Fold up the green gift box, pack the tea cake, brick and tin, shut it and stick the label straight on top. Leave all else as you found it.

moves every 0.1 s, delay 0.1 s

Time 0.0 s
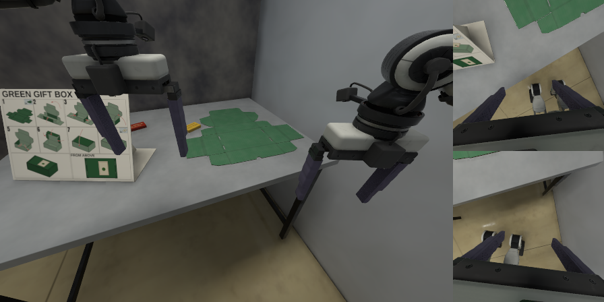C538 R559575302500600500600500495128e621520262 L460551313500600500600500495128e397497274 E503537

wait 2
L502501498499499499500
L506502496498498496500
L510502494497497494500
L514503492495495492500e497502499
L518503489493493490500e496502498
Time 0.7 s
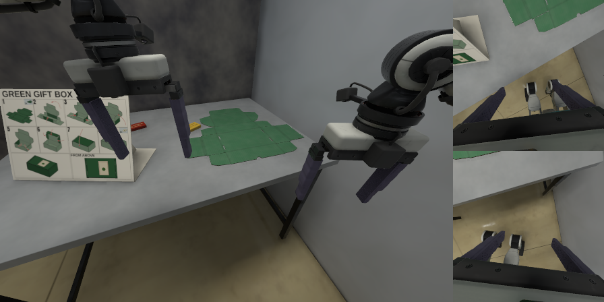C538 R559575302500600500600500495128e621520262 L463552311507600497600493499128e396498274 E503537

L521501486491492487500e494504498
L525500485489490485500e492506498
L528497484487488484500e492507498
L531492484485486482500e491508498
L534486485483483481500e490508497
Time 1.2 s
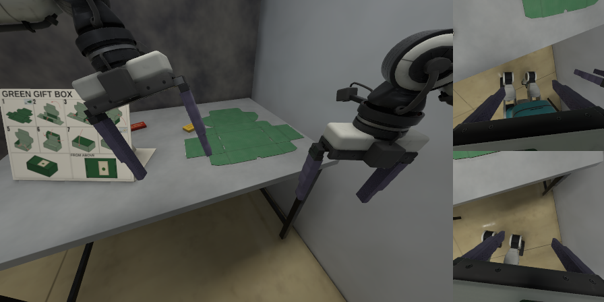C538 R559575302500600500600500495128e621520262 L476551303534592481593470522128e393500273 E503537

L535480487480481480500e489510497
L535473490477479479500e487512496
L532467496474477478500e487512495
L529461504471476477500e487512495
L525456513467474477500e487513495
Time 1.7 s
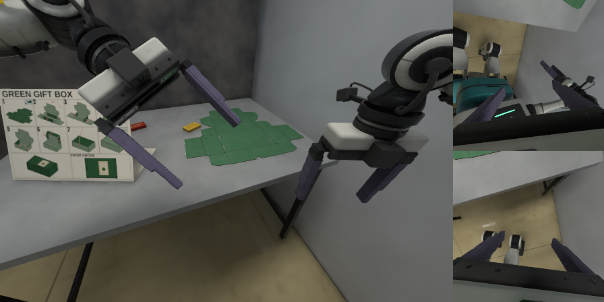C538 R559575302500600500600500495128e621520262 L495537298575559471560459569128e387505271 E503537

L518453523464473477500e487514494
L509453534461473477500e486515492
L499457544457473477500e486516492
L489464554454472478500e486516491
L479473562451472478500e486516490
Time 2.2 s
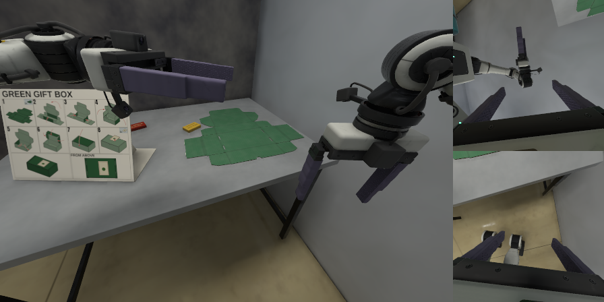C538 R559575302500600500600500495128e621520262 L500513316600506494505513599128e380512268 E503537

L470484567448473477500e487516490
L465496566445475476500e489512490
L467505558443477476500e492506490
L475509542443480477500e494503491
L485511526447483479500
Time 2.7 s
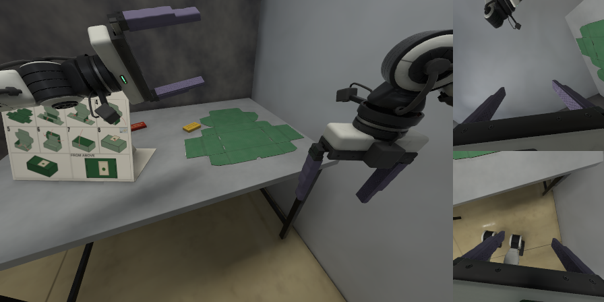C538 R559575302500600500600500495128e621520262 L484509349586487549494593535128e375518262 E503537

L491513513451485480500
L494517503453486481500e500492495
L494522496455485483500e501490495
L494526489457484484500e502491496
L493531483458483485500e501492496
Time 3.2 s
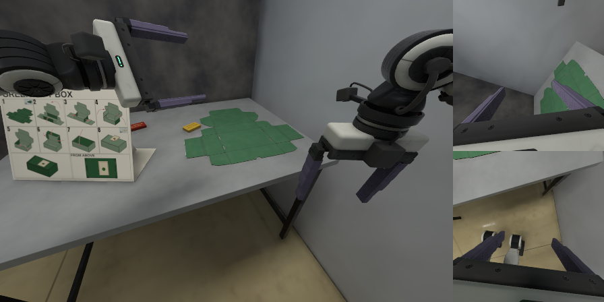C538 R559575302500600500600500495128e621520262 L480519353568516571532581451128e374516259 E503537

L490533477460482487500e501491495
L488535472463480490500
L487535468466479492500
L485534466468479493500
L482532464470479495500
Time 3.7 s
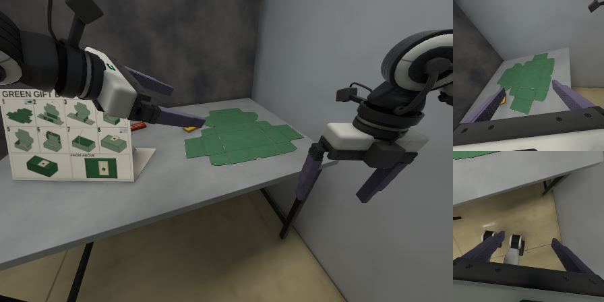C538 R559575302500600500600500495128e621520262 L473537338549553569568525432128e374512257 E503537

L480529462473479498500
L480526462477480500500
L479522463480480501500
L478519465482481502500e502496499
L478517467484482503500e502497500
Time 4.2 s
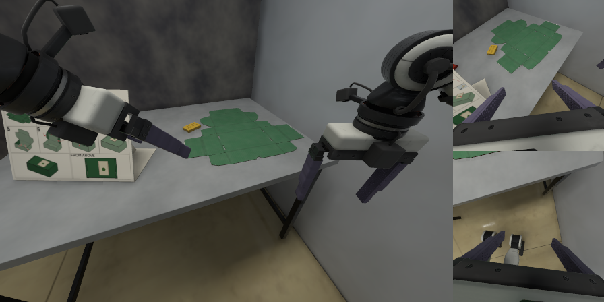C538 R559575302500600500600500495128e621520262 L462552317527580554591497459128e375508254 E503537

L479514471487484504500e502496499
L481510474490486504500e502496499
L483507478491488504500
L485506481493490504500
L488505485495492503500
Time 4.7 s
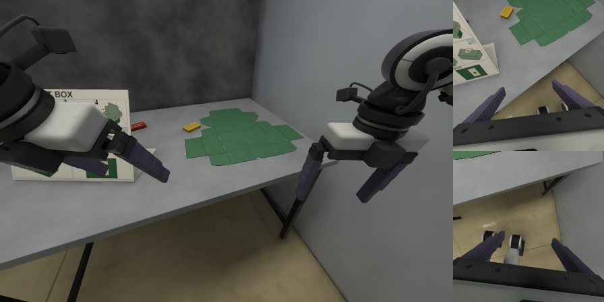C538 R559575302500600500600500495128e621520262 L452558303508591541599497487128e375507253 E503537

L491503489496494503500
L494501493497496502500
L497501497499498501500
hold
hold
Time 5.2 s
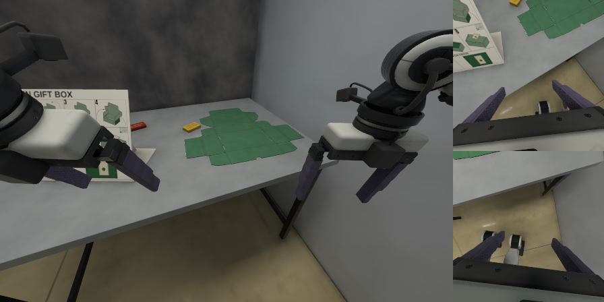C538 R559575302500600500600500495128e621520262 L448559298502593537600500495128e375506252 E503537

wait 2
R497500499500501501500
R492501497499503503500
R487501495498505506500
R481501493497508508500e502498497
R476501491496511510500e501496497
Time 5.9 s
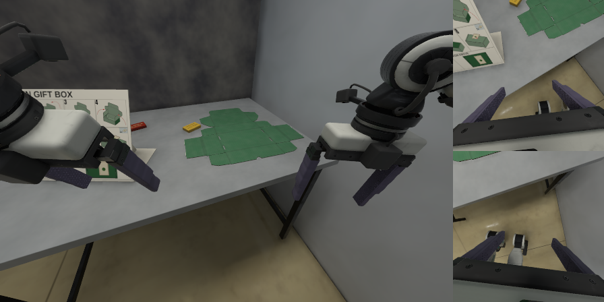C538 R556575301495600499599505491128e621521262 L448559298502593537600500495128e375506252 E503537

R470499489495513513500e501498497
R465497487493515515500e502499496
R462494485490518516500e502499496
R458490484488521518500e502500496 L500499500
R455485484485524519500e503499495
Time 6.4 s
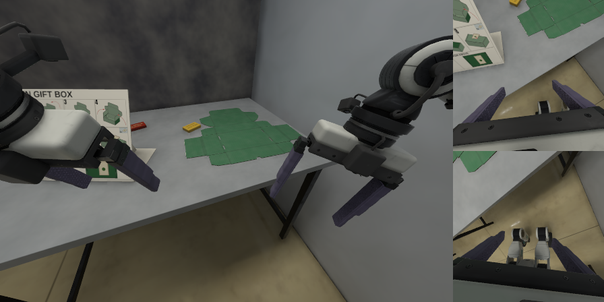C538 R539574295470595492590525463128e622519260 L448559298502593537600500495128e375506252 E503537

R453480485481526520500e503498495
R452474488477529522500e503499494
R453468492473532522500e504500493
R456462497469533522500e504500493
R459457504465534523500e504499493
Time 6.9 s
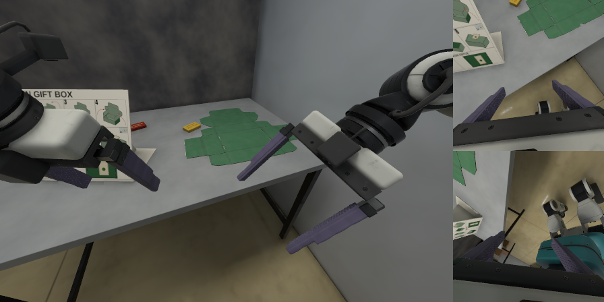C538 R513562288432572485546526415128e623518258 L448559298502593537600500495128e375506252 E503537

R464454512460536523500e504499493
R472453522456536524500e504500493
R480453531453536525500e503500494
R489455541451536526500e503499494
R498460548450535526500
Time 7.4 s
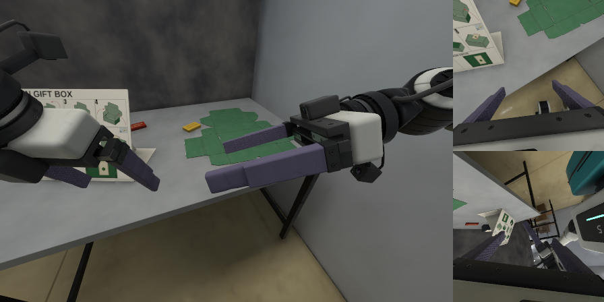C538 R496538296405530504484458411128e624516255 L448559298502593537600500495128e375506252 E503537

R508468554449535527500
R516477556449535528500
R524486555450534529500
R529497551451533529500
R533507545453533527500
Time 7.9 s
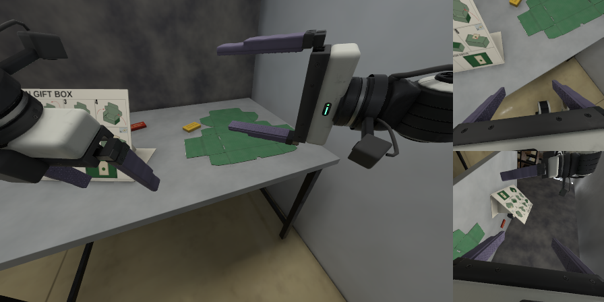C538 R501522325414507551492400501128e624514253 L448559298502593537600500495128e375506252 E503537

R534515535456532525500e495489501
R534521524460531523500e494489502
R533527514462531521500e494490503
R531531504464530519500e493490503
R528532495467529516500
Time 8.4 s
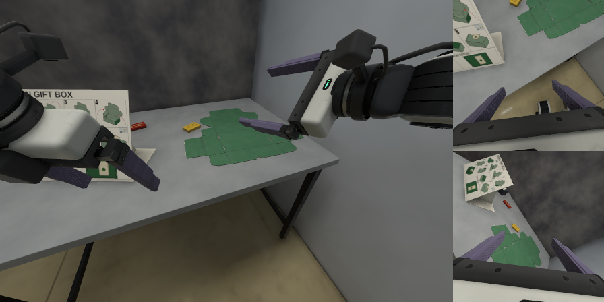C538 R519532341448530580554440558128e622509254 L448559298502593537600500495128e375506252 E503537

R526531487469528513500
R523530479471526511500
R520527474474524508500
R518524470476522505500
R516520468478520504500
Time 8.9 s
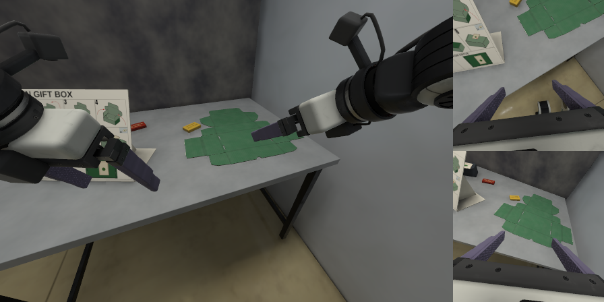C538 R533548333476565572591489540128e618504255 L448559298502593537600500495128e375506252 E503537

R514517467480519502500
R512514468483516501500
R510510471485514500500e495496503
R510507474487512499500e496497504
R508505477490510499500e496497503
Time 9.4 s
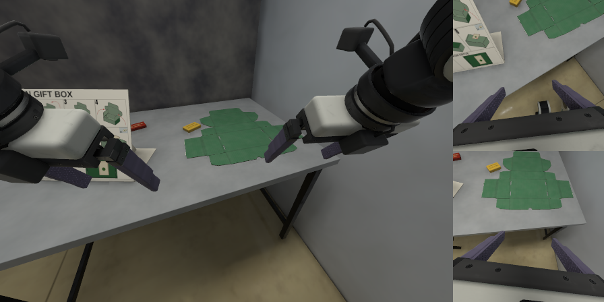C538 R540557316494586550600502509128e615500255 L448559298502593537600500495128e375506252 E503537

R506503481492507499500
R504503486494505499500
R503502492496504499500
R501500496
hold
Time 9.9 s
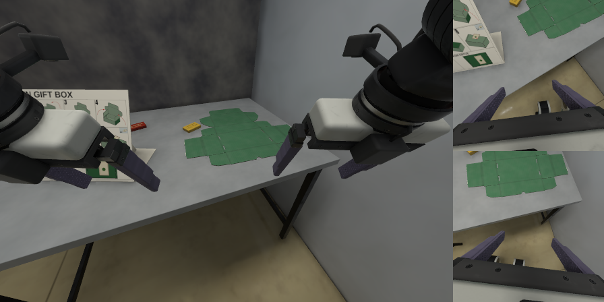C538 R543559306501592538600500495128e614499256 L448559298502593537600500495128e375506252 E503537

R500500500
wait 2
R500499500 L500498500
R500493500e500493500 L500493500e500494501
R500485500e500485500 L500486500e500486501
R500479500e500480500 L500480500e500480500
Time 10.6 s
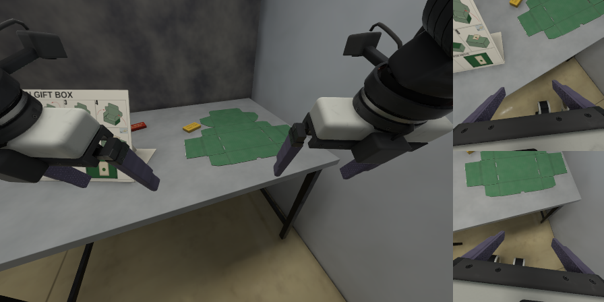C538 R544559306502593538600500495128e613499256 L448558298502593537600500495128e375506252 E503537

R500475500e499478500 L500475500e501478500
R500474500e499477500 L500473500e501477500
R500476500e499477500 L500476500e500478500
R500479500e500478500 L500479500e500479500
R500480500e500479501 L500480500e500479500
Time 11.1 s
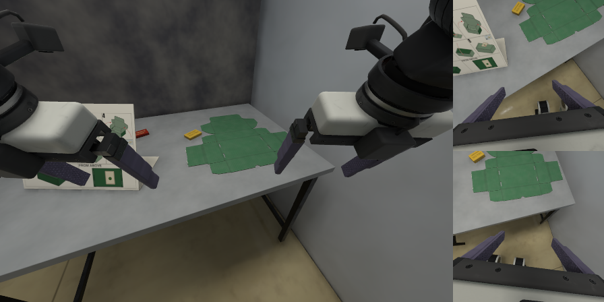C538 R544557306502593538600500495128e613498256 L448557298502593537600500495128e375506252 E503537

R500478500e500479501 L500479500e500478500
R500478500e500478500 L500479500e500478500
R500480500e499478500 L500479500e500479500
R500484500e500480501 L500483500e499480500
R500490500e500485501 L500490500e499485500
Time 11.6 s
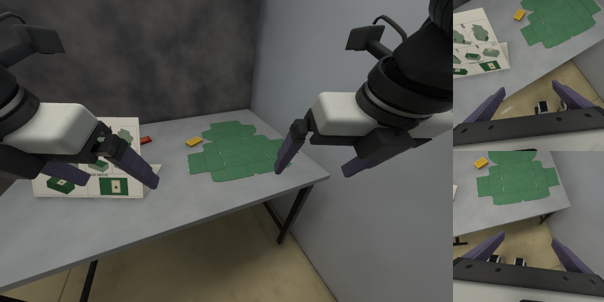C538 R544557306502593538600500495128e613498256 L448557298502593537600500495128e375506252 E503537

hold
hold
hold
hold
R500499500
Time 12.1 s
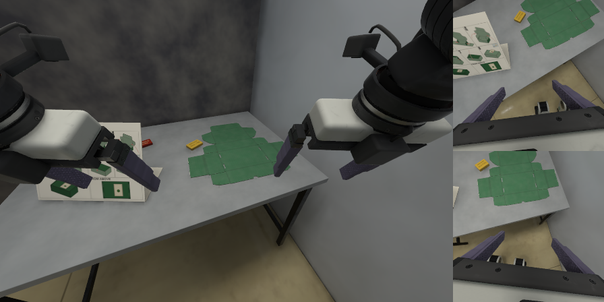C538 R544559306502593538600500495128e613499256 L448559298502593537600500495128e375506252 E503537

B502500500
B511500500
B525500500
B540500500
B551500500
B557500500
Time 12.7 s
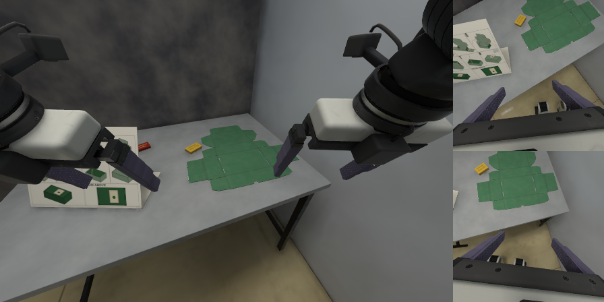C538 R543559306502592538600500495128e613499256 L448559298502593538600500495128e375506253 E503537

B558500500
B555500500
B549500500
B538500500
R500499499 B525500500
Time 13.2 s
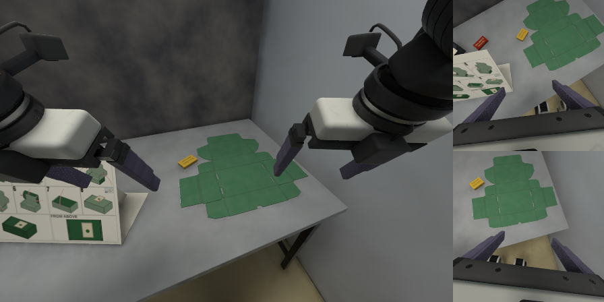C538 R544559306502593538600500495128e613499256 L448559298502593537600500495128e375506252 E503537

B511500500
hold
hold
hold
hold
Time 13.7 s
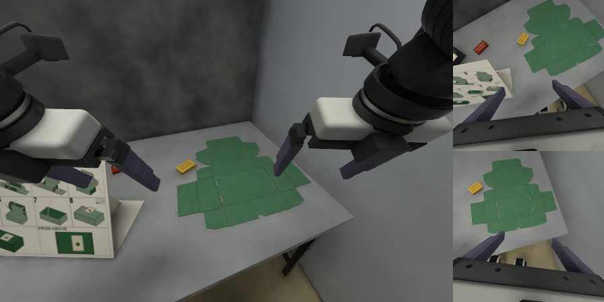C538 R544559306502593538600500495128e613499256 L448559298502593537600500495128e375506253 E503537

hold
hold
R496510508498498504488 L508508508499505501497
R492521516495496508470 L517517517497511502492
R490529522494495511500 L525525526495517504500
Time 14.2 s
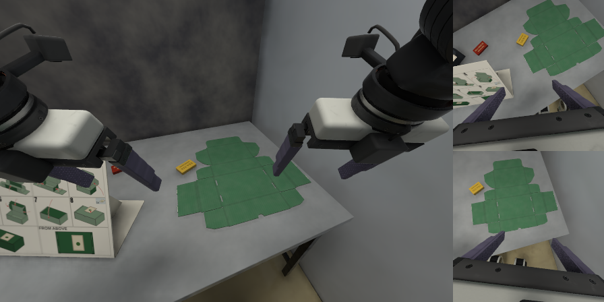C538 R543560307499593537600502496128e614500257 L450560300503593537600500492128e376506254 E503537

R488531525494494513460 L531530531495521504494
R488532525493494514461 L534534533495522504500
R488532525493494514466 L535535534494523505494e534501541
R487532525493494514500 L535534535494524505500
R487531525493494514483e498525515 L534534535495524504495
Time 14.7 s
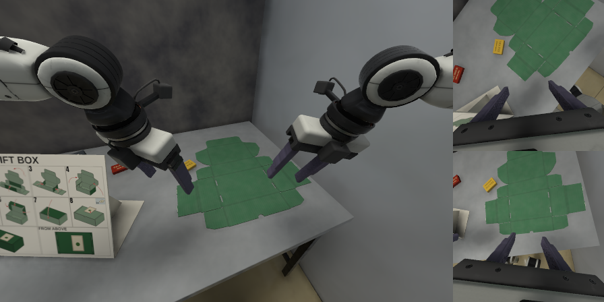C538 R536577320474594523597525505064e617515264 L466577316506597524589506455108e391505275 E503537

R488531525494494514500e495525516 L534535535495523504500
R488530525494494513483 L534534535495523504494
R488530525494494514500 L534534535495524504500
R487530525493494514483 L533534535495523504495
R488530525493494513500 L533535534495522504500
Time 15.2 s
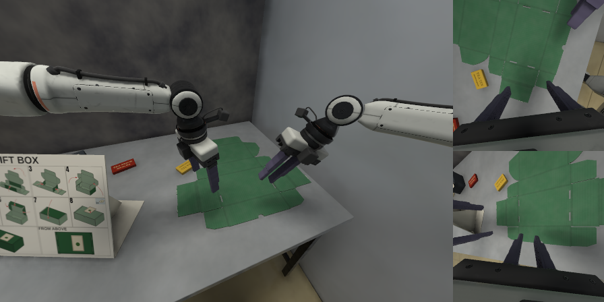C538 R530594334449586505586550510030e614530274 L484596335505599510561505421097e415515295 E503537

R489529524494494513488 L531538532496522504500
R490526521495495512500 L524544526497517503500e548534510
R492521518496496510500 L517548518498512502500e538532504
R495512511498498505500 L509542510
L503532504501502500497
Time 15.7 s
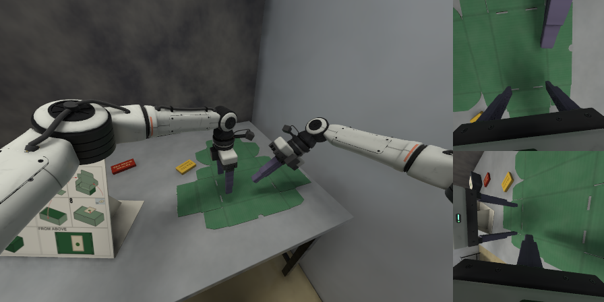C538 R524609345431572489571570512000e600548285 L498618349500600499530499405092e442534303 E503537

R500499501500501500500 L500519502
L500510501
L501507500
L501505500
L500503500
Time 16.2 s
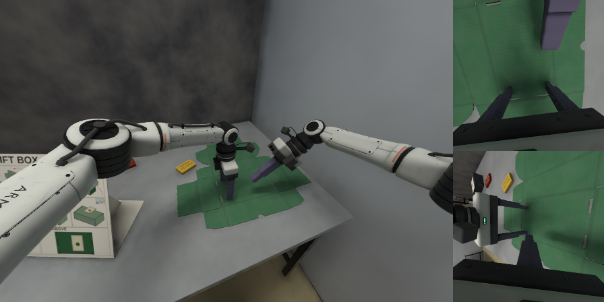C538 R524610347430571488570571511000e599549286 L499629351500600500528500404089e445541303 E503537

hold
hold
L501503497500501500500
L502503493
L503503487500502500500
L504503483500503500500
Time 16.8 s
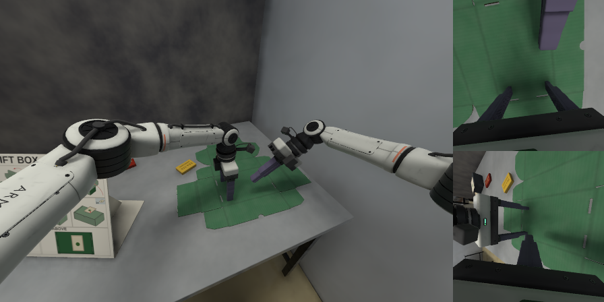C538 R524610347430571489570571511000e599549286 L499629350500600500527500404089e444541303 E503537

L503503479500504500500
R500500500 L503503476500504500500e491491500
L503503476500504500500
L502503476499504500500
L501503479500503500500
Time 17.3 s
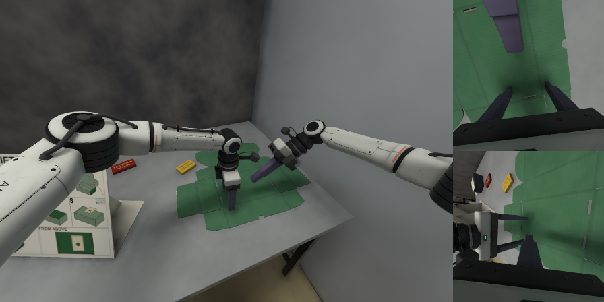C538 R524610347430571489570571511000e599549286 L501629339500600500521500402089e440537303 E503537

R500502500 L500503481500503501500
R500510501 L500503486
R500520501 L500503491500501500500
R500526501 L500499495
R500526502 L500494497
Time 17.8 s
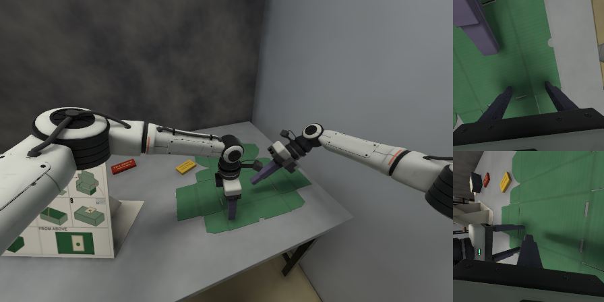C538 R524615347430571488570571511000e598552286 L502629331500600500516500401089e437536303 E503537

R500525502e491510504 L502482497500500500500
R500524501 L506474492500500500488
R500520501 L514479480e507482498
R502517500 L522489467500500500477
R502515500 L526495461
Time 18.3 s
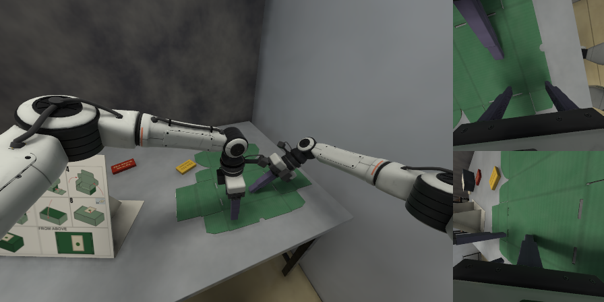C538 R524627347430570488570571511000e594558287 L505621326500600500516500401086e437530302 E503537

R503520500 L526497461499500500491
R503521500500500498500 L525501463500500500500
L524505466501500500500e524496497
L517515475503500501500e522499497
L508522487505500501500e517504498
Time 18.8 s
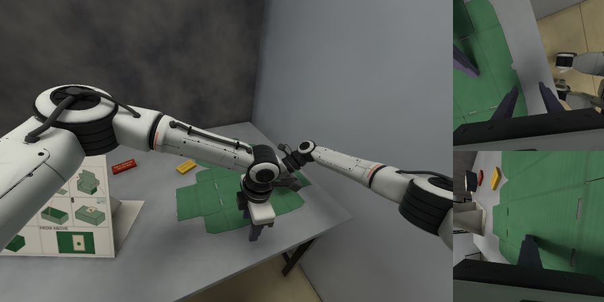C538 R524628348428568488567573511000e593560288 L519620305500600502516502401057e448527302 E503537

L503516496e509503499
L501505500500500500497
L500501502499500500497
L500501502500500500497
hold
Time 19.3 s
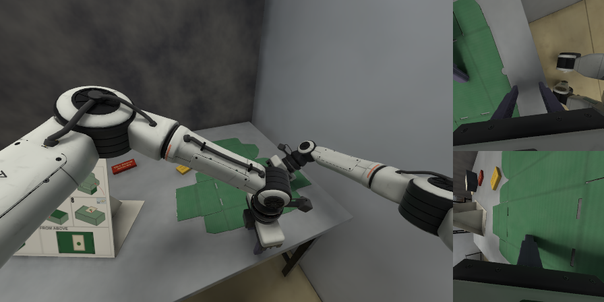C538 R524628348428568488567573511000e593560288 L521626301499600507516507402054e453528302 E503537

hold
L500501502499500500500
hold
hold
hold
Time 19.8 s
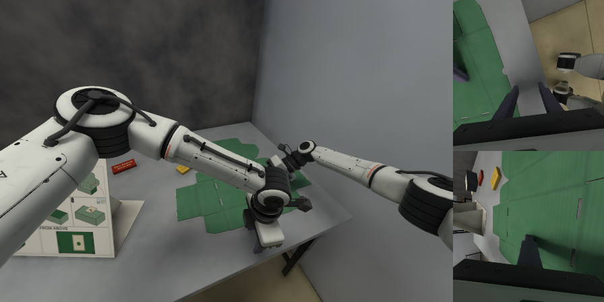C538 R524628348428568488567573511000e593560288 L521626301499600507516507402054e453528302 E503537

hold
hold
L500502503
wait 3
R504505502501500495500 L497488506
R508491507503500494500 L491476512499499500490
R522480523509501489500 L476479525499498500500
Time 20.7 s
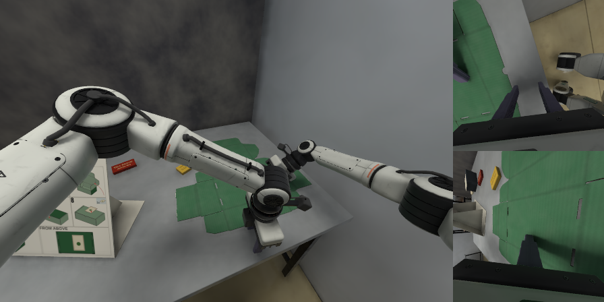C538 R524628348429569488568572512000e593559287 L520624302499600507516507402054e452527301 E503537

R533474538516502484500e506466504 L461489537499498500481
R542481548520503480500e503466504 L454496544499497500500
R546490553522503479500 L453498545499497500491
R548494555523502479500 L453498545498497500500e463503497
R548495556523502478500 L453498545498497500491e469503496
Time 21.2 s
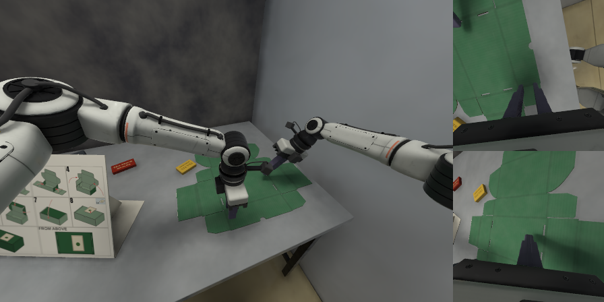C538 R542619368452587514586543526000e595545288 L500617321499600505521505402026e432525301 E503537

R546501554522503479500 L453498546499497500500e474505496
R541509549520503481500 L454499546499497500492e479509497
R526521532513502488500 L454499545499496500500e485509498
R509528515506501495500 L454500545500496500492e490509499
R502524505 L457509542500497500500e497515502
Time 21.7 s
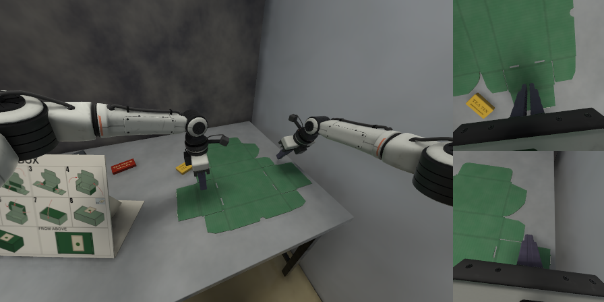C538 R564621394483587546595502531000e590545291 L475616346500600501527501404008e419528299 E503537

R500514502 L463519537500498500500e504519504
R500507500 L477528523
L492531510
L500523503501500501500
L501513500
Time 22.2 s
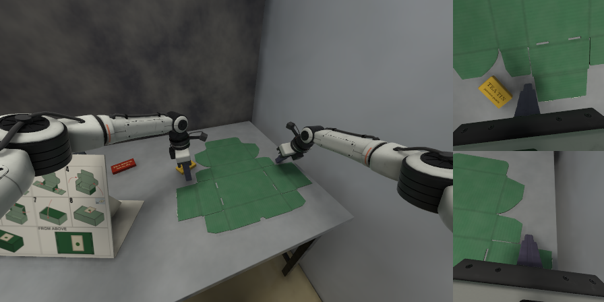C538 R564628395485586548595500530000e588549291 L459626361501600500530500405000e420538301 E503537

L501506500
hold
hold
R501501497 L501501497
R503501493 L503501493
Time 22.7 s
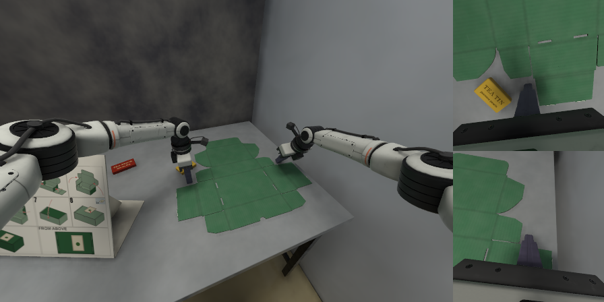C538 R564628395485587548595500530000e588549292 L459630362500600500530500405000e420540301 E503537

R505501490 L503501493499501500500
R505501489499502500500 L503501495499502500500
R506501486499503500500 L504501496500503500500
R508501482499503500500 L505501494500503499500
R509501479499503500500e519485490 L506501491499503500500
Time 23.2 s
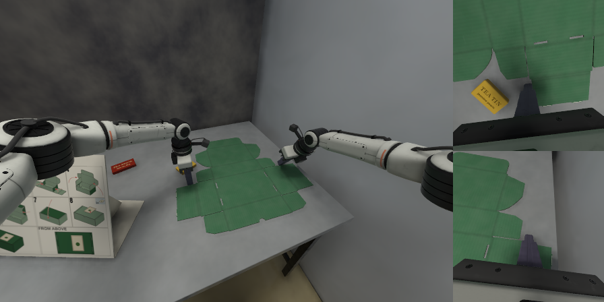C538 R567628390486586549596500528000e595546288 L460630359500600501528501404000e419539300 E503537

R509501477499504500500 L506501489499504500500
R508501475499504500500 L506501489500504500500
R507501475499503500500 L505501489500504500500
R506501477500503500500 L504501489500503500500
R505502478499503500500 L503501489499503500500
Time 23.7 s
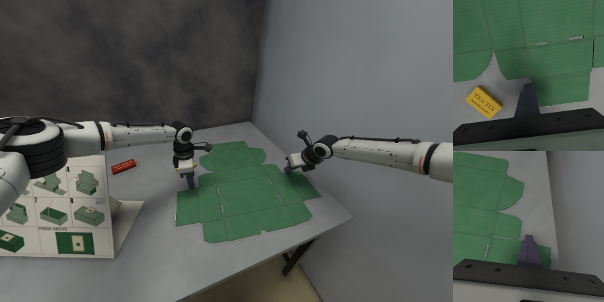C538 R571629377489586549598500521000e606539282 L463630354500600501521501402000e417538300 E503537

R504501480499502500500e514502489 L503501490
R504501483499502500500 L503501491499502500500
R503501487 L502501493500502500500
R502501491499501500500 L501501495
R501501495 L500501497
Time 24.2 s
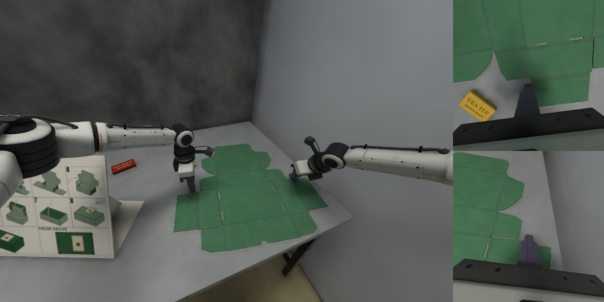C538 R573629368491586550599500517000e613538276 L464630349500600500517501401000e414537299 E503537

hold
hold
hold
R497490501498500501500 L502486499e500490499
R490480500496499503500 L507472497499501500511e502483499
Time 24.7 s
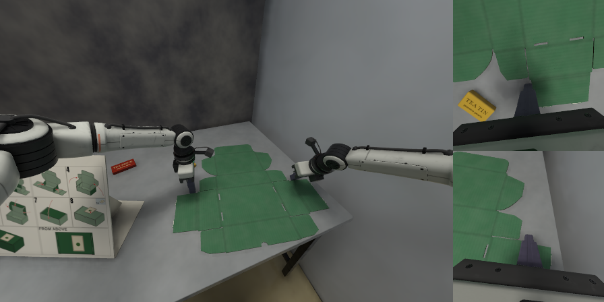C538 R574629366492587549599500516000e614537275 L464630348500600500517500401000e414537299 E503537

R472478495491497510500 L523472485e505481499
R454486485484495518500 L539482469500500500522
R443490480481493522500 L547490461
R439493477479493523500 L550495458500500500518
R439493476479493524500e478520517 L550497458e529492505
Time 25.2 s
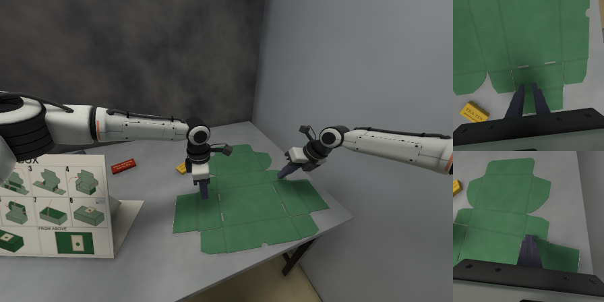C538 R552620360464590525593532520000e611538278 L482619335500600501516501401031e418528299 E503537

R440493477479493524500e475523518 L550497458499500500511e534492505
R446501479481494522500e472529517 L550497457e536494504
R455513482484495518500e471532514 L550498457500501499510e539495502
R474521490491497511500e478527508 L549502459e541498500
R491524496497499504500e488519502 L545507462501500500500
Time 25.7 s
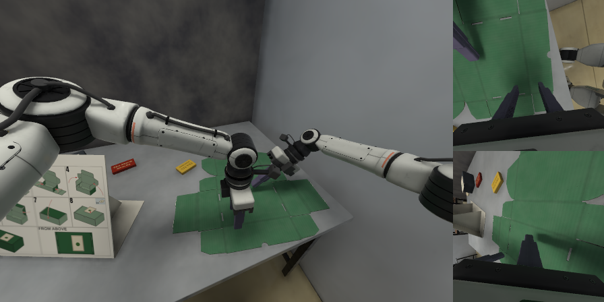C538 R524621349431572490571569512000e597552287 L510617311500600501516501401053e437524301 E503537

R500521500e493512501 L530518475503500500500
R502518501e494509501 L514526488505500500500
R502516501 L503520496
R503521501
R503521501 L500501503500500500500
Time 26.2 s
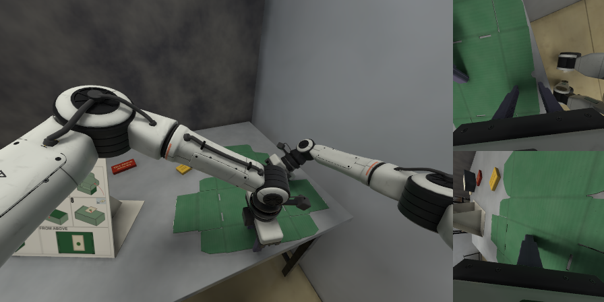C538 R524628349429569489568572512000e592559289 L521626302499600506516507401053e453527301 E503537

L500501503
hold
hold
L500506502
L501510502
L501510502500499500500
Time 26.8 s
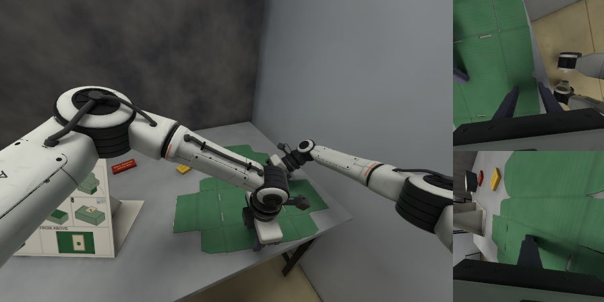C538 R524628349428568488567573511000e591560289 L520627303499600507516507402053e453528302 E503537

R503521500 L500506504
R504521498 L499503510
R504522495500500496500 L498502515
R504522494 L498499514500500500500
L498495514
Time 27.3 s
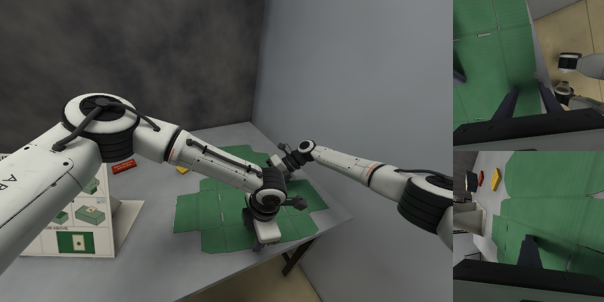C538 R524628349428568489567573512000e592560288 L521629304499600505516505401055e453530302 E503537

L498490515
L497486516
L497484518
L497483520
R500502502500500500510 L500503501500500500500
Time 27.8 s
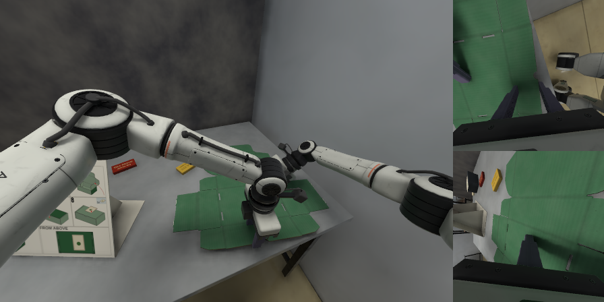C538 R524628349427568490567573513000e593560288 L520624305499600503516503401056e451528302 E503537

R500502502500500500505
hold
hold
hold
R505505501500500496500 L506502498501500500500
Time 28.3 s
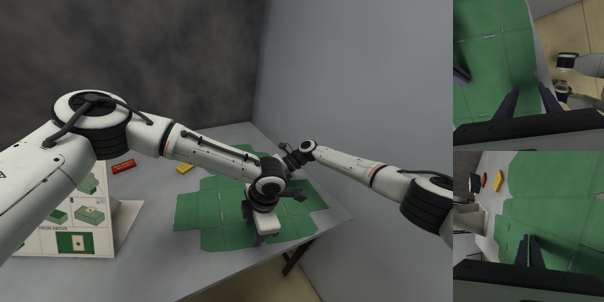C538 R524627349426567490566574512000e593560287 L520625305499600503516503401053e451529302 E503537

R509506502499500493500 L511504494503499500500
R510510502499500494500 L508507496
R508514502 L503508499
R507518501 L501508502
R507521501 L500508502
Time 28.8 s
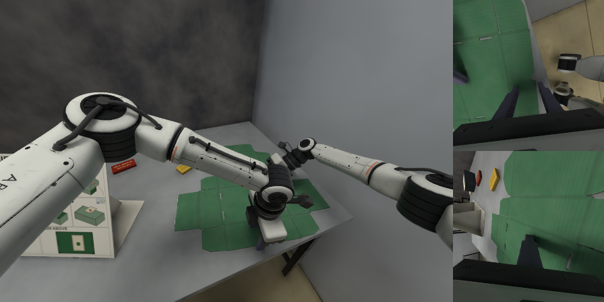C538 R525628350429569488568572512000e592559288 L523627303499600506517506402053e455530301 E503537

R508521501 L500507502
R508521501 L500505504e503498499
R508522500 L499503510e500500500
R508522499 L498501515e498502501
L498502512
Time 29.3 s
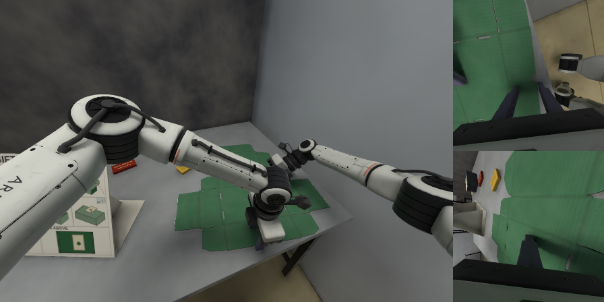C538 R525628350428568488567573512000e591560289 L523629305499600506516506402054e455531302 E503537

hold
L498501511
hold
L498500511
L498498512
L498494512
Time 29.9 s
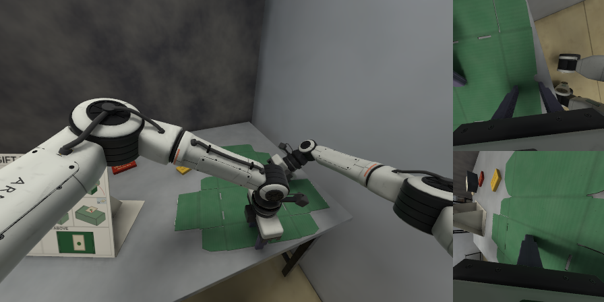C538 R525628350428568489567573512000e591561289 L523630305500600504516504401055e455532302 E503537

L498490513
L498487514503500501500
L498485516
L498484517
L498483519
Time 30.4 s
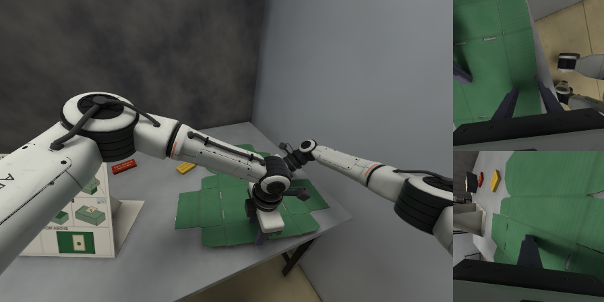C538 R525628351428568489567573512000e591560289 L523624307499600504515504401055e454529302 E503537

L497484521
L498488514
L499489511
L501490500
L503493488e502490497
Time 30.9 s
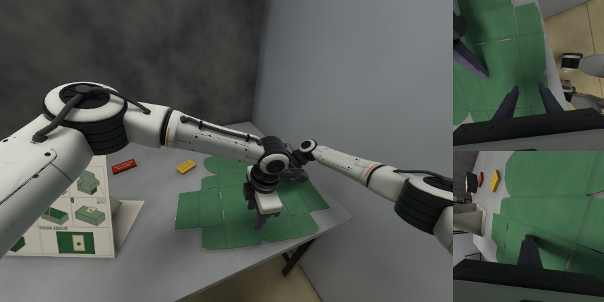C538 R526628350428568489567573512000e592560288 L521616314499600506516506401053e451526301 E503537

L505508479497500500500e504499499
L504525477495500499500e505512502
L500535484495500499500
L496533494496501500500
L496516505
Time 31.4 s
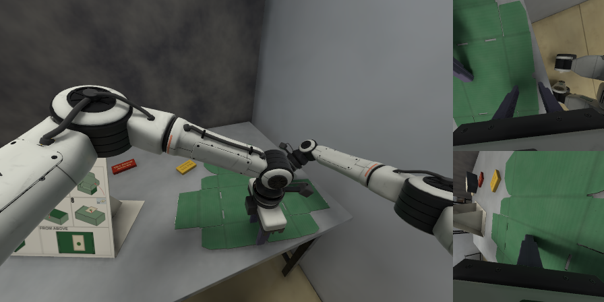C538 R526628350428568489567573512000e591560288 L522623304500600502516502401053e453528302 E503537

L497497513
L498481519
L497473524
L496475530e494490499
L495481534e496493499
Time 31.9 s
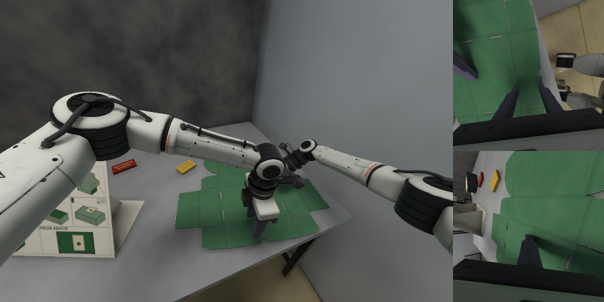C538 R526628350428568489567573512000e591560288 L520619311500600500515500401053e450529302 E503537

L495490537e499501500
L495498537e502504500
L496505533
L497510529
L497515525
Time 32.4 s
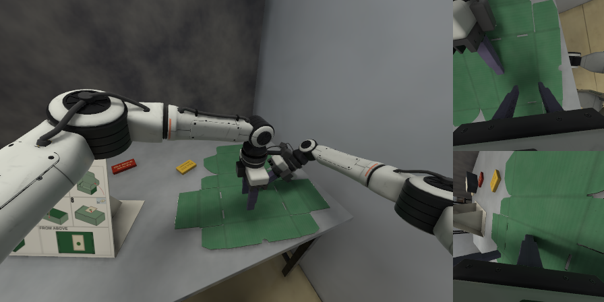C538 R526628350428568489567573512000e592560288 L518614329500600499515499401053e450529302 E503537

L497518521
L498518516
L499514510
L501498498
L504482484
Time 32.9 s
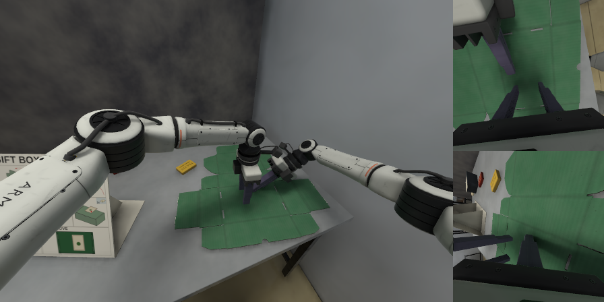C538 R526628350428568489567573512000e592560288 L516622338499600499515499401053e453537302 E503537

L505478472e489477499
L506485464e491478498
L507497459
L504507456
L482511467
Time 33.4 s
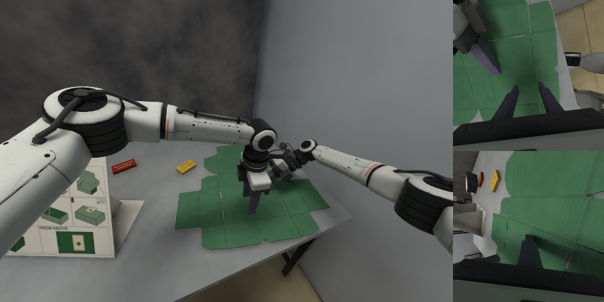C538 R526628350428568489567573512000e591560288 L519614322500600501515501401053e449527302 E503537

L458511480e460493501
L446509489e449491498
L446506492e449494495
L454505496e455496493
L463504502e466499493
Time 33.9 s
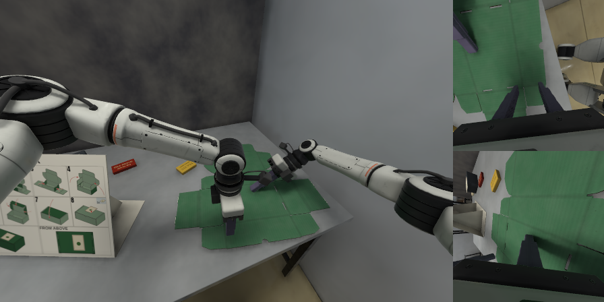C538 R526628350428568489567573512000e592560288 L498618309500600501515500401053e429524301 E503537

L470505516e476504495
L477506530e484505497
L488503536e495505500
L499498536e507504503
L511497535
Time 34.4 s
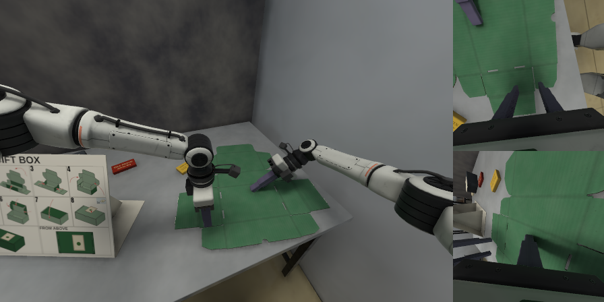C538 R526628350428568489567573512000e592560288 L484620319500600500515500401053e417525299 E503537

L520499532
L527502524
L530504515
L531507506
L531508498e526503502
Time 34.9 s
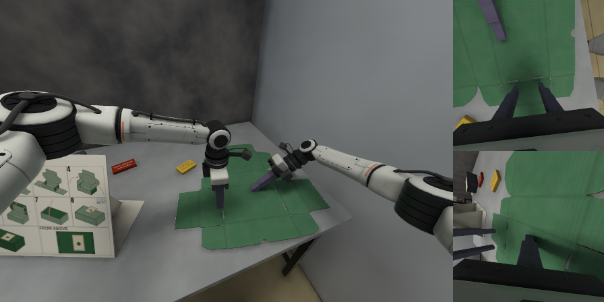C538 R526628350428568489567573512000e591560288 L494619332499600499515499401053e430530302 E503537

L527508490e522501501
L522508486e514501500
L516508484e508502500
L510507486e505501500
L506505491e501498499
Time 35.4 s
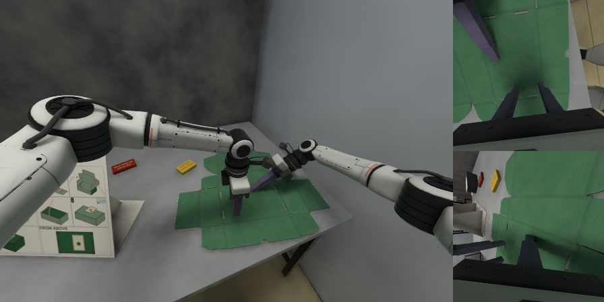C538 R526628350428568489567573512000e591560288 L507623327499600500515500401053e441531303 E503537

L501501498
L491487508
L481475517
L472473517
L466477511
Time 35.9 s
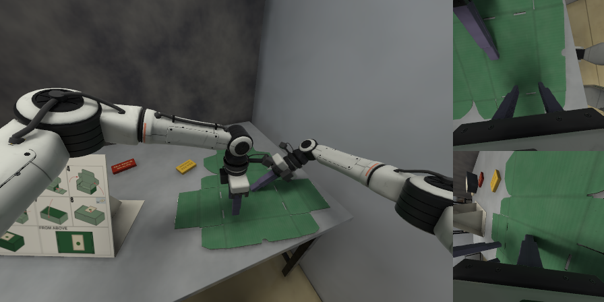C538 R526628350428568489567573512000e592560288 L505617327500600500515500401053e438528303 E503537

L464474500e464480491
L467471492
L479481494
L493495499
hold
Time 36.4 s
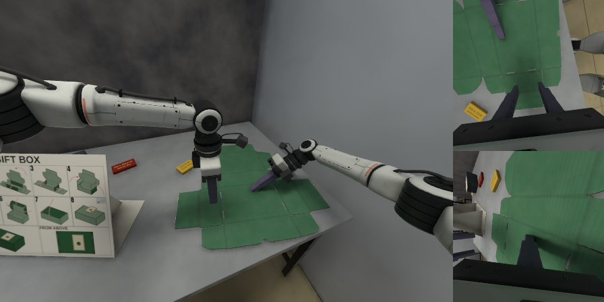C538 R526628350428568489567573512000e592560289 L488603327500600500515500401053e421519299 E503537

hold
hold
hold
hold
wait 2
R504511499 L511504494
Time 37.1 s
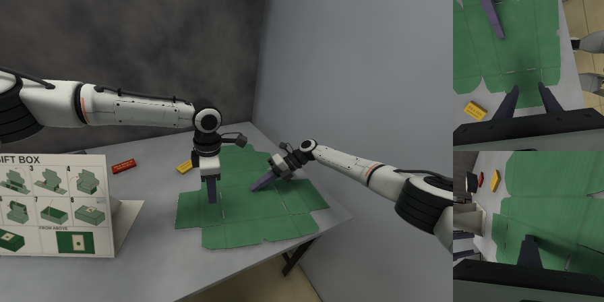C538 R526628350428568489567573512000e592560288 L488603327500600500515500401053e421519298 E503537

R502501498499501494500 L524507486
R502494491500502496500e519486494 L536509477
R503490481e528484488 L544509470
R503491473 L548510466
R504498470 L547514466e542502502
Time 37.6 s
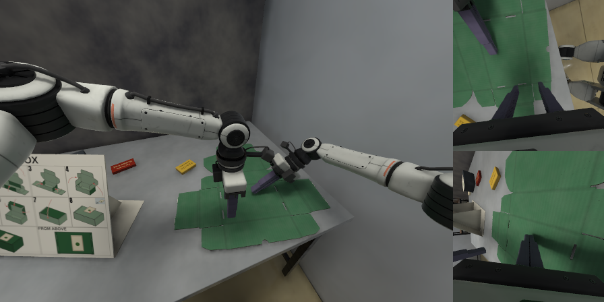C538 R526625344430571490570570510000e599555285 L504607315499600500515500401053e432520300 E503537

R504506476 L541525471502501499500e542505500
R503513483 L532535478504501500500
R502516491 L518537488504500500500
R502515497 L507532497504500500500
R502519498 L500525503
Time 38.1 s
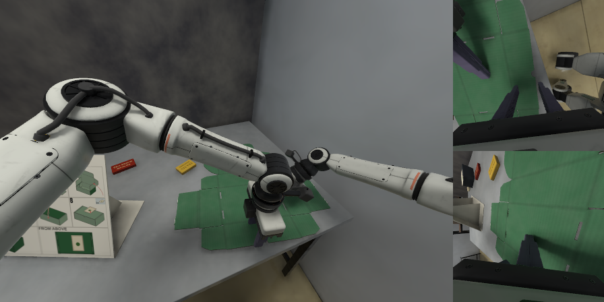C538 R527628335430571491570571511000e608555279 L521623303498600505515505401053e453525300 E503537

R503523498 L499518505
R503523498 L499511505
R503523497 L500506505
R503524495 L499503511
R504524493 L498502517
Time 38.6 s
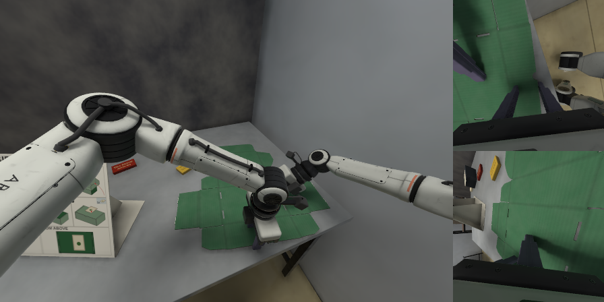C538 R528628336428569491568572511000e608557279 L521629305499600506514506401053e455530302 E503537

L498499518
L497496518
L497491518
L497487519e496489499
L497486521504499500500e497485498
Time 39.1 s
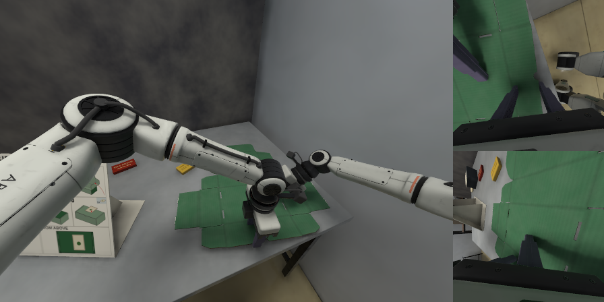C538 R528628336428569492568573512000e608558279 L521627306499600502513503401056e453530302 E503537

L497485523e497486498
L497485526505499500508e495490499
L496486528
L496489529
L496492525
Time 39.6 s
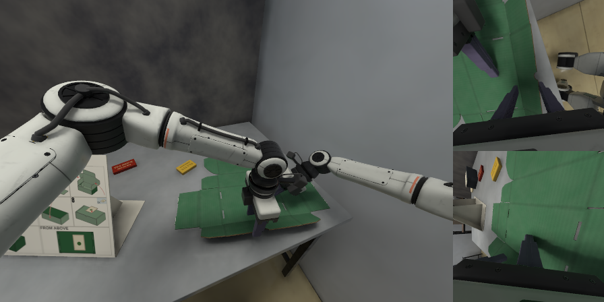C538 R528628336428569492568573512000e608558279 L521618311500600503514503401055e451526302 E503537

L498492508503500501510
L501491490500500501500
R503522496 L504505479498500500500
R502521498 L504523476495500499490
R502520498 L502534484495500499500e506518503
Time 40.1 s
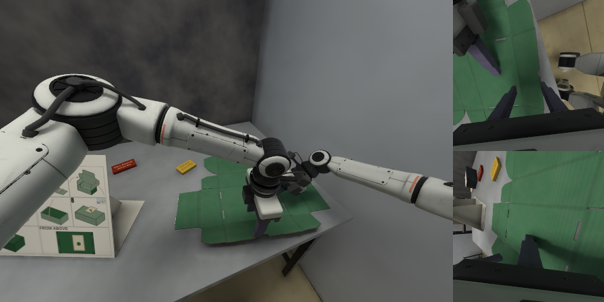C538 R528628336428569491568573511000e608558279 L521617308499600504514504401065e451524301 E503537

L501533494497500500500e505517502
L501521499e504512501
L501508501499500500500e501503500
hold
hold
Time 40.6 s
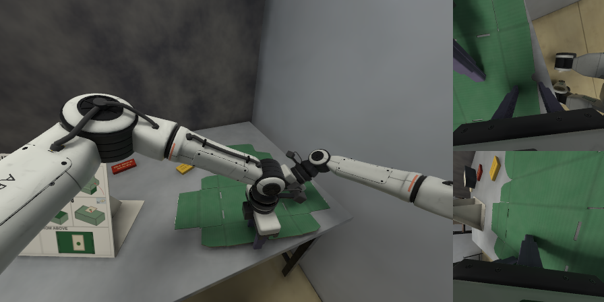C538 R528628336428569491568572510000e608557279 L521628305500600500514500401055e453530302 E503537

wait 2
R501508499 L500502501
R499497503499500496500
R497494516e487492512
R495495530e475496519
R495502529
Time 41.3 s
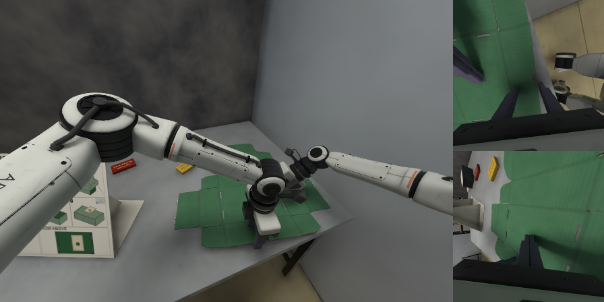C538 R527626338430571490570570510000e606555280 L521628304500600500514500401055e453530301 E503537

R497508523
R500512513
R501515505
R502519503 L499500501
R503523503 L499499504
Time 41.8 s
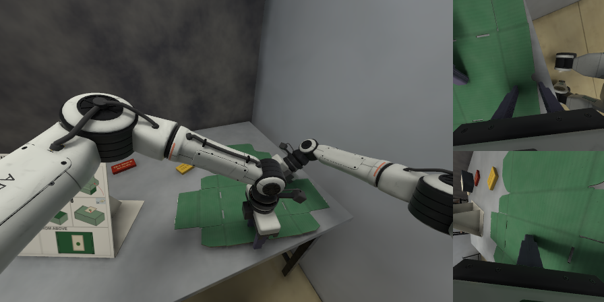C538 R526628348430570489570571510000e595558287 L521628305500600500514500401055e453530302 E503537

R503523503 L499496508
L499492511
L499483517
L498475524
L496475534
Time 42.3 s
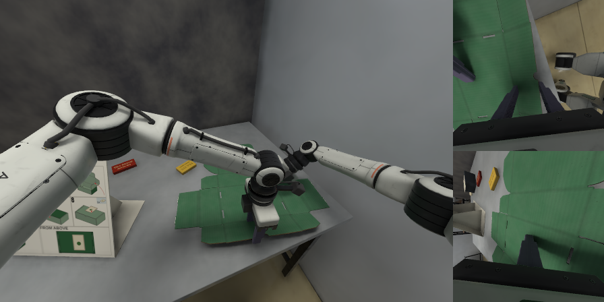C538 R526628348428569489568572510000e594560288 L521623308500600499514499401056e451529302 E503537

L495482541
L494491544e500500500
L494499543e503503500
L495506538e506509501
L496512533e506513501
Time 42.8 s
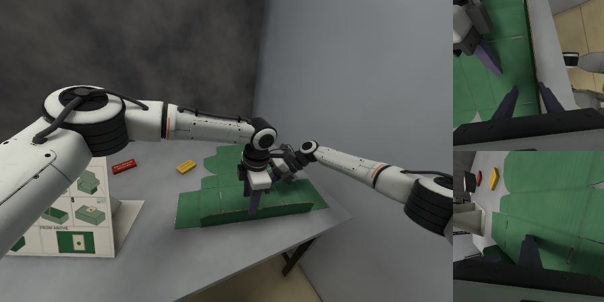C538 R526628348428569489568572510000e594560288 L518613326500600499514499401056e450528302 E503537

L496516528e507513501
L497519524e506512500
L498521519
L499518513
L500505501
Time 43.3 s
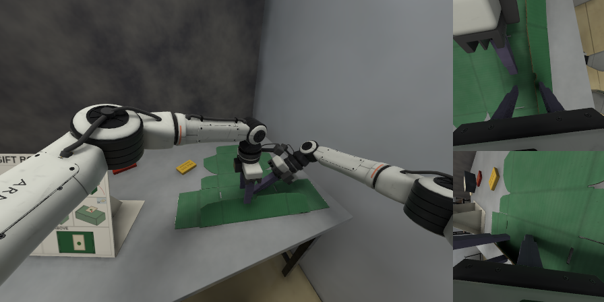C538 R526628348428569489568572510000e594560288 L517619338500600498514498401056e454535303 E503537

L502491489
L504485475
L505487466e489477498
L506497458
L503507456
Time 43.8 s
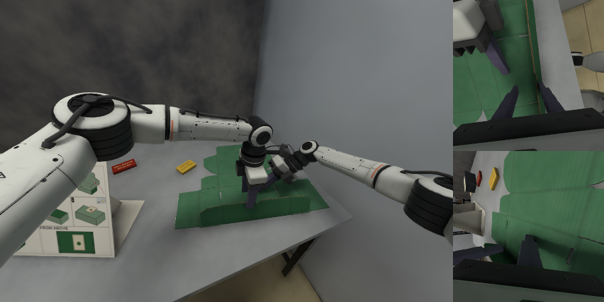C538 R526628348428569489568573510000e594560288 L518614328500600500514500401055e450528302 E503537

L482511466
L458511481e460492501
L446509490e450490498
L445507493e450493495
L453505496e456495493
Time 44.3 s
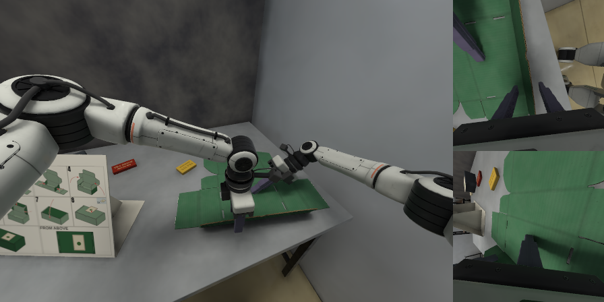C538 R526628348428569489568572510000e594560288 L504618312500600501514501401055e435523302 E503537

L462504503
L470506517
L478507530
L488503536
L499498538
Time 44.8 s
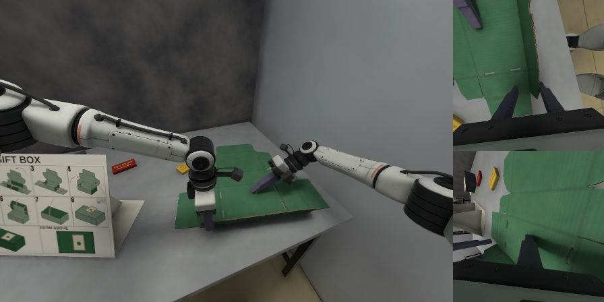C538 R526628348428569489568572510000e594560288 L485620316500600500514500401055e417524299 E503537

L511498536e520503506
L521499533
L527502525
L531505516
L532507506
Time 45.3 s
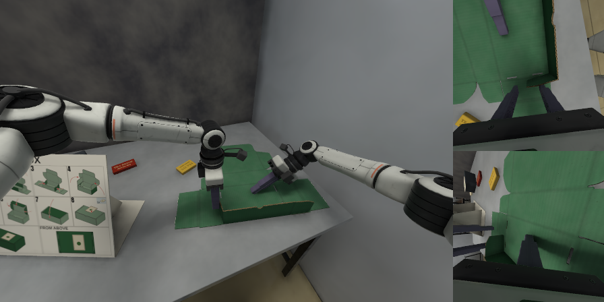C538 R526628348428569489568572510000e594560288 L491619333500600499514499401055e428528302 E503537

L531509498
L527510491e521503501
L522510486e516500500
L515509485e510500500
L509508486e504500500
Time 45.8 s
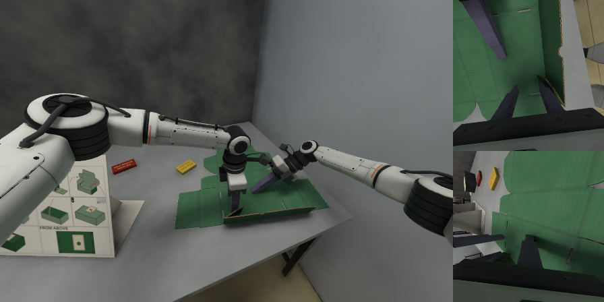C538 R526628348428569489568572510000e594560288 L506622330499600500514500401055e441530304 E503537

L505506491e502500500
L501502498e500499500
L493489509e491493499
L482475517e483486498
L472473518e475486497
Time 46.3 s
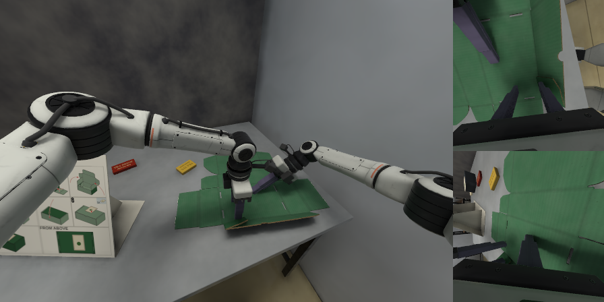C538 R526628348428569489568573510000e594560288 L507621326500600500514500401055e441529303 E503537

L466478512e468486495
L463475502e464483492
L465471494e464481489
L479481495e478487492
L493495500e494495497
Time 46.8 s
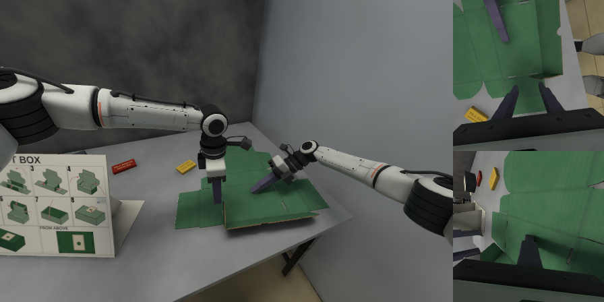C538 R526628348428569489568573510000e594560288 L490605329500600500514500401055e423520299 E503537

hold
L500503502
hold
hold
L497503512499487500500
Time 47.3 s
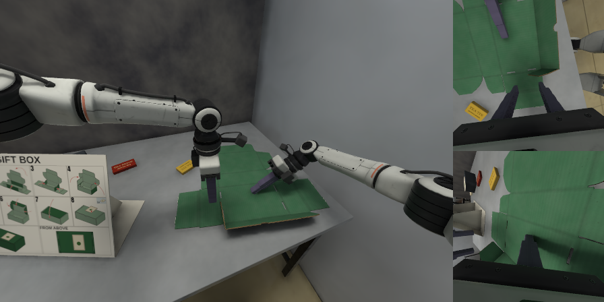C538 R526628348428569489568572510000e594560288 L488603328500600500514500401055e421518299 E503537

L493503523499472500500
L491504529500463500500e504500501
L491506531500459500500e507500502
L490510532500458500500e508504503
L489515532500458500500e508508504
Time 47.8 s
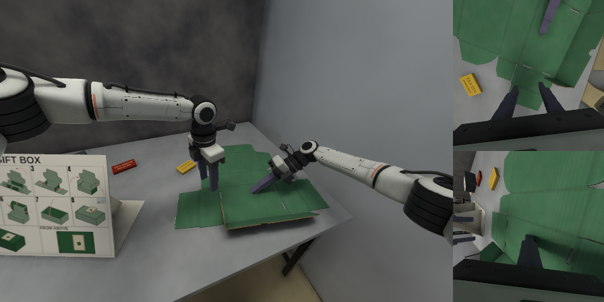C538 R526628348428569489568572510000e594560288 L484605340500600500567500426055e423519299 E503537

L489519532500457500500e510511505
L490522533500457500500
L491528532500458500500
L491532530500462499500
L495535521500475496500
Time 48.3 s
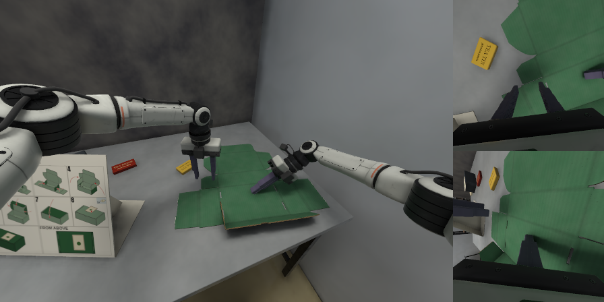C538 R526628348428569489568572510000e594560288 L478616356501600499600499497055e429527302 E503537

L499535511501488494500e496518502
L501527505
L502517502
L502510503
L503507503
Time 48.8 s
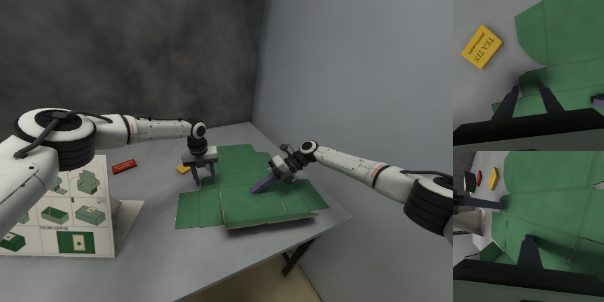C538 R526628348428569489568572510000e594560288 L477629359506600501599494515055e430536304 E503537

L506505503
L509503503
L508499503
L507495503
L508491503
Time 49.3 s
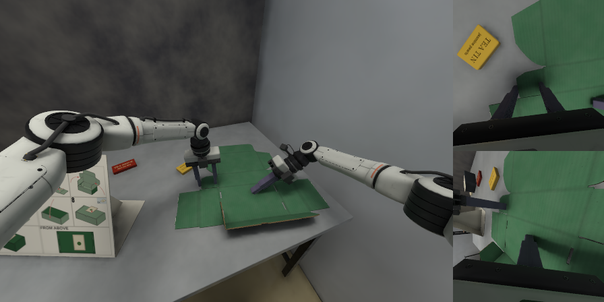C538 R526628348428569489568572510000e594560288 L479629360505600501599495515056e433537304 E503537

L508489503
L511487503
L513486504
L515485504
L517487505
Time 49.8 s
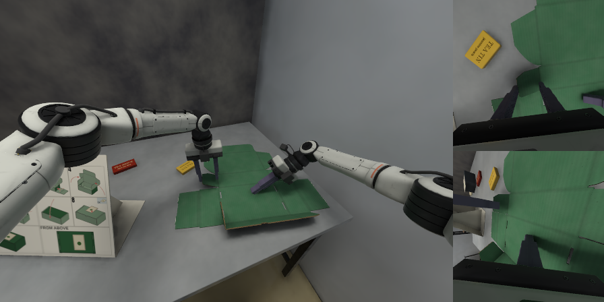C538 R526628348429569489568572510000e594560288 L481621360504600501599496515057e434534304 E503537

L518491505
L516493504
L506495503e498494499
L494500501e488492498
L482512500500500501500
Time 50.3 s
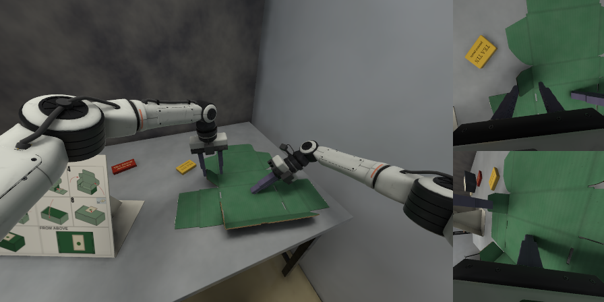C538 R526628348428569489568573510000e594559288 L485614361505600501599495515055e437531303 E503537

L476525499499500504490
L481534499498500504500
L489533501499500503479
L498517502
L506498503
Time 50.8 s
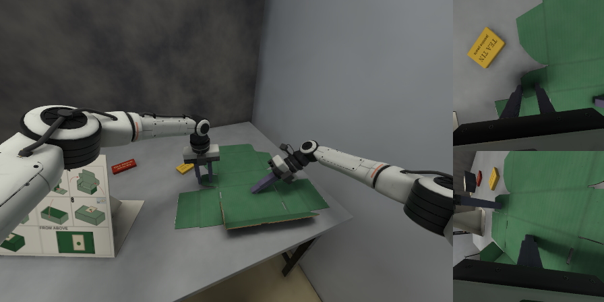C538 R526628348428569489568572510000e594560288 L476627359500600500599500515034e433535304 E503537

L515483505502500501500
L524475506505500501500e512480498
L535476507507501500500e518480498
L539484507507500500500e523487498
L539493508506500500500e527496498
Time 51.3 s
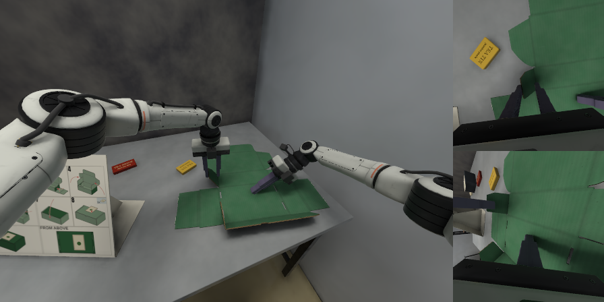C538 R526628348428569489568572510000e594560288 L487616361498600508599501514034e439529303 E503537

L537501508505500500500e528502497
L533509507504500500500
L528516506503500500500
L523522506502500500500
L518525505
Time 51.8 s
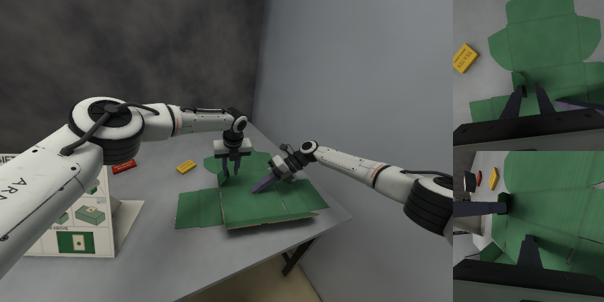C538 R526628348428569489568572510000e594560288 L505618363497599516599500515034e454532302 E503537

L510525504
L502522503
L498516503
L497508503
L498495503
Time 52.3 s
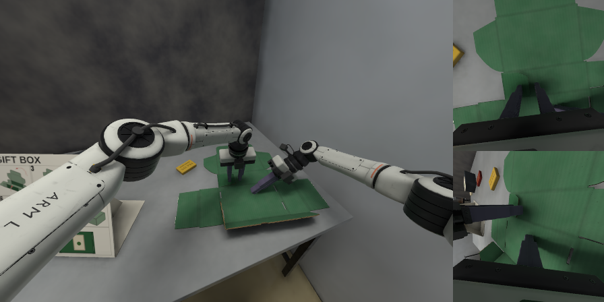C538 R526628348428569489568572510000e594560288 L508627364497599517599500515034e460540302 E503537

L496482502
L488474501
L478475499
L469482498497500500500
L467486497495500499500
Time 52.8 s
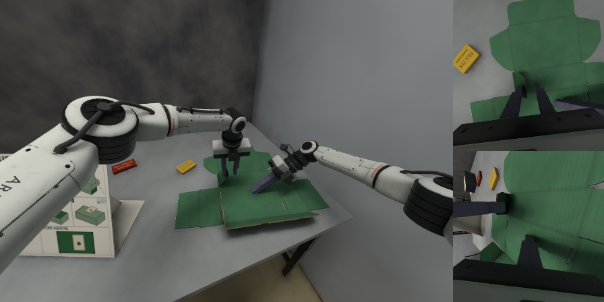C538 R526628348428569489568573510000e594560288 L501615363497598517599500515034e452531303 E503537

L474479498495500499500
L484472500495500500500
L494481502496500500500
hold
L500503502
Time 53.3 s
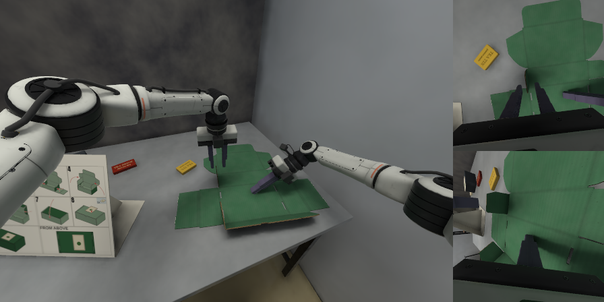C538 R526628348428569489568572510000e594560288 L491604362499599511599500515034e440525302 E503537

hold
R503521503 L501503501499502500500
R502510505501501495500 L503502496498509500500
R504495506502501493500 L506502488497519501497
R515477502504501486500e518464497 L509501478496529501500
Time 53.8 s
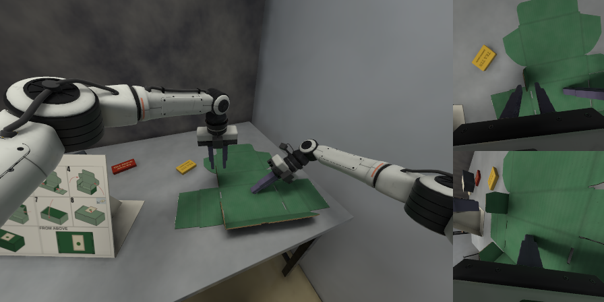C538 R526628348430571489570571510000e594559287 L492605359499600509600500505034e440524302 E503537

R528461494506501477500 L512499470496536501500e493495499
R540458486508502470500 L515499468497540499500e493495499
R549465481509502465500 L518503470499541497487
R553470476508501465500 L523508473503539493500
R551472470507501469500 L527511475506538489491
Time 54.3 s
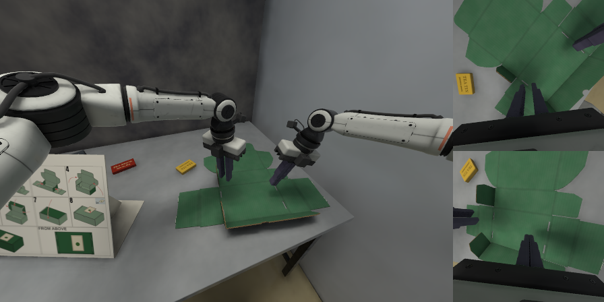C538 R545609342473596502595526515000e605531281 L500605343505600504579498439018e435523301 E503537

R543481460505501479500 L530514478508537485500e477512500
R536491451502500489500 L532517480509535483491
R531499446499500495500 L530527482509532484500
R526506447e531505461 L525537485508526486500
R519524457e523512471 L515538491505516491500
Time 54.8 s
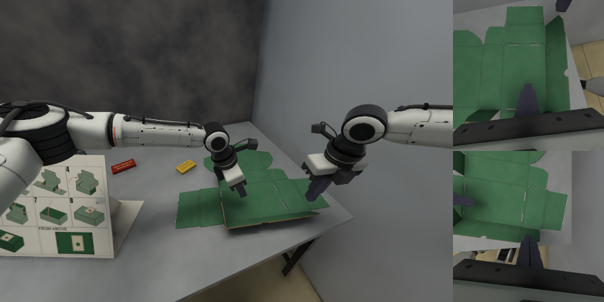C538 R566602318500600510599499514000e619519265 L516616332536593507524498403000e424532301 E503537

R512541471e515521485 L505532496
R507543485e507524498 L501523499
R503534495 L499516500500500500500
R500519499 L499512500
R500507500 L498514500
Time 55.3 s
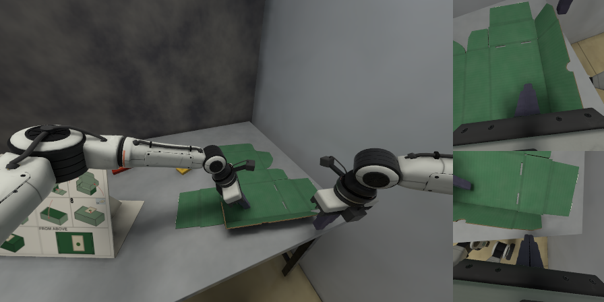C538 R571620308500600508599499514000e626529257 L519628331542590506514500401000e424543302 E503537

L498515500
hold
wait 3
R501502503
hold
hold
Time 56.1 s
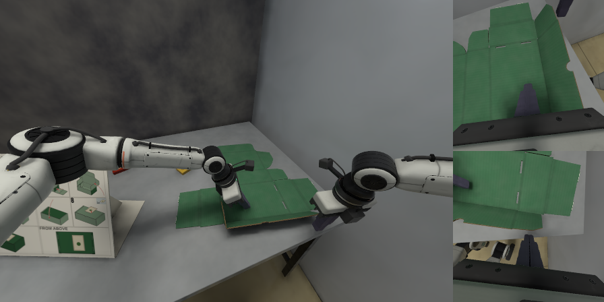C538 R571621308500600508599499514000e626529258 L519628331543590506514500401000e424543302 E503537

hold
R500502526
R498503549
R494500550
R490496541
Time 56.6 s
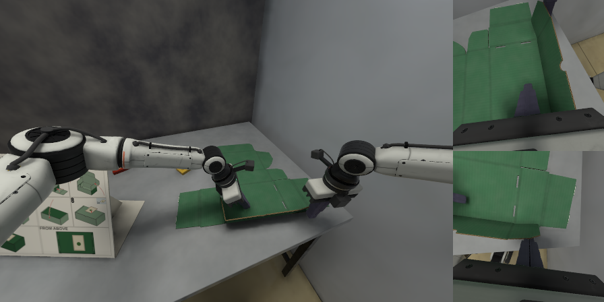C538 R570621321500600508599499514000e622529265 L519628331543590506514500401000e424543302 E503537

R480495533e475494526
R471497528
R468501519
R468504508
R470506498
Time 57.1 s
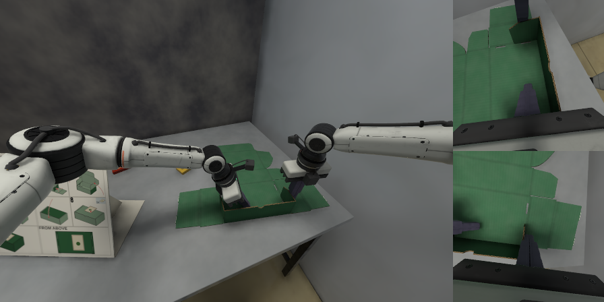C538 R557619335500600508599499514000e609528279 L519628331543590506514500401000e424543302 E503537

R473507491
R479508485
R484508481
R490507481e499496500
R494506483e501497499
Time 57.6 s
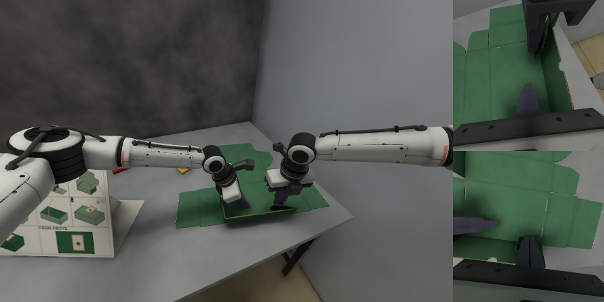C538 R545623327500600509599499514000e603529283 L519628331543590506514500401000e423543302 E503537

R498504489
R501501496
R507489508
R515476520
R524474522
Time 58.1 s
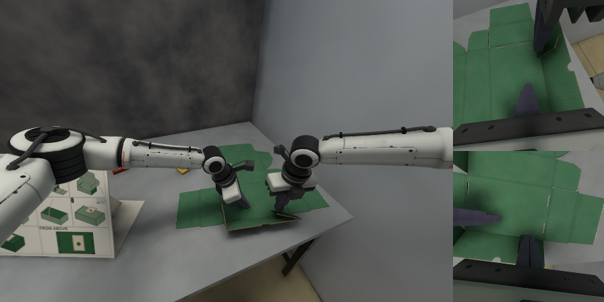C538 R546620326500600509599499514000e605527282 L519628331543590506514500401000e424543302 E503537

R530478517
R535474509
R536471501e519487478
R523481499e512490485
R508495500
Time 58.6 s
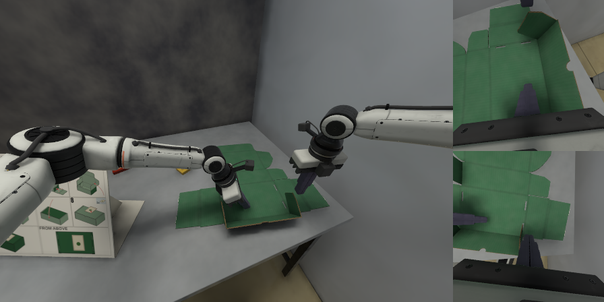C538 R562605331499600509599499514000e613522273 L519628331543590506514500401000e423543302 E503537

hold
hold
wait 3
R500502502
hold
hold
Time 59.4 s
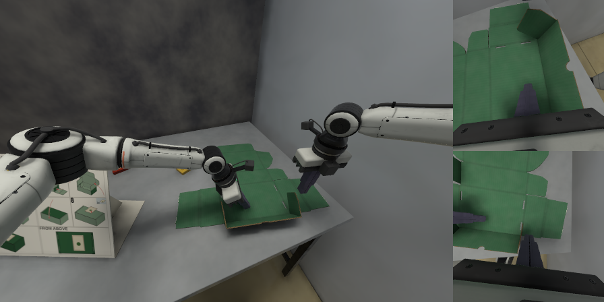C538 R563605331500600508599499514000e614522272 L519628331543590506514500401000e424543302 E503537

hold
R501502519500500500512
R501503537499500500528
R501508549
R502513554499500500540
R503519555500500500540e462518530
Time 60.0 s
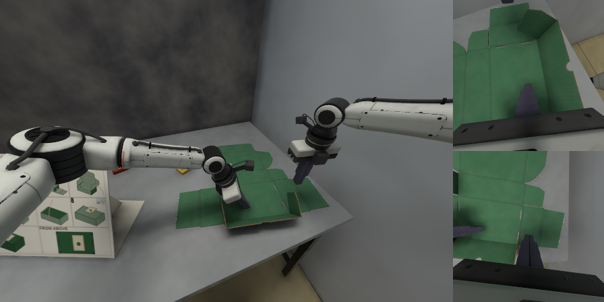C538 R563606344500600507599499514000e607525280 L519628331543590506514500401000e424543302 E503537

R502524553500499500533e457522528
R501526544
R501528535501500501500
R501529528501500502515
R501530517500500504500
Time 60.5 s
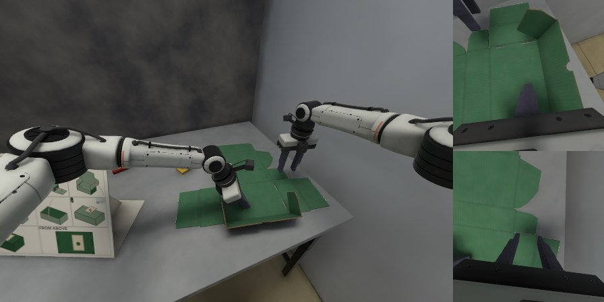C538 R564617368499600505599501515054e585538293 L519628331543590506514500401000e424543302 E503537

R499528508500500504500
R500521504
R499514503
R499509502
R497506501
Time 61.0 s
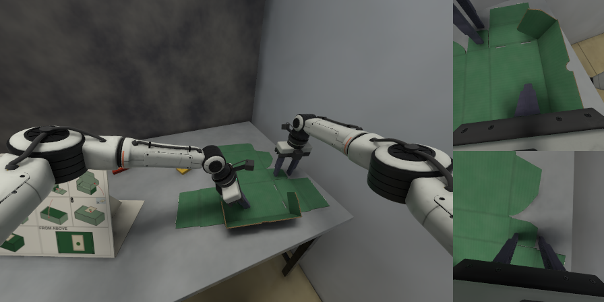C538 R563629372494600505599505515055e575548296 L519628331543590506514500401000e423543302 E503537

R493505500
R489504500
R491501500
R493497500
R493492500
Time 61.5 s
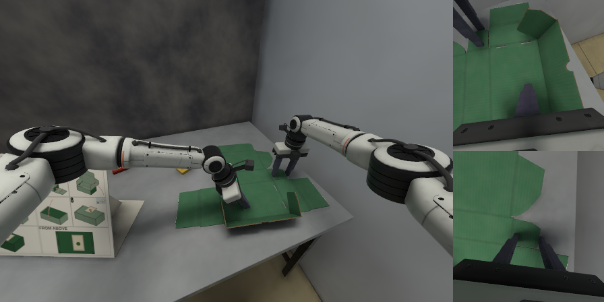C538 R561629372495600506599504515056e575548296 L519628331543590506514500401000e423543302 E503537

R491488500
R489486499
R486485499
R484486499e500487501
R482488498
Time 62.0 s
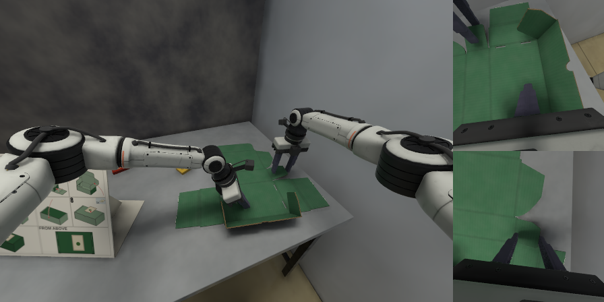C538 R560622372496600506599503515056e577543296 L519628331543590506514500401000e423543302 E503537

R480491498
R483493499
R494496500
R507502502
R520515504500500499500
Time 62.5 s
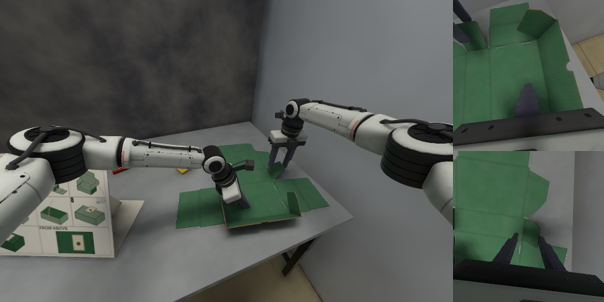C538 R555615371496600506599503515055e577538296 L519628331543590507514500401000e424543302 E503537

R524526505501500496490
R518533504501500497500
R510529503500501498479
R501513502
R493494501501500499500
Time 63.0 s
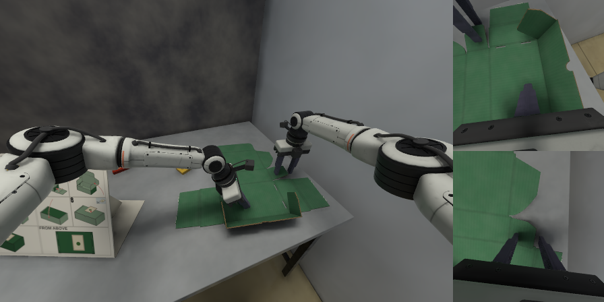C538 R564627372500600506599500515049e576546296 L519628331543590506514500401000e423543302 E503537

R483480499502499500500
R472474497503499501500e511474497
R461477495503500503500
R454487494503499504500
R459497495502499502500
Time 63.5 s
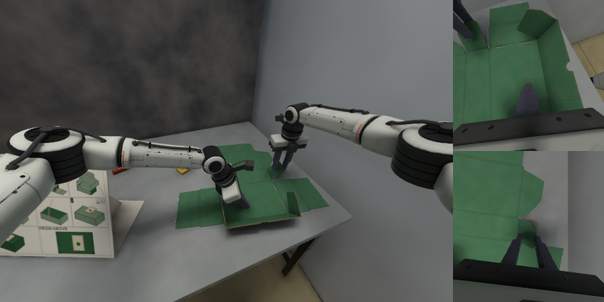C538 R555617372501599511599497515035e580537295 L519628331543590507514500401000e423543302 E503537

R464502496502500501500
R468510496502500501500
R473516497502500501500e490501502
R479522498
R484523499
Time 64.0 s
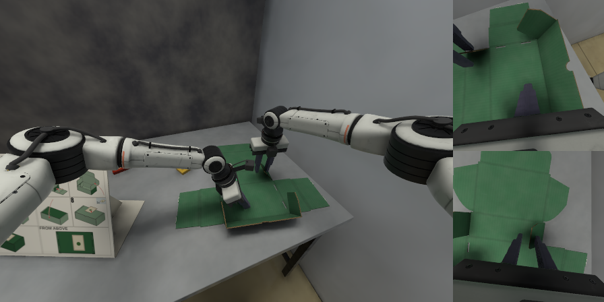C538 R537619368499599516599498515034e576536296 L519628331543590506514500401000e424543302 E503537

R493523500
R500519501
R503514501
R503507501
R503496501
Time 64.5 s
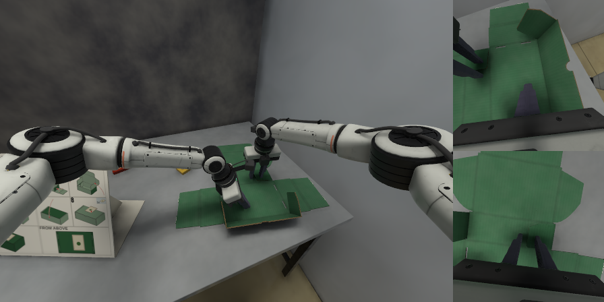C538 R532627368499599516599498515034e572540297 L519628331543590507514501401000e424543302 E503537

R506483502
R515473504
R524474505
R532482506498500500500e515490495
R533484506497500500500e511492496
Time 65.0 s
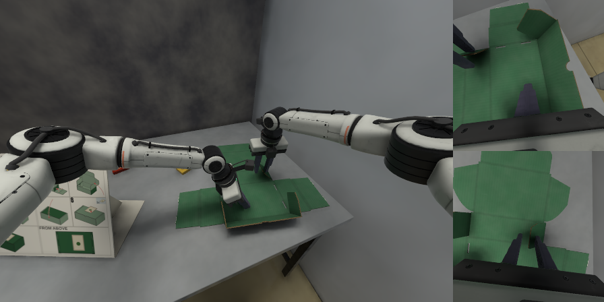C538 R539617369499599516599498515034e578535295 L519628331543590506514500401000e424543302 E503537

R525476505497500500500e506489497
R514471503497500500500
R505483502
R501497501
hold
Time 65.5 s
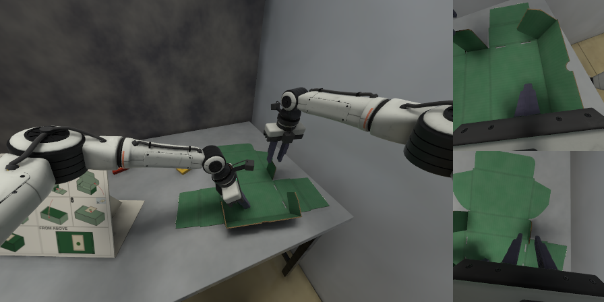C538 R549605370499599512599499515034e580530294 L519628331543590506514500401000e424543302 E503537

hold
hold
R517502499497500499509
R535503495494500499519
R549507489493500499500
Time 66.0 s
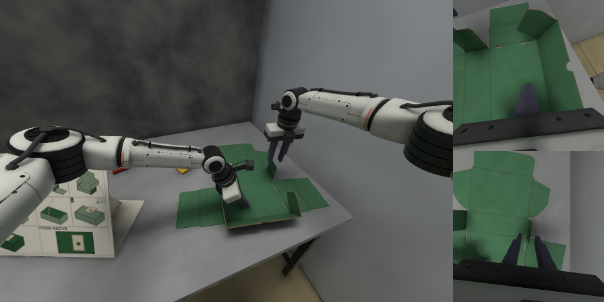C538 R552605370500599510599498515034e581531294 L519628331543590506514500401000e424543302 E503537

R554511483493500499515e528502489
R553516477495500499500e537500484
R549521472497500500500e544502478
R543529470498500501500e543506475
R536533473499500502500e536510477
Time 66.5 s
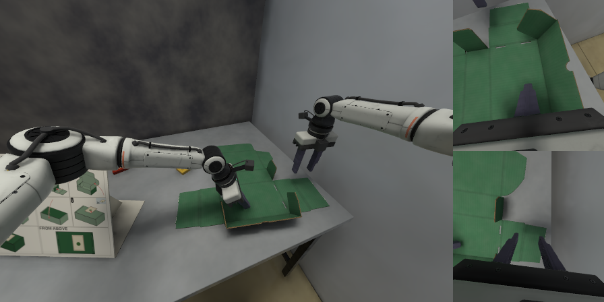C538 R579612359501600501599499515055e598532287 L519628331543590506514500401000e424543302 E503537

R521534483499500504500e522514485
R508531494499500505500e507517497
R501524499499500503500e500512501
R499516500499500501500
R498509501
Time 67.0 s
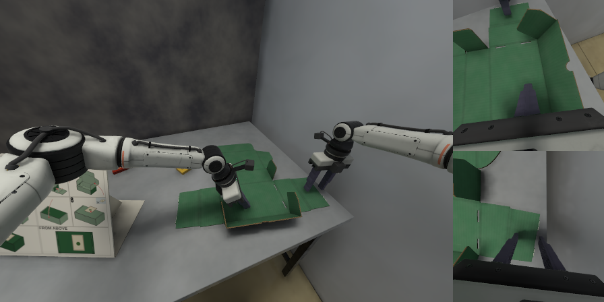C538 R589628350495600500599505515055e608539280 L519628331543590506514500401000e423543302 E503537

R498506501
R492503501
R486503500
R487500499
R489497499
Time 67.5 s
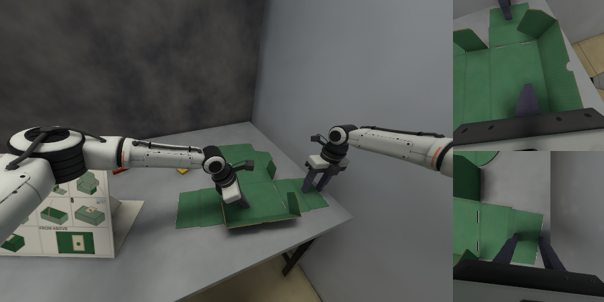C538 R587630350496600500599504515056e607540281 L519628331543590506514500401000e423543302 E503537

R488492499
R487488499
R485486499
R483485498
R480486498
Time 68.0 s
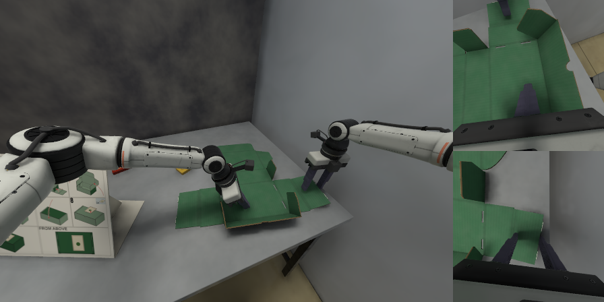C538 R586624350498600500599502515057e608537281 L519628331542590506514500401000e423543302 E503537

R478488498
R476491497e497493502
R478494497e498495501
R490495499e501499499
R505499502e504501496
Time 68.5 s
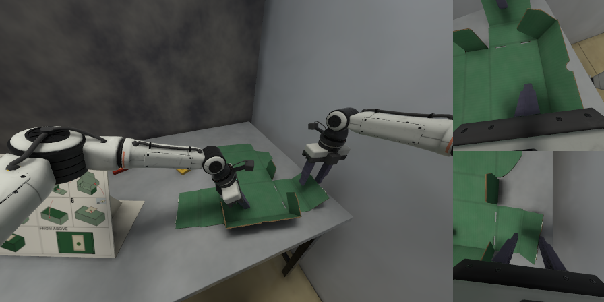C538 R581615349499600500599501515057e607532281 L519628331543590507514501401000e424543302 E503537

R518512504500500501500e504506498
R525522504500500497500e501509501
R517518503
R506507503
R501502502
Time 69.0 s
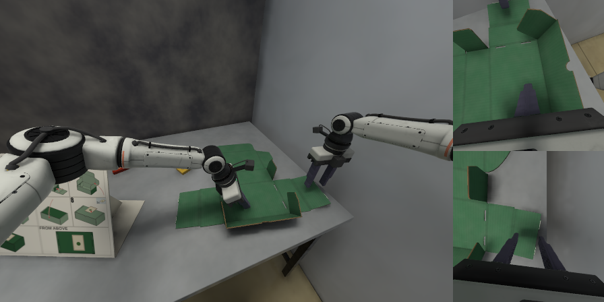C538 R588620350499600500599501516055e608534280 L519628331543590506514500401000e423543302 E503537

hold
R500504501
R501517501500500501500
R502530502500500502500
R499525501500500502500
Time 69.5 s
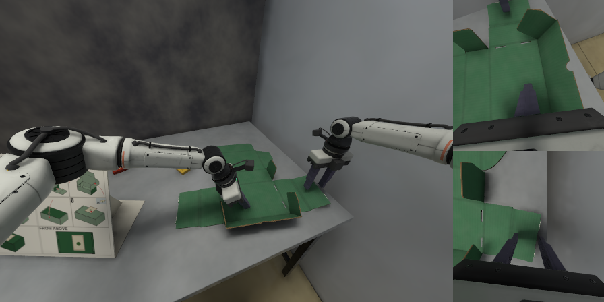C538 R589625350498600500599502515055e608536281 L519628331543590506514500401000e424543302 E503537

R493510501500500503500
R490492500499500505500
R488480499498500508500
R481474498498500510500
R475475497498500510500e502490498
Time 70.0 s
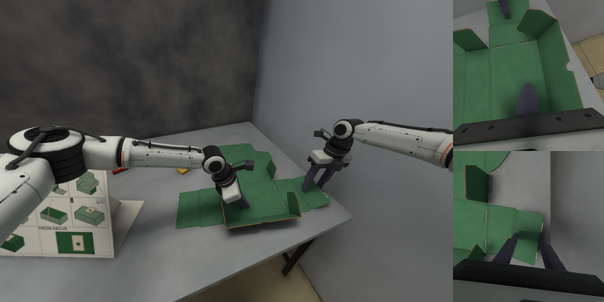C538 R586623350490599499598510515056e609539280 L519628331543590506514500401000e423543302 E503537

R474479497498499510500
R482482498498499509500
R486480499499500507500
R484478499499500504500
R479478498
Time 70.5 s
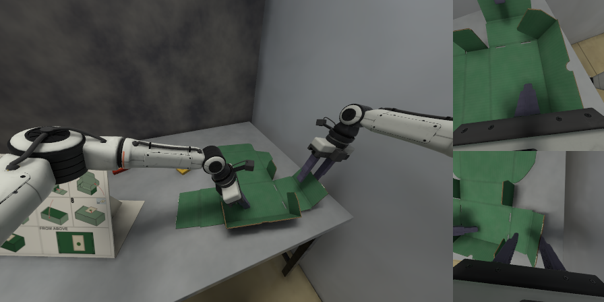C538 R576611348476597497596524515055e610535279 L519628331543590506514500401000e423543302 E503537

R474478497
R471480497
R470484497e493486502
R469488497e492489503
R469491497e491493505
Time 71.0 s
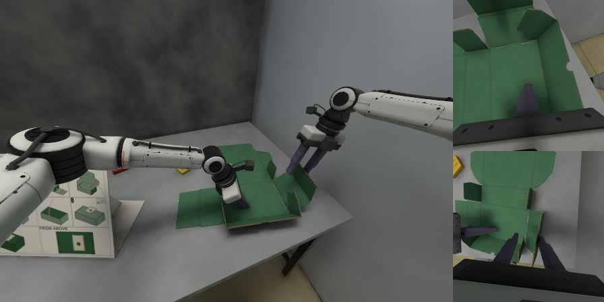C538 R561599346476597497596524515055e608528280 L519628331543590506514500401000e424543302 E503537

R470496497500500498500
R470500497500500495500
R471505497501500493500
R472508497501500492500
R476510497501500492500
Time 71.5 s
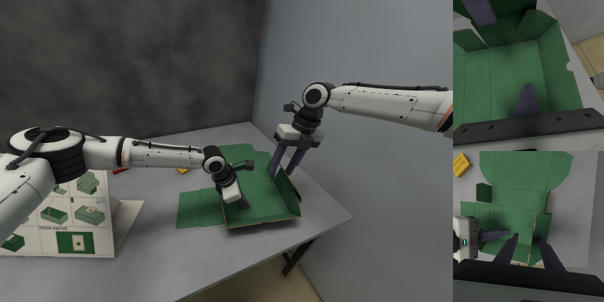C538 R545598343485599498598515515055e600524284 L519628331543590506514500401000e424543302 E503537

R482509499501500494500
R499500501500500497500e494493501
R519490504
R534484507
R541484508
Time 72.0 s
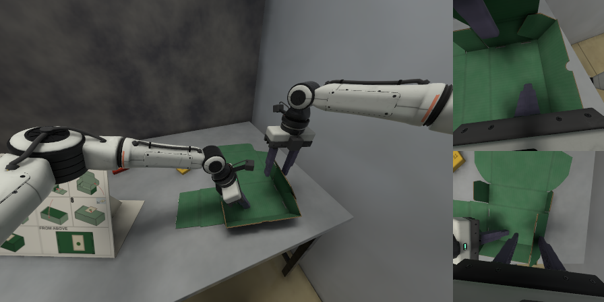C538 R544596343493600499599507515055e595521287 L519628331543590506514500401000e424543302 E503537

R545488508500500498500
R543492508500500496500e511495491
R526496506
R509499503
hold
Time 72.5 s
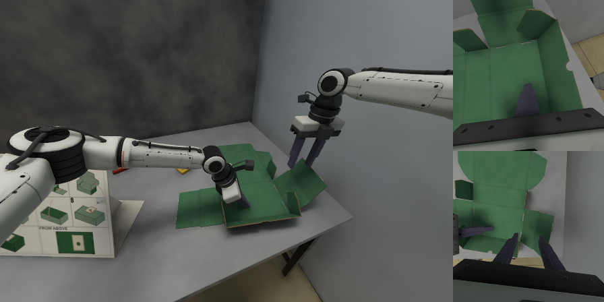C538 R563591346496600499599504515055e602520281 L519628331543590506514500401000e423543302 E503537

hold
R495507519504500500485
R490512538509500499462
R486516552512500499500
R484518560514501500460e469513521
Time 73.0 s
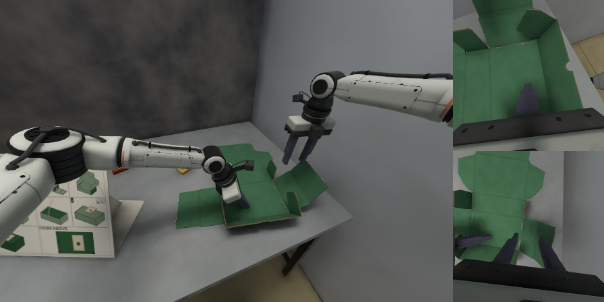C538 R560594356497600508599502516055e599521284 L519628331543590506514500401000e424543302 E503537

R482521562514501500500e465516519
R480525559515500500500e466522518
R480535550513500500500e467527515
R483542539510500501500
R489542524507500501464
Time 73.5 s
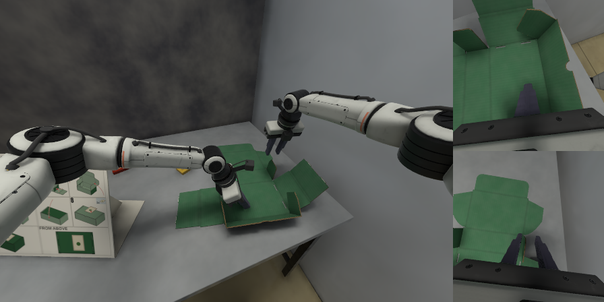C538 R550608385496595530599499515025e580533295 L519628331543590506514500401000e424543302 E503537

R496535509
R501519495
R503503486
R503493485
R502491488
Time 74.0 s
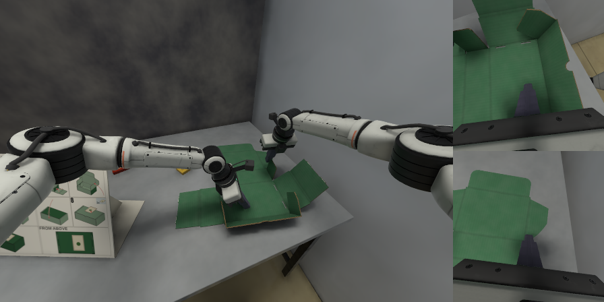C538 R548618385496594535599499515000e580539295 L519628331543590506514500401000e423543302 E503537

R503490486
R503489482e516482493
R504490478
R504492475
R505498472
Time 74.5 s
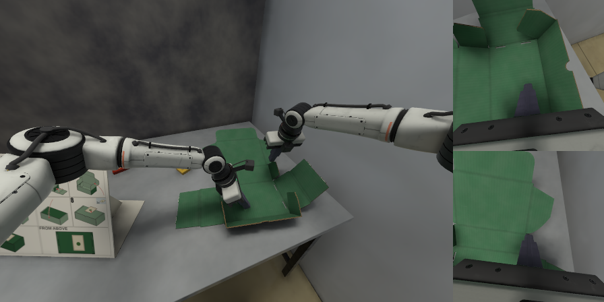C538 R549610376495593537599499515000e590530291 L519628331543590506514500401000e424543302 E503537

R505502472
R506506473
R506509474
R505512477
R504514481e507498495
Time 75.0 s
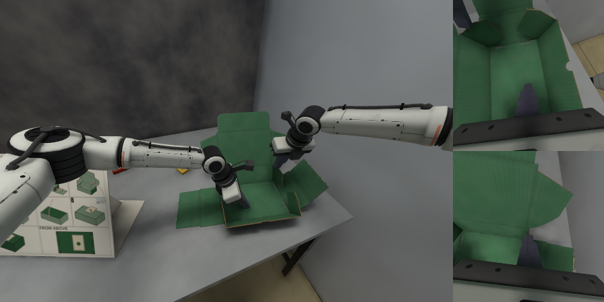C538 R551608363495593536599499515000e601525284 L519628331543590507514500401000e424543302 E503537

R503514486
R503514490
R503513493
R503512496
hold
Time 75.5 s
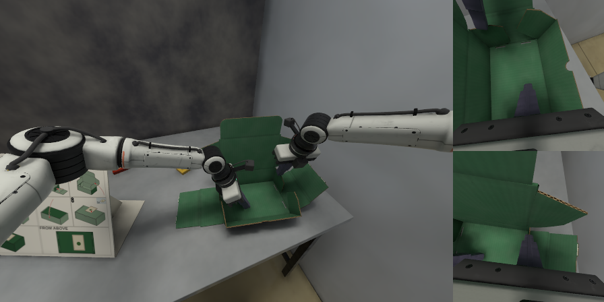C538 R552610357495593535599499515000e604524282 L519628331543590507514501401000e424543302 E503537

hold
R501509501
hold
hold
R501509502
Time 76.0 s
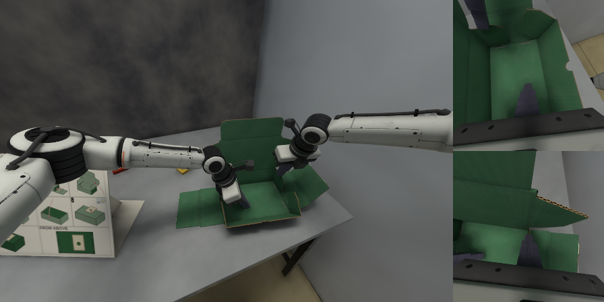C538 R552610356496594535599499515000e605524281 L519628331543590507514501401000e424543302 E503537

L499513500
L499503501
L500489502499499503515
L497468502498499508500e512473502
L492452502497500515540e521458501
L481451500496500524540
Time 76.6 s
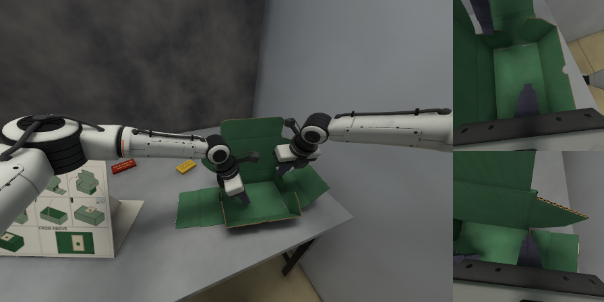C538 R552610356496594534599499515000e605524281 L518619331535594505515500401001e426538302 E503537

L470456494495500530540
L460469486496500523527
L455485481498500512510
L464505486
L481517493e486502499
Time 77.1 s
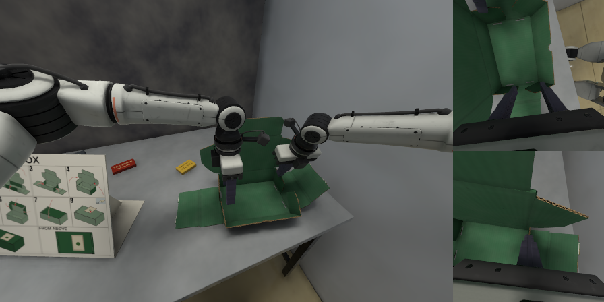C538 R552610356496594535599499515000e605524281 L499602325501600500515500401063e432520300 E503537

L493518498
L498513502
L498508509
L498508515
L497510518
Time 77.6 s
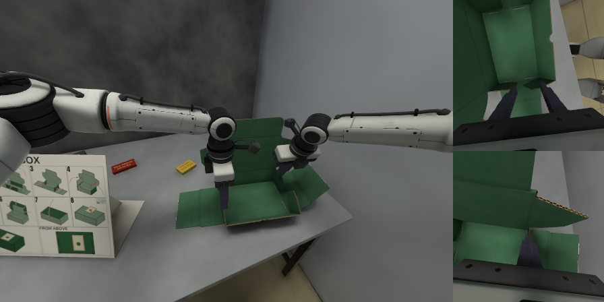C538 R552610356495594535599499515000e605524281 L496608326500600500515500401062e428522301 E503537

L497512520
L497515519
L498516516
L498516510
L499516504
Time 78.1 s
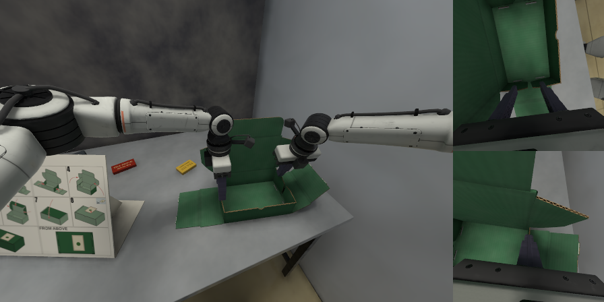C538 R552610356496594535599499515000e605524281 L495611336500600499515499401061e430527302 E503537

hold
hold
R501490502
R503471502499500499511
R515457506 L499515501
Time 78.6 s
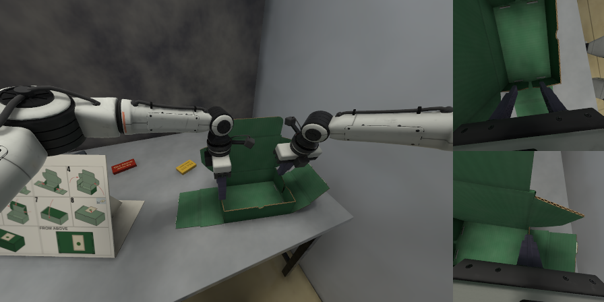C538 R553607356496594535599499515000e605524281 L495611336500600500515500401061e430527302 E503537

R531459509499500499531e511486486 L499515501
R548473513499500498500e514492485
R559488515500500497540e516501486
R563496516500500497536e515506488
R559498515500500497500e512507490
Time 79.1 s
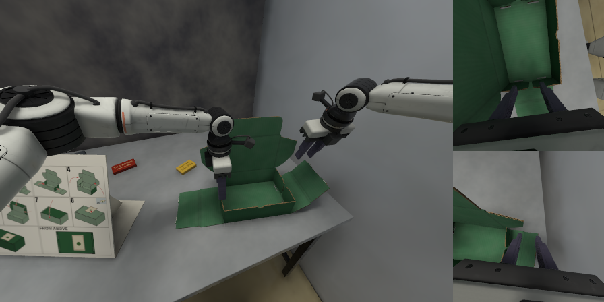C538 R575591361499594535599495515047e611519274 L495611337500600501515501401061e430527302 E503537

R546505512e508507494 Le503504501
R532514508500501498500
R517527505
R505536503500500501500
R495536501500500505500
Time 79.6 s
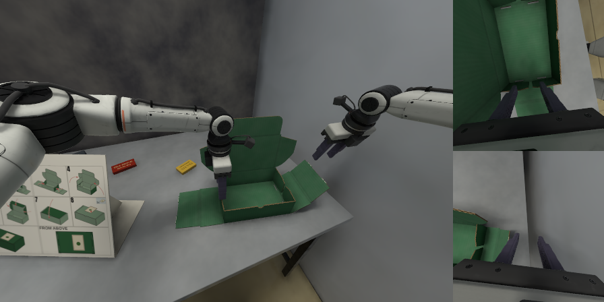C538 R594598365501594535599493515051e616524271 L495611337500600501515501401061e430526302 E503537

R486530500501500508500
R475519498501500511500
R468508497501500513500e504505497
R465501496502501515500
R464499496503501517500
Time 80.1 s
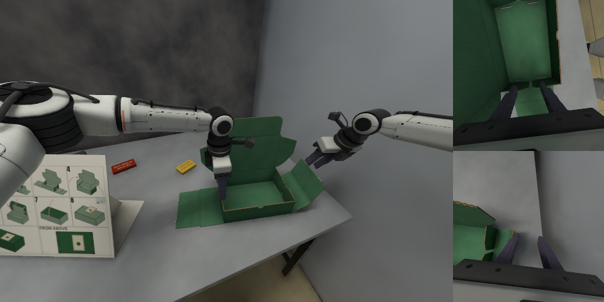C538 R582608363484592537598512515050e618531270 L495611337500600501515501401061e430526302 E503537

R464500495504501517500
R458502495505501517500
R462503497507503517500
R468504497508504515500e509509488
R475509498509504510500e505505493
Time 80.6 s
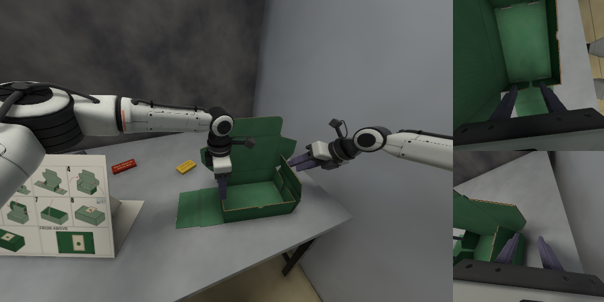C538 R563607360459578547591540513051e623536265 L495611337500600501515501401061e430526302 E503537

R480511499509505506500
R483511498509505503500
R482510497508503502500
R479511496507502500500e501520499 Le501508502
R480510497507503498500
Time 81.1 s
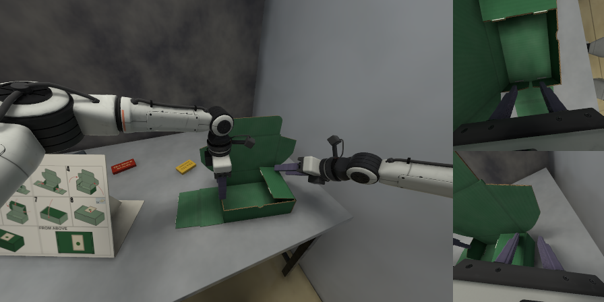C538 R553609359457563564588546514051e625538261 L495611337500600501515501401061e430526302 E503537

R489510500509504491500
R494510501512504481500
R497510503514504475500
R499511504514503474500
R500513504511502479500
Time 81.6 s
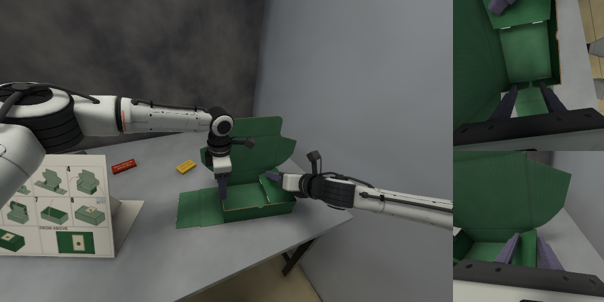C538 R547613358478557579597517515051e623552264 L495611337500600502515501401061e430526302 E503537

R502514503506501487500
R503514503502500491500
R505514503501500490500e492501509
R505512503501501489493
R505508503501501488500
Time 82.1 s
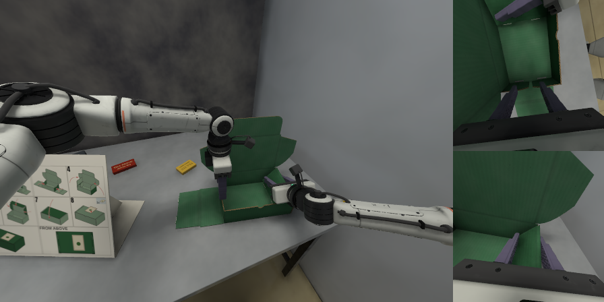C538 R548619358491552585598492516051e617558269 L495611337500600501515501401061e430526302 E503537

R505505503501500490485
hold
R499503501500500499490
R501502502
R502503502499501499490
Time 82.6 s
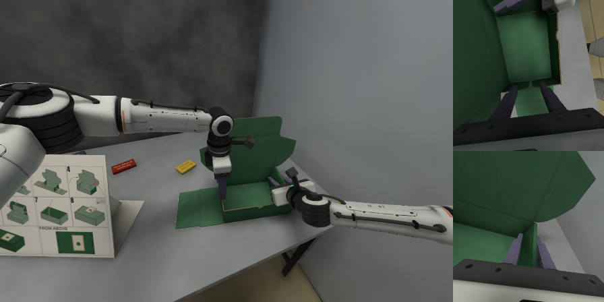C538 R550620358495551586597483516031e616558271 L495611337500600501515501401061e430526302 E503537

R503502502499502499500
R502503502499502500490
R503502502499502502500
R502503502498502503491
R502502502498502505491
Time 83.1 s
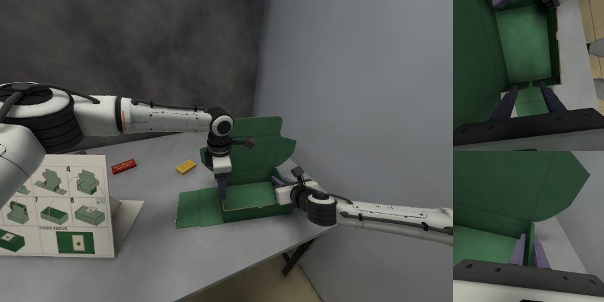C538 R552620359492552585598489516013e618557268 L495611337500600501515501401061e430526302 E503537

R500502502498501506494
R501502502499502505495
R501501502499502502495
R501501502500501500500
hold
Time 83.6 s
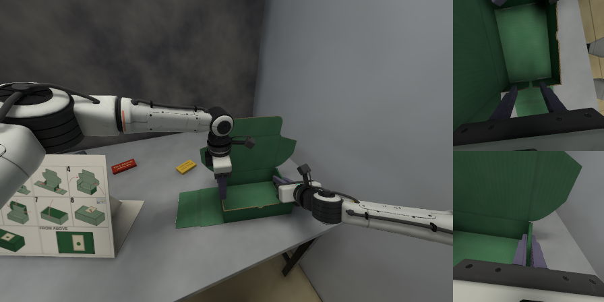C538 R552620358488553584599499515009e620557266 L495611337500600502515501401061e430526302 E503537

hold
R501507502500500500507
R501513502
R501517502
R501522502
R501522502500500499507
R502522501e496507502
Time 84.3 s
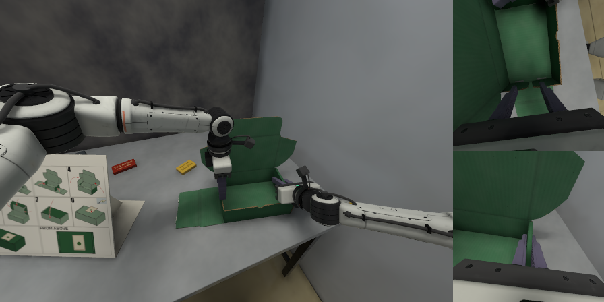C538 R552622359488552584599499515009e620559266 L495611337501600502515502401061e430526302 E503537

R502523501500500500507
R502524502
R502523502
R502523503
hold
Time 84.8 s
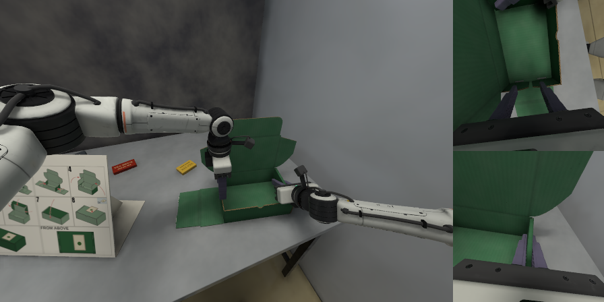C538 R552624359488556582599499515010e619558268 L495611337501600502515502401061e431527303 E503537

R501523503
hold
hold
L495500493498496501500
L491487486498491501497
R502523503504501502500 L484483485499479500500
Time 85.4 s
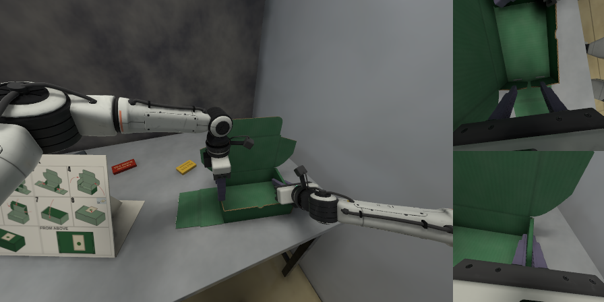C538 R552624359488556582599498516010e619558268 L494610334500600501519501402063e430526302 E503537

L476489487499466500493e474483490
L471498490498461500500e474487490
L471502492498460500500e474491490
L470507496499460500500e475495490
L469512500499460501500e478498491
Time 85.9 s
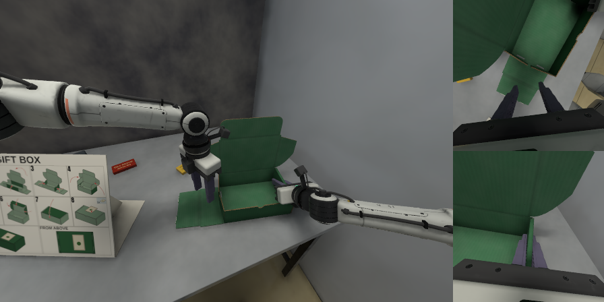C538 R552624359488556582599498516010e619558268 L480606327500600500575500434056e416518297 E503537

L469518504499460501500e479502492
L469522508499461500500e481505493
L470527509499462499500e482509494
L473531509499465498500e483512495
L483533507500478497500
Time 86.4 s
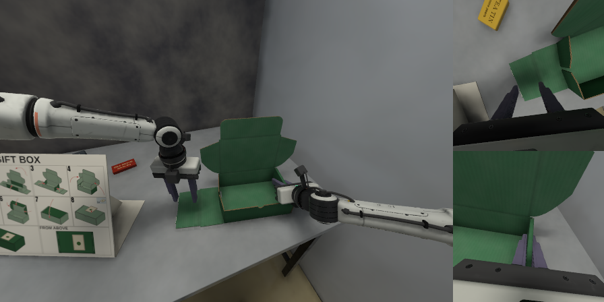C538 R552624359488556582599498516010e619558268 L463616329501600500600499501056e405520293 E503537

L494532504500491496500
L501524503500497497500
L503515503
L503509503
L503507502
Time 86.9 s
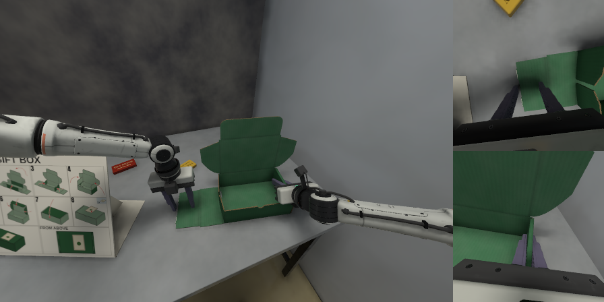C538 R552624359488556582599498516010e619558268 L460629330506600501598494516056e401527293 E503537

L508504503
L514502504
L513499504
L512494504
L513490504
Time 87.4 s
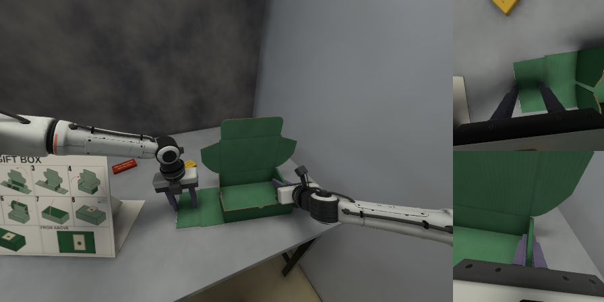C538 R552624359488556582599498516010e620558267 L462629331504600500599496516058e404528294 E503537

L514487504
L516485504e502491499
L516484504e503490499
L518484504
L520486505
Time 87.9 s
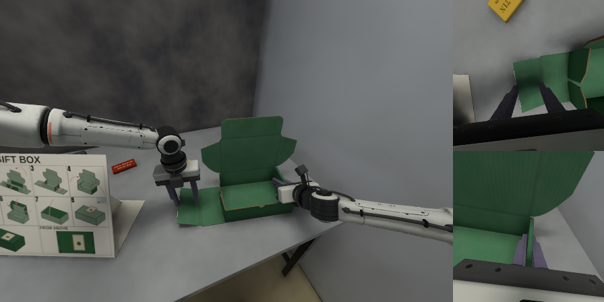C538 R553624360488556582599497517010e620557267 L464621331503600500599497516058e405524294 E503537

L522488505501501496500
L520492505
L508494503
L494497500
L481510498500500500500
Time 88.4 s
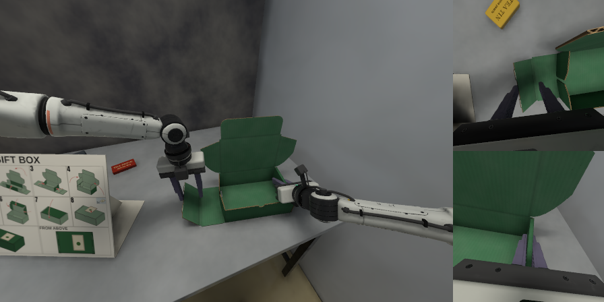C538 R552624359488556582599497517010e619557267 L468614332505600501599495516056e407520294 E503537

L476522498499500503500
L485519499499500503500e497505500
L494508501e500499500
hold
hold
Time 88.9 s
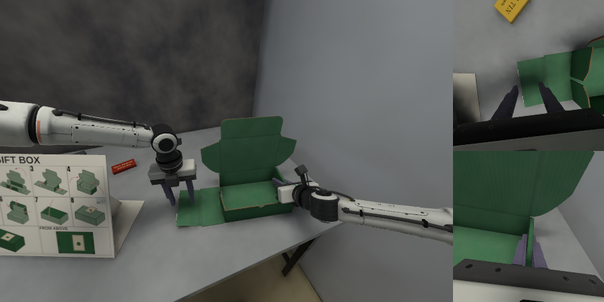C538 R552624360488556582599497517010e619557267 L460620330502600500599498516056e403522292 E503537

L501517501500500499500
L503531501500499498500
L505526501
L508509503500499497500
L510492503501500494500
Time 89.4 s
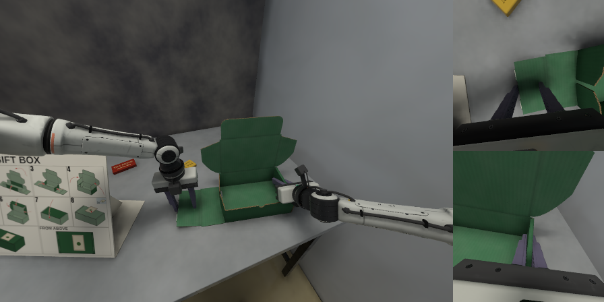C538 R552624359488556582599497517010e619557267 L462629330504600501598496517056e404527294 E503537

L513479504501500492500
L520473505501500490500e492491493
L525474506502500490500
L522478506502500491500
L516480504501500492500
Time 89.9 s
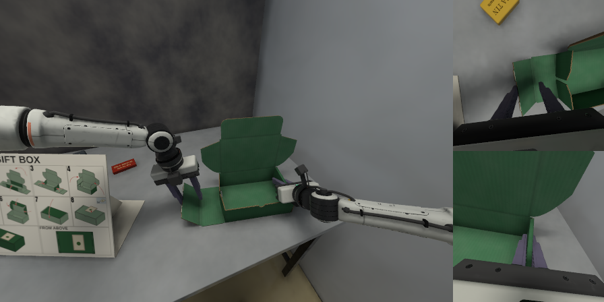C538 R552623360488556582599497517010e619557267 L469617332518598503597482517056e400524291 E503537

L514480504501500494500
L517479505500500496500
L522478506
L526478507e519487507
L528480507
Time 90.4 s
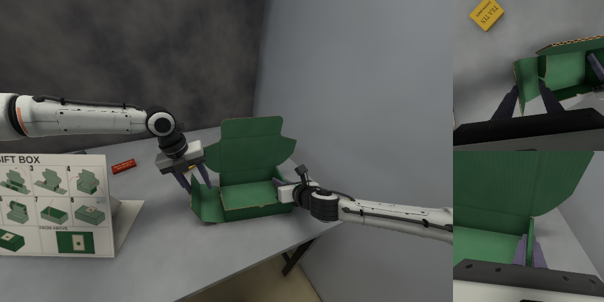C538 R552623360487556582599497517010e619557267 L479604333525597504595474517056e400521291 E503537

L530483507
L531487507
L532491508500500500500
L531497508500500502500
L531501508499500505500e540495510
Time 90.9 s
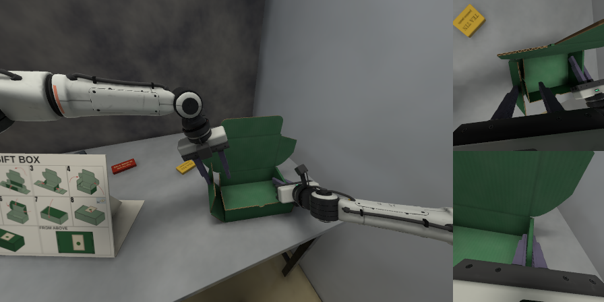C538 R552623360488556582599497517010e619557267 L495596336524597504595475517056e414517296 E503537

L530505507499500507500
L529508507499500508500
L525510507499500508500
L519509506499500507500
L501500502
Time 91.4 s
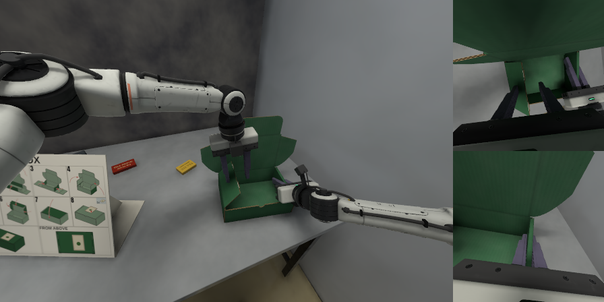C538 R552624360487556582599497517010e619557267 L510598339510599501598490517056e438517300 E503537

L483490499
L467484497e467484494
L459485495499500500500e460485491
L456488494499500502500e462488490
L458492495499500504500e469490490
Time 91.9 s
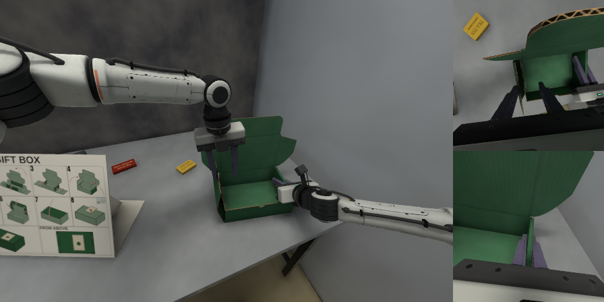C538 R552624360487556582599497517010e619557267 L496592336508600502598492517056e429513298 E503537

L474497497
L491501500
hold
hold
L485502505503500502500
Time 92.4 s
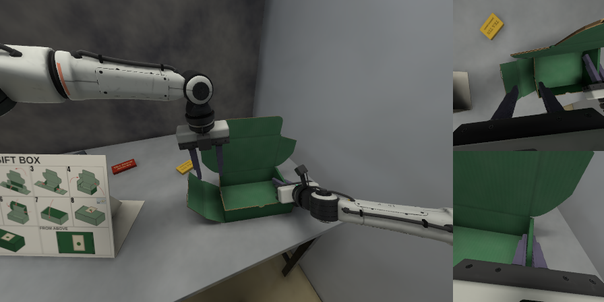C538 R552624360487556582599497517010e619557267 L487590334505600501598495517056e420510295 E503537

L467502509508500503496
L454502512512499504500e465491482
L447502513514499505495e462490477
L444503514514500505500e460494475
L446508513513500505500
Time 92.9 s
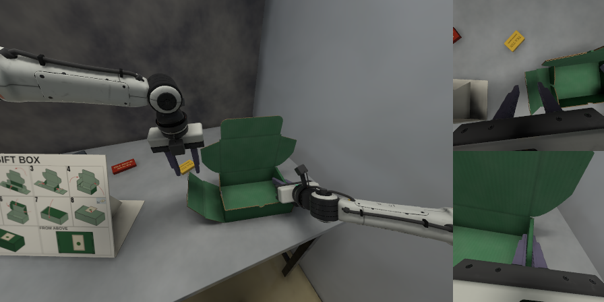C538 R552624360487556582599497517010e619557267 L465590339499598521598498517051e407507288 E503537

L461526509510499504500e474515490
L481542506506499502500e486526503
L504541506503500500500
L520529507503500497500
L528515507503500494500
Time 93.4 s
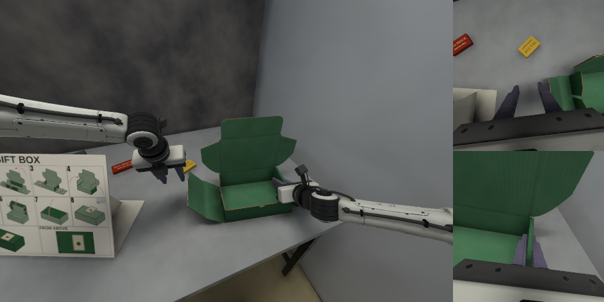C538 R552624360487556582599497517010e620557267 L454605343496594535598498517051e395515284 E503537

L529506506504500490500
L531500507506499487500
L534499507508499486500
L536498508510499486500e501507503
L540500509511498486500
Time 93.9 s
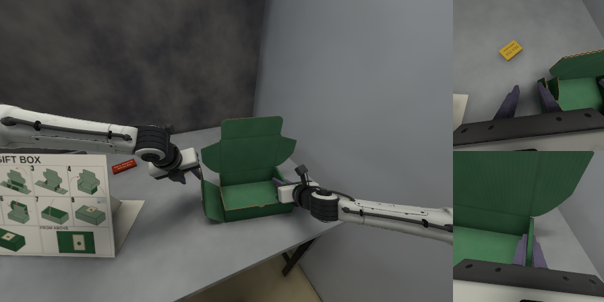C538 R552624360487556582599497517010e619557268 L470606346514587546595475517050e396519287 E503537

L537502509511497487500
L533504507512496488500
L526508506511496493500
L521511505510495497500
L518511505510495500500
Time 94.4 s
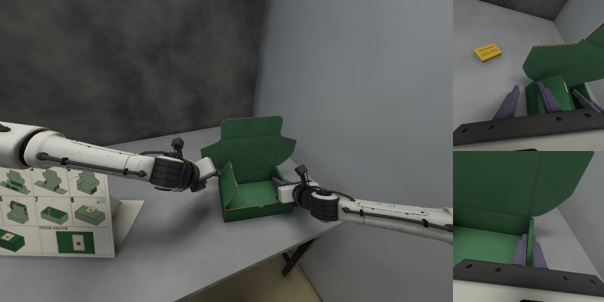C538 R552624360487556582599497517010e619557267 L487607349525571565587454516050e401529293 E503537

L518508505510496502500e529514515
L519508505509496504500
L518508505508495508500
L511510503507496518500
L505510503505496527500e560498511
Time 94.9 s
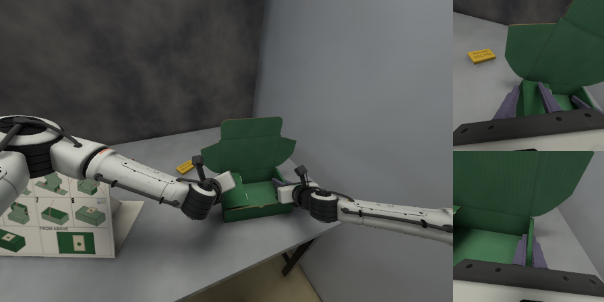C538 R552624360487556582599497517010e619558267 L497610350514559580589458516051e417538301 E503537

L502513503504497530500e559497507
L501514503503498528500e552504502
L499515502501499519500e532508500
L498516502499500510500e517507499
L497513502498500508500
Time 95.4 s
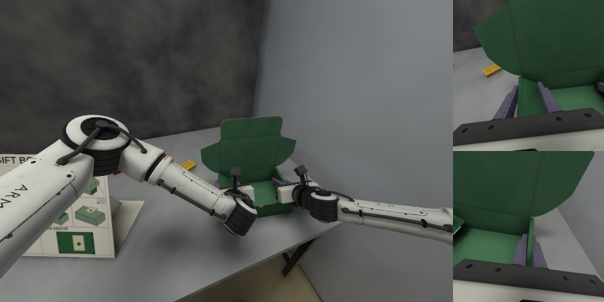C538 R552624360487556582599497517010e619558267 L498616350486553584598498518051e444540304 E503537

L497512501498500510493
L497509501497500512500
L496508501497500511490
L497505501498500507500
L497503501
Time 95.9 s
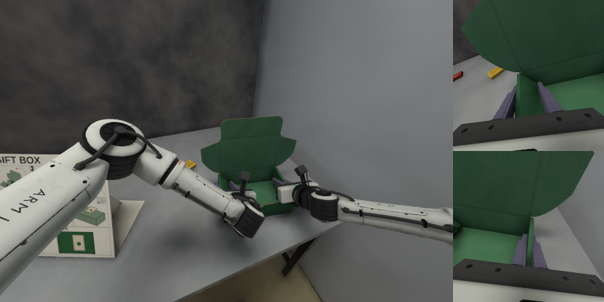C538 R552624360487556582599497517010e619558267 L496620350477552582597517517044e451541303 E503537

L498502502500499501490
L496501502500499500490
L498502502500499499490
L496501502500498499490
L497501502500498498490
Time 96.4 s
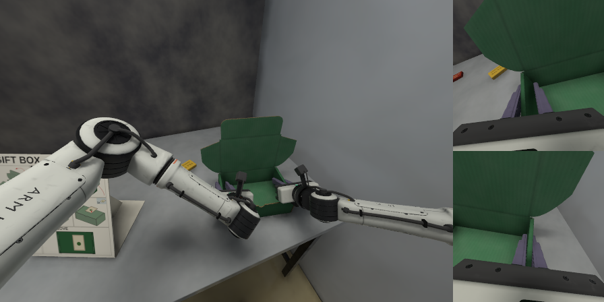C538 R552624360487556582599497517010e619557267 L494619350479552583598514516027e449540303 E503537

L497501502500498496490
L497501502500498496490
L498501502500498495491
L499502502500498495493e497499500
L500502502500498496494
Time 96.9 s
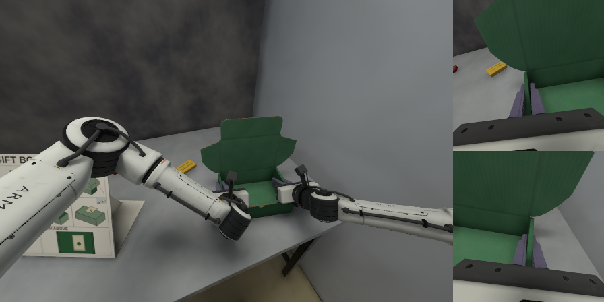C538 R552624360487556582599497517010e619557267 L493619349485553583599503516009e443540304 E503537

L500501502500498499495
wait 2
L500507503500499500507
L500513503
L500518503
L500522503
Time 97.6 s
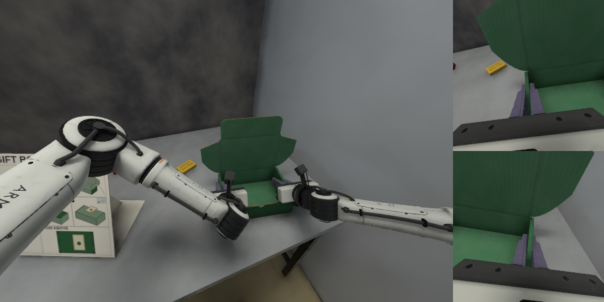C538 R552624360487556582598497517010e619557268 L493619350486553583599500517008e442540304 E503537

L500522502500499500507
L500520502
L500519502
L500520503502499501507
L500520503
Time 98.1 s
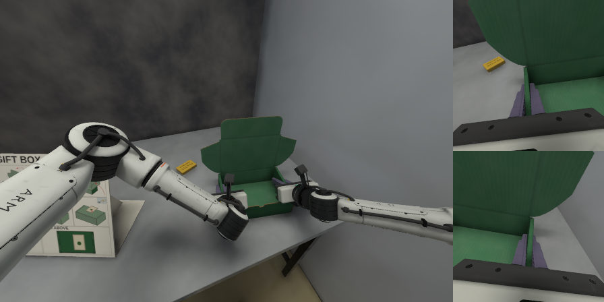C538 R552624360487556582598497517010e619557268 L493623350486556582599500517010e442543304 E503537

L500520503e512512499
hold
hold
hold
R500515500502501501490 L500510503503500501490
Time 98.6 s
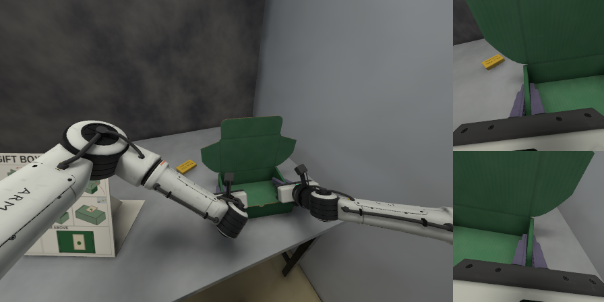C538 R552623360487556582598497517010e619557268 L493624350486558580599500517010e442542305 E503537

R501507502501500499500 L501503501500500500500
R501502503502499497500 L501499502
R501500502 L501497502
R498498495502502498500 L497495498502502501500
R493499485501504498500e496501504 L492496493500504500500
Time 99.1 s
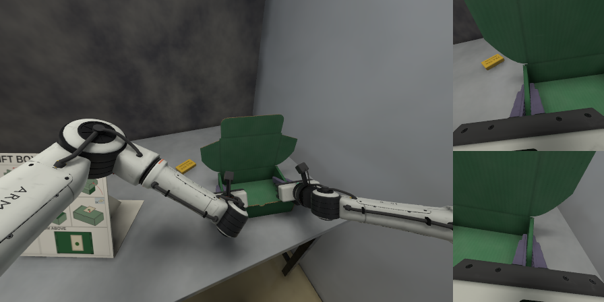C538 R552623359487556582598498517009e620557266 L493623348486558580599500517009e441541303 E503537

R489500477501506497500 L487497489500506500500
R485501472501507497500 L484499486500507500500
R484503468501508497500 L483500485499508500500e472496498
R485503469500508497500 L484500485499508500500e468502496
R488506477500505497500 L488504488499505500500e476509497
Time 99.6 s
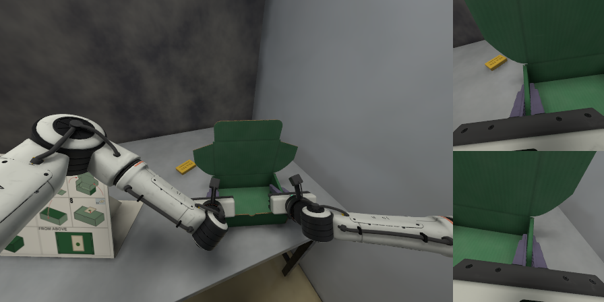C538 R546623347496556583600498506009e616562268 L486623343496558582600500505009e430539303 E503537

R493509486501503497500 L494507492500503500500e484512497
R498506494 L498504497e494505499
R499506497501501498500 Le498502500
L500502500
hold
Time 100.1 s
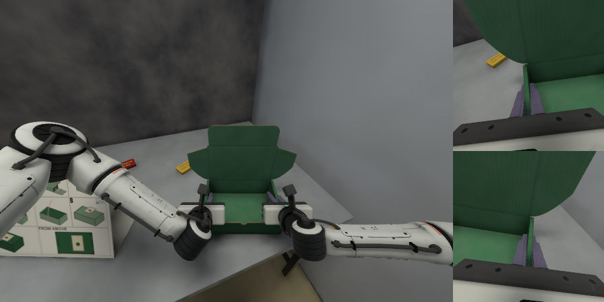C538 R542623340501556583600498500009e613565271 L482624339500558581600500500009e423542302 E503537

R500505499502501498523 L500501500501500500523
R500504500501500498500 L501500500500500500500
R501503502501500499527 L501499501500500500527
hold
L501498501
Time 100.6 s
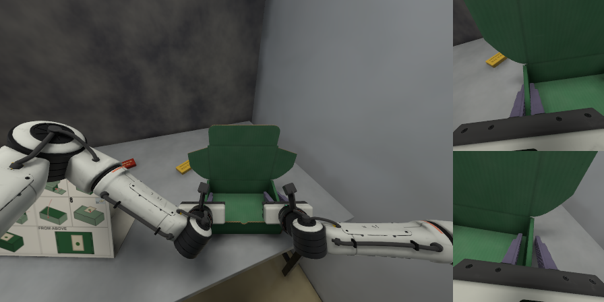C538 R542623340501557582600498501036e613564271 L483623339500559581600500500015e423541301 E503537

hold
R500500501501500499500 L500499501500500500500
R500489501499500499500 L500489500499500500500
R500474500497501500500 L500476499497500500500
R500462495488501501500e504481502 L499466496490500500500e485465494
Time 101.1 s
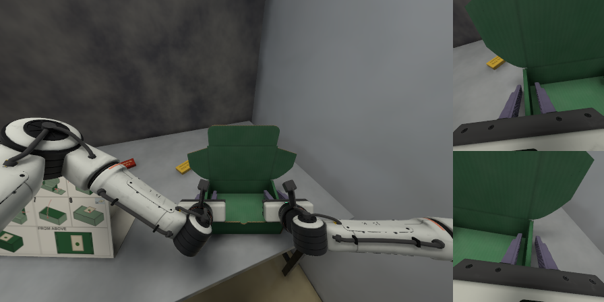C538 R543620340502558581600497500036e613563271 L483620339500560580600500500036e422540301 E503537

R500457489479501501500e502482504 L498461494483500501500e481456490
R501452483475501501500e499478508 L496456490478499501500e477455484
R503449477474502502500 L493453485474499500500e476460480
R506447470479502503500 L486452482478499500500e471465477
R510448465487503503500 L475454481486498500500
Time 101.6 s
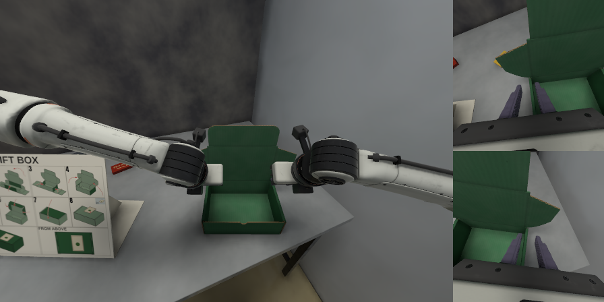C538 R544594332501585553600500498036e614551274 L480596334499584554600500501036e411519294 E503537

R515452460492503502500 L468457479492497501500
R516455457494503501500 L465460476495498501500
R517459454495502500500e515464480 L466463471496499500500
R517463451495501499500e518459473 L467465467496500500500
R517469452496500498500e515464471 L468467463496502501500
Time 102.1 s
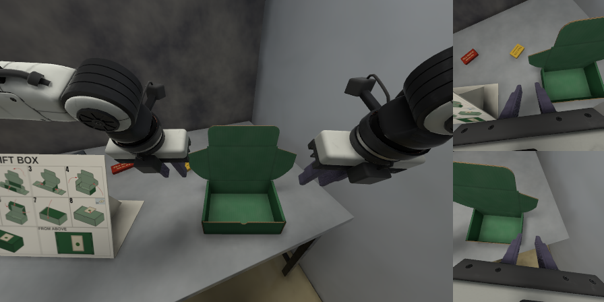C538 R552570309501591542600502494036e620535268 L463574320499590543600500503036e392509279 E503537

R516475456496500498500e511474474 L470470461495503501500
R511485469497500498500e507485483 L473475461496504500500
R504494487 L477480464497504500500
R501499497 L484488475497503501500
L493496490
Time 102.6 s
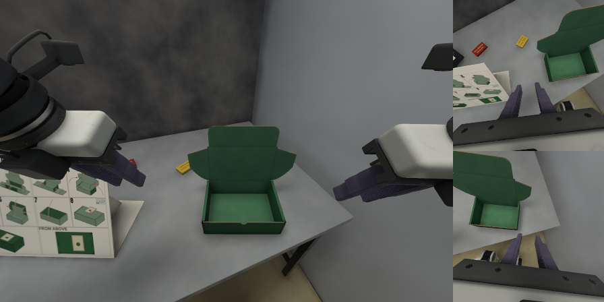C538 R557560293503592539600499495036e626524257 L450560300503592538600499495036e377511260 E503537

R501501501499500500500 L498500498
hold
hold
hold
R500500499
R499499498 L499499499
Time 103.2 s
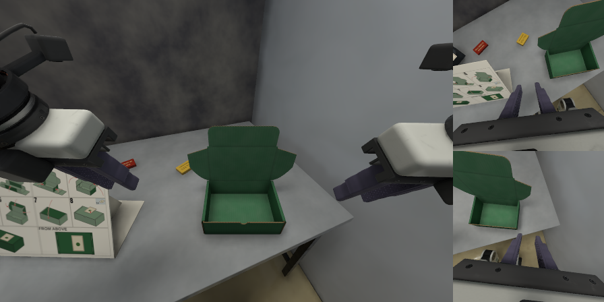C538 R558561293503593538600499495036e625524257 L449559299502593537600500495036e375511258 E503537

hold
hold
hold
hold
B500500496
B500500489
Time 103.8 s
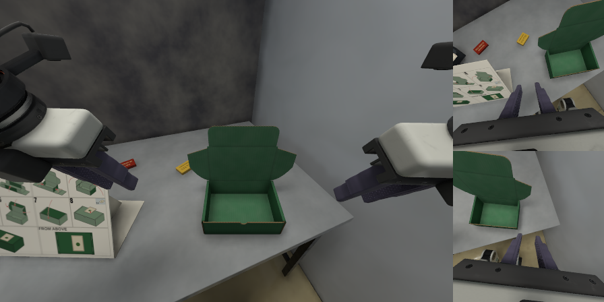C538 R557560293503593538600499495036e625524257 L448559298502593537600500495036e375511258 E503537

B500500480
B500500472
R501500500 B500500464
B500500456
L501500500 B500500449
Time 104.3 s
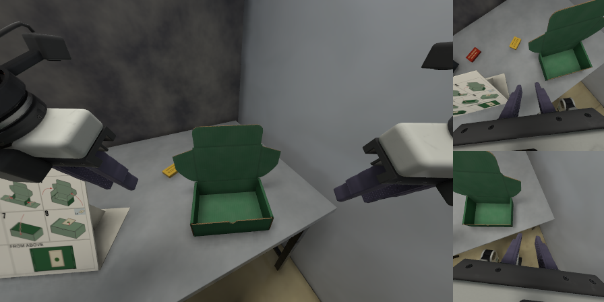C538 R558560293503593538600499495036e625524259 L448559298502593537600500495036e375511256 E503537

R500500499 B500500443
B500500437
B500500431
R501500500 B500500427
B500500424
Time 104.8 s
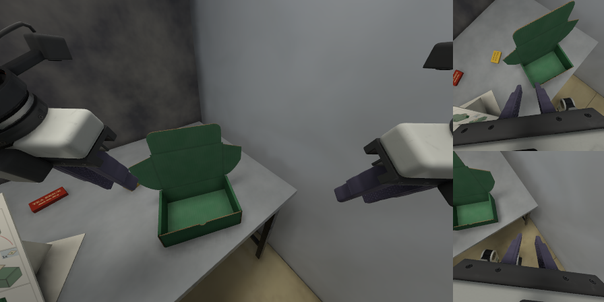C538 R558560292503593538600499495036e624524260 L449559298502593537600500495036e374511255 E503537

B500500421
L500499501 B500500419
B500500419
L501500500 B500500419
B500500419
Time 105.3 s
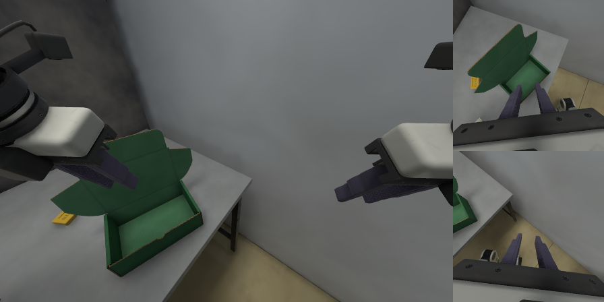C538 R558560292503593538600499495036e624524260 L449559299502593537600500495036e374511255 E503537

B500500421
B500500424
B500500428
L499500500 B500500432
B500500438
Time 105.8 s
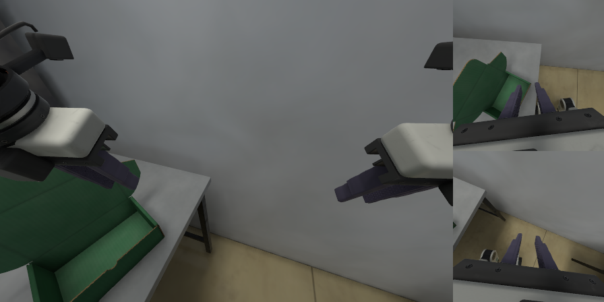C538 R558560292503593538600499495036e624524260 L449559299501593537600500495036e374511255 E503537

B500500444
B500500450
B500500457
R499500500 B500500465
L499500499 B500500473
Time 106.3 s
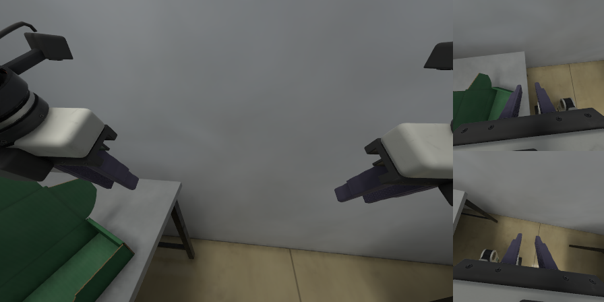C538 R558560292503593538600499495036e625524258 L449559299501593537600500495036e375511257 E503537

B500500481
B500500489
R499500501 B498500497
B491500500
B480500500
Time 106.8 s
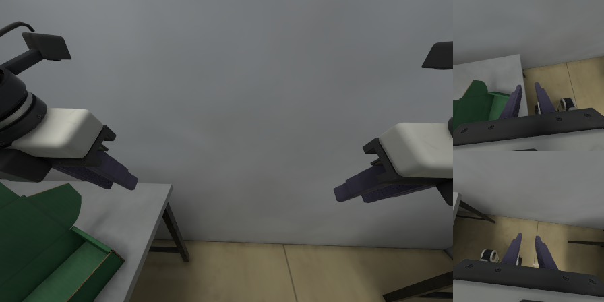C538 R557560293503593537600499495036e625524257 L448559298502593537600500495036e375511259 E503537

B468500500
B458500500
B450500500
B444500500
B439500500
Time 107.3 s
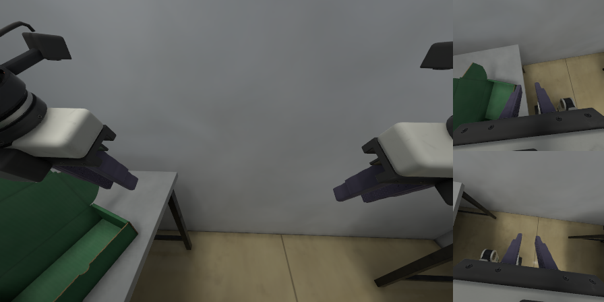C538 R557560293503593537600499495036e625524260 L448559298502593537600500495036e375511261 E503537

B436500500
B434500500
B435500501
B438500501
B443500500
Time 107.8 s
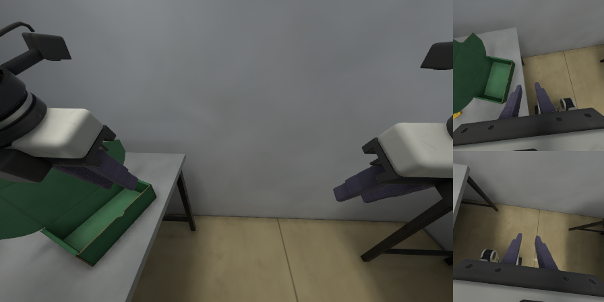C538 R557560293503593538600499495036e625524261 L448559298502593537600500495036e375511262 E503537

B449500500
B457500500
B467500500
B477500500
B488500500
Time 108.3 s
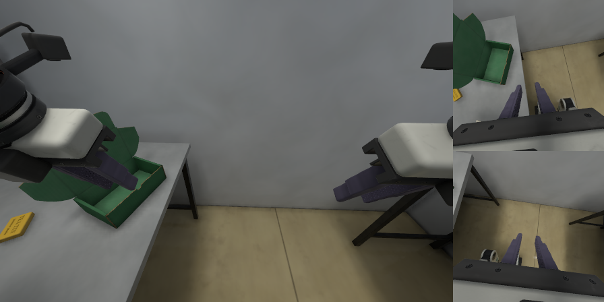C538 R557560293503593538600499495036e625524259 L448559298502593537600500495036e375511260 E503537

B497500504
B501500517
R500500501 B500500535
L498500499 B499500550
R499499499 B499500559
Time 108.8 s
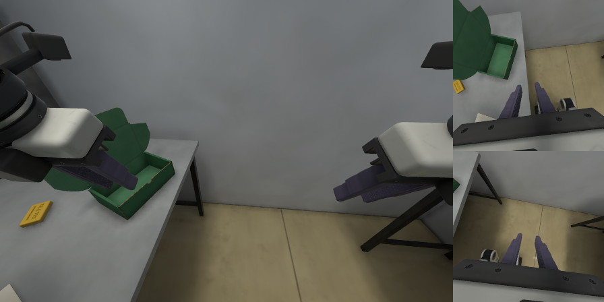C538 R557560293503593537600499495036e626524255 L448559298501593537600500495036e376511261 E503537

R499500501 B500500563
B500500559
B500500550
B500500535
R501500499 B500500518
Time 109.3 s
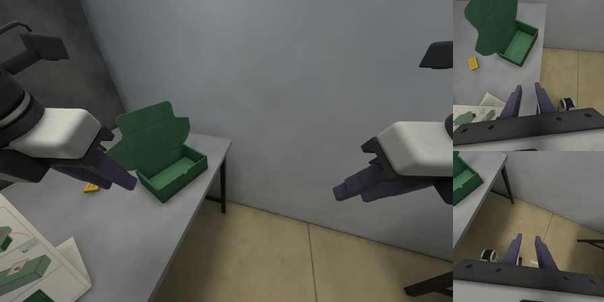C538 R557560293503593537600499495036e626524256 L448559298502593537600500495036e376512260 E503537

hold
L501500500
L501500500
R500500500
hold
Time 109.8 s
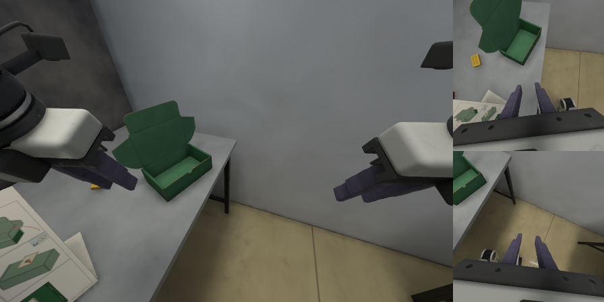C538 R557560293503593538600499495036e625524257 L448559298502593537600500495036e375511258 E503537

hold
E504500
E522499
E552498
E586497
E614496
E629496
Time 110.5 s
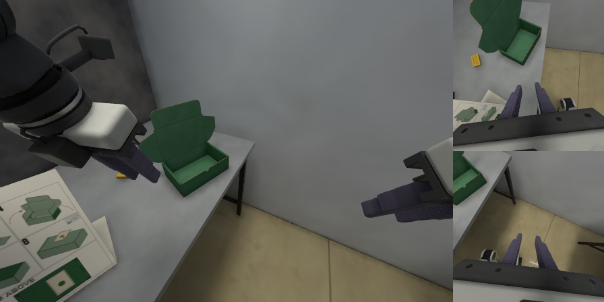C538 R568560281510593536597499477036e628524234 L462559306508593536597500477036e383512280 E513537

E629496
E613496
E584497
E549498
hold
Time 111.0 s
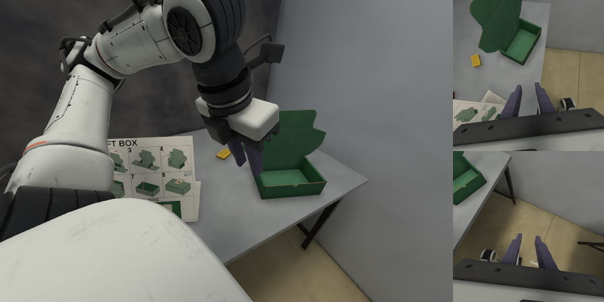C537 R587561230529593523564499423036e607524156 L516560313528593524564500424036e437512339 E550536

hold
hold
hold
hold
hold
L503492512500499497504
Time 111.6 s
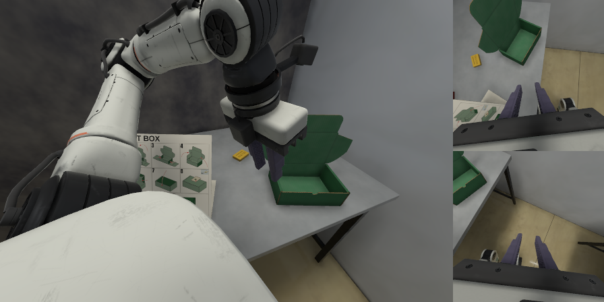C536 R586561223531593521558499419036e601524147 L523560311530593522558500419036e446512344 E554535

L506482525500498493510
L508473537501498489500
L510467546501497487516
L509465551501496486500
L505465552502495487506
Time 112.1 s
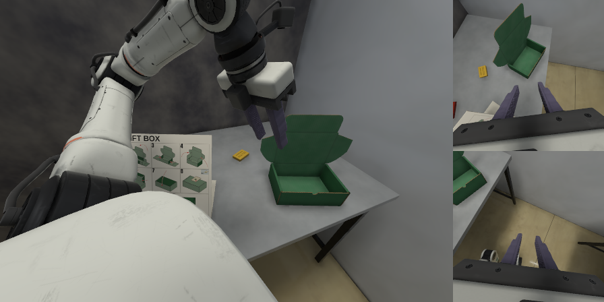C536 R586561223531593521558499419036e601524147 L527547329544586523561490421052e437519344 E554535

L497468554503494488500
L490472555504494489506
L482476556504493490500
L477479555504492491505
L473482554504492493500
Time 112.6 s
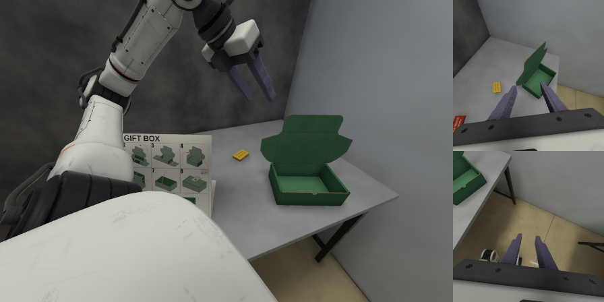C536 R586561223531593521558499419036e601524147 L522531359558574533566480427069e427529342 E554535

L470484553505492494505
L466488551505491494500
L462491549504490495505
L457495546503490497500
L453499542503491498504
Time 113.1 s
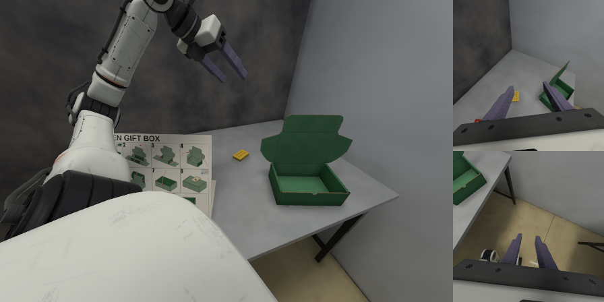C536 R586561223531593521558499419036e601524147 L503524387559565547575478437079e419537339 E554535

Re500500501 L450504538503491499500e487518491
L448506536503490499504e490517492
L447506535503490499500e492516493
L447507533502490500505
L445509530502490501500
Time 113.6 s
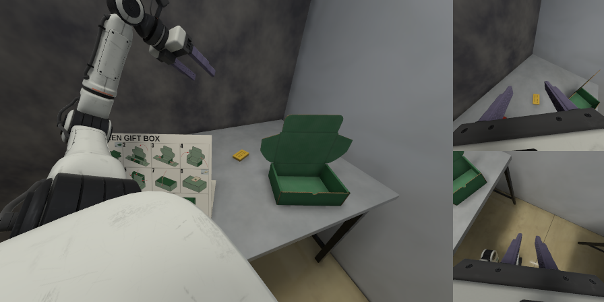C536 R586561223531593521558499419036e601524147 L475527408552561560584478450092e412546334 E554535

L444512526501490501504
L442515521501491501500
L441518515500491502504
L441521510499491503500e494516491
L441523507499491504503
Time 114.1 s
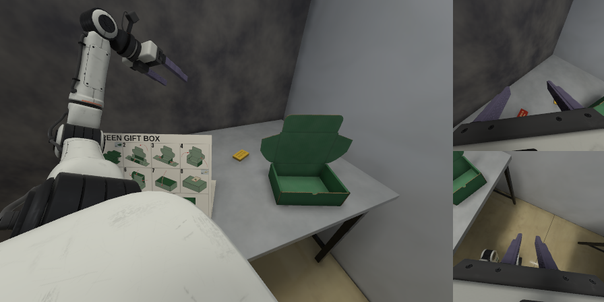C536 R586561223531593521558499419036e601524147 L443535419540562568591481464100e408552329 E554535

L441523506499491503500
L441523505498491503504
L441523504498491503500
L441524502498491504504
L442526497498492504500e495508492
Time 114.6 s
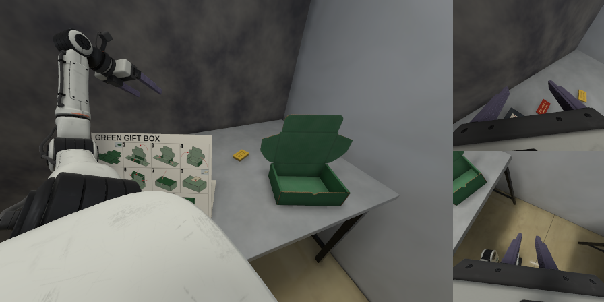C536 R586561223531593521558499419036e601524147 L411547422525566571597485480111e404558324 E554535

L444527492497492504504e496510491
L446529486496492504500
L447530480496493504504
L449530477495494503500
L450531475495494503503
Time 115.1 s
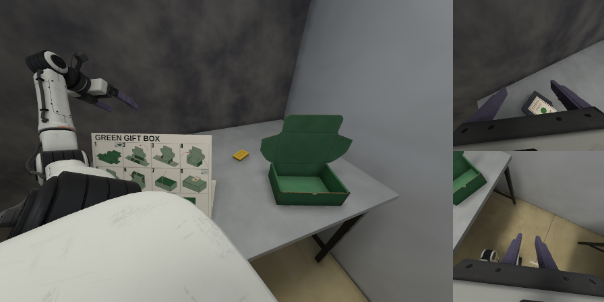C536 R586561223531593521558499419036e601524147 L381563415511571569599491494119e401563318 E554535

L450531475495493504500e493508485
L450531475495493504504
L451532475494494503500
L453534475494494503500
L460540480496495503500
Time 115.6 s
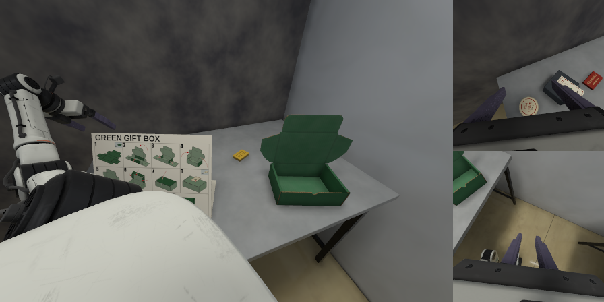C536 R586561223531593521558499419036e601524147 L354581401500579562600496505126e396565310 E554535

L469547484497496503500
L482548491498497502500
L493541497
L498523499
L500507499
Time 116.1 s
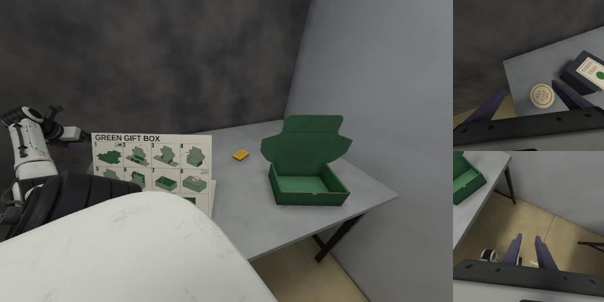C537 R586561223531593521558499419036e601524147 L342604395494581559599500510126e396572304 E554535

hold
hold
L513513500498510500500
L525528499496520500500
L526538498497521500500
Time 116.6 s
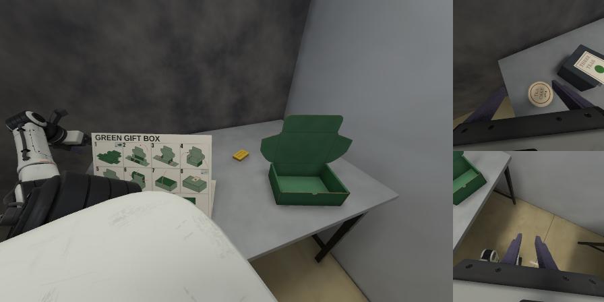C536 R586561223531593521558499419036e601524148 L346608395500582557600500500126e396573304 E554535

L521540499498517500500
L512539499498510500500
L505533499499503500495
L501519499500500500500
L500506500500500500495
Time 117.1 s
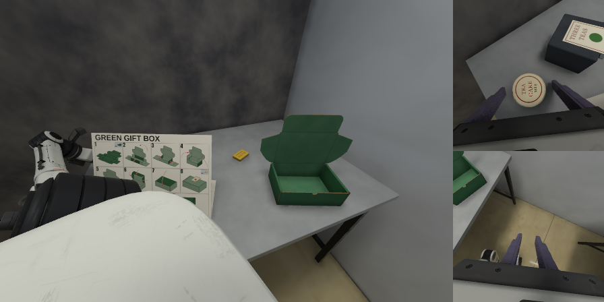C537 R586561223531593521558499419036e601524147 L354628394511584553598500479126e399577306 E554535

hold
L499499500500500500495
hold
L500500500500500500495
hold
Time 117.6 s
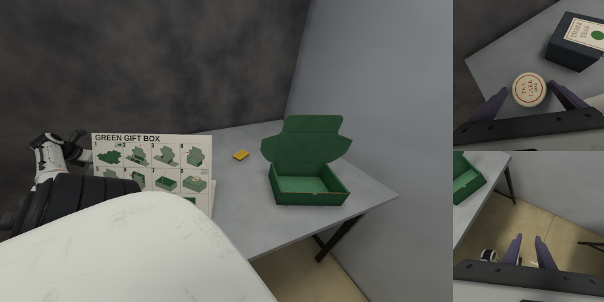C536 R586561223531593521558499419036e601524147 L354628394511584553598500479111e399577306 E554535

L500500500500500500495
hold
L500500500500500500495
hold
L500500500500500500495
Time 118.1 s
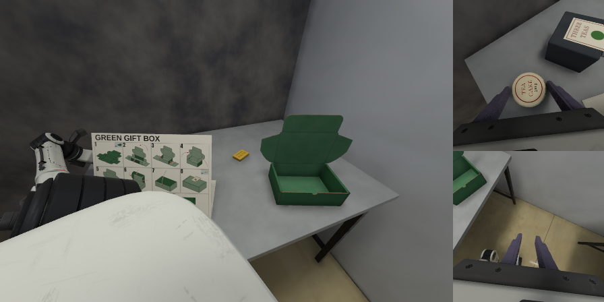C536 R586561223531593521558499419036e601524147 L354628394511584553598500479101e399577306 E554535

hold
L500500500500500500495
hold
L500500500500500500495
hold
L500500500500500500495
L500500500500500500504
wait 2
L500485500
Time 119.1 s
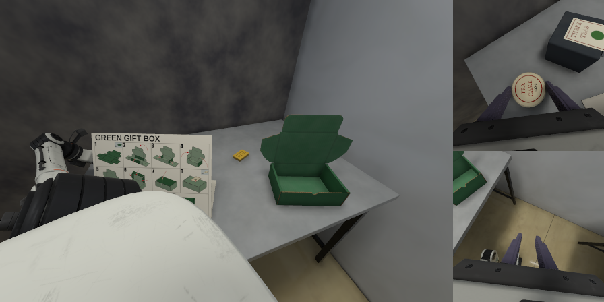C536 R586561223531593521558499419036e601524147 L354628394511584553598500479093e399577306 E554535

L500468500
L500451502501500500500
L500442504502499500500
L499437506503499499500
L499437508504499499500
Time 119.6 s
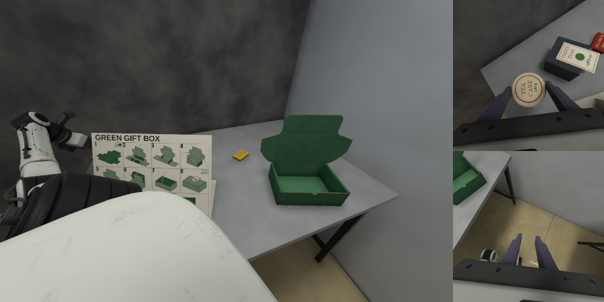C536 R587561223531593521558499419036e601524147 L353606395511583555598500480093e396572306 E554535

L500436510505499499500
L502437510506499499500
L511440511505499499500
L523445511505500499500
L538456511505501500500e506504509
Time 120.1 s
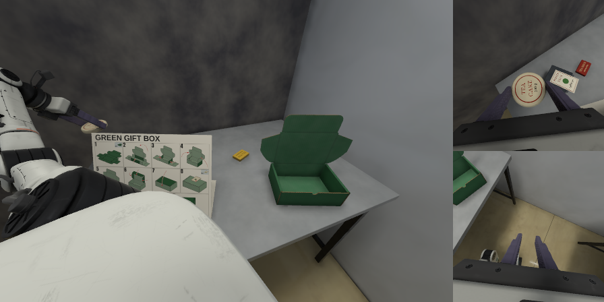C536 R587561223531593521558499419036e601524148 L357572401512577563598500482093e394557310 E554535

L550468510504502499500e508513508
L559479510503503499500
L562486508502504499500
L563489507501505498500
L564489507501505498500
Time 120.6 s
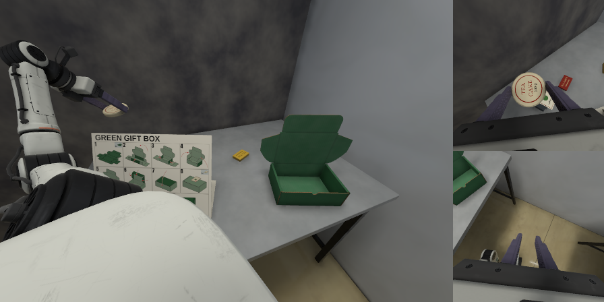C536 R586561223531593521558499419036e601524147 L386557406514573567598501478093e397562313 E554535

L564489508502504499500
L564489508502504499500e507501510
L563489508502504498500e508498513
L563489508502504499500e507493513
L564489507501504499500e507490513
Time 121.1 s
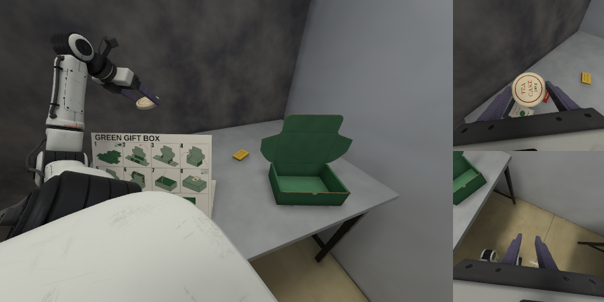C537 R586561223531593521558499419036e601524147 L420551410520571568596500472093e400563318 E554535

L564489505501504499500e508487515
L563491499501504499500e509487515
L562492492500503500500
L560494484498503500500
L558497476497502501500
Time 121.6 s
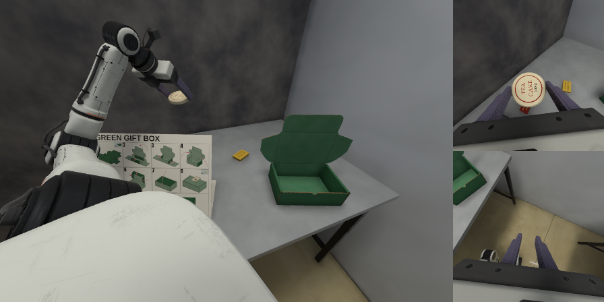C537 R587561223531593521558499419036e601524147 L455546409523570567594501467093e405556326 E554535

L555499469496501501500
L553501465495501501500
L551501463495501501500
L551501463495501502500
L551501463494501502500
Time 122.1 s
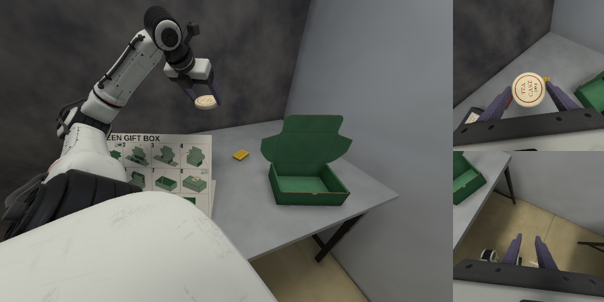C536 R586561223531593521558499419036e601524147 L484546391522576562594500466093e412545334 E554535

L552501463494501501500
L552501463495501501500e534469516
L551501462495500502500
L551499462495500501500
L552502463495501501500
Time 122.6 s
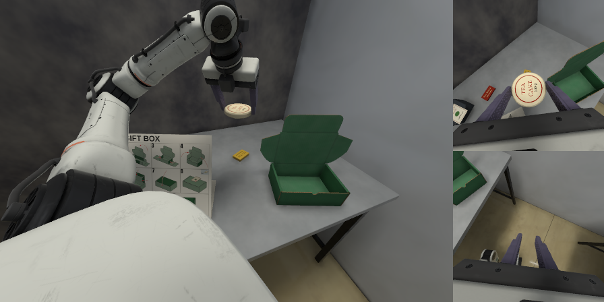C536 R586561223531593521558499419036e601524148 L512547371519582554594501465093e431528344 E554535

L552503465495500501500e549472504
L552506466495499501500e551474500
L553513472497498501500
L552523480498496500500
L549533490500493499500
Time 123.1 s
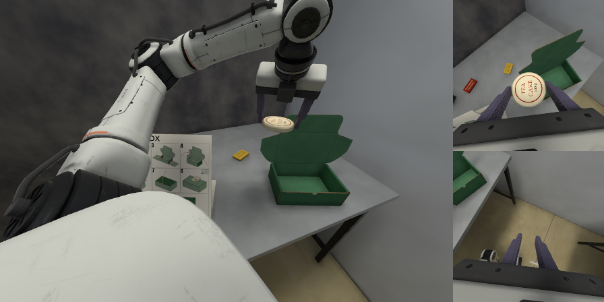C536 R586561223531593521558499419036e601524148 L541551353515587548595501468093e460513346 E554535

L547539498501491499500
L544544503502491499500e546510493
L541546506502490498500e543512491
L540546508503490498500
L539545509503490499500
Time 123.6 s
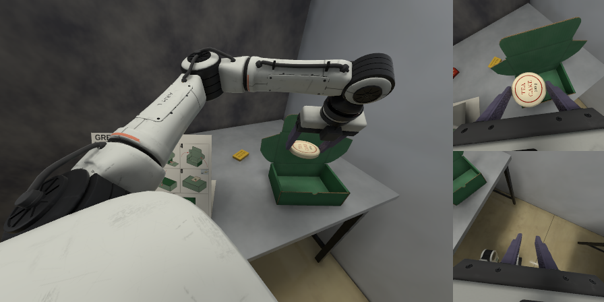C536 R586561223531593521558499419036e601524148 L565574353506586551599501486093e487517342 E554535

L535540507503491499500
L528532506502493498500
L516517504
L505505504501499499500
hold
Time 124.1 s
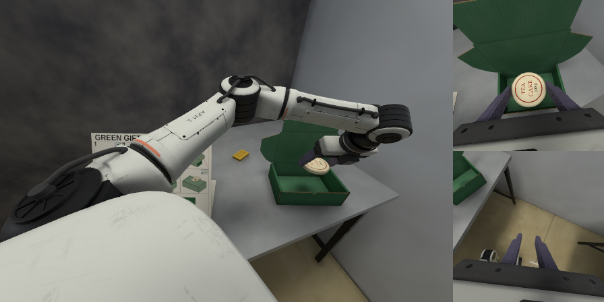C537 R586561223531593521558499419036e601524147 L580591355501584554600500499093e506527334 E554535

hold
hold
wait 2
L500498500
hold
hold
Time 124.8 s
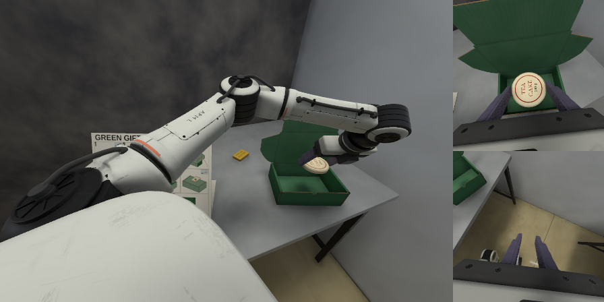C536 R586561223531593521558499419036e601524147 L580590356501584555600500499093e506527334 E554535

hold
L500510506
L500521511
L500531514500501500500e500513503
L500537512e502516502
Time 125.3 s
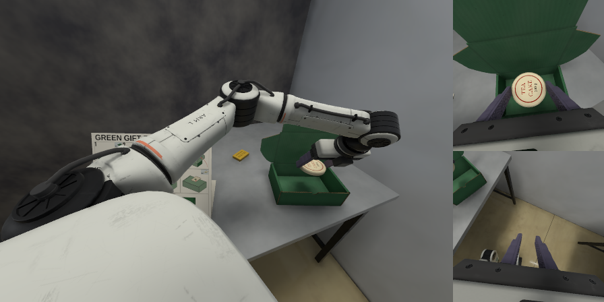C536 R586561223531593521558499419036e601524147 L580597359501584554600500499093e506530335 E554535

L500540507e503520501
L500542503e505520499
L500542500
L500540499
L500533499
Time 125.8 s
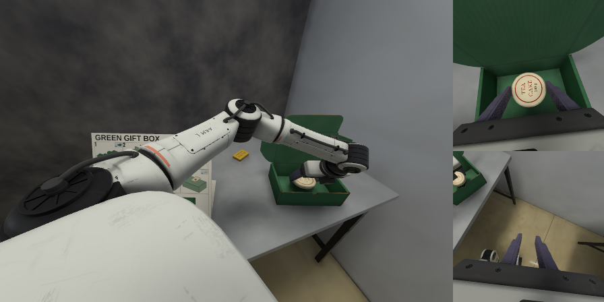C536 R586561223531593521558499419036e601524147 L580619361501584554600500498093e508540335 E554535

L501523500
L500511500
hold
hold
L499502500500500500516
hold
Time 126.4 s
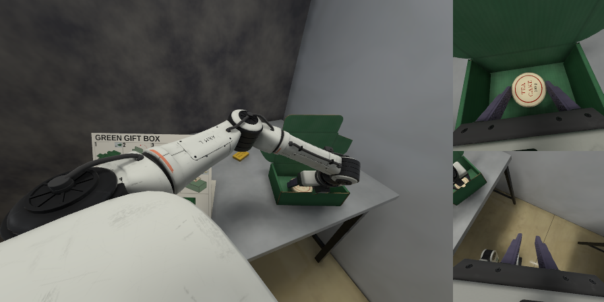C536 R586561223531593521558499419036e601524147 L580627361501584555600500498093e509546334 E554535

hold
hold
hold
L501499500
L501499500500500500504
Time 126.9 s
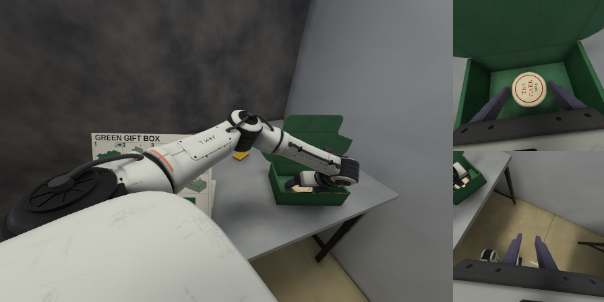C536 R586561223531593521558499419036e601524147 L580628361501584555600500498109e509546334 E554535

hold
hold
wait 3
L500500499
hold
hold
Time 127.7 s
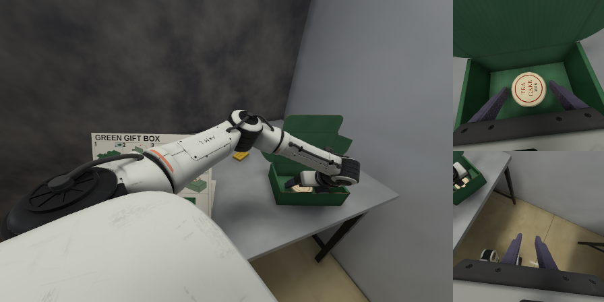C536 R586561223531593521558499419036e601524147 L580628361501584555600500498113e509546334 E554535

hold
R500498500 L500498500
R500492500e500492500 L500492500e501491499
R500484500e500483500 L500484500e501482499
R500477500e500477500 L500477500e501477499
R500474500e500476501 L500475500e500476500
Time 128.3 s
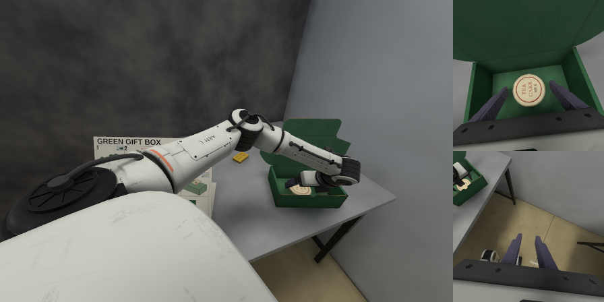C536 R587561223531593521558499419036e601526148 L580628361501584555600500498113e509547334 E554535

R500473500e500476501 L500474500e500476500
R500475500e500477501 L500475500e500477500
R500478500e500478500 L500478500e500478500
R500483500e500480499 L500483500e501481499
R500491500e500487498 L500491500e501487499
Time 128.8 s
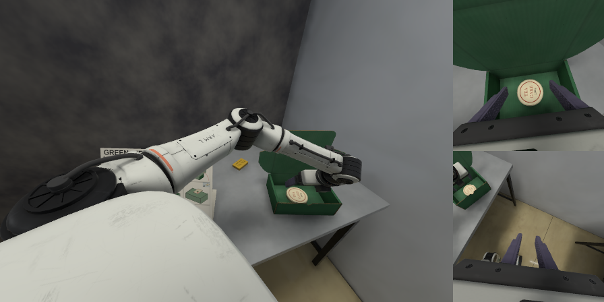C536 R586559223531593521558499419036e601525148 L580626361501584555600500498113e509546334 E554535

L500498500
hold
hold
hold
L500497500
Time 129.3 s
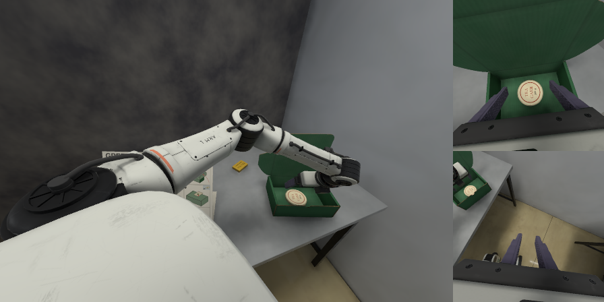C536 R586561223531593521558499419036e601524147 L580628361501584555600500498113e509546333 E554535

L499485498499500500500
L495472496498501500495
L482463494496505501500
L466460492494509502495
L454463493491513502495e444473528
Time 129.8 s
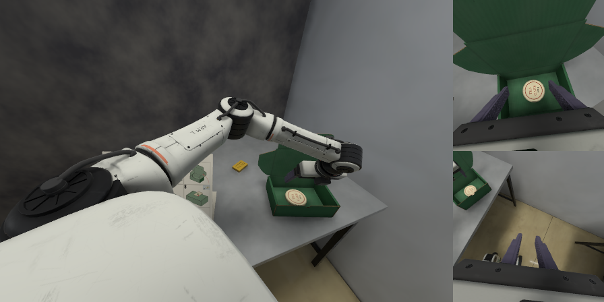C536 R586561223531593521558499419036e601524148 L575615359504586551600500492108e503540338 E554535

L447470493490515503500e435478525
L444475495490516503495e432487519
L443477499490516503495e429495513
L443480507491514503500e430499506
L443484515492512503500
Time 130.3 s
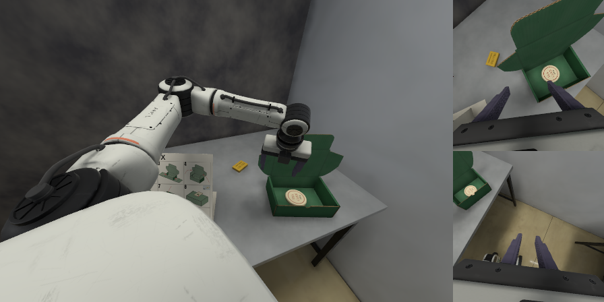C536 R586561223531593521558499419036e601524147 L546600357513593534593500464103e468531350 E554535

L445491524494511503500
L447495532497509503495
L449498537498507502500
L450499539498506501500
L451500540499506501500
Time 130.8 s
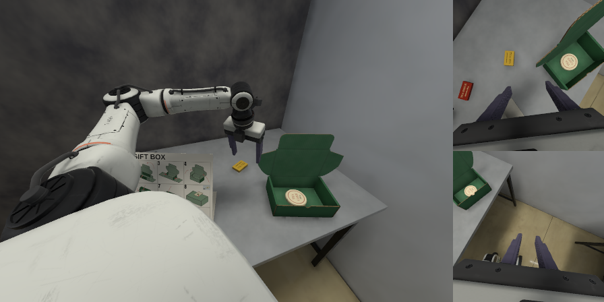C536 R586561223531593521558499419036e601524147 L517595373515596524585499448092e435536346 E554535

L451501540500507502500
L451501539500507502500
L451502539499506501497
L451506538499506501500
L451512535500507502500
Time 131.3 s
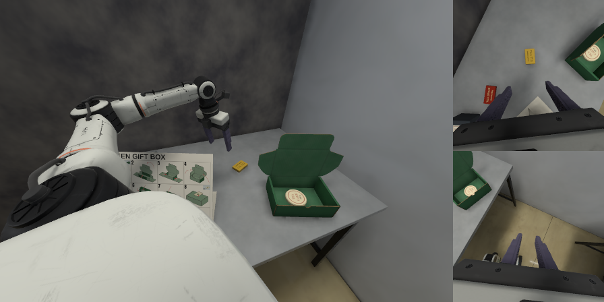C536 R586561223531593521558499419036e601524147 L490596394517597519578499438092e419541339 E554535

L451519532500507502500
L451526528500507501500
L452532524500506501500e494506495
L454537522500506502500e499505498
L456538521500507502500
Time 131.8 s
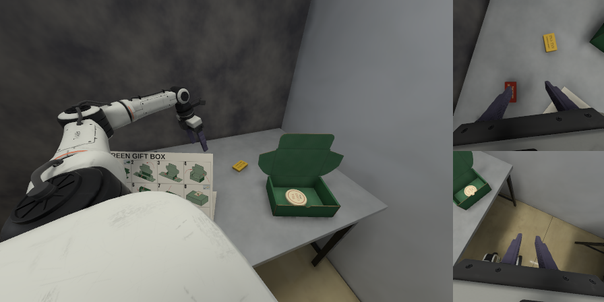C536 R586560223531593521558499419036e601524147 L463609410517597515570499428089e413543335 E554535

L457537519500507501500
L461534517500505501500
L468528514500504502500
L483515508
L495504503
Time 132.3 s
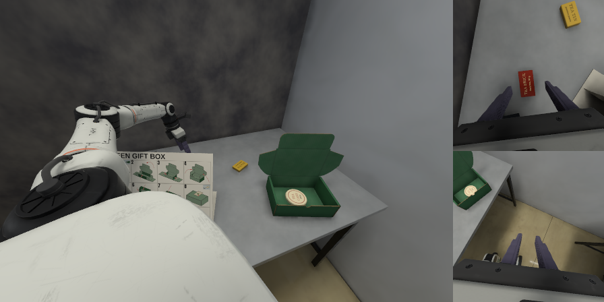C537 R586560223531593521558499419036e601524147 L443627419516598512562499421089e418543338 E554535

hold
L500500500500500500500
hold
hold
L500514501
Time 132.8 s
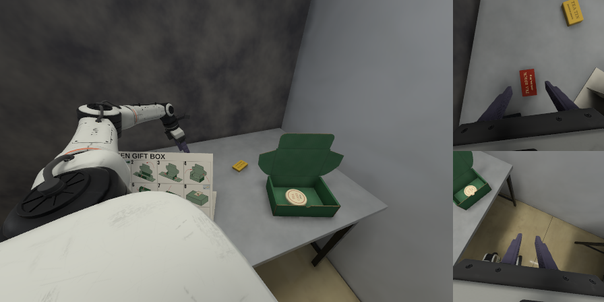C536 R586560223531593521558499419036e601524148 L442627419516598512562500421089e419543339 E554535

L500528502500501500500
L500536502
L500537502
L499532502
L499525501
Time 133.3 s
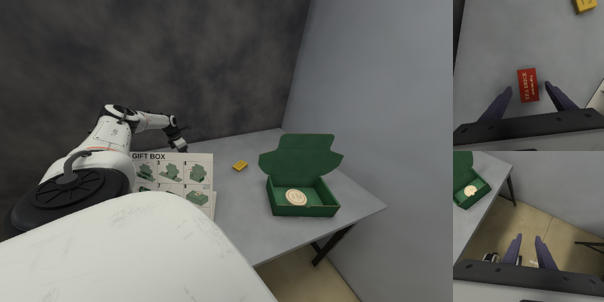C536 R586560223531593521558499419036e601524148 L442643420516598512561499421089e426546343 E554535

L499514500
L500505500
hold
L501500500500500500495
hold
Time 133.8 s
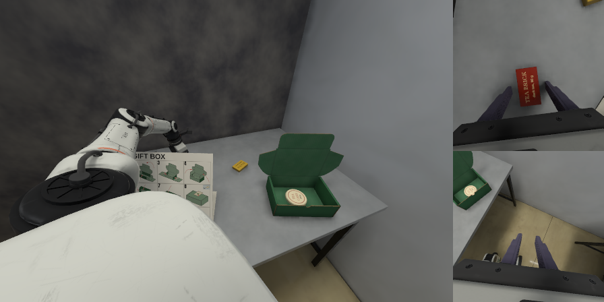C536 R586560223531593521558499419036e601524148 L442649420516598512561500421089e430549344 E554535

L500499500500500500495
L500499500500500500495
hold
L500500500500500500495
hold
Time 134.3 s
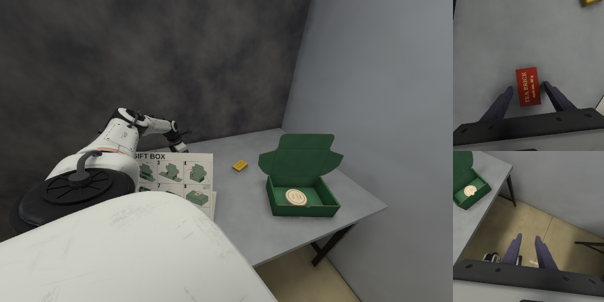C536 R586560223531593521558499419036e601524148 L442648420517598512561500421079e430549344 E554535

L499500500500500500495
hold
L500500500500500500495
hold
L500500500500500500495
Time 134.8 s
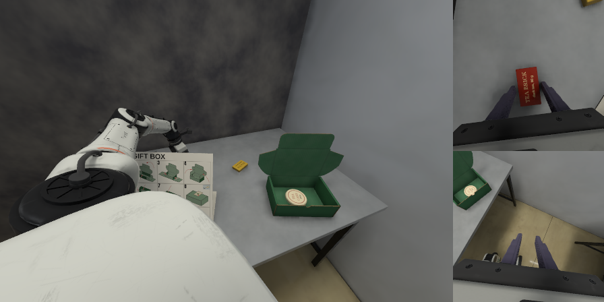C536 R586560223531593521558499419036e601524148 L442648420517598512561500421069e430549344 E554535

hold
L500501500500500500495
hold
L500500500500500500495
hold
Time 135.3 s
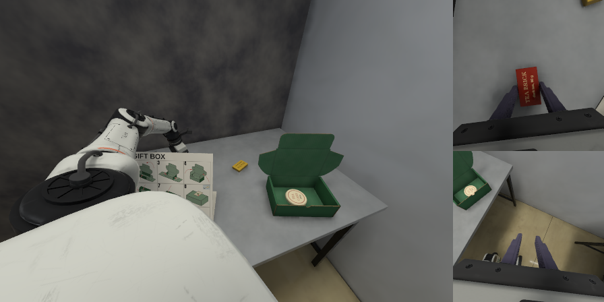C536 R586560223531593521558499419036e601524148 L442649420517598512561500421056e430549344 E554535

L500499500500500500495
hold
L500500500500500500495
L500500500500500500504
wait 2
L501485500
L503468500
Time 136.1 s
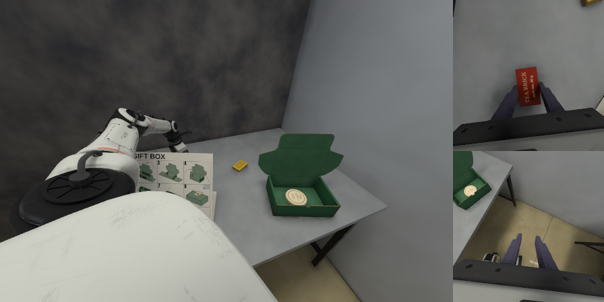C537 R586560223531593521558499419036e601524147 L442648420516598512561500421055e430549344 E554535

L511453499
L521447497500501499500
L533449496501501499500
L543454496501501498500
L549457495501501498500
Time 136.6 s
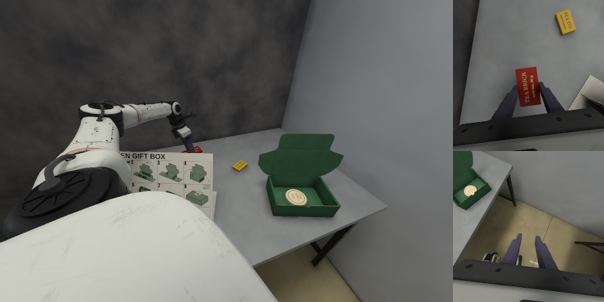C536 R586560223531593521558499419036e601524148 L454623419517598514560500420055e420543339 E554535

L551459495501502498500
L551460495501502498500
L551461494
L550462489500500498500
L550464483500498498500
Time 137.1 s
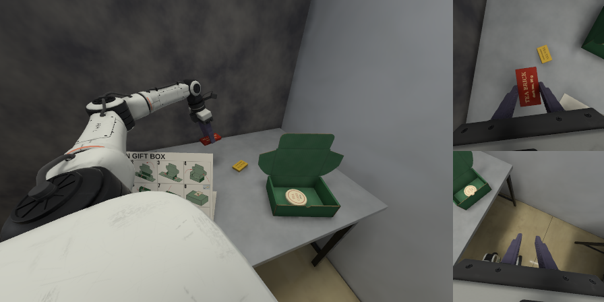C536 R586560223531593521558499419036e601524148 L481600416521597515559500419055e425540342 E554535

L547470473500495499500
L543476463499492500500
L538482454498489501500e505493501
L534488448497486501500e506492502
L531491445497485501500
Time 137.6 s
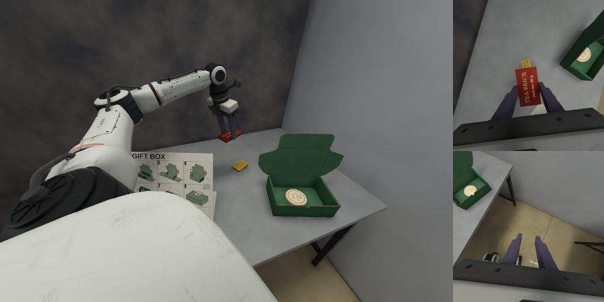C537 R586560223531593521558499419036e601524148 L505587397518597518570500429055e430537345 E554535

L529493444496485502500
L529493444496486502500
L530494444496486502500
L534497446497485502500e534485507
L538502451497484501500
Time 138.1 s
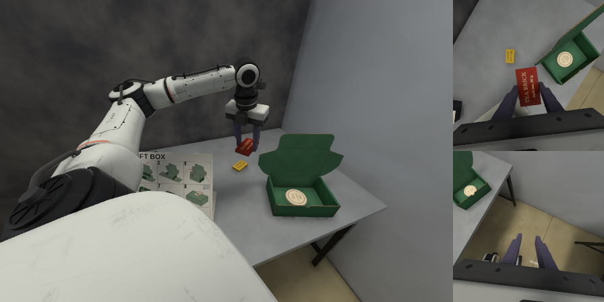C536 R586560223531593521558499419036e601524148 L521583367510598517587500451055e439533347 E554535

L545510462498484501500
L551520475498485500500
L554529490500487499500
L553534501501488499500e554503495
L552536507501489499500
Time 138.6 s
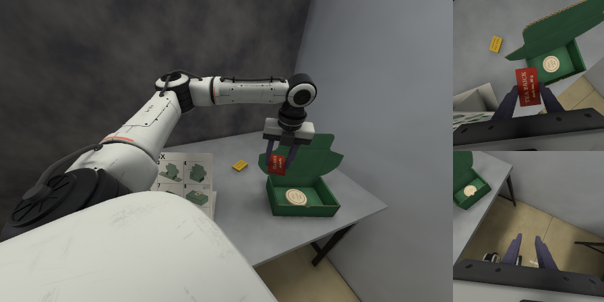C536 R586560223531593521558499419036e601524148 L547592353503598517597501477055e467528349 E554535

L552535509502490498500
L552536510502490498500
L550538510502490499500
L540545510502493499500
L527552510502495498500
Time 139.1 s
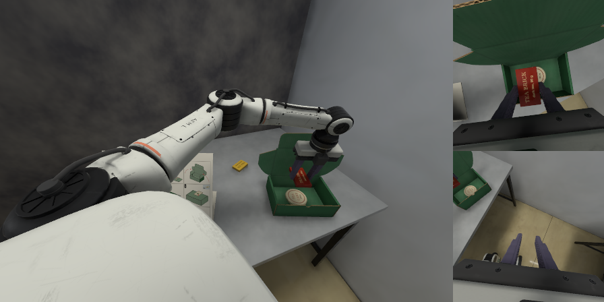C536 R586560223531593521558499419036e601524148 L575612356499598519600502496055e498536341 E554535

L513552509e518527488
L504548507e509522492
L500541505
L499533503
L499524501
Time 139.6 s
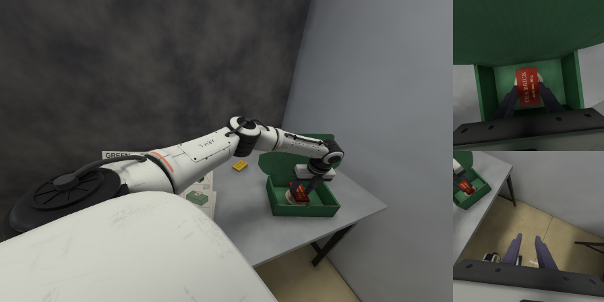C536 R586560223531593521558499419036e601524148 L580638359500598520600500499055e508550334 E554535

L499516501
L500508501
hold
hold
L500501500500500500516
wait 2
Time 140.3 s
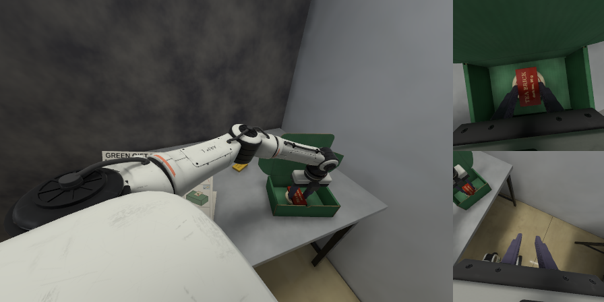C536 R586560223531593521558499419036e601524148 L580644360500598521600500499055e509555332 E554535

hold
hold
hold
L500500500500500500504
hold
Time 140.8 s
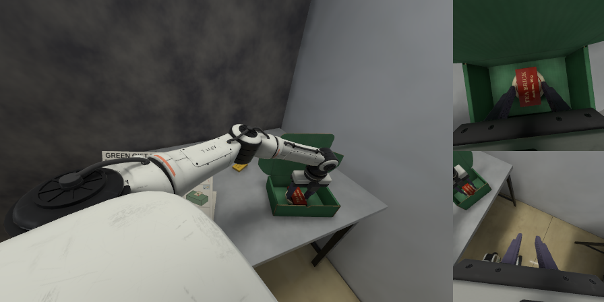C536 R586560223531593521558499419036e601524148 L580644360500598520600500499075e509555332 E554535

L500498500
L500486499
L498471499
L492457497500501500500
Re500500499 L483449496500503500504e476467520
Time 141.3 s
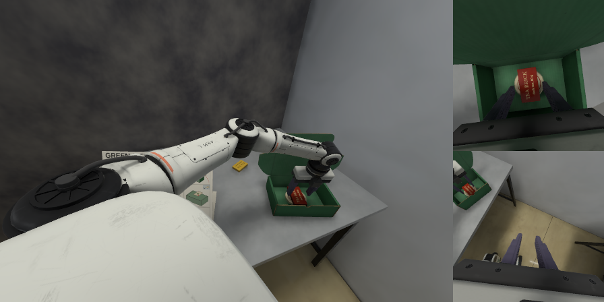C536 R586560223531593521558499419036e601524148 L579636359501598521600500499075e508552334 E554535

Re500500499 L470452495500506501500e463467524
L457461494500508501507e451474525
L447473495500509501500e444481523
L442481495499510501503e438487519
L440485495499511501500e436493514
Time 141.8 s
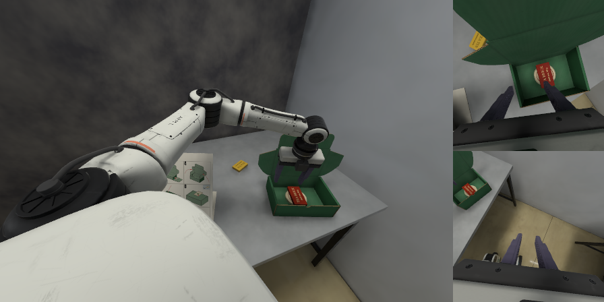C536 R586560223531593521558499419036e601524147 L558614356504598522599499485086e485537347 E554535

L440486497500511501500e436496508
L440487503499512502500e436498502
L442488511498513502503
L446489523497514503500
L451491534496515503500
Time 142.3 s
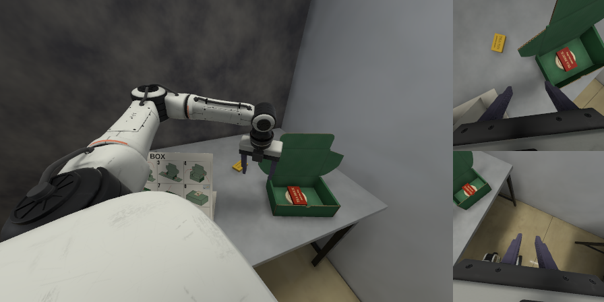C536 R586560223531593521558499419036e601524147 L527607359508598519593499463088e450535350 E554535

L459494543495514503500
L466498549495513504500
L476505553497512503500
L487513556499511501500
L499522555501508500500e523498507
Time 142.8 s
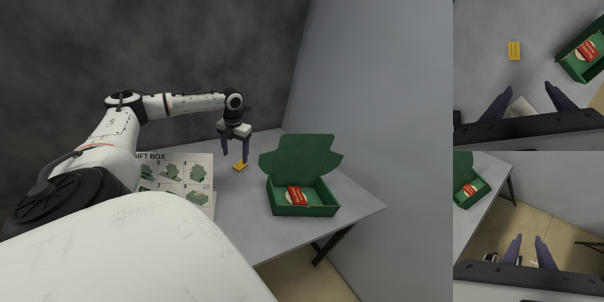C536 R586560223531593521558499419036e601524147 L508606384508599509581499441088e434538346 E554535

L510529553503505499500
L519532550505504498500
L522535546505503497500
L521532540505502497500
L517526532504501498500
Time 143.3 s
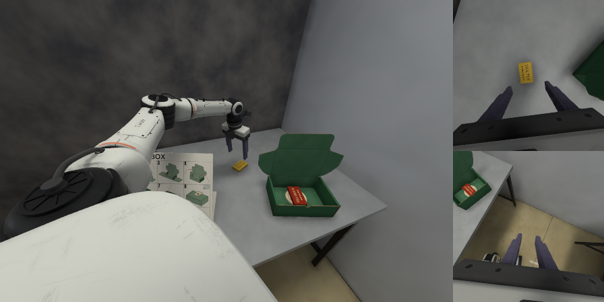C536 R586560223531593521558499419036e601524147 L515622411512599512575499434088e452541350 E554535

L510514518
L504505506502500499500
hold
L501501500
hold
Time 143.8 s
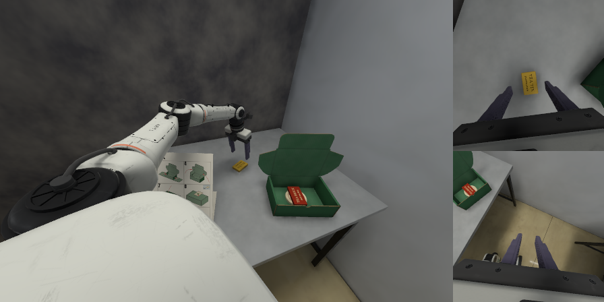C536 R586560223531593521558499419036e601524148 L519627417514598515574499433088e462546351 E554535

L501503500
L501514500
L501526501
L502535501
L501537501
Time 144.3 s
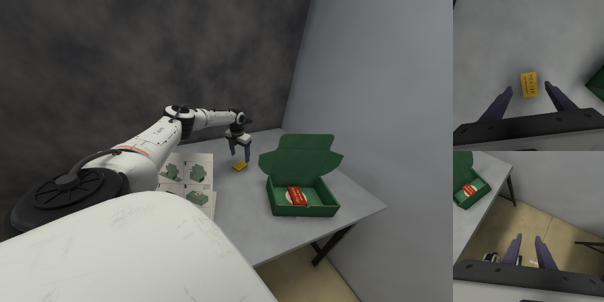C536 R586560223531593521558499419036e601524148 L519635418514598515574500433088e464549351 E554535

L501533500500501500500
L500526500
L500514500
L500504500
L500500500
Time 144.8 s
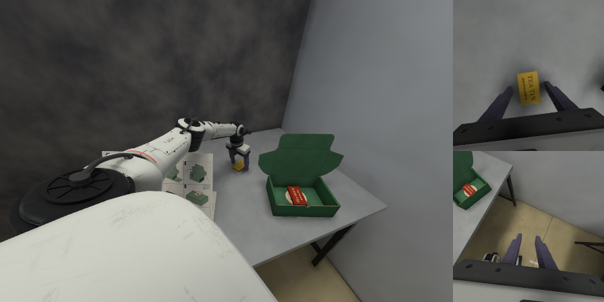C537 R586560223531593521558499419036e601524147 L519649418514598515574499433088e471558349 E554535

L500500500501500500495
hold
L500500500500500500495
L500500500
L500500500500500500495
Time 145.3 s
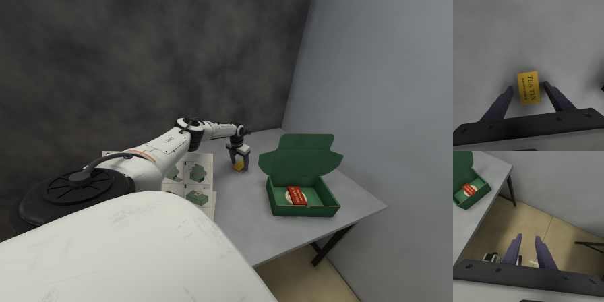C536 R586560223531593521558499419036e601524147 L519649418514598515574500433083e470557349 E554535

hold
L500500500500500500495
L500500500500500500495
hold
L500500500500500500495
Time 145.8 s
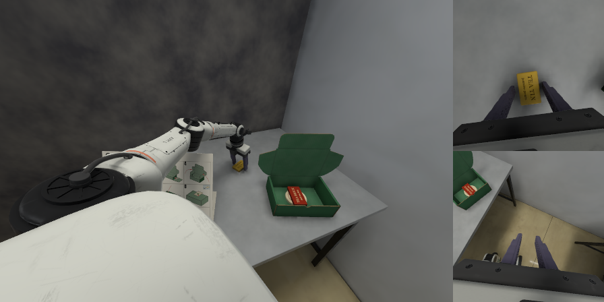C536 R586560223531593521558499419036e601524147 L519649418514598515574500433073e470557349 E554535

hold
L500500500500500500495
hold
L500500500500500500495
hold
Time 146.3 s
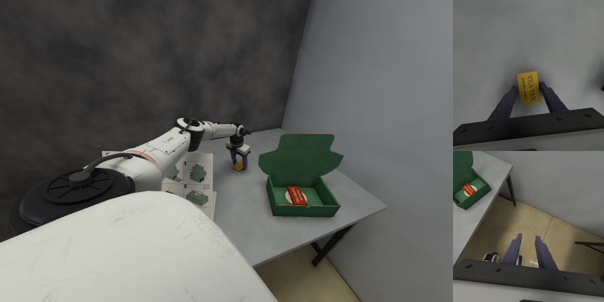C536 R586560223531593521558499419036e601524147 L519649418514598515574500433058e470557349 E554535

L500500500500500500495
hold
L500500500500500500495
hold
L500500500500500500495
L500500500500500500504
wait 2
L500486500e495488503
L499471499500499500500
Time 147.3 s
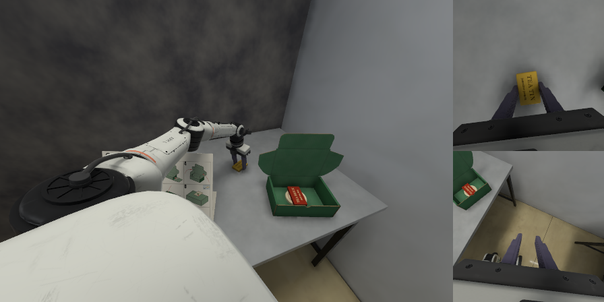C536 R586560223531593521558499419036e601524147 L519649418514598515574500433054e470557349 E554535

L496456493500498500500
L493449485500496500500
L489448475500494500500
L486453466499492499500
L483457461499490499500
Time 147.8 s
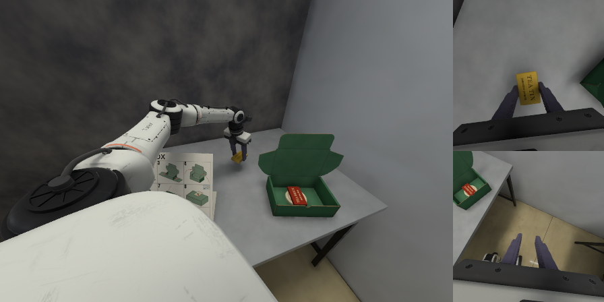C536 R586560223531593521558499419036e601524147 L517626411513598517578501437054e453543351 E554535

L482459459500489500500
L483460458500489500500
L485461457500489500500
L492468452500489500500
L502478448500489500500
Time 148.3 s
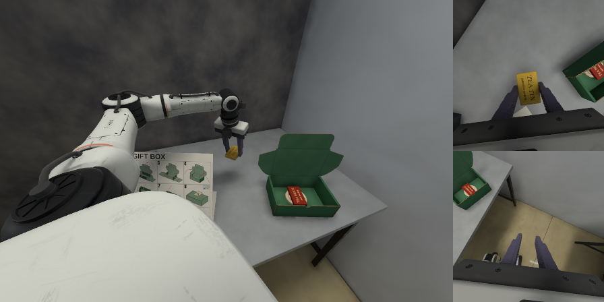C536 R586560223531593521558499419036e601524148 L508604389511597522589500454054e431539345 E554535

L515494448501490500500e507495502
L526509450501491500500e520492508
L533519454501493499500e533493511
L537523459501494499500e541494512
L542523466501494499500
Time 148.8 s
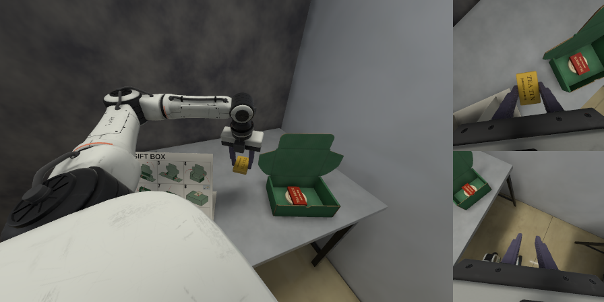C536 R586560223531593521558499419036e601524148 L517602362508596526595501470054e437536347 E554535

L547520472500493499500
L553517483499493499500
L557512494498493499500
L559507503497493500500e559500493
L559504510497493500500e558501488
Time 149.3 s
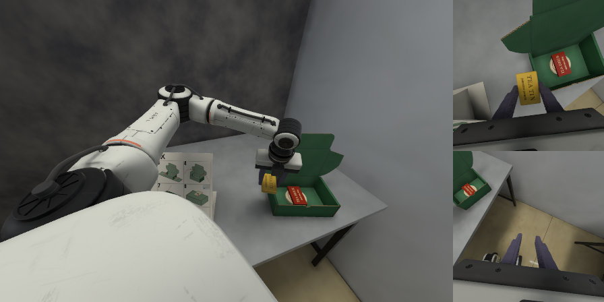C536 R586560223531593521558499419036e601524148 L544612350504596527599501483054e469535350 E554535

L559503514497493499500e554504484
L557505515497493499500e554508479
L550515515498494499500
L539527514499495499500
L522537512
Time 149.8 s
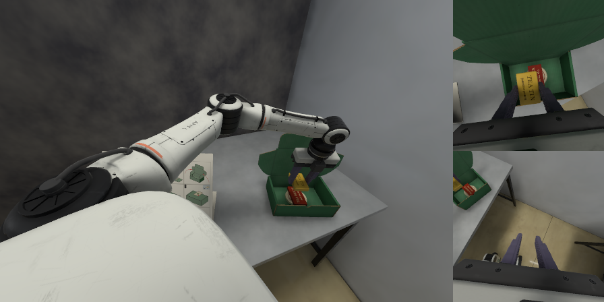C536 R586560223531593521558499419036e601524148 L574617356499598520600501497054e500539340 E554535

L507540509
L500536505
L499529503
L500522501
L500515501
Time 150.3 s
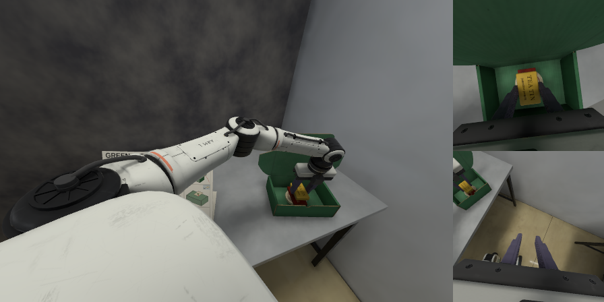C537 R586560223531593521558499419036e601524147 L580636359500598520600500499054e508551334 E554535

L499507501
L499502501
hold
hold
L499501500500500500516
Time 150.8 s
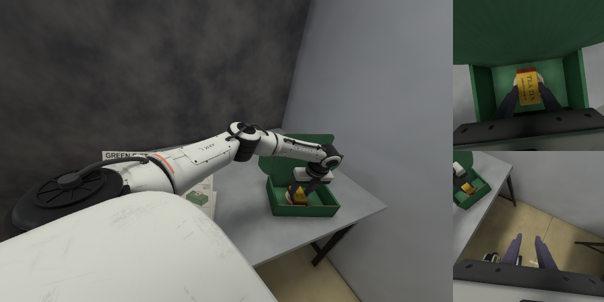C536 R586560223531593521558499419036e601524148 L580640360500598521600500499054e509554333 E554535

hold
hold
hold
hold
hold
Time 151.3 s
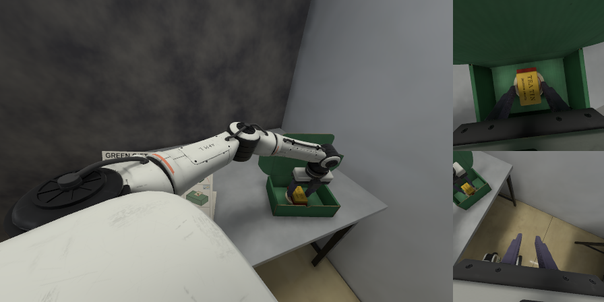C536 R586560223531593521558499419036e601524147 L580641360500598521600500499070e508554333 E554535

L501500500500500500504
hold
L500498500
L499485499e499487504
L499470497
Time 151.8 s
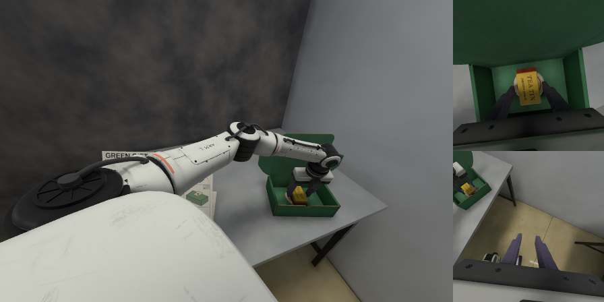C536 R586560223531593521558499419036e601524147 L580640359500598521600500499074e508554333 E554535

L495455493500503500500
L488447487501506500500
L479446482501509499500
L472450476502513499500e461470520
L467455473502515499500e459473517
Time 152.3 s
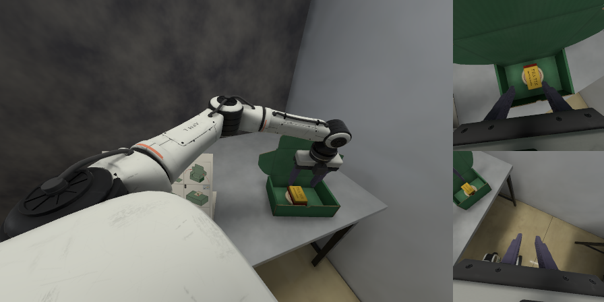C536 R586561223531593521558499419036e601524147 L573614353504597523599499488074e498539341 E554535

L464458470502517499500e459476513
L462460469502518500500e460481510
L461460469502518500500e462484507
L462460469502517500500e464483504
L463461469503517500500
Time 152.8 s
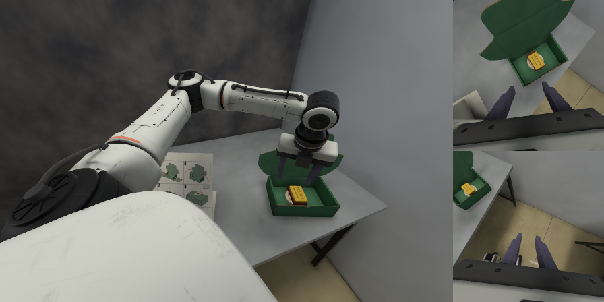C536 R586560223531593521558499419036e601524147 L553591337515596525590497456074e475527348 E554535

L463461469503518500500
L462460469502518499500
L462460468502518499500
L463461469502517500500
L467464472502516500500e477487494
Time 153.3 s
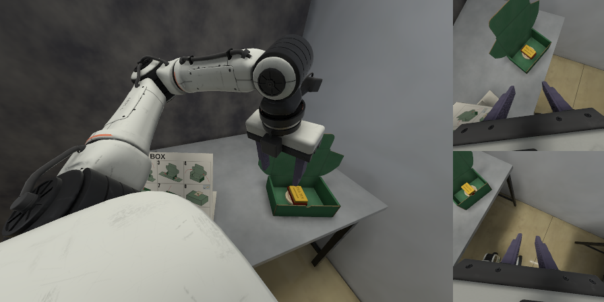C536 R586560223531593521558499419036e601524147 L533569320527593524571498429074e457520348 E554535

L472471476502513500500
L483483486501508501500
L494495495
hold
L501500500
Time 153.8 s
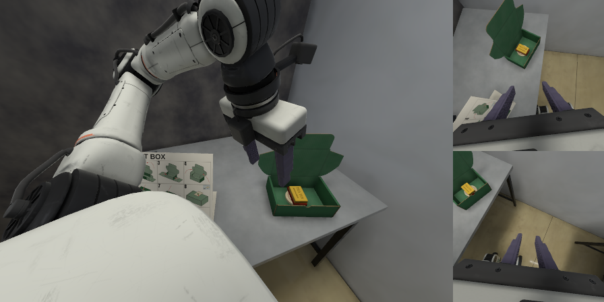C536 R586560223531593521558499419036e601524147 L523559312530593522558500419074e449517346 E554535

B500500499
B500500489
B500500472
L501500499 B500500455
R501500498 B500500445
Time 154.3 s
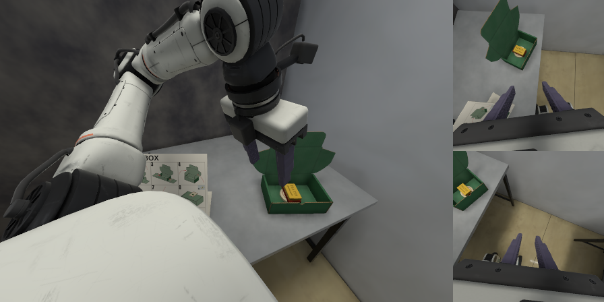C537 R586560223531593521558499419036e602524149 L523559312530593522559500419074e447516345 E554535

L501500499 B500500444
B500500451
B500500466
R499500501 B500500484
R499500502 L498500501 B505500494
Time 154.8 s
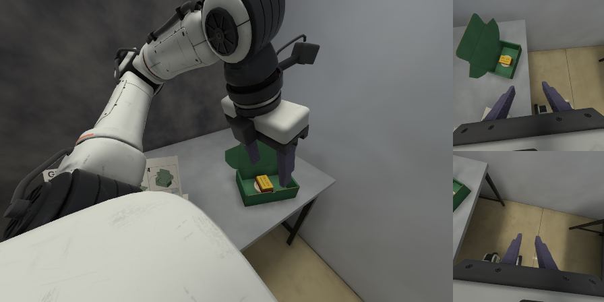C536 R587560222531593521558499419036e601524148 L523559312530593522559500419074e449516346 E554535

B514500493
B526500485
B537499477
R502501500 L503501501 B546499471
B553498466
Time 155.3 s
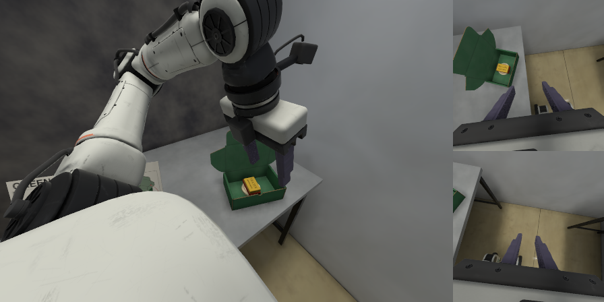C536 R586560223531593521558499419036e600524147 L523559312530593522559500419074e446517344 E554535

L501500500 B558498462
B563498460
B565498459
B566497458
B564497459
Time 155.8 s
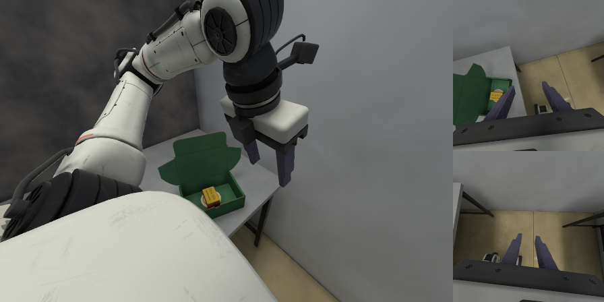C537 R586560222531593521558499419036e599524147 L523559312530593522559500419074e445516343 E554535

B560498461
R500500499 B555498464
B549498469
B540499474
B530500480
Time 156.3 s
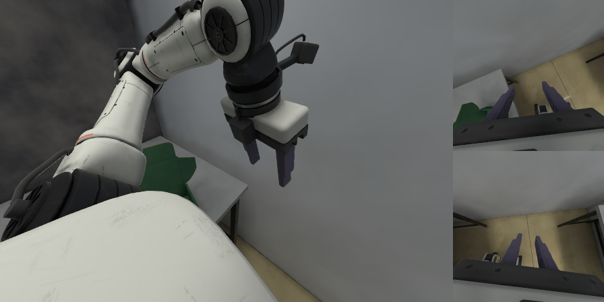C537 R586561222531593521558499419036e599524147 L523559312530593522559500419074e446516344 E554535

R498499500 B520500487
hold
B501500502
B499500509
B500500515
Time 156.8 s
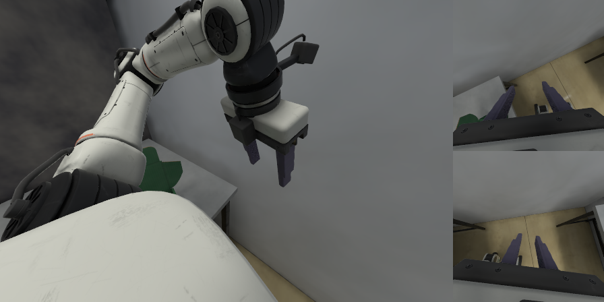C536 R586560223531593521558499419036e601524147 L523559312530593522559500419074e450516346 E554535

B501500522
L500500501 B501500529
R500500501 B500500536
L499500500 B500500543
B500500549
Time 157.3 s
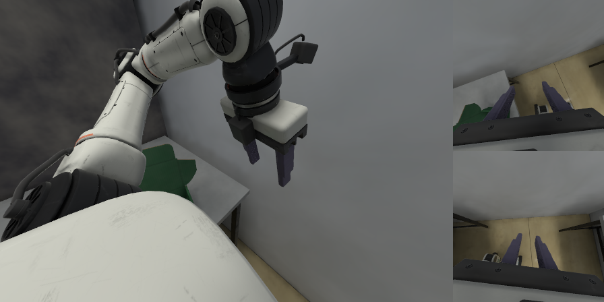C536 R587560223531593521558499419036e600524146 L523559312530593522559500419074e452516347 E554535

B501500554
B500500559
L499500500 B500500564
B500500568
B500500572
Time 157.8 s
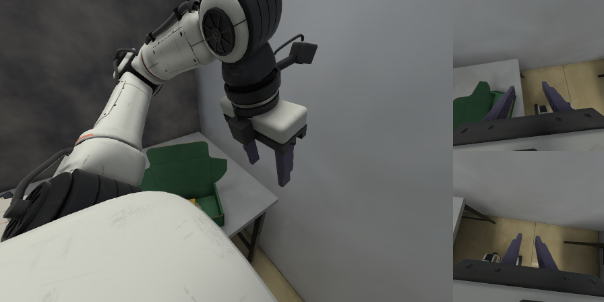C536 R587561223531593521558499419036e599524145 L523559312530593522559500419074e453517347 E554535

R500500501 B500500575
B500500578
B500500581
B500500582
B500500583
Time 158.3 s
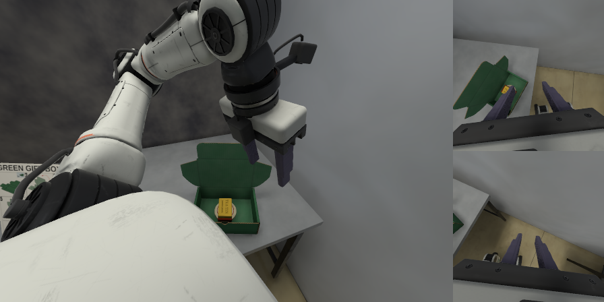C536 R587561223531593521558499419036e599524144 L523559312530593522559500419074e453517347 E554535

B500500583
B500500584
B500500583
B500500581
B500500579
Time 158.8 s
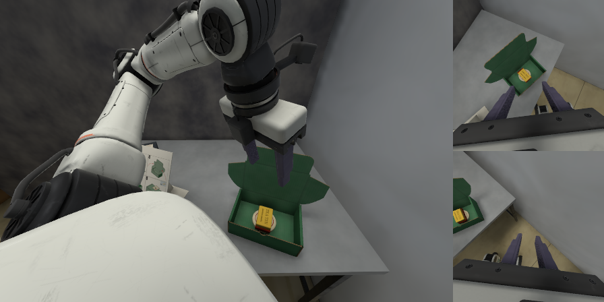C537 R587561223531593521558499419036e599524144 L523559312530593522559500419074e453517347 E554535

L500500500 B500500577
B500500573
B500500569
B500500566
B500500562
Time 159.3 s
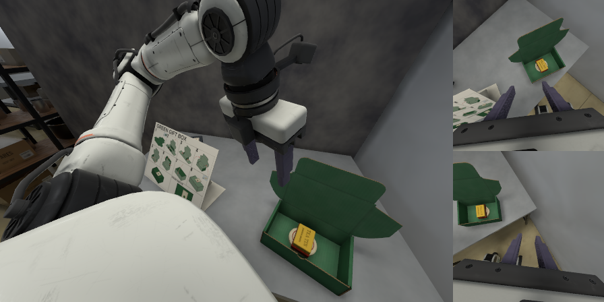C537 R587561223531593521558499419036e599524145 L523559312530593522559500419074e452517347 E554535

B500500556
R500500499 B500500550
B500500544
B500500538
L501500500 B500500532
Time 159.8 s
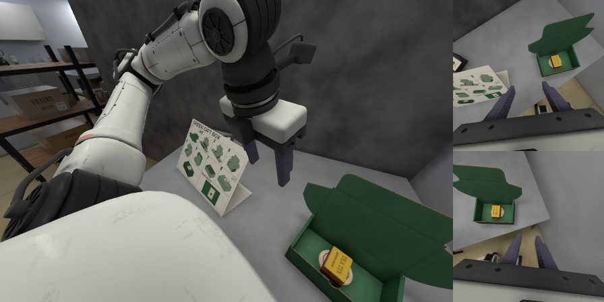C536 R587561223531593521558499419036e600524146 L523559312530593522559500419074e451517346 E554535

B500500526
B500500519
R500500499 B500500511
hold
hold
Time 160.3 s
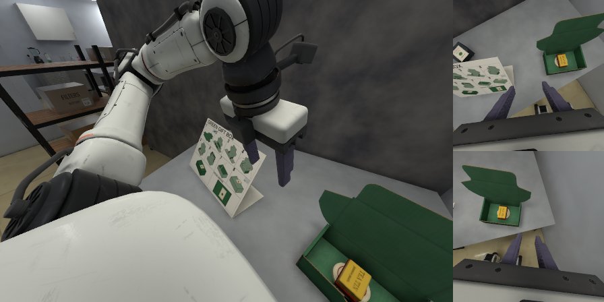C537 R586561223531593521558499419036e601524147 L523559312530593522559500419074e450517346 E554535

hold
hold
hold
E492503
E471510
E439520
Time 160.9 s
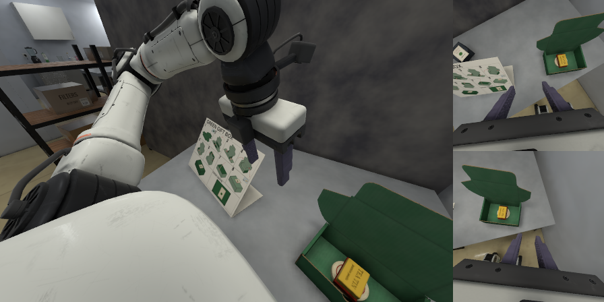C537 R587560224531593522560499420036e602524149 L522559312530593522560500420074e447516345 E553536

E406532
E379541
E363546
E361547
E373543
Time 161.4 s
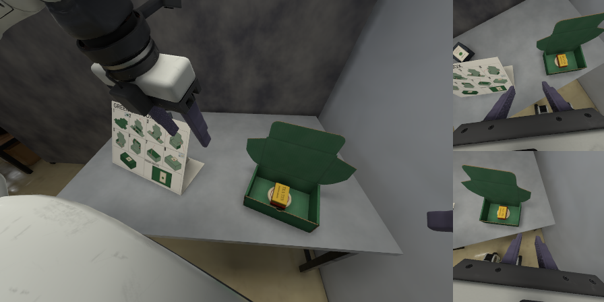C548 R575556273514593535593499464036e628520219 L473555312513593535594500465074e392512300 E521547

E397534
E431523
hold
hold
hold
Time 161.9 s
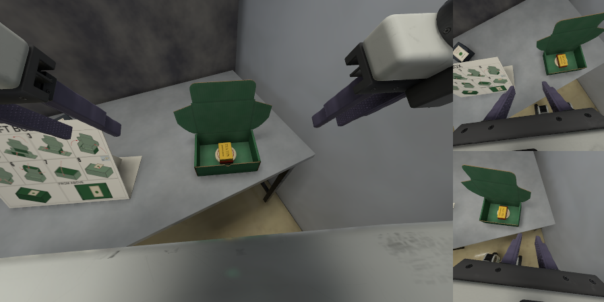C556 R548553303498593538600499509036e620517278 L439552294496593537600500509074e372509248 E495555

hold
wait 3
R500502500 L500502500
R500509500e500508500 L500509500e500509500
R500517500e500517500 L500517500e500517500
R500523500e500522500 L500523500e500522500
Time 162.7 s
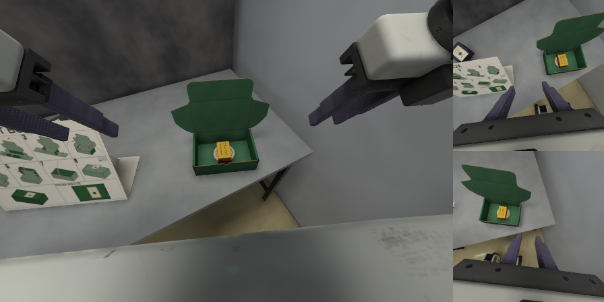C557 R547554304497593538600499510036e619517279 L438552294496593537599500510074e372509247 E495556

R500525500e501523500 L500525500e499523500
R500522500e501522500 L500522500e500521500
R500521500e500521500 L500521500e500521500
R500521500e500521500 L500521500e500521500
R500521500e500521500 L500521500e500521500
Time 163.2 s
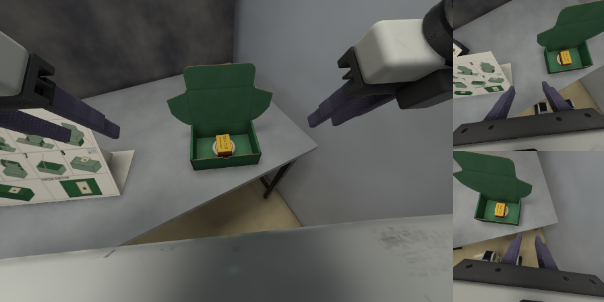C557 R547555304497593538600499510036e620517279 L438553294496593537599500510074e372510247 E495556

R500520500e500521500 L500520500e500520500
R500516500e499518500 L500516500e501519500
R500509500e499512500 L500509500e501513500
hold
hold
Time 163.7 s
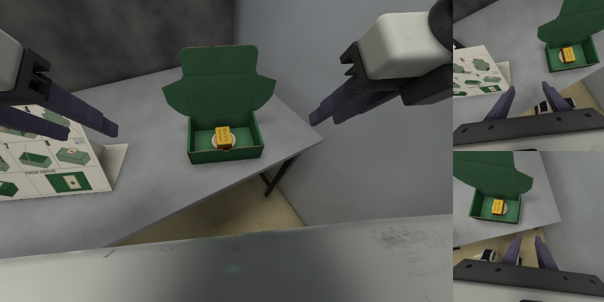C557 R547553304497593538600499510036e619516279 L438552293496593537599500510074e372509247 E495556

R500500500
hold
L500500500500500500497
R499499508497505502500e499496500 L503499505498496496500
R498498519493513506504e497494501 L509497512494489491500
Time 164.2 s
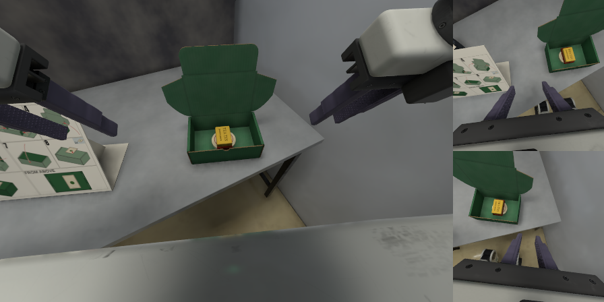C557 R547553304497593537600499509036e619516279 L438551294496593537599500511074e372509247 E495556

R497496533489523510500 L515496521489480485500
R495493544485530513507 L520495529486473480495
R493492550482534515500 L521495535485469478500
R493492552482536515500 L519496539484468478495
R493492553482536515500 L517497542484467479500
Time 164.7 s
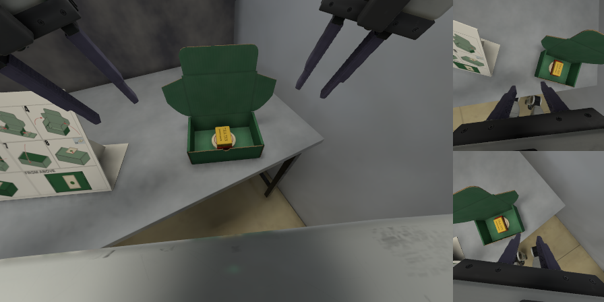C557 R544549325489599513589515457043e614515285 L448549308517597516579477556061e377508257 E495556

R492491554483536515505 L515499544483466481495e513502520
R491490553483536515500 L512502545484466483500
R491490551484534514500 L508504546485467484495
R491496548485532513500e469495516 L505506548484467485500
R492506546487530512500e471501515 L503510551484466486495
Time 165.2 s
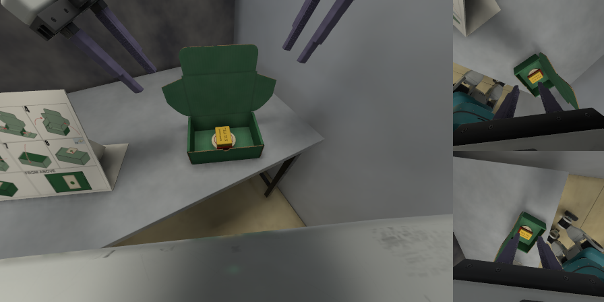C557 R540545354465593494539509408048e597514297 L454550333543590504521485597051e384511269 E495556

R494514541491523509500e473507514 L504515547487472488500
R495520533496511505503 L506521534494486491495
R495520528 L508525523500496494500
R495523524501500501500 L512527518502499494495
R495537518500500504500 L525534514502499488500
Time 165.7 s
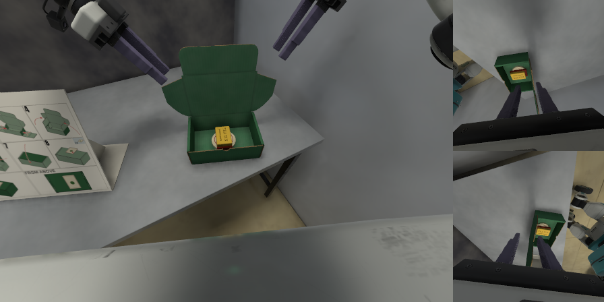C557 R537553372453588493513499401051e580516305 L457560352557582506488501599036e392518279 E495556

R495549513500500507500 L537539508502500483495e497534503
R496547506500501507500 L539531505503500483500e497531501
R497536500500501506500 L534518503503500485495
R499519498500500504500 L520507501502500491500
L507502500
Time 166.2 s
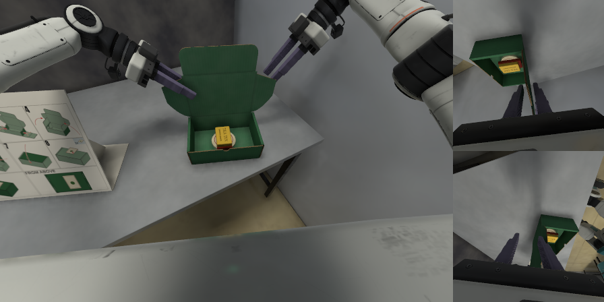C557 R535575376444582493512499401051e580529307 L474576356576564509488500599026e392533281 E495556

hold
R500500500
L500500500500500500474
L501500500
hold
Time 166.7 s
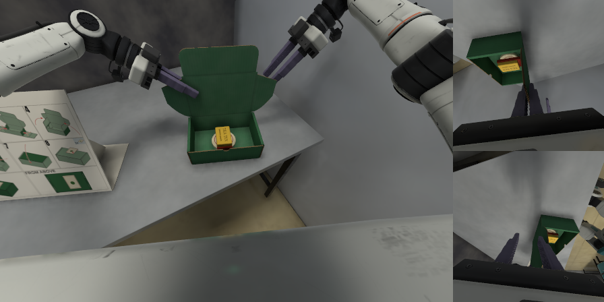C557 R535576376443582493512500401051e580530307 L475576356577563509488500599002e392535281 E495556

hold
R500500499
R502500490
R503500481
R501500476500501501500e539507485
R496500476500500503500e533506485 L501500500
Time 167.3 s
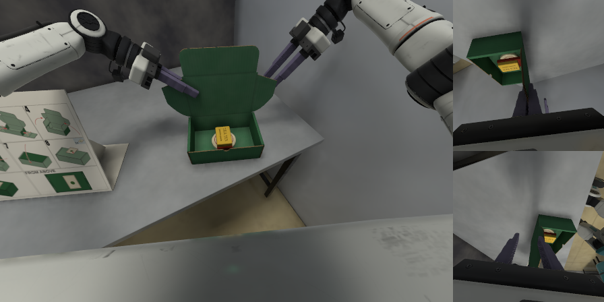C557 R535576372443582493512500401051e589532304 L475576356577563509488500599002e392535281 E495556

R491500477499499506500e525508487
R485500478498499509500
R481499481498500511500
R479499486498500512500
R478499490498500512500
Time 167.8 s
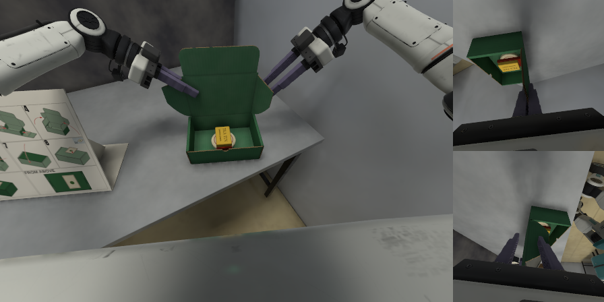C557 R530575360434575492512500401051e603537297 L475575356577563508489500599002e393534282 E495556

R478499492498500512493
R480500496498500511500
R482501500499500510482
R483500503499500509500
R484500504499500508488
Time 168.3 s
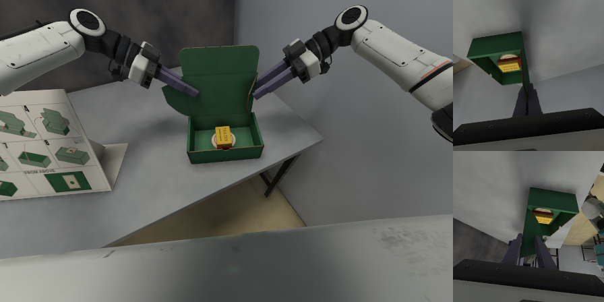C557 R519575357420559491512500401033e604544295 L475575356577563509488500599002e392534281 E495556

R487501506500500506500
R490501505500500504478
R494501505500501503500
R496500502
R497500502
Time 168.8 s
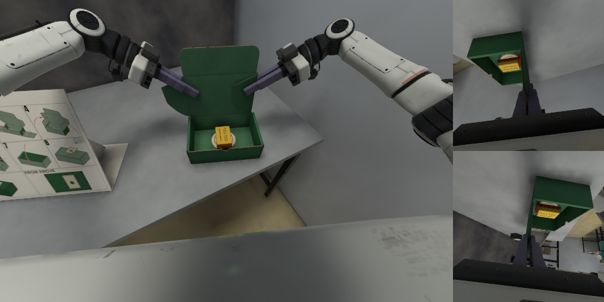C557 R514575359415551489512500401007e600548297 L475575356577563509489500599002e393535281 E495556

R497500502500501501500
hold
hold
L502500500500500500516
hold
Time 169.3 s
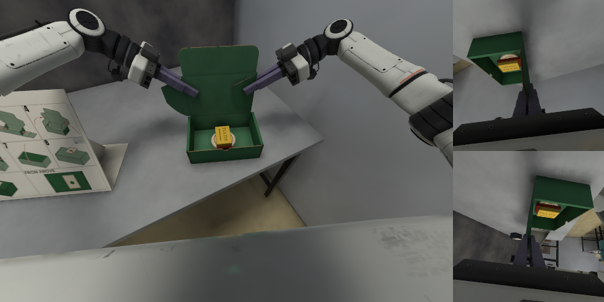C557 R513575360414551489513500401007e599548298 L475575356577563509488500599002e392534281 E495556

hold
hold
hold
hold
hold
hold
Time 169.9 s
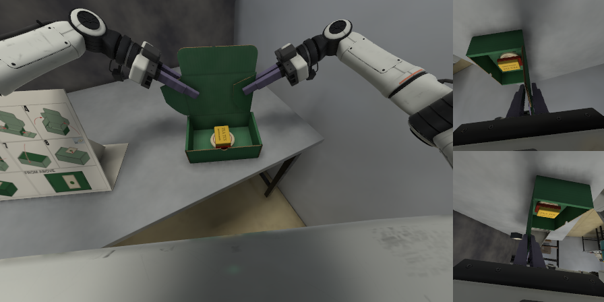C557 R513575360414550489512500401007e599548298 L475575356577563509488500599018e393534282 E495556

L498499499500500501505
L490494498500500504500
L479487498499500508514
L468480497498500513500
L461474496498500516507e500467496
L458470496498500516500
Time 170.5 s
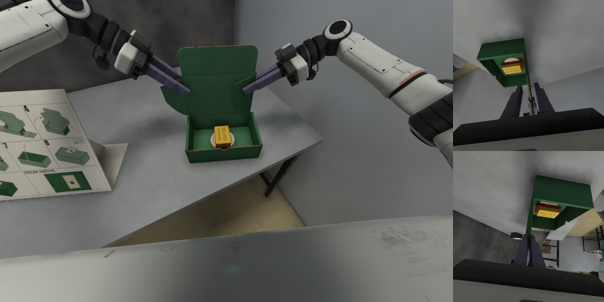C557 R513575360414550489512500401007e599548298 L467570355569572508488500599032e392528280 E495556

L460471500498500515509
L473483515499500510500
L486495531
L494512531
L501531518500500498500
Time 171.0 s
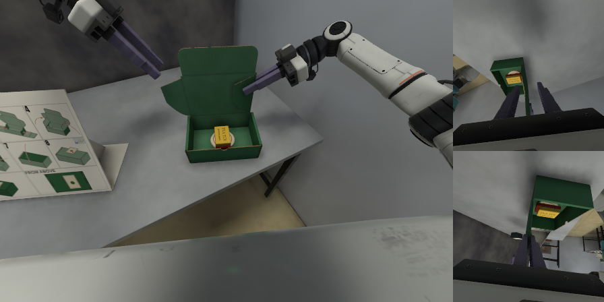C557 R513575360414550490512500401007e599548298 L450559361553584507488500599048e400517284 E495556

R500500500500500500500 L503540507501500497500
L503536501501500497500e490516497
L503523495e487509493
L503510487500500499500e482505489
L504502481500500499500e478502485
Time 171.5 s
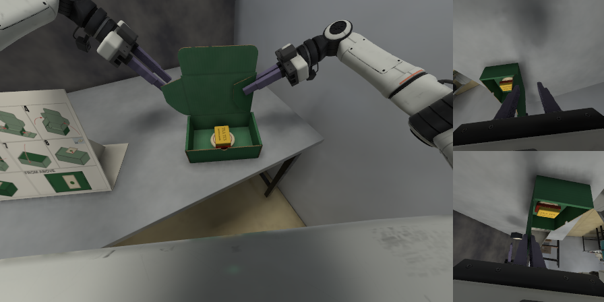C557 R513575360414550490512500401007e599548297 L451575364556582507488500599048e400525286 E495556

L507500479500500499503e479499484
L512500479500500497503
L517500480500501495503
L520499484500501494500
L523499488500500493500
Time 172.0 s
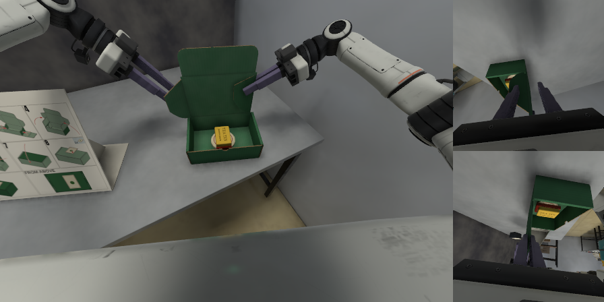C557 R513575359414550488514500401007e599548298 L456575354560580508488499599051e389526278 E495556

L524499492500500492500
L523499495500501492500
L521500500501500492495
L519500504501500493500
L516500505501500494500
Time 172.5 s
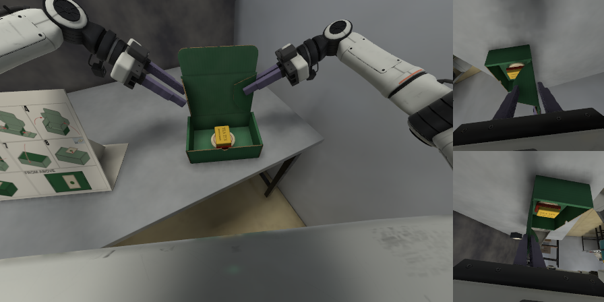C557 R513575360414550489512499401007e599548298 L467575350570571508488500599051e388531277 E495556

L515500507501500494500
L512500508500500495495
L509500509500499497500
L506500507501499498495
L503500505
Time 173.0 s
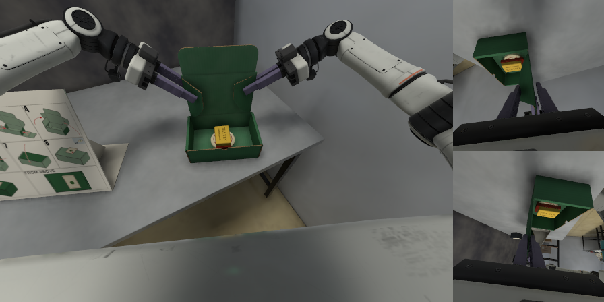C557 R513575360414550489512499401007e599548298 L475575354576564509488501599041e391534280 E495556

L501500504500500499495
hold
L500500500500500500495
hold
L500500500500499500495
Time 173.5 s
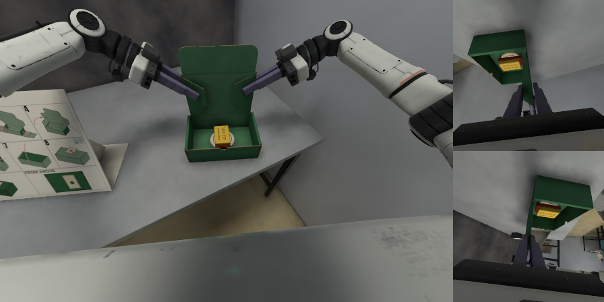C557 R513575360414550490512500401007e599548297 L476575355577563509489500599027e392535281 E495556

Le498496500
L500500500500500500495
hold
L500501500500500500495
hold
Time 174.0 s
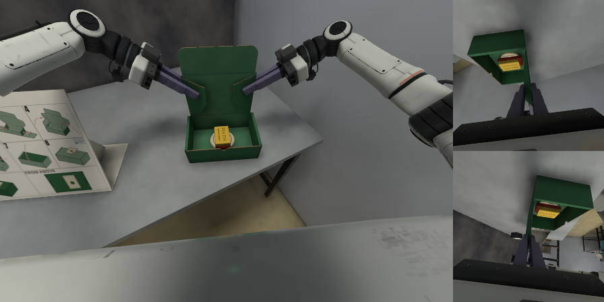C557 R513575360414550490512500401007e599548297 L475575355577563509488500599017e392534281 E495556

L500501500500500500496
hold
L501500500500499500497
hold
hold
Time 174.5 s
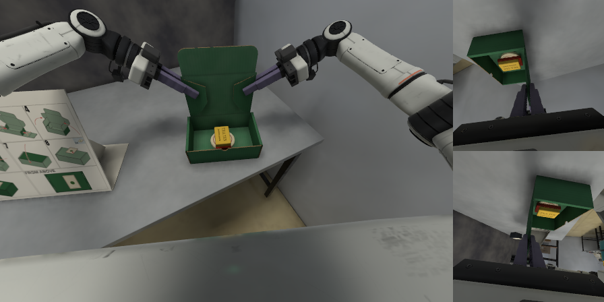C557 R513575360414550489513500401007e599548298 L475575355577563508489500599008e392534281 E495556

hold
R500501495506502501500 L501501495506499501500
R501502489513502501500 L501502489513499502500
R502504482519502502500 L502504483520499502500
R502506479524502503500e538507466 L502507480525499503500
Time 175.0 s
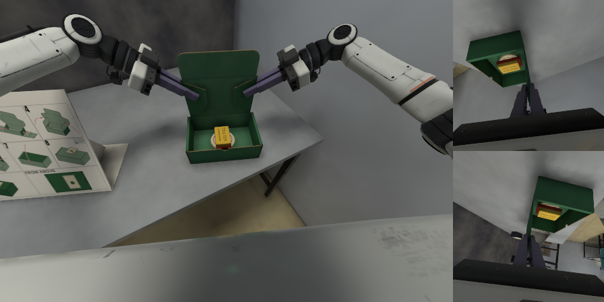C557 R513576356413550496512513402007e604549294 L476576352576563517489487599008e388535278 E495556

R502510478528501504500 L502511478528499503500
R502512477530501504500 L502514479529499503500
R502513480527501504500 L502515481526499503500
R502512484522500503500 L501514485522500502507
R501510488517500503500 L500511488517500501500e493503486
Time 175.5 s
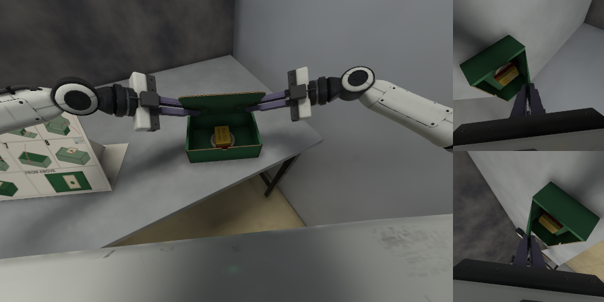C557 R515581345411540521509562422007e622554274 L477581341572550548491438578009e374537260 E495556

R501509491513500502500 L499509491513500501500e494505489
R501506495508500502500 L499506494507500500500
hold
hold
hold
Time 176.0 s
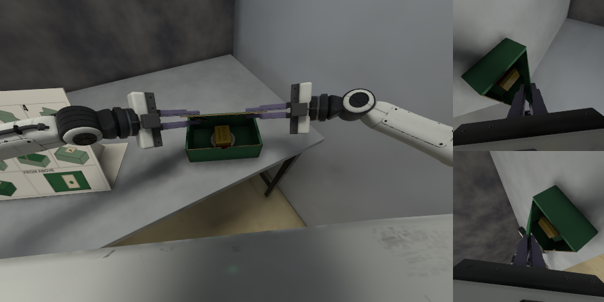C557 R515583342410534528508574434007e626557267 L477583337572542555493426567016e371539255 E495556

hold
hold
L490502499500501500512
L480504498500501500514e493489487
L470504498e490501477
L463503497e488513468
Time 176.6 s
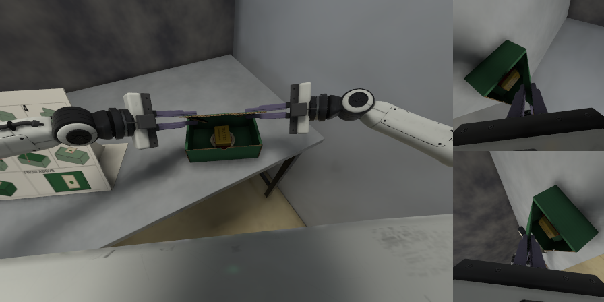C557 R515584342410534527508575434007e625557267 L473584337573542554493426566016e370536253 E495556

L468493497501504507495e491503476
L479480498503511519500e498487496
L492469499505516528500e505477513
L503464498505518533495e513469531
L516462496505519535500e523460544
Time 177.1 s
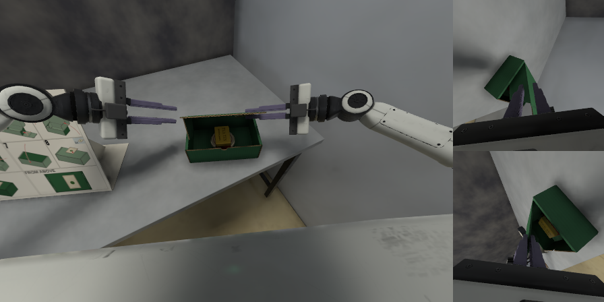C557 R515584342410534527508575434007e626557267 L460578335568557546520425563025e367534246 E495556

L529463494505519536495
L537468493505519536500
L540475493506519536495
L540484493506519536500
L541493493506519536497
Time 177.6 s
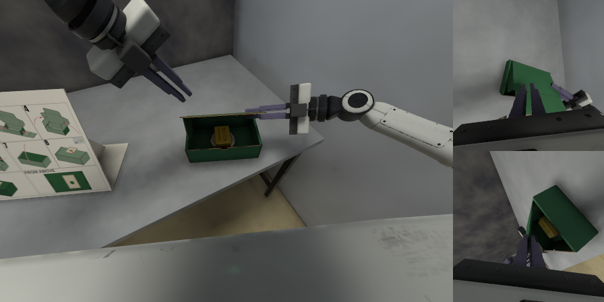C557 R515584342410534527508575434007e626557267 L476559332533588534581455537011e388509272 E495556

L545501492505517530500e582465526
L552508491503513522497e578477518
L552511491502508513500e567490512
L546512492
L532513491502500500500
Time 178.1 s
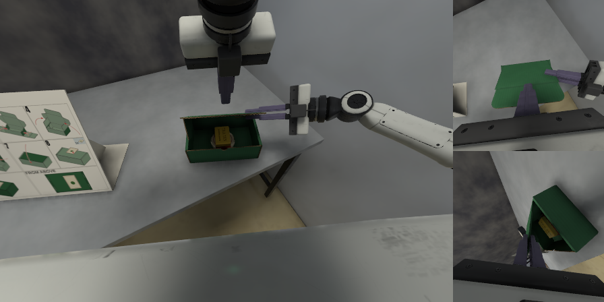C557 R515584342410534527508574434007e625557267 L501561328496593536599500510000e430494286 E495556

L515515489504500499500
L504518489505501500500
L501520490506501500500
L501522493506500500500
L501524497506500500500
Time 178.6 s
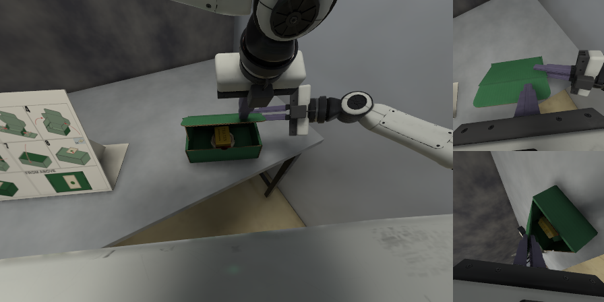C557 R515585341410534527508575435007e626558267 L510569323495590544600500510000e439495287 E495556

L500528496504500500500e508505502
L500533492e509508504
L500532493e507511506
L499524504
L499518512
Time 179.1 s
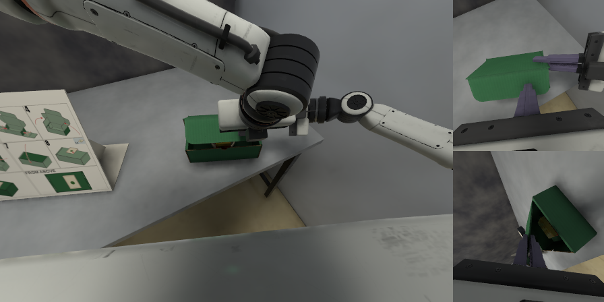C557 R515585341410534527509576435007e625558267 L510582320495586551599500510000e443498289 E495556

L498513517
L498509515
hold
hold
hold
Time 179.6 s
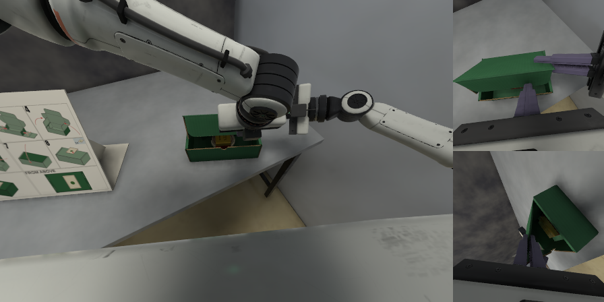C557 R515584342410534528507575434007e625557267 L509588325495587549600500510000e443502291 E495556

R500506494506499501500 L499506501500501500500
R500511491513499501500 L499513500
R500512491515499501500 L500514499
R500512492513499501500 L500511498
R500511493511499501500 L499509499
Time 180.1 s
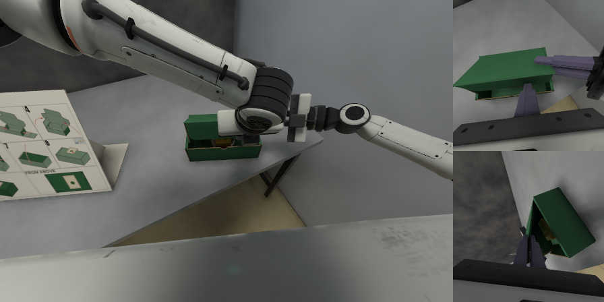C557 R515587340410527533506584446007e626561263 L509592325496587549600500509000e443504292 E495556

R500510494509499500500 L500508499
R500509494507499500500 L500507500
R500508495506499500500 L499506501
L499503502
L499500503501500500500
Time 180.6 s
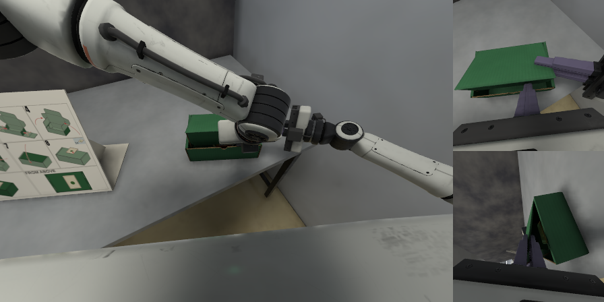C557 R515591338409520537505593463007e625568257 L509597323496587549600500509000e444506293 E495556

R499503497
hold
L500498502
L499490498e499491496
R499503497499500500510 L497480494
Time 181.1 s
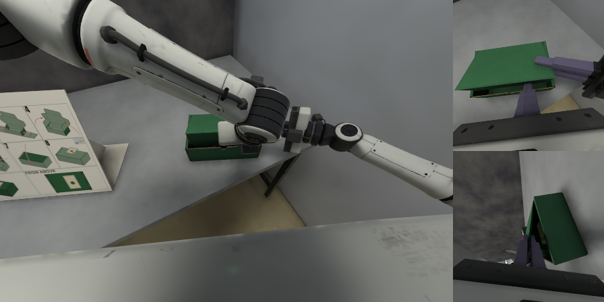C557 R515591338409519537505593463007e625568257 L509596322496587549600500508000e444507293 E495556

R499502499499502500509 L492467496
R499502501499504501500 L485461503500500500500
R499502502 L478474515497501500500
L474492525494501500500
L478504526494501500500e476507501
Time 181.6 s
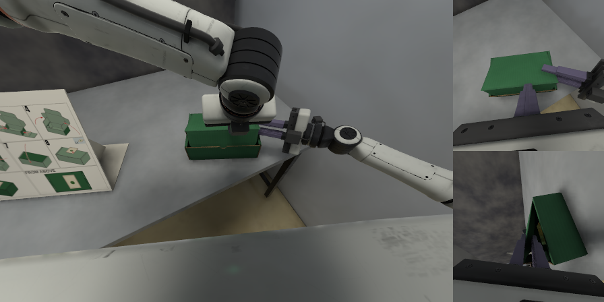C557 R515592339410519540503593463016e625569256 L502582325497588547600500508000e435499289 E495556

R500501500500501500508 L484507520495501500500
R505502500 L492504511
R513503500500500500510
R525503500e507494488 L500500500
R531500501e507494485
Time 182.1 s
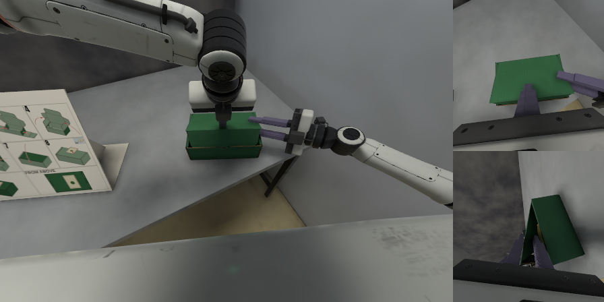C557 R519592339411519541502593462027e626568254 L496584332497591542600500506000e427502290 E495556

R534496504e505499484
R533493505e503501486 L500501500
R526488506e503497492 L500505498
R518485507e504492499 L500509496
R509489505e502494503 L501513495
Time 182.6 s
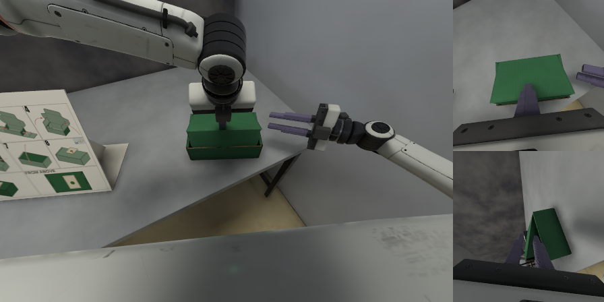C557 R535589341411519541502593463026e629566247 L496585331497591542600500507000e427502290 E495556

L501516495
L501518496
L500519496
L500518497
L500517498
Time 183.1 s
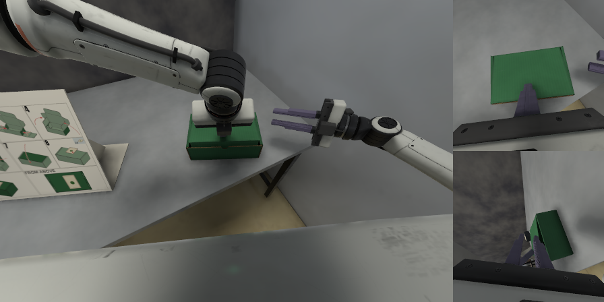C557 R537587342411519541502593463026e630564247 L496594329497591542600500507000e428506291 E495556

L500514499
L500511500
L500508500
L500504500
L500496500e500494498
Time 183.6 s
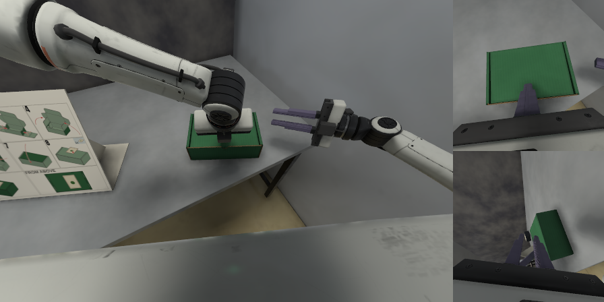C557 R537586342411519541502593463026e630565248 L496599329497590543600500507000e429509293 E495556

L500484500e498488495
L500468500e494484493
L500462500e493482492
L500475500e496487494
L500491500
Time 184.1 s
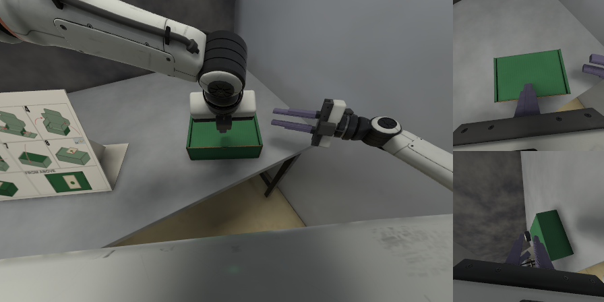C557 R537587342411519541502593463026e630565247 L496586329497591542600500506000e428503290 E495556

hold
L500500501
R500498500 L498499499500500500506
R500489497500499498500 L489494493
R498478492500497494500 L476487486499500500509
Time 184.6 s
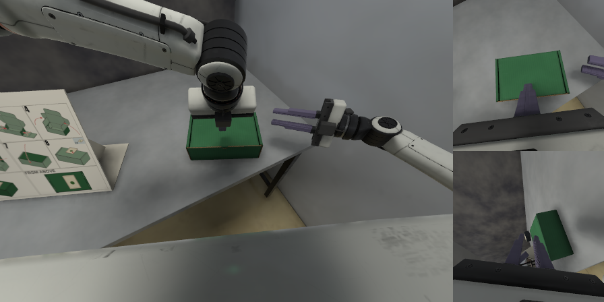C557 R537586342411519541503593462026e630564247 L495585328497591542600500506000e427502289 E495556

R489471482500492484500e509467509 L463479479499499500500
R483471473501487474503e503475517 L454474473499499500507
R482474470502485469500e493495529 L452473471498499500500
R485477472501485469500e480514545 L453474472498499500506
R488478476501487470500e468519559 L456476474
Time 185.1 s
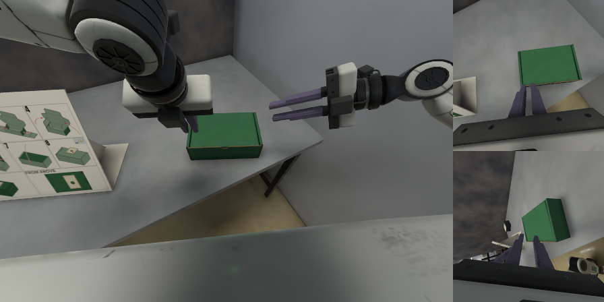C557 R530571329419554524546583470029e632553255 L474572315497591541600499507019e406496278 E495556

R490479477502488471500e461507565 L458477475498499501500
R494479475503488471500e460487563 L457476474498499501505
R503478472505487468500e465467555 L454474473498499500500
R516478470509487466505e474451540 L453474472498499500504
R530479471514488466500e492442518 L456475473498499501500
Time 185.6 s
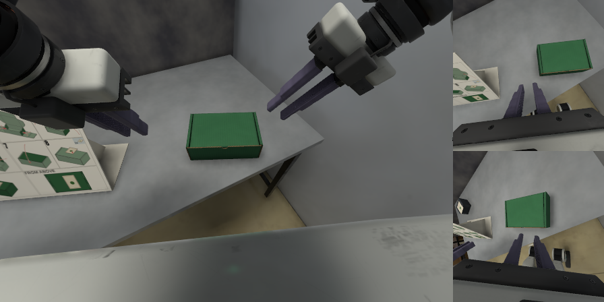C557 R528559316457589516589544490035e613551286 L450559301498592539600499509028e382497255 E495556

R540483474516490470500e507441496 L466481479498499501500
R543489478515493476500e517453482 L483490489
R536494485511495483500e517471480
R519498493505497492500
hold
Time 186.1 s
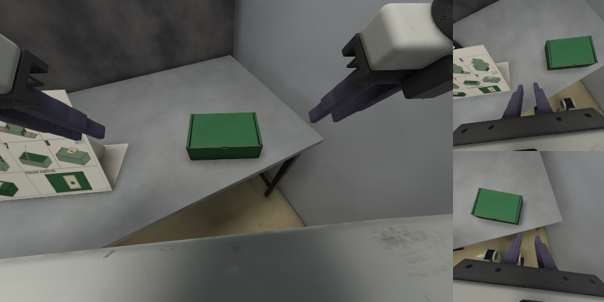C557 R548553305496593537600500509034e616525285 L438552293497593537600499509028e372504241 E495556

hold
hold
R500500499500500500500
B500500504
B501500510
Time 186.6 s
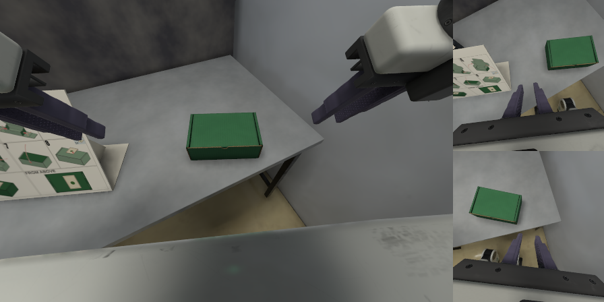C557 R548553304496593537600500510034e617525284 L438552293497593537600500510028e372504241 E495556

B501500516
B501500521
B501500527
R499500500 B502500533
R499500501 L499500500 B503500538
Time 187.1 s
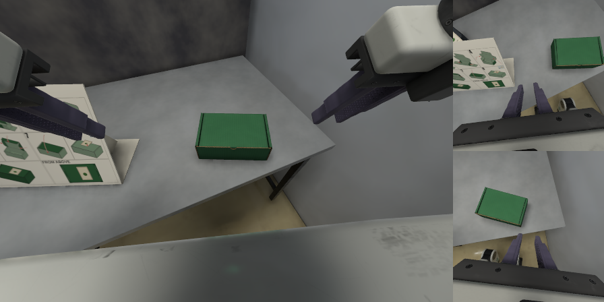C557 R548553304496593537600500510034e618525282 L438552293497593537600500510028e372504243 E495556

B503500543
B503500547
L500500499 B503500552
B503500557
B503500561
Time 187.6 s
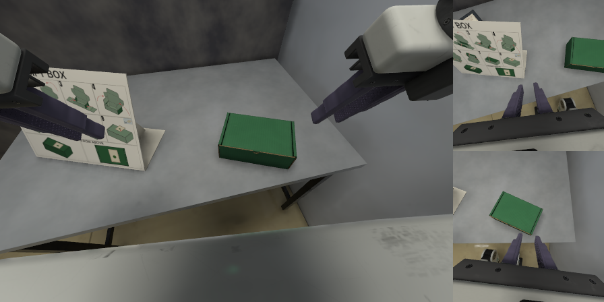C557 R548553304496593537600500510034e618525281 L438552293497593537600500510028e372504243 E495556

B504501565
B505501569
R499500500 B505500572
B504500575
L500500499 B504500577
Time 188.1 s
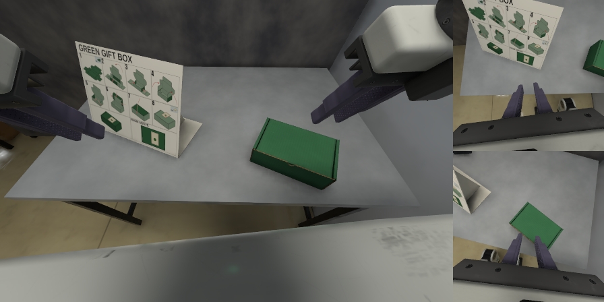C557 R548553304496593537600500510034e619525281 L438552293497593537600500510028e373504244 E495556

B505500579
B505500581
R500500501 B505501583
B505501584
L499500500 B505501585
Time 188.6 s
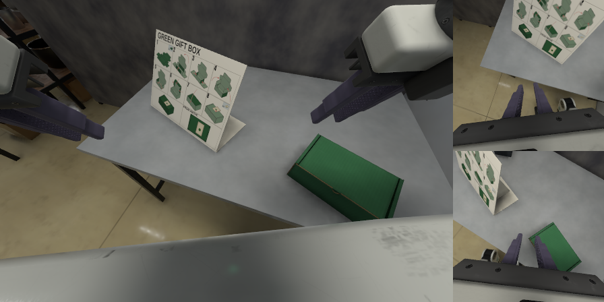C557 R547553305496593537600500510034e619525280 L438552293497593537600500510028e373504245 E495556

B505500585
B505500585
B505500584
B505501584
B505501582
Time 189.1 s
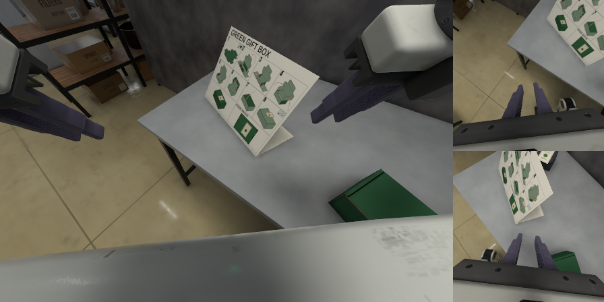C557 R547553305496593537600500510034e619525280 L438553293497593537600500510028e372504244 E495556

B505500581
B505500578
B504500576
B504500573
B504500570
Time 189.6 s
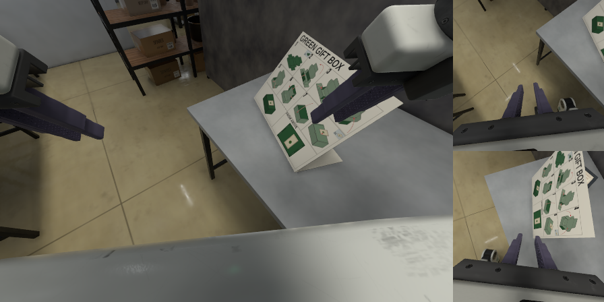C557 R548553305496593537600500510034e618525281 L438553293497593537600500510028e372504244 E495556

B504501567
B504501563
L500500500 B504500559
B503500555
B503500550
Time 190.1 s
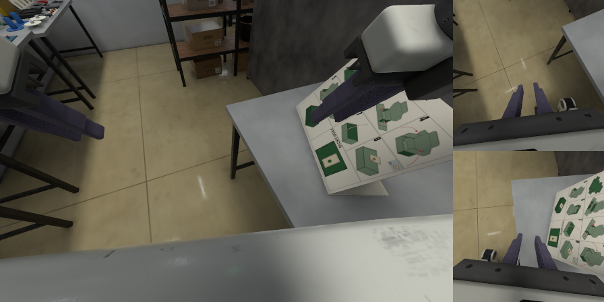C557 R548553305497593537600500510034e618525282 L438553293497593537600500510028e372504243 E495556

L500500500 B503500545
B502500540
R501500499 B502500535
B502500530
B502500524
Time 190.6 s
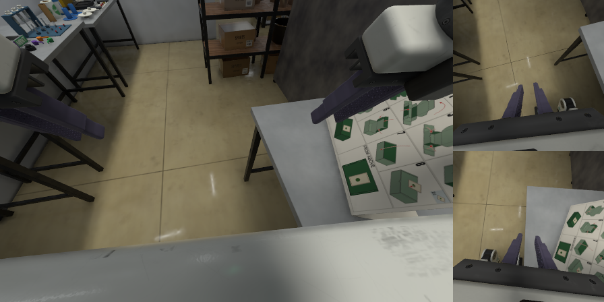C557 R548553304497593537600500510034e617525283 L438552293497593537600500510028e372504242 E495556

B501500518
R501500500 L501500501 B500500513
B500500507
hold
L500500500
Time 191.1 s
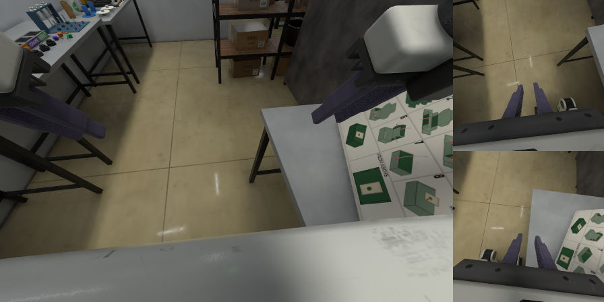C557 R548553304496593537600500510034e617525284 L438553294497593537600500510028e372504241 E495556

hold
hold
E495498
E477495
E448489
E415482
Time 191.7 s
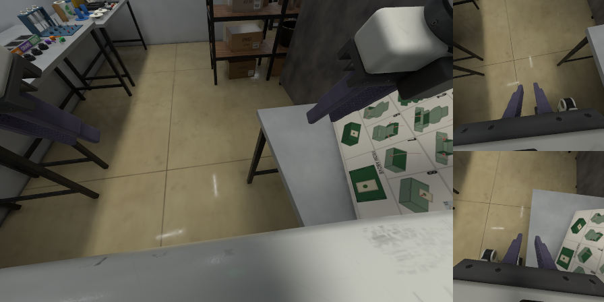C556 R544553306495593537599500515034e614525290 L435553290495593537599500515028e371504234 E492555

E386476
E364472
E352469
E350469
E359470
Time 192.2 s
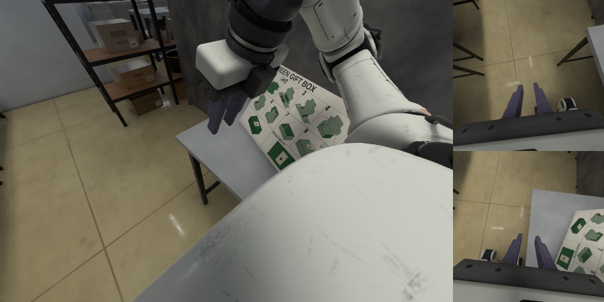C548 R488556316473593526569500572034e554528346 L412556236473593526569500572028e396507153 E454547

E378475
E406480
E440488
hold
hold
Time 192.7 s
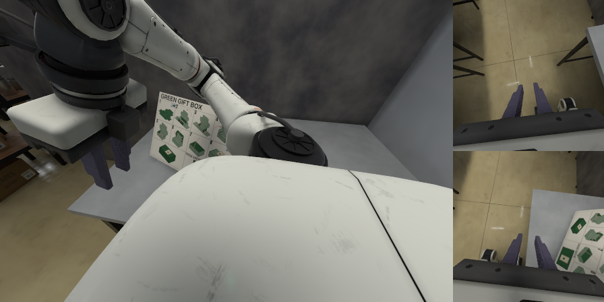C541 R444558296464593508520500598034e484530356 L422558188463593508520500598028e452509109 E422540

hold
hold
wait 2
R502488506495504503500e522494510
R504473514489508507500e546489517
R507460522483511511500e562495518
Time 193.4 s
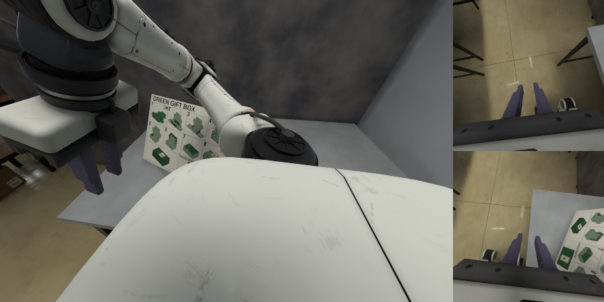C541 R443556295462592505520503598034e484529357 L423558186463593507518500598028e455509108 E420540

R509453527479514513500e567507516
R511453535477517514500
R512458542476519513500
R513468549475521510500
R513479554475522508500
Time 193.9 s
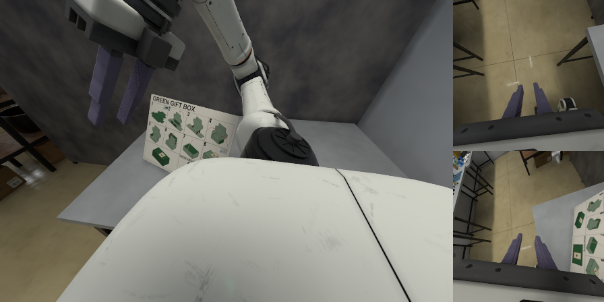C541 R448533312440579485540546579034e521533363 L423558186463593507518500598028e455509108 E420540

R514490558477522506500
R514500560478521504500
R514505560478520502500
R514508561478520502500e530511482
R514509561479521502500e521511486
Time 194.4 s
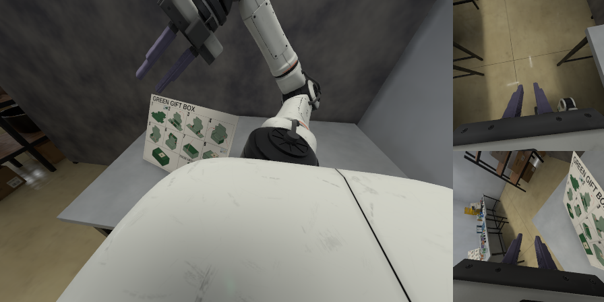C541 R455528343425563480557577530034e553543354 L423558186463593507518500598028e455509108 E420540

R515509561479521501500
R515509561479520501500
R514509561479520501500
R513511561479520501500
R513514560480520501500
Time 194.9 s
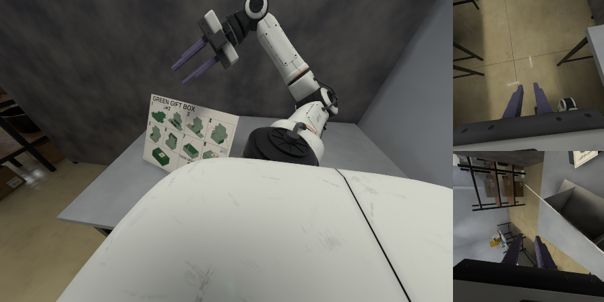C541 R463533377417553485555580475034e561546348 L423558186463593507518500598028e455509108 E420540

R512521558483519502500e498503501
R510528555487517502500
R507537551491515502500
R505544545495513501500
R504550538500511501500
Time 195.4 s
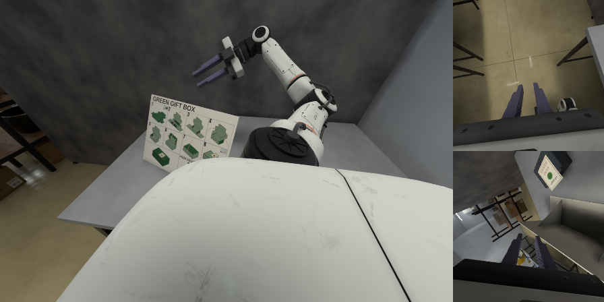C541 R470546408412547498538568437034e561547349 L423558186463593507518500598028e455510108 E420540

R502554532503508501500
R500556529505507501500e496523499
R499556528505507501500
R500552527505506501500
R501548527505506501500
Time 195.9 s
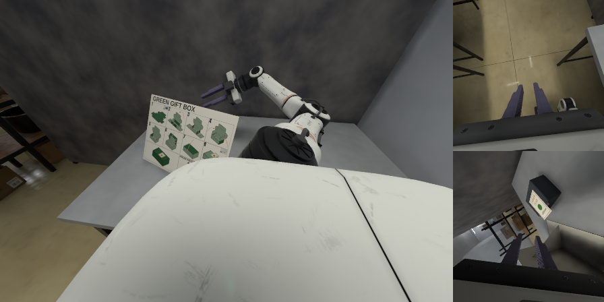C541 R471576426411544514525572435034e559557348 L423558186463593507518500598028e455510108 E420540

R500540524505506500500
R500531519504505500500
R500517510
hold
hold
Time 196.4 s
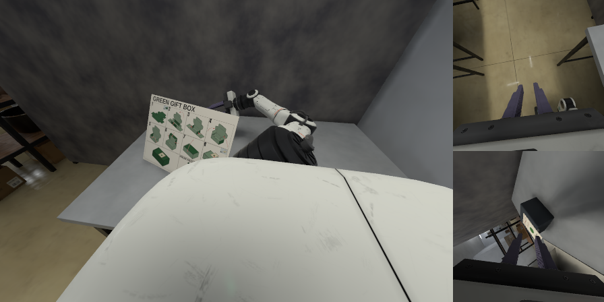C541 R472595437412541525518576438034e554564349 L423558186463593507518500598028e455510108 E420540

hold
R497511499500501500500
R493521497
R489525495500502500500
R485522494
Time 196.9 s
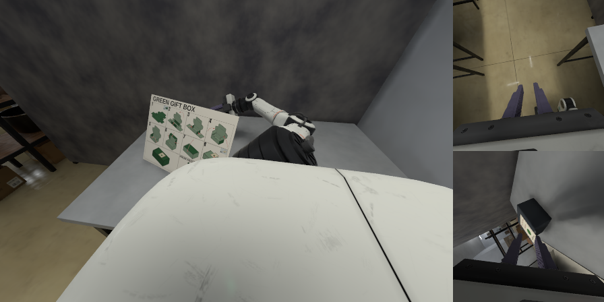C541 R470599437413541525518576438034e553566349 L423558186463593507518500598028e455509108 E420540

R479514493
R474505493
R474501492
R478499493500500500488
R487494496
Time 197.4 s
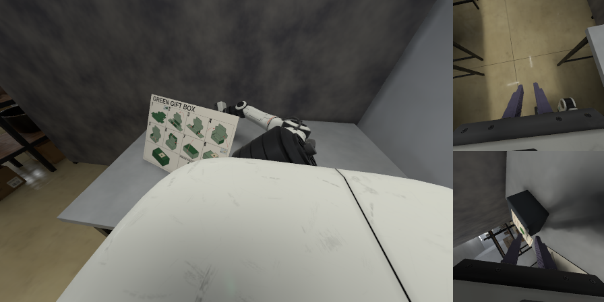C541 R459606433413541527517576438034e551569349 L423558186463593507518500598028e455509108 E420540

R495489499
R500492500
R500498501500500500478
hold
hold
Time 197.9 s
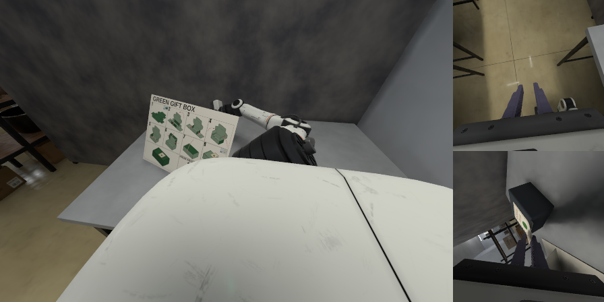C541 R455603432413541527517576438003e551567349 L423558186463593507518500598028e455510108 E420540

R500505499
hold
hold
R500495501
R499484502
R498470505
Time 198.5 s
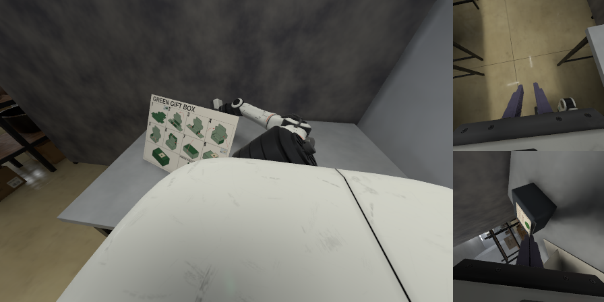C541 R455601432413541527517577438000e552567349 L423558186463593507518500598028e455509108 E420540

R498464506
R498461508
R497461509
R498464509
R498469508
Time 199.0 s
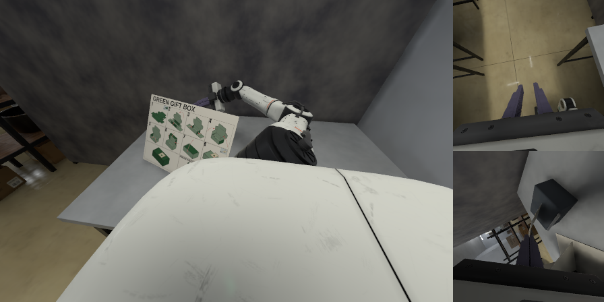C541 R454582436413541527517576438000e550558353 L423558186463593507518500598028e455509108 E420540

R499482505
R499494502
hold
hold
R500483496505494506500
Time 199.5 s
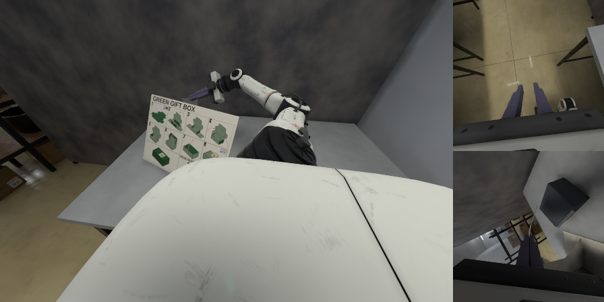C541 R453574438413541527517576438000e548554355 L423558186463593507518500598028e455509108 E420540

R500465491509487512500
R500449485512481517500
R497438479513477519500
R495436473509478516500
R493439467504482510500
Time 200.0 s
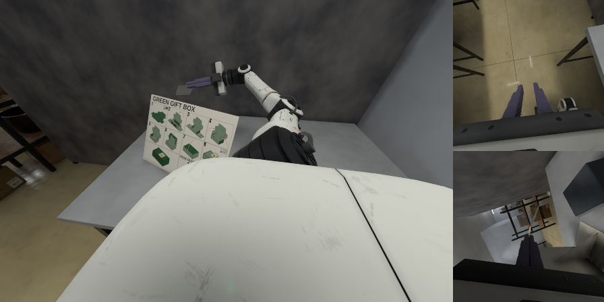C541 R453553432402517507512589455000e543555357 L423558186463593507518500598028e455509108 E420540

R489446461498487503500e492491504
R486453457493491496500e497494502
R483459454489495489500
R481465451486499484500
R481467450484500481500
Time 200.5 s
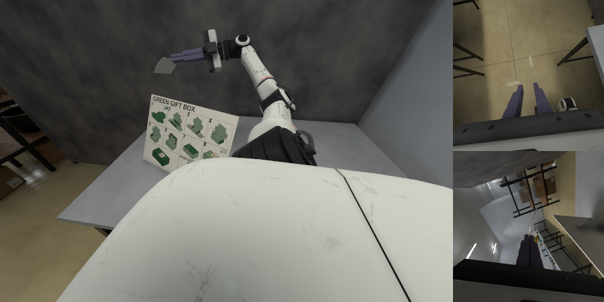C541 R447525411402515484521586453000e538549360 L423558186463593507518500598028e455509108 E420540

R481468451483501481500
R480468450483501481500
R481468449484501481500
R482469448484500481500
R482471447485500482500
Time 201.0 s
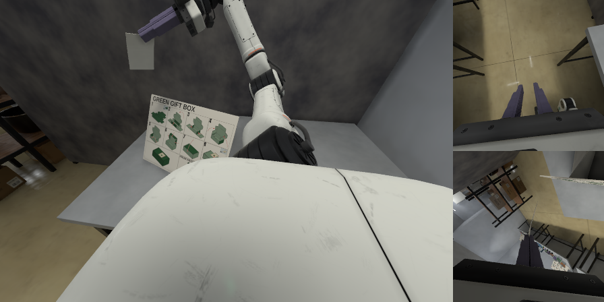C541 R436507383413544477546556431000e527536363 L423558186463593507518500598028e455509108 E420540

R480477444489499486500e472469496
R480485441493498491500e484479496
R481496440498496496500
R480507441503494501500
R480516442508493507500
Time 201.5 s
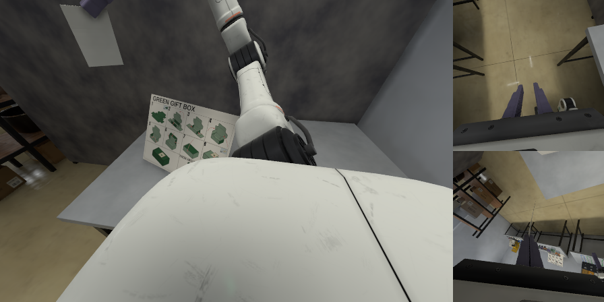C541 R426497352426558467558532425000e513522362 L423558186463593507518500598028e455509108 E420540

R482523443511492511500
R483526445512491513500
R483527445513491513500
R483527445513491514500
R483527445513491514500
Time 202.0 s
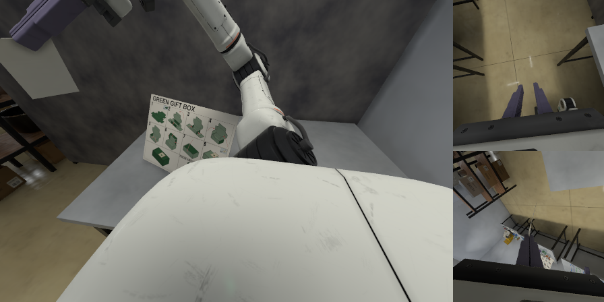C541 R416508321420551468559556442000e516529363 L423558186463593507518500598028e455509108 E420540

R485525451512491512500
R487520458510492510500e494498500
R493512475506495506500e497497500
hold
R500500500
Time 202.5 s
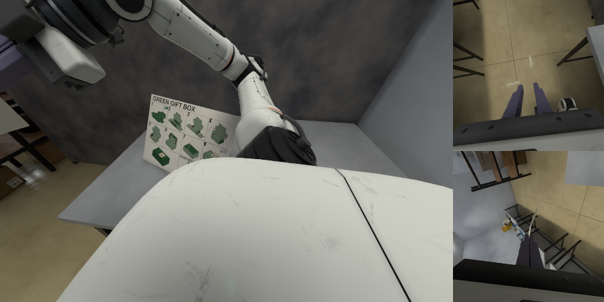C541 R409520297416542466553576463000e515530363 L423558186463593507518500598028e455509108 E420540

hold
hold
B500500498
B500500494
B500500489
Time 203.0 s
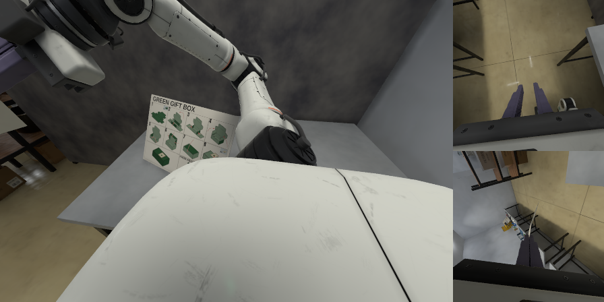C541 R409520297416542466553577463000e515530363 L423558186463593507518500598028e455510108 E420540

B500500484
B500500479
B500500475
L500500501 B500500471
B500500467
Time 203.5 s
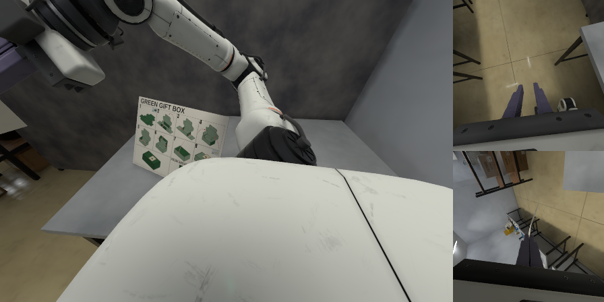C541 R409520297416542466553577463000e515530363 L423558186463593507518500598028e455509108 E420540

R501500501 B500500463
B500500459
B500500454
B500500450
B500500447
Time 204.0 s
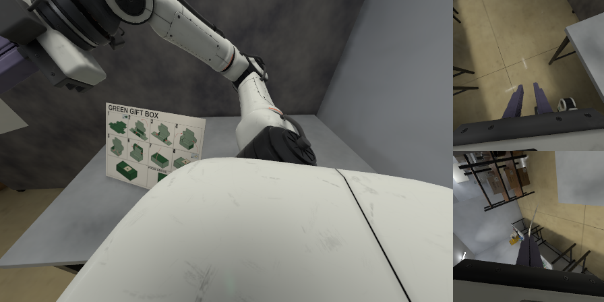C541 R409520298416542466553577463000e515530363 L423558186463593507518500598028e455509108 E420540

B500500444
B500500440
B500500436
B500500433
L499500501 B500500431
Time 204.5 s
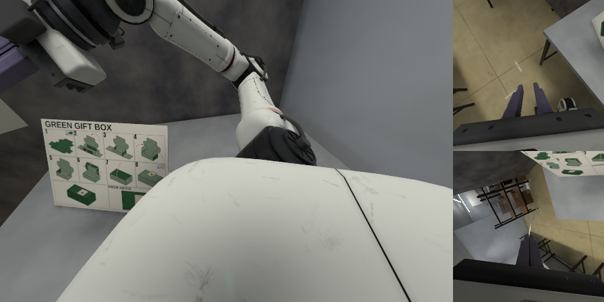C541 R409520298416542466553577463000e515530363 L423558186463593507518500598028e455509108 E420540

R500500501500501500500 B500500429
L500500500 B500500426
B500500423
B500500421
B500500420
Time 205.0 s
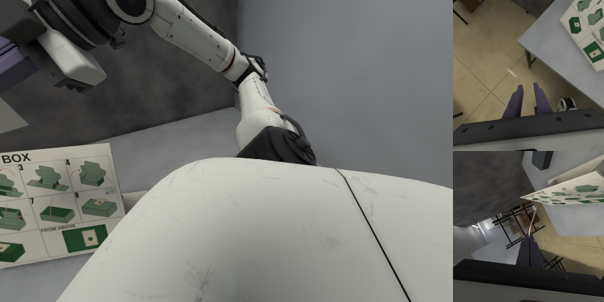C541 R409520298415541466552577463000e515530363 L422558186463593507518500598028e455509108 E420540

B500500418
B500500417
B500500416
B500500415
B500500414
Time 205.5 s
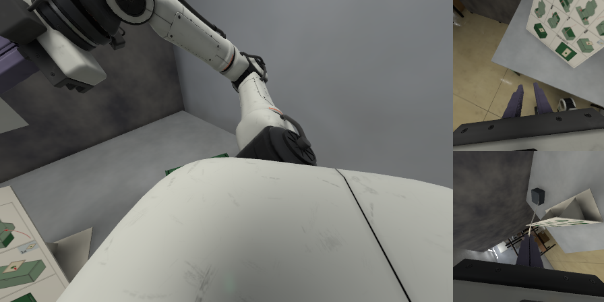C541 R409520298415541466552577463000e515530363 L422558186464593507518500598028e455509108 E420540

B500500413
B500500413
B500500414
B500500415
B500500415
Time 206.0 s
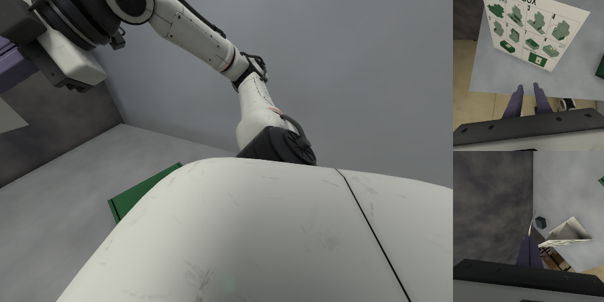C541 R409520298415541466552577463000e515530363 L422558186464593507518500598028e455509108 E420540

B500500415
B500500416
B500500418
B500500420
B500500421
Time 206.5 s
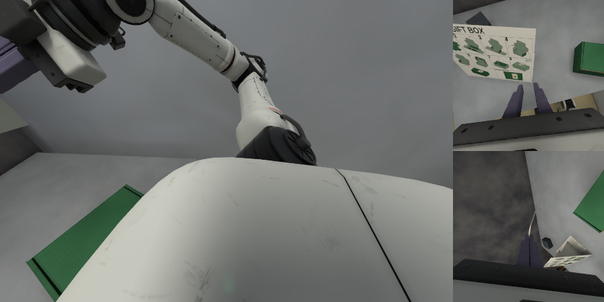C541 R409520298415541466552577463000e515530363 L422558186464593507518500598028e455509108 E420540

B500500423
B500500426
B500500428
B500500430
B500500433
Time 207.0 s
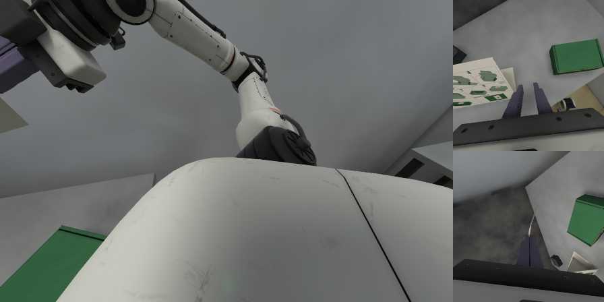C541 R409520298415541466552577463000e515530363 L422558186463593507518500598028e455509108 E420540

B500500437
R500500499 B500500440
B500500443
B500500446
B500500450
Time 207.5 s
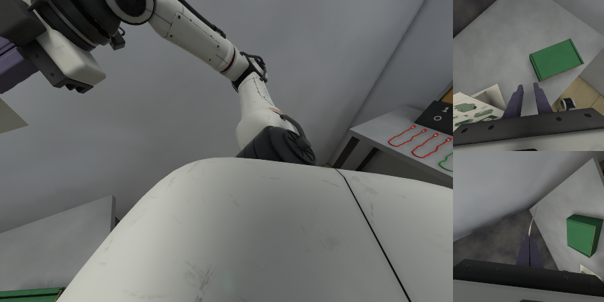C541 R409520298415541466552577463000e515530363 L422558186463593507518500598028e455509108 E420540

B500500454
B500500458
B500500463
B500500467
L500500499 B500500471
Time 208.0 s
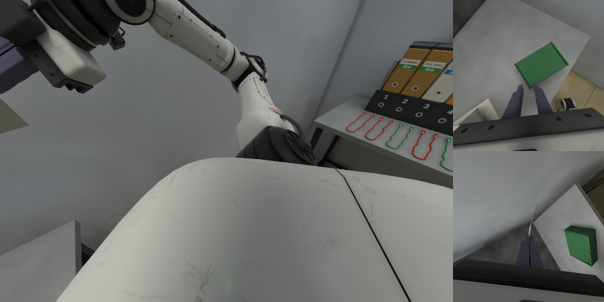C541 R409520298415541466552577463000e515530363 L422558186463593507518500598028e455509108 E420540

R499501499 B500500475
B500500479
R500500500500499500500 B500500484
R500500500 B500500488
B500500493
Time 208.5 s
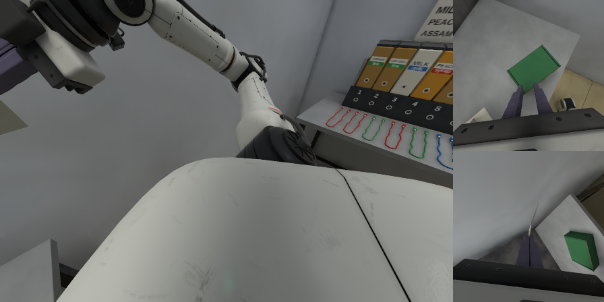C541 R409520297416541466553577463000e515530363 L422558186463593507518500598028e455509108 E420540

hold
hold
hold
hold
E502500
E514501
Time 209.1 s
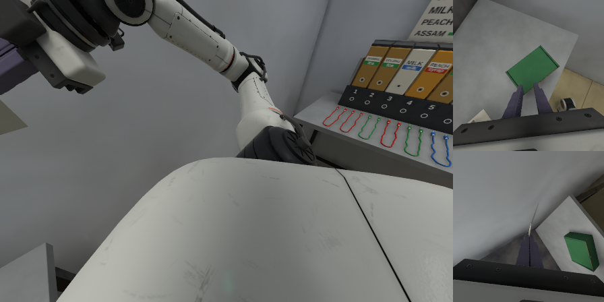C541 R409520297416541466553577463000e515530363 L422558186463593507518500598028e455509108 E420540

E536503
E564506
E593510
E619512
E640515
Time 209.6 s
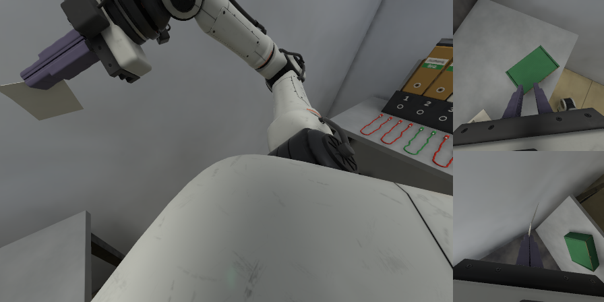C542 R427520317410541486543577452000e546530356 L415558205466593515540500592028e428509121 E434541

E656516
E666517
E669517
E665517
E654516
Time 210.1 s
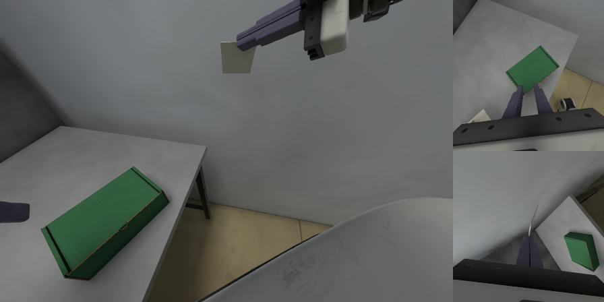C547 R517518342429541557493577436000e626528281 L426556276488593535595500532028e373507210 E482546

E637514
E615512
E588509
E557506
hold
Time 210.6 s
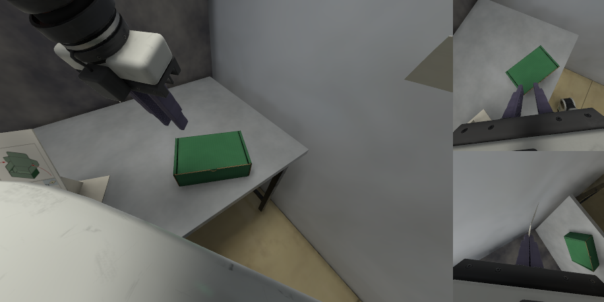C552 R587516303485541590452577457000e629526185 L476554314515593534592500461028e392506300 E523551

hold
hold
hold
hold
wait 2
R489507505500496500500 L493509510497495501500
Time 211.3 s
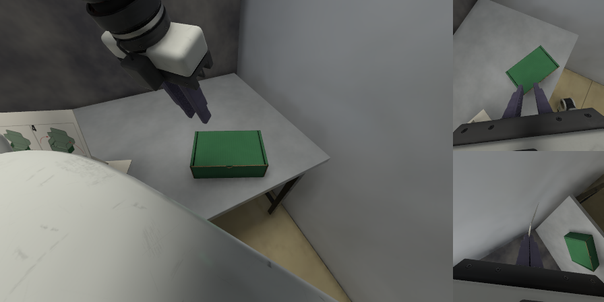C552 R594516294494541591448577462000e623526173 L484554316518593533588500452028e400505311 E529551

R476514512501493500500 L485520521495489501500
R463522519501489499500 L478530532492484502500
R455527522501486499500 L473536538490480503500
R451530523501484500500 L471539541489478503500
R450529524502484500500e505496531 L471539541490478503500
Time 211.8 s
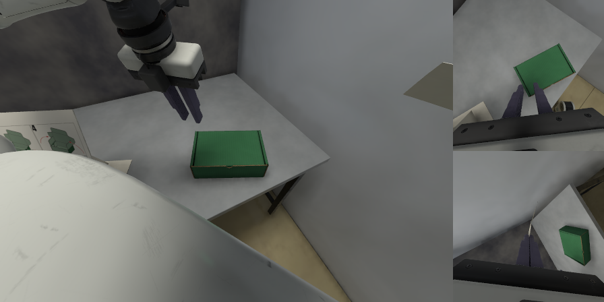C552 R580525301481541589455577455000e625525179 L476566329509597524596498473028e396515311 E529551

R449530523502484499500e504496536 L474534537491481502500
R449530522501484499500e503498541 L479527529493485502500
R450530523501484500500e502502544 L488515517497491501500
R451529523502484500500e498505548 L496505506
R451529522502485499500e495507550
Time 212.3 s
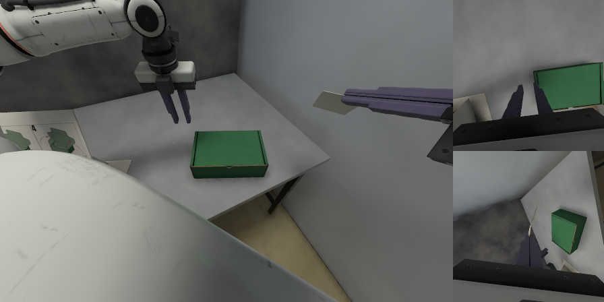C552 R552542314455539580471579446000e627524199 L463582346500600510600500504028e394522312 E529551

R451530522501485499500e491509552
R451530523501484500500e488512551 L501499500500500500500
R452530523502484500500e484516550
R452530522502485499500e480525549
R453530521502485499500e476535546 L500500500
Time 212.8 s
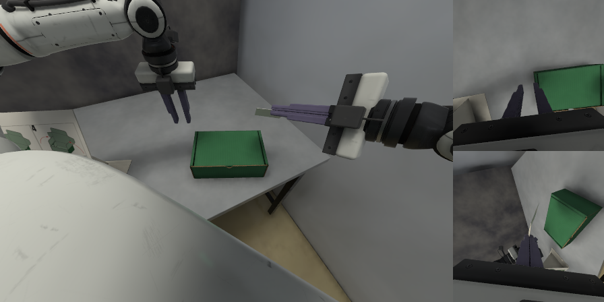C552 R525558326433537564489581442000e621530227 L463582346500599510600500504028e394522312 E529551

R459526519501487500500
R468520515501490500500
R482511509501494500500
hold
hold
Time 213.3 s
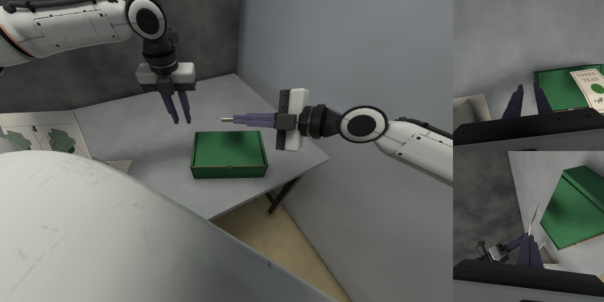C552 R505571334421537549502582442000e609547246 L463583346500599510600500504028e394522312 E529551

hold
R500500500
hold
R500505500
R500514499
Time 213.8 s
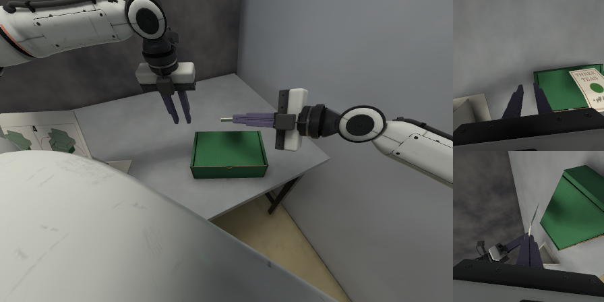C552 R505570334421537549502582443000e609547246 L463583346500599511600500504028e394522312 E529551

R500522497500501500500
R501525496
R500525492500501500500 L508502501
R500524487e505504493 L521506502
R501523483e506502492 L535509503e529487518
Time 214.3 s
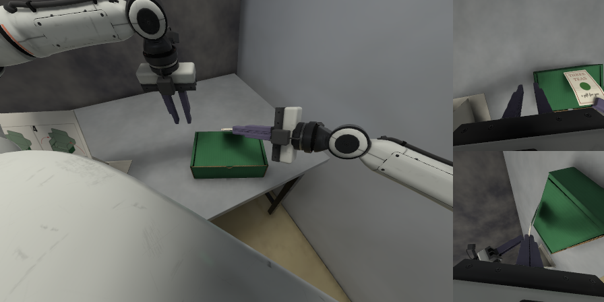C552 R505581332422537550501582443000e610553244 L465583346500599511600500504028e395522312 E529551

R501522484e505506491 L544512504
R500522486 L548512504500501500500
R500522490 L548514504
R500516494 L549514505
R500507498 L549515505
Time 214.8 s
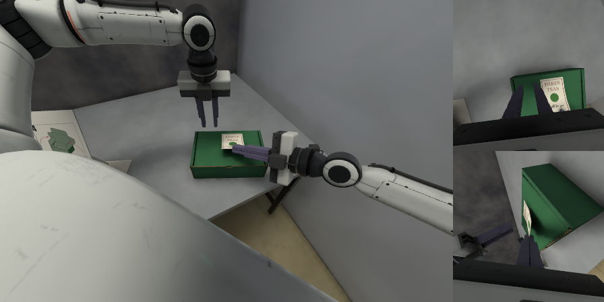C552 R505593325422536551501582443000e612556239 L488589348499600510600501503028e415515324 E529551

L539520504
L523526502e522506506
L510524501
L503516501
L500508500
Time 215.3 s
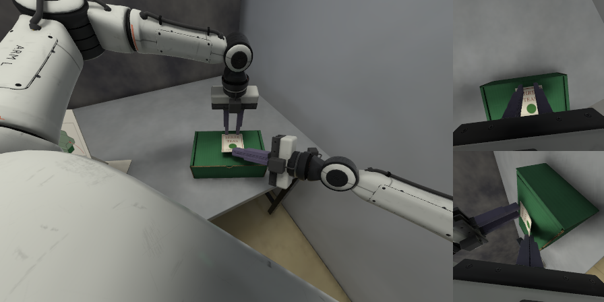C552 R505595324422537550501582443000e612557239 L505600350499600510600501503028e433517329 E529551

L499506500
hold
hold
R500500500500500500510
R500500500500500500509
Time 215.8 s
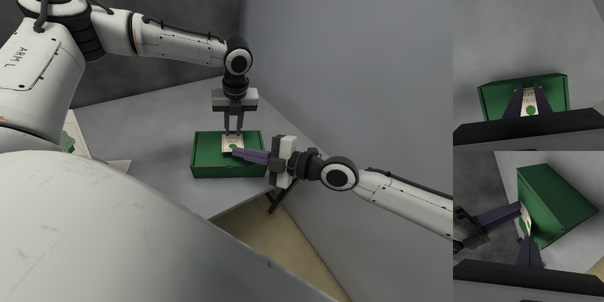C552 R505595324422537551501582443000e612557239 L505601350500599510600500503028e433518329 E529551

hold
hold
hold
hold
R503501501499500500500
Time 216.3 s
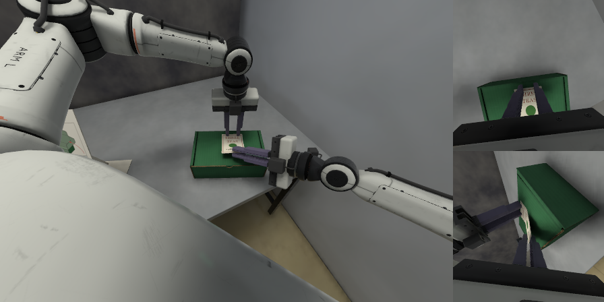C552 R505595324422537551501582443008e612557239 L505601350500599510600500503028e433518330 E529551

R514501502497500500500
R526500502494500500500
R533500502492500500500
R534500503492500500500
R534500503492500500500
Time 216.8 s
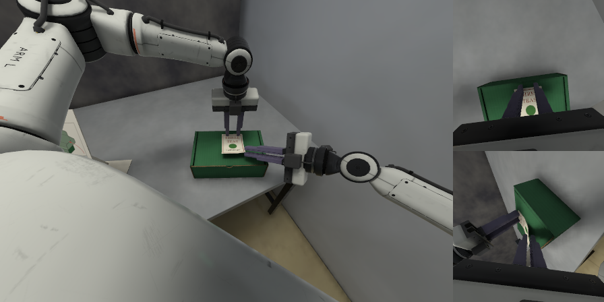C552 R517595325422541547501576435008e614559234 L505601350500599510600500503028e433518330 E529551

R530501502493500500492
R518508501496500500500
R505516501
R500518501
R500516501 L499506501
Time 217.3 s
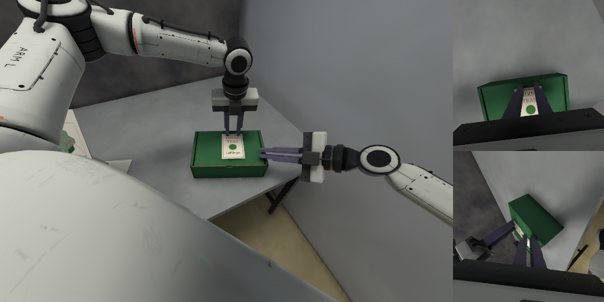C552 R527598325422545543501571430002e615561230 L505601350500599511600500503028e433518330 E529551

R500513502499500499500 L499506504
R500513502 L499506509
Re500498502 L499506513
L498507514
L498507511
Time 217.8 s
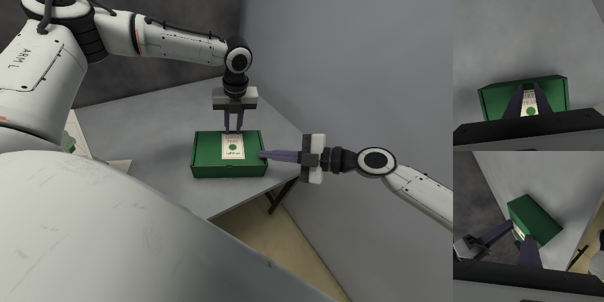C552 R527599326421543544501572430000e615563231 L505601353500600510600500503028e434519330 E529551

L499507507
L499506498
L499507492
L499507485
L500507480
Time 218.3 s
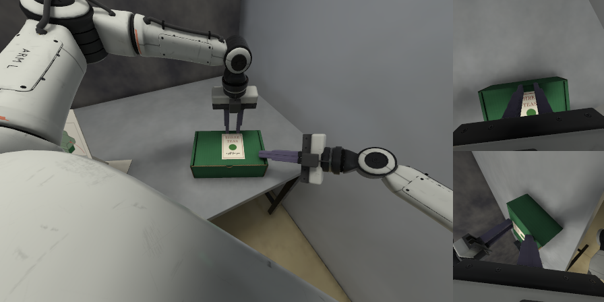C552 R527599325421544543501571430000e615562230 L505601353500599512600500503028e433519330 E529551

L500507476
L501508475
L500508478
L500508480
L500508479
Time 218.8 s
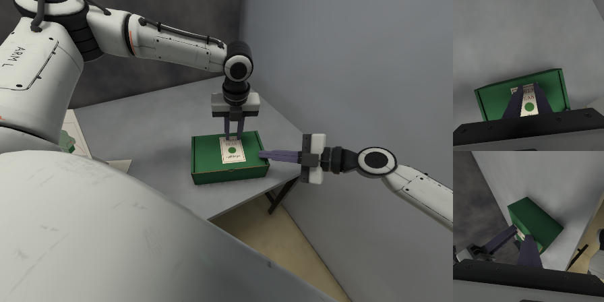C552 R527599325421544543501571430000e615562231 L505601344500599513600500503028e432518330 E529551

L499508480e501499500
L499508481e501496499
L499508480e501500500
L499508481
L499507479
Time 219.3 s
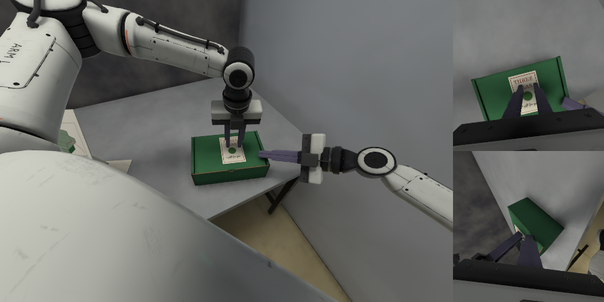C552 R527600326421544543501571430000e615562231 L506601336500599512600500503028e433516329 E529551

L499507480
L500507480
L500507481
L499507480
L499507480
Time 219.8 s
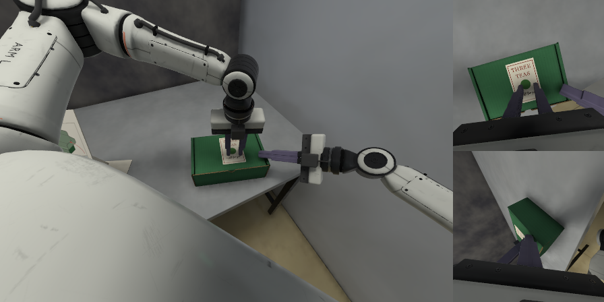C552 R527600326421544543501571430000e615562230 L506601327500599512600500503028e434516329 E529551

L499507481
L499507486
hold
hold
hold
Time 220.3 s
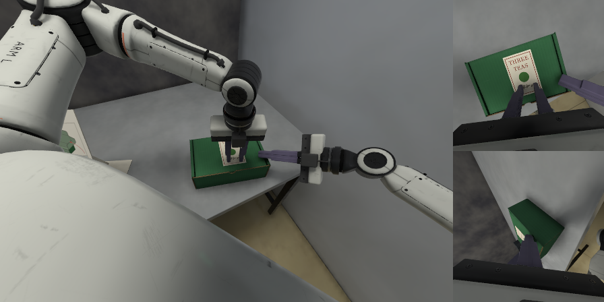C552 R527600326421544543501571430000e615562231 L506602322500599511600500503028e435516329 E529551

L499501499
L500497499499499500500
L499496498500491500500
L498497496500484500500e503495499
L499502498500488500500e503495499
L500506501
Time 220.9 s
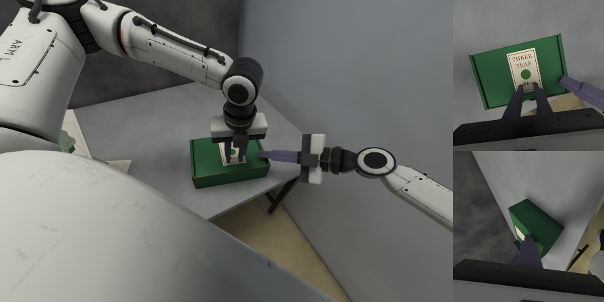C552 R527600326421544543501571430000e615562230 L505600320498599511599500516028e436514329 E529551

L500507501
L500506501499500500500
hold
hold
hold
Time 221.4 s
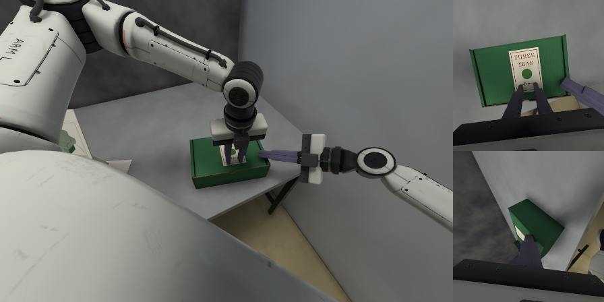C552 R527600326421544544501571430000e615562231 L505602320498599510598500520028e436514329 E529551

R501496500499500498510 L499492501
R503479498499500498530 L498478501501502500513
R510462494 L493459499503507499500
R517455489500500499540 L486448497505513499536
R526457486500500500528e514476480 L478446496508520499500e466479484
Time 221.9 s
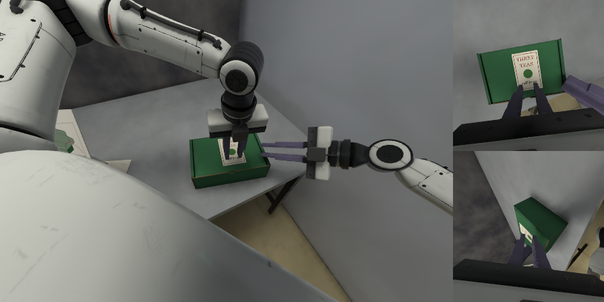C552 R529591324422545543502571429029e617557229 L504592319499599512599499515028e432510327 E529551

R533461484500500500537 L472448496511526499540e458483480
R535462482 L470449495512528499536e453491478
R533464482500499500524 L470450494511527499533
R529468485 L474456495510524500500
R523475489 L480465496508520500500
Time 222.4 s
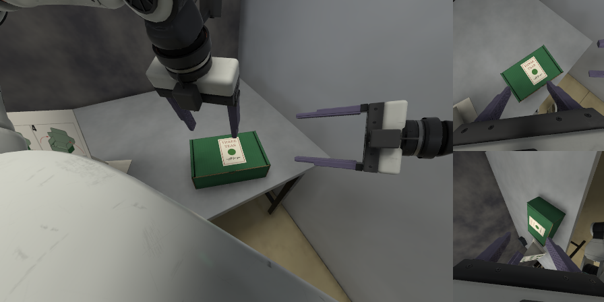C552 R546569315422546544502571430103e625546216 L490563317512595529595497469103e409504316 E529551

R513486494 L489481498504511501500
L496494499501503501500
R501501501
hold
hold
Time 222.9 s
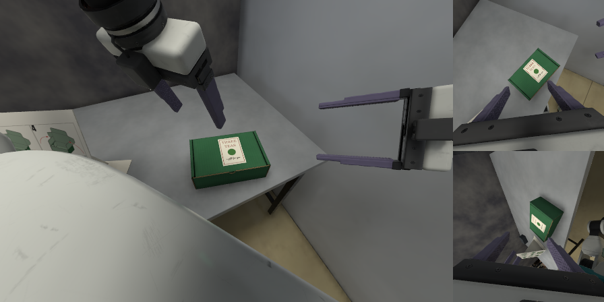C552 R552562312422546543502571430103e626544212 L484553316518593533588500452103e401506311 E529551

hold
hold
hold
hold
hold
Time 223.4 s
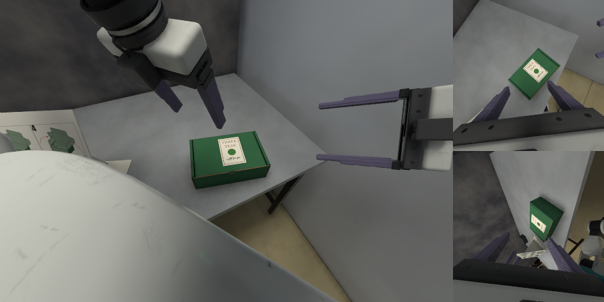C552 R552562312422546543502571430103e626544212 L484553316518593533588500452103e401506312 E529551

hold
hold
hold
hold
hold
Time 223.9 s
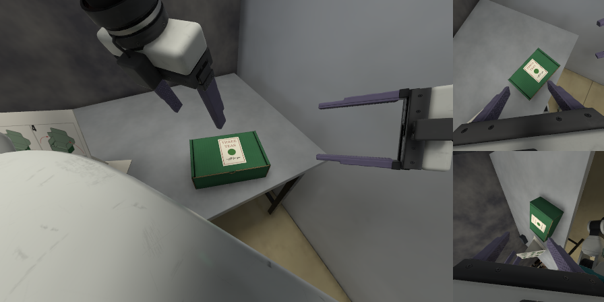C552 R552562312422545543502571430103e626544212 L484553316518593533588500452103e401506312 E529551

done
